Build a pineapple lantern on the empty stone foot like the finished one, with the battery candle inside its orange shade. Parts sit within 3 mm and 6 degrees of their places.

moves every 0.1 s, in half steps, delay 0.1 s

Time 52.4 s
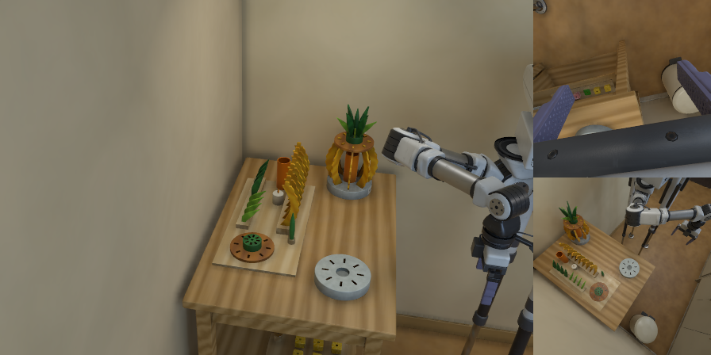C533 R632732491500600500477500403110e595686571

hold
B503501504
B509505516
B518510531
B526514546
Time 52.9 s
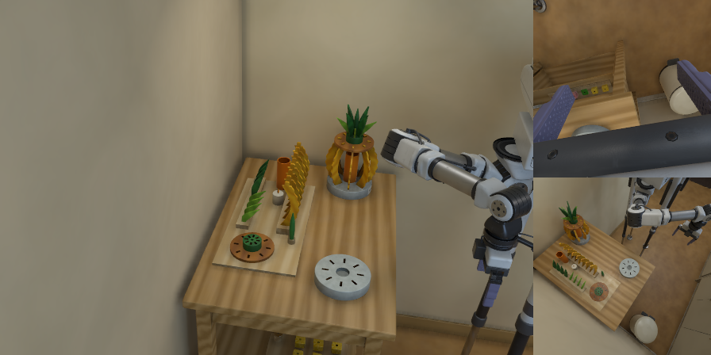C533 R632732487500600500480500402110e593686569

B533518558
B538521566
B540523570
B540523570
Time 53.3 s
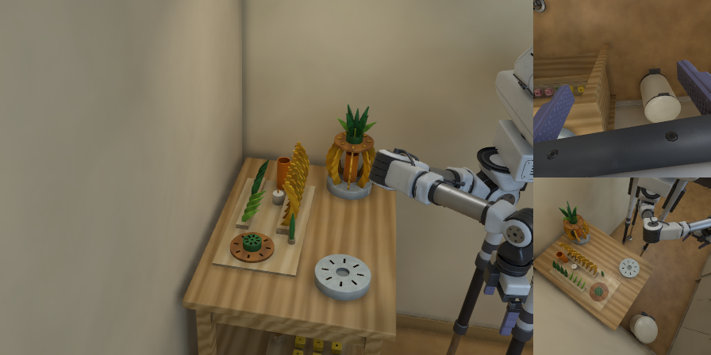C533 R632732466500600500497500400110e581686542

B537522567
B533519559
B527515548
B520510535
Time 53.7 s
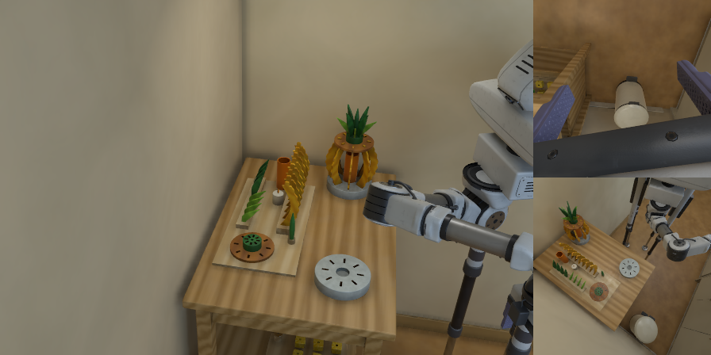C533 R636732442500600501516501401110e572686506

B511505519
hold
hold
hold
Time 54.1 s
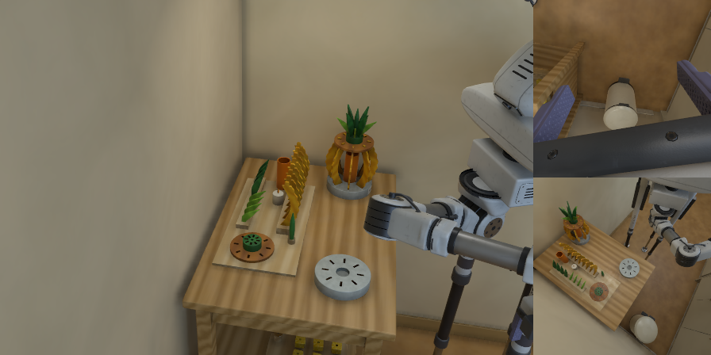C533 R638732436500600501520501402110e571686493

hold
hold
R481502524500506500460
R459504548500512500460
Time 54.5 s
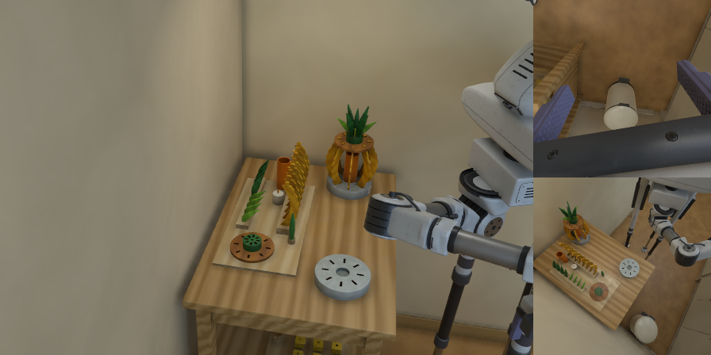C533 R638732437500600500520500402110e571686494

R436506571500520500460
R422508586499524502460
R416510597501530503460
R415510598501534503469
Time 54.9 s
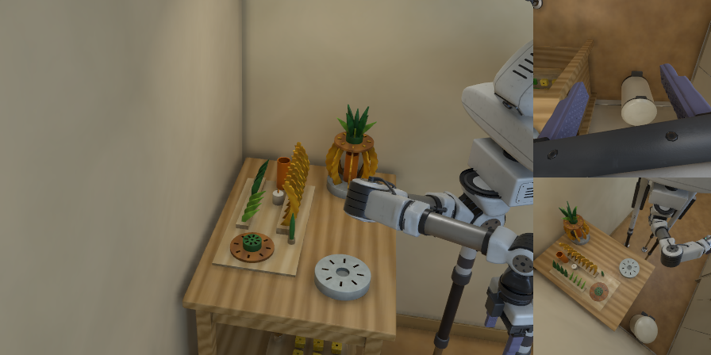C533 R624734452499600500505500400070e562687511

R413510597502538504500
R413510597502540504500
R413510597502544504500
R412510599502548504500
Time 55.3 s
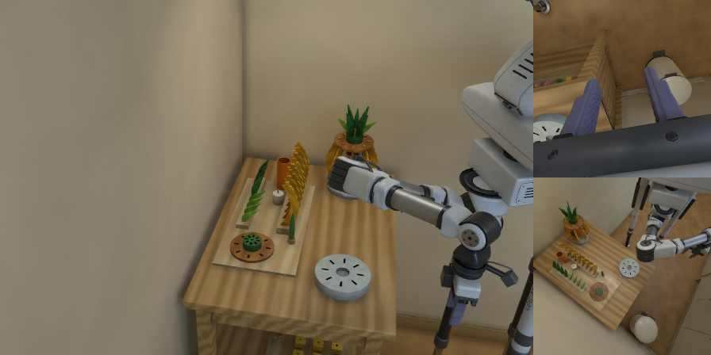C533 R607736473497600500477500403047e556690540

R414512600502550504500e528512652
R415512598504550505500e548492650
R415512598504552505500e560492641
R415510598504554505500
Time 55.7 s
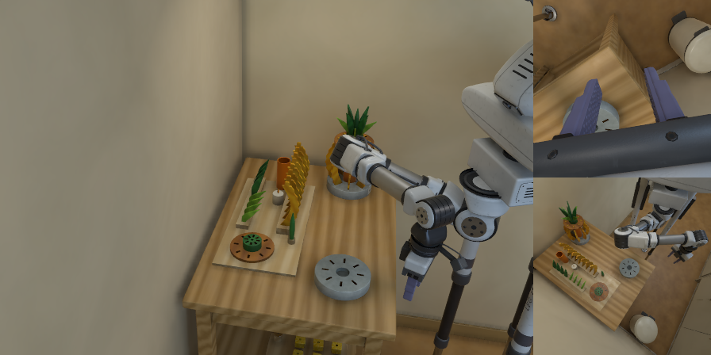C533 R589738494495600503444500417047e561693572

R414512600504556505500e577492616
R412512599505556503500e585478603
R415510598505558503500
R415508598505558503500
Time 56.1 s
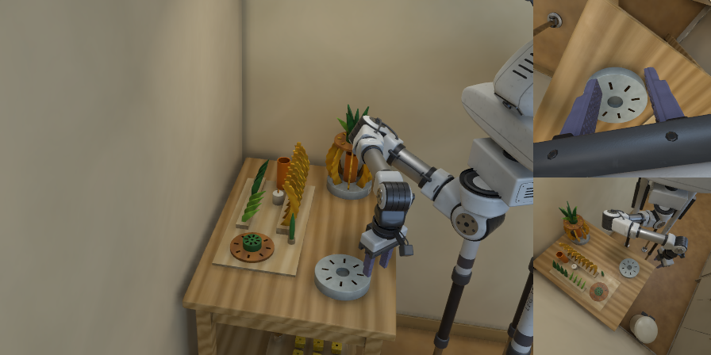C533 R572741514496600508416501446047e577691597

R415510598505560503500
R417510599505560503500
R418508598503560502500
R416508597504562500500
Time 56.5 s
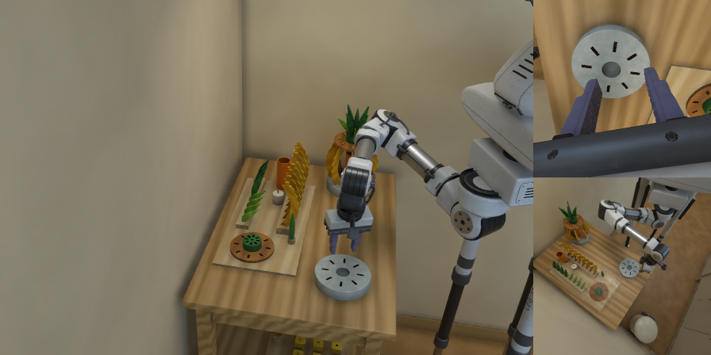C533 R555743535499599513401500487047e590692609

R415508598504562500500
R418508598504562500500
R418508598503564502500
R419510596503564502500
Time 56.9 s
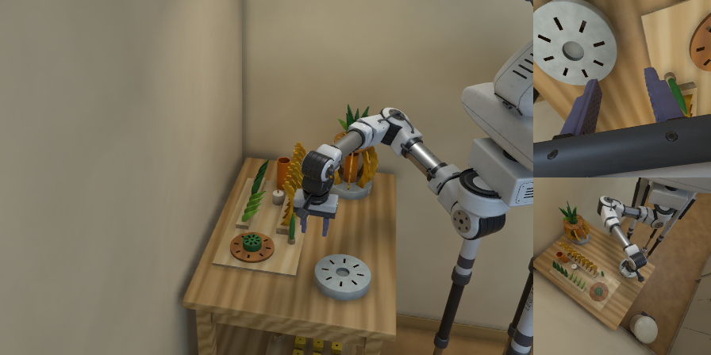C533 R538744556506599514405501531047e595693613

R421510597502564501500
R421510597502566501500
R424510599502568501500
R429512602502568501500
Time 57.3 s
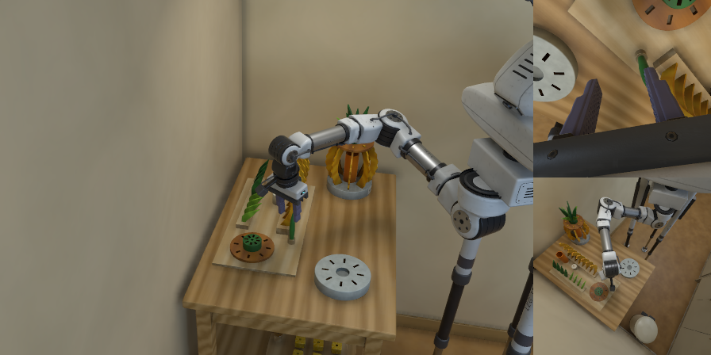C533 R522746577512599511430501572047e594694613

R436512606502568501500
R445512611502568501500
R457514614501566503500
R469516617501562503500
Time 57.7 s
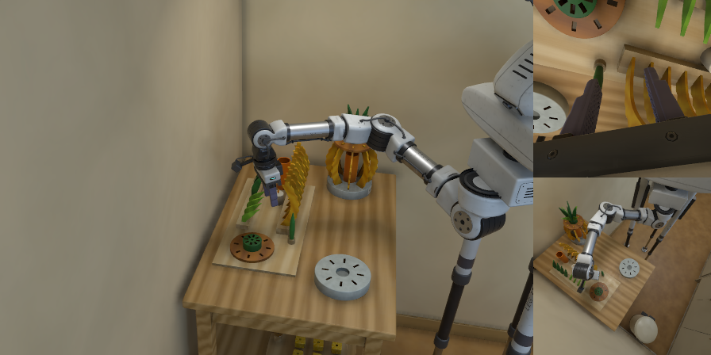C533 R510749600516599504473500596047e590696610

R482516620502554501500
R495516621502546501500
R511518621502534501500
R522520616500522500500
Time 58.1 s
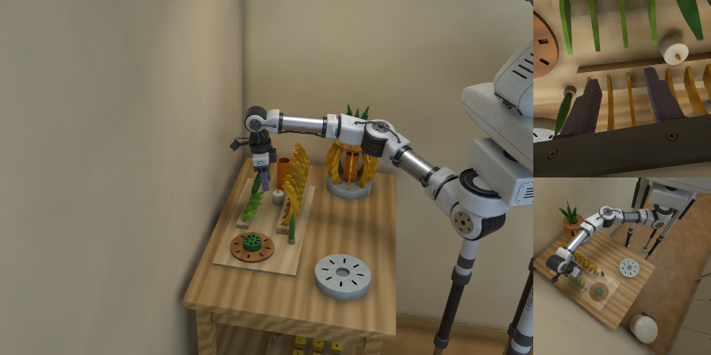C533 R508752626516599498511500599047e586700609

R523522598500512500500
R519524572502506501500
R510520538
R502516513
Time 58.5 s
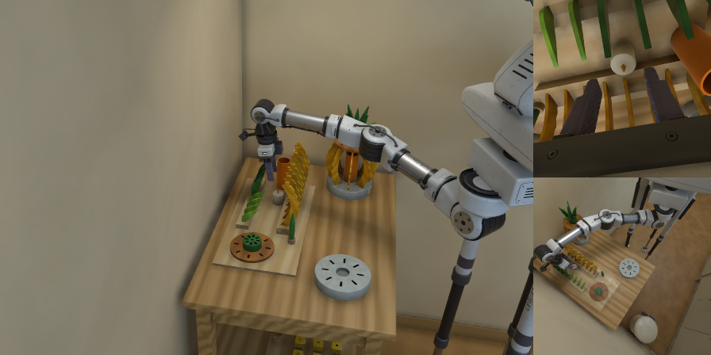C533 R513757645516599497519500598047e585704609

R498510499
hold
hold
R498500499
hold
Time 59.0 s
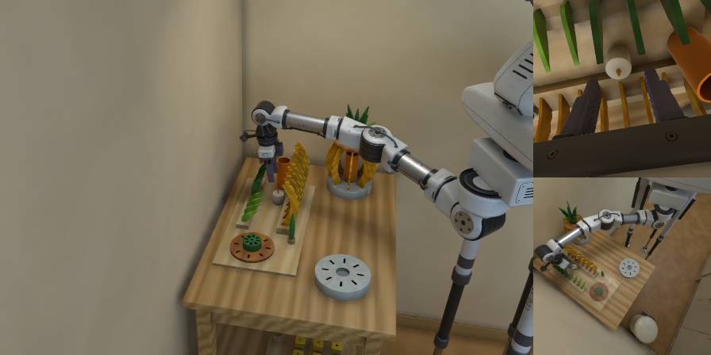C533 R513759645515599497519500598047e586705610

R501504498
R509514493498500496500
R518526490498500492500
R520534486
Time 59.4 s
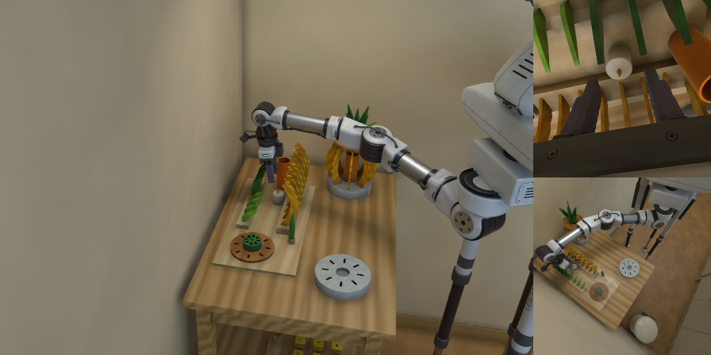C533 R513760645516599497519500598047e586706610

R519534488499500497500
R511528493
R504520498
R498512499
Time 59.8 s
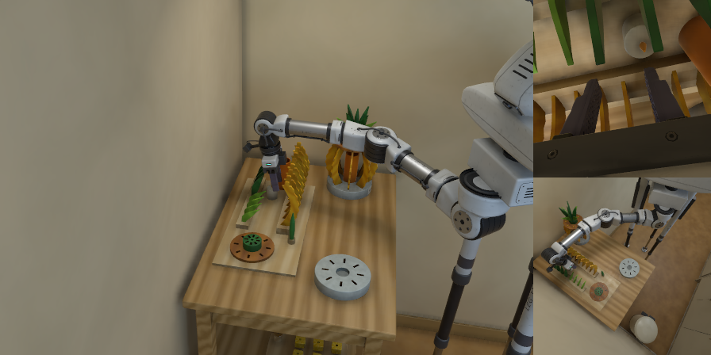C533 R517766642519598496519500598047e590708613

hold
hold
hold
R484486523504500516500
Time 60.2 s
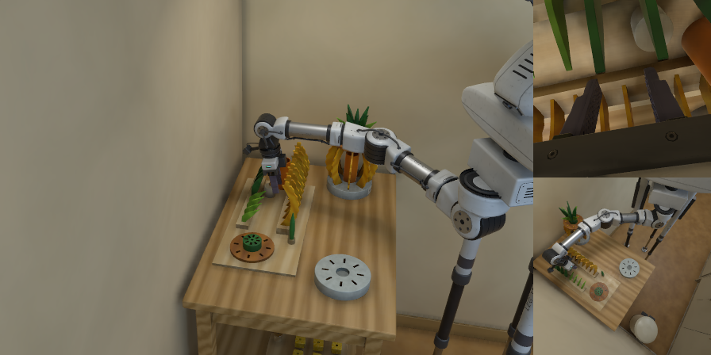C533 R517768642519598496519500598047e590709613

R470478545506500532500
R473486556506502529500
R481504547503502518500
R488514528502500508500
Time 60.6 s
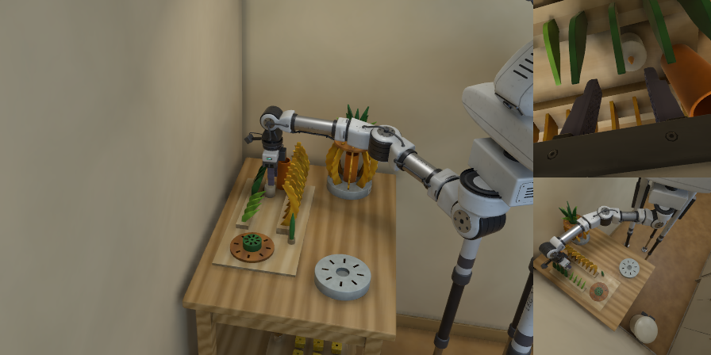C533 R512765651503600500520500598047e593708615

R496516511
hold
hold
hold
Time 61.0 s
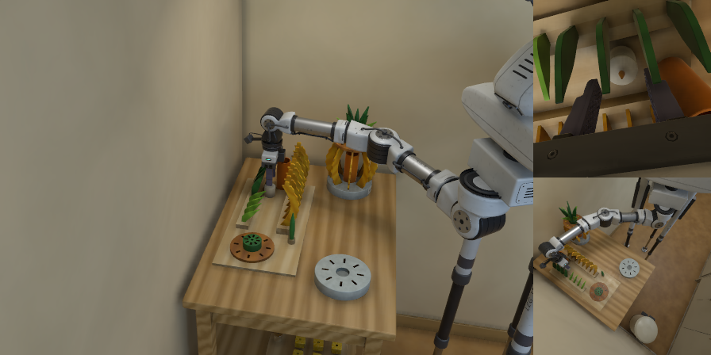C533 R511768653500600500520500598047e593710615

hold
hold
R502500501
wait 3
R502516501
R502530501
R502538501
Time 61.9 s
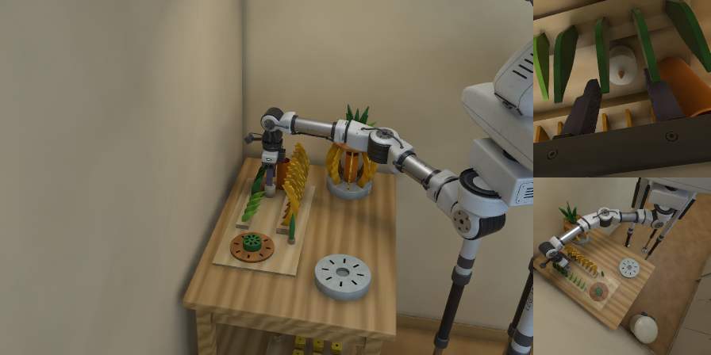C533 R511769653500600500520500598047e593710615

R500532500
R501520498
hold
R500500500
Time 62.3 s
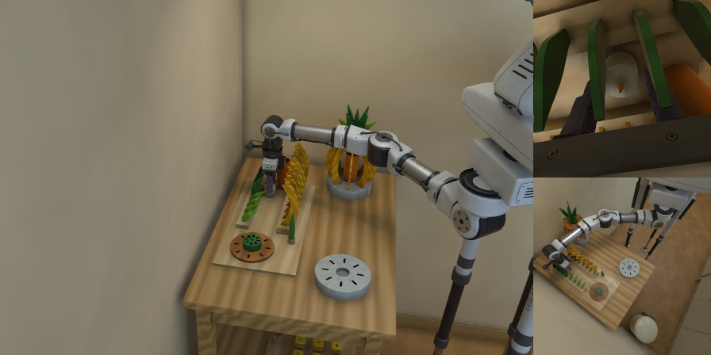C533 R512775653500600500520500598047e593713616

hold
R500500500500500500492
hold
R500500500
hold
R500500500500500500492
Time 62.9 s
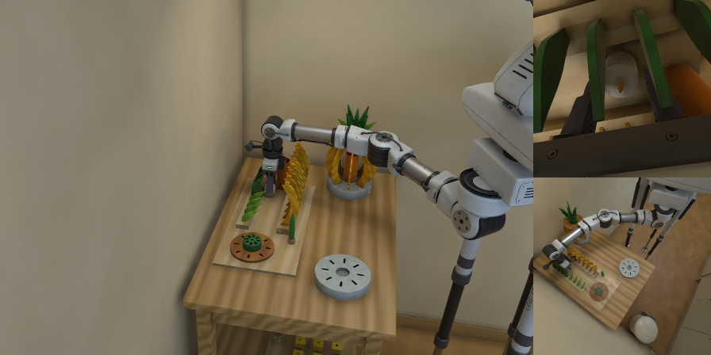C533 R512775654500600500520500598040e593713616

R500500500
R500498500500500500492
R500484500
R501466498500500500492
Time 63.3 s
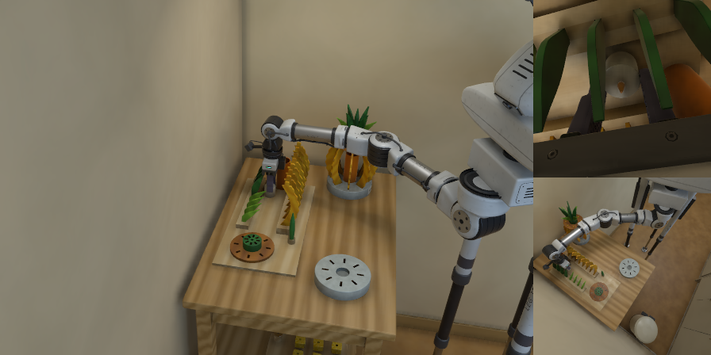C533 R512775654500600500520500598037e593713616

R509440496
R517418491500502500500
R518400483
R514390469
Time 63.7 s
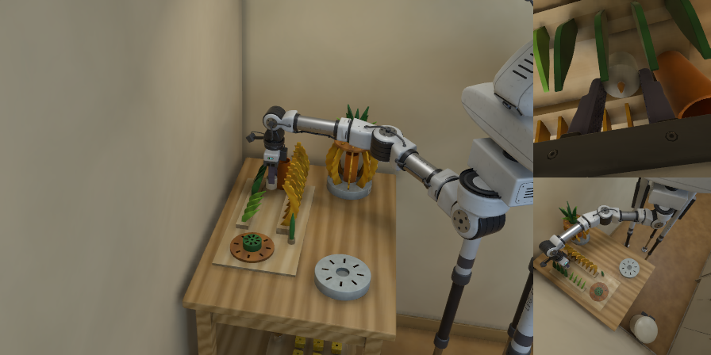C533 R513764653500600501520499598037e596707617

R509388454497502501500
R506390443
R506398431
R508406421
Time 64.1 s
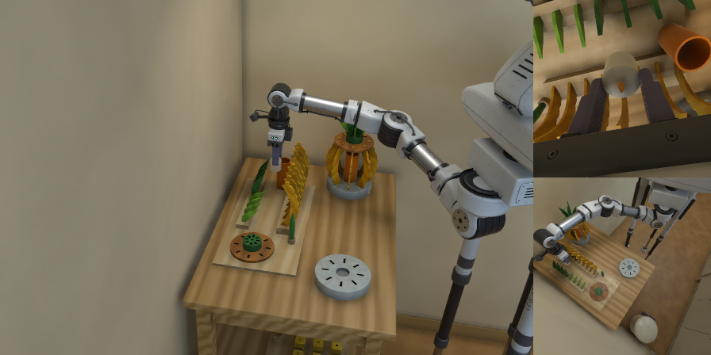C533 R516741644500600500522500598037e600695617

R516424412500500500500
R526440406
R538462397
R549480392
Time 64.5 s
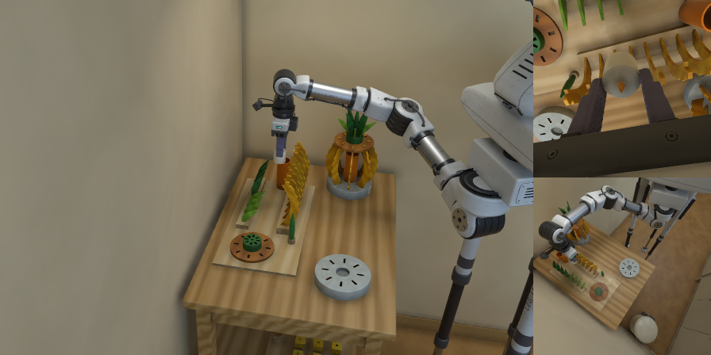C533 R519724626499600501521499598037e606685616

R555502389e546506521
R559518391e540526526
R561532394e538524523
R562542397497502501500
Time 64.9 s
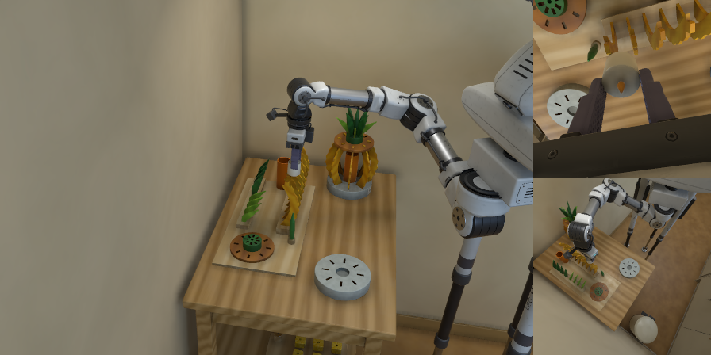C533 R530723603499600501521499598037e616684619

R561552399
R559558402
R558566404
R557570406
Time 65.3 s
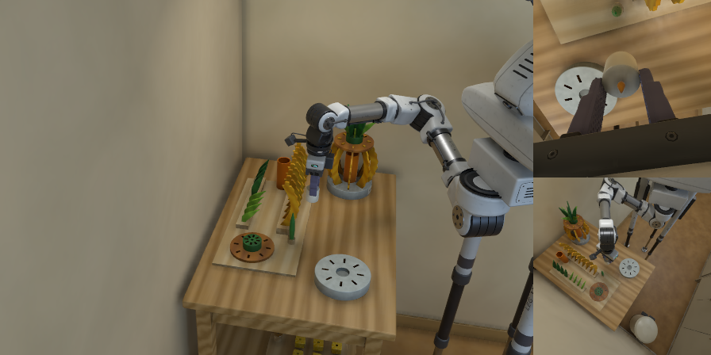C533 R543732582499600501522499597037e622686622

R556572410
R554574414
R551574419
R547570426498498499500
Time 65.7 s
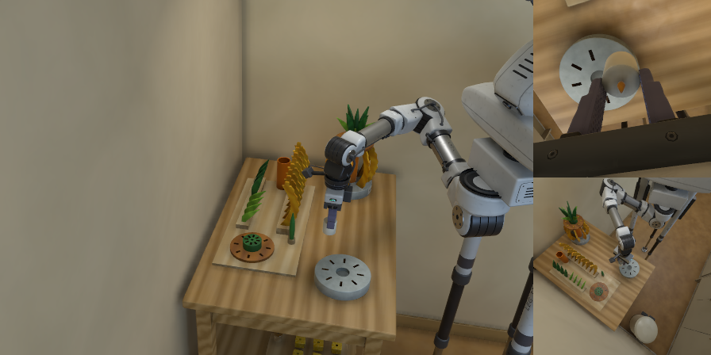C533 R554747563499600501522500597037e622689623

R540560438
R529550452
R515536474
R506522490
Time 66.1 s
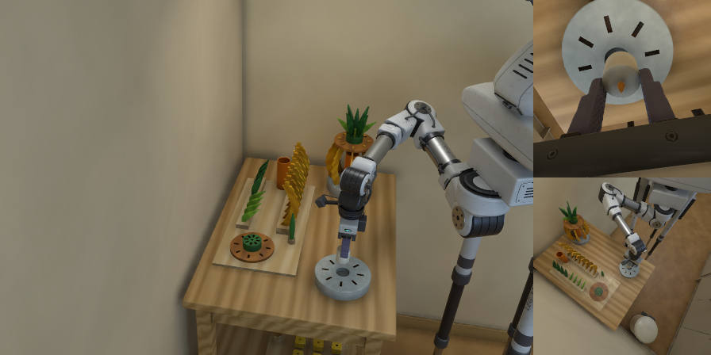C533 R563760550499600500522500598037e616691622

R500510500
hold
hold
hold
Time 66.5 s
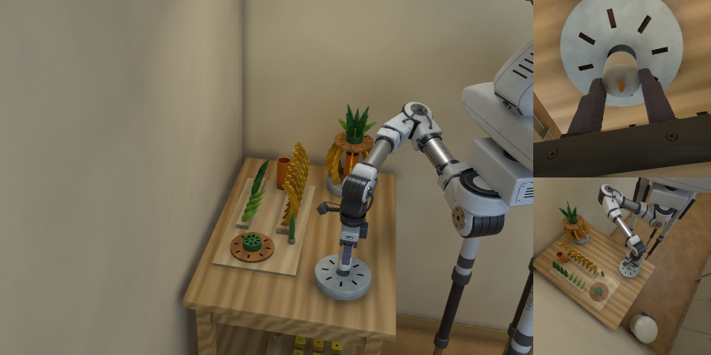C533 R563764549499600500522500598037e614692622

hold
R499514502
R499528502
R499530502
R500520500
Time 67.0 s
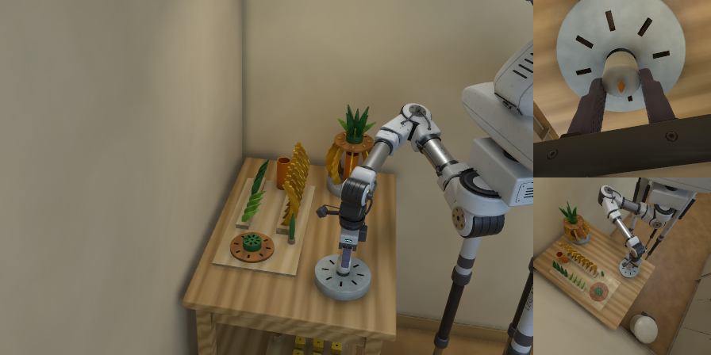C533 R563767549499600500522500598037e614693622

R502520501
R500522500
R500516500
hold
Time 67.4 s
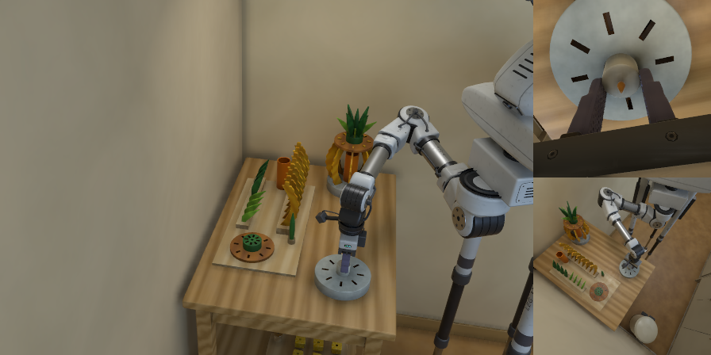C533 R563772549499600500522500598037e613695622

hold
R500500500500500500510
hold
hold
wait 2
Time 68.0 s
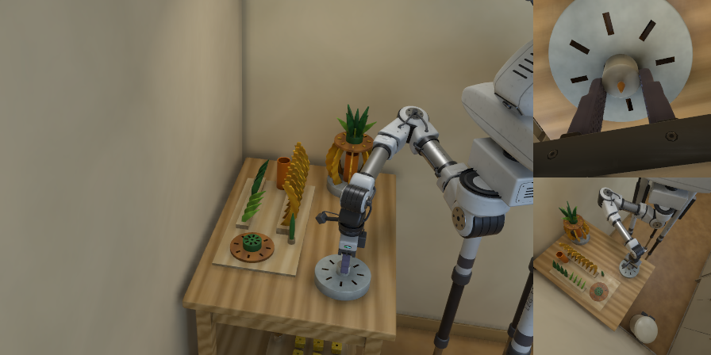C533 R563772549499600500522500598040e613695622

hold
R500498500
R500486500
R500472500
R500458500
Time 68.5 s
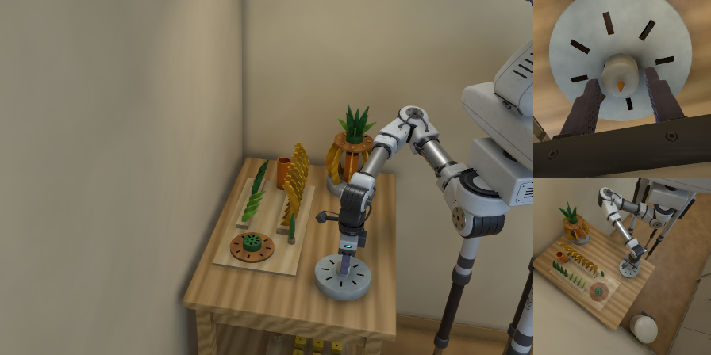C533 R563771549499600500522500598047e613695622

R498452503500504500500
R488446521500516500500
R477440542500530500500e531482502
R464436564500546500500e538478502
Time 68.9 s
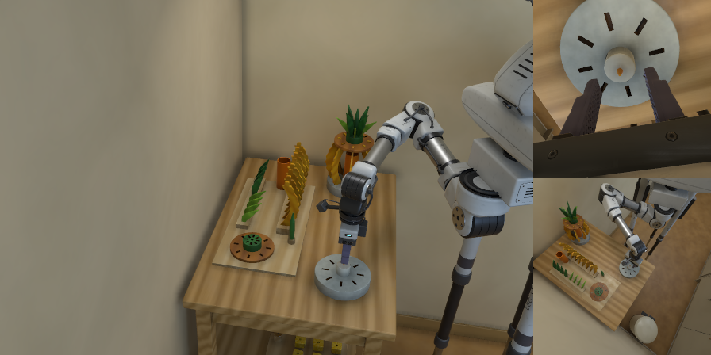C533 R562761551499600500526500597047e616690622

R455436578500558500500e532492505
R449436588501568498500e522502506
R448440595501574498500e516490500
R445444600501582498500e509486496
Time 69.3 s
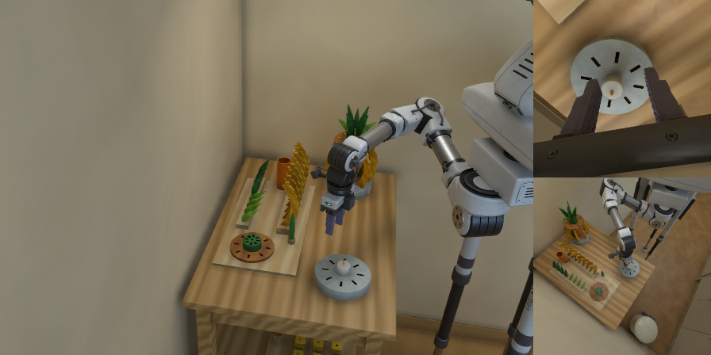C533 R552746569500600500567500574047e624688623

R444446601500586500500e498498499
R443452603500586500500e490496497
R442458605501586498500
R443464606503588499500
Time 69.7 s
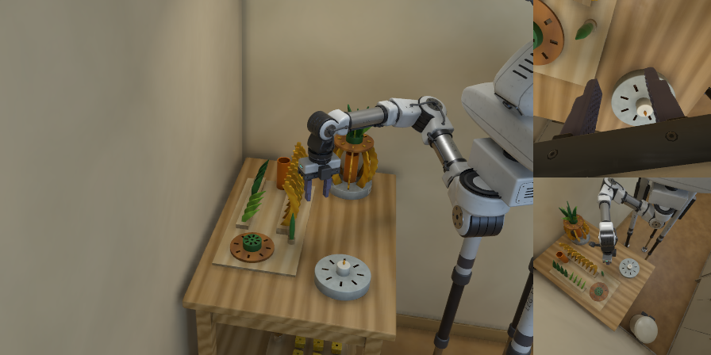C533 R542736588501600500596499529047e623687623

R444470609503588499500e472484485
R443478610502588501500e457512493
R444488613500588500500e453520493
R449500616500588500500e449514488
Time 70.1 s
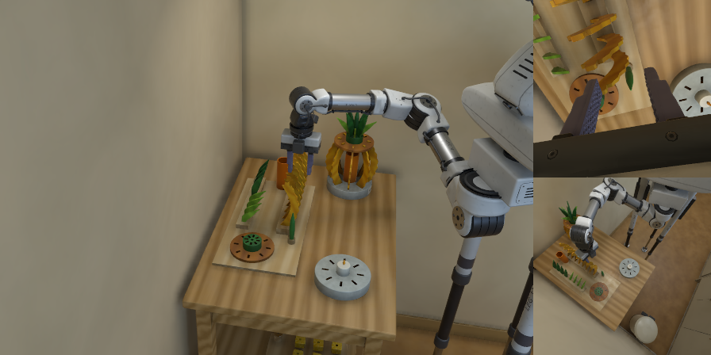C533 R530729610502600499594498466047e617685620

R452506618503588499500
R459518618503586499500
R468530619502582501500
R482544615503578502500
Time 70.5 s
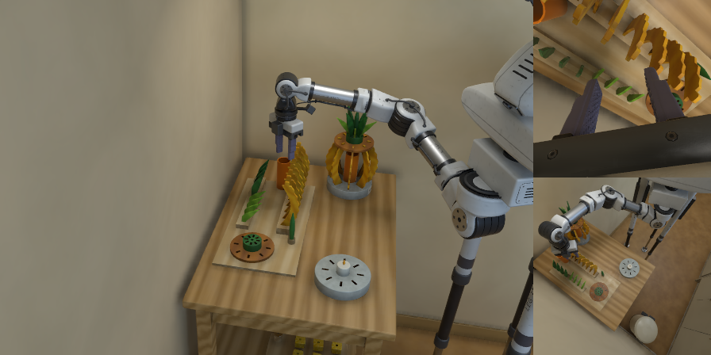C533 R521730635502600497556497417047e605688617

R493554608503574502500
R505560596502564501500
R514566585503556499500
R518564567503544499500
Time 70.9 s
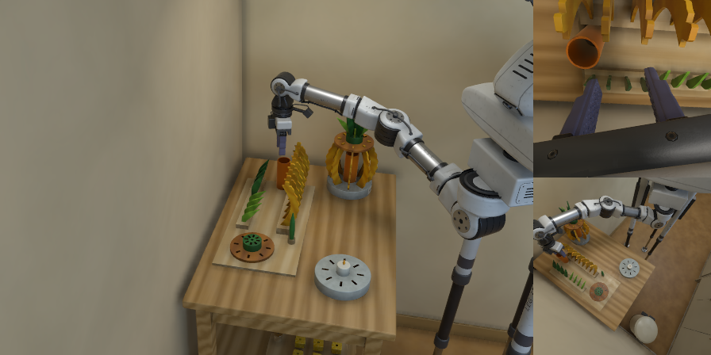C533 R519740657500600497506497400047e596695614

R517556550502532501500
R511538528502518501500
R504524509
R500510500
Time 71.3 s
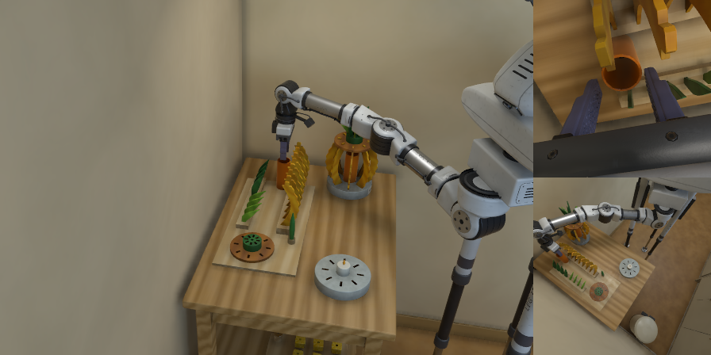C533 R523751668500600497480497402047e594702615

hold
hold
hold
R500500500500500500516
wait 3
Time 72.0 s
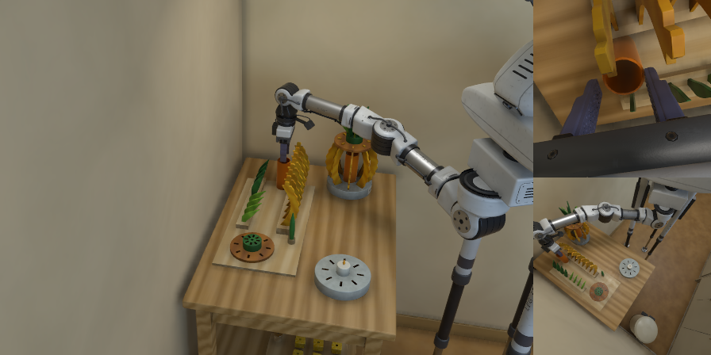C533 R523753668500600498480498402047e595702615

hold
hold
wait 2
R498508499
R497522498
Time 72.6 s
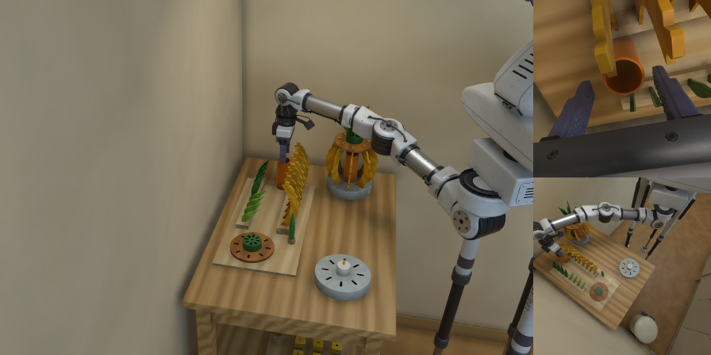C533 R523753668500600498480498402063e595702615

R498534499
R500538500
R501532498
R500522500
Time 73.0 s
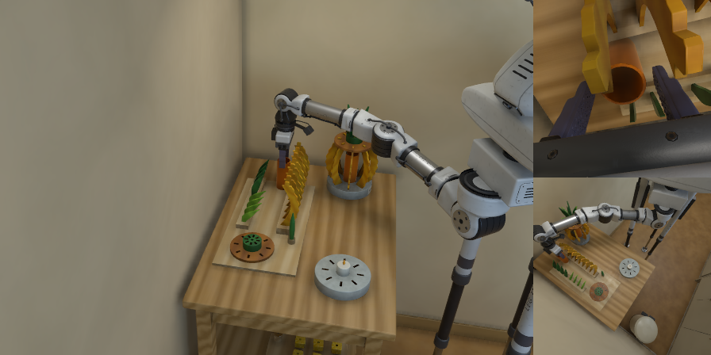C533 R522759668500600498480498402063e596705616

R500514500
hold
hold
hold
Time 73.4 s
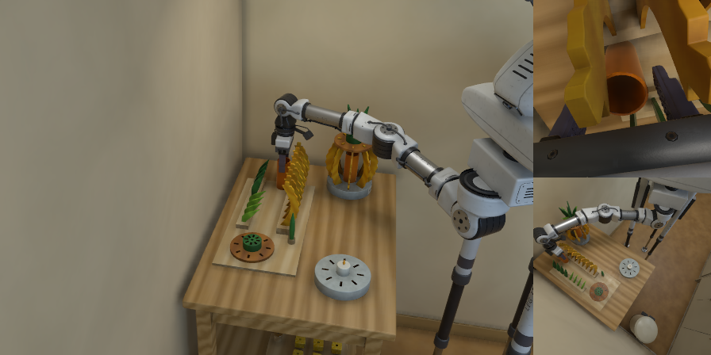C533 R522762667500600498480498402063e596706617

R500500500500500500494
hold
hold
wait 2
R500500500500500500494
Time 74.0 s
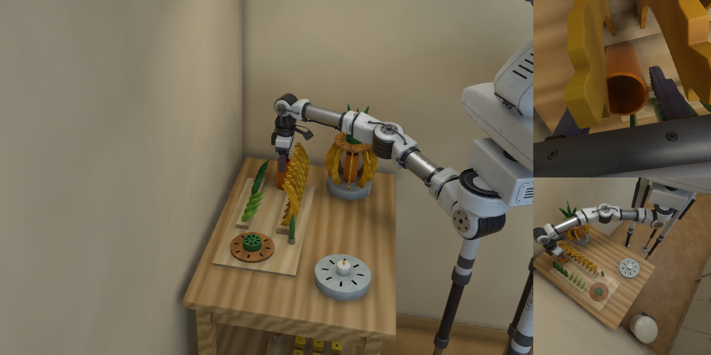C533 R522762667500600498480498402057e596706617

hold
R500500500500500500494
hold
R500500500500500500494
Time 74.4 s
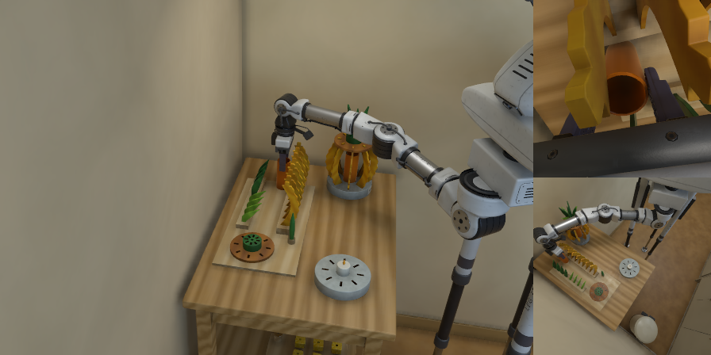C533 R522762667500600498480498402047e596706617

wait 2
R500492500
R500476500
R495454492500496500500
R488432477500490500500
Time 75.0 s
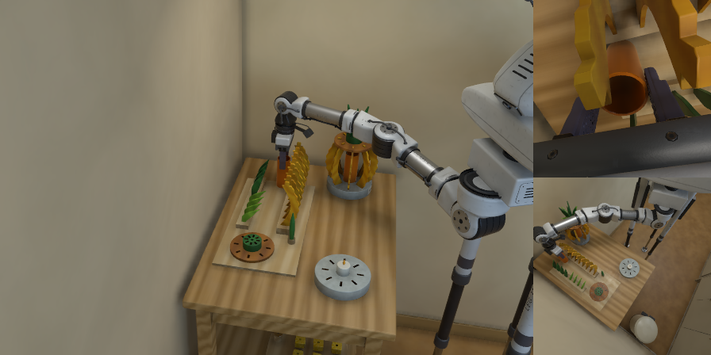C533 R522759667500600498480498402047e596706617

R480414460500482500500
R477402444500474500500
R475396433500466500500
R478396428500462500500
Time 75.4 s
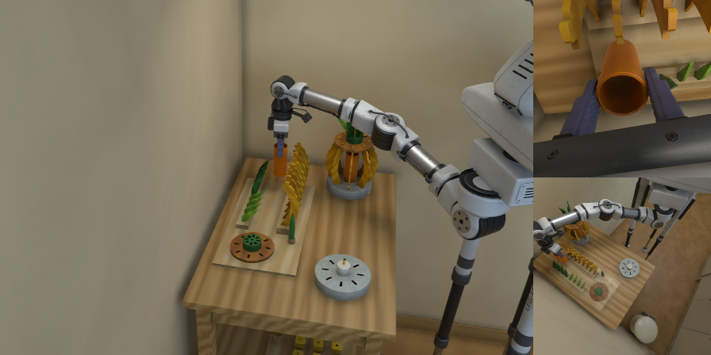C533 R518741658500600498495498400047e594697614

R480402420500458500500
R486408415500454500500
R494416405500450500500
R505426398500448500500
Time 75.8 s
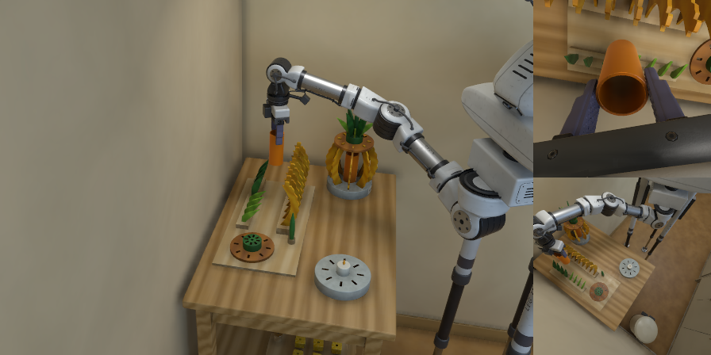C533 R515720641500600499527499404047e595686610

R518442392500446500500
R530458388498444499500e544490520
R543476386498442499500e543512530
R552492387498440499500e544516531
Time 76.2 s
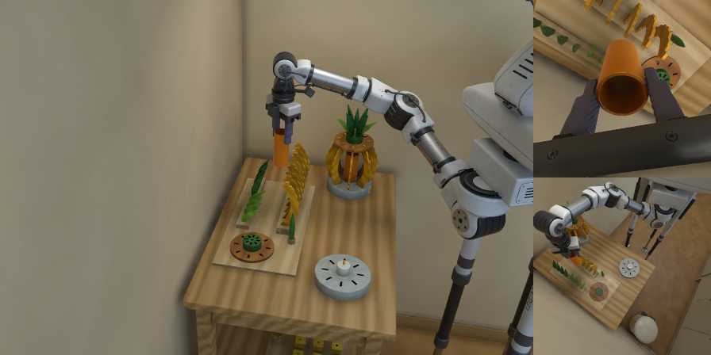C533 R519709618501600500562499422047e602679611

R560510389498440499500
R563524391498442499500
R563536395498444499500e543510521
R563546400498444499500e535514519
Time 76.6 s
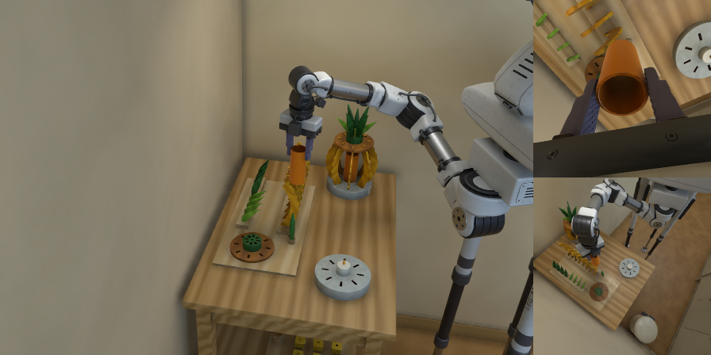C533 R531711595500600501589500455047e612681617

R565554404498446499500
R565558404497448501500
R564562405498452499500
R563566407498454499500
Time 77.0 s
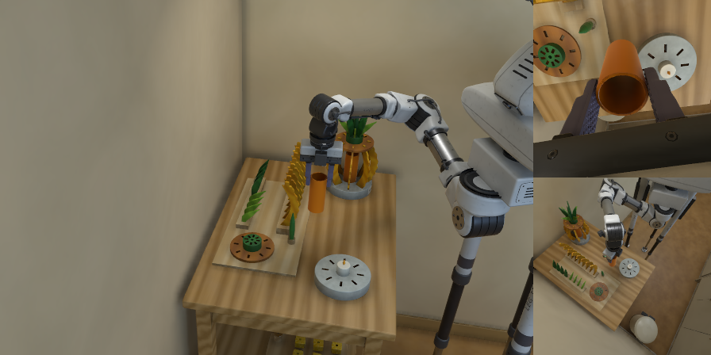C533 R544722575500600501600500492047e618685620

R561570411498458499500
R561572413498464499500e483538509
R554568423498470499500
R543558437498478499500
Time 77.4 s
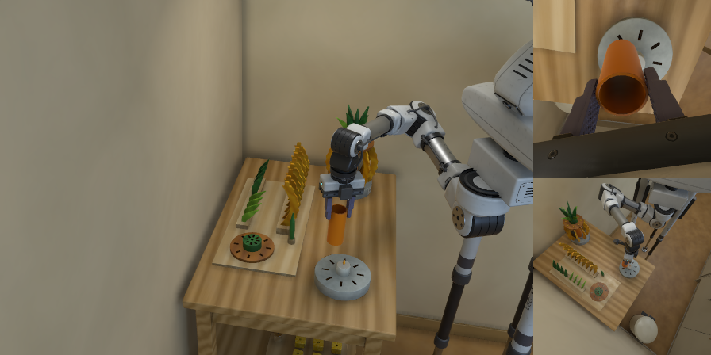C533 R557737557500600501598500521047e616691622

R529544459498486499500
R513530482
R502516497498498499500
hold
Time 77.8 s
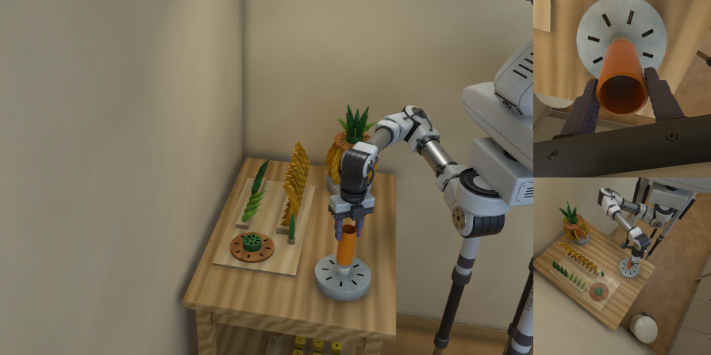C533 R562745550500600500596499530047e613695622

hold
hold
R500508500
R500516500
R500518500
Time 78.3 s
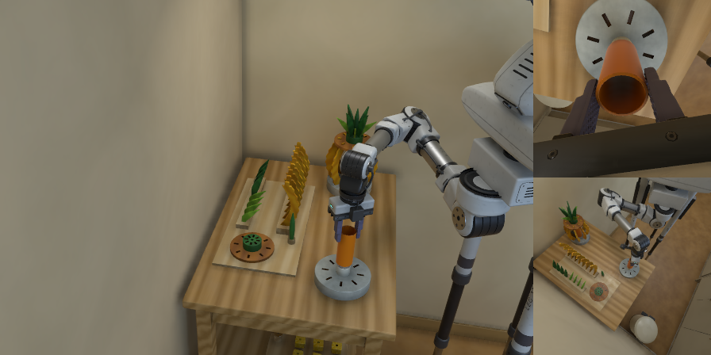C533 R562747550501600500595499530047e613696623

R500516500
R500522500
R500528500
R500532500
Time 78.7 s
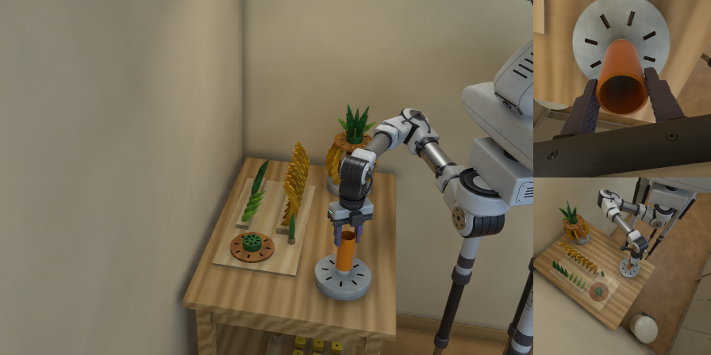C533 R562751550501600500595499530047e613698623

R500530500
R500520500
hold
hold
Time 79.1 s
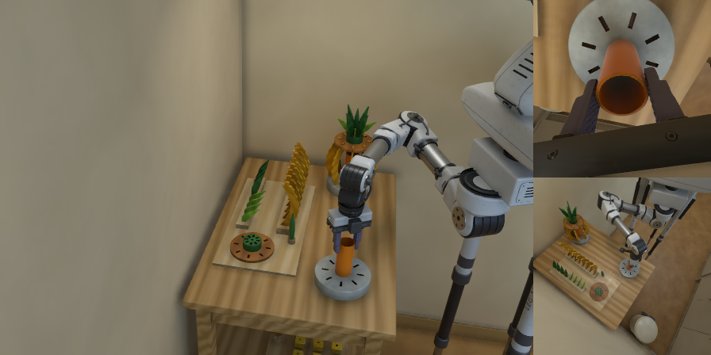C533 R562756550501600500595499530047e612700623

R500502500500500500516
hold
hold
hold
hold
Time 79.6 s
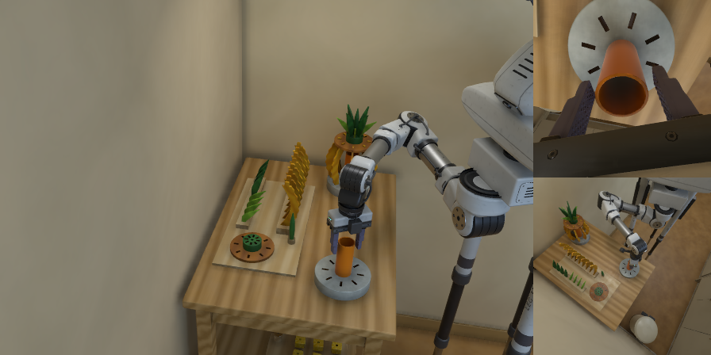C533 R562756550501600500595499530063e613700623

hold
R500496500
R500484500
R500470500
R500452500
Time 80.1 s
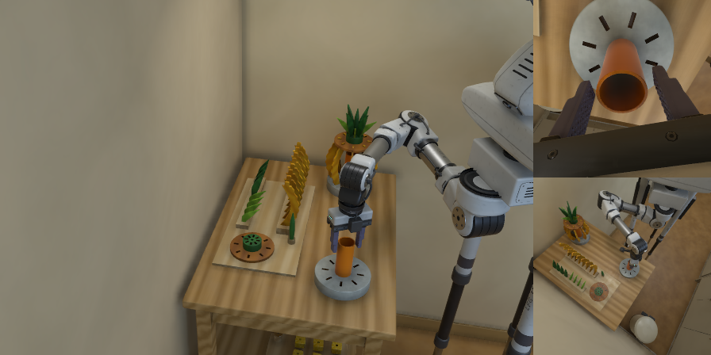C533 R562754550501600500595499530063e613699623

R498436503500498500500e503480495
R484432523500488500500
R466438545500474500500
R448448571500460500500e520484502
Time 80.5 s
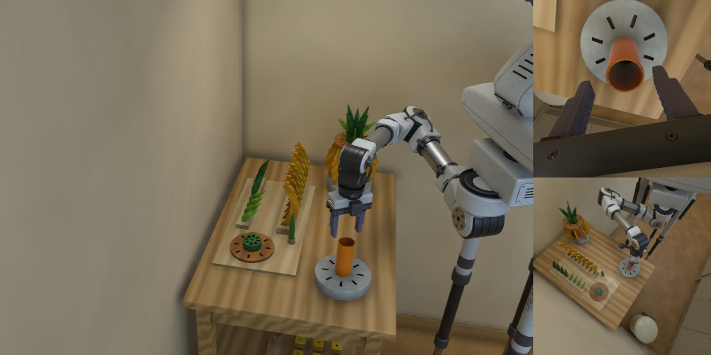C533 R560741553500600500594500535063e614696623

R436456587499450502500e520486502
R429466599501444503500e517480499
R425476602501440503500e504490498
R424482604502438501500e493494496
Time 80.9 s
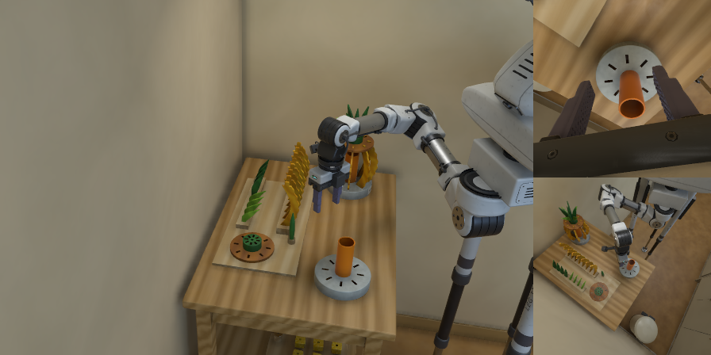C533 R547732571500600499575501567063e617693623

R424488604502438501500e485492493
R424492604502440501500e475498492
R426494600502446501500
R438502584502456501500
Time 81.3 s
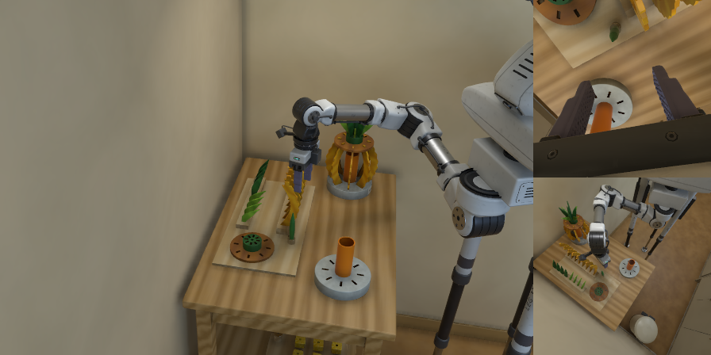C533 R531730592500600499539501592063e614692622

R456508562502464501500
R475514534502478501500
R490516513
hold
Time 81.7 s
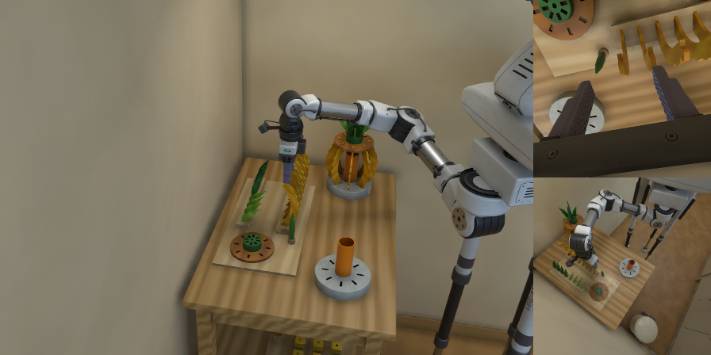C533 R523731604500600499519501598063e608695620

hold
hold
R500502500500500500460
hold
hold
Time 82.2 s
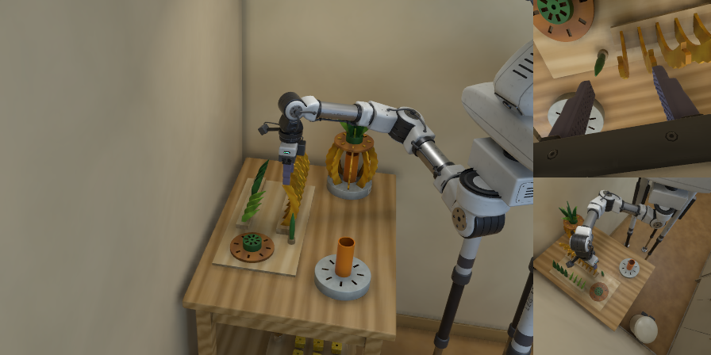C533 R523732603500600499519501598063e608695621

hold
hold
hold
R500502500
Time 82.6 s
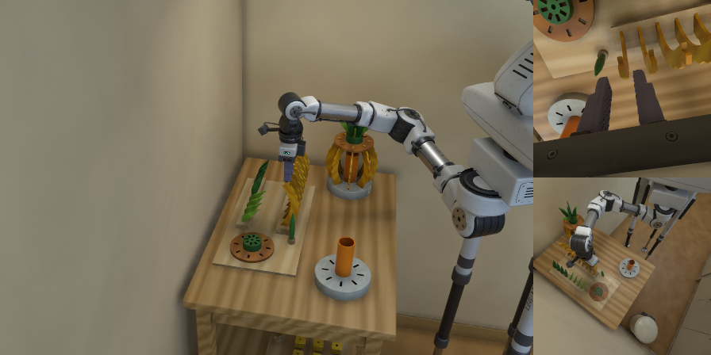C533 R523732603500600499519501598023e608695621

R500518500
R502538501
R502552501
R501554498
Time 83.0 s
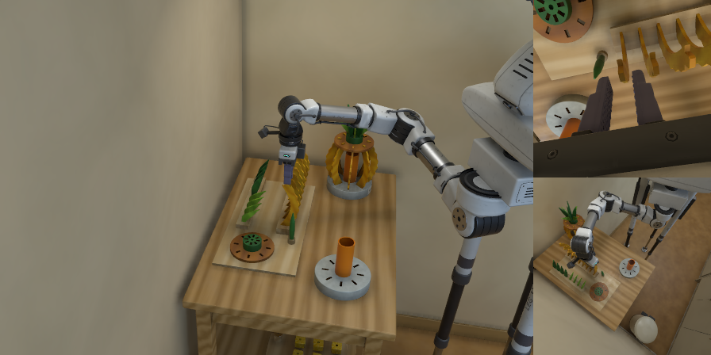C533 R523736603500600499519501598023e609697621

R500542500
R500528500
R500512500
hold
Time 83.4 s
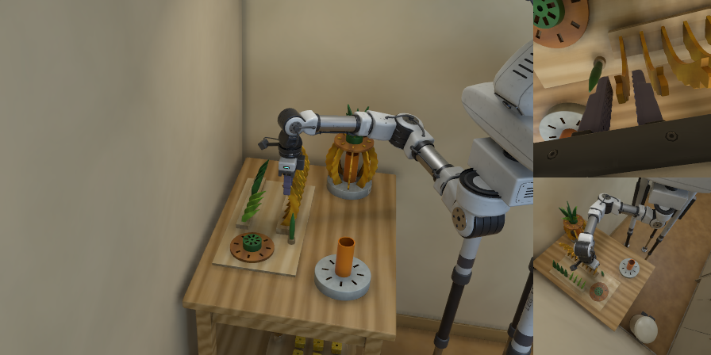C533 R523745603500600499519501598023e609702623

hold
R500500500500500500477
hold
hold
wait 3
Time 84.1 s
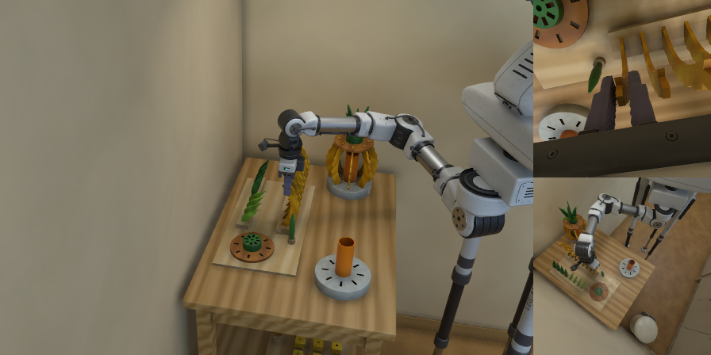C533 R523745603500600499519501598008e610702623

R500498500
R500486500
R500470500
R500450500
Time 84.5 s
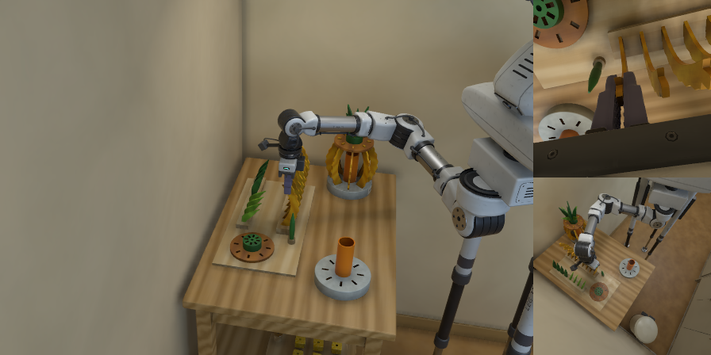C533 R523745603500600499519501598006e609701623

R505438496
R525438482500492500500e520450493
R548448466500482500500e540448499
R575464445500472500500
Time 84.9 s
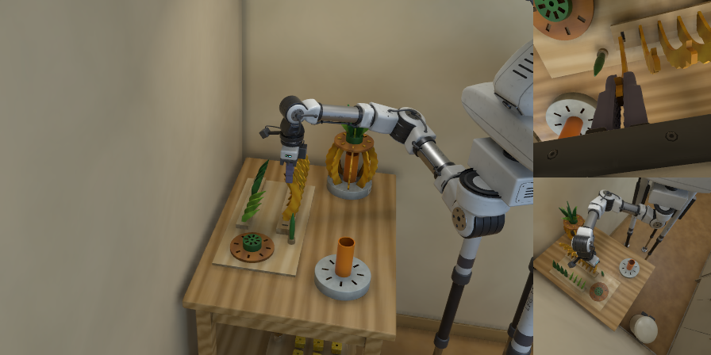C533 R525733602500600499517501599005e611694621

R592478429500466500500
R597492421500460500500
R596502413499458497500
R593512411499456497500
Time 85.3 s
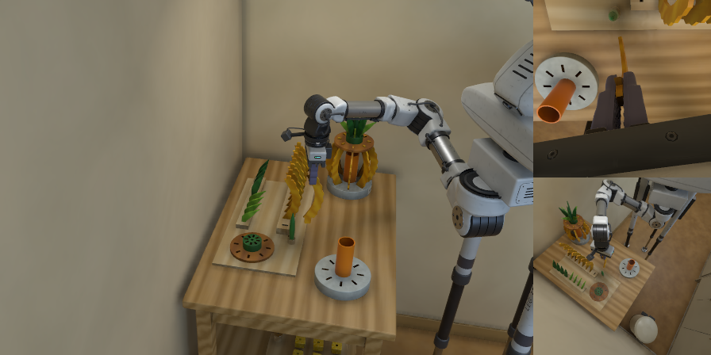C533 R542728588499600500493500600005e623690623

R591516410499456497500
R591520407498456499500
R587522410498460499500
R571524421498468499500
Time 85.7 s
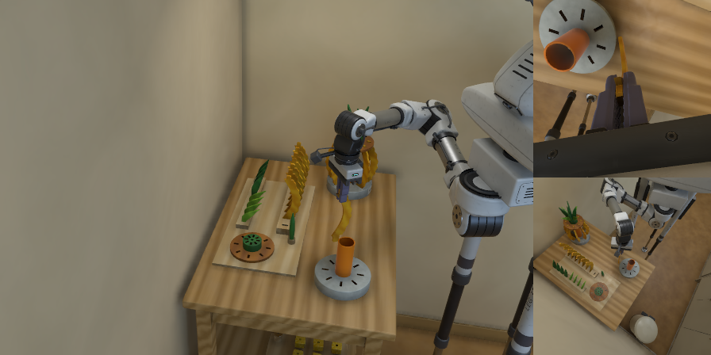C533 R562731570500600500463500593005e629692625

R551524438498474499500
R529522464
R511518486498494499500
hold
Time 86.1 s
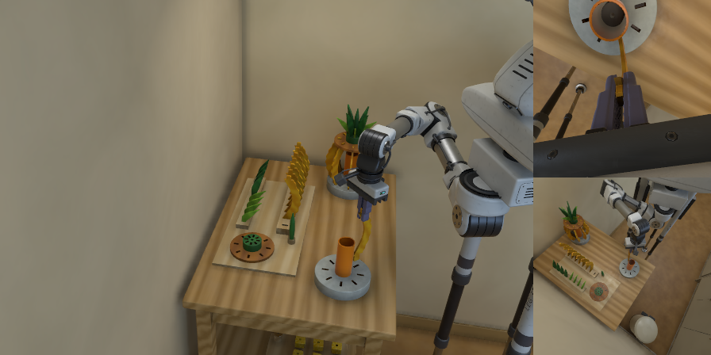C533 R573735557500600500446500584005e628693626

hold
hold
R499508502
R499516502
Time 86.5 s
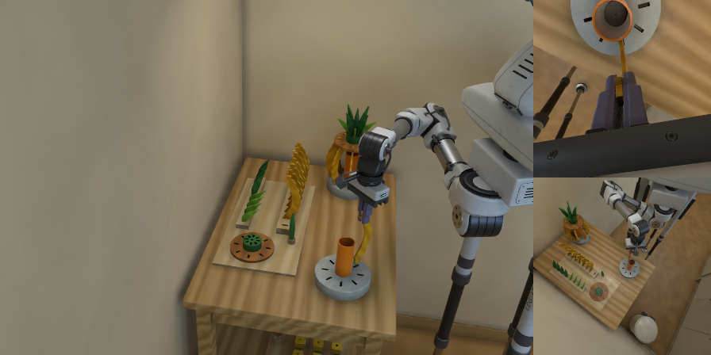C533 R573737557500600500446500584005e628694626

R502518501
R502516501
R500518500
R500522500
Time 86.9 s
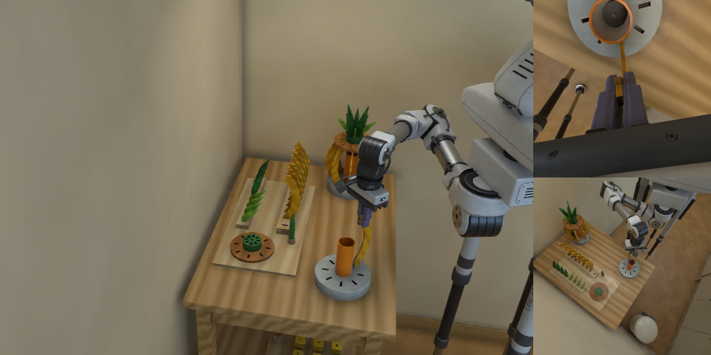C533 R573740557500600499446500584005e628696626

R500524500
R500524500
R500516500
hold
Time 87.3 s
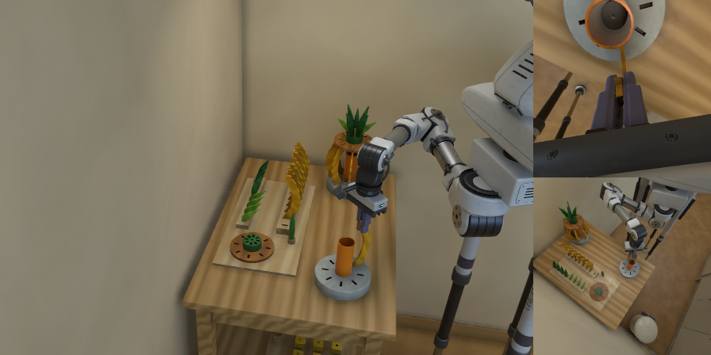C533 R573745557500600500446501584006e628698627

hold
R500502500500500500517
hold
hold
hold
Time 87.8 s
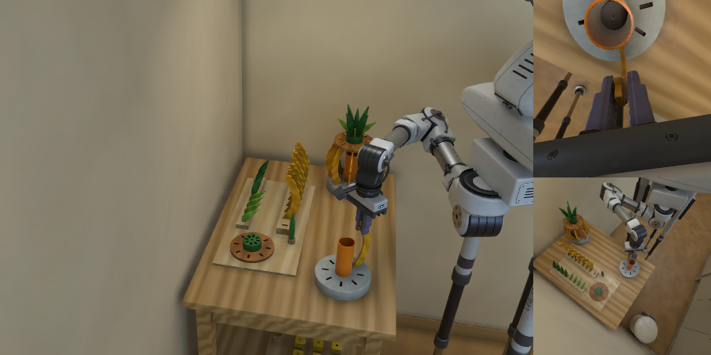C533 R573746557500600500446500584020e628698627

hold
hold
R500492500
R500478500
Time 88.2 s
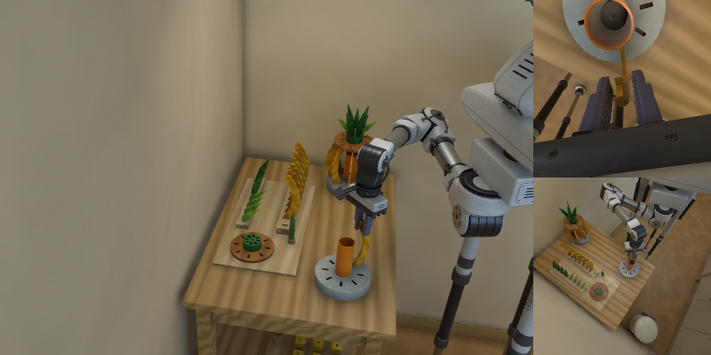C533 R573745557500600500446500584022e628698627

R500458500
R500442500
R494436506500492500500
R485438517500476500500e502472492
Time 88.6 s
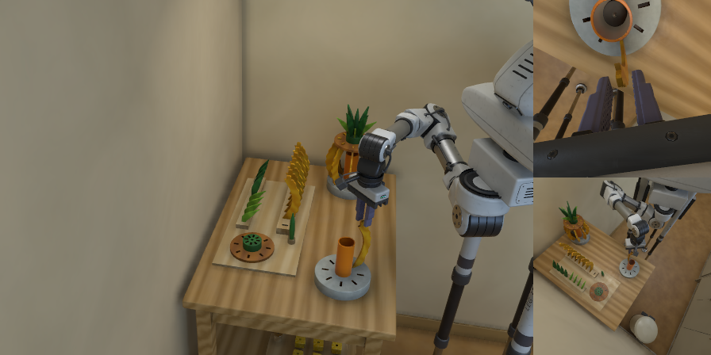C533 R573736557500600500446500584022e628695626

R474448528500456500500e504476493
R464460541500442500500e503482495
R455470552500432500500e502488497
R447478561502422501500e500488496
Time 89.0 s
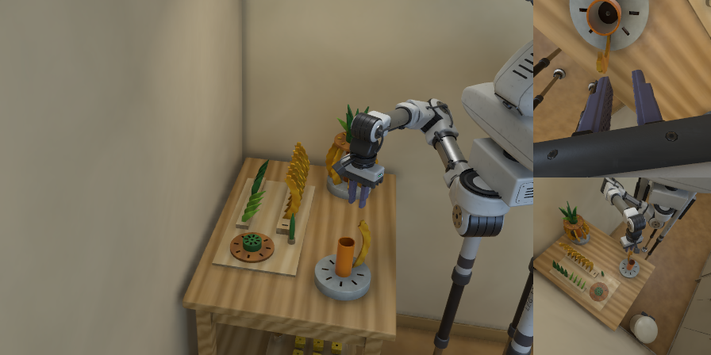C533 R567726564500600499421501561022e629690625

R441486567502416501500e498490496
R436494571502412501500e489500498
R433498576502412501500e485500498
R432504578502410501500e481498496
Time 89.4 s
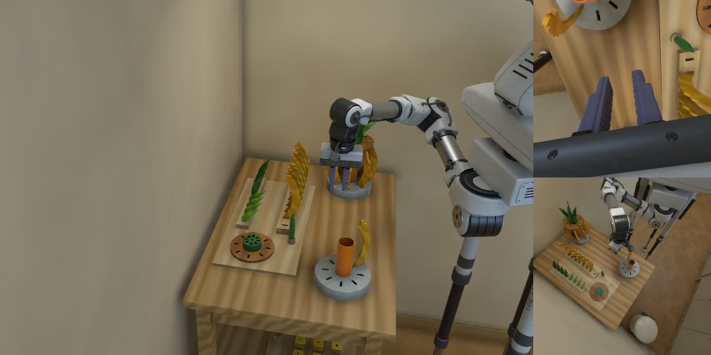C533 R555723578500600500400500505022e628689624

R432508578501410503500e477500496
R432512578499410502500e469514498
R434514575500412500500e466506494
R436518571502414501500e462508493
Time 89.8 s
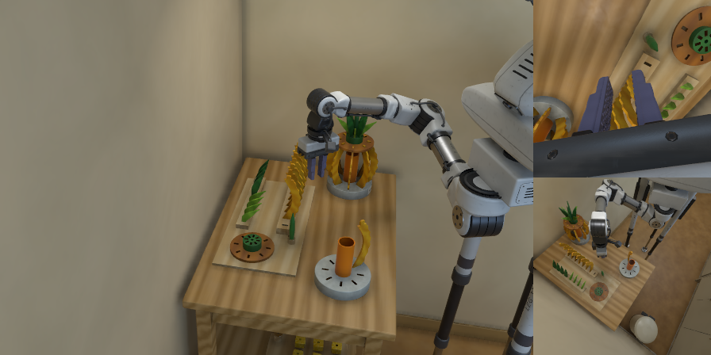C533 R541725595500600498417500444022e623690624

R440518564503418502500
R448520560502424501500
R457522549502434501500
R465520539502446501500
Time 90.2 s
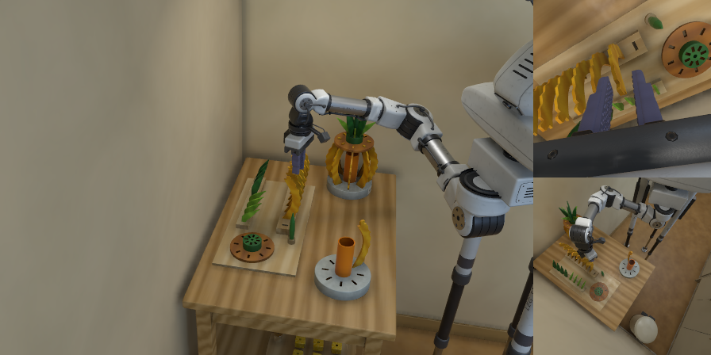C533 R529728608501600499460499408022e615693622

R476520525502464501500
R488518512500484500500
R497514501
hold
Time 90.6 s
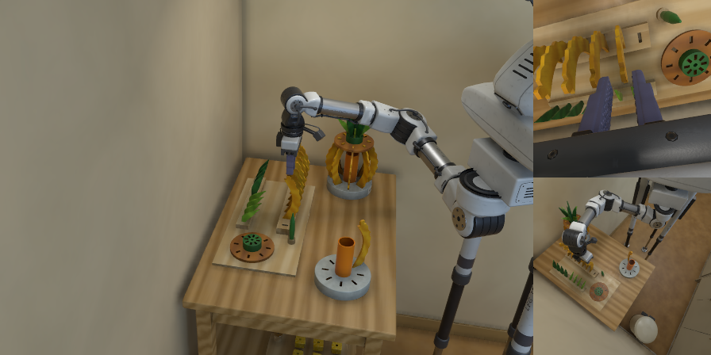C533 R525732612501600499480499402022e611697622

hold
R500500500
hold
R500510500
R498528499
R497544501
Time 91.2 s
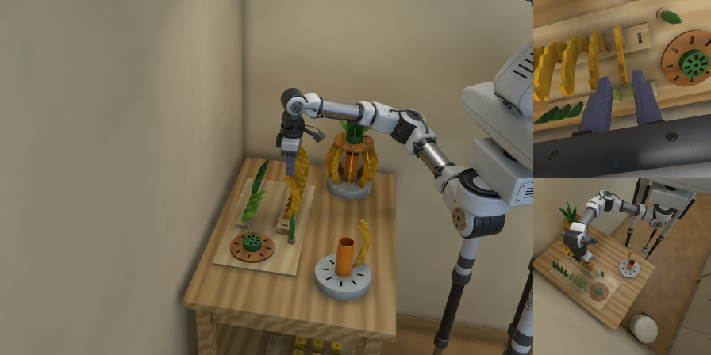C533 R525734612501600499480500402022e611699622

R499552502
R502546501
R500532500
R500518500
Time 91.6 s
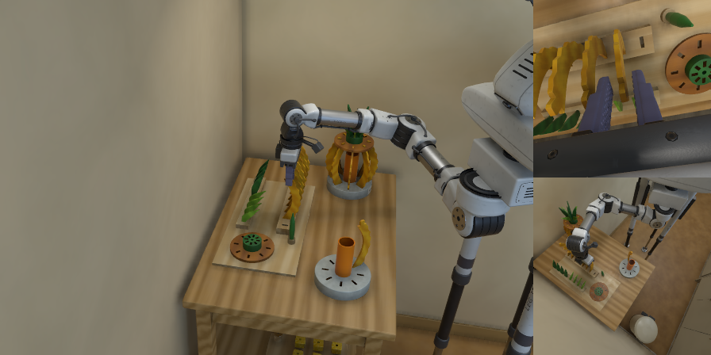C533 R525743612501600499480500402022e612703624

R500508500
R500502500
hold
hold
R500500500500500500478
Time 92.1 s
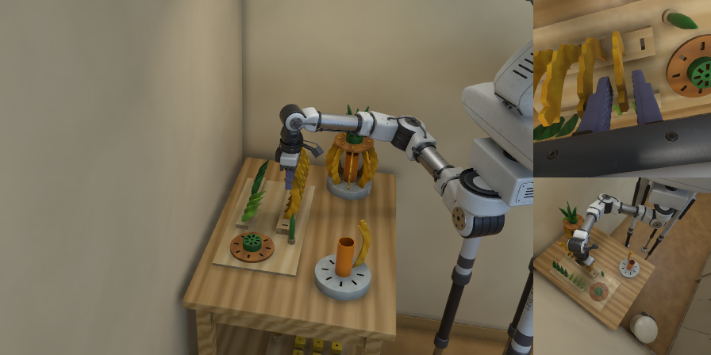C533 R525745612501600499480499402022e612704624

hold
hold
hold
hold
hold
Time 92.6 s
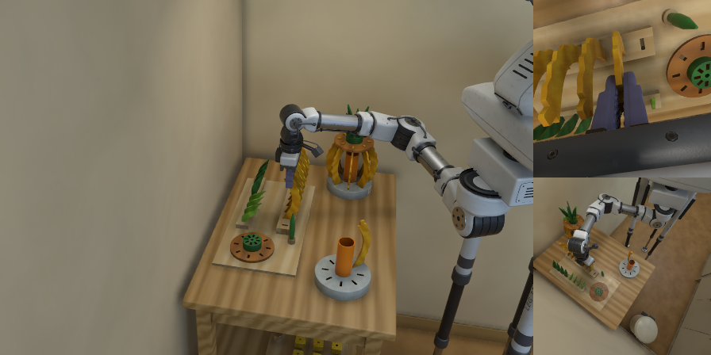C533 R525745612501600499480499402006e612704624

R500492500
R500480500
R500460500
R500442500
R507436488500506500500
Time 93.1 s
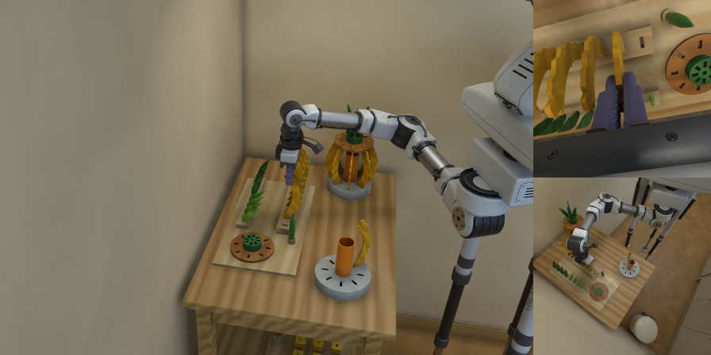C533 R525741612501600499480500402005e611702623

R520442470500518500500e517446491
R532454447500532500500e530438492
R542462427500542500500e532446494
R545474406500552500500
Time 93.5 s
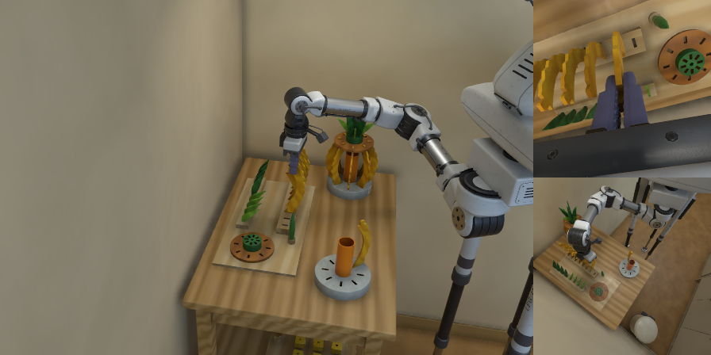C533 R528729607500600500468500405005e614691622

R546486392498560499500e516476496
R545494382498564499500e507476492
R541500378498568499500e493478489
R536506374498570499500e479484485
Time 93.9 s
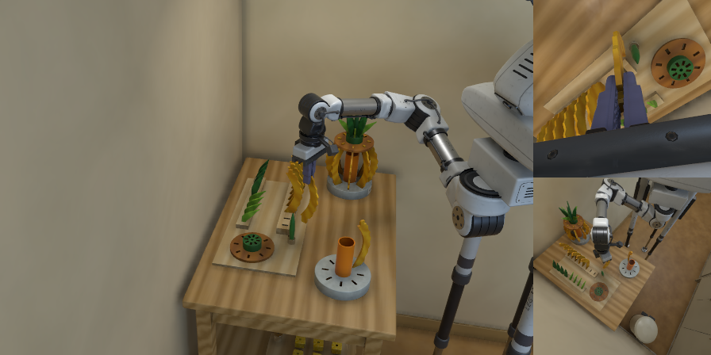C533 R538726585500600500433500426005e618684620

R531512374498570499500e464496486
R530516376497570501500e459496482
R534520381497568501500e452504483
R540524391498564499500e447520487
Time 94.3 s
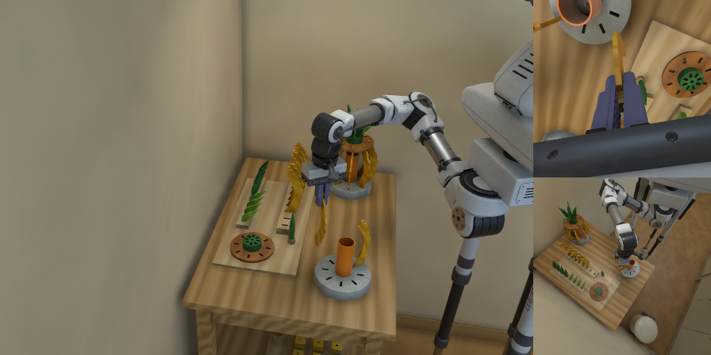C533 R545728559501600500405501468005e612682617

R545526406498558499500e454514487
R548526428498550499500e467518492
R551522454500540500500e487512499
R540522475500528500500
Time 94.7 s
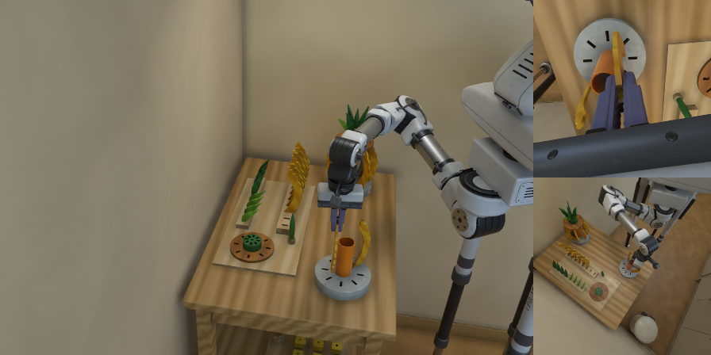C533 R554733540501600500400501509005e603684614

R521518492
R505514499498504499500
hold
hold
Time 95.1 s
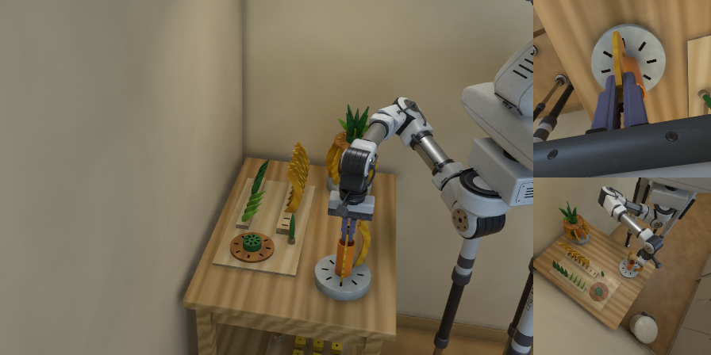C533 R559737537501600499402501522005e603685615

hold
R499506502
R498512503
R499516502
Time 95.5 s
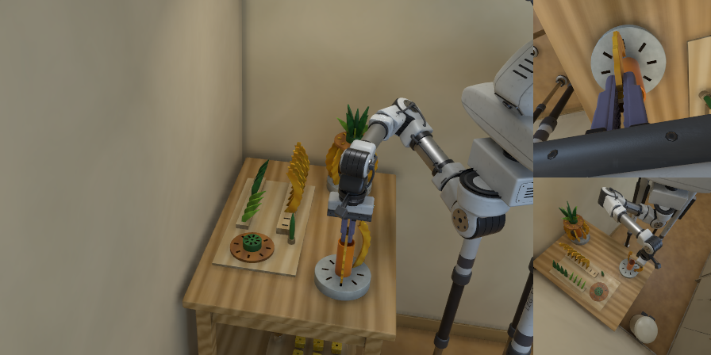C533 R559738537501600499402501522005e603686615

R500516500
R500518500
R500522500
R500526500
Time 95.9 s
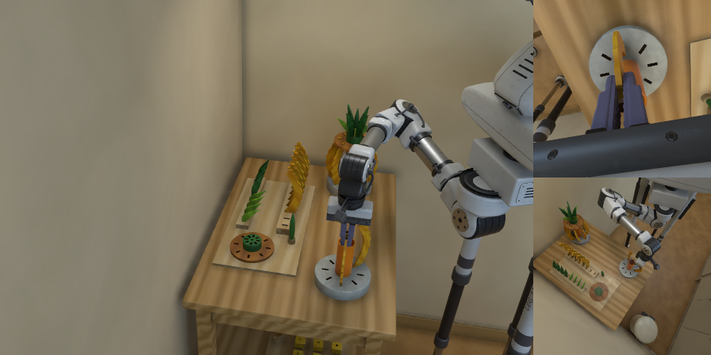C533 R559741537501600499402501522005e603687615

R500524500
R500514500
R500506500
hold
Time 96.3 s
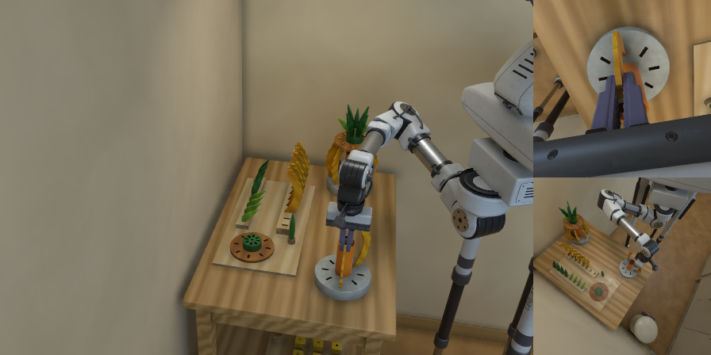C533 R559745537501600499402501522006e602689616

hold
R500502500500500500517
hold
hold
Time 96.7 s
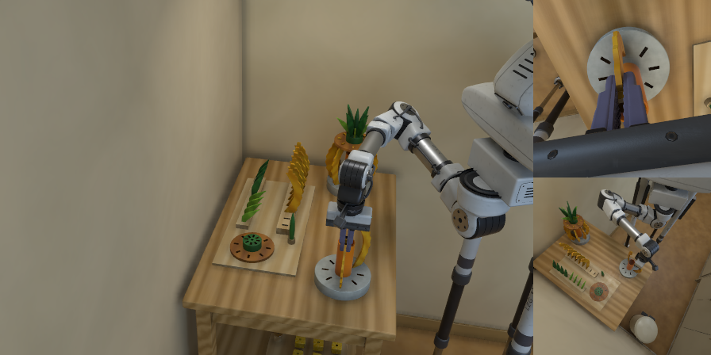C533 R559745537501600499402501522005e602689616

hold
hold
hold
hold
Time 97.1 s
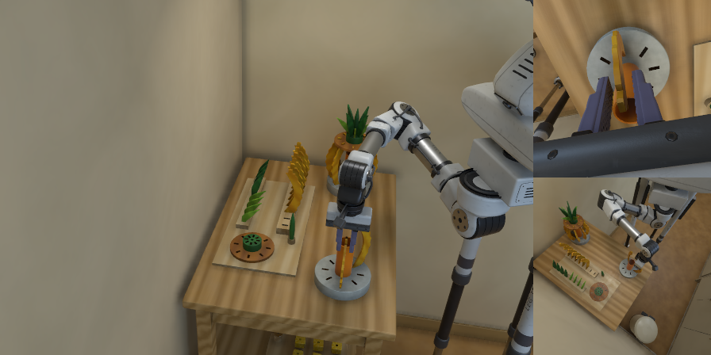C533 R559746537501600499402501522022e602689616

hold
R500492500
R500478500
R500460500
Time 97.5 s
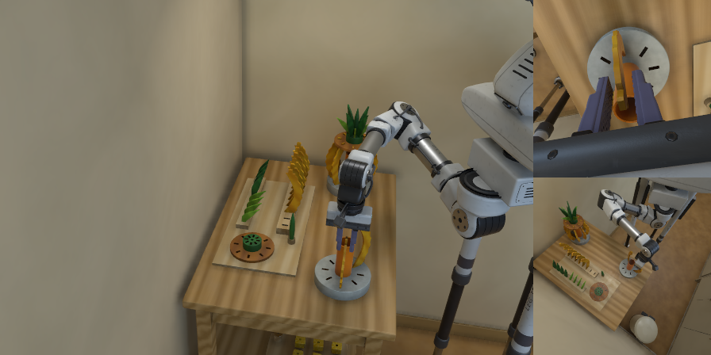C533 R559744537501600499402501522022e602689616

R500442500
R499432513500494500500
R496428537500482500500
R486436566500468500500
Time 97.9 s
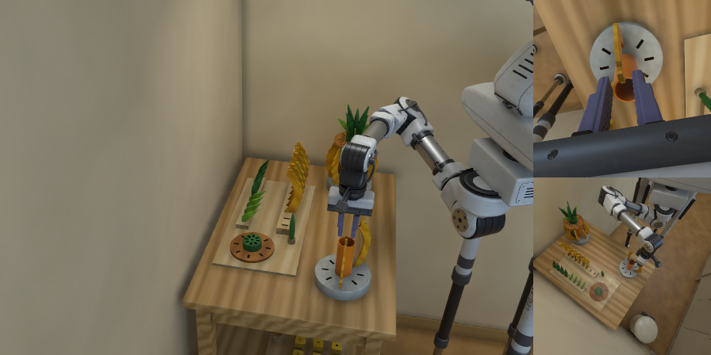C533 R559730540500600499401500516022e606685616

R474450590500456500500
R465468605502448501500e539522524
R457482614502440501500e548500517
R452492618503434499500e543496514
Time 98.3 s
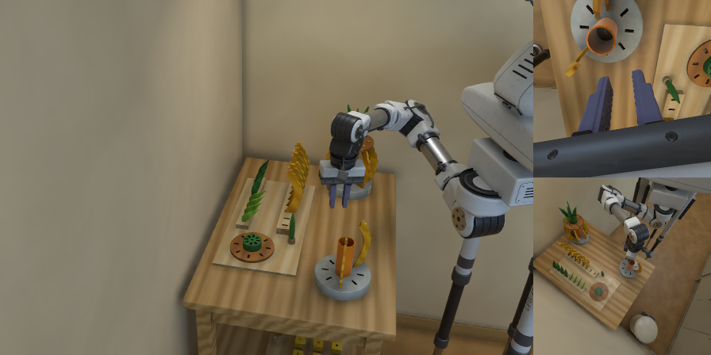C533 R553723558500600499401500486022e611689620

R449500619503430499500e534494509
R449508619502428501500e524502507
R449512619502428501500e517502506
R449516619502430501500e501514505
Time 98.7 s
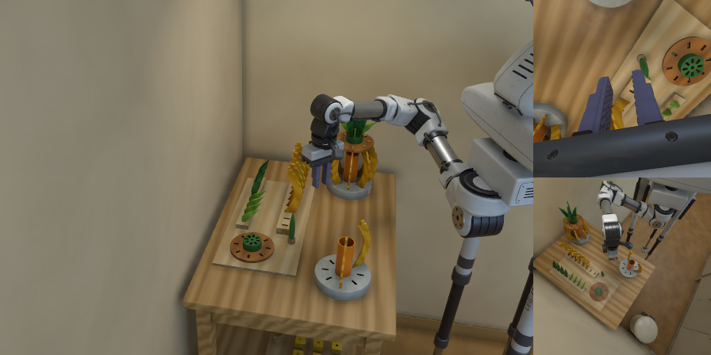C533 R543723583500600499420500440022e619689622

R449520616502432501500e496504500
R448522613502436501500e489506498
R449522612503442502500e478514498
R455524599502450501500e471522499
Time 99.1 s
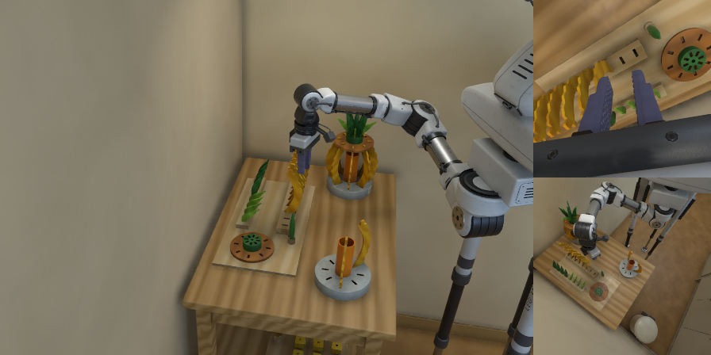C533 R533726607501600499457499410022e618691623

R464526579502460501500
R477524549502474501500
R489520522502488501500
R495514504
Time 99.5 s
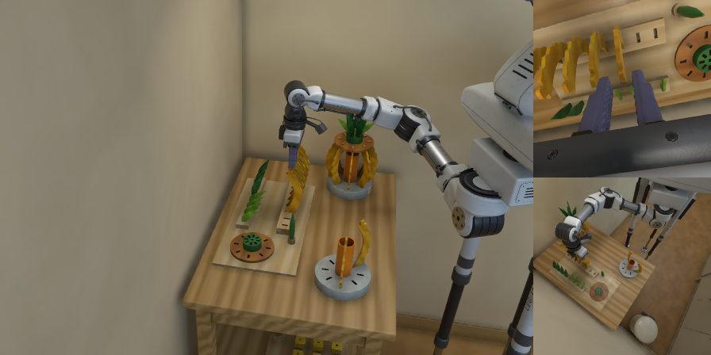C533 R527731621500600499480499402022e614695622

hold
R498502499
hold
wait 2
R500518500
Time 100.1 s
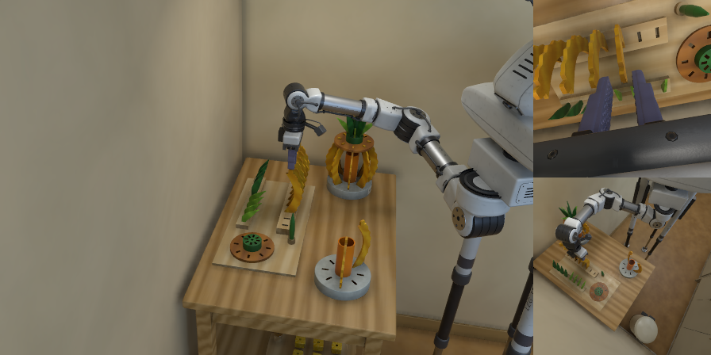C533 R527733621500600499480500402022e613696623

R500538500
R500552500
R500554500
R500542500
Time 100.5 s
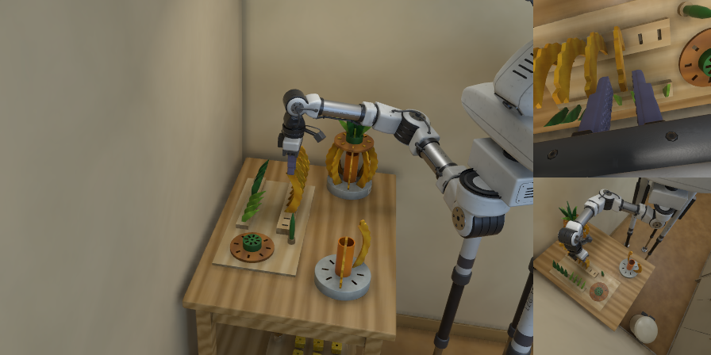C533 R526739621500600500480500402022e614699624

R500526500
R500512500
hold
hold
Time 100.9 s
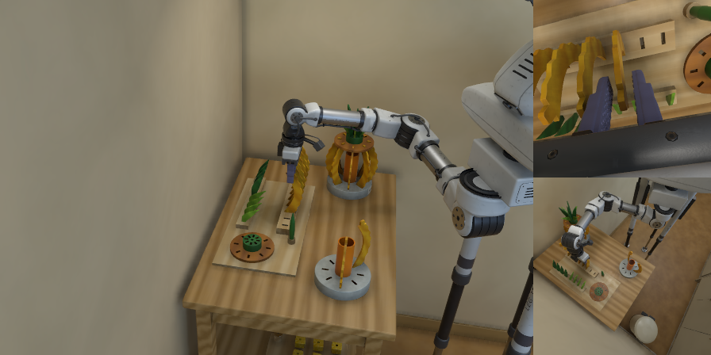C533 R526745621500600500480500402022e615702625

hold
R500500500500500500478
hold
hold
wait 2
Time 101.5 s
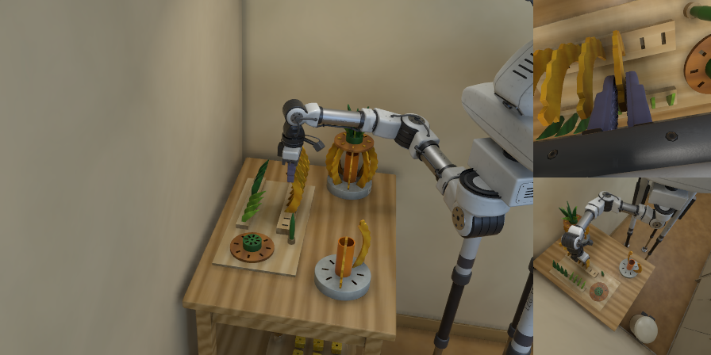C533 R526746621500600500480500402006e615702625

hold
R500492500
R500478500
R500460500
R500444500
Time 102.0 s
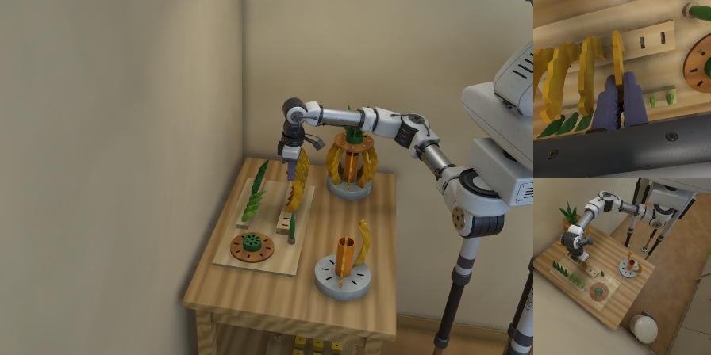C533 R526744621500600500480500402005e615701624

R503438490500508500500
R507444474500524500500
R513456454500544500500
R517466438500558500500
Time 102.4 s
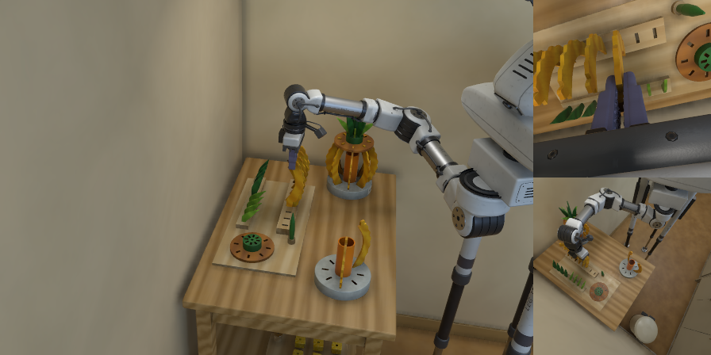C533 R527732619500600500473500404005e614695623

R522476425500568500500
R525484412500578500500
R527492404500584500500
R527496397497586501500
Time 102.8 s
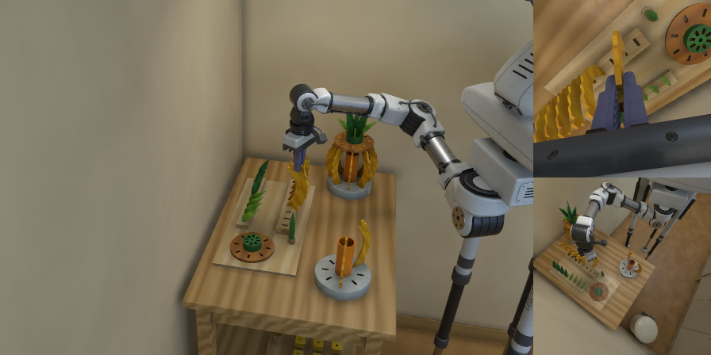C533 R531726604500600501432500427005e617689621

R530502392497588501500e501476491
R532506389498590499500e493482491
R532512389498590499500e482494491
R531514390497590501500e478494489
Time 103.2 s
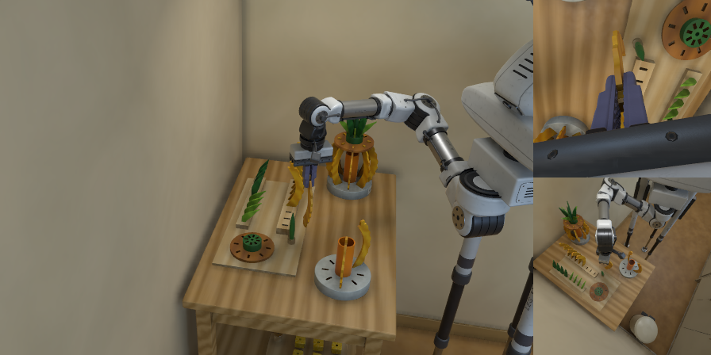C533 R538727581500600501402500481005e617683619

R532516396497588501500e473502491
R532518400500586500500e468498488
R530520408500582500500e463504487
R529520417498576499500e460514490
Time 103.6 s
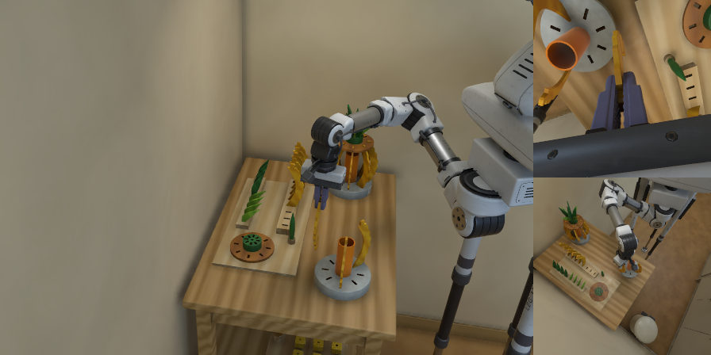C533 R545731557500600501413500550005e609682616

R527520432497566501500e465520493
R525520447498554499500
R519518465500536500500
R509516485500518500500
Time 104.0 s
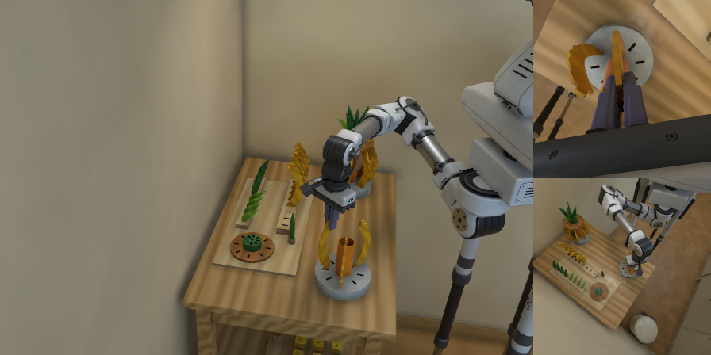C533 R550735544501600500443500582005e604683614

R502514497
hold
hold
hold
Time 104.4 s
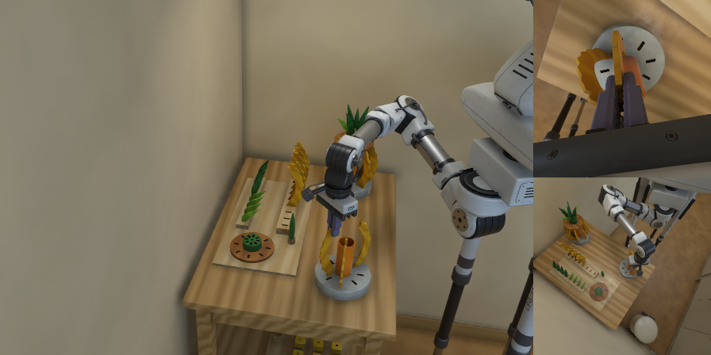C533 R551737543501600500446500584005e604684614

R500506500
R500514500
R499516497
R499516497
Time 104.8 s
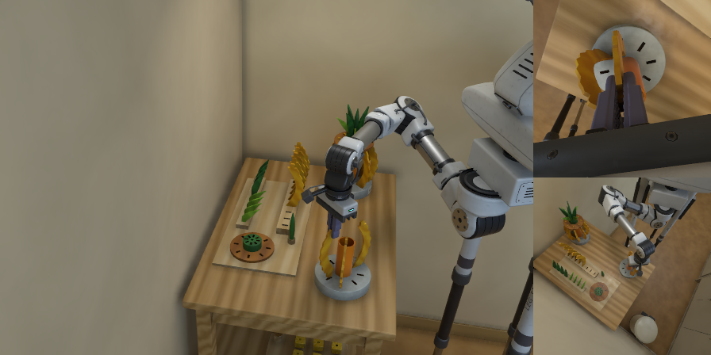C533 R551739543500600500446500584005e604684615

R500518500
R502522501
R502524501
R500524500
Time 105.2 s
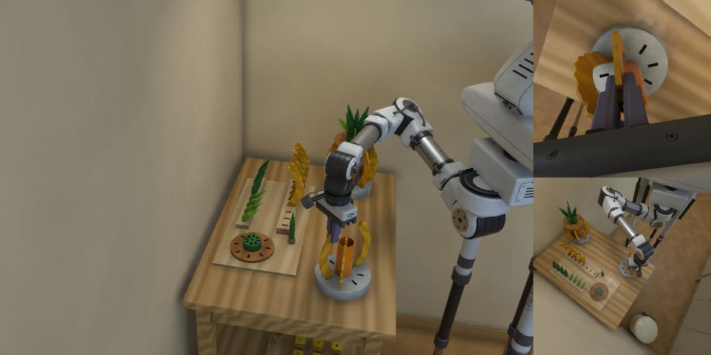C533 R551743542500600500446500584006e603686615

R500516500
hold
hold
R500502500500500500517
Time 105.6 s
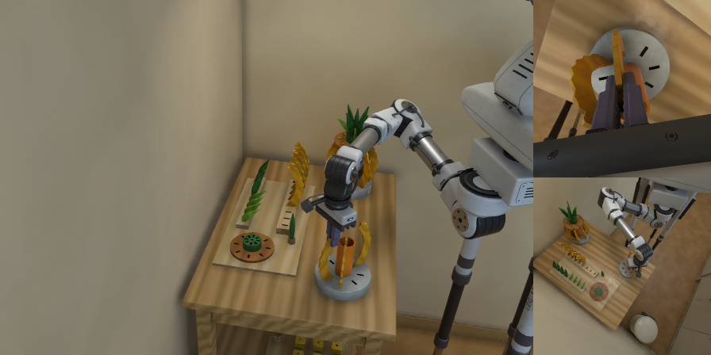C533 R551745542500600500446500584005e603687615

hold
hold
hold
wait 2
R499492502
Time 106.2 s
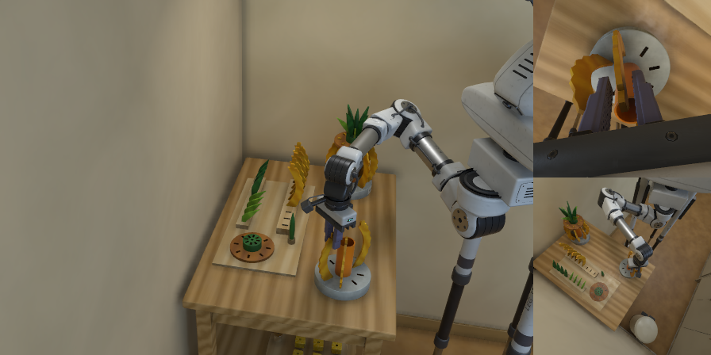C533 R551746542500600500446500584022e603687615

R499478502
R500460500
R501442498
R497434510500502500500
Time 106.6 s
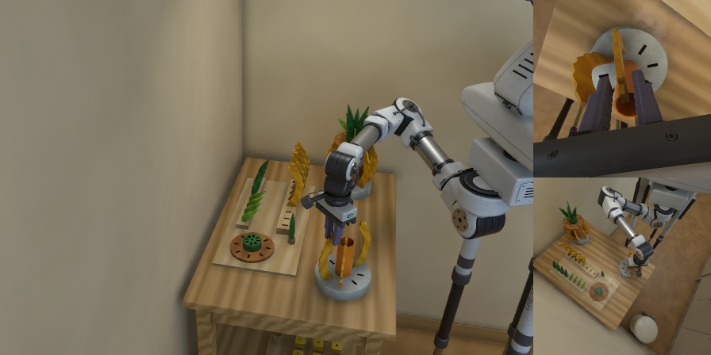C533 R551741542500600500446500584022e604685615

R493436526500506500500
R488446547500512500500
R481458566500518500500
R478470583500522500500
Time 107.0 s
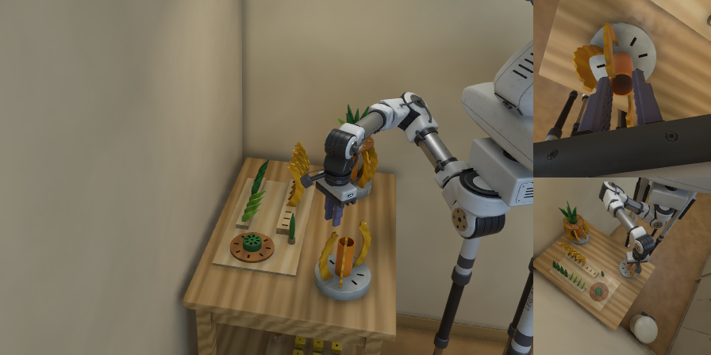C533 R550728548500600500450500587022e608681615

R475478597500524500500
R471486606500526500500
R469492614500530500500
R468500619502530501500
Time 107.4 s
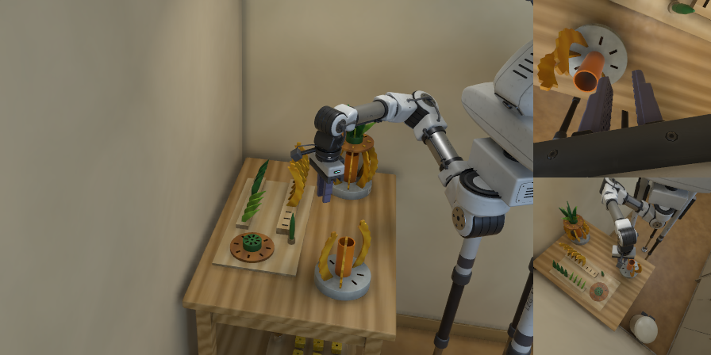C533 R545723567500600499465501594022e616682618

R469504621503530499500
R468508623502530501500
R468512623502530501500
R468516619502530501500
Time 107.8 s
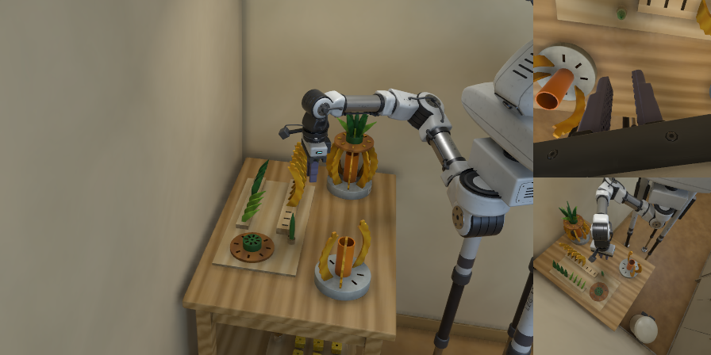C533 R538723592500600500487500599022e621684621

R470516612500528500500
R470518604500526500500
R474520594502524501500
R479520578502520501500
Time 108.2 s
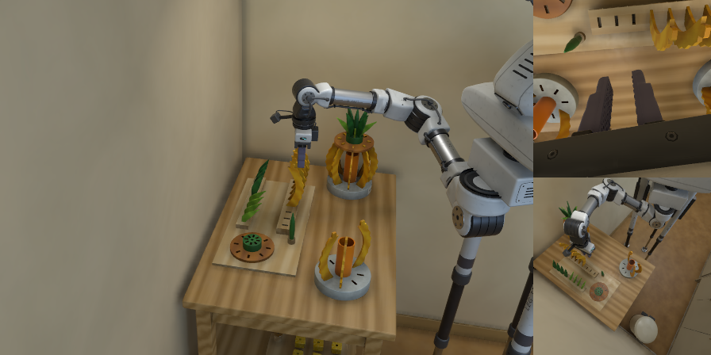C533 R531727618500600499510501600022e618688622

R483520562502514501500
R487520541502510501500
R493518519
R496512502
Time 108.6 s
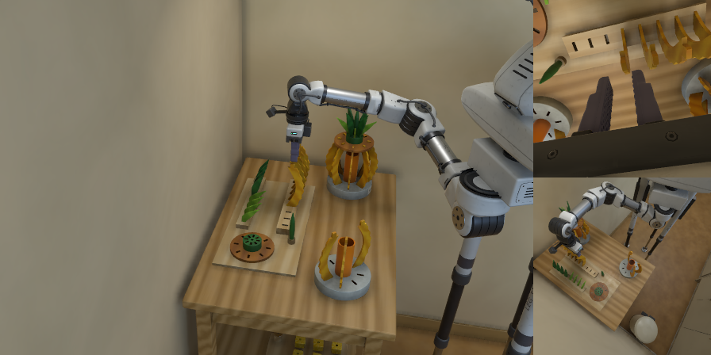C533 R528732630500600499520501598022e616690622

R499506497
hold
R500500500
hold
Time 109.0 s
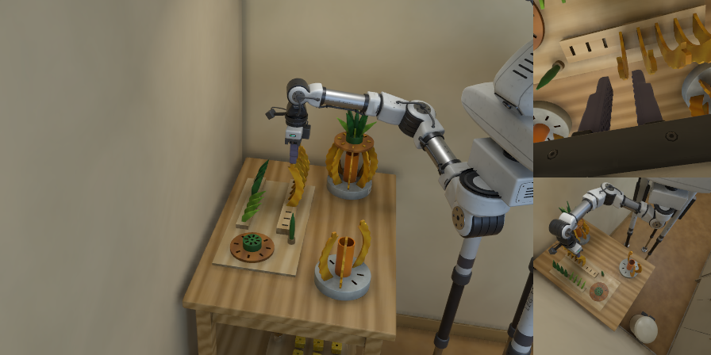C533 R528733630500600500520500598022e616690622

R500510500
R503528499
R502546501
R500554500
R500548500
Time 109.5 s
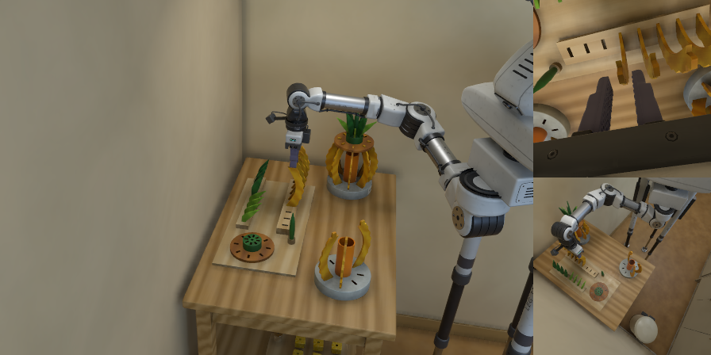C533 R529738630500600500520500598022e617693623

R500534500
R500518500
R500508500
hold
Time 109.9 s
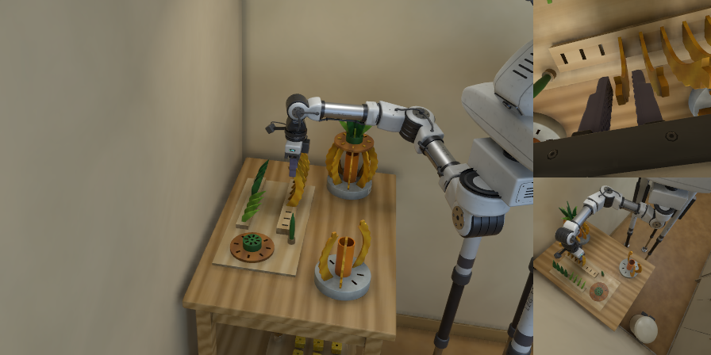C533 R528745630500600500520500598022e618696624

hold
hold
R500498500500500500478
hold
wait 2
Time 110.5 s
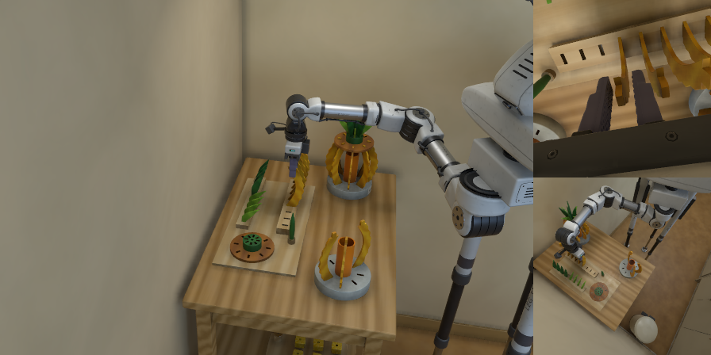C533 R529745630500600500520500598022e618696624

hold
hold
hold
hold
R500494500
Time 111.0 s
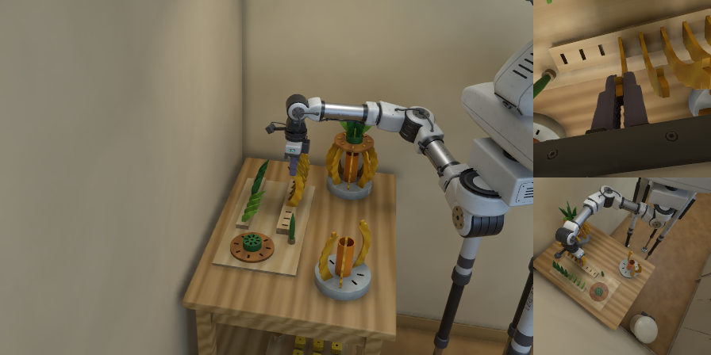C533 R528745630500600500520500598006e618696624

R500480500
R500460500
R500442500
R507430485500502500500
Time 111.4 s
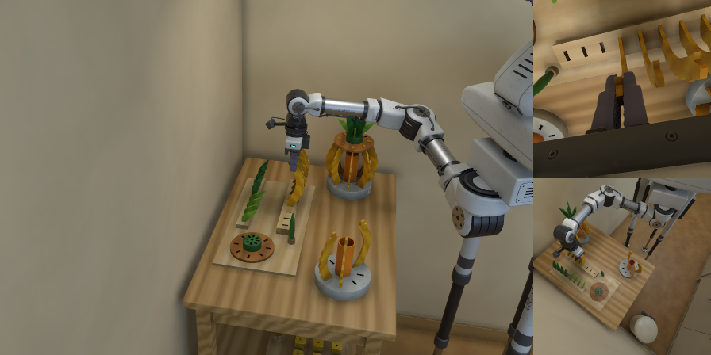C533 R529740630500600500520500598005e617694623

R516422461500506500500
R529422436500510500500
R540428414500514500500e528460491
R545436401498518499500e528472496
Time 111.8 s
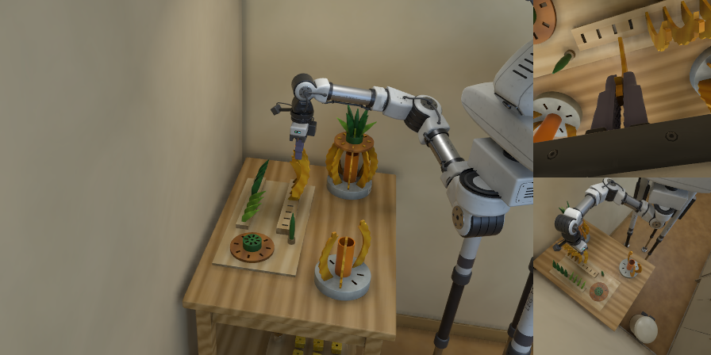C533 R533724620499600500525500597005e620686621

R547442395498520499500e522486499
R548446393498522499500e513490498
R549450392498524499500e505496499
R550454390498526499500e494500499
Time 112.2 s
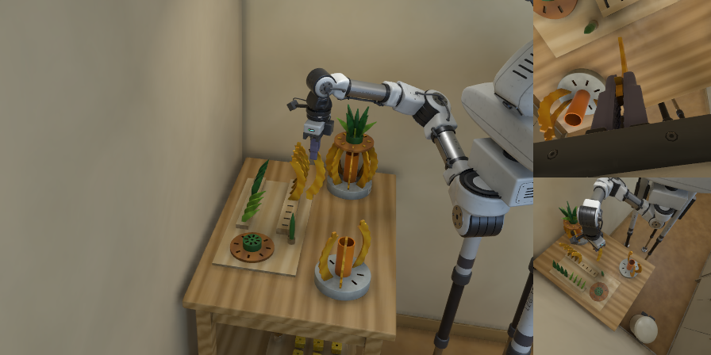C533 R542712599499600501539500592005e625682621

R551456388498528499500e485500498
R554460388498528499500e478498494
R554464388498528499500e473496491
R556472387498526499500e465496488
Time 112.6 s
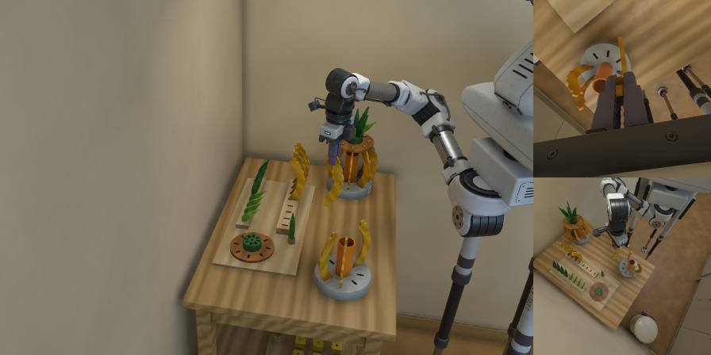C533 R553703576499600501556500583005e623681620

R557482385499526497500e457496486
R561500387498526499500e460496485
R560524392498526499500e464496486
R553550404498524499500e474496489
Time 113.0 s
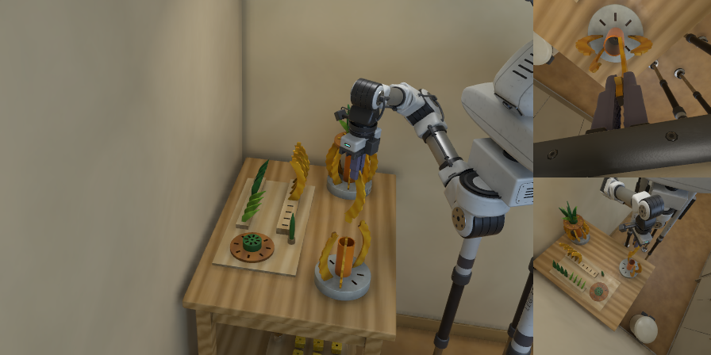C533 R565701553499600502571499571005e616680617

R540574421497520498500
R522596443497518498500
R503612467498516499500
R489612487500514500500
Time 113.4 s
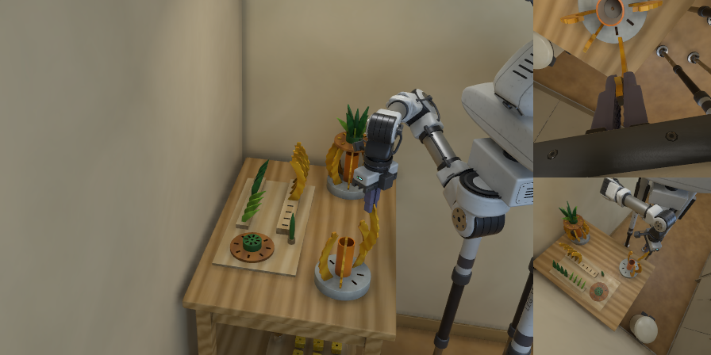C533 R572717538500600501580499560005e612679615

R482598503499512502500
R483570509e495532513
R491540507
R497518501500500500500
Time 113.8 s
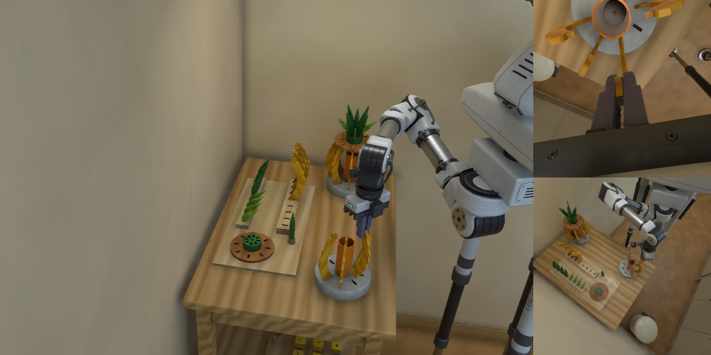C533 R569735538500600501584500554005e610684617

R500506500
hold
hold
R500506500
R500514500
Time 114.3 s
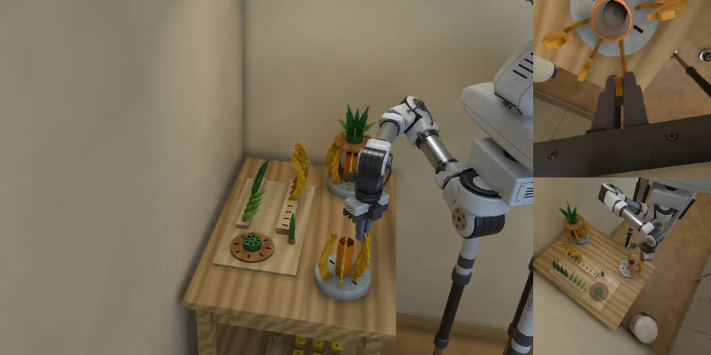C533 R569737539500600501584500554005e610686618

R500516500
R500516500
R500518500
R500522500
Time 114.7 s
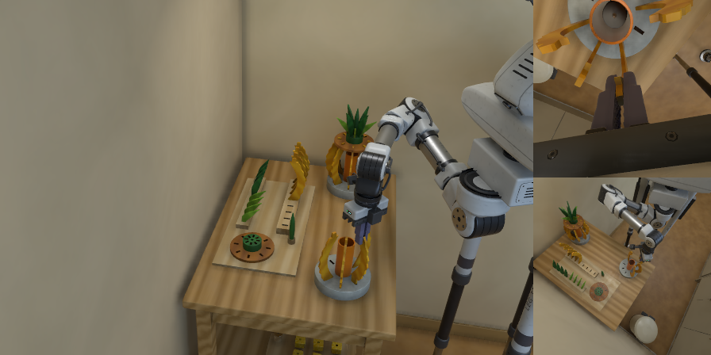C533 R569740539500600501584499554006e609687618

R500524500
R500524500
R500516500
hold
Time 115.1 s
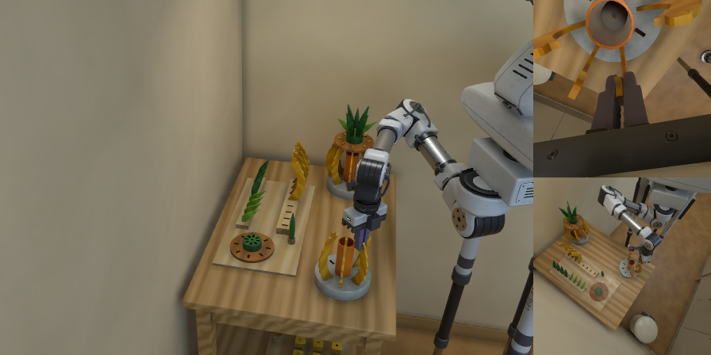C533 R569745539500600501584499554006e609688618

hold
hold
hold
hold
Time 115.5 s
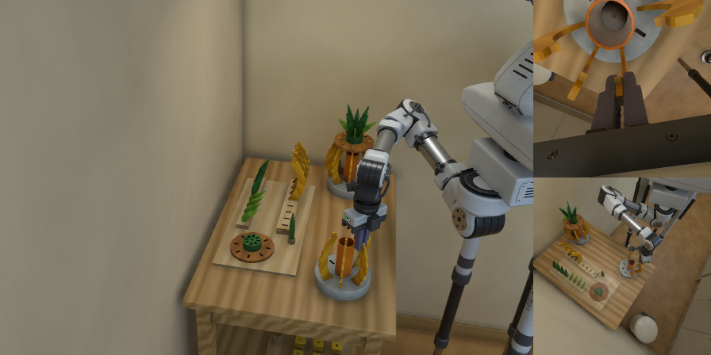C533 R569745538500600501584500554005e609688618

R500502500500500500517
hold
hold
hold
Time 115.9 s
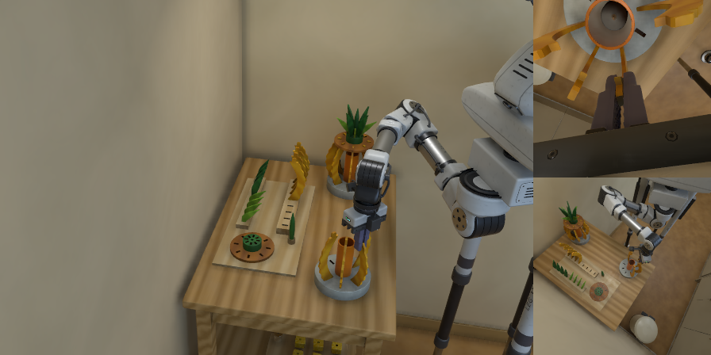C533 R569745538500600501584500554005e609688618

hold
hold
hold
R500490500
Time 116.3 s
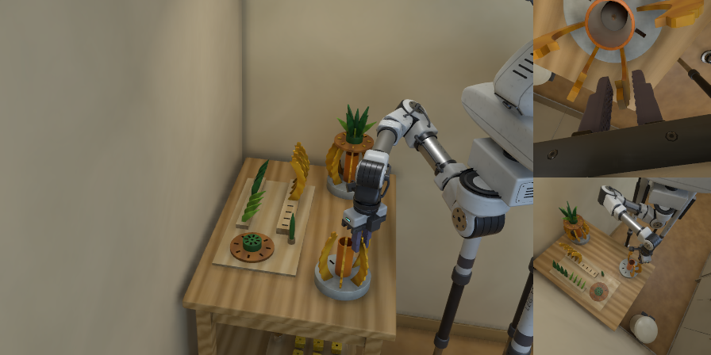C533 R569745539500600501584500554022e609688618

R500476500
R500458500
R500442500
R493434515500498500500
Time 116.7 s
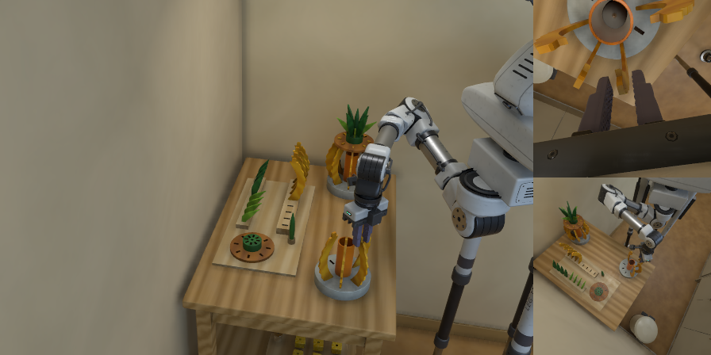C533 R569739538500600501584500554022e609687618

R484438542500492500500e521504508
R472448574498486499500
R462462598498482499500
R455474613500478500500e552516522
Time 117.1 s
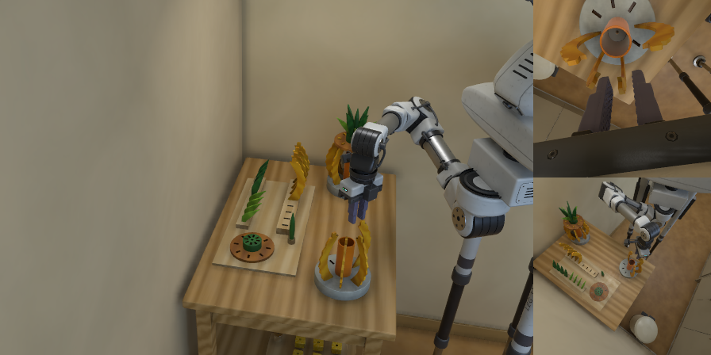C533 R565727549500600500580500560022e614687620

R452486618502474501500e555500514
R453494621502472501500e551490508
R453500621500470500500e538500507
R453504621500468500500e528494503
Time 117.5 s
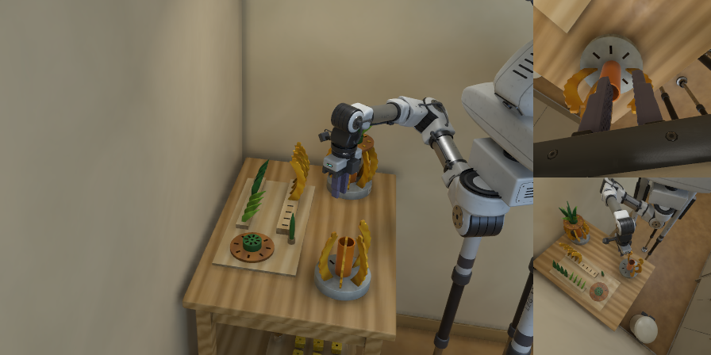C533 R556724574500600499568500574022e625689624

R453506621502466501500e514504504
R451508620503468502500e500514504
R451512620502468501500e494500499
R450512622502468501500e486494496
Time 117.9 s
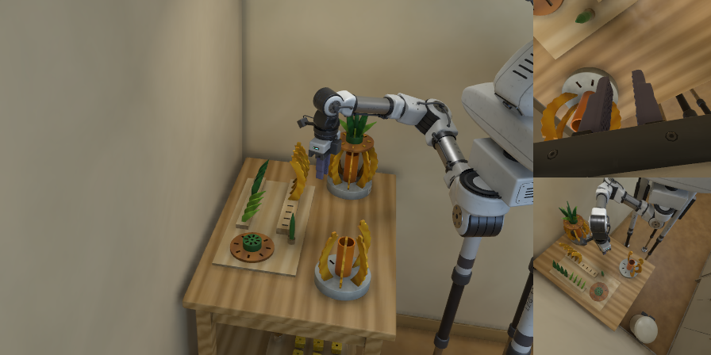C533 R546725598500600499549501587022e628690625

R452512623502470501500
R453516621502474501500
R452518618502476501500
R458518605504480500500
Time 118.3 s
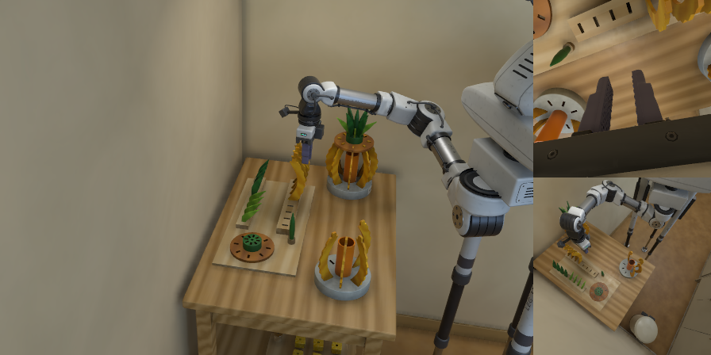C533 R536728624501600498530502595022e624692624

R466520584504484500500
R478520552503488502500
R488518523502494501500
R495512504
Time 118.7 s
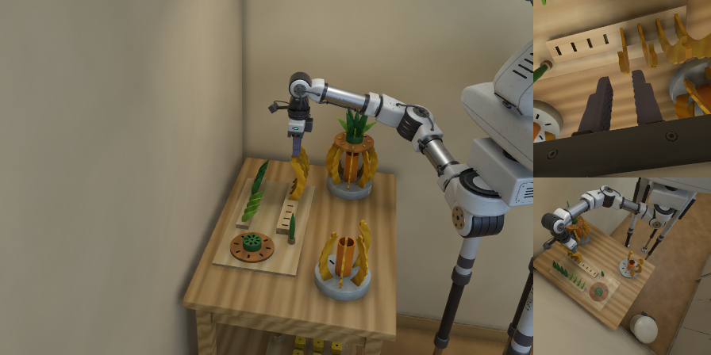C533 R531732639501600499519501598022e616695623

R498506499
hold
hold
R498502499
R498518499
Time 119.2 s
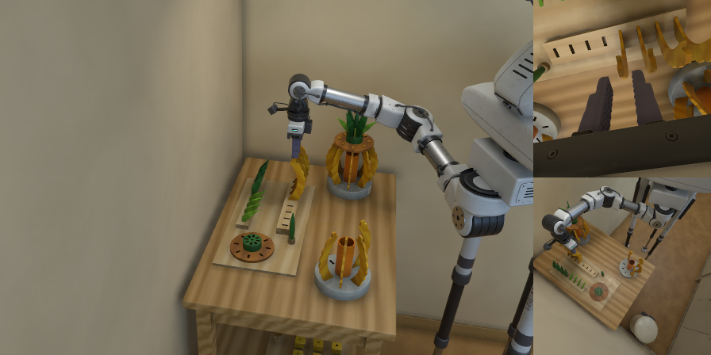C533 R530733639501600499519501598022e616695623

R500538500
R502550501
R500552500
R500542500
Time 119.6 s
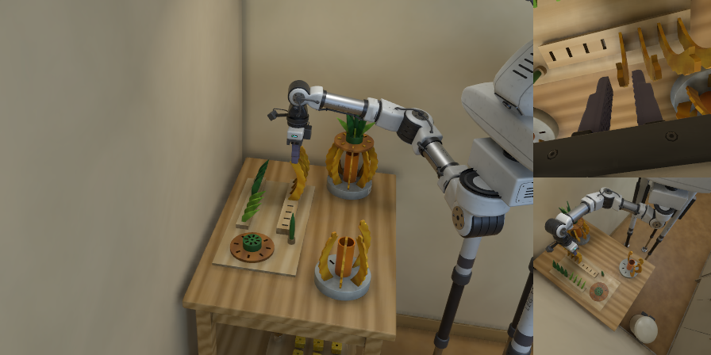C533 R530739639501600499519500598022e617699624

R500526500
R500512500
hold
hold
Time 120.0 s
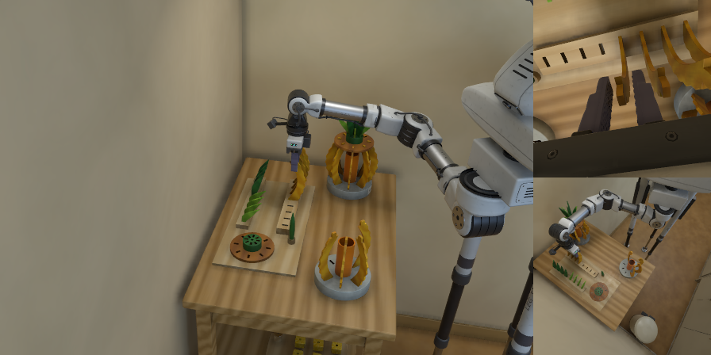C533 R530746638500600499519501598022e617702625

hold
R500500500500500500478
hold
hold
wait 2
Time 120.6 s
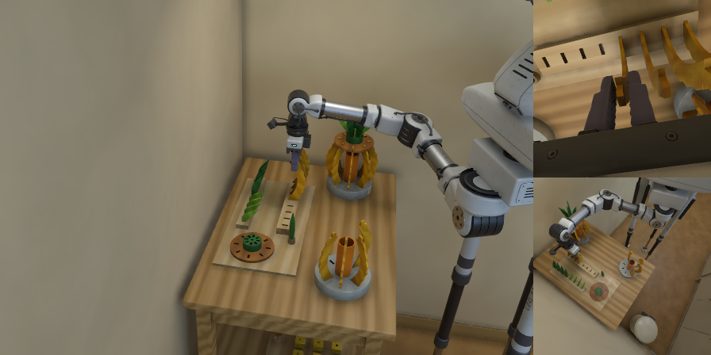C533 R530746638500600499519500598007e617702625

hold
R500492500
R500478500
R500460500
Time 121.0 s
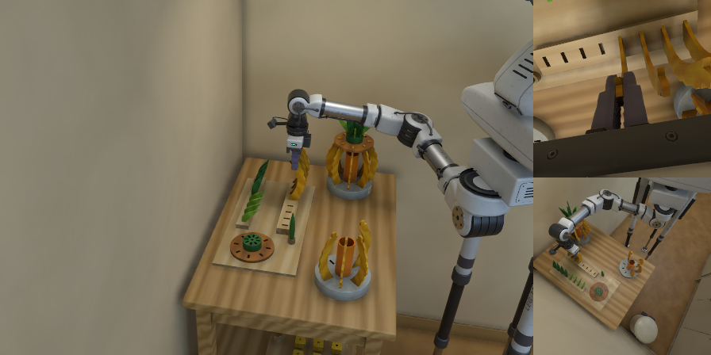C533 R530745639500600499519500598005e617701625

R500444500
R503432488
R510424464500502500500
R518424436
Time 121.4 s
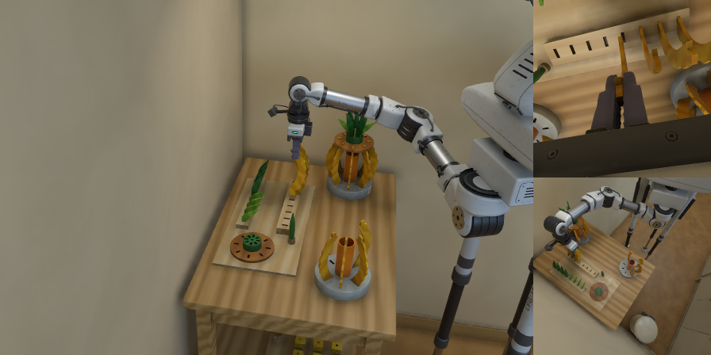C533 R531732637500600499519500598005e616696624

R522426413500504500500
R526432399
R529438394498504499500
R531444390498504499500
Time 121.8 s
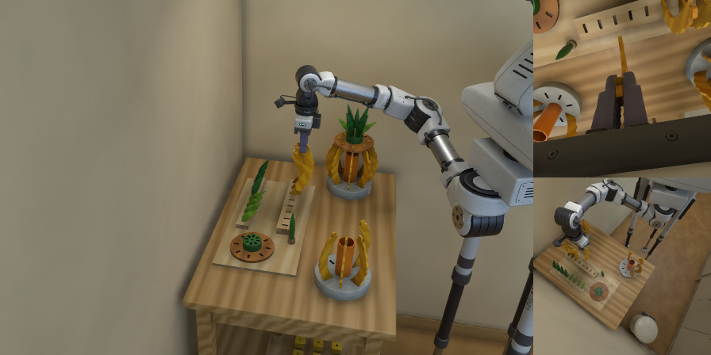C533 R535717618500600500522500598005e620687622

R533448387498504499500e502480492
R532452384498504499500e494490494
R535458383498504499500e487494495
R538462383498504499500e482492491
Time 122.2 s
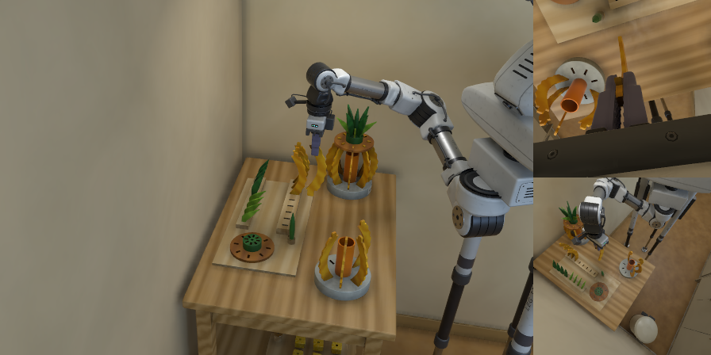C533 R542707595500600500525500597005e621682620

R543468381498504499500e477494491
R548474382498504499500e473498491
R553480385e469498489
R560488389e475494487
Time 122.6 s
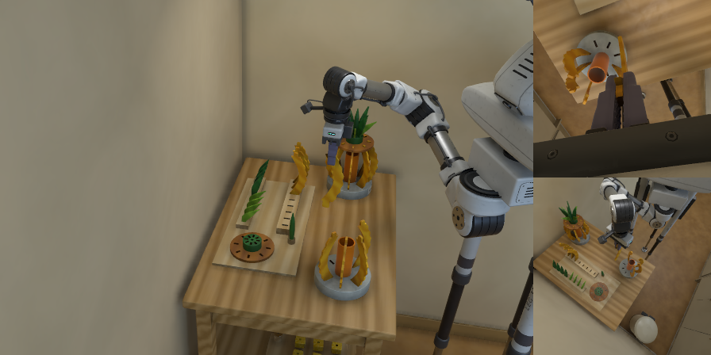C533 R551700571500600500527500596005e617680618

R567500396e477498491
R572516411e489500496
R573534429498498499500
R569554451
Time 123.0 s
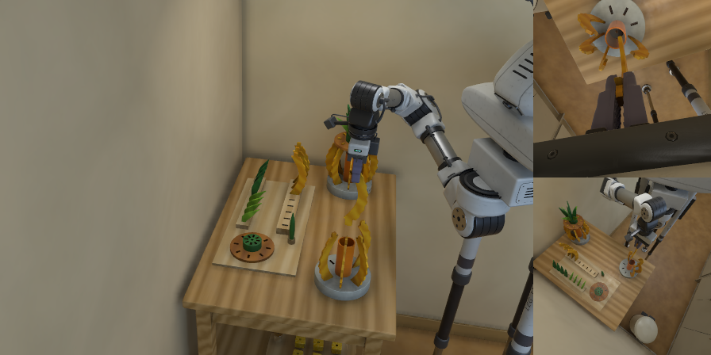C533 R565702551500600501527499596005e614680616

R558574470498496499500
R540594484498494499500
R518608497498494499500
R501606505498494499500
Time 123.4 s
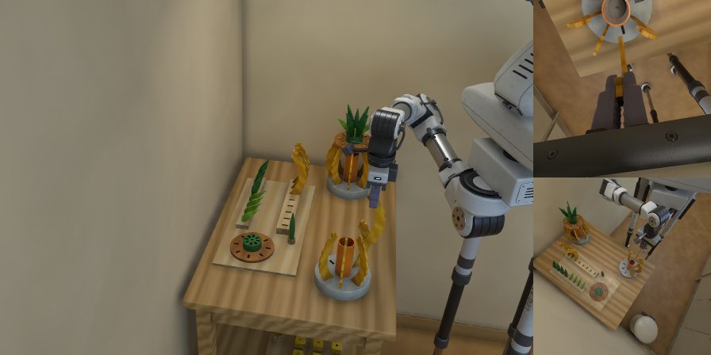C533 R576718545500600501524499597005e617684620

R492592509
R491568507500496500500
R495540504
R497518501
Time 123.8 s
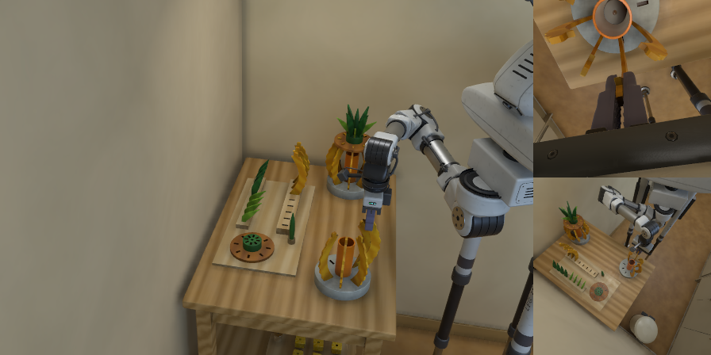C533 R575736547501600500521500598005e617695623

hold
hold
hold
R502506501
R503514499
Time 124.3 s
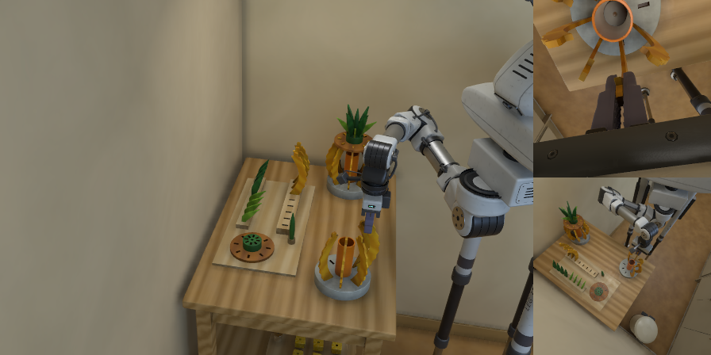C533 R575737547501600500521500598005e617696624

R503516499
R500516500
R500518500e496516502
R500522500
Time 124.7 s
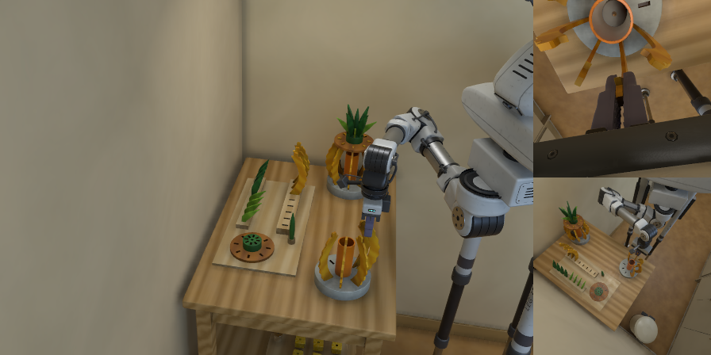C533 R575740547501600500521500598005e617697624

R500524500
R500524500
R500516500
hold
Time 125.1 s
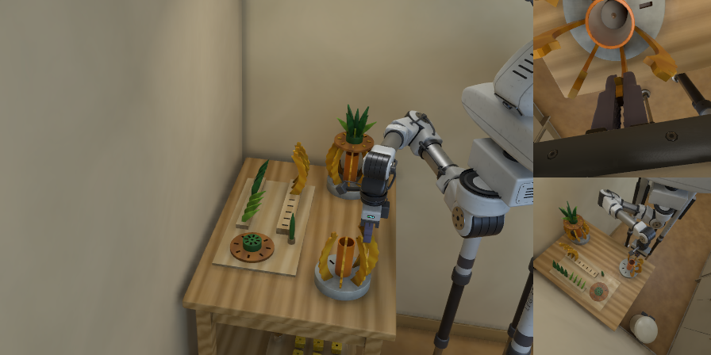C533 R575745547501600500521500598005e617701625

hold
hold
hold
R500502500500500500517
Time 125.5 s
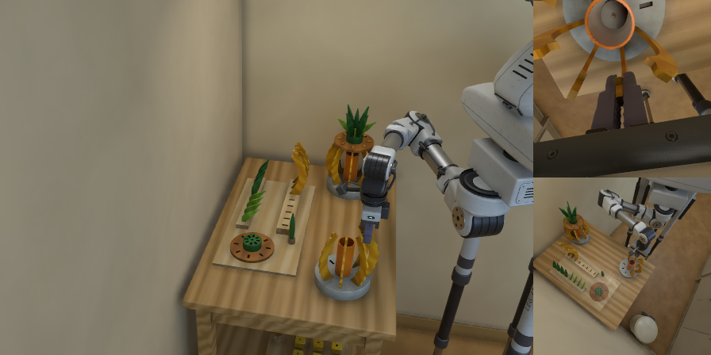C533 R575745547501600500521500598005e617701625

hold
hold
hold
hold
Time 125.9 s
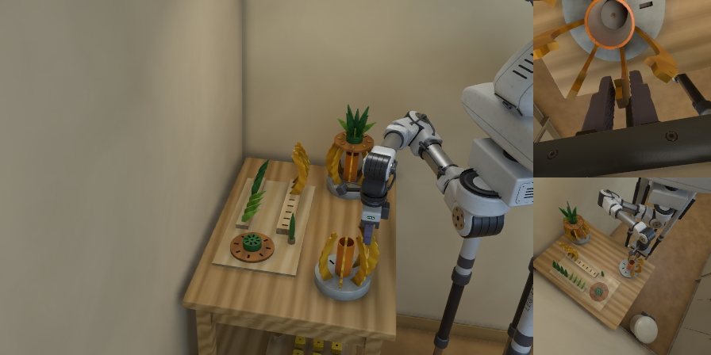C533 R575746547501600500521500598022e617701625

hold
R500492500
R500480500
R500462500
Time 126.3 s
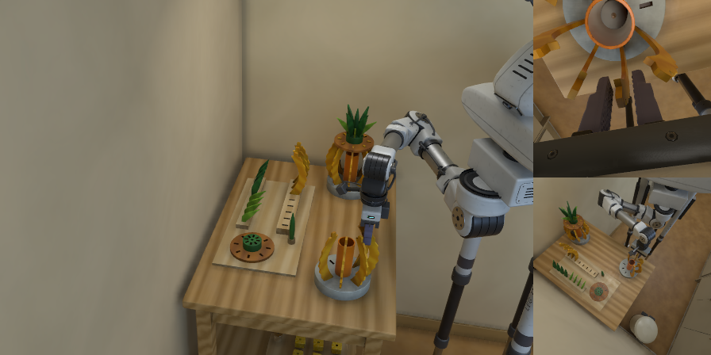C533 R575745547501600500521500598022e617700625

R500444500
R497434510e513460494
R489434526e534450495
R478442548e542464500
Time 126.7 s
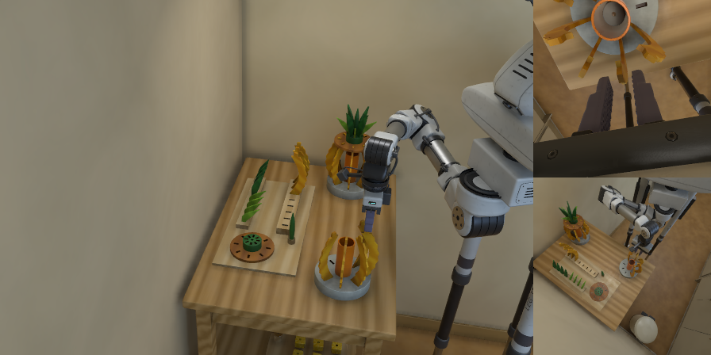C533 R575733548501600500521500598022e618695624

R469454568e547478503
R460466586e552482503
R456474600e544494505
R454482608e546486502
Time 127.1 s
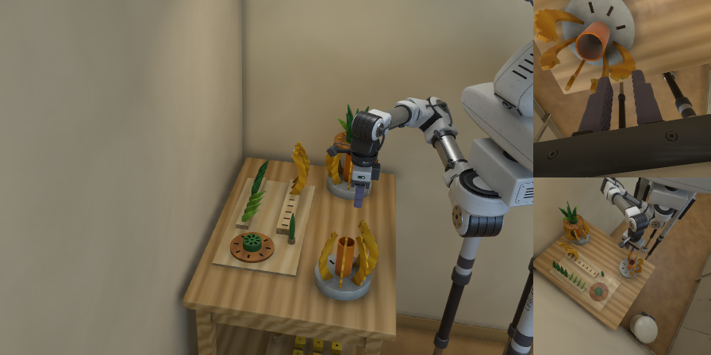C533 R568724563501600500521500598022e628688624

R451490613e537490501
R449496616e519506504
R448500618e507508504
R449506619502498501500e507490497
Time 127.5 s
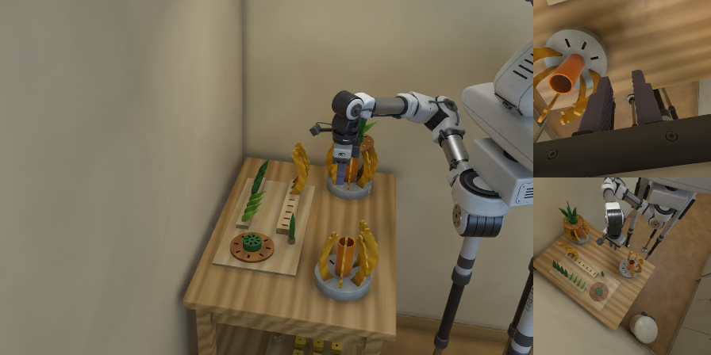C533 R558722587501600499521501598022e634688625

R449508619e499492497
R451512617
R449516616
R449518616
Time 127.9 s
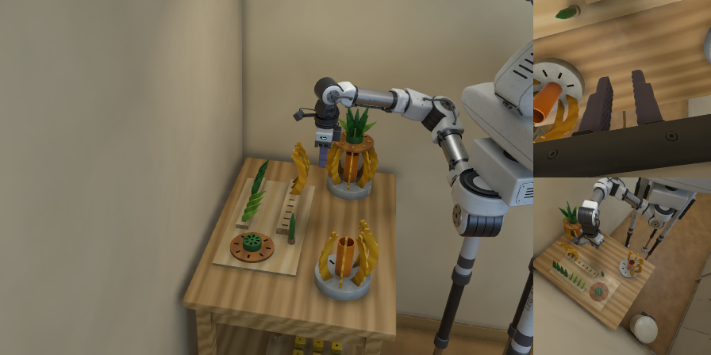C533 R548723611501600499520501598022e633688624

R449520612
R452522607
R456522600
R462522587
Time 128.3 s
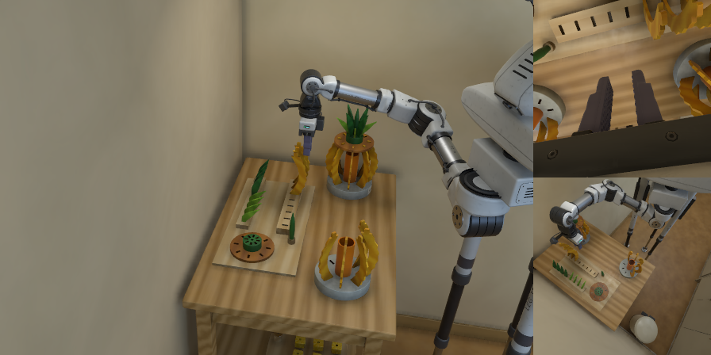C533 R538727635501600499520501598022e624691624

R469522568502498501500
R477522547
R487520522
R495516504
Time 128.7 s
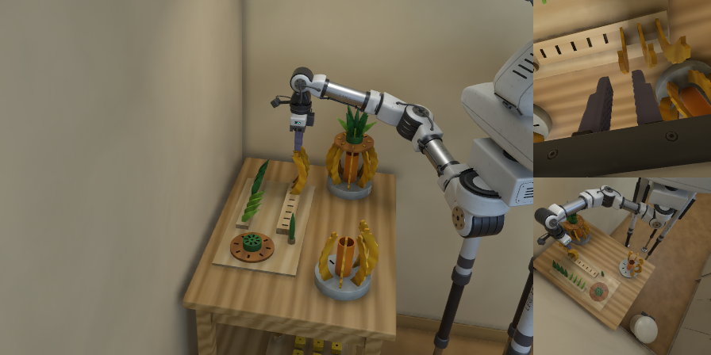C533 R532731648501600499519501598022e616694623

hold
hold
hold
R498518499
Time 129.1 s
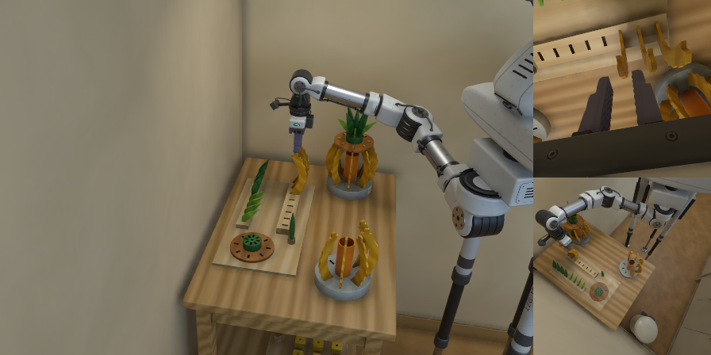C533 R532733647500600499519501598022e616695623

R498538499
R500552500
R500552500
R502542501
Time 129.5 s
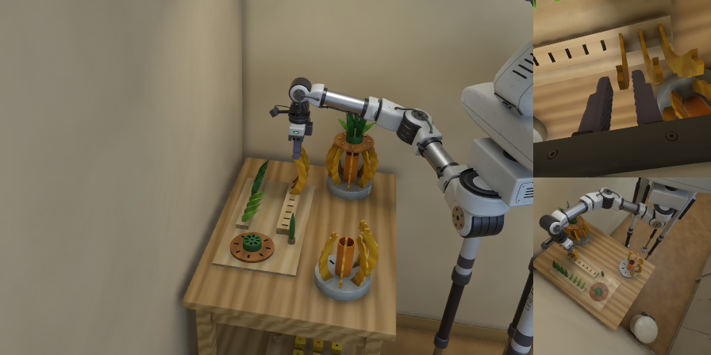C533 R532741647500600499519500598022e616698624

R500526500
R500512500
R500504500
hold
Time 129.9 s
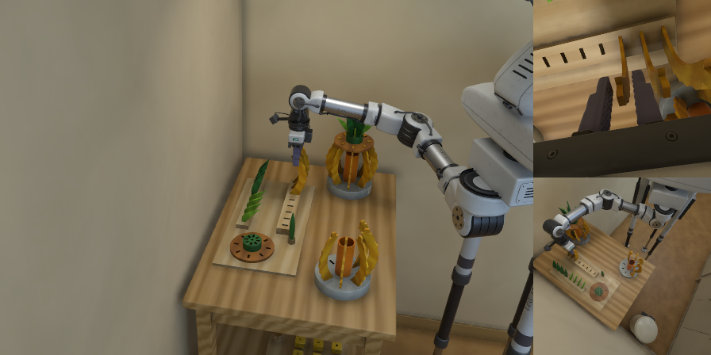C533 R532746647500600499519501598022e617701625

hold
R500500500500500500478
hold
hold
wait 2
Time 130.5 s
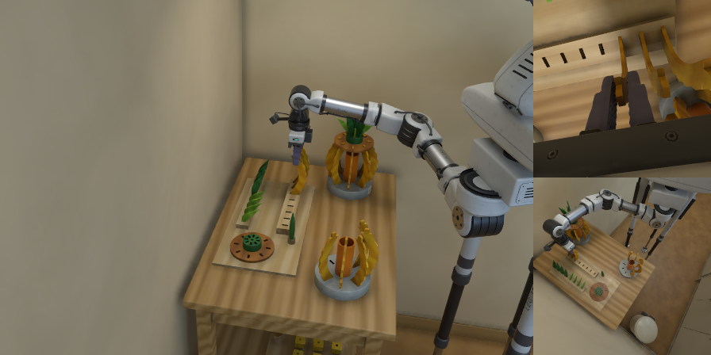C533 R532746647500600499519501598006e617701625

hold
R500492500
R500480500
R500460500
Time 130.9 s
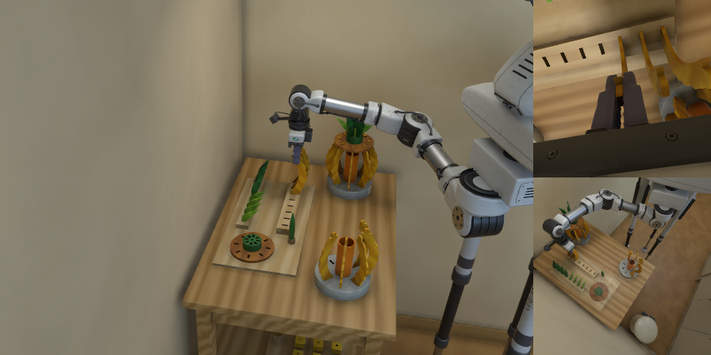C533 R532745647500600499519501598005e617701625

R500442500
R504436486500494500500
R514442464500482500500
R525454438500470500500
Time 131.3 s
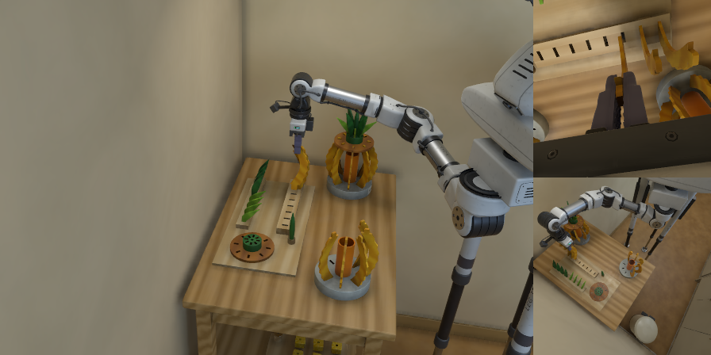C533 R533733645500600500516500599005e616696624

R535466411500458500500
R541478394498450499500
R544488384498442499500e550476502
R546498381498436499500e544478501
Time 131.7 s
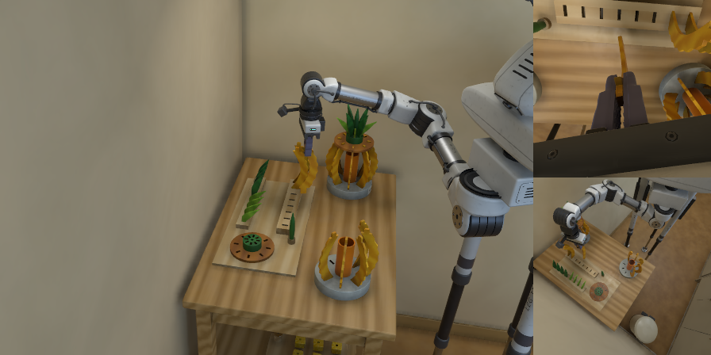C533 R540727627500600500485500599005e625692625

R547504379498432499500
R547510379497430498500
R546512381498430499500
R547514379498430499500
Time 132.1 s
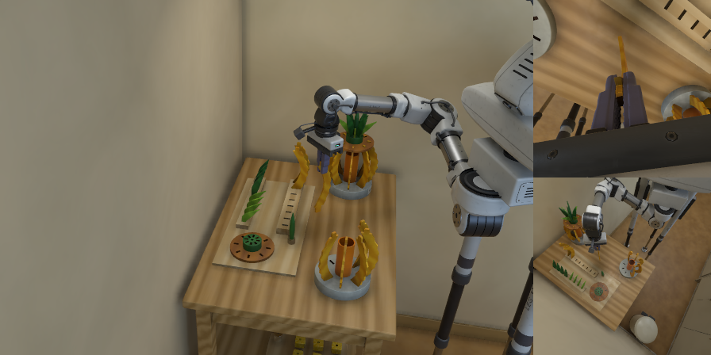C533 R550728602500600500440500580005e633690625

R547518379498434499500
R545520382498438499500e492484493
R543522386498444499500e488472488
R538522397498452499500e476488493
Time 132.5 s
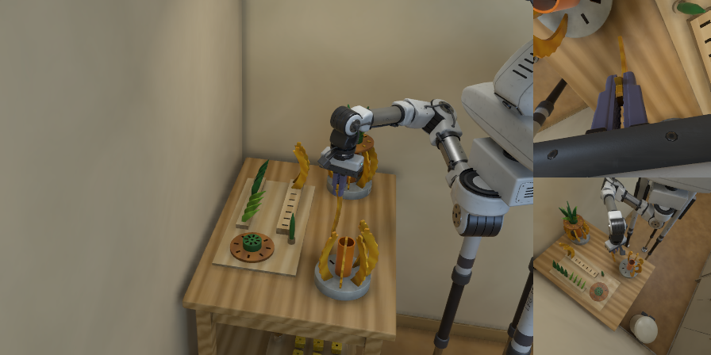C533 R559731578500600501411500545005e633691625

R532522416498460499500
R520522444498474499500
R509520473498488499500
R501514494
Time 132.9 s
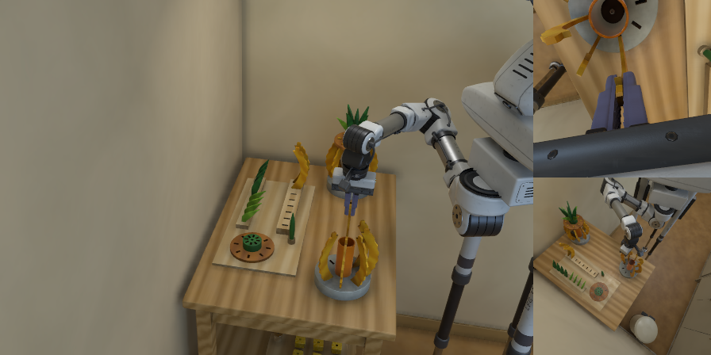C533 R565736563501600501402501522005e628690624

R500506500
hold
hold
hold
R499506502
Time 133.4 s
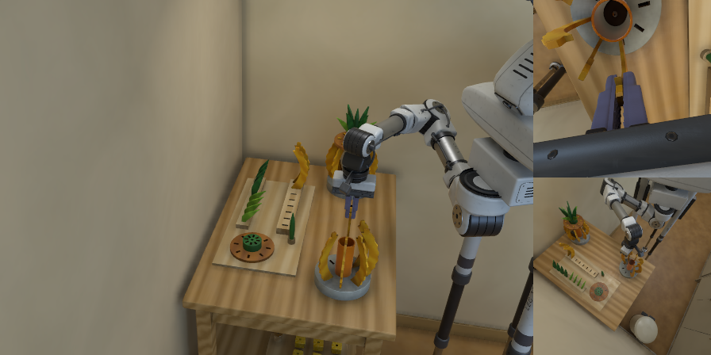C533 R565737562501600500402501521005e627691625

R499512502
R499516502
R499516502
R500518500
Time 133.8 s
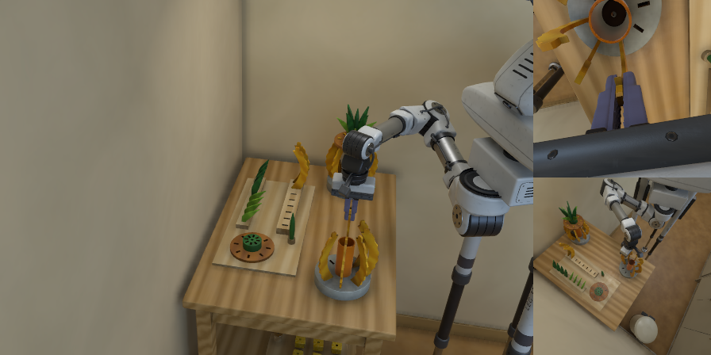C533 R565740563501600500402501521005e627692625

R500522500
R500524500
R500524500
R500516500
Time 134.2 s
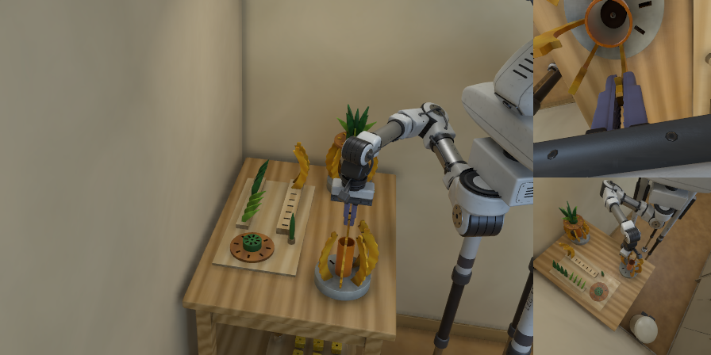C533 R565744563501600500402501521005e627694626

hold
hold
hold
hold
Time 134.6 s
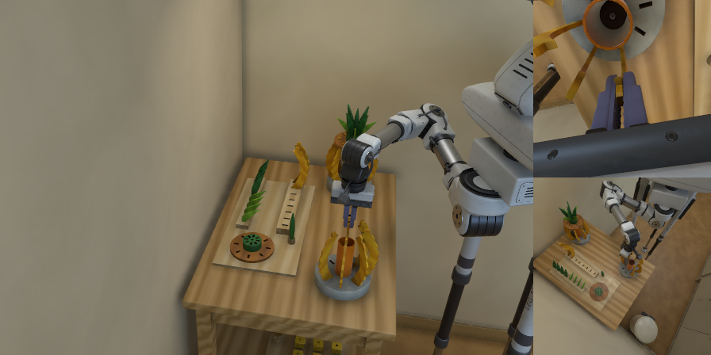C533 R565745563501600500402501521005e627695626

hold
hold
hold
R500502500500500500517
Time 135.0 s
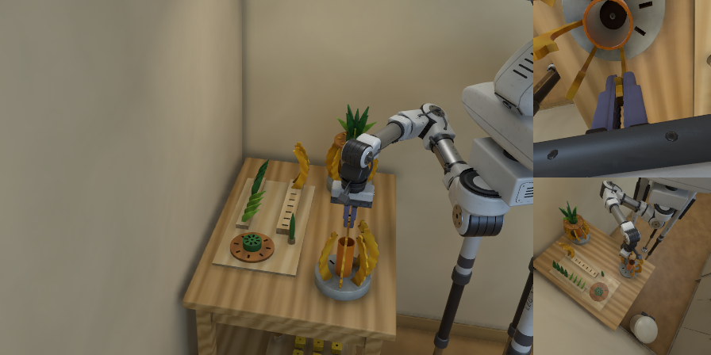C533 R565745563501600500402501521005e627695626

hold
hold
hold
R500500500
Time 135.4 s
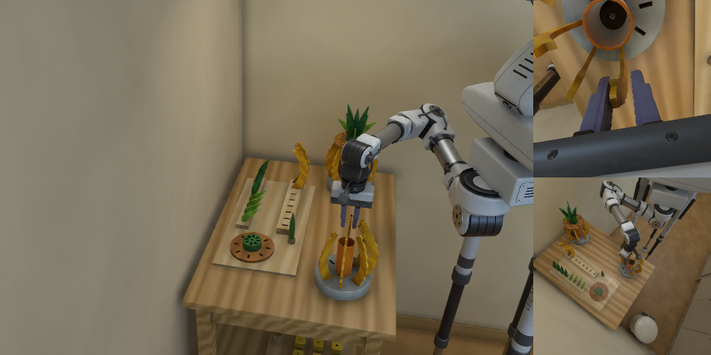C533 R565746563501600500402501521022e627695626

R500488500
R500474500
R500456500
R500440500
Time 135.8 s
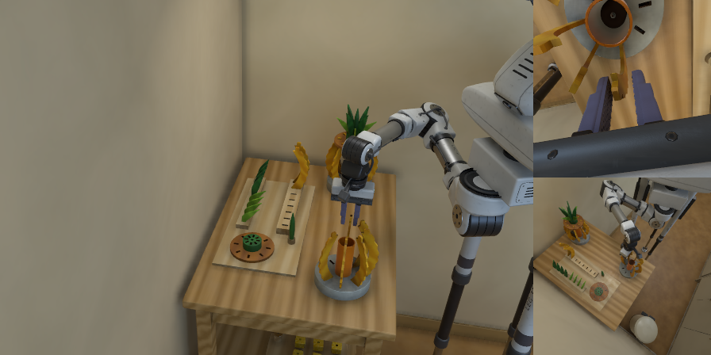C533 R565742563501600500402501521022e627694626

R495434516500508500500
R491438539500516500500
R484448565500528500500
R477458582500536500500
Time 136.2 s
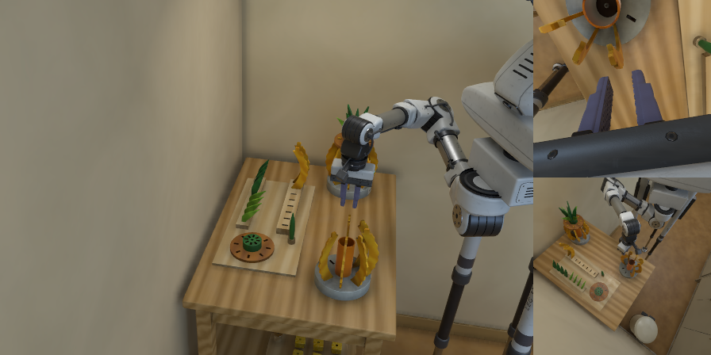C533 R563729568501600500404501529022e629689624

R469470598500544500500
R465480609500550500500
R462488617500556500500
R460494621502560501500
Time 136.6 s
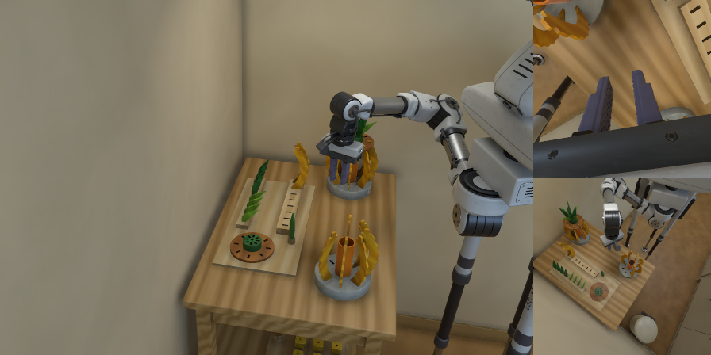C533 R557723589501600499419501559022e636687624

R457500621502562501500
R457504621502562501500
R457510621502562501500
R457514621503562499500
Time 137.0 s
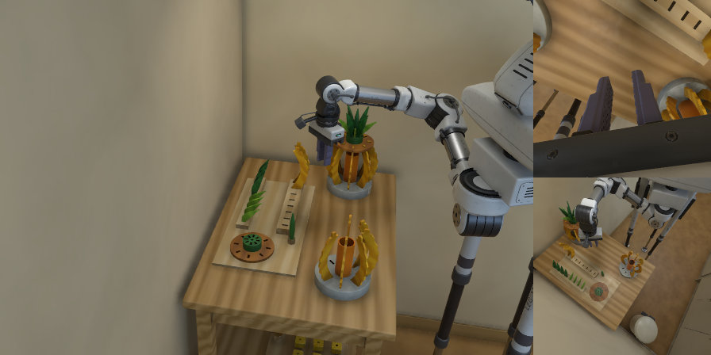C533 R549723614501600499452501588022e635685624

R457516619503560499500
R456518616502556501500
R460522609503550502500
R463524601503546502500
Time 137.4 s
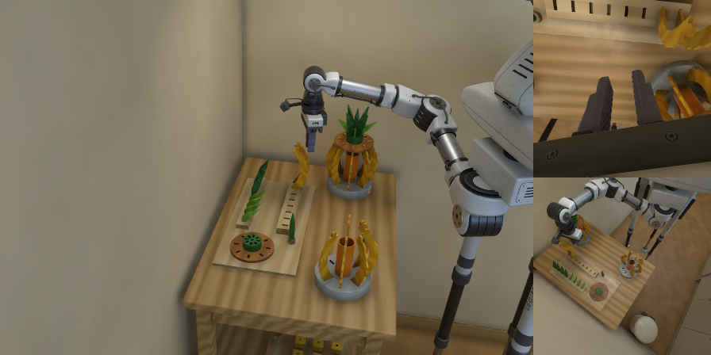C533 R540726639501600498493502600022e627686623

R467522585502538501500
R473522568502530501500
R481522543502518501500
R491520518
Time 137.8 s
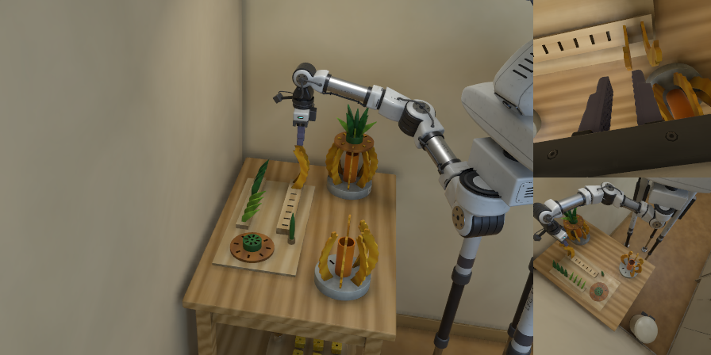C533 R534731655500600499518501598022e616690622

R498512503
hold
hold
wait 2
R498520499
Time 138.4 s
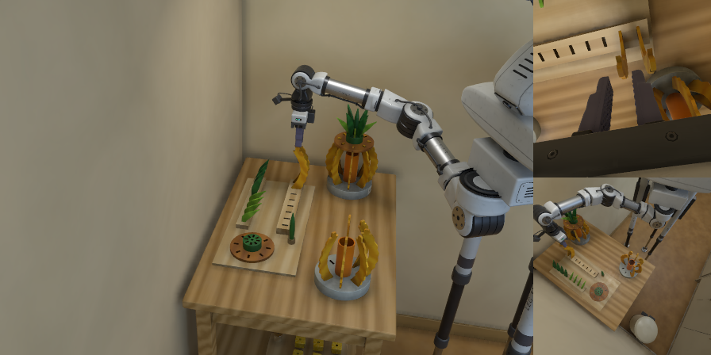C533 R534733656500600499519501598022e615691622

R498540499
R500554500
R501552498
R501542498
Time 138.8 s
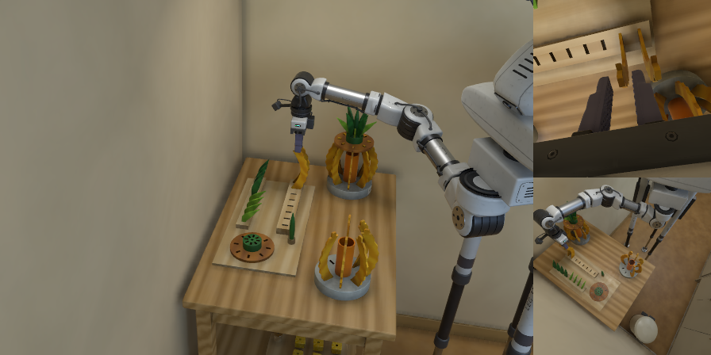C533 R534740656500600499519501598022e616694623

R500526500
R500512500
R500504500
hold
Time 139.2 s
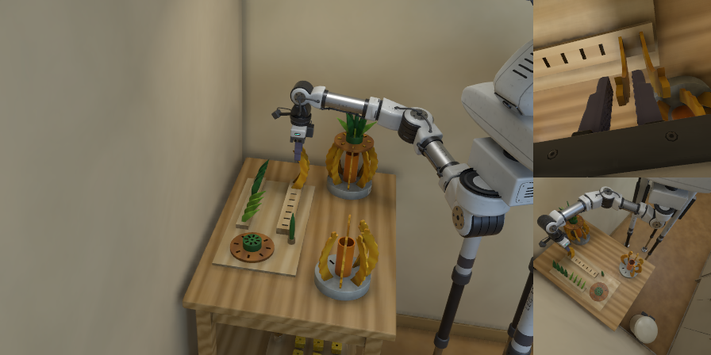C533 R534746656500600499519501598022e617697624

hold
R500500500500500500478
hold
hold
hold
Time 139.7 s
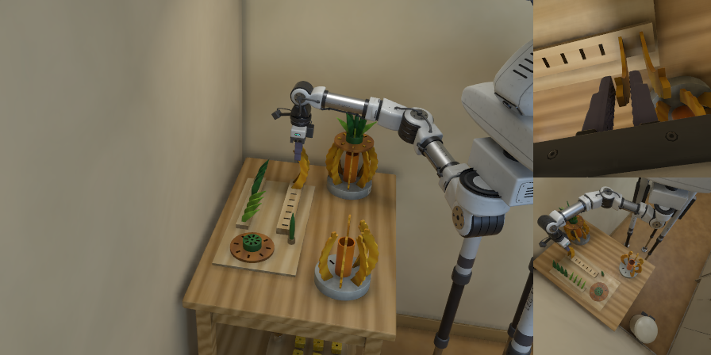C533 R534746656500600499519501598010e617697624

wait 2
R500496500
R500486500
R500470500
R500452500
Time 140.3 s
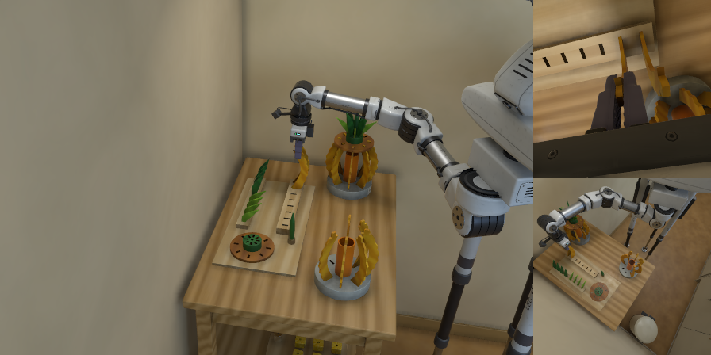C533 R534745656500600499519501598006e617697624

R499438497500498500500
R503438483501482498500
R504448465501464498500
R509460447500444500500
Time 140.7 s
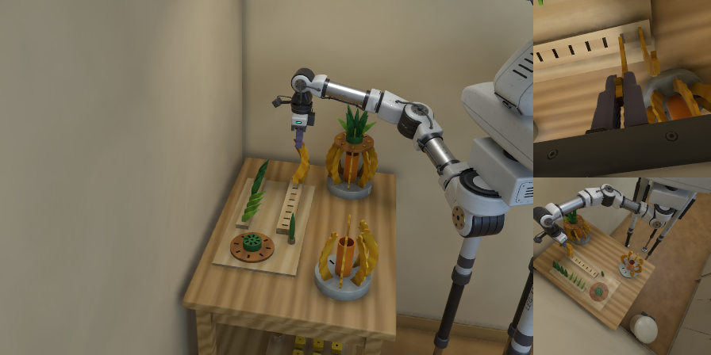C533 R534733655500600500515500599006e616691622

R510468433500430500500
R513476419498420499500
R512482409498416499500
R514490399498412499500
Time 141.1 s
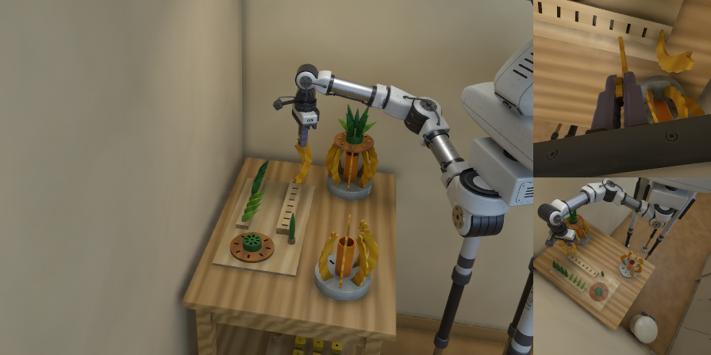C533 R536726642500600500467500595006e621688622

R516494393498412499500
R517500386498412499500
R517504382497412501500
R518508380497412501500
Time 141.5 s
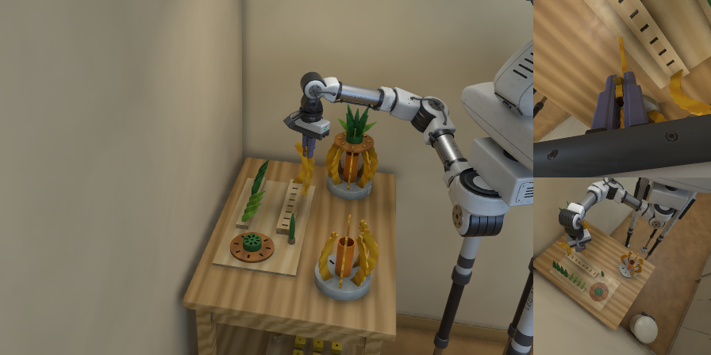C533 R539725620500600500418500557006e626688624

R518510380498412499500
R517512379499412497500
R517514379498412499500e476496493
R517516382498412499500e478484489
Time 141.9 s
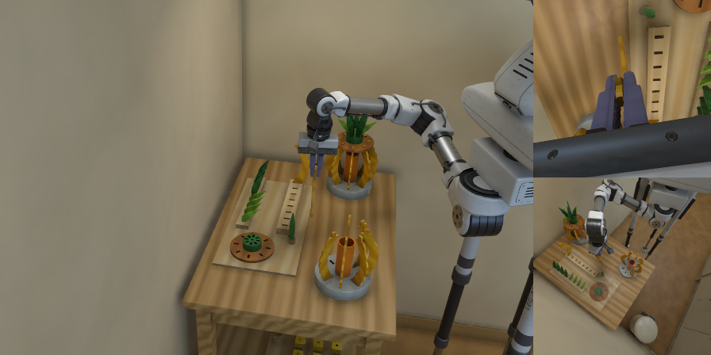C533 R543726595500600500400500496006e624691624

R518516389498412499500e467496489
R514518394498412499500
R514520403498414499500
R512518414498418499500e453512488
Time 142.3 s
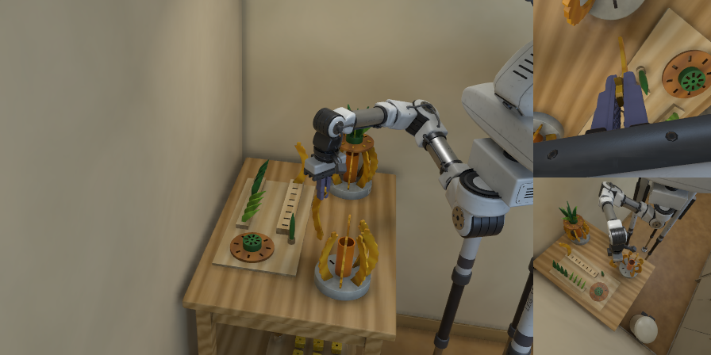C533 R547731569501600500428500431006e614692622

R512518426500424500500e465490484
R510518441500436500500e471492487
R506518455500452500500e473504491
R503518476498474499500
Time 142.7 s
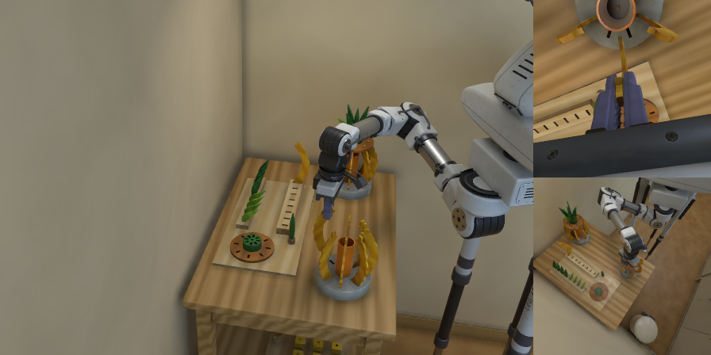C533 R549734555501600500467501406006e609691619

R501518491
R501510498500498500500
hold
hold
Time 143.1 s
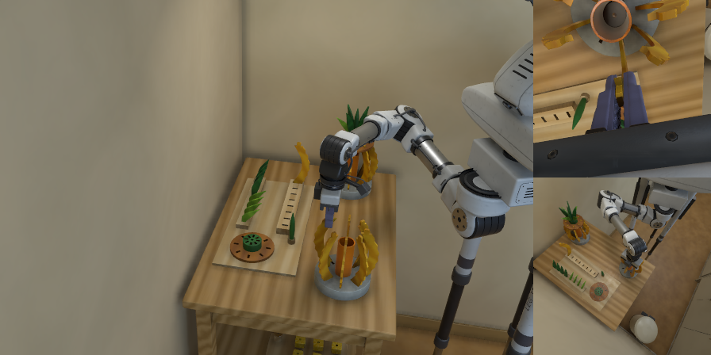C533 R549737552501600500479500402006e606693619

hold
R497506501
R495512501
R496516500
R498516499
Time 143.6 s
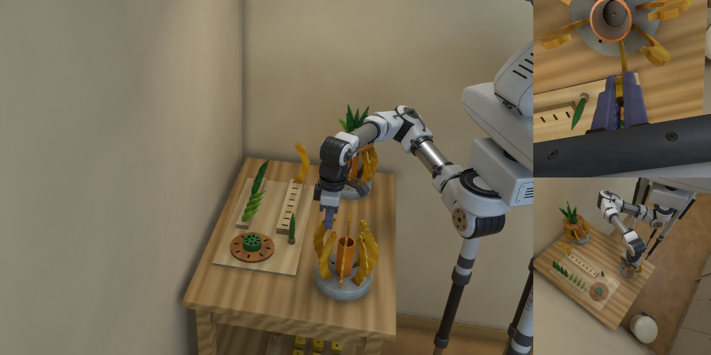C533 R549738552501600500479500402006e606694619

R500518500
R502520501
R502524501
R500526500
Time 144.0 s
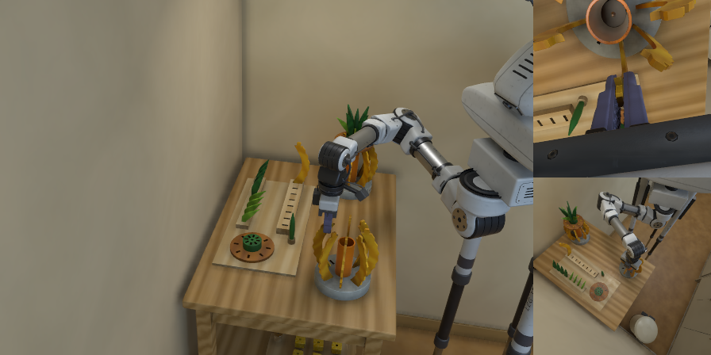C533 R548742552501600500479500402006e606696619

R500516500
R500506500
hold
hold
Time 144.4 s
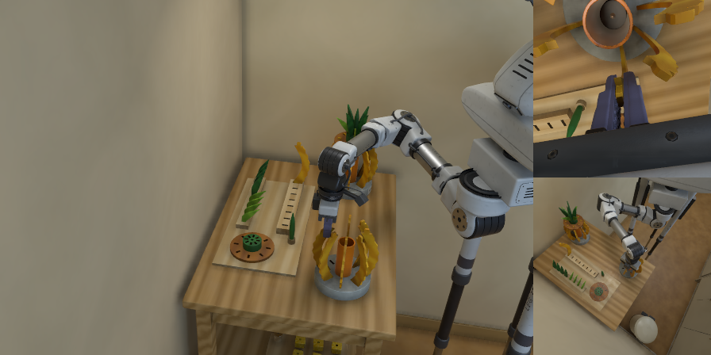C533 R549745552501600500479500402006e606697620

hold
hold
hold
hold
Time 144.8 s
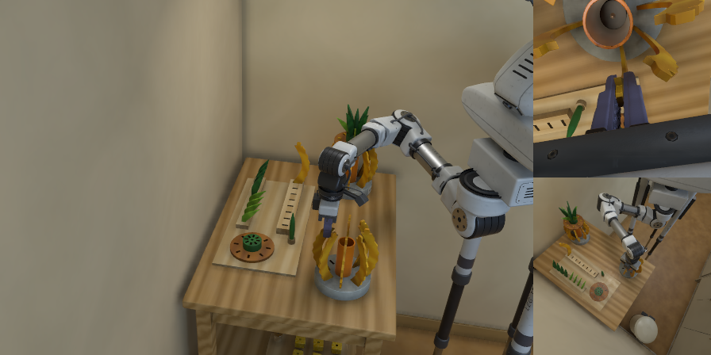C533 R549746552501600500479500402006e606697620

hold
hold
hold
hold
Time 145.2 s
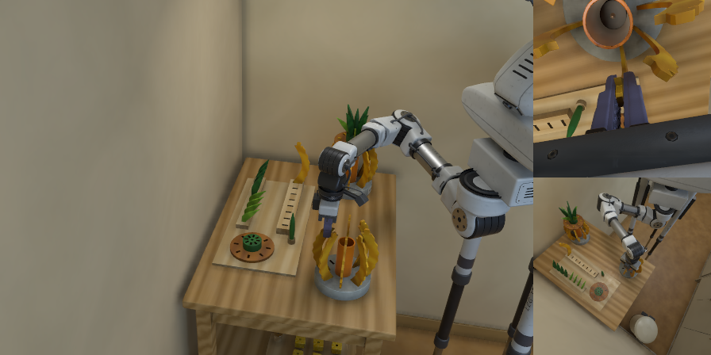C533 R549746552501600500479500402006e606697620

hold
hold
hold
hold
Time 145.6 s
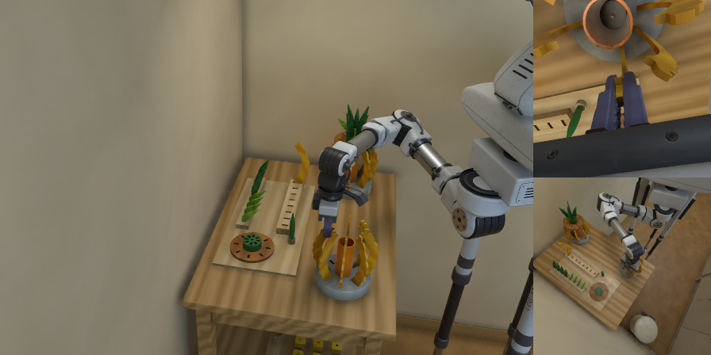C533 R549746552501600500479500402006e606697620

hold
hold
hold
R500500500500500500516
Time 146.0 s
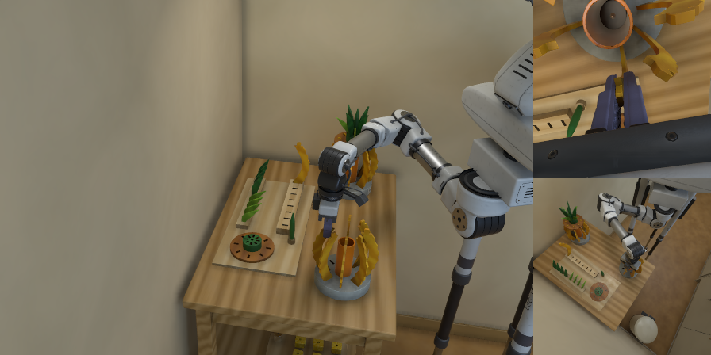C533 R549746552501600500479500402006e606697620

hold
hold
hold
hold
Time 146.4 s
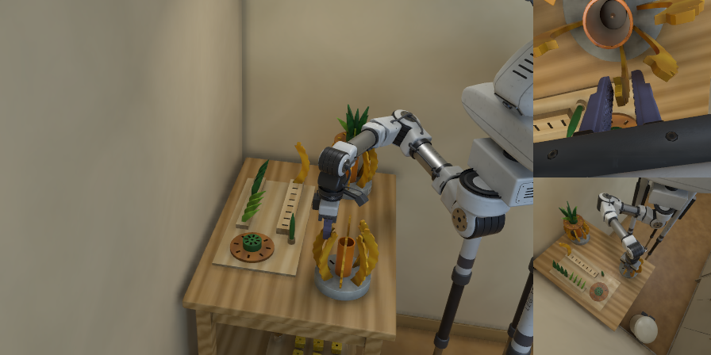C533 R549746552501600500479500402022e606697620

R500492500
R500478500
R500458500
R500440500
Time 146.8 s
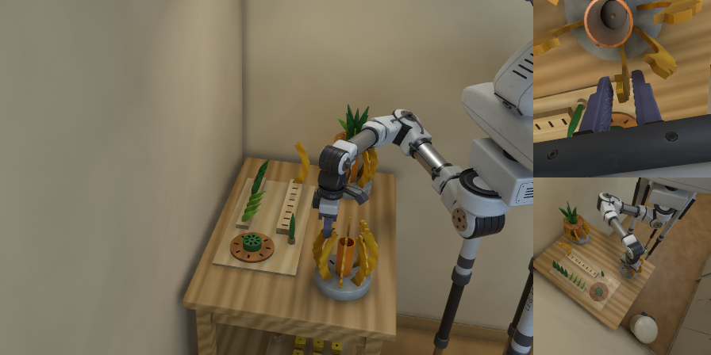C533 R549744552501600500479500402022e606696620

R498434511500512500500
R494436525500528500500
R494444545500548500500
R490454564500566500500
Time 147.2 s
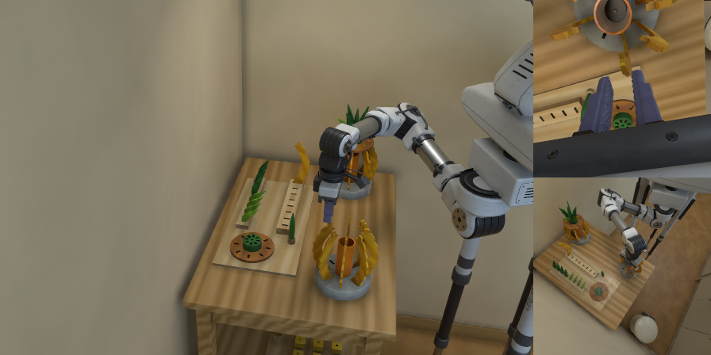C533 R548731555501600500470500405022e608690619

R488466582500578500500e555464505
R487474595500584500500e560466506
R487480607500586500500e555476505
R485486615502588501500e542500511
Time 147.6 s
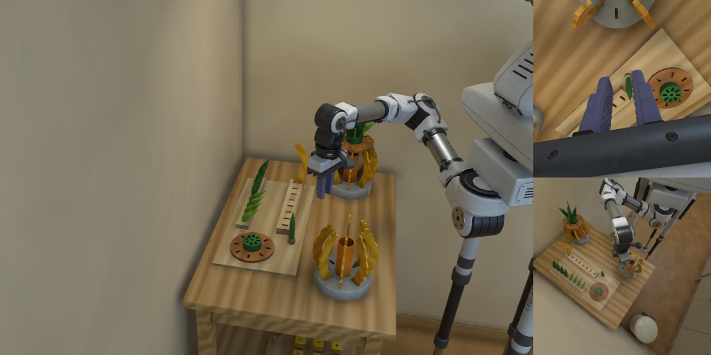C533 R546723571501600499426500433022e618683620

R485494622502588501500e531514514
R486500624502588501500
R485504626502588501500
R485506626503588499500
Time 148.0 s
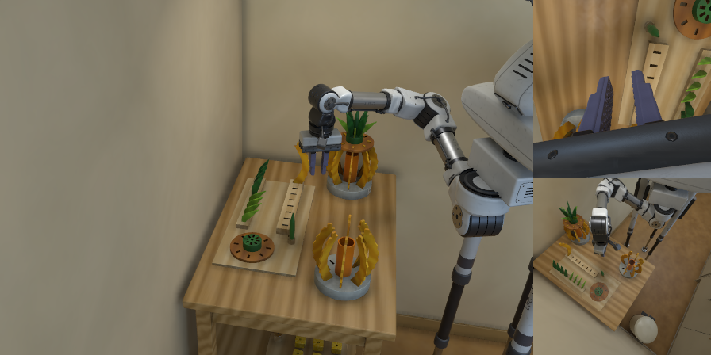C533 R543721595500600499400500491022e626684622

R485510626501586498500
R485512626500586500500
R486514624502588501500
R487516623502588501500
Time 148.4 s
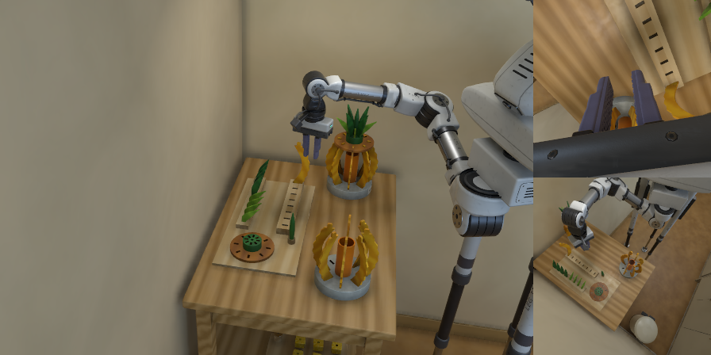C533 R540723622501600499415502552022e627683622

R486518617502588501500
R485520610502588501500
R487520599503584499500
R488520591502580501500
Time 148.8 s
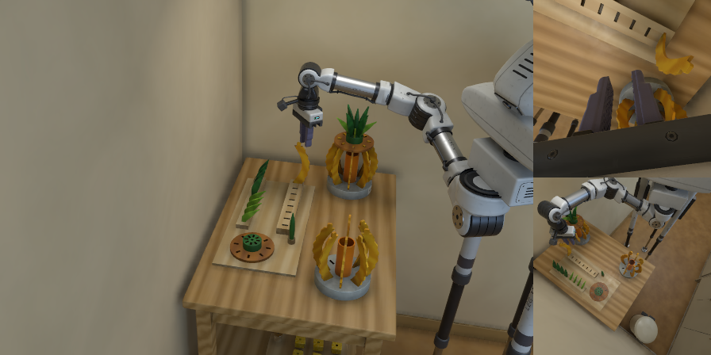C533 R538726647501600499464501593022e622685621

R488520574502568501500
R490520559502554501500
R493520535502534501500
R495518516
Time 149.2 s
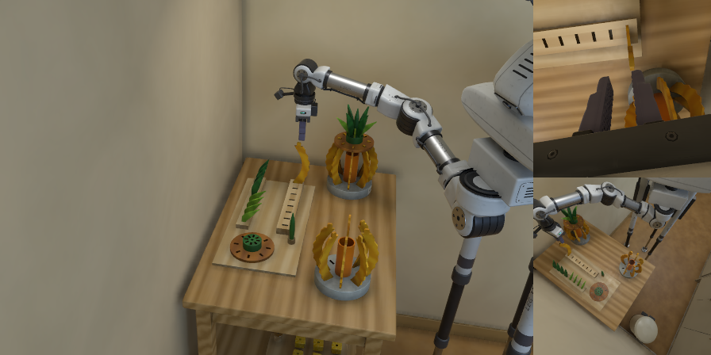C533 R536730663500600499513501599022e613688620

R498512503
R498506499
R498502499500500500500
hold
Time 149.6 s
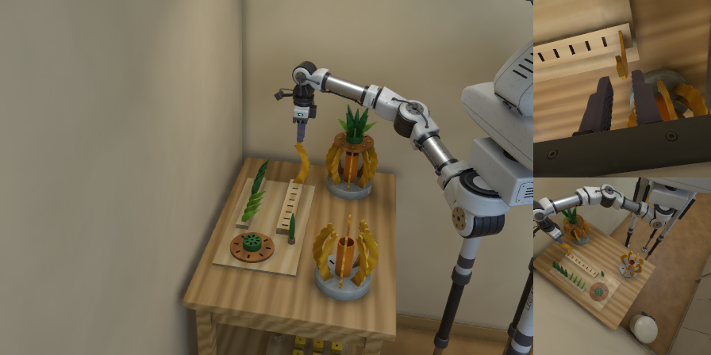C533 R536733665500600499519501598022e612690620

hold
R500510500
R498528499
R500546500
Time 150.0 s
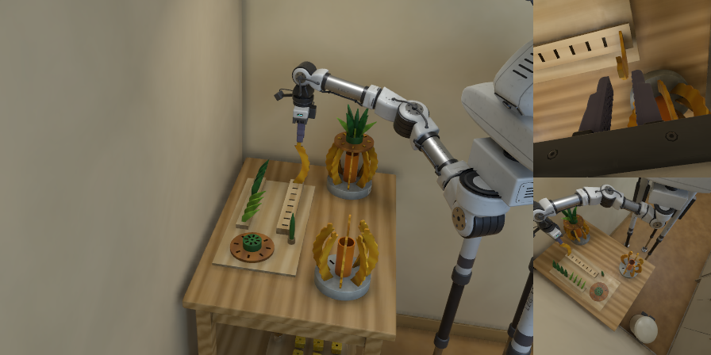C533 R535734665500600499520501598022e612690620

R500554500
R500546500
R498530499
R500516500
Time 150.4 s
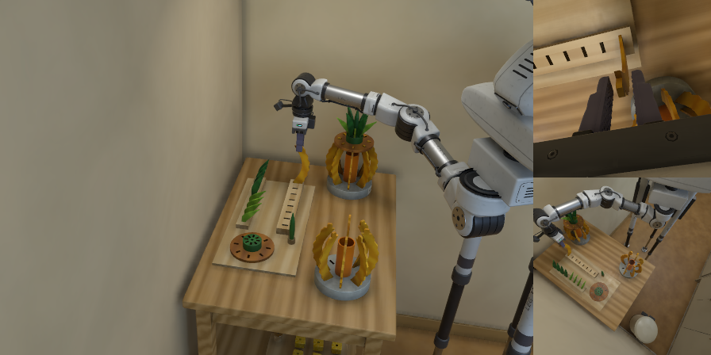C533 R535743665500600499520501598022e614694622

hold
hold
R500500500500500500478
hold
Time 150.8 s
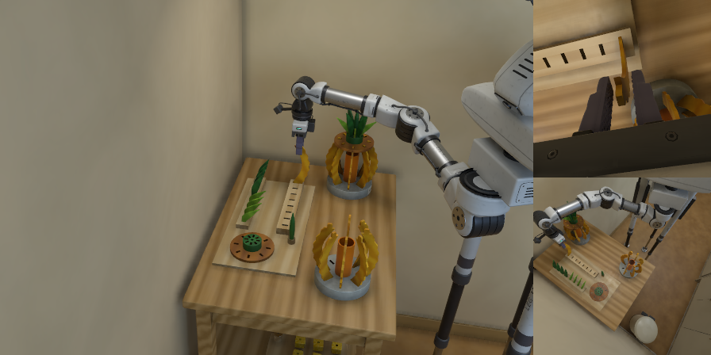C533 R535746665500600499520501598022e614695623

hold
hold
hold
R500492500
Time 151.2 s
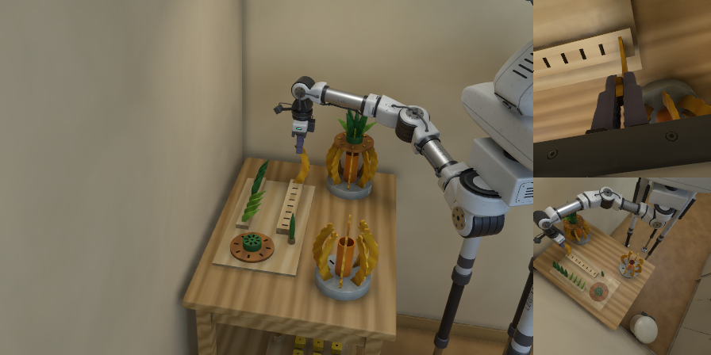C533 R535746665500600499520501598006e614695623

R500478500
R500458500
R500440500
R503436483501490498500
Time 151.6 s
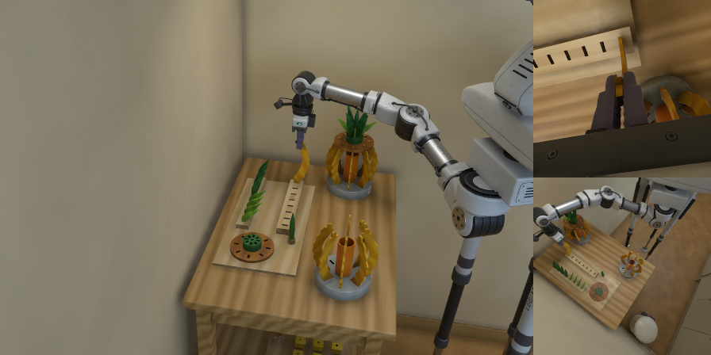C533 R535740665500600499520501598005e613693622

R507440457501474498500
R514454427500456500500
R518466401500444500500
R523478383498432499500
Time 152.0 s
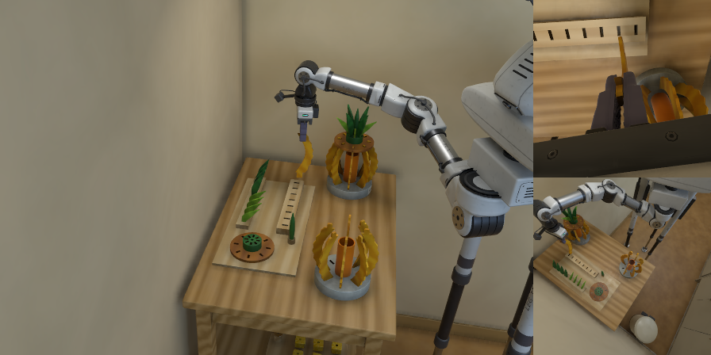C533 R537728654500600500497500600005e617686621

R524488374498422499500e553494509
R524496374498416499500
R522502373498414499500
R522506373498412499500
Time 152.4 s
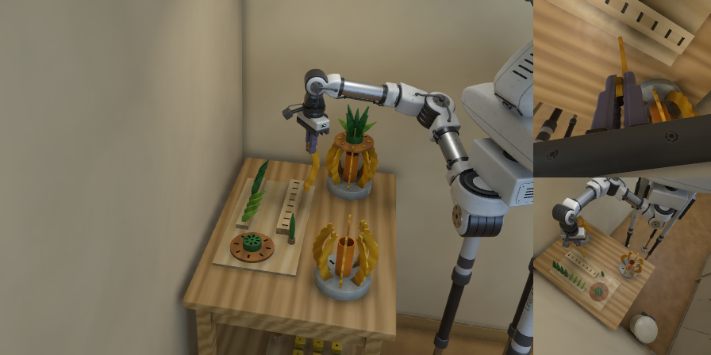C533 R542726629500600501444500583005e629684622

R523510372498412499500
R523514372497412498500
R523514372497410498500
R523516372498412499500
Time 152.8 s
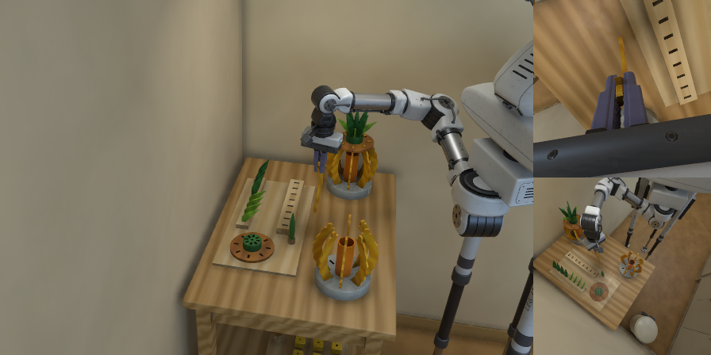C533 R547728602500600500406500534005e632686623

R522516373498414499500
R522518373498420499500
R522522373498426499500
R520522389498438499500
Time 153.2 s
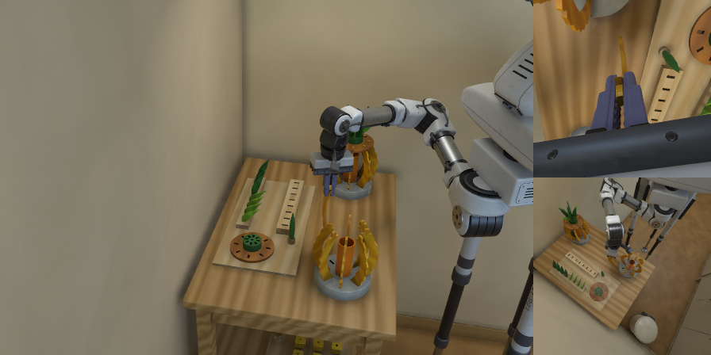C533 R552731576501600501403501475005e626690624

R518520413498452499500
R511520446498468499500
R504518477
R500512496
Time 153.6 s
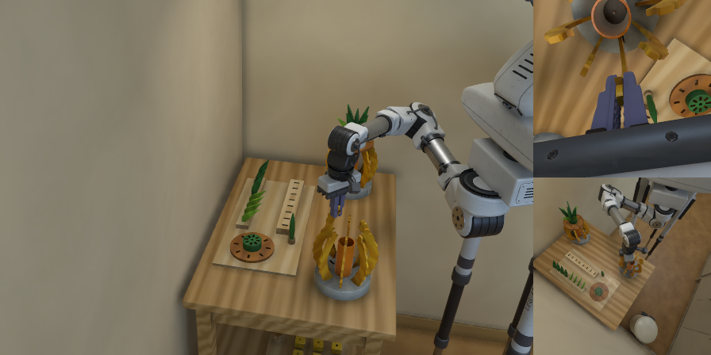C533 R555736561501600501416501446005e617693623

hold
R500502500
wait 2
R497504501
R497510501
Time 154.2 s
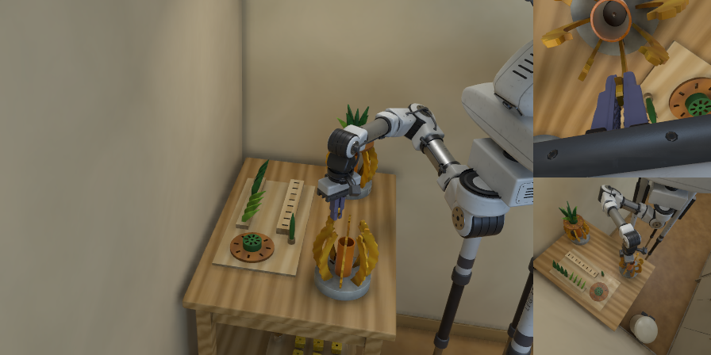C533 R555737561501600500416501446005e616694623

R500516500
R500516500
R500516500
R500520500e503502502
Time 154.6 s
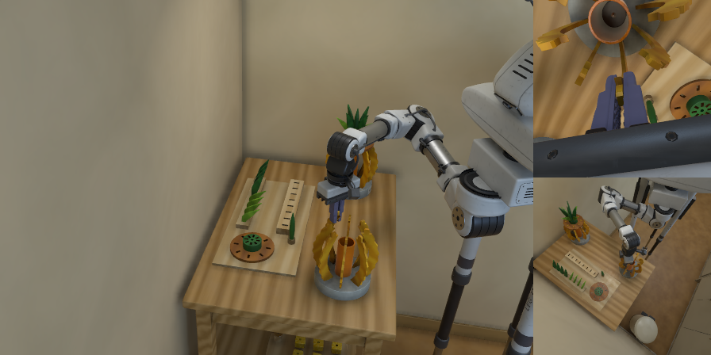C533 R554740561501600500416501446005e616695623

R500524500
R500526500
R500520500
hold
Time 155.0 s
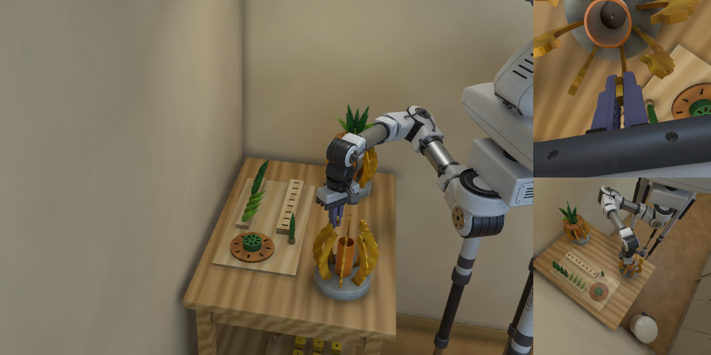C533 R554744560501600500416501446005e616696624

hold
hold
hold
hold
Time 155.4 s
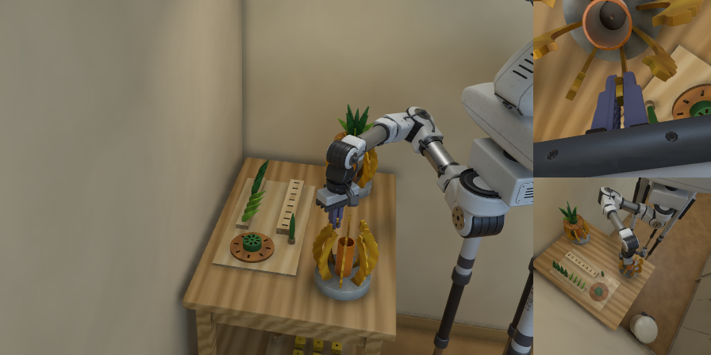C533 R554745560501600500416501446005e616697624

hold
hold
hold
R500502500500500500517
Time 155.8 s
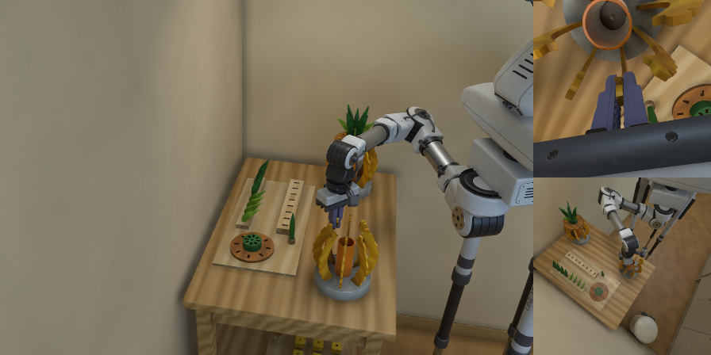C533 R554745560501600500416501446005e616697624

hold
hold
hold
hold
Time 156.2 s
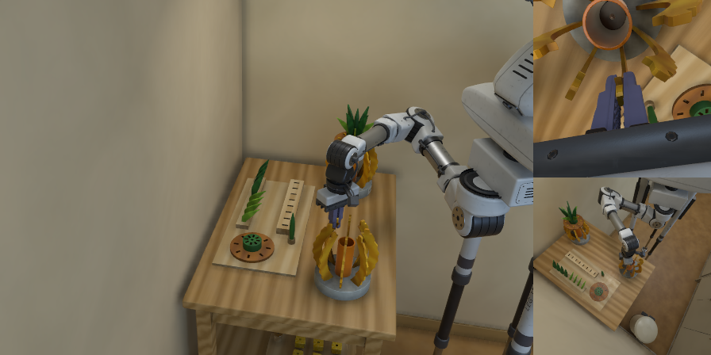C533 R554745560501600500416501446005e616697624

hold
R500496500
R500484500
R500468500
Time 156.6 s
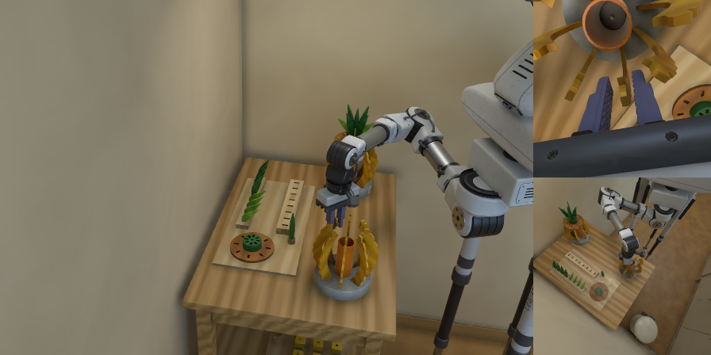C533 R554745560501600500416501446022e616697624

R500448500
R496438502
R481442512
R463458522
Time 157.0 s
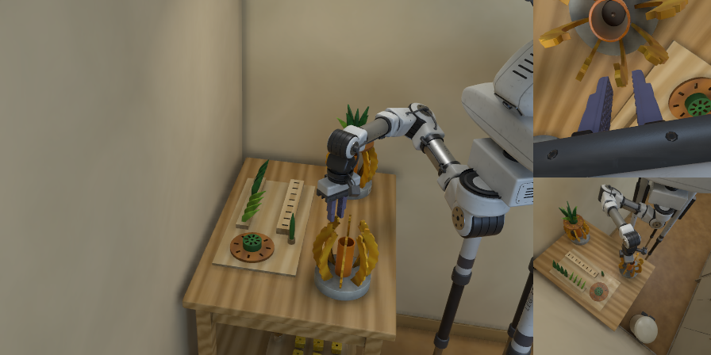C533 R554736561501600500416501446022e617692623

R443484529
R427510528499500502500
R411536531499498502500
R401554534
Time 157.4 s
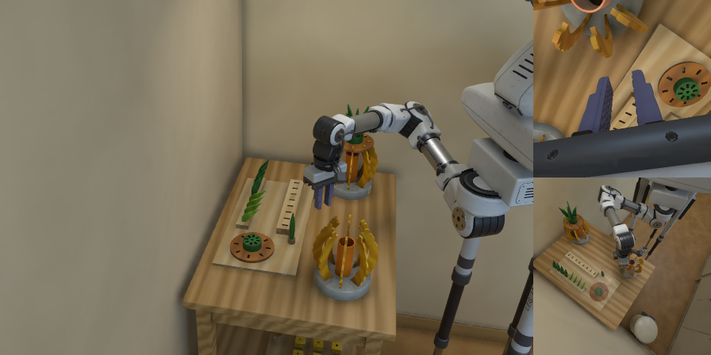C533 R543731566501600500416500446022e611692621

R399566533499500502500
R400574531499500502500
R403578530
R404582528
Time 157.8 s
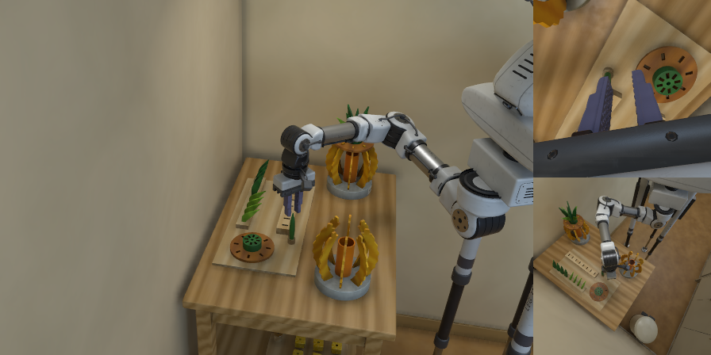C533 R523744573501600498416500446022e599699617

R406584528501498503500
R415582526
R429572521
R449560516
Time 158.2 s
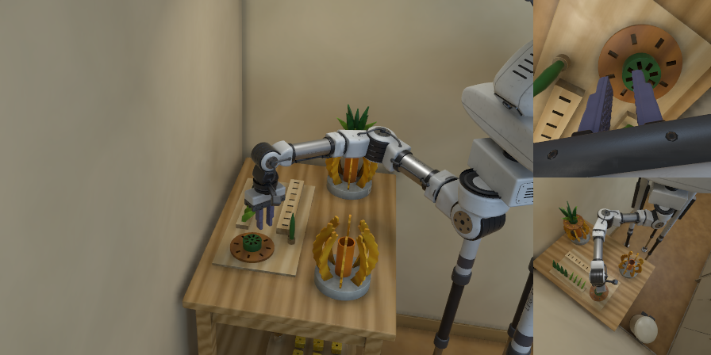C533 R504761579501600498417499445022e587708611

R472540509
R491522504
R498508499
R500504500500500500500
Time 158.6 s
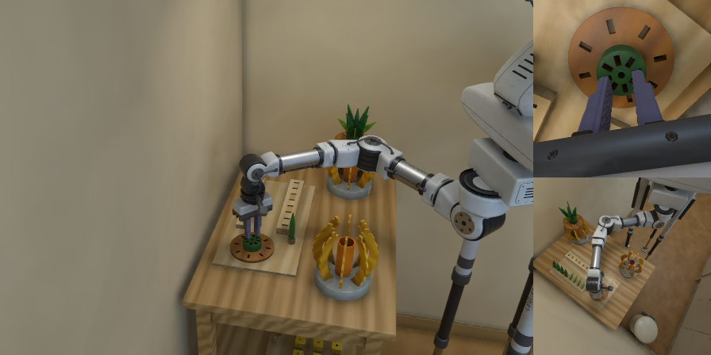C533 R497770581500600498417499445022e582713608

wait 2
R500500500500500500540
R500500500500500500540
R500500500500500500540
R500500500500500500540
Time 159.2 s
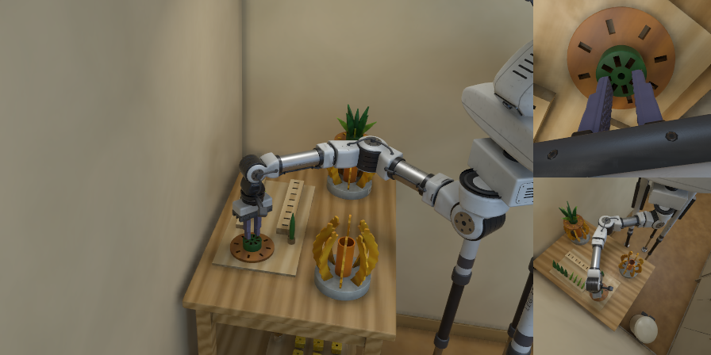C533 R497770581500600498417499445022e582713608

R500500500500500500540
R500500500500500500531
hold
hold
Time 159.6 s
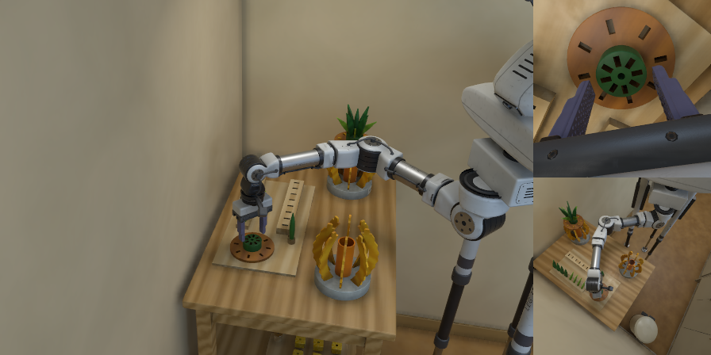C533 R497770581500600498417499445062e582713608

hold
hold
R500502500
R499514502
R501526503
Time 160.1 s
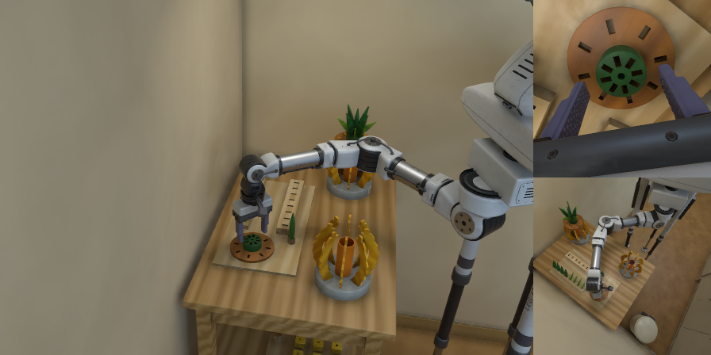C533 R497770581500600498417499445074e582713608

R501532503
R501530503
R500524500
R500518500
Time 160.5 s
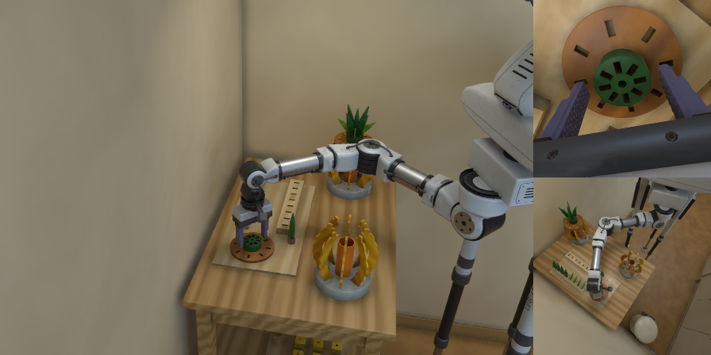C533 R497776581500600498417499445074e582716608

hold
hold
hold
R500500500500500500460
R500500500500500500460
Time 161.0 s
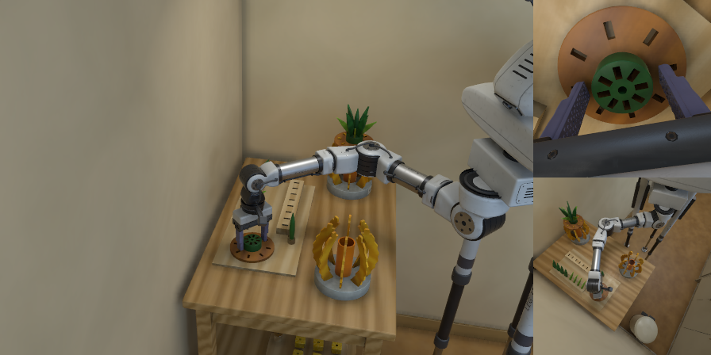C533 R497778581500600498417499445074e582717608

R500500500500500500460
hold
R500500500500500500460
R500500500500500500490
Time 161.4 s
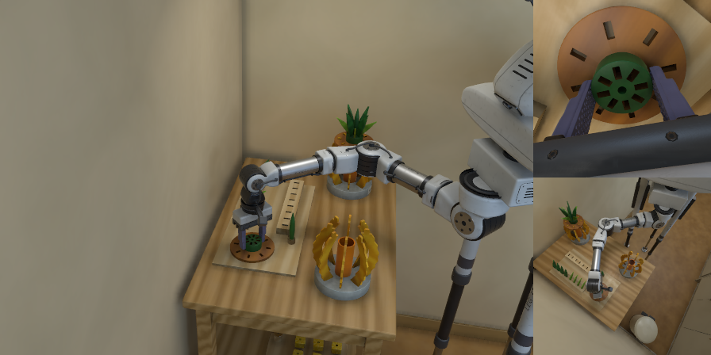C533 R497778581500600498417499445058e582717608

R500496500500500500490
R500484500500500500490
R504468498
R515444490
R528420484
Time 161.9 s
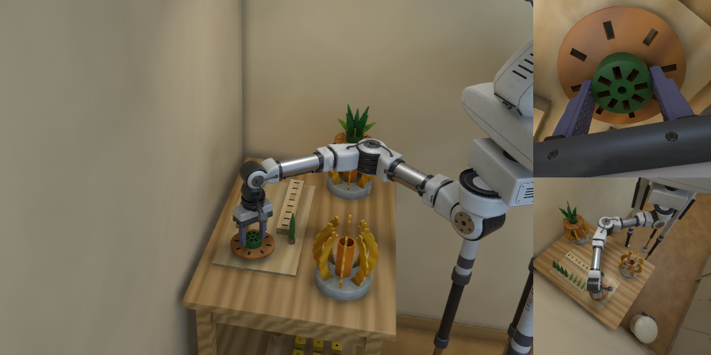C533 R497774581500600498417499445057e583715608

R544402477
R556394473
R563394468501500498500
R569396467
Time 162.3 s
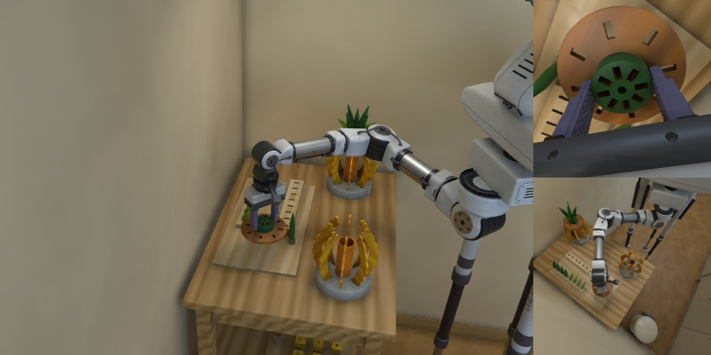C533 R507754576500600499417499445057e588706611

R574402465
R583408463
R589418460
R597430455499502497500
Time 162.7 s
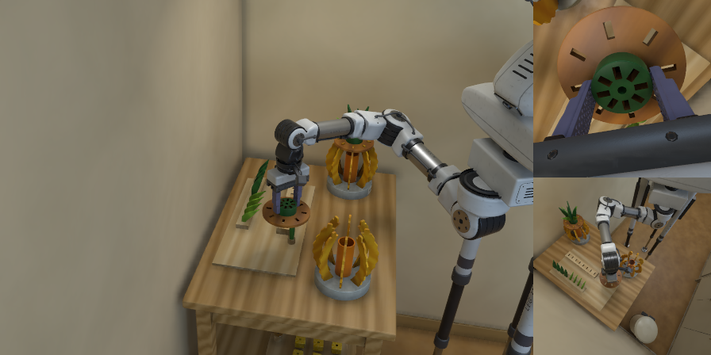C533 R523734568500600499417500445057e597694614

R604450451
R611468448
R613486444
R607500446498502499500
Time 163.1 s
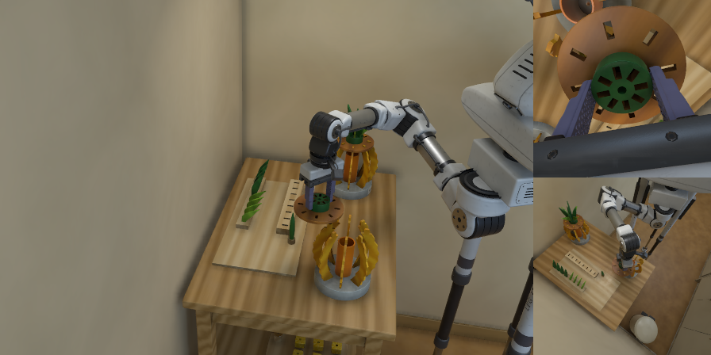C533 R548724557500600500416500446057e610687618

R588510455
R563516468
R532518482
R511516493
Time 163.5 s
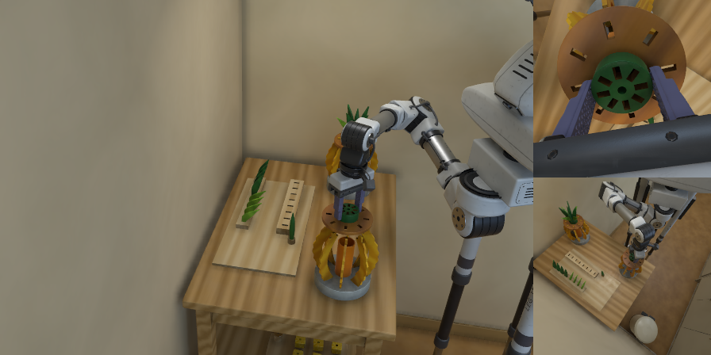C533 R561727550500600500416500446057e614687620

hold
R500502500
hold
hold
R500508500
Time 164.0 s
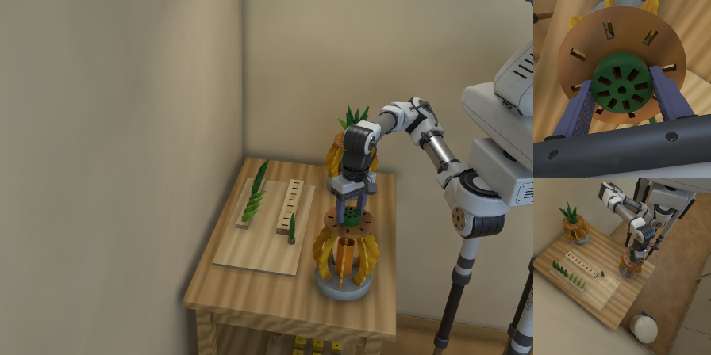C533 R562728549501600499416500446057e614688620

R500516500
R500518500
R500514500
R500514500
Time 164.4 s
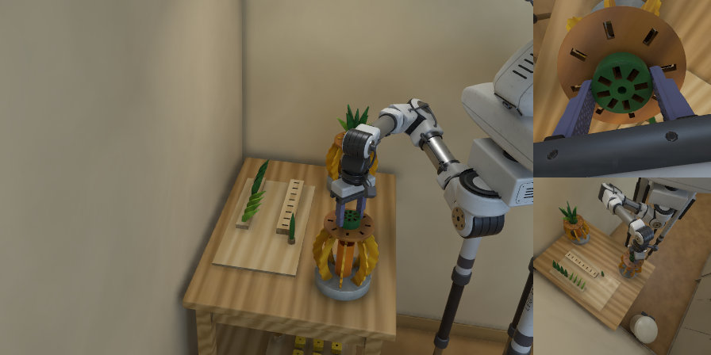C533 R562732549501600499416500446057e614689621

R500514500
R500514500e499498497
R500514500
R500510500
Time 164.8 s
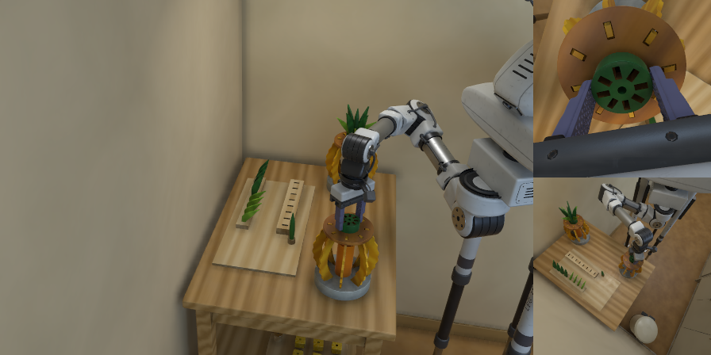C533 R562735549501600499416500446057e614690621

hold
hold
R500506500501500498517
hold
hold
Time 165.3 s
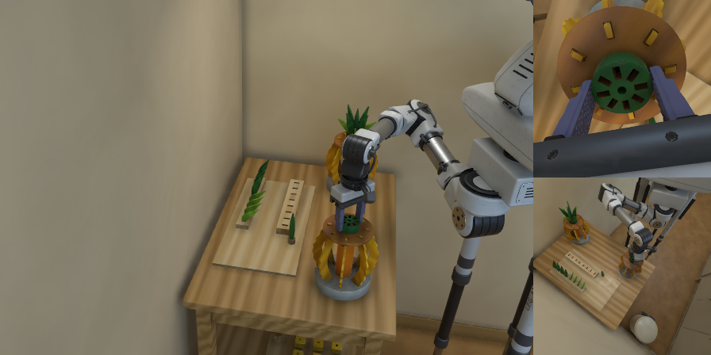C533 R562735549501600499416500446057e614690621

hold
hold
hold
R500498500
R500486500
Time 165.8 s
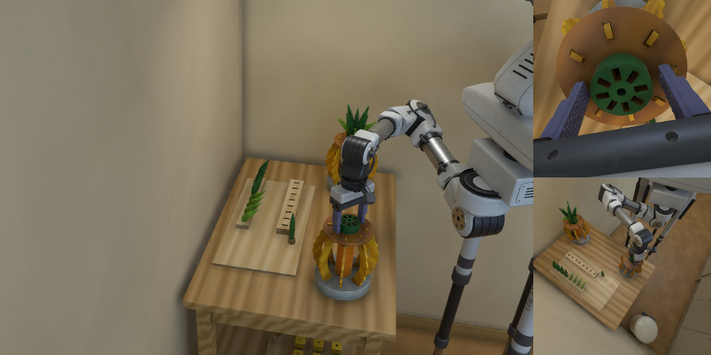C533 R562736549501600499416501446074e614690621

R500470500
R500458500
R498454503
R486466515
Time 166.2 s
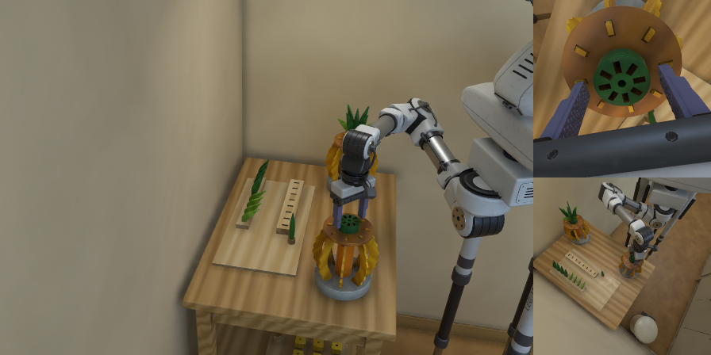C533 R562730549501600499416501446074e614688620

R473484530
R457508549
R445526565
R434542575501498503500
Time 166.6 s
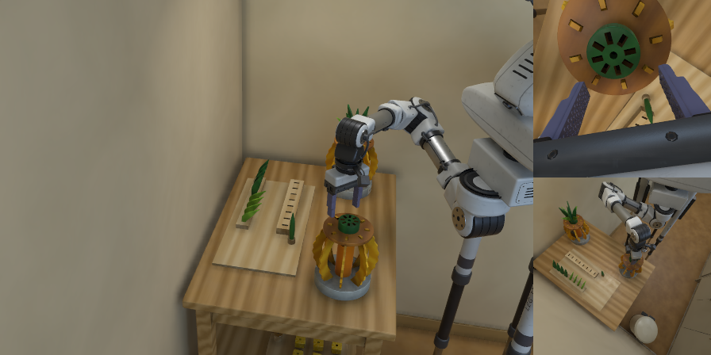C533 R557726555501600499416501446074e614688621

R429552579
R428560581
R428566581
R431570575500498500500
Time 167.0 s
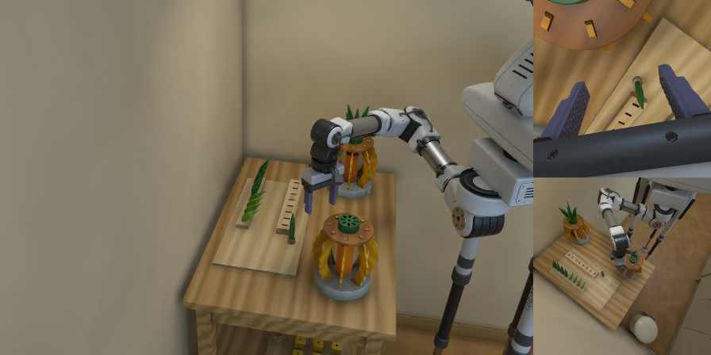C533 R543737571501600499416500445074e613697623

R437568570
R447560557
R461550542
R477536523
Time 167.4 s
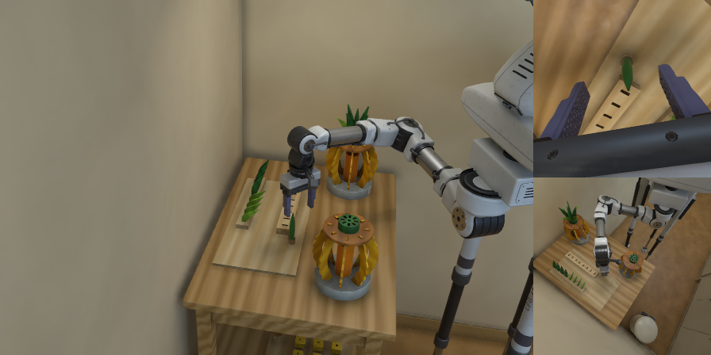C533 R530750586501600498417500445074e610705623

R492522509
R500510500502500501500
hold
hold
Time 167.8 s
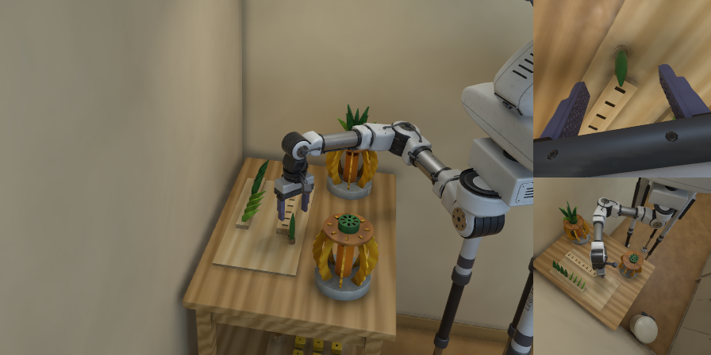C533 R527756589501600499417500445074e609708623

hold
R500498500500500500460
R500500500500500500460
R500500500500500500460
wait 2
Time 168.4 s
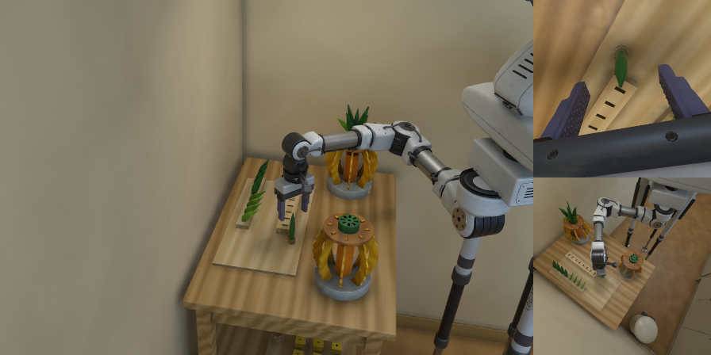C533 R527756589501600499417500445066e609708623

R500500500500500500471
hold
hold
hold
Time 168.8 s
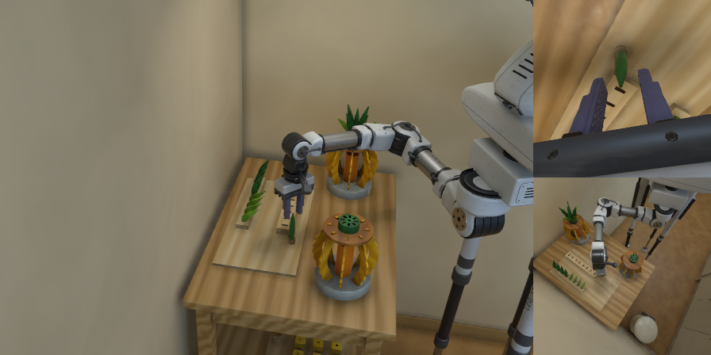C533 R527756589501600499417500445034e609708623

hold
R499512502
R500534504
R501556505
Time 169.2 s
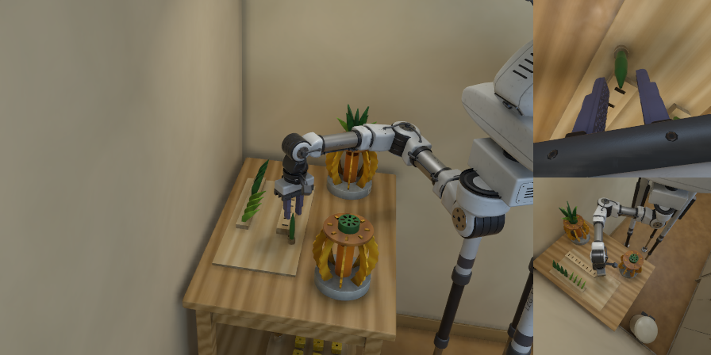C533 R527759589501600499417500445030e609709624

R501568503
R500558500
R501540498
R500520500
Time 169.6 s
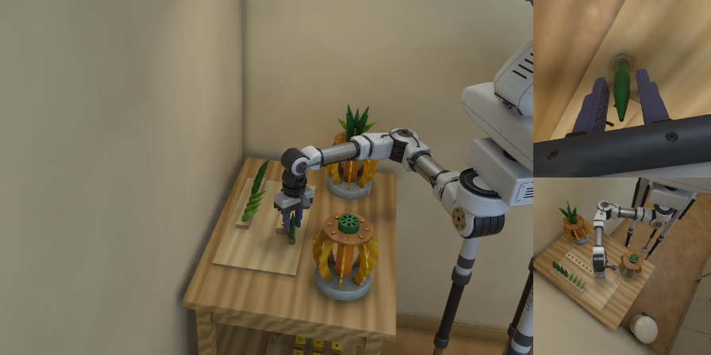C533 R527770589501600499417500445030e609714624

hold
hold
hold
R500500500500500500470
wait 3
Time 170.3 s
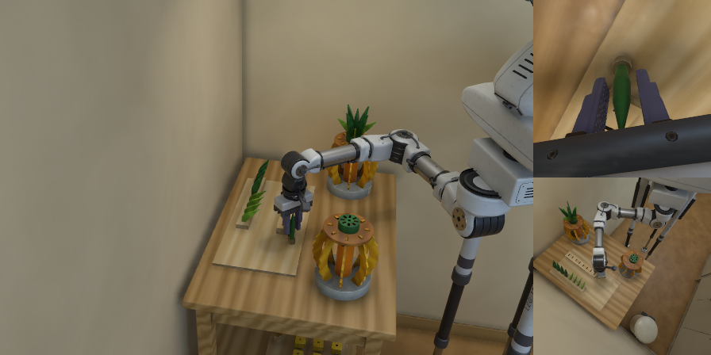C533 R527771589501600499417500445030e609716624

hold
hold
R501494498
R501484498
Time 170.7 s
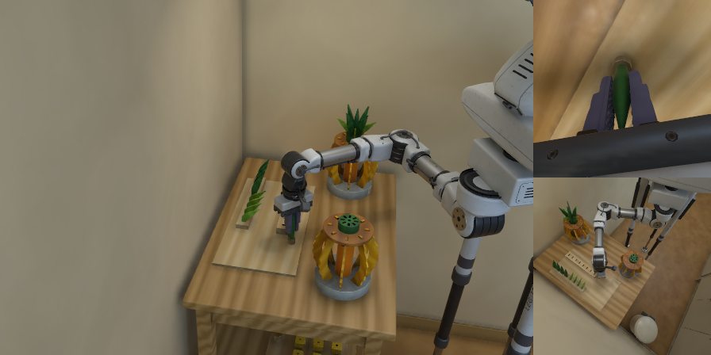C533 R527771589501600499417500445016e609715624

R500468500
R500454500
R506440494
R516426481
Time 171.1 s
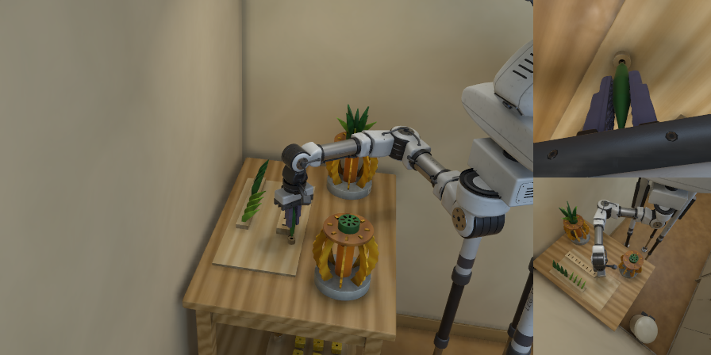C533 R527764589501600499417500445016e609712624

R528414468
R539406458
R546404451
R550404444
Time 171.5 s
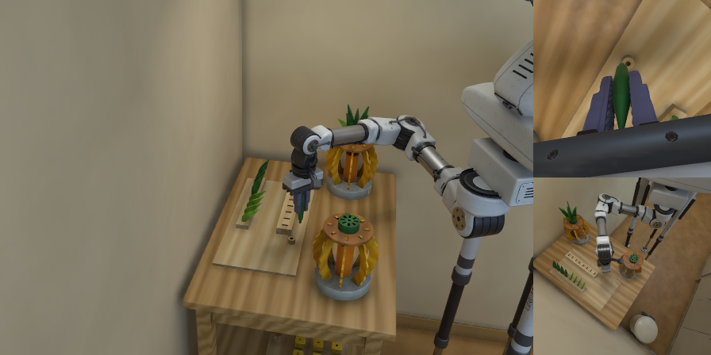C533 R534745582500600499417500445016e611703624

R555406440499502497500
R558408435
R560416431
R561426429
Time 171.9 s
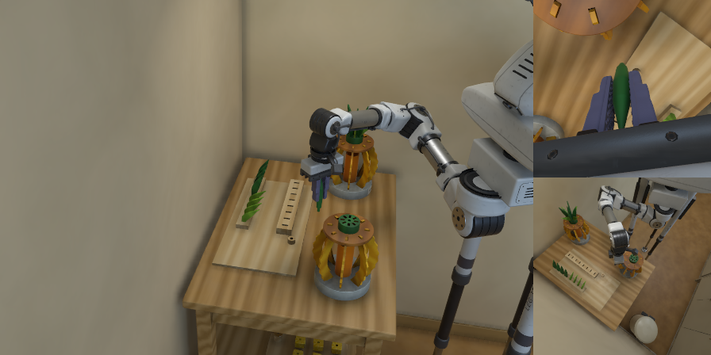C533 R547724567501600500416501445016e614690621

R559442433498502499500e509454485
R555458435e508460486
R548476443
R540494449
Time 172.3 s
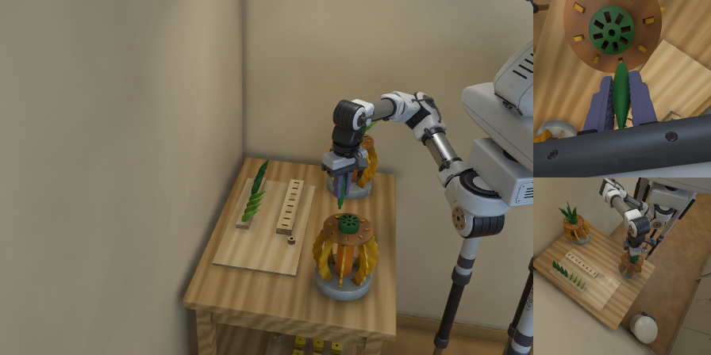C533 R557715555501600500416501446016e615683619

R528508465
R512514484
R502512497
hold
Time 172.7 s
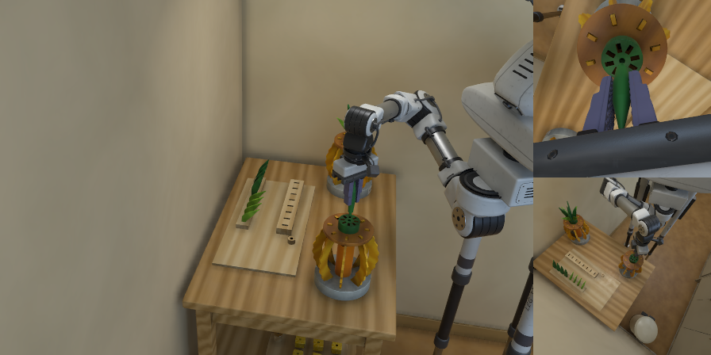C533 R562716550501600499416501446016e615681618

hold
hold
R500508500
R500514500
R500516500
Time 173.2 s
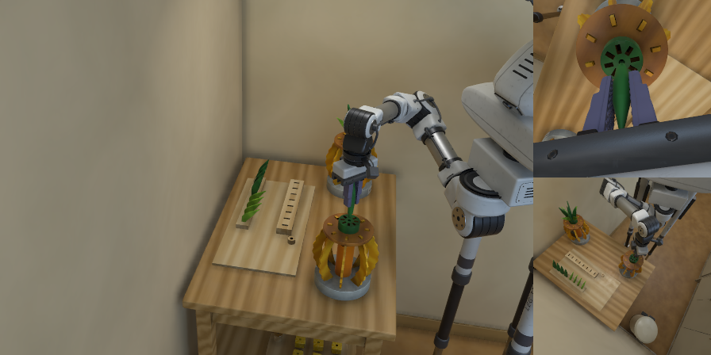C533 R562718549501600499416501446016e615682618

R500514500
R499514502
R499516502
R500518500
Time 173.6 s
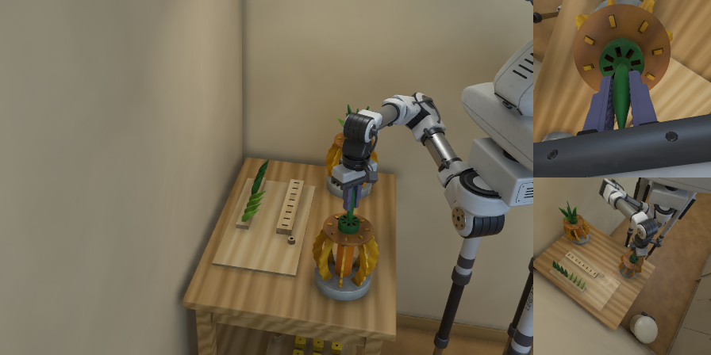C533 R562721550501600499416501446016e615683619

R500520500
R500524500
R500526500
hold
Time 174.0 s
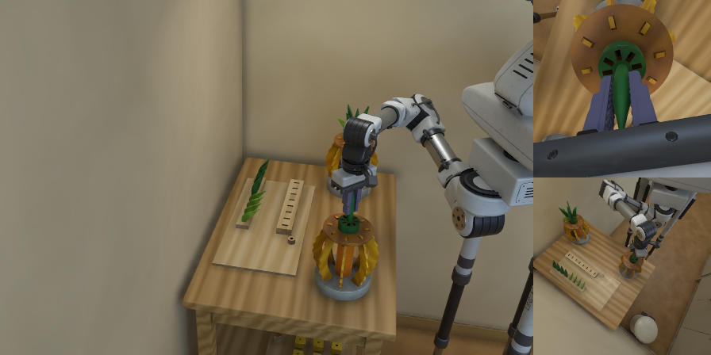C533 R562724550501600499416500446017e615685619

hold
hold
R500510500500500500511
hold
hold
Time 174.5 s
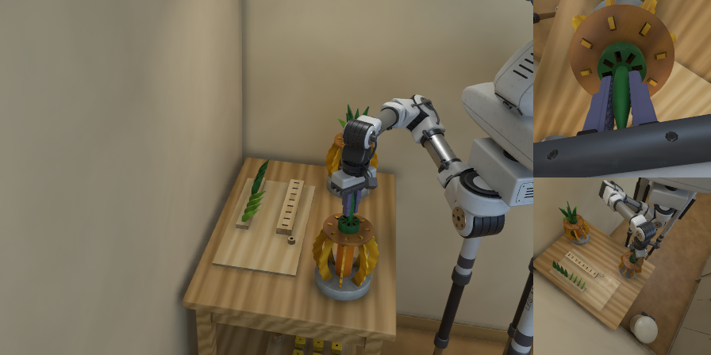C533 R562725550501600499416500446016e615685619

hold
hold
hold
R500486500
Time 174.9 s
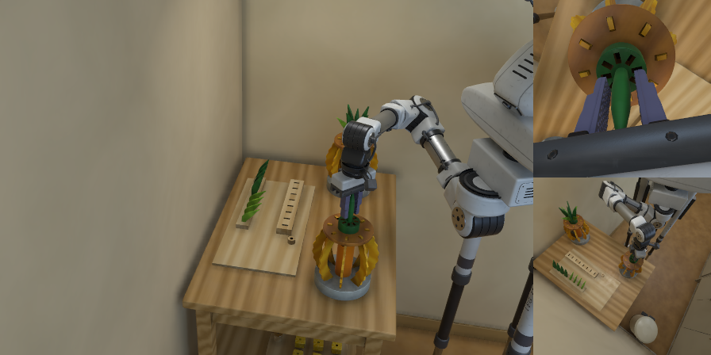C533 R562726550501600499416500446027e615686620

R500466500e504480493
R500446500e504468486
R500434500e497474486
R492438509500508500500e492486490
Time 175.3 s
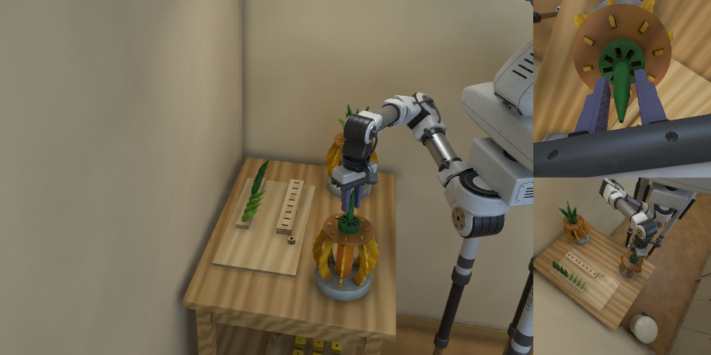C533 R562720550501600499416500446027e615682618

R480454525500524500500e495496497
R463478546500540500500e502502501
R447500561500554500500e508502502
R432522571500566500500e509498501
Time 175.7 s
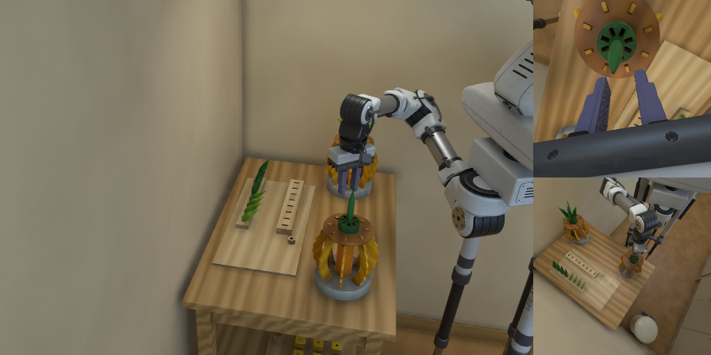C533 R558710555501600499408500460027e615681617

R421538576500576500500e498508503
R416552578500582500500e488516504
R414562577499586502500e478528505
R415568572499588502500e475528503
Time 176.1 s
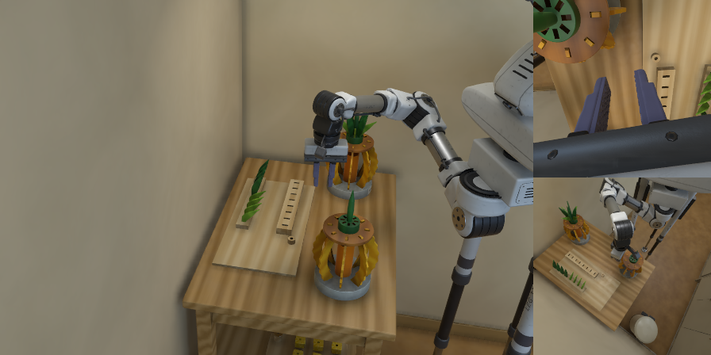C533 R542716570501600498401501512027e614682618

R416572571501590503500e473520498
R417572569502590501500e466520494
R419574568501588503500e463522492
R419576565501586503500
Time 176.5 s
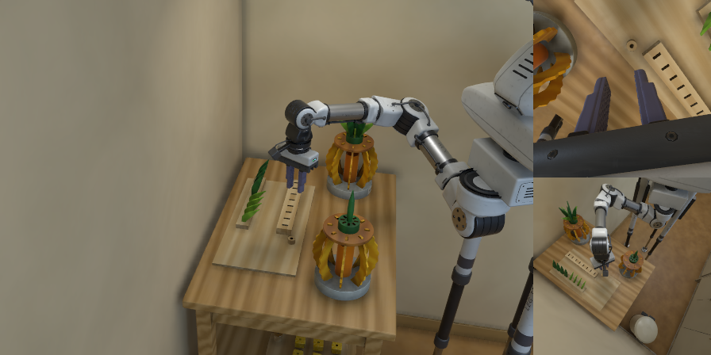C533 R525731585499600498428501569027e608687618

R419578565501586503500
R419578565502582501500
R421580565502574501500
R431574557501564503500
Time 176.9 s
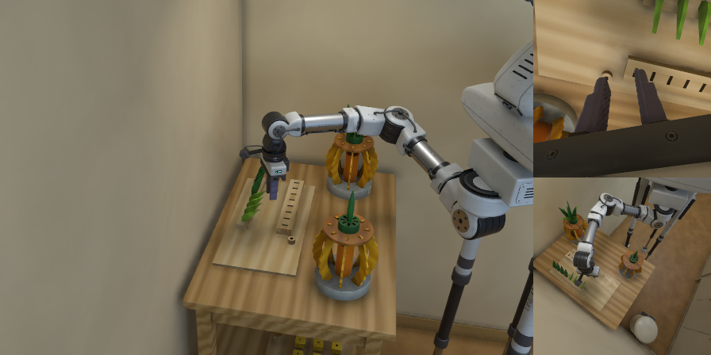C533 R509747599498600498480501598027e598693615

R445564544501552503500
R462548528502534501500
R481532512502516501500
R495518501
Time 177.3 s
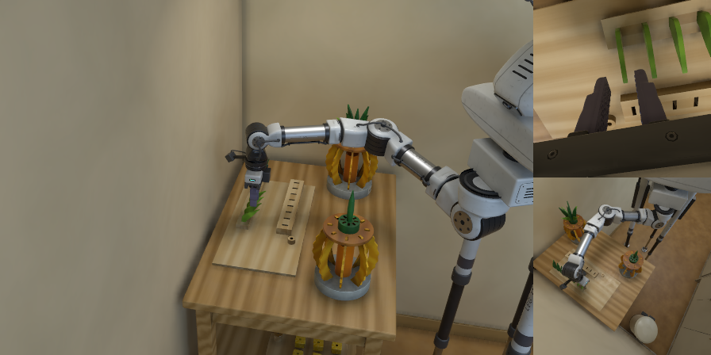C533 R497760609498600499518501598027e588701610

hold
hold
hold
R498516499500498500495
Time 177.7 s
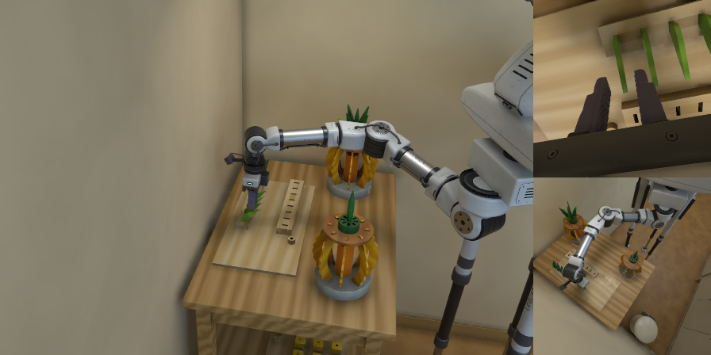C533 R496762609497600500520501598027e588702610

R499534497
R501546498500500500500
R500546500
R500536500
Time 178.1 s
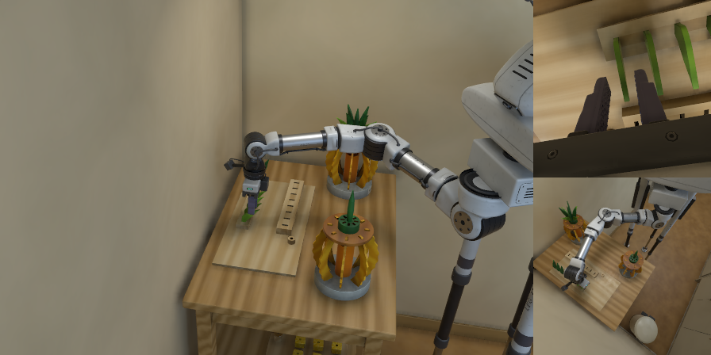C533 R496768609497600500520501598027e588705611

R500524500
R500512500
R500504500
hold
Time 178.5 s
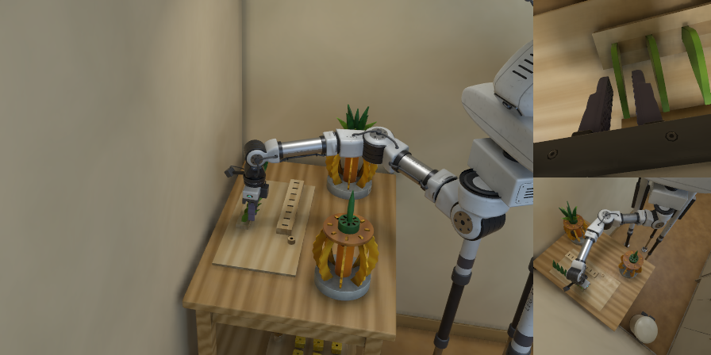C533 R496773609497600500520501598022e587707611

hold
R500500500500500500478
hold
hold
hold
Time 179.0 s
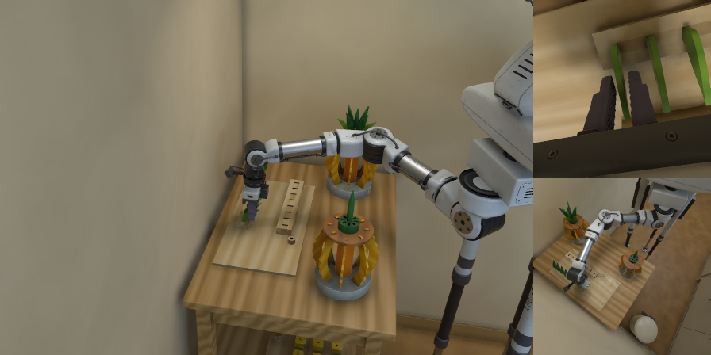C533 R496774609497600500520501598009e587707611

hold
hold
R500494500
R500484500
R500468500
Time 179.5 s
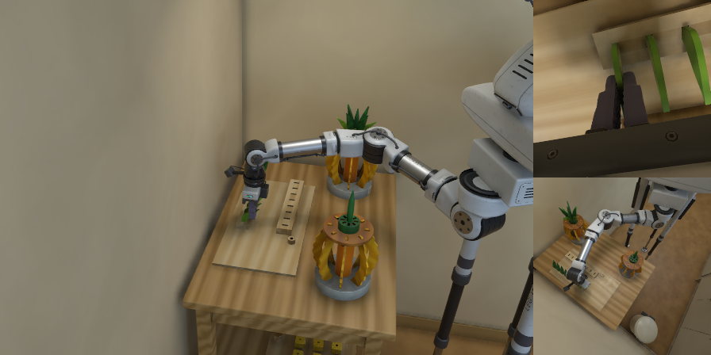C533 R496773609497600500520501598006e587707611

R500454500
R511442493
R534434483
R557430471
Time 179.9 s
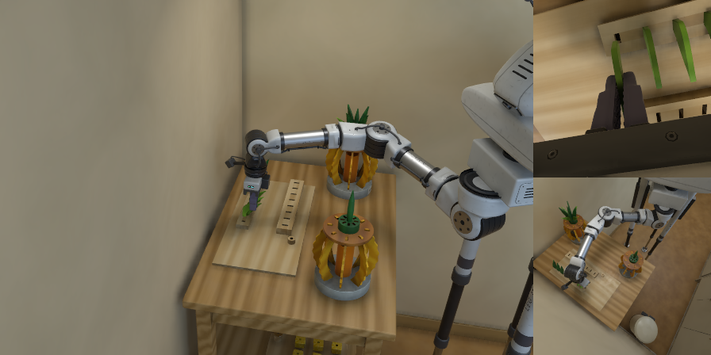C533 R498763608497600500520500598006e588703611

R578428460499502497500
R592430452
R598432449
R599438448498502496500e576460520
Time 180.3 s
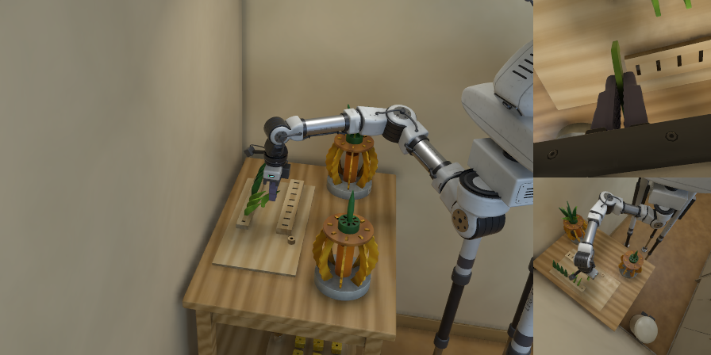C533 R514748599497600501520500598006e601692616

R600442446e570486523
R601444444498502496500e568490520
R602444442e568478511
R603446441499502497500e561478507
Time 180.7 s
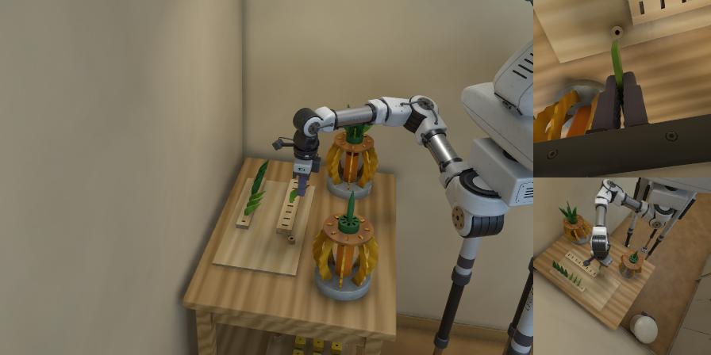C533 R535736588499600500522500598006e617686621

R603448438500502496500e549498511
R599452436e544498508
R597454432e543490502
R594454426e532490501
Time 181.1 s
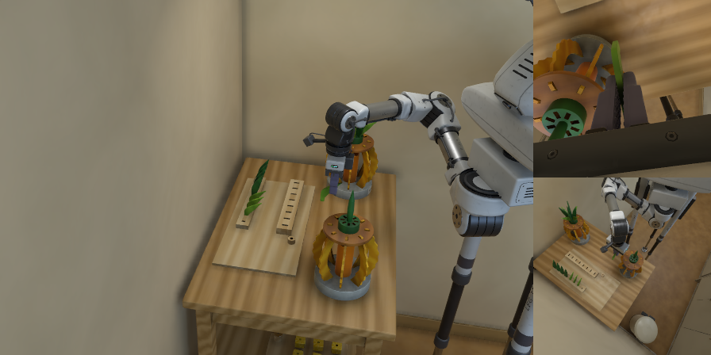C533 R556725575500600501523499597006e629683622

R590458421497500498500e513498501
R574466419e498492496
R555476421e476490493
R528488426498498499500e451496489
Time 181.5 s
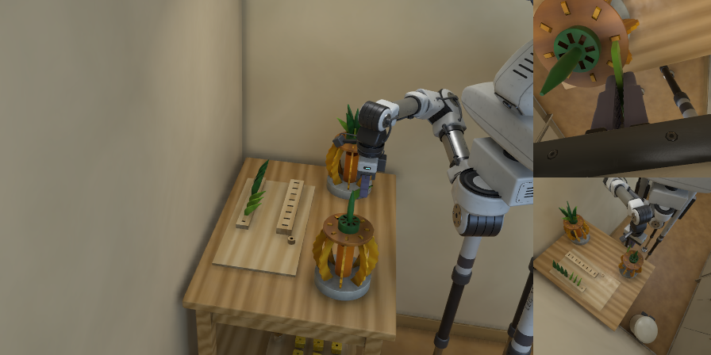C533 R573717559500600501523499597006e633681622

R500500434e433502488
R487510452498498499500e438508491
R491514476e465510496
R499512495
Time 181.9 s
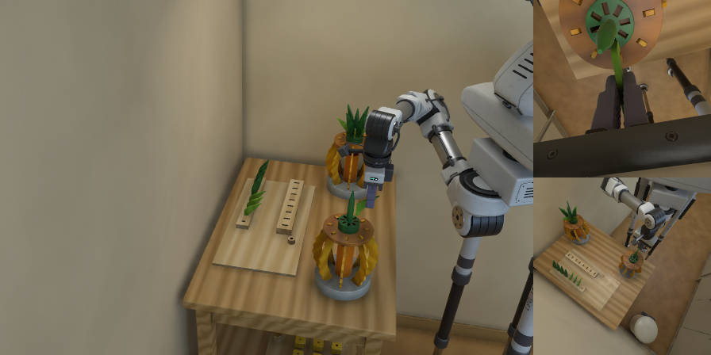C533 R574718547501600500521499598006e622681620

R500506500
hold
hold
hold
R500506500
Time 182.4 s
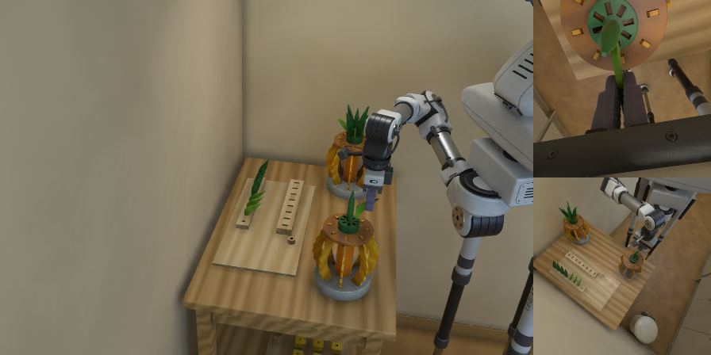C533 R573719547501600500521500598006e621682620

R497514501
R497518501
R500516500
R500514500
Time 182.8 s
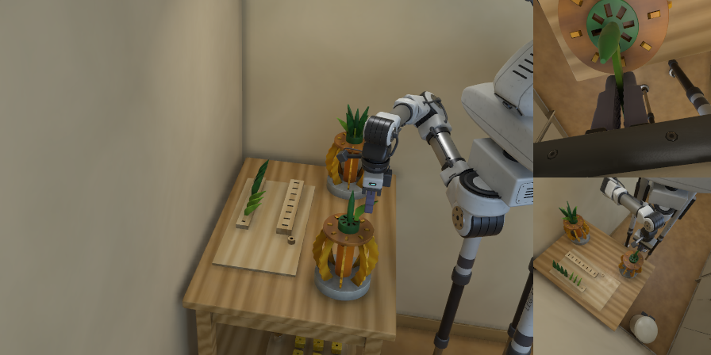C533 R573721547501600500521500598006e620683620

R500514500
R500516500
R500518500
hold
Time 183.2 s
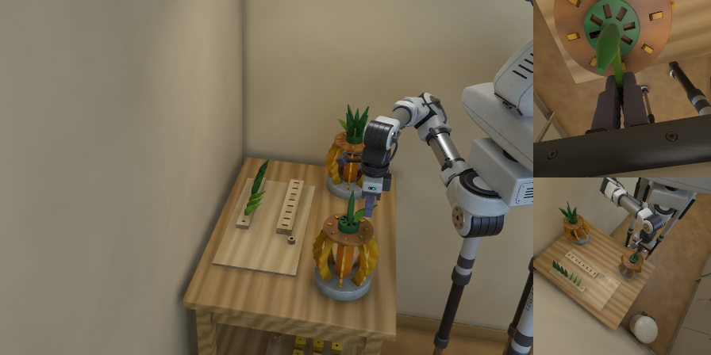C533 R573725547501600500521500598006e620685621

R500504500
hold
hold
R500502500500500500516
hold
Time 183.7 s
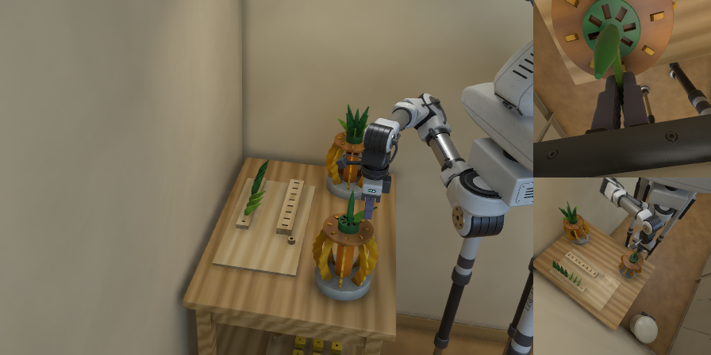C533 R573725547500600500521500598006e620685621

hold
hold
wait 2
R500492500
R500478500
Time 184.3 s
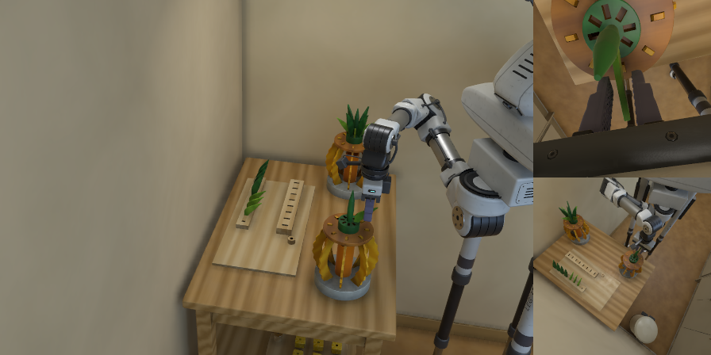C533 R573726547501600500521500598022e621685621

R500460500
R500442500
R498440511
R495450532
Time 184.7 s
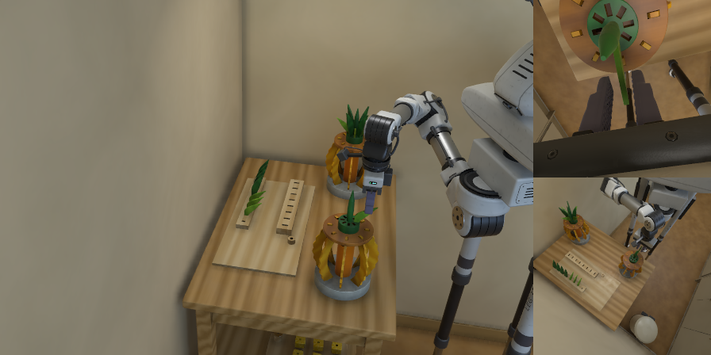C533 R573718547500600500521500598022e621682620

R486470555500498500500
R475488573
R460508586502498501500e537512513
R446522594502498501500e532514512
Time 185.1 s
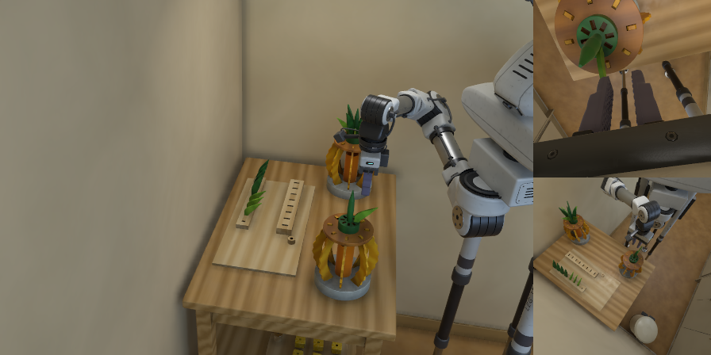C533 R570711557500600500520500598022e624683621

R436532595e528504508
R429542595501498503500e511508504
R424546595e498520508
R422550591e480532509
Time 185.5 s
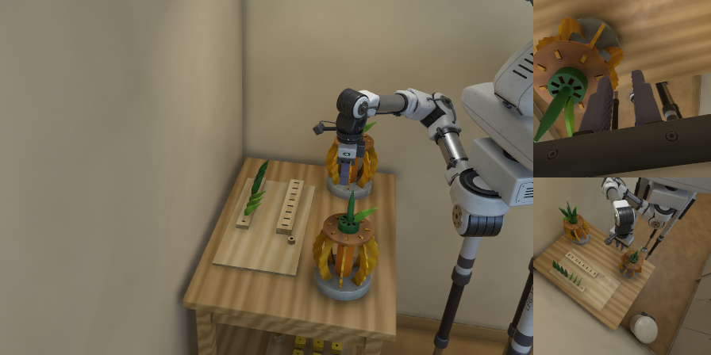C533 R558717577500600500519500598022e630685623

R420554587501500503500
R419558584
R420558583502500504500
R418558582
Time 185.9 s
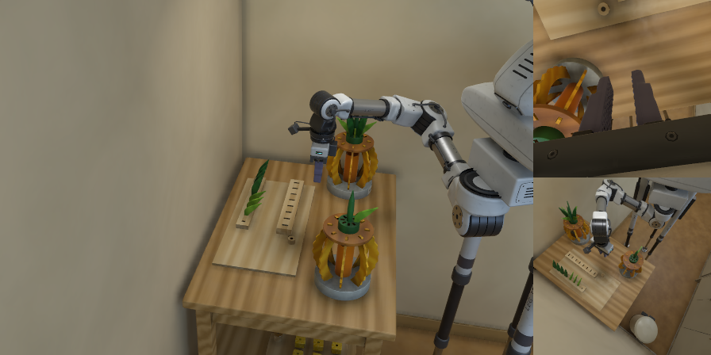C533 R542727595499600499519501598022e624692624

R417560581
R418562579
R419564577
R419564577
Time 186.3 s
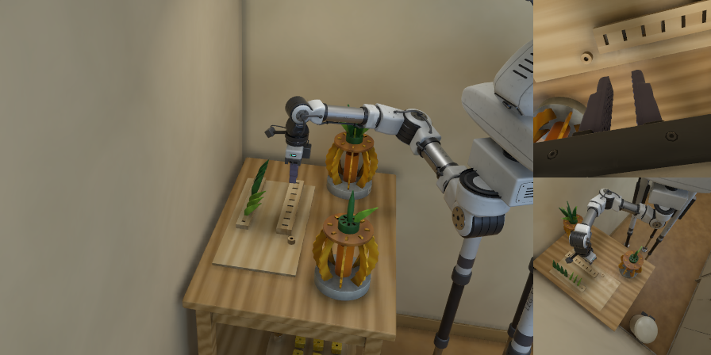C533 R525740612498600499519501598022e613699623

R420564575
R424560571
R433556560
R446550547
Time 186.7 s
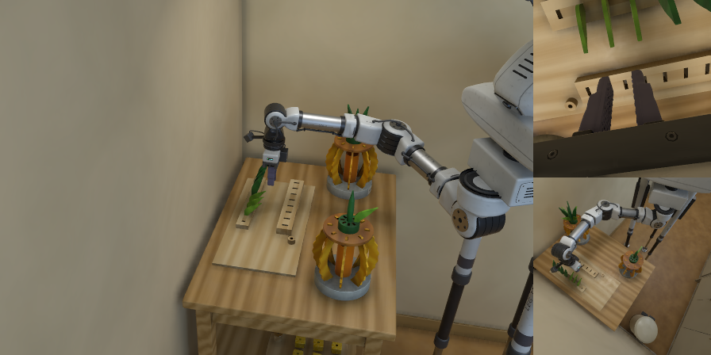C533 R510753628498600499519501598022e599706618

R463540531
R480526514
R493514503
hold
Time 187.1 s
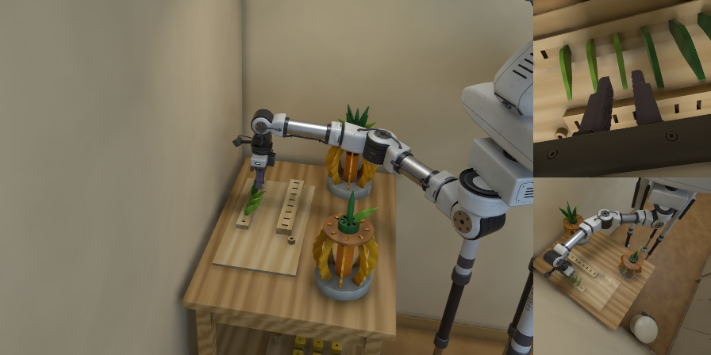C533 R502761635498600499519501598022e590710613

hold
R498500499
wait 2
R500516500499502502500
R501534498
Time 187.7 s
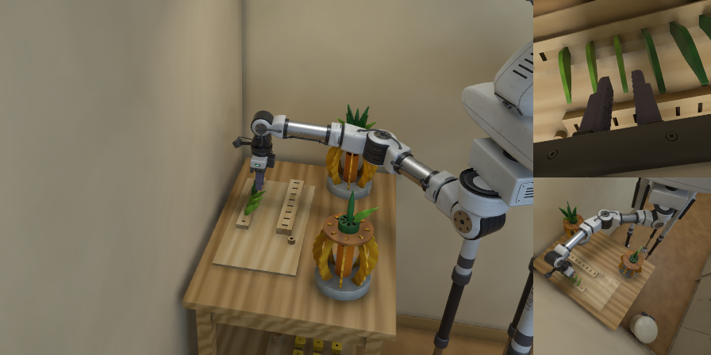C533 R502762635498600500519501598022e590710613

R500546500499502502500
R500546500
R500536500
R500524500
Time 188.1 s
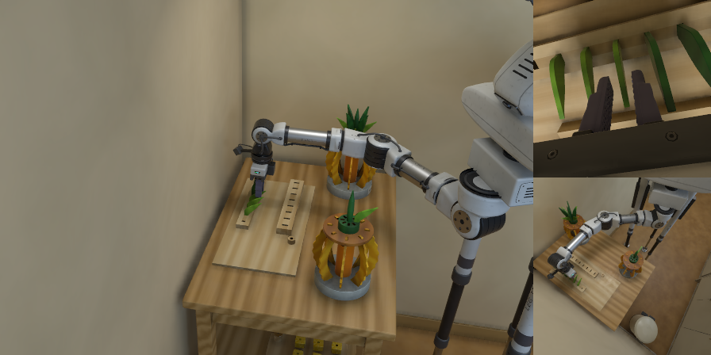C533 R502770635496600499520501598022e591715615

R500512500
hold
hold
R500500500500500500478
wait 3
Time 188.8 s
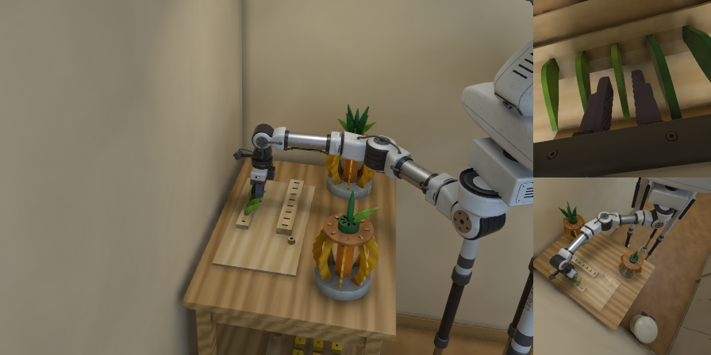C533 R502774635496600499520502598022e591716615

hold
hold
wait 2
R500498500
R500488500
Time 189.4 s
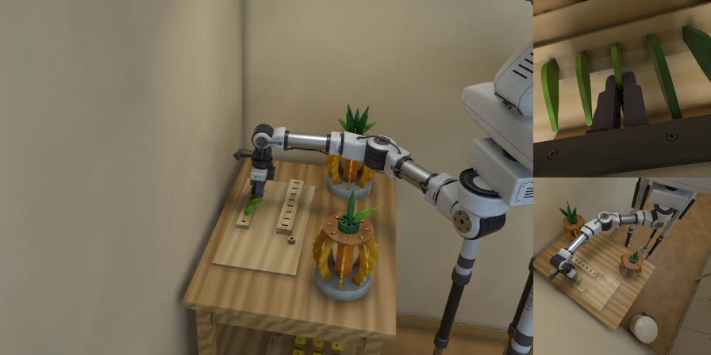C533 R502774635496600499520502598006e591716615

R500476500
R500460500
R502450497500498500500
R508442486500482500500
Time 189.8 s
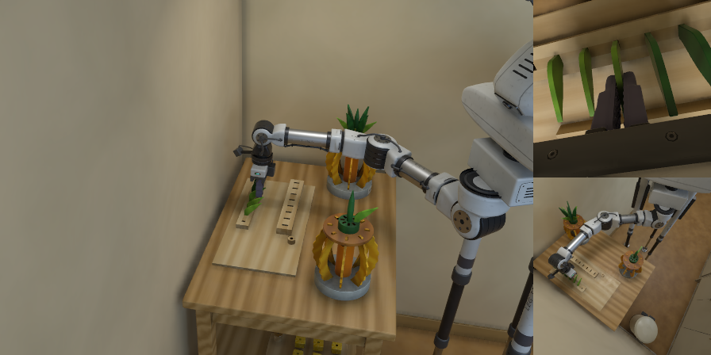C533 R502769635496600499520502598006e591714614

R516442473501464498500
R525442459499444497500
R530444446499430497500
R538444437499420497500
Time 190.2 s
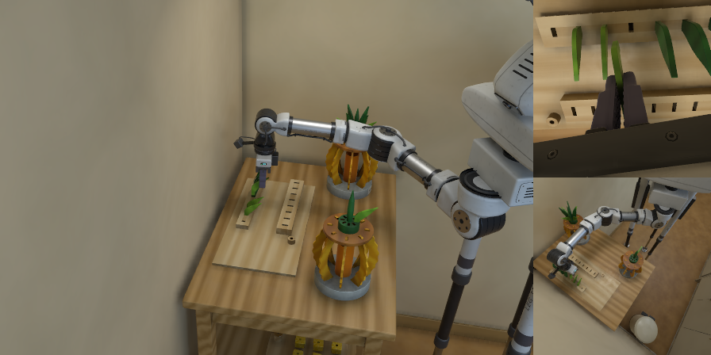C533 R505757630497600499496501600006e594708616

R544444426499414497500
R547444418500412500500
R550446413500412500500
R554446411501412498500e535462507
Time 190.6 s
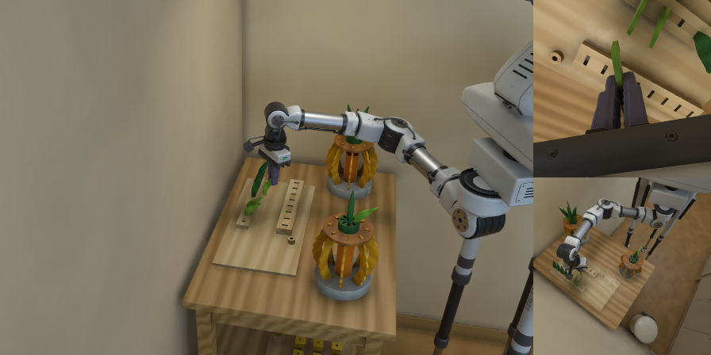C533 R513745615498600498440500580006e602702620

R556448407500412496500e525458501
R556450403499410497500
R556452403499410497500e520466498
R556452403500412500500e520456493
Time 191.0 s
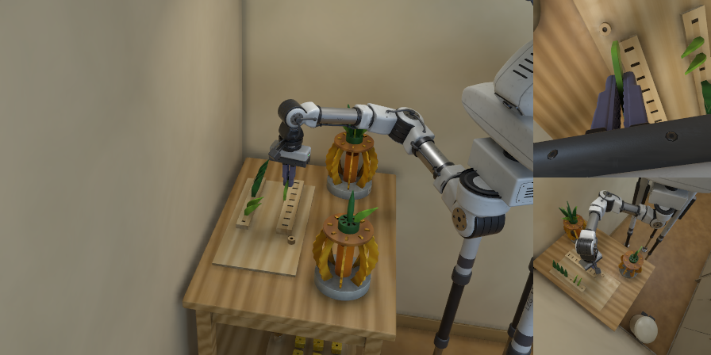C533 R525734596500600499404500528006e608695621

R556454403500412500500
R554460406498412499500
R552464410499412497500
R549468415499412497500e486490492
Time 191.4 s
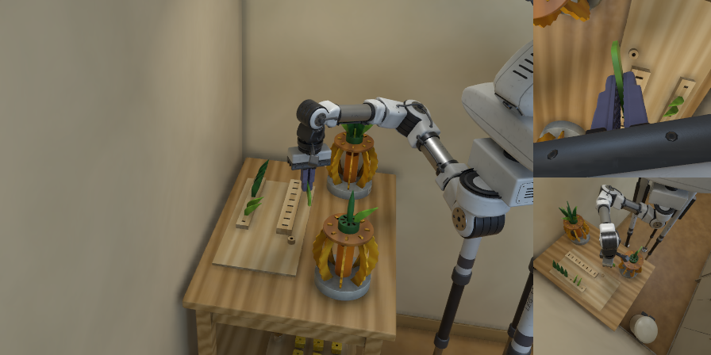C533 R536725576500600500406500465006e611689620

R545470422500412500500e492474486
R539476430498416499500e488482488
R534482439498422499500
R527490451498436499500
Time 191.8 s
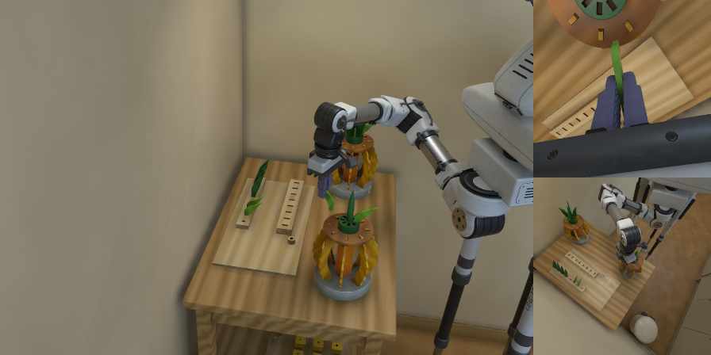C533 R546719560500600501445501417006e609686617

R520496463500452500500e488498493
R512504479500472500500e503484495
R504510493e513482498
R500510500e509492501
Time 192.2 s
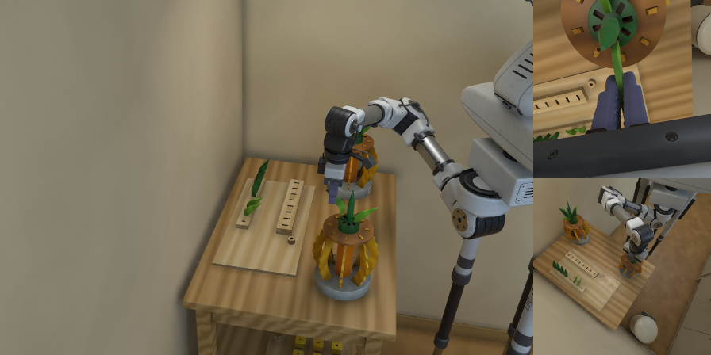C533 R550718552500600501479501402006e607685616

Re503498499
hold
hold
R502506501
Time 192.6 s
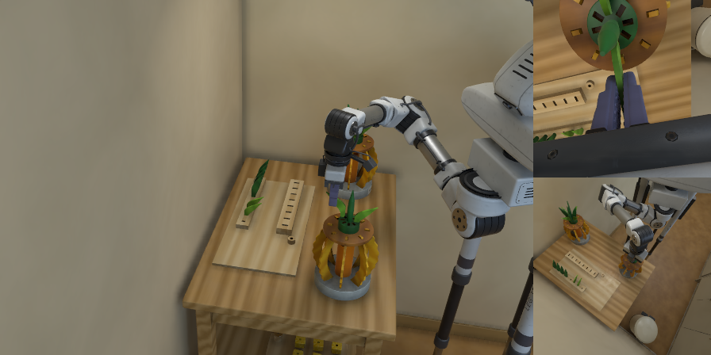C533 R550719552501600500479500402006e607685616

R502514501
R502516501
R500514500
R501514498
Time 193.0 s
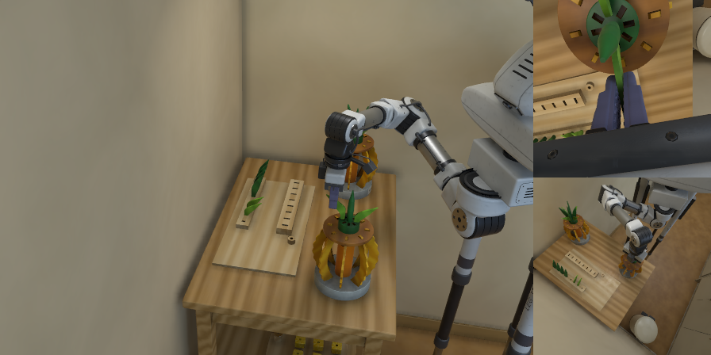C533 R551721552500600500479500402006e607686617

R501516498
R500518500
R499518502
hold
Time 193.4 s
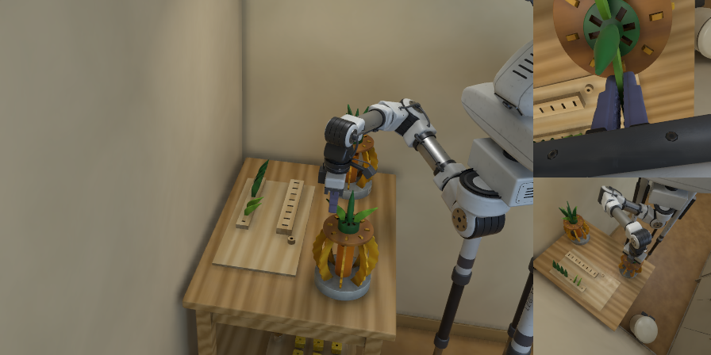C533 R551725552501600500479500402006e607687617

R500504500
hold
hold
R500502500500500500516
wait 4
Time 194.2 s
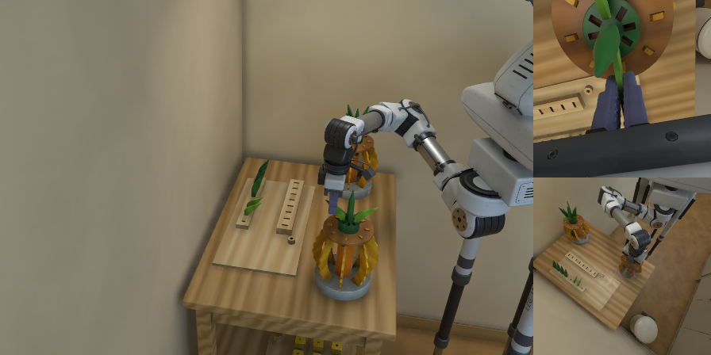C533 R551725552501600500479500402006e607688618

hold
hold
hold
R500492500
R500478500
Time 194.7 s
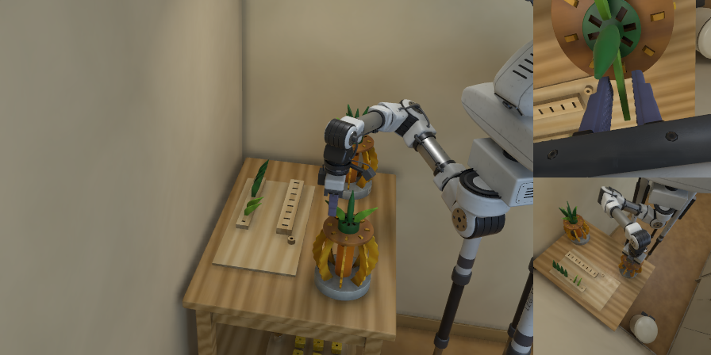C533 R551726552501600500479500402022e607688618

R500460500
R500444500
R493440508
R480450521502500501500e502476489
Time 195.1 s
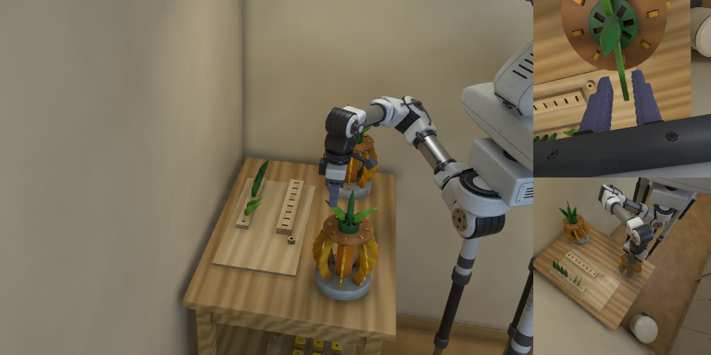C533 R550716552500600500479500402022e607685616

R466472538501500503500e502490497
R453496556501500505500e501508505
R443518568500498507500e502524513
R435534577501498510500
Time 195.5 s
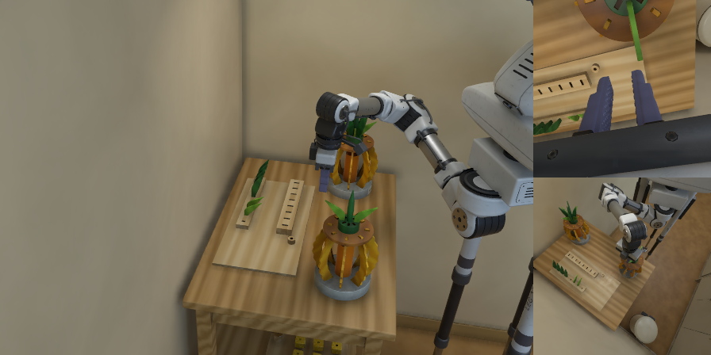C533 R543712561498600501479500402022e607683616

R432546583503500511500
R430556586503500511500
R429564588503500511500
R430568586502500508500
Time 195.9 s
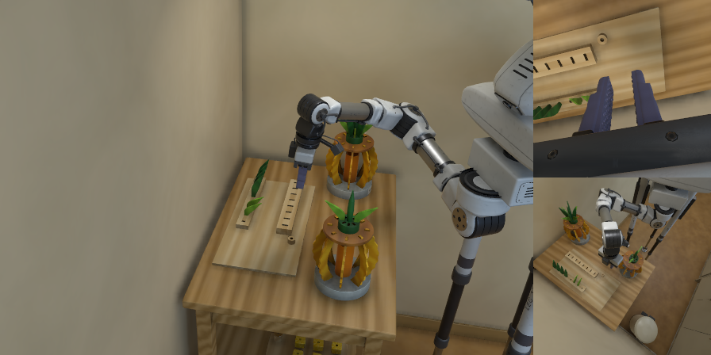C533 R528722578491600501480500402022e607691619

R432572585502500508500
R433574584502498508500
R436576583
R436578578
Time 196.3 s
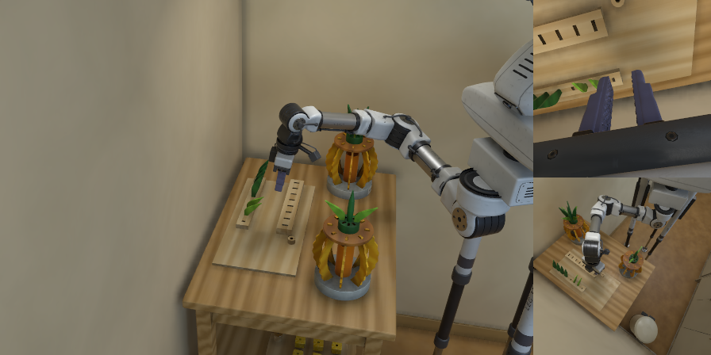C533 R515737596486599502480499402022e606701621

R440578576
R445576572
R451568562
R458560550
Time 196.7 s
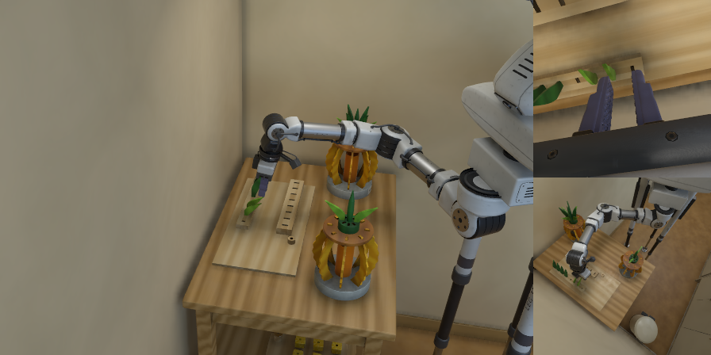C533 R503753612486599502480499402022e600709619

R473546533
R487530513
R498516503
hold
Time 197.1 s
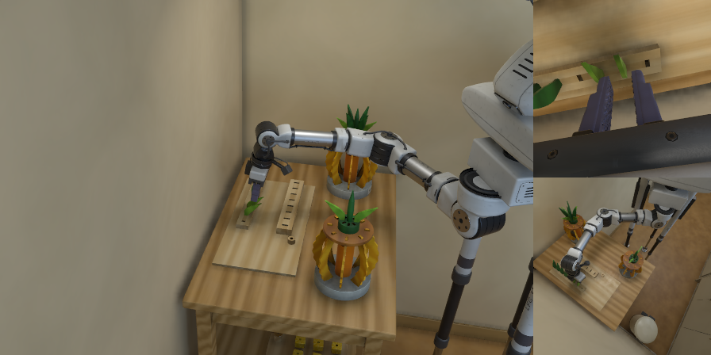C533 R498761617486599502481499402022e595714617

hold
hold
R497516501
R497534501
R500548500
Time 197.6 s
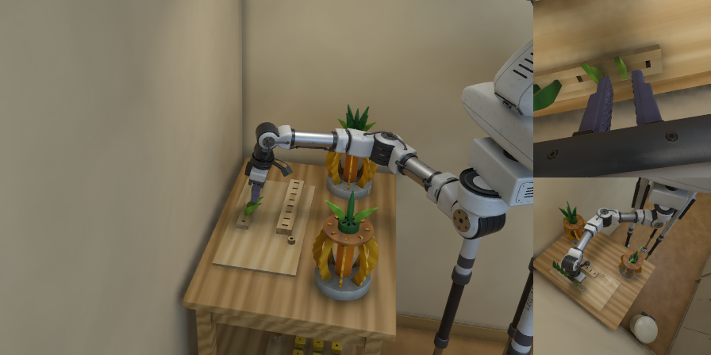C533 R498763617485599502480499402022e596714617

R502546501
R500536500
R500524500
R500512500
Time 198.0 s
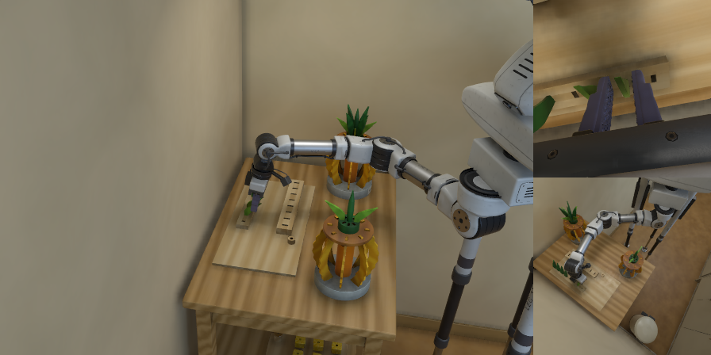C533 R498772618486599502480499402022e596719618

hold
hold
R498500499500500500478
hold
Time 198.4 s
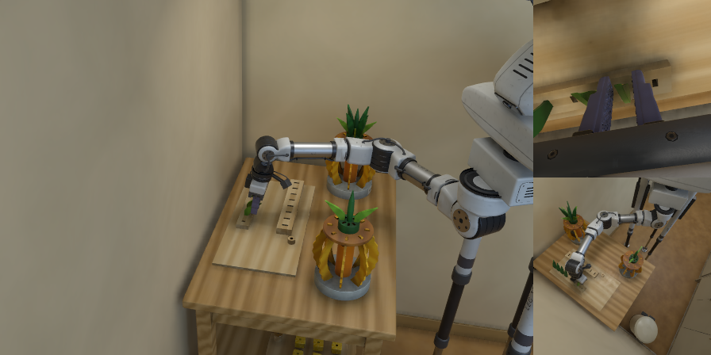C533 R498773618485599502480499402022e596720618

hold
hold
hold
hold
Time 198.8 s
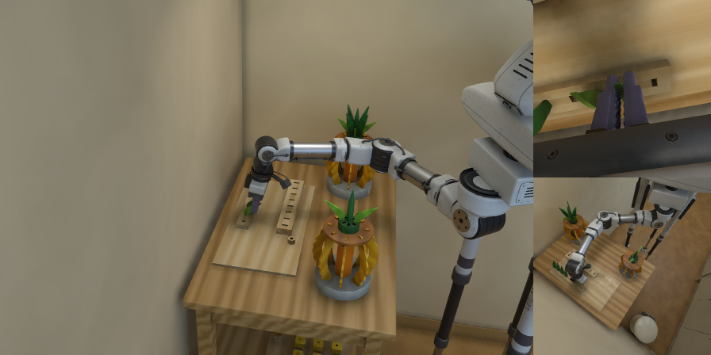C533 R498773618485599502480499402006e596720618

R502498501
R503488499
R501476498
R500460500
R501446498
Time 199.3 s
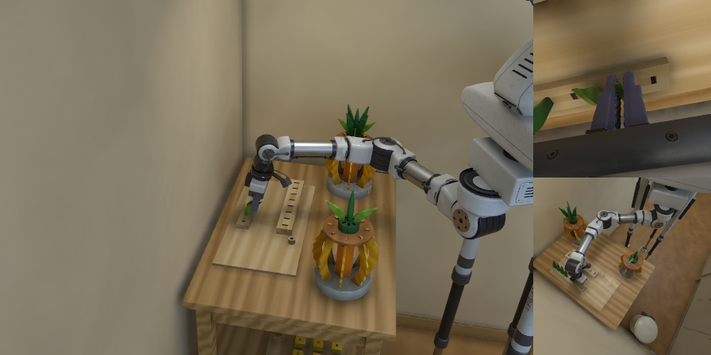C533 R498771617485599502480499402006e596718618

R512434484500506500500
R526424469500516500500
R538416453500524500500
R547412442498530499500
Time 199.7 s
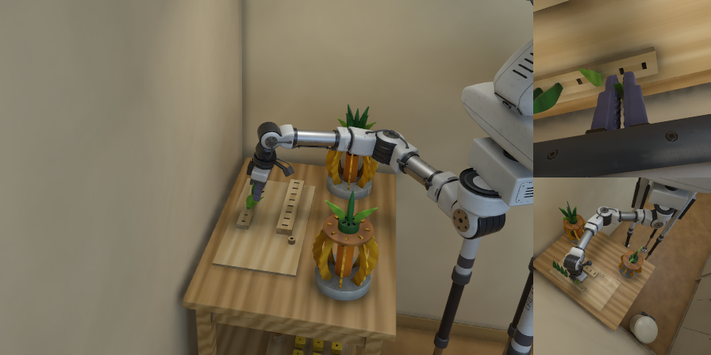C533 R500758614485599503475500403006e598711618

R554412434499536497500
R557412429499542497500e521452501
R559414426498546499500
R560418424498548499500
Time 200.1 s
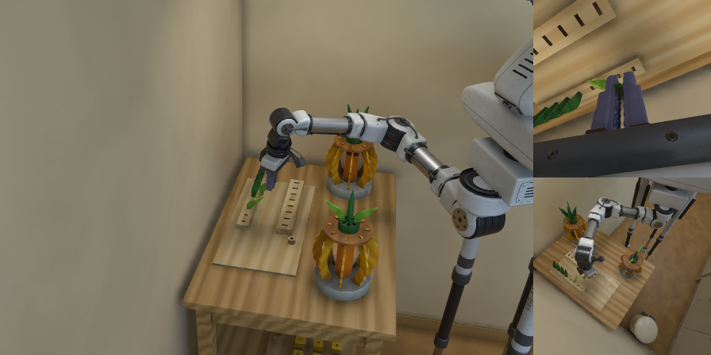C533 R511739601487599507452500412006e603701620

R564422422498552496500
R565424420498554496500
R565428415497554498500
R566432414498554499500
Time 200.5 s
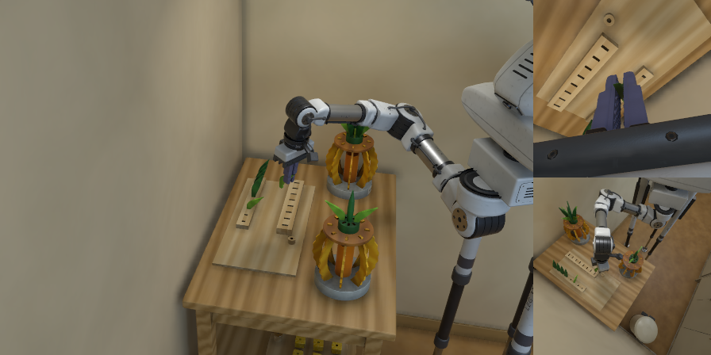C533 R524723585491599510424500435006e606690618

R568438410498554499500
R570442407498552499500e489468479
R571452405497550498500e474490482
R566466406497548498500e470492480
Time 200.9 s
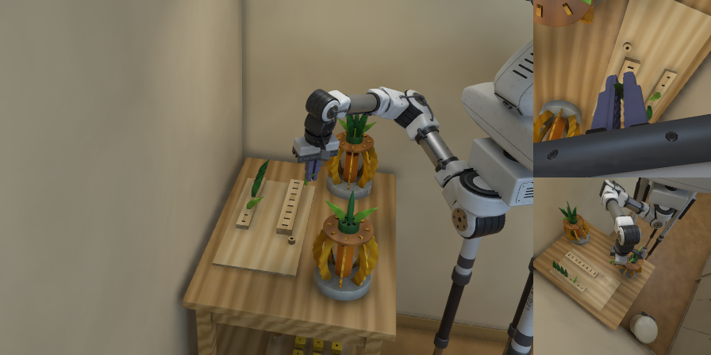C533 R538709567496599513405500469006e607679613

R561482411498546499500e474486477
R558498416498542499500e476488478
R549522427498536499500e481490484
R540542438498532499500
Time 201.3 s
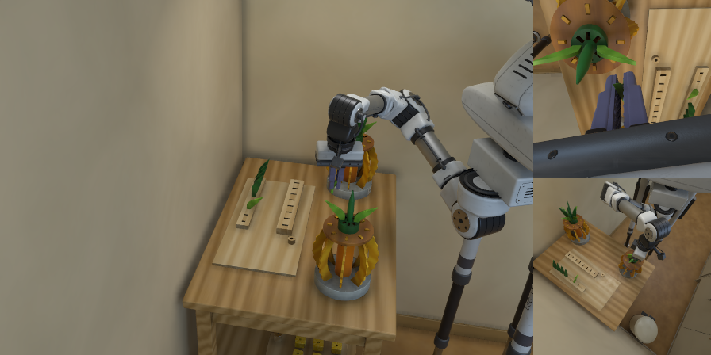C533 R551705548500599513400500501006e601676609

R534556455498526499500
R527558470498518499500
R516544484498510499500
R506526494
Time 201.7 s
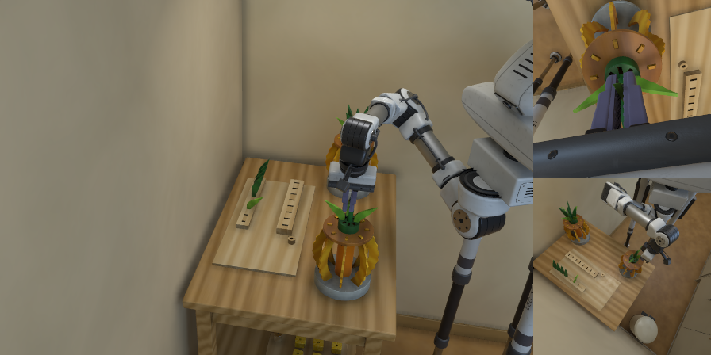C533 R559715538503599512402500520006e600675608

hold
hold
R499500502
hold
hold
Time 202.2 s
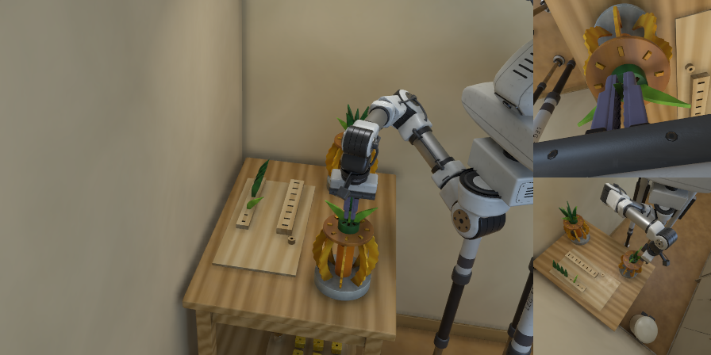C533 R559719538503599512402501521006e600676608

hold
R501506503
R501512505
R501516505
R501514503
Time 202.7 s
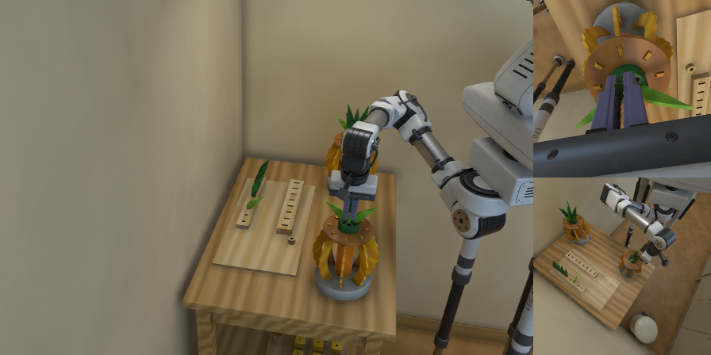C533 R559720538503599512402501521006e600677609

R500514500
R500514500
R500518500
R500518500
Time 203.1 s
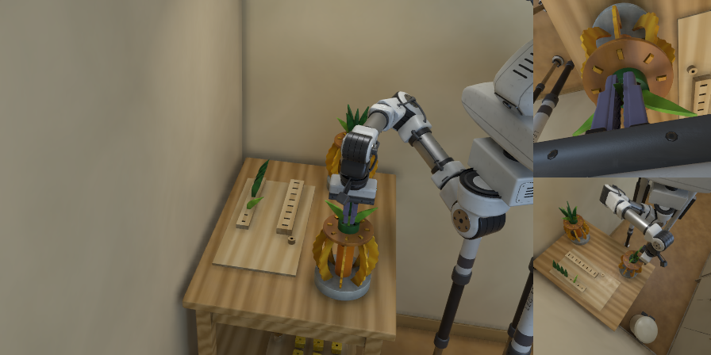C533 R559723539503599512402501521006e600679609

R500512500
hold
hold
R500502500500500500516
hold
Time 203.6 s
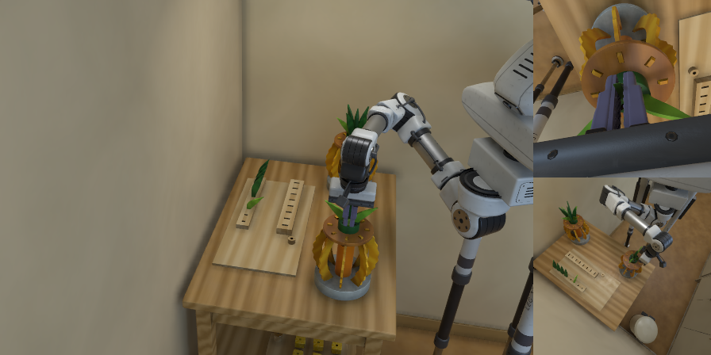C533 R559725539503599512402501521006e600679610

hold
hold
hold
hold
R500492500
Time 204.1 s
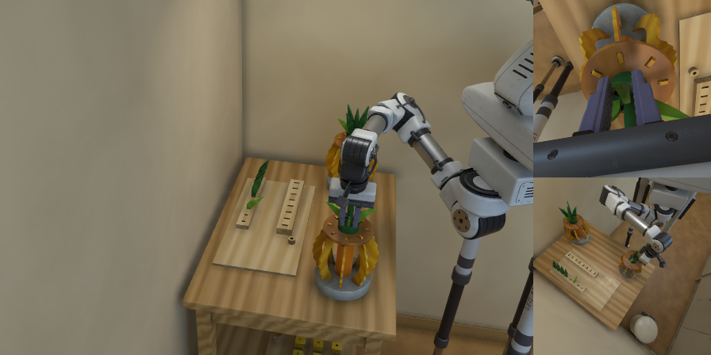C533 R560726539503599512402501521022e600679610

R500478500
R500460500
R500442500
R489438507500506500500e500488493
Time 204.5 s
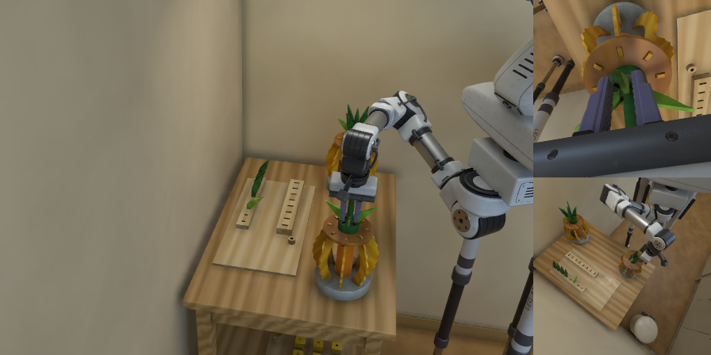C533 R560720539503599512402501521022e600678609

R471448525500514500500e498498496
R448466548497524501500
R431482568496532502500
R424502583493538503500
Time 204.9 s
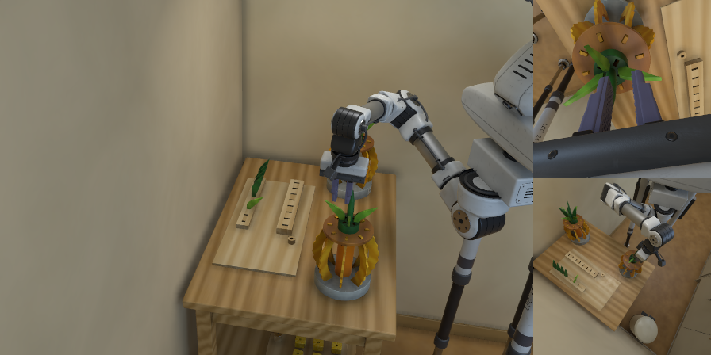C533 R552710545504599510406500533022e600677608

R423520594493544503500
R427536598495548504500
R431548599494552506500
R435556596495554509500
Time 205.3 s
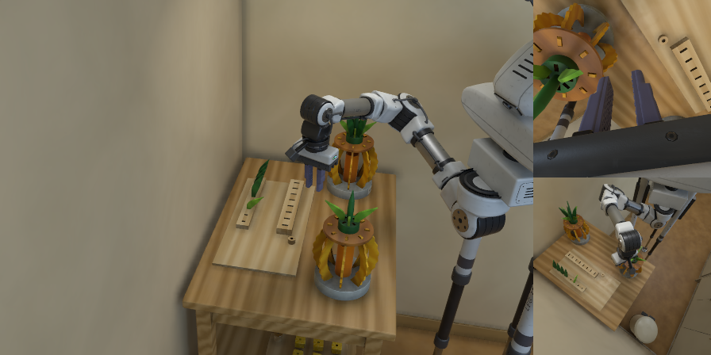C533 R537715565504600504421501562022e603681612

R438562596495554509500
R439566594498556508500
R441568595499556506500
R443568594499556506500
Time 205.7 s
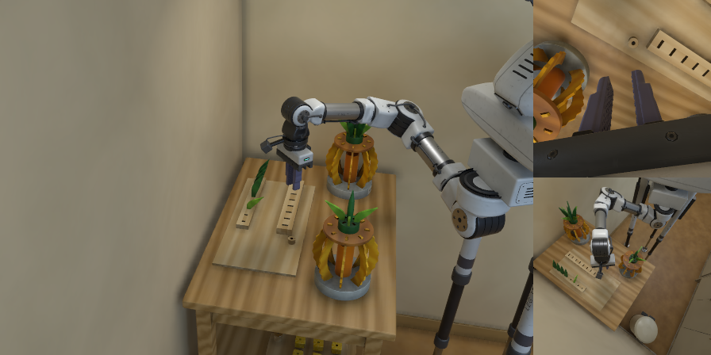C533 R522729587500600499456501590022e605689617

R445568595500554504500
R445570595501552503500
R443572594501548503500
R444572593501544503500
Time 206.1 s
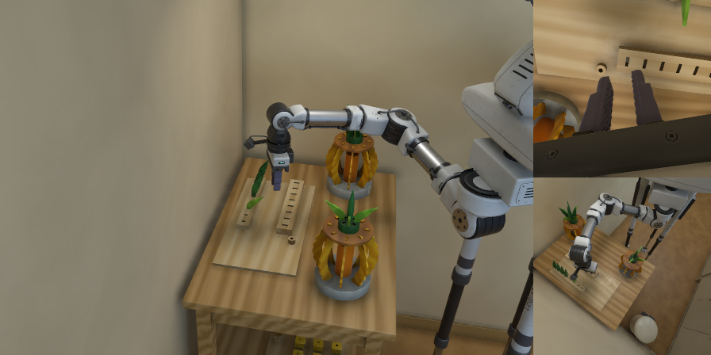C533 R511743607498600499492501600022e600697617

R447572592502540501500
R451568582502532501500
R460560567503526502500
R473546545503518502500
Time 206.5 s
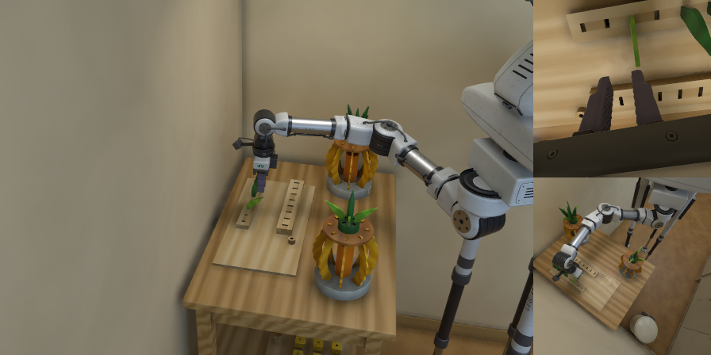C533 R502756622498600499514501599022e594703615

R486530520
R495516504
R498506499
hold
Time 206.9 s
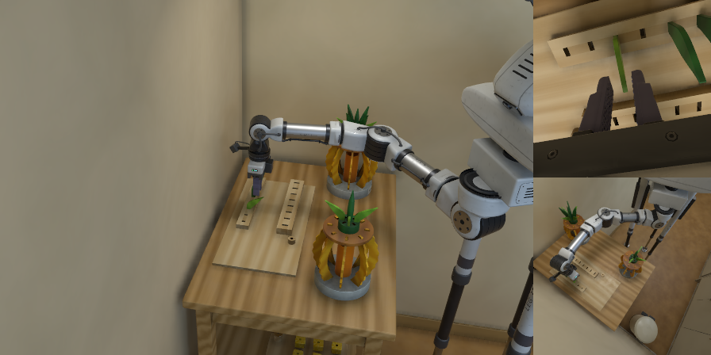C533 R500762627497600500520500598022e590707613

hold
R499518497497500501500
R501536498497502501500
R501548498
R500546500
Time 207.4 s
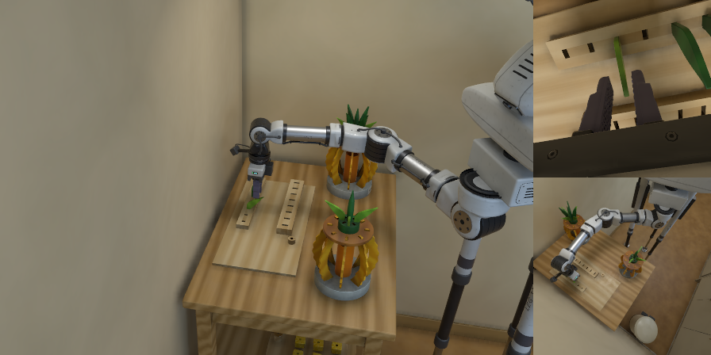C533 R500765626497600499520501598022e590709614

R500538500
R500526500
R500512500
hold
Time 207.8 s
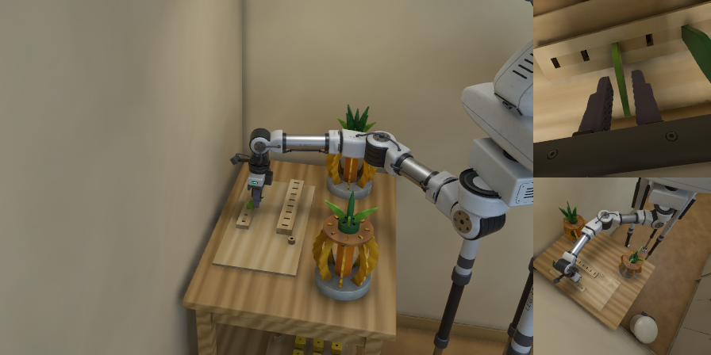C533 R500773626497600499521501598022e590712614

hold
hold
R500500500500500500478
hold
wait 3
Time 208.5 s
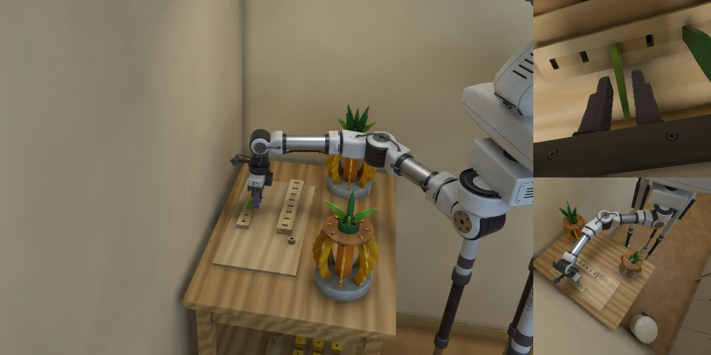C533 R500774626497600499521501598016e591713614

hold
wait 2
R500494500
R500484500
R500468500
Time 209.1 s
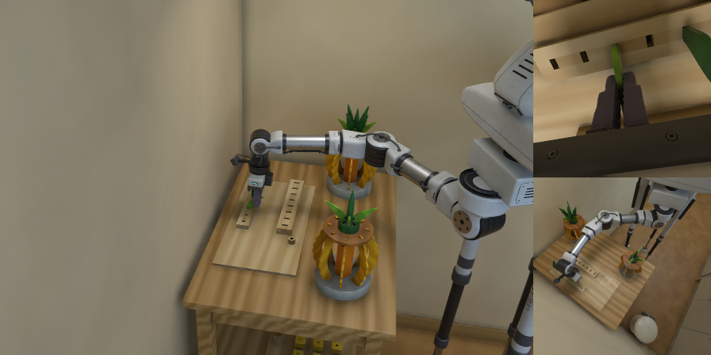C533 R500773626497600499521501598006e591713614

R500454500
R510442492500494500500
R524436475500484500500
R542432458498474499500
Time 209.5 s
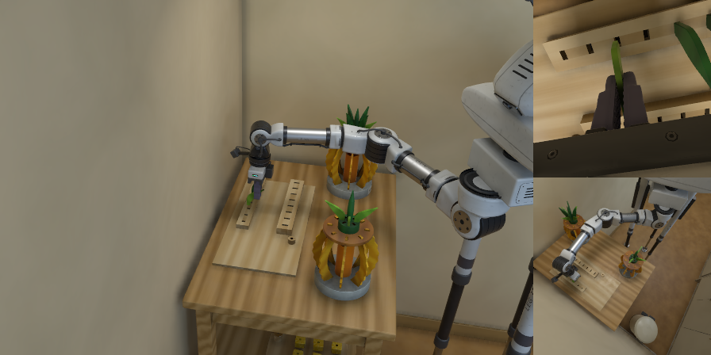C533 R500765626497600500519501598006e591708614

R557430443499466497500
R568430434499458497500
R574432428499450497500
R577434423499444497500
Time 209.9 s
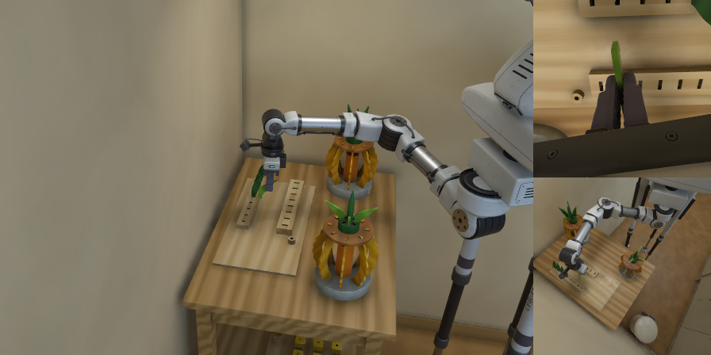C533 R511750615497600499496500600006e602700619

R580438422500442496500
R581440420500440496500
R582442418499436497500
R583444417499436497500
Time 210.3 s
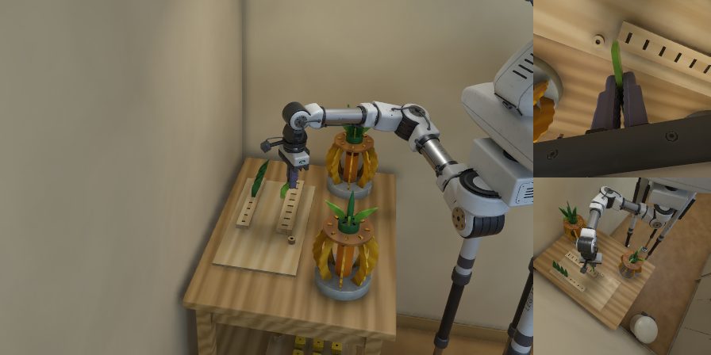C533 R528737599499600500456500590006e614692622

R583448417499438497500
R583450417501440498500
R583452417499442497500
R579458419498446499500
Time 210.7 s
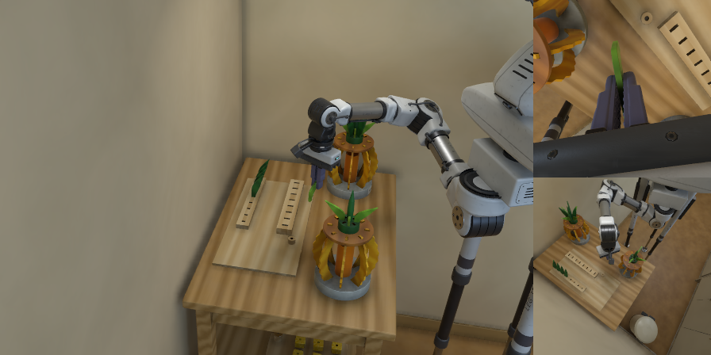C533 R545725581500600501421499562006e621688623

R574464423498452499500
R565474434498460499500
R551484447499468497500
R533496464498478499500
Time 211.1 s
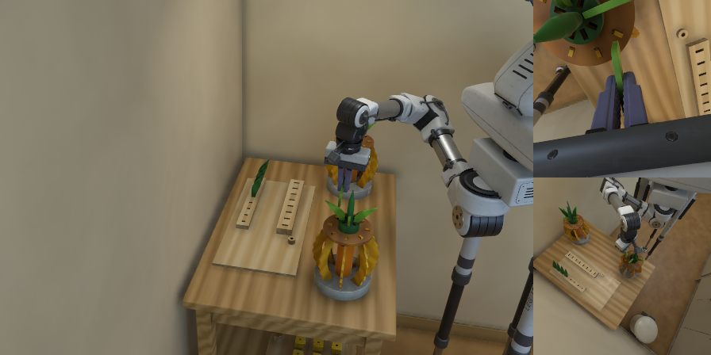C533 R560718566499600501405499531006e624687623

R515506483498488499500
R503510495
hold
R500502500
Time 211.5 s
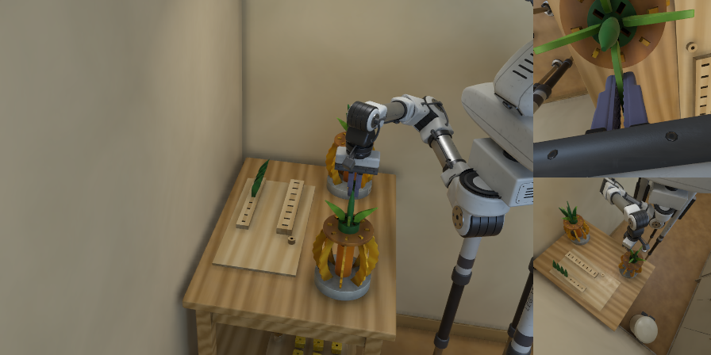C533 R565718561500600501402500521006e623688623

hold
hold
R499506497
R500514493
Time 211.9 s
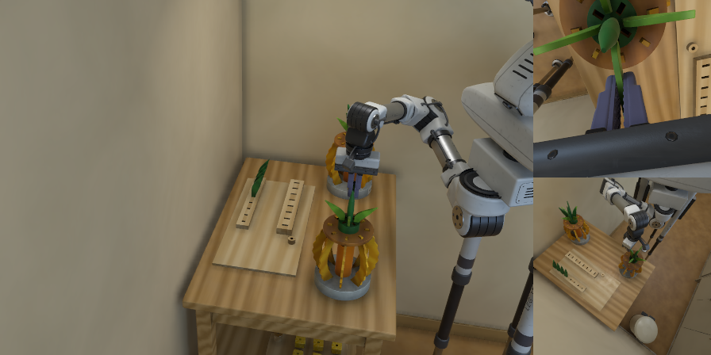C533 R565719561500600500402500521006e623688623

R499516495
R499514497
R500514500
R500516500
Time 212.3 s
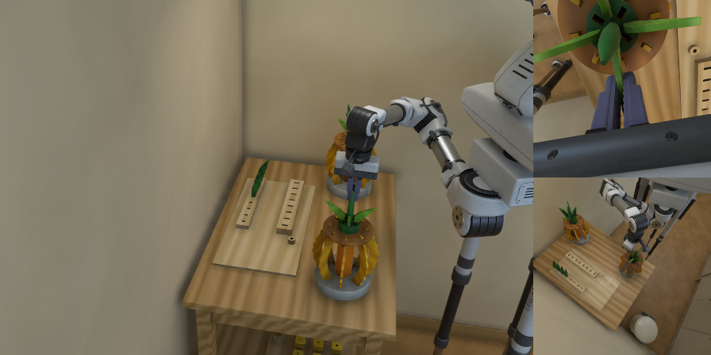C533 R564721560500600500402500521006e623689623

R500518500
R500516500e509494501
R500510500e510488499
hold
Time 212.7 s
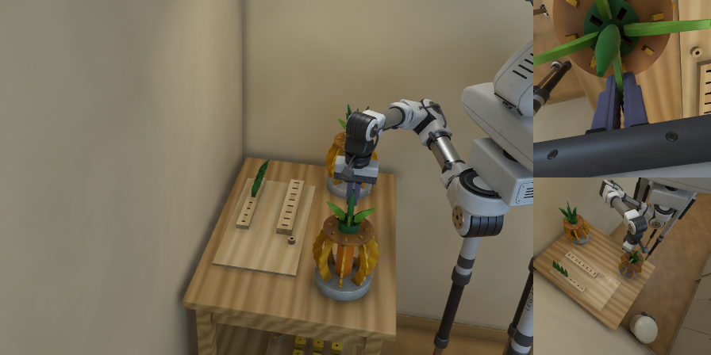C533 R564725560500600500402500521006e623690624

hold
hold
R500500500500500500516
hold
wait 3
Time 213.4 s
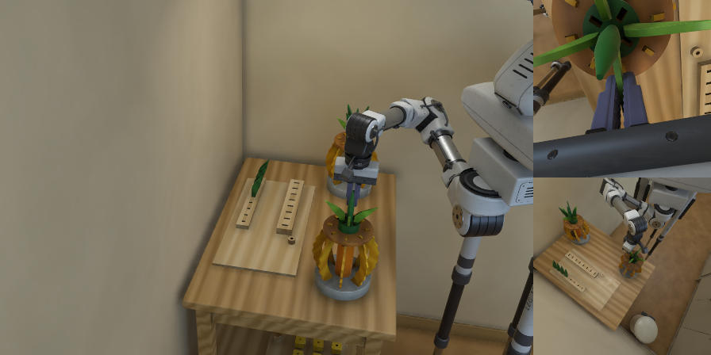C533 R564725560500600500402500521006e624689623

hold
R500494500
R500480500
R500460500
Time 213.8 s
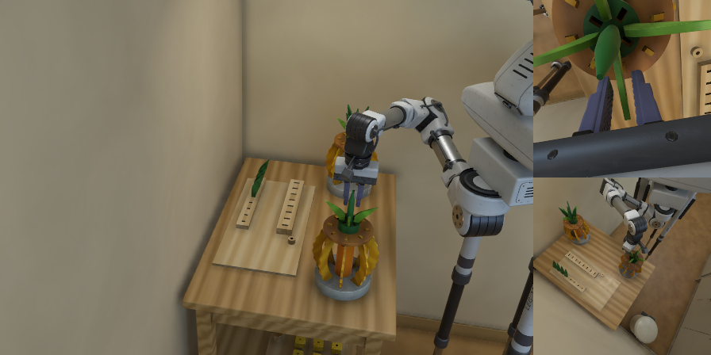C533 R565725560500600500402500521022e624688623

R500442500
R500440500
R500454500
R500472500
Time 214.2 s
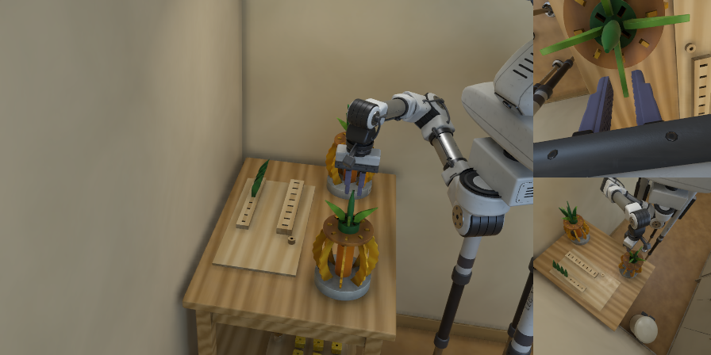C533 R564715560500600500402500521022e624684621

R500486500
R500494500
R500498500
hold
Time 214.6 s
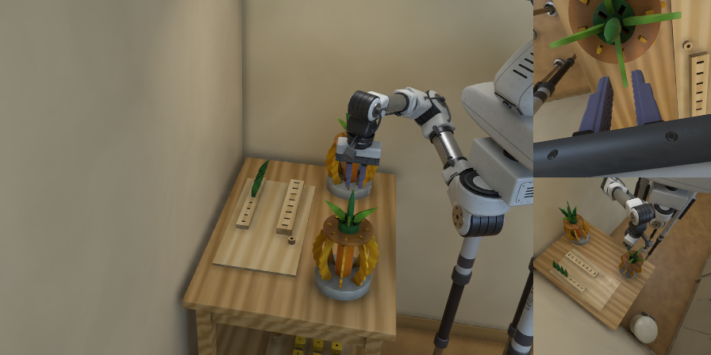C533 R564711561500600500402500521022e623682621

hold
R500496500
R500484500e503482499
R500468500e503464499
R500454500e501454498
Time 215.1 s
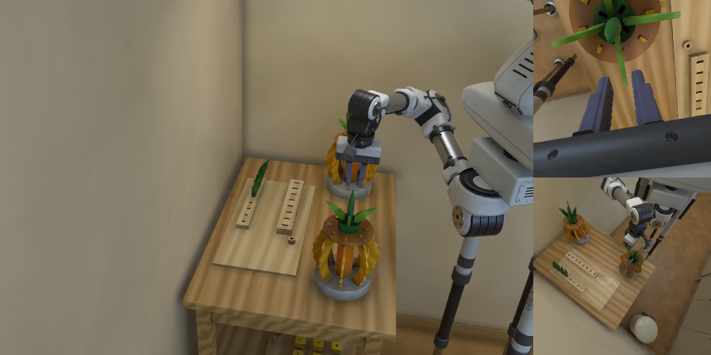C533 R564709561500600500402500521022e624681620

R500448500e499454497
R500452500e498458499
R500456500e500458500
R500460500e500458500
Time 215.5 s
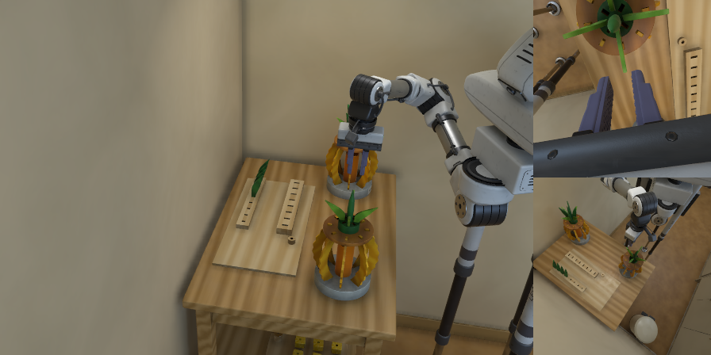C533 R564699561500600501402500521022e624671620

R500458500e500458500
R500460500e500458500
R500464500e501460503
R500478500e501470503
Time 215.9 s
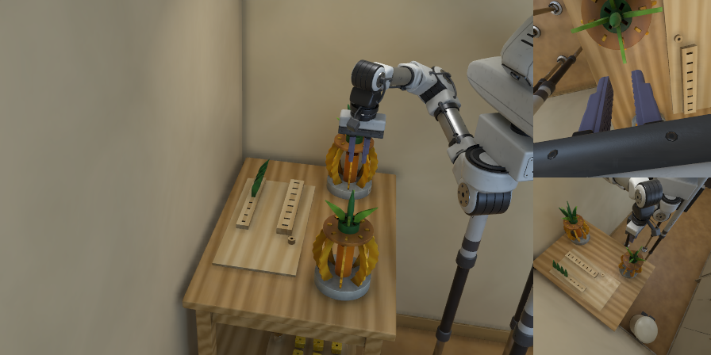C533 R565690560500600500402500521022e624662620

hold
hold
hold
hold
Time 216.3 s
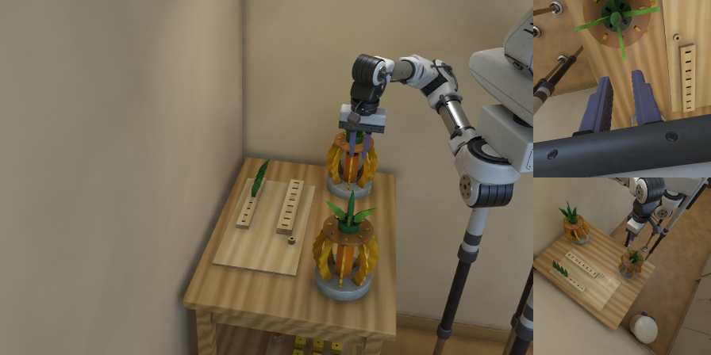C533 R564688560500600500402500521022e624659620

hold
Re495506501
Re483522506
Re480526507
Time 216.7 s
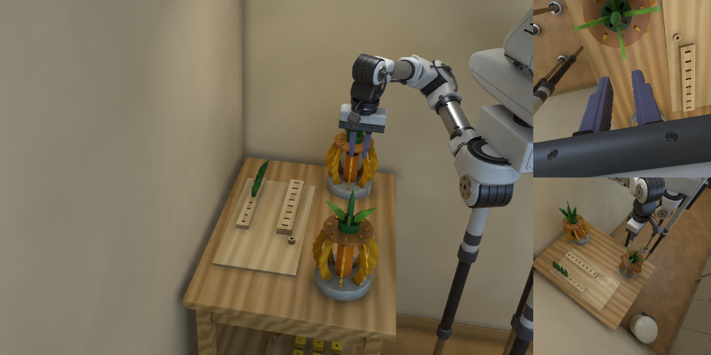C533 R565687561500600501402500521022e623659621

hold
hold
hold
B501502494
B505507482
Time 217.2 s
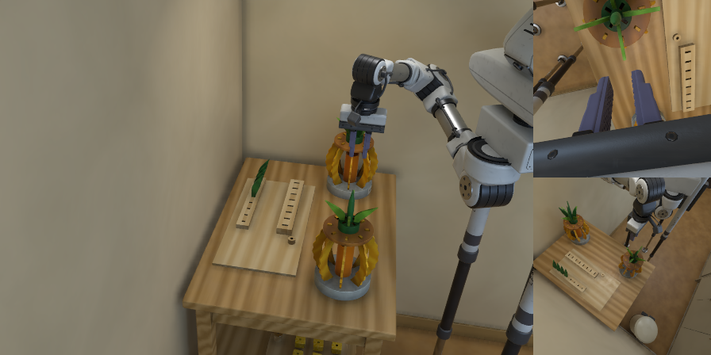C533 R565687561500600501402500521022e621662621

B510514466
B515519451
B519523440
B521526433
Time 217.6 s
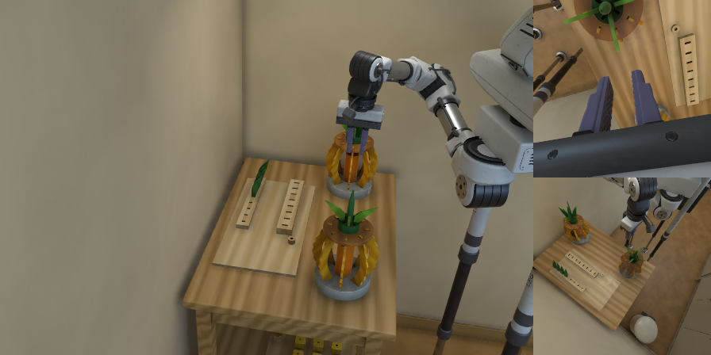C533 R563687567500600501404500530022e625662623

B521527431
B520526434
B518523441
B515518452
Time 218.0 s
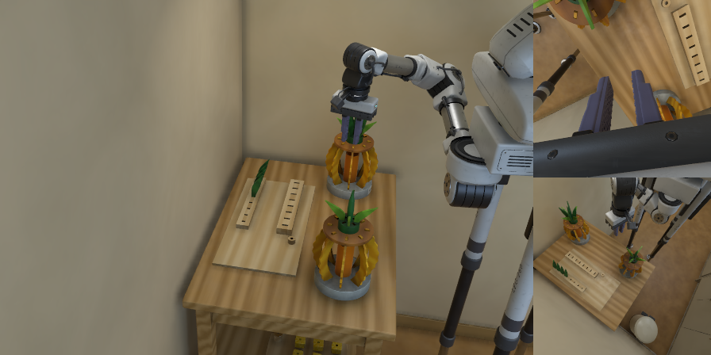C533 R562687581500600500412500548022e633662624

B510512467
B505506484
hold
hold
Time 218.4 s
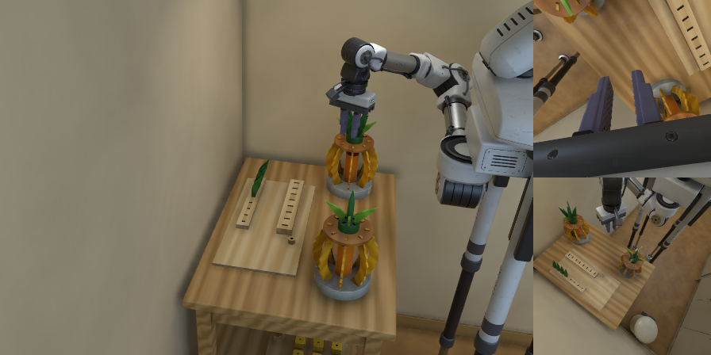C533 R562687589500600500418500557022e637662624

hold
hold
R485514514500508500500e511480490
R468532530500516500500e507474488
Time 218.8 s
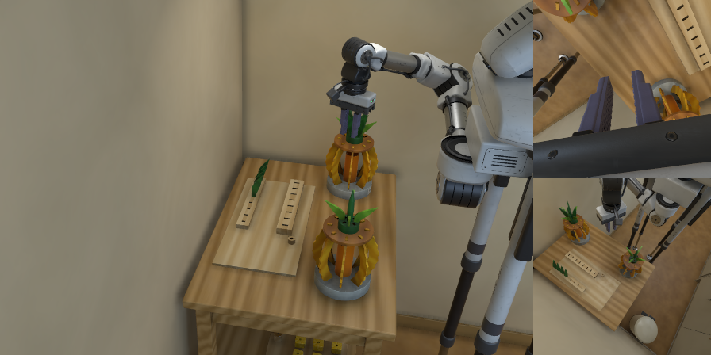C533 R562687589500600500417500556022e637662624

R452548546500524500500e492490498
R440558553499528502500
R430568563499534502500
R425574567499540502500
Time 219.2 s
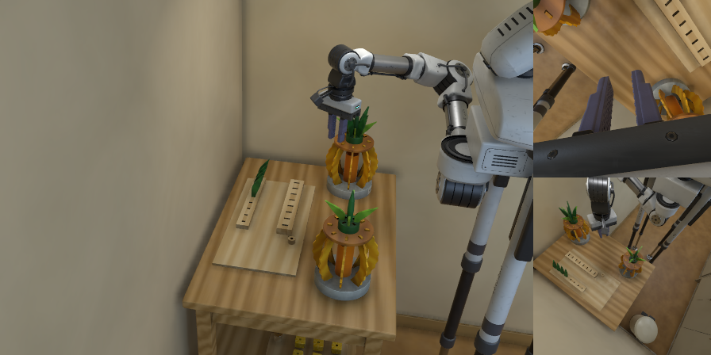C533 R553696597500600500427500569022e636660623

R423578570499544502500e448540517
R423578570501544503500e446544516
R423578570501546503500
R424576569501548503500
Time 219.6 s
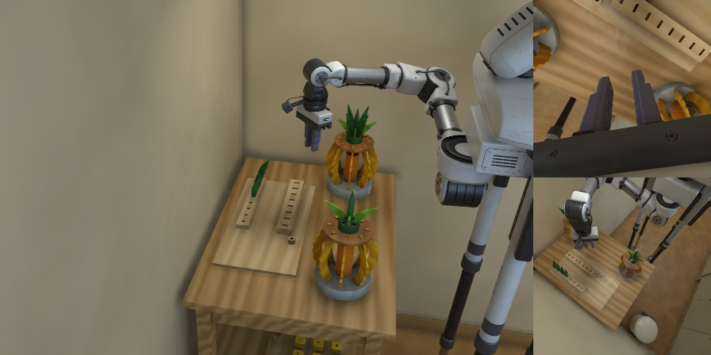C533 R537712611500600498451501587022e625667626

R424576569501548503500
R424578569501546503500
R424578569501544503500
R425578567502542501500
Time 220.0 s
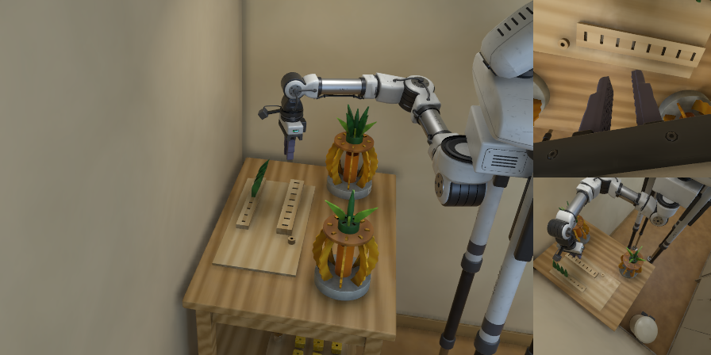C533 R522728626498600499483501598022e612674627

R429576564502538501500
R434574559502532501500
R445564549502526501500
R457554537501520503500
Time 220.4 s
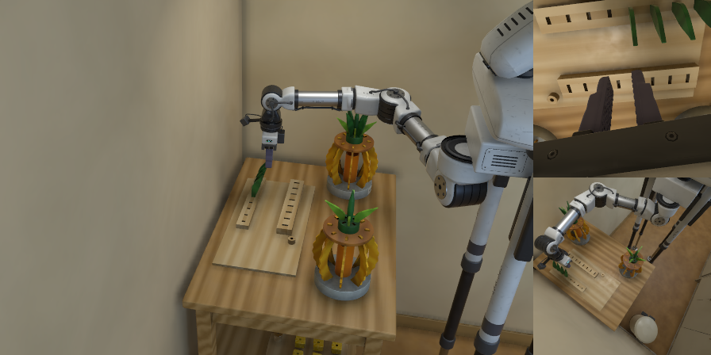C533 R507744639498600499510501600022e597683625

R476536521501512503500
R490522508
R497510501
hold
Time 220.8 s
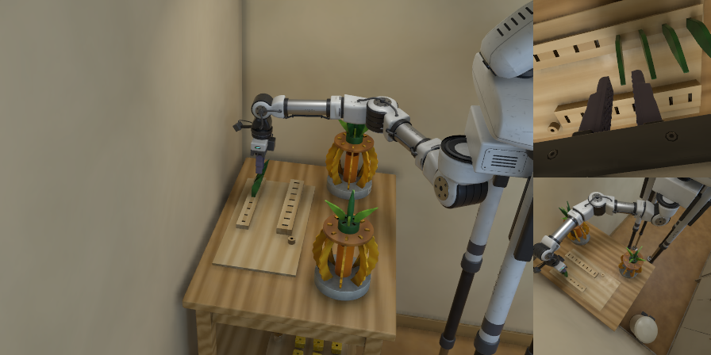C533 R502752645497600500519501598022e590688623

R501500498
hold
R500502500
R501516498500502500500
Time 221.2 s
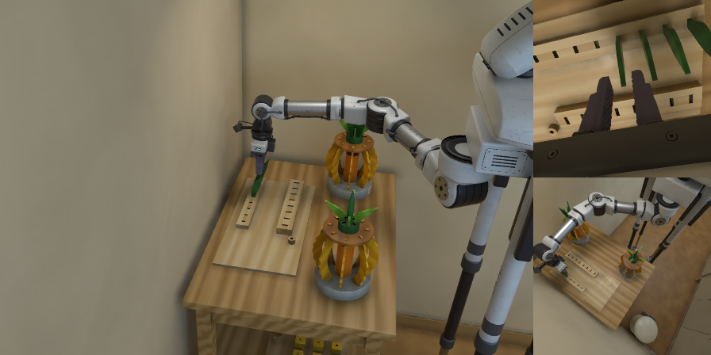C533 R502753644497600500519501598022e590689623

R502534497500504500500
R501546498
R500548500
R502538501
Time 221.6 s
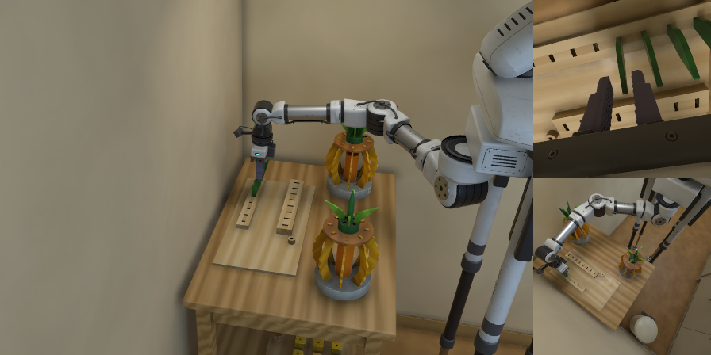C533 R502759644497600500521501598022e590691624

R500524500
R500512500
hold
hold
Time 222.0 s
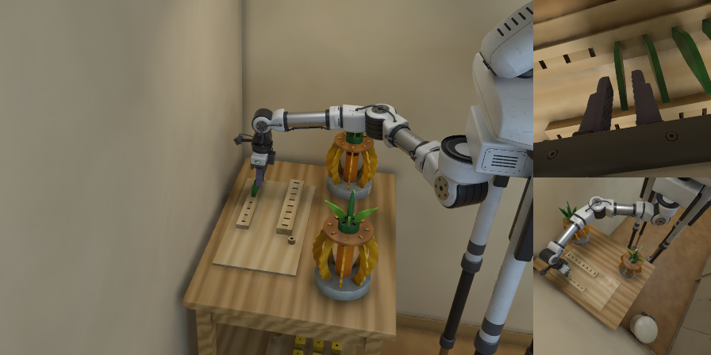C533 R502765644497600500521501598022e590694623

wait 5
R498500499500500500478
hold
hold
hold
hold
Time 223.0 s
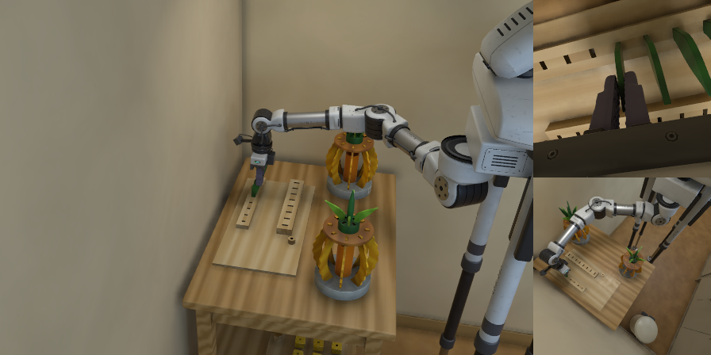C533 R502765644497600500521501598006e590694623

hold
R500494500
R500484500
R500468500
R500454500
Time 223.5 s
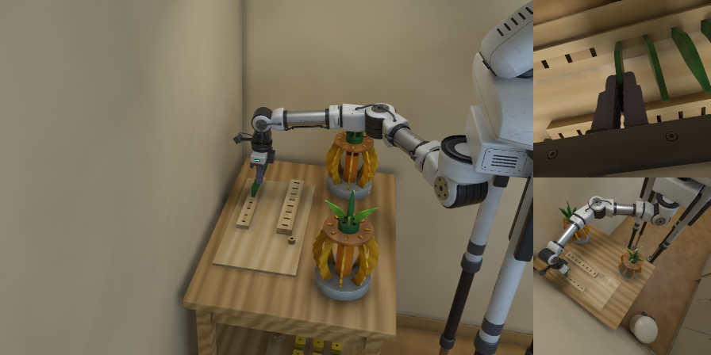C533 R502762644497600500521501598006e590694623

R506440490500502500500
R516432470498504499500
R526426448498508499500
R535420430500510500500
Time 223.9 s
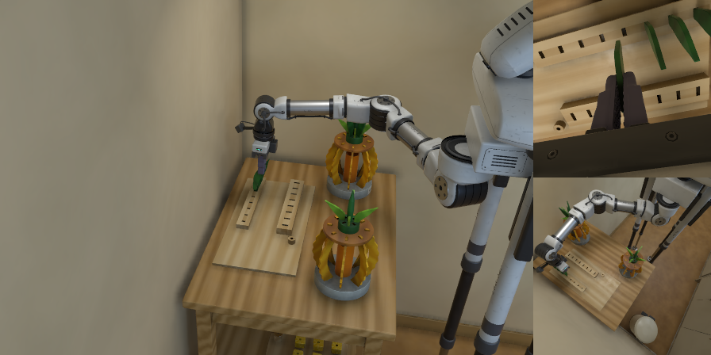C533 R504750640497600500523501597005e593687624

R541420420500512500500
R544422412498512499500
R546424408498514496500
R547426407499516497500
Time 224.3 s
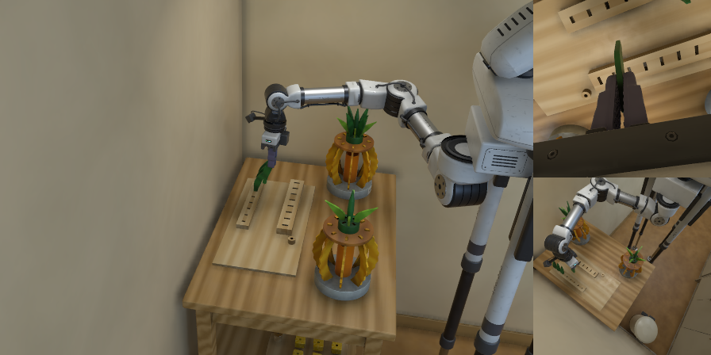C533 R512733623497600500531500595005e602676626

R547430402498518499500
R548432401498518499500
R548434401499520497500e521466492
R549436399499520497500e511488497
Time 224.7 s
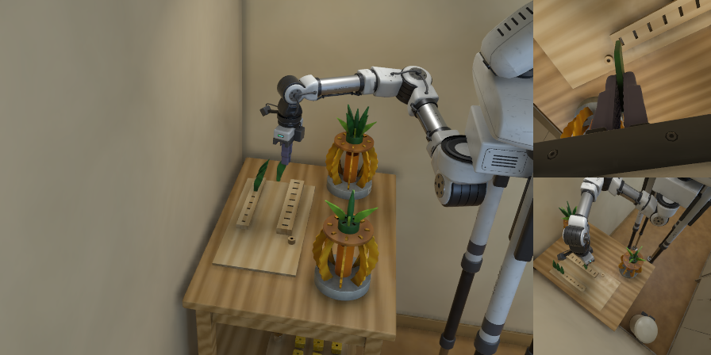C533 R522719603498600501543500590005e610665624

R551438400497520498500e512482496
R552440398497520498500e507468488
R553442396499520497500e495480492
R554446395498520499500e490482489
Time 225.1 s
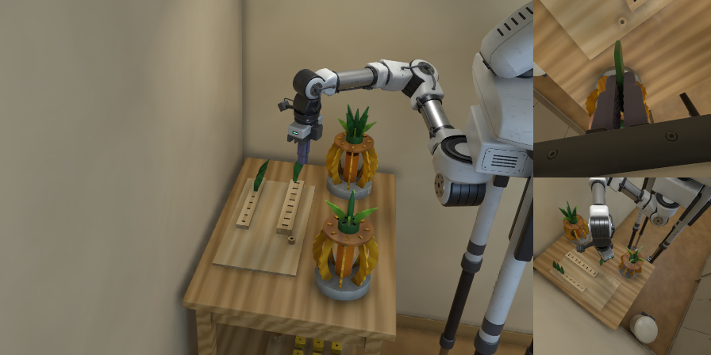C533 R533706582499600501556499583005e612659622

R556452396498520499500e489476487
R561456394497520498500e482482487
R564462394497520498500e478482487
R564472398498520499500e468490488
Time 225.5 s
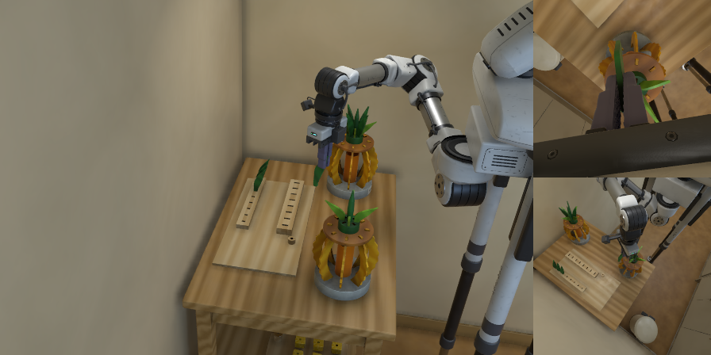C533 R545696560500600501567499574005e610655620

R565486408498520499500e471490487
R566500421498520499500e467504492
R562518439498520499500e480504498
R558536462498518499500e497510505
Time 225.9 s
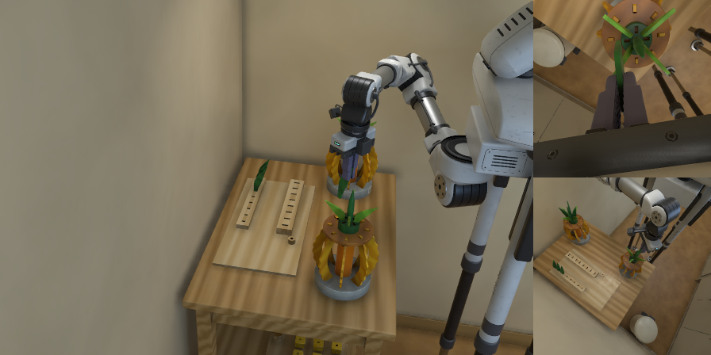C533 R559694543500600501577499564005e604653617

R545552483497516498500e495534516
R528566503498514499500e497550524
R513562510498510499500e504542521
R505540508500506500500e505520510
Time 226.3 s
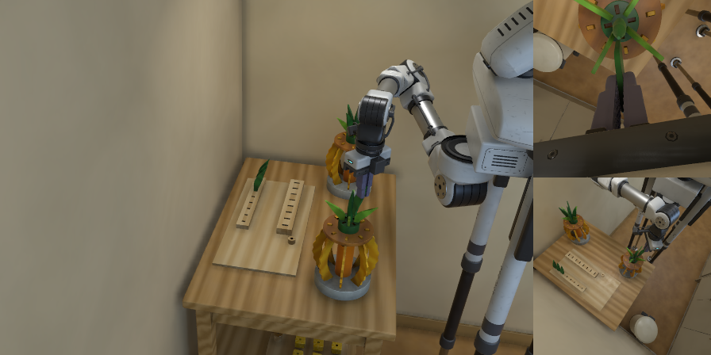C533 R567706540500600501584499555005e603659620

R502518501
hold
hold
hold
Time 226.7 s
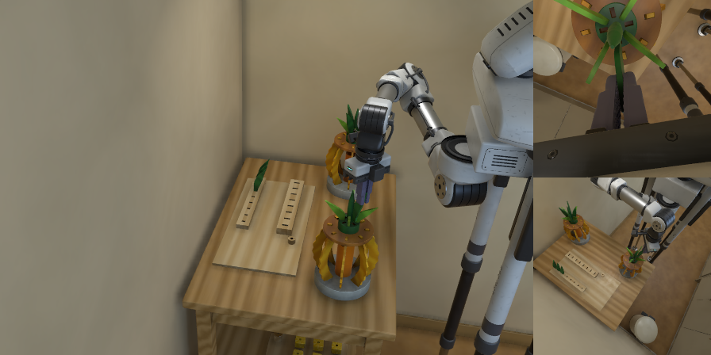C533 R567710541500600500585499553005e604662622

R501506503
R500514504
R500518504
R498516503
R499514502
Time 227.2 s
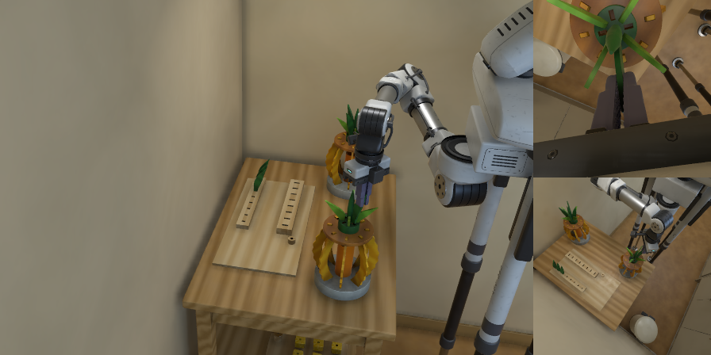C533 R567712541500600501585499553005e604663622

R500514500
R500516500
R500518500
hold
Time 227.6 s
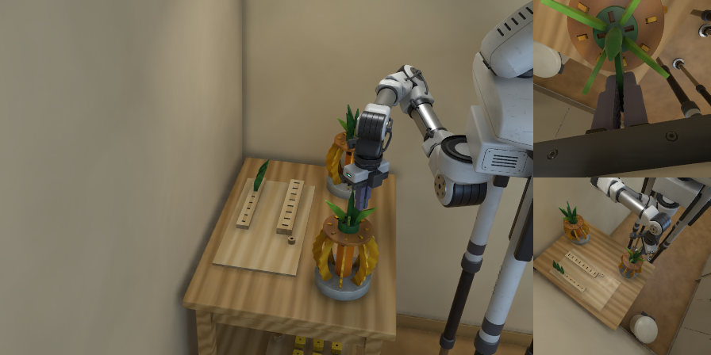C533 R567715542500600500585499553005e604664622

R500504500
hold
hold
R500500500500500500517
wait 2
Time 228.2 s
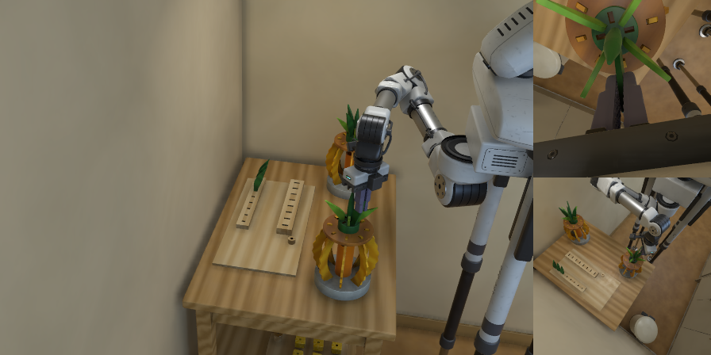C533 R567717542500600501585499553005e604664623

hold
hold
hold
R500492500
R500480500
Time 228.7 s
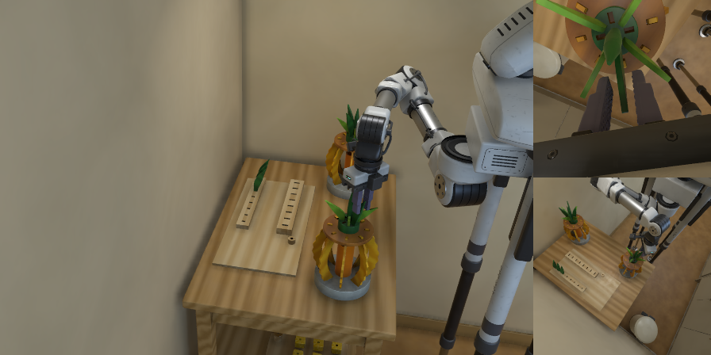C533 R567717542500600501585499553022e604664623

R500460500
R500442500
R495440509500498500500e504490498
R485452526498494499500
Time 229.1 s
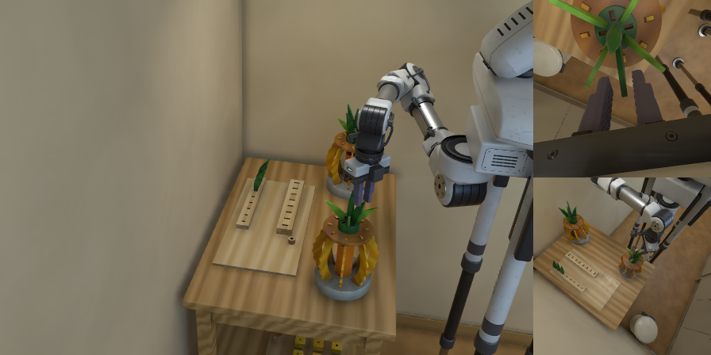C533 R567709542500600501585500553022e605661622

R469470547498492499500
R459486564498488499500
R452502581498486499500e537524515
R447514592499484497500e551506512
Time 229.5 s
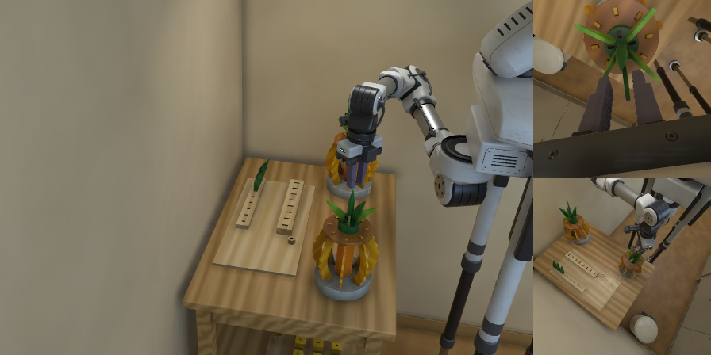C533 R561701550501600499581500558022e608666624

R442524600498482499500e546506509
R440532604498478499500e533512508
R439540606497478498500e522512506
R439544606497476498500e509516505
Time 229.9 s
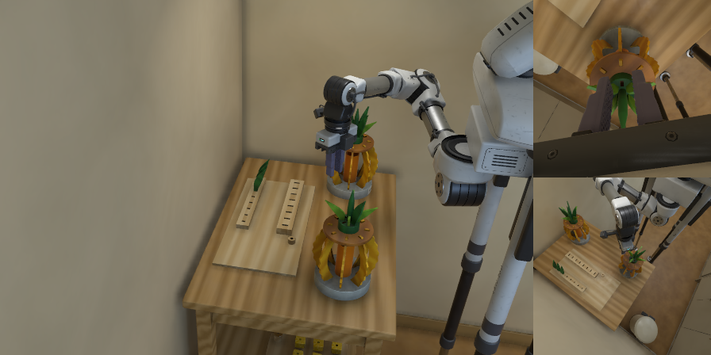C533 R550706570503600497573500569022e616668626

R440546604498476499500e499508502
R441548602498476499500e489514503
R441548602500476500500
R441552602501474498500
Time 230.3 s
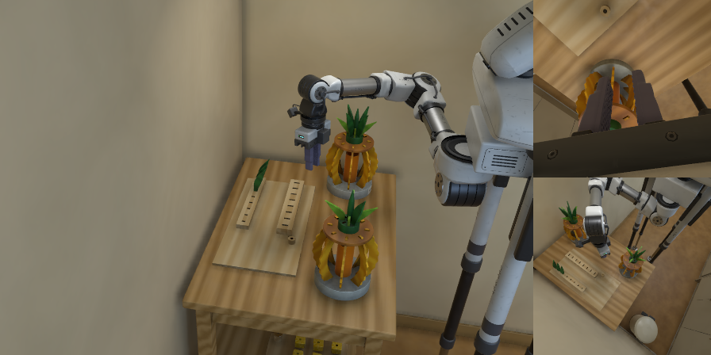C533 R536716595506600494558501581022e615673627

R441554602501474498500
R442556600500476500500
R442556600500476500500
R442556600502476501500
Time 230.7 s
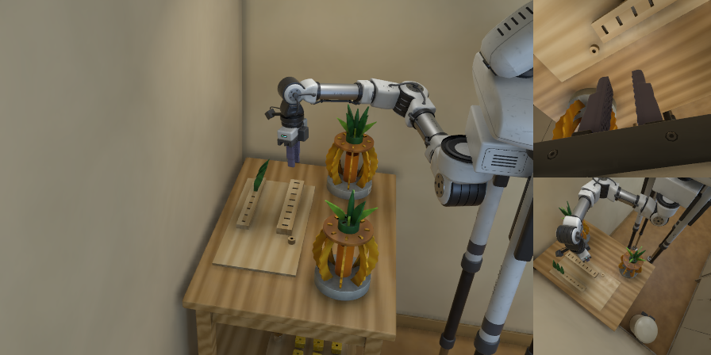C533 R526726613508600495545501589022e609679628

R440558599502478501500
R441558598502480501500
R443558594502482501500
R447556587503484502500
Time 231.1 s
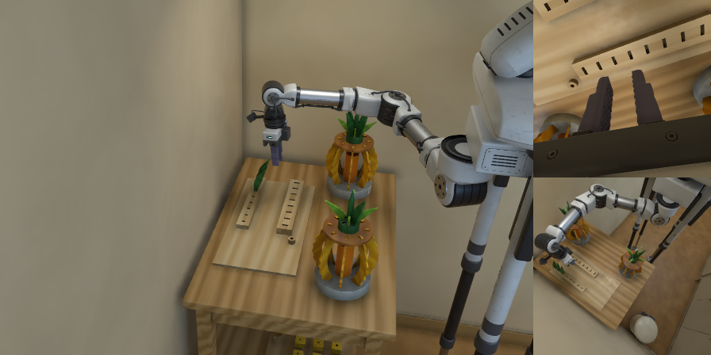C533 R514738634509599495530502595022e598685626

R455552575503486502500
R463544562502488501500
R473534542
R484526519
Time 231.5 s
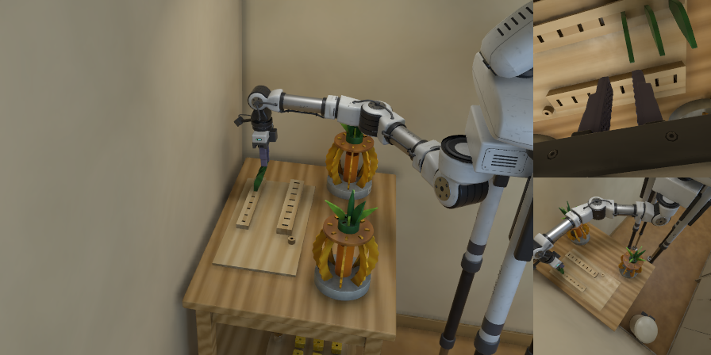C533 R505750652510599496520502598022e581692619

R493514503
R498506499
hold
hold
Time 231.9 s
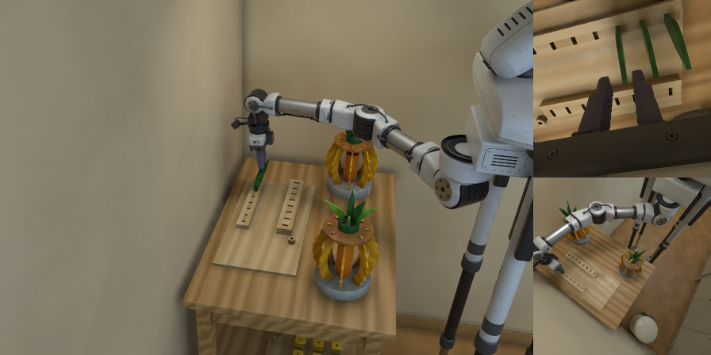C533 R503752653509600497520501598022e581693619

hold
R499518502
R501536503
R500550500
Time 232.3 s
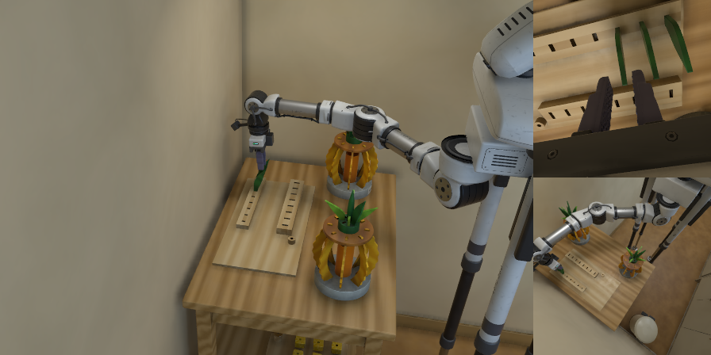C533 R503755653509600497520501598022e580693619

R500548500
R500540500
R500524500
R500512500
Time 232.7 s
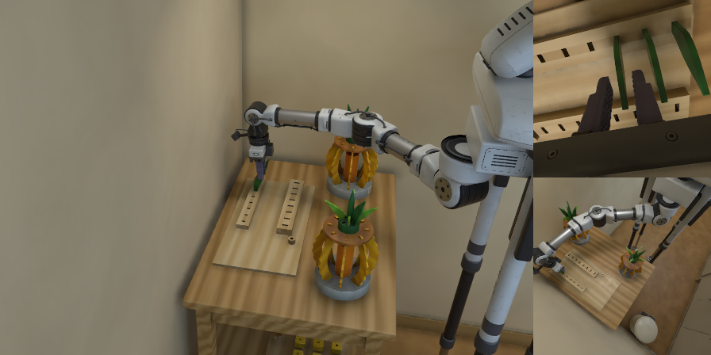C533 R503764653509600497520501598022e580698618

hold
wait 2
R500500500500498500478
hold
hold
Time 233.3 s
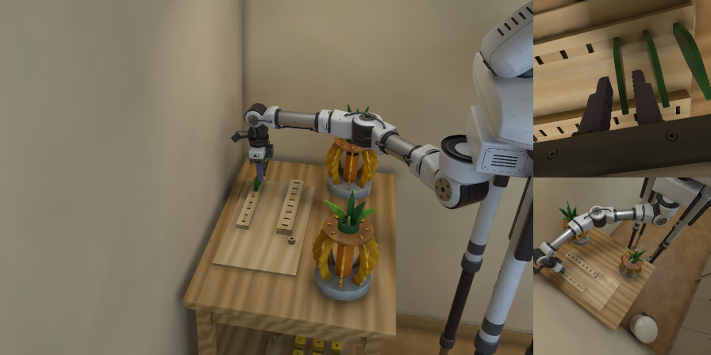C533 R503765653509600497519501598022e580699618

hold
hold
hold
R500494500
R500484500
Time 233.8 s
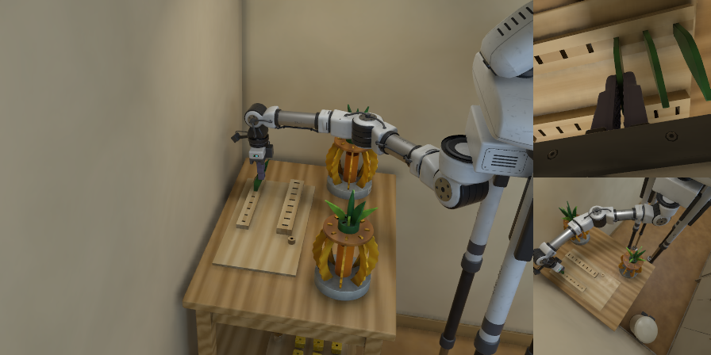C533 R503765653509600497519501598005e580699618

R500468500
R500454500
R506440490
R519430472500496500500
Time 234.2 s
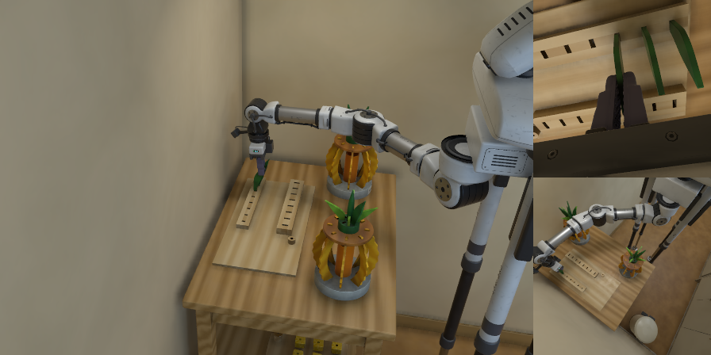C533 R503759653509600497519501598005e580696619

R534424451500492500500
R545418433500488500500
R552418421499486497500
R555420416499484497500
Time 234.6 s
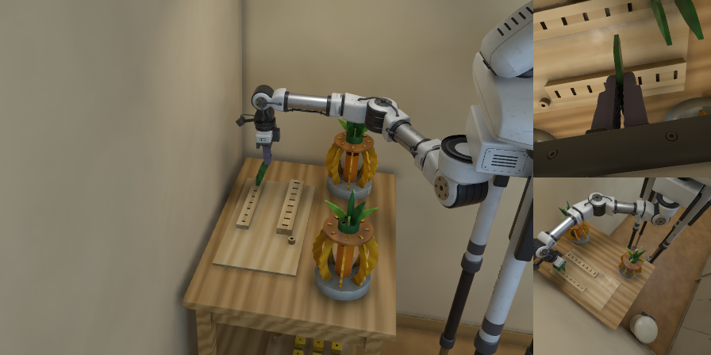C533 R510743644509600499514500599005e592687624

R559424414498482496500
R560426412498480496500e556440503
R561430411498478496500e552436499
R560432408499478497500e549446497
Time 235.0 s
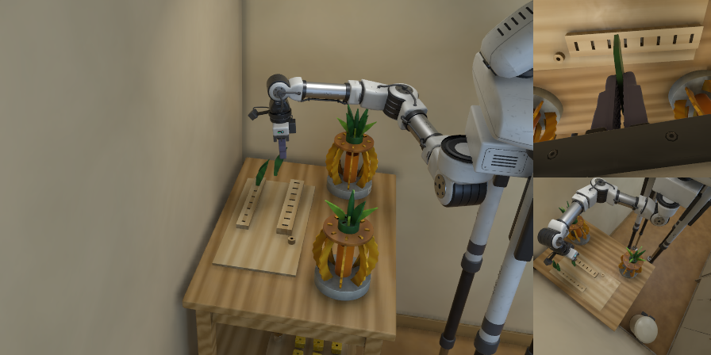C533 R521727626510599500501500600005e605677626

R560434408499478497500e542460497
R563436407499476497500
R564440405499476497500
R565442404499476497500
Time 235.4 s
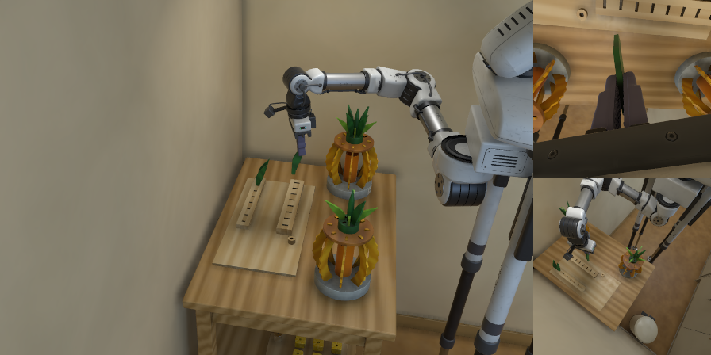C533 R534713607511599503484499599005e614667626

R563446403497476498500
R564450401497476498500
R567456400498478499500
R568462399498480499500
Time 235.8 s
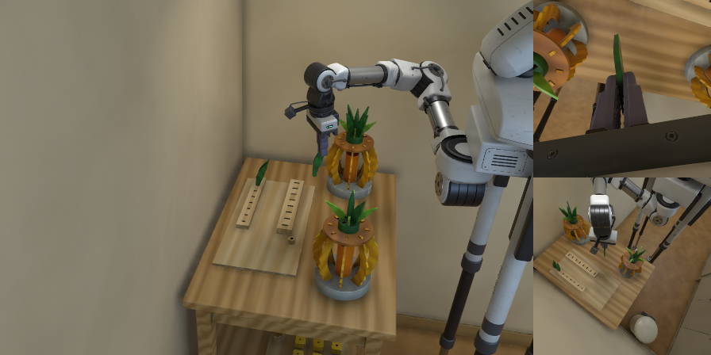C533 R548702587511599505468499595005e620660624

R569474401498480499500
R566488406498482499500e491492495
R557508417498484499500e484504500
R548528431497486498500
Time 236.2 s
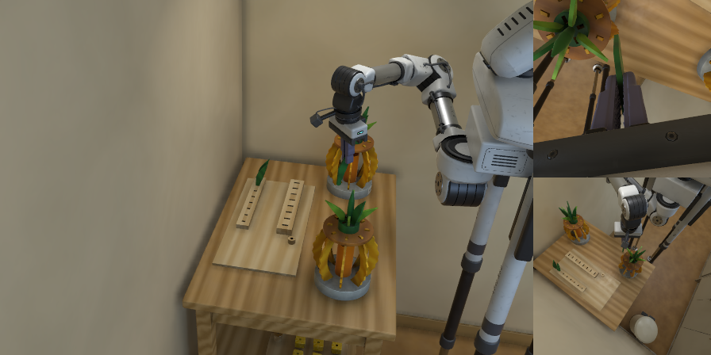C533 R562697567511599507455499589005e621656622

R536544447498488499500
R524556463498492499500
R513552478498494499500
R505536491
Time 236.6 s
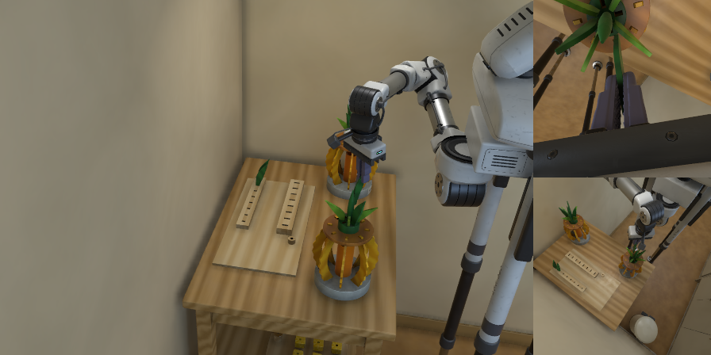C533 R570705556511599508447499585005e618657622

R501518498
hold
hold
hold
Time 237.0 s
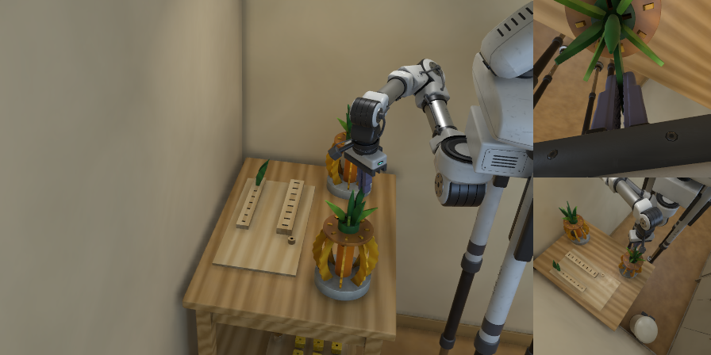C533 R570710555511599507446500584005e617659623

R498506499
R497512498
R497516498
R498514499
R500514500
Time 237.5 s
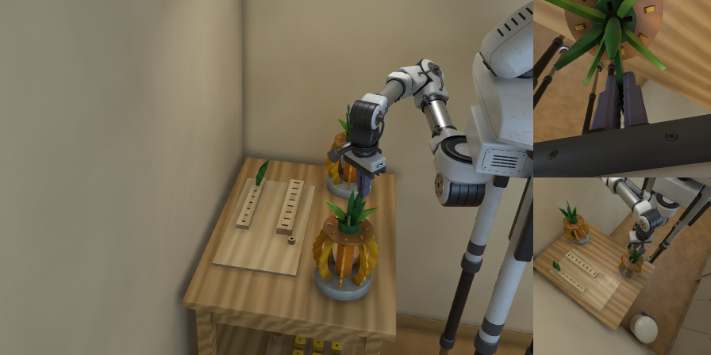C533 R570712554511599507446500584005e616660623

R500514500
R500518500
R500518500
hold
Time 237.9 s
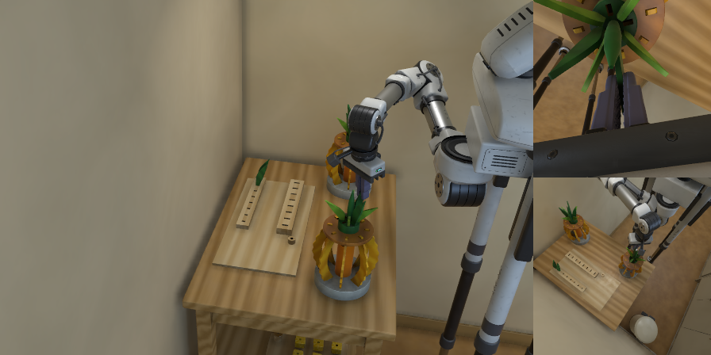C533 R570715554511599507446500584005e616661623

R500504500
hold
hold
R500500500500500500517
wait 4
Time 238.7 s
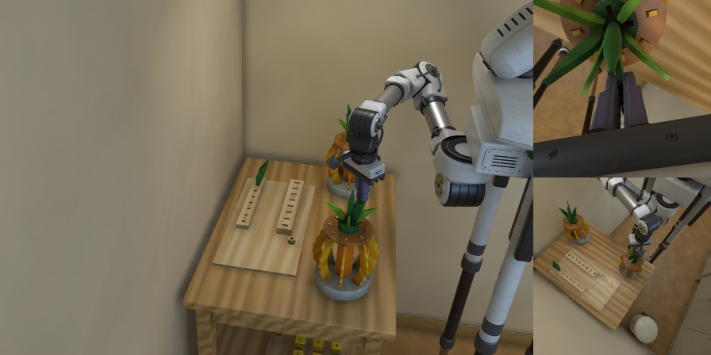C533 R570717554511599507446500584005e616661624

hold
hold
hold
R500494500
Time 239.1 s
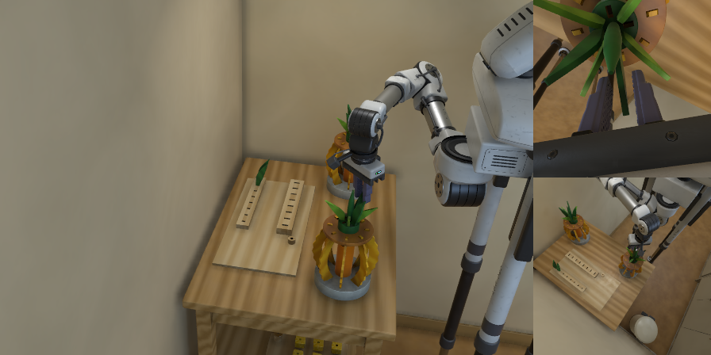C533 R570717554511599507446500584022e616661624

R500480500
R500460500
R500442500
R495438509500502500500
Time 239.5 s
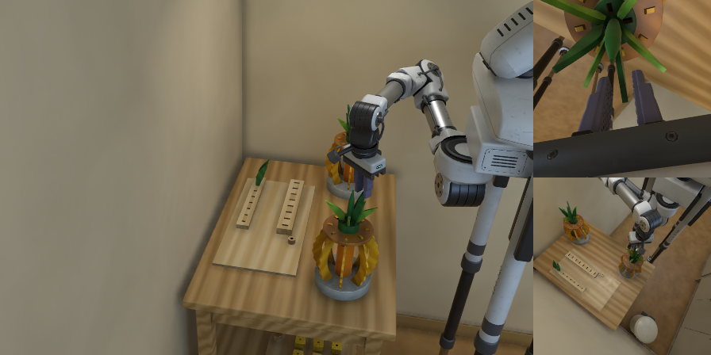C533 R570711554511599507446500584022e616660623

R484448523500506500500
R471464544499508502500
R462482563499510502500
R454500577498514503500
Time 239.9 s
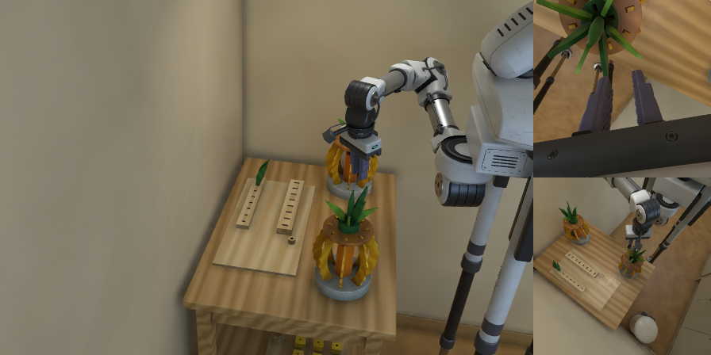C533 R566701561510599506450500586022e619658622

R446512586497516505500
R441524595499518506500
R436532602499520506500
R435540604498520508500e517514506
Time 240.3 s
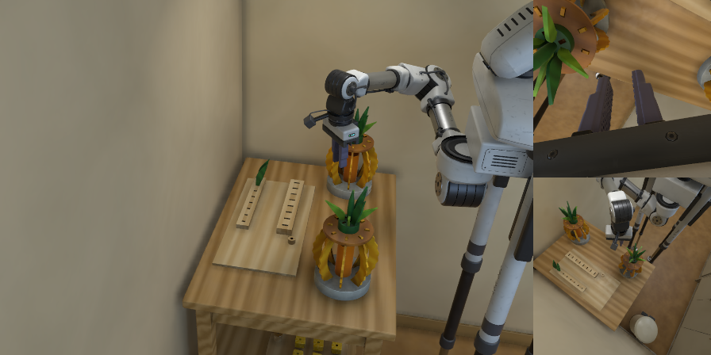C533 R553705582507600502462501593022e623666626

R435544604498522508500e516498500
R438546603499522509500
R436550602499522509500
R436554602500524507500
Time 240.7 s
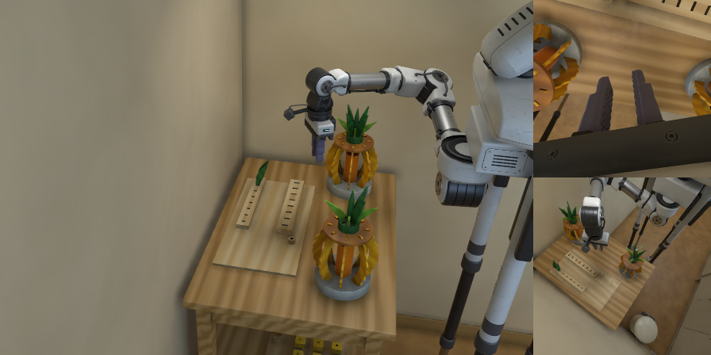C533 R542713601503600499475501597022e625667626

R437554600500524507500
R439554598501524505500
R439556598501522505500
R439560598502522504500
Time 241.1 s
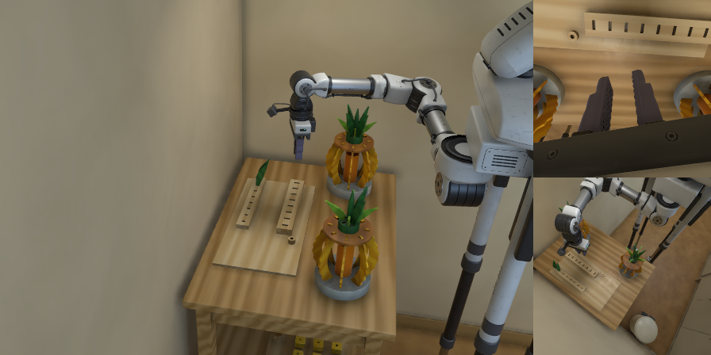C533 R527725624499600498494502600022e617676628

R440562599502522504500
R442560596503520502500
R442560593502518501500
R445560588502516501500
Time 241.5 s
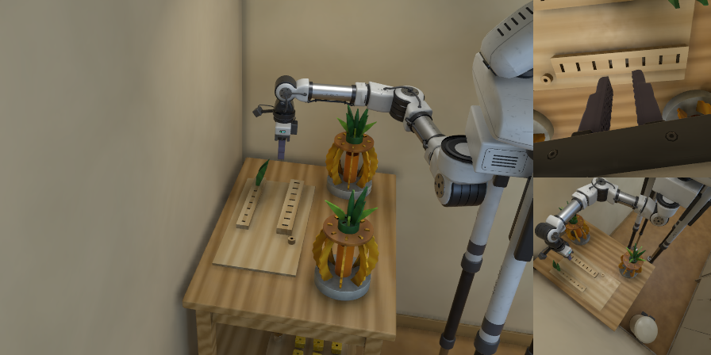C533 R517736642498600499507501600022e609681628

R448558583502514501500
R455552571502512501500
R463544557503510502500
R475536538503506502500
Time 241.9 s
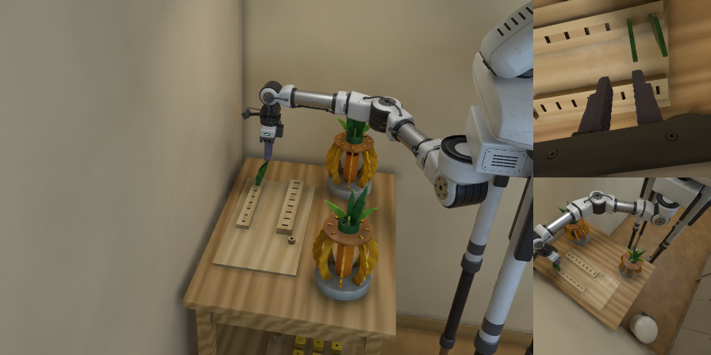C533 R508748658498600499517502598022e593689624

R485526517
R493514503
hold
hold
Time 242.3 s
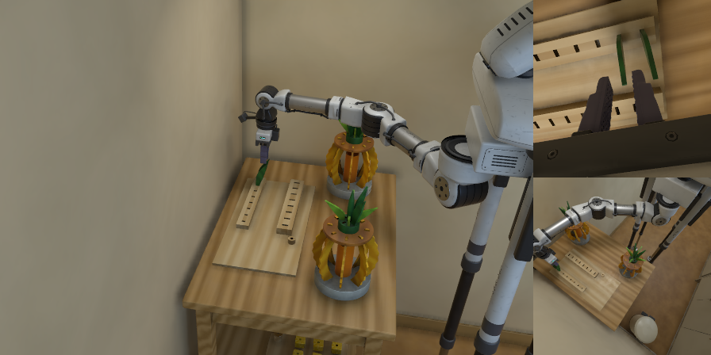C533 R505753662497600500519501598022e587692622

R500518500500502500500
R500536500499504502500
R500550500
R500550500500502500500
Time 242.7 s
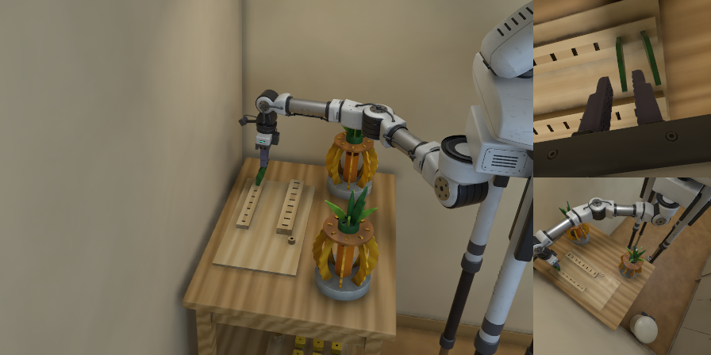C533 R505757662497600499521501598022e588694622

R500540500
R498526499
R500510500
hold
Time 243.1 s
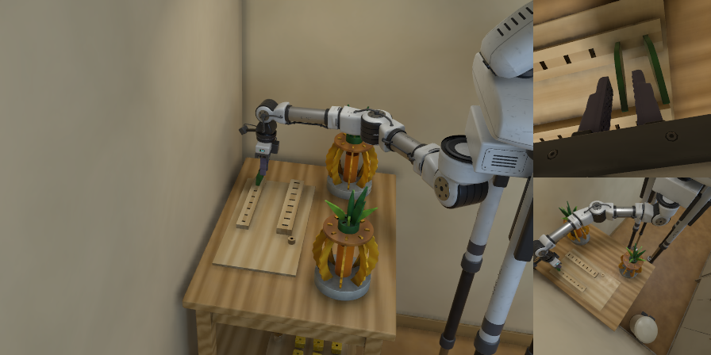C533 R505765662497600499521501598022e587698622

hold
hold
R500500500500500500478
hold
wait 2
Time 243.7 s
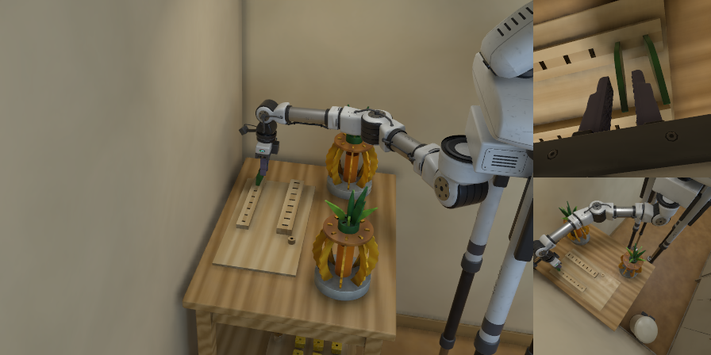C533 R505765662497600500521501598014e587698622

hold
hold
R500494500
R500484500
R500468500
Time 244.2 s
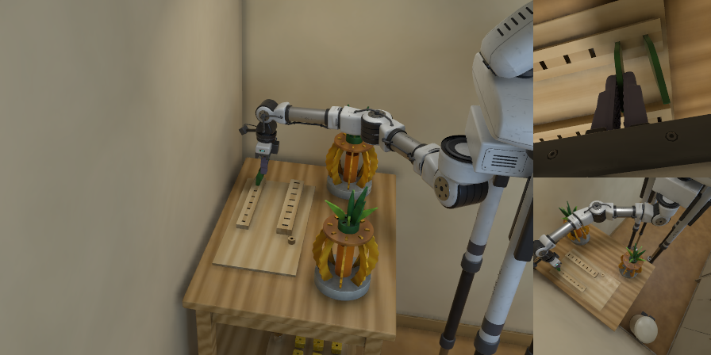C533 R505764662497600499521501598006e587698622

R500452500
R504442489500488500500
R512434468498470499500
R521428445498448499500
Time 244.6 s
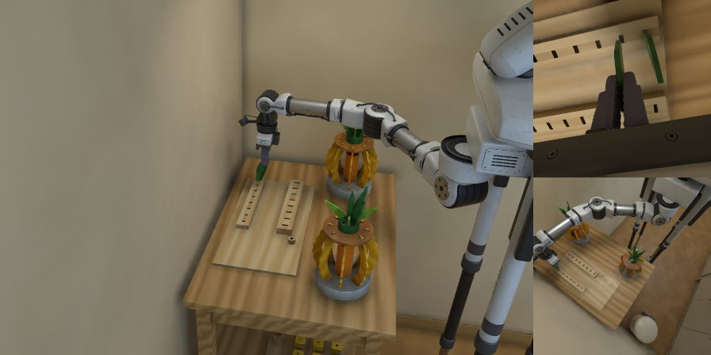C533 R506754660497600500515501599005e589694623

R529424429498426499500
R534424416498414499500
R537426408501412498500
R538428402501412498500
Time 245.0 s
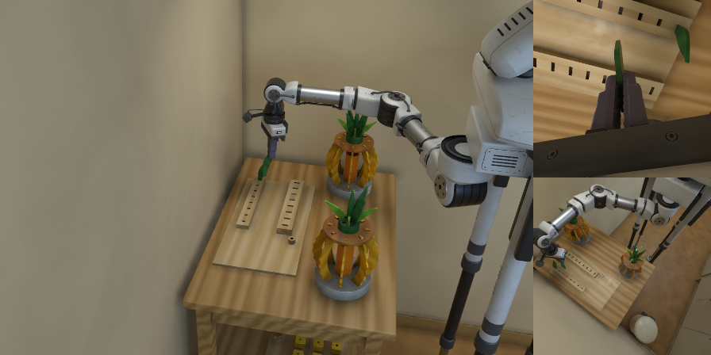C533 R512738645498600498463501593005e599685626

R540430398499410497500
R543434397499410497500
R543436397499410497500e531482502
R542438395498410499500
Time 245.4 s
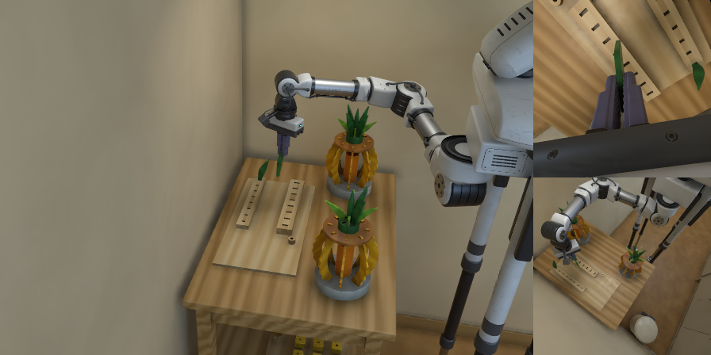C533 R521724624499600499415500552005e609677627

R542442395498410499500
R543444393498410499500e515454490
R544444391500410500500e512452488
R545446390500410500500e501470491
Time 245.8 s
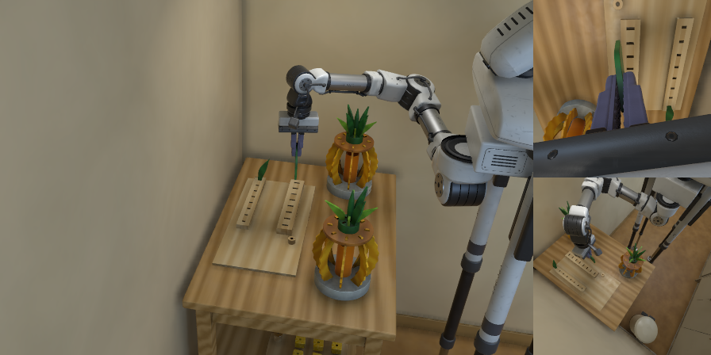C533 R529712602500600499400500490005e613672627

R544452389498410499500
R544456389498410499500e481488493
R545458387498410499500e483466485
R547464386500410500500e474470485
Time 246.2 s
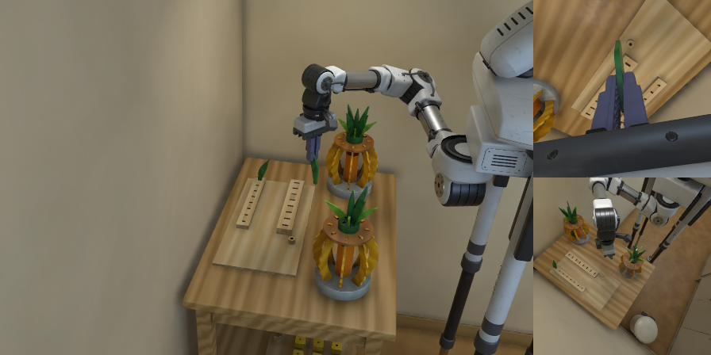C533 R539702579500600500426500432005e612667625

R547472386498410499500e456492488
R543486393498410499500e439512489
R536498401498410499500e431516487
R533514415498410499500e445504483
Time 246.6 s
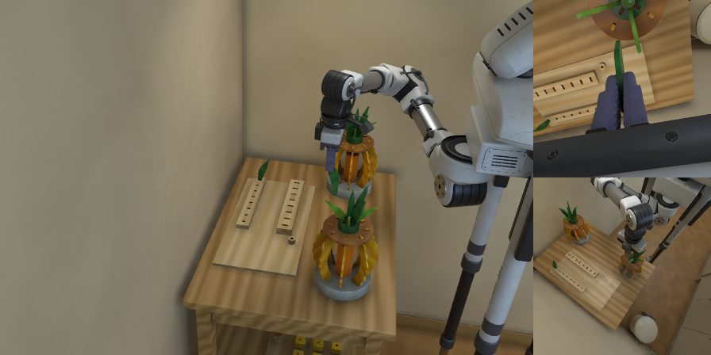C533 R548697557500600501482501402005e605664623

R526530434498410499500e457506486
R520542456498420499500e461530495
R512552477500436500500e470542503
R505548491500458500500e492524505
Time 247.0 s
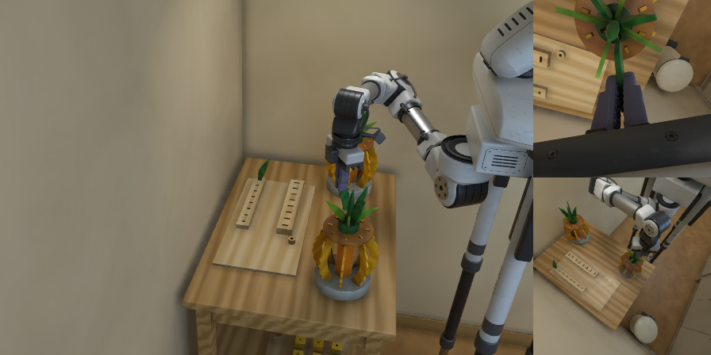C533 R553705544501600501546500411005e593670621

R504532498500480500500e510498503
R503516499e513486501
hold
hold
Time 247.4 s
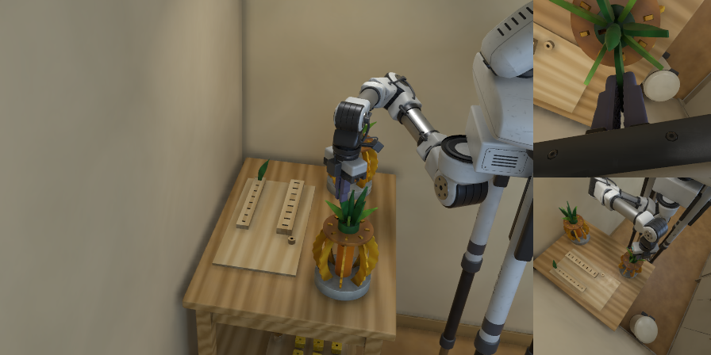C533 R554710544501600501554500416005e595669621

hold
R501504503
R501510503
R501514503
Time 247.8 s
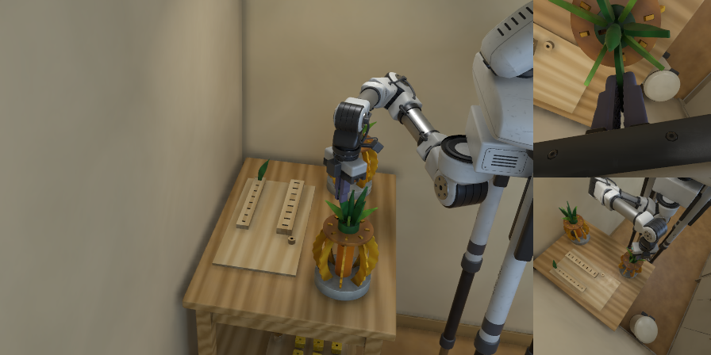C533 R554711544501600501553500415005e595669621

R499514502
R500514500
R500516500
R500518500
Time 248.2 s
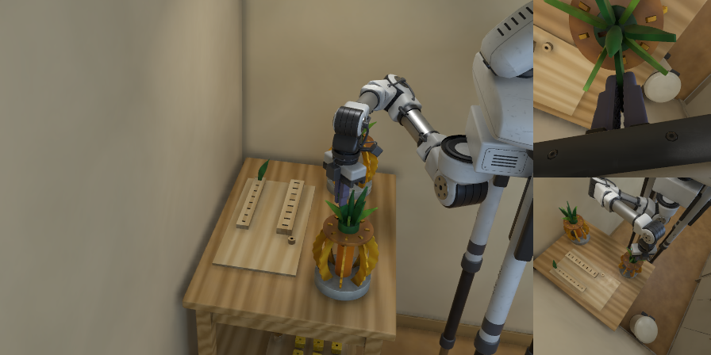C533 R554714544501600501553500415005e595671622

R500516500
R500510500
hold
hold
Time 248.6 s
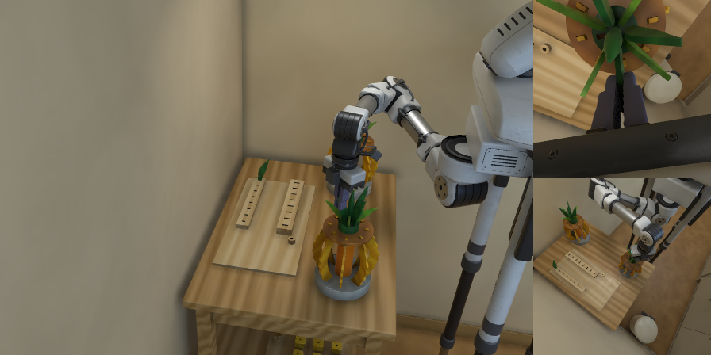C533 R554716544500600501553500415005e595672622

hold
R500500500500500500517
hold
hold
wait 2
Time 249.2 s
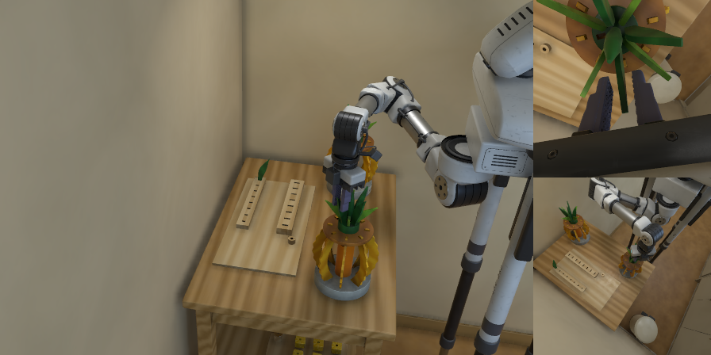C533 R554716544500600501553500415022e595672622

hold
R500492500
R500478500
R500460500
R500442500
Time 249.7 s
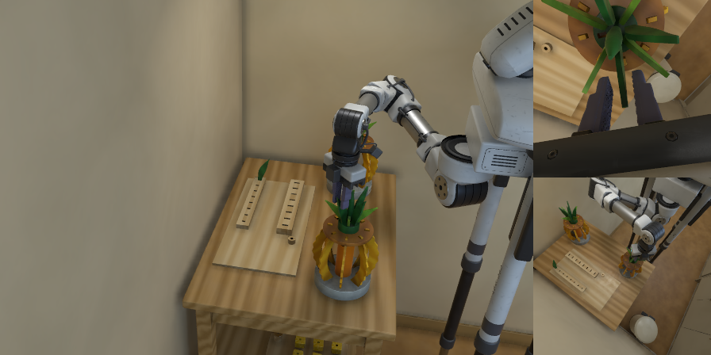C533 R554713544501600501553500415022e595671622

R498438508500510500500e513466494
R493446524500528500500e530464497
R487462546500552500500e549466504
R480476565500572500500e560474508
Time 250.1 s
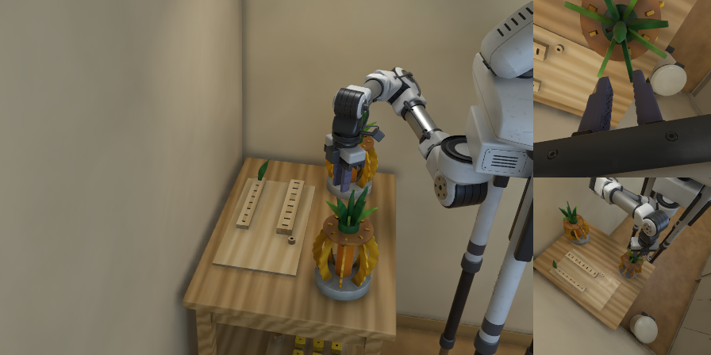C533 R553702548500600501542500409022e598665621

R473492580501584498500e565476509
R469506591501588498500e564482506
R463516601500590500500e560486506
R459526606500590500500e549492504
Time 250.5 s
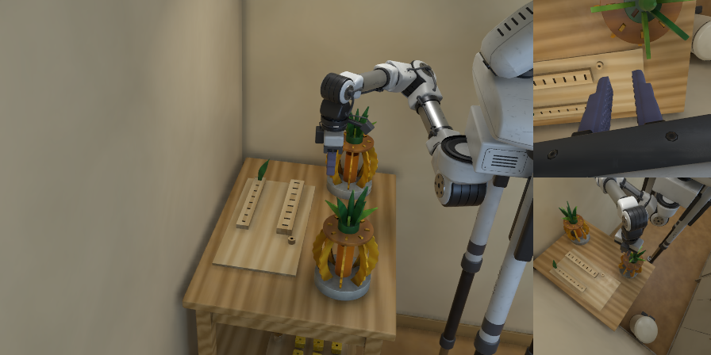C533 R547701565502600500482500402022e611660622

R459532611500588500500e538494502
R458538612500588500500e528498500
R457542614500588500500e510524511
R458546612500588500500e496536514
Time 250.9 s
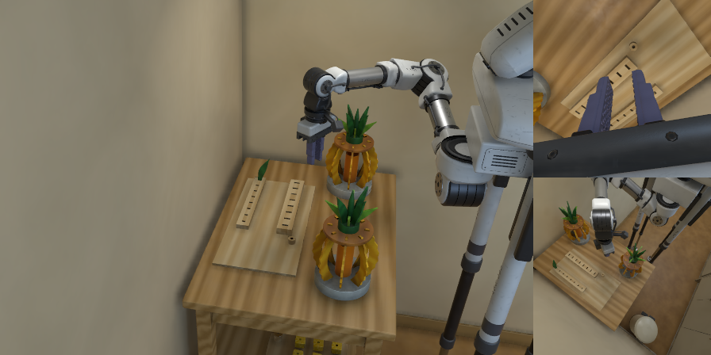C533 R539708588502600498426500433022e619659623

R456548609500588500500e491530511
R456550609500588500500
R457552607502588501500
R458554608502588501500
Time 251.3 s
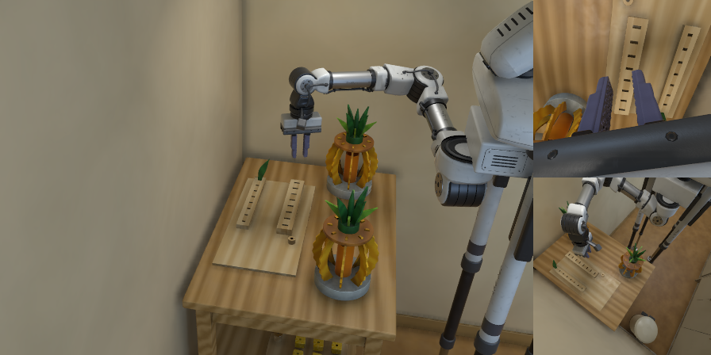C533 R530717611501600497400501491022e618665625

R457554607502588501500
R455554606500588500500
R455556606500588500500
R455558606502588501500
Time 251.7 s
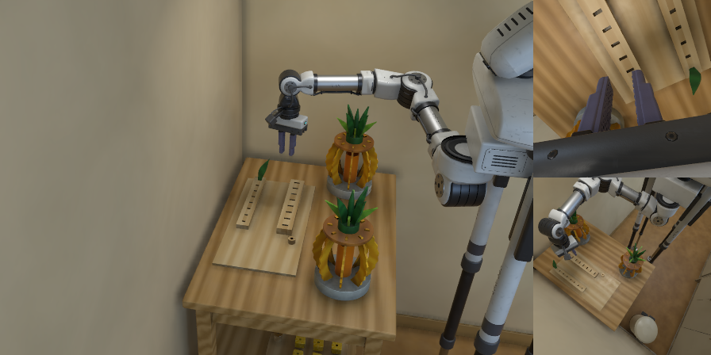C533 R522729634500600496415502553022e612669626

R457560603502588501500
R457558598502586501500
R459556592502586501500
R461552584503588502500
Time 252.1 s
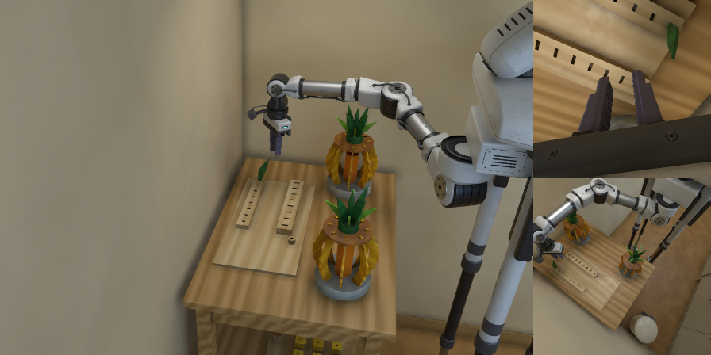C533 R513741655498600497463502593022e600677625

R468548569503580502500
R474542555502564501500
R481536535502542501500
R488526516502518501500
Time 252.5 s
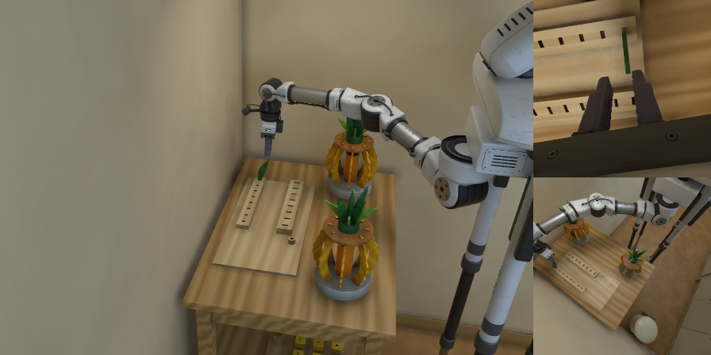C533 R508750670497600499516501599022e586686621

R495516501
R497506498
hold
hold
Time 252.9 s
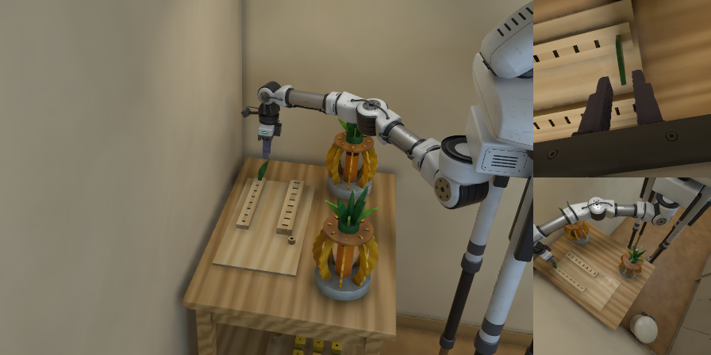C533 R507753671497600500520501598022e583689620

R500500500500500500500
R500510500
R500526500
R500542500
R500550500
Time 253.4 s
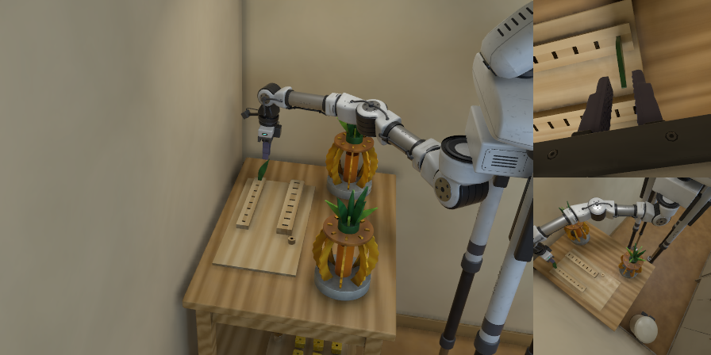C533 R507755671497600500520501598022e582690620

R500546500
R499534497
R498518499
R500506500
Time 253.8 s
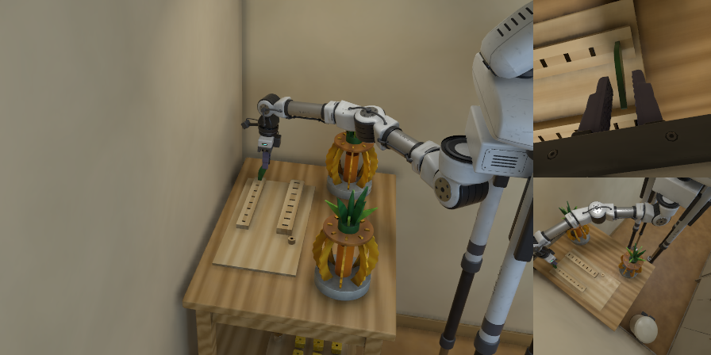C533 R507764670497600500520501598022e582694619

hold
hold
R500500500500500500478
hold
hold
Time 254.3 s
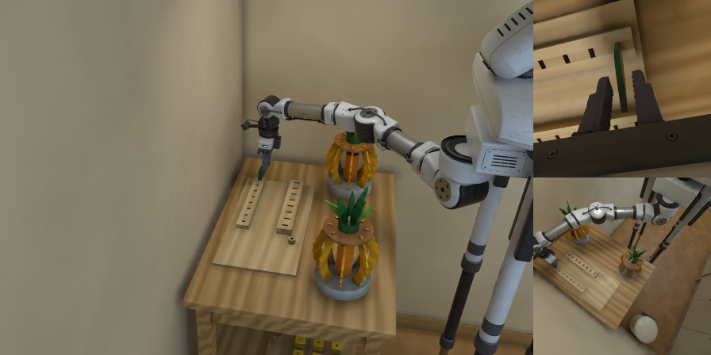C533 R507765671497600500520501598022e582695619

hold
hold
hold
R500494500
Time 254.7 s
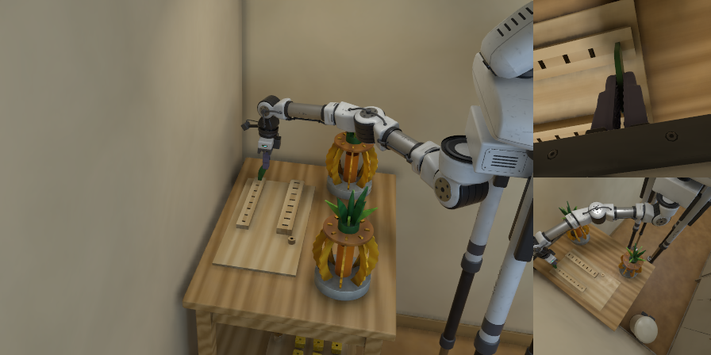C533 R507765670497600500520501598006e582695619

R500484500
R500468500
R500454500
R504442489500494500500
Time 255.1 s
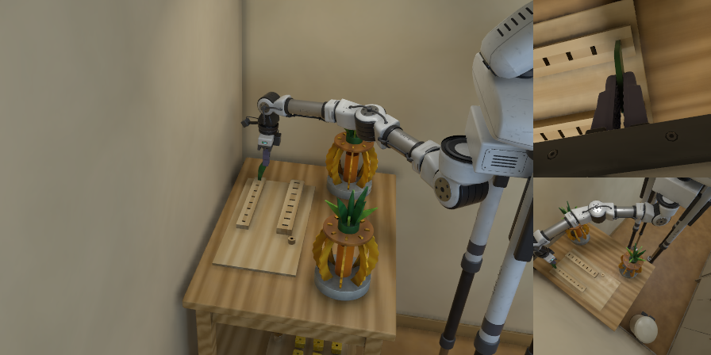C533 R507761670497600500520501598005e582693620

R513438466500484500500
R527436439498472499500
R538436418498462499500
R543438405499452497500
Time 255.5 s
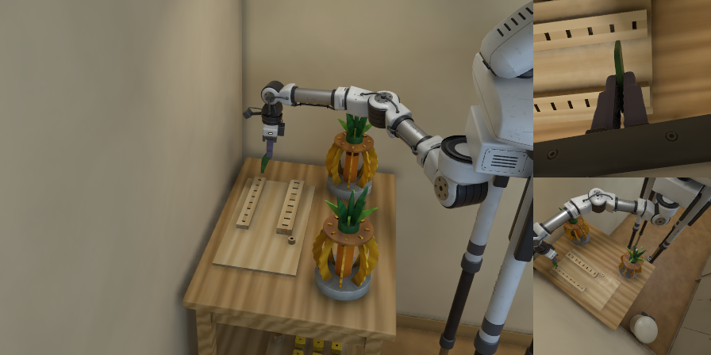C533 R511748662497600500505501600005e591684623

R547444398499444497500
R548448393499438497500
R547450391499432497500
R548452389499428497500
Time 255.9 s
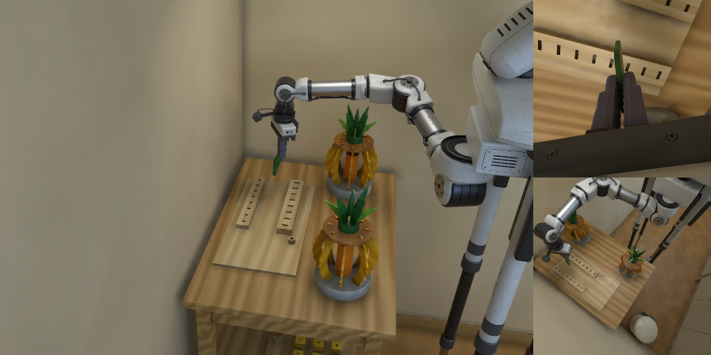C533 R520736640498600500465499594005e608672626

R550454390498426496500
R550456390499424497500
R549458387499422497500e536498503
R549460387499422497500e531512507
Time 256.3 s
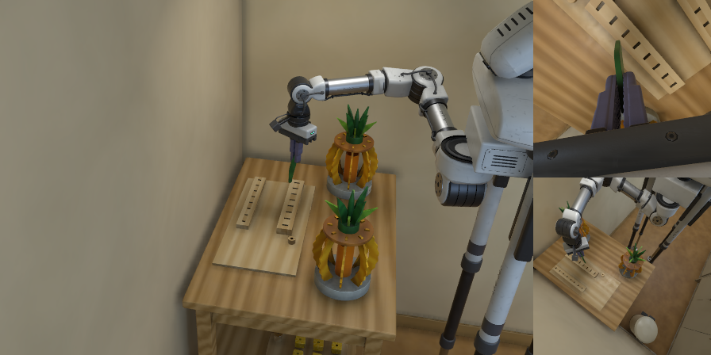C533 R530726617500600500422500562005e619665625

R548460389498422499500
R548460389498424499500
R547460386498426499500
R548462384498430499500
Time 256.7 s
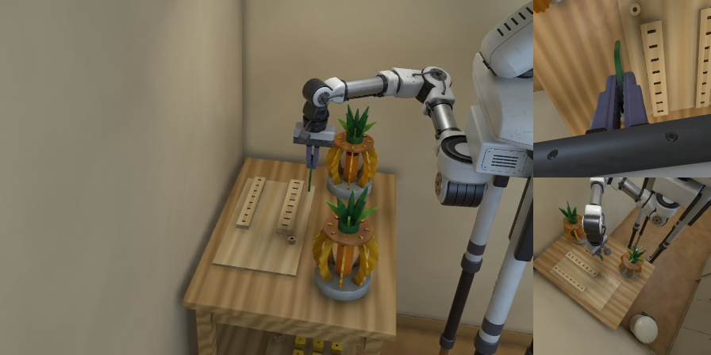C533 R541718594500600501401500512005e624666626

R548464384498434499500
R548468389498440499500
R545470394498446499500
R540476407498454499500
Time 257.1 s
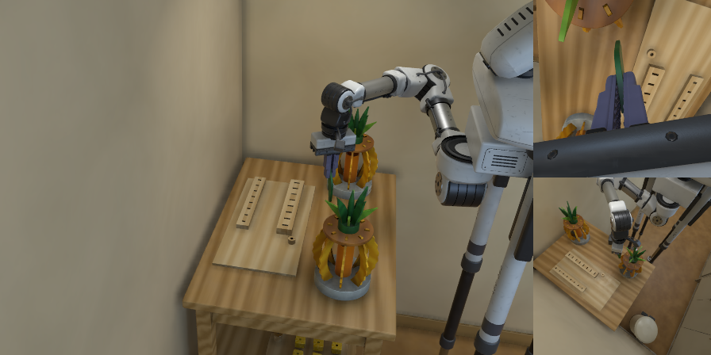C533 R551711571500600501406500467005e622664625

R531484425498464499500
R520496451498476499500
R509508477
R501510494
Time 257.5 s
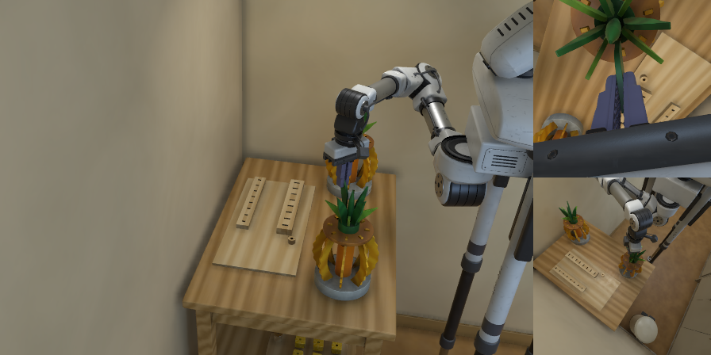C533 R556709558500600501415501447005e616663624

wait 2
R500500500
hold
R501504498
R502512497
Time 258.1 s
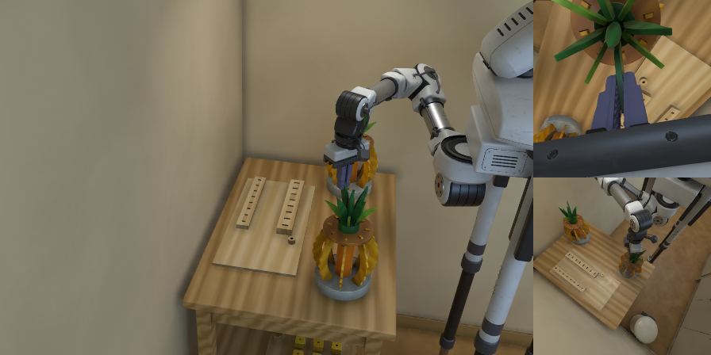C533 R556710558500600500415500447005e615663624

R502518497
R501516498
R500514500
R500514500
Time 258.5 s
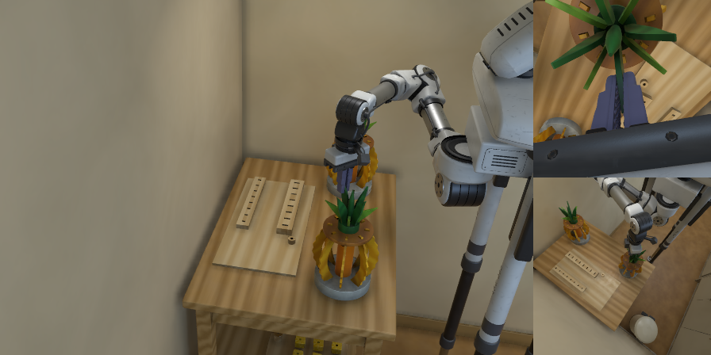C533 R557713557500600500415500447005e615664625

R500516500
R500518500
R500516500
hold
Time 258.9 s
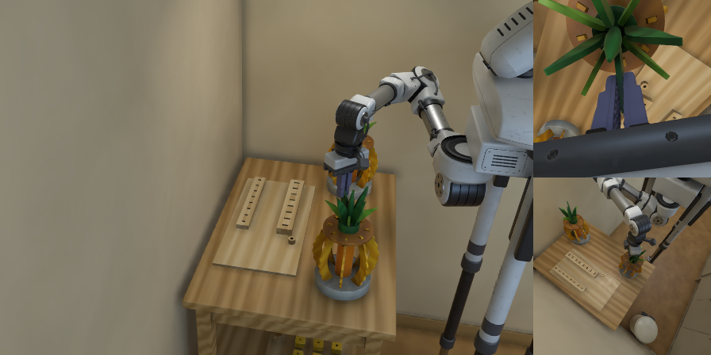C533 R557716557500600500415500447005e614666625

hold
R500502500500500500517
hold
hold
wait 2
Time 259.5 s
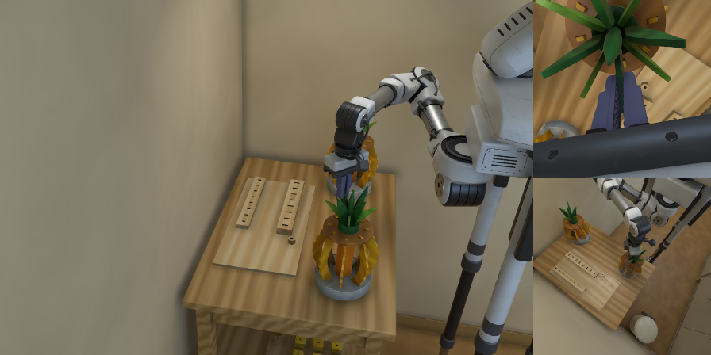C533 R557717557500600500415500447009e614666625

hold
R500496500
R500484500
R500470500e506482494
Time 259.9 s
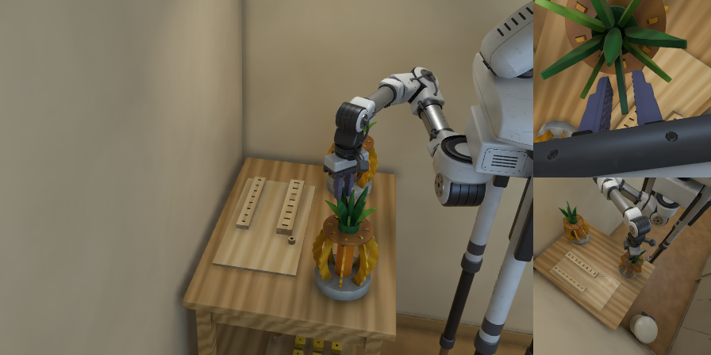C533 R557717557500600500415500447023e614666625

R500450500
R500438500
R500442500
R500454500
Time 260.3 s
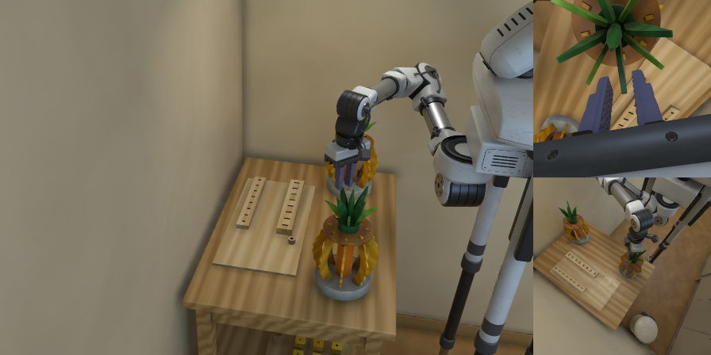C533 R557707557500600500415500447023e615662624

R500474500
hold
hold
hold
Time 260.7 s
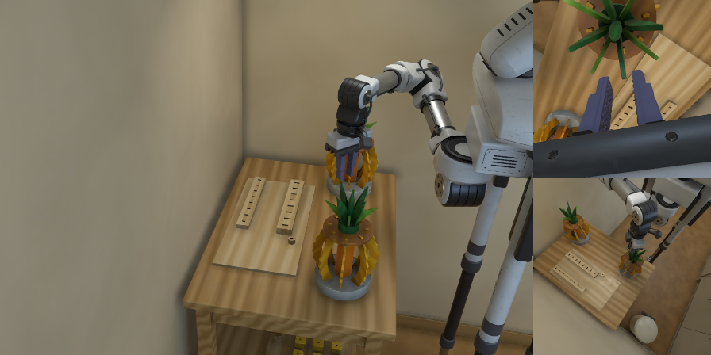C533 R557701557500600500415500447023e615660623

hold
R515490463500500500540
R530478423500500500540
R542468395500500500540e435468473
R546466388498500499540e405484468
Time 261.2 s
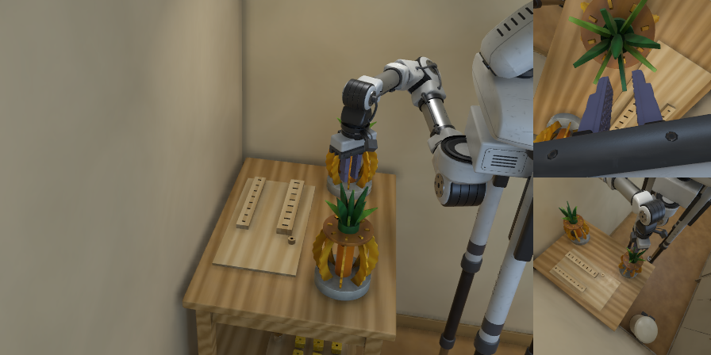C533 R560699550500600501415500447023e612656621

R543470393498500499540e394490462
R537474408498500499540e410484455
R525484443498500499540e449486469
R511494478498500499529e482494487
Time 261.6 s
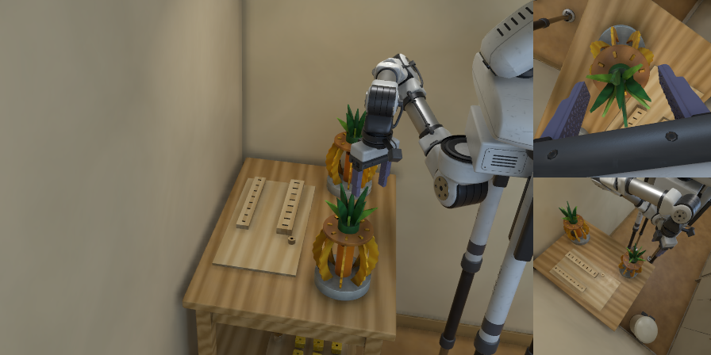C533 R569692527500600500415500447088e591651611

hold
R499500502
hold
hold
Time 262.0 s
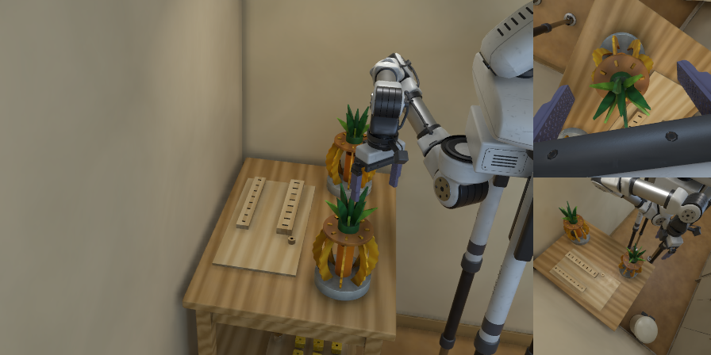C533 R570692526500600500415500447110e591651611

hold
hold
hold
hold
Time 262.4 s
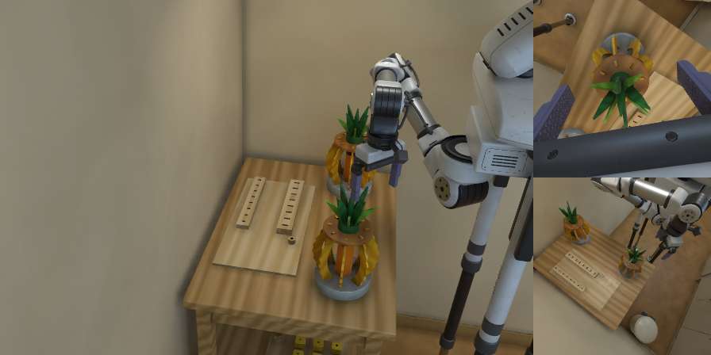C533 R570692526500600500415500447110e591651611

hold
hold
hold
hold
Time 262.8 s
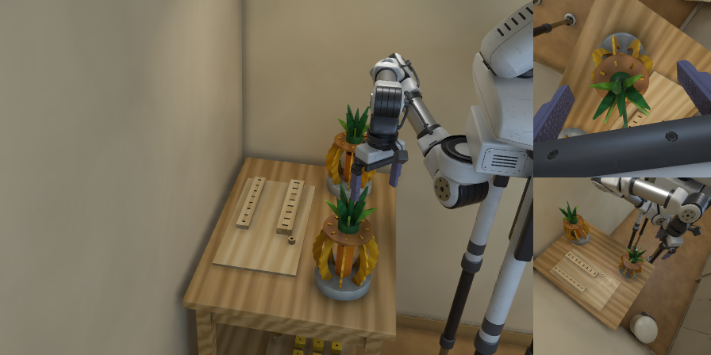C533 R570692526500600500415500447110e591651611

done
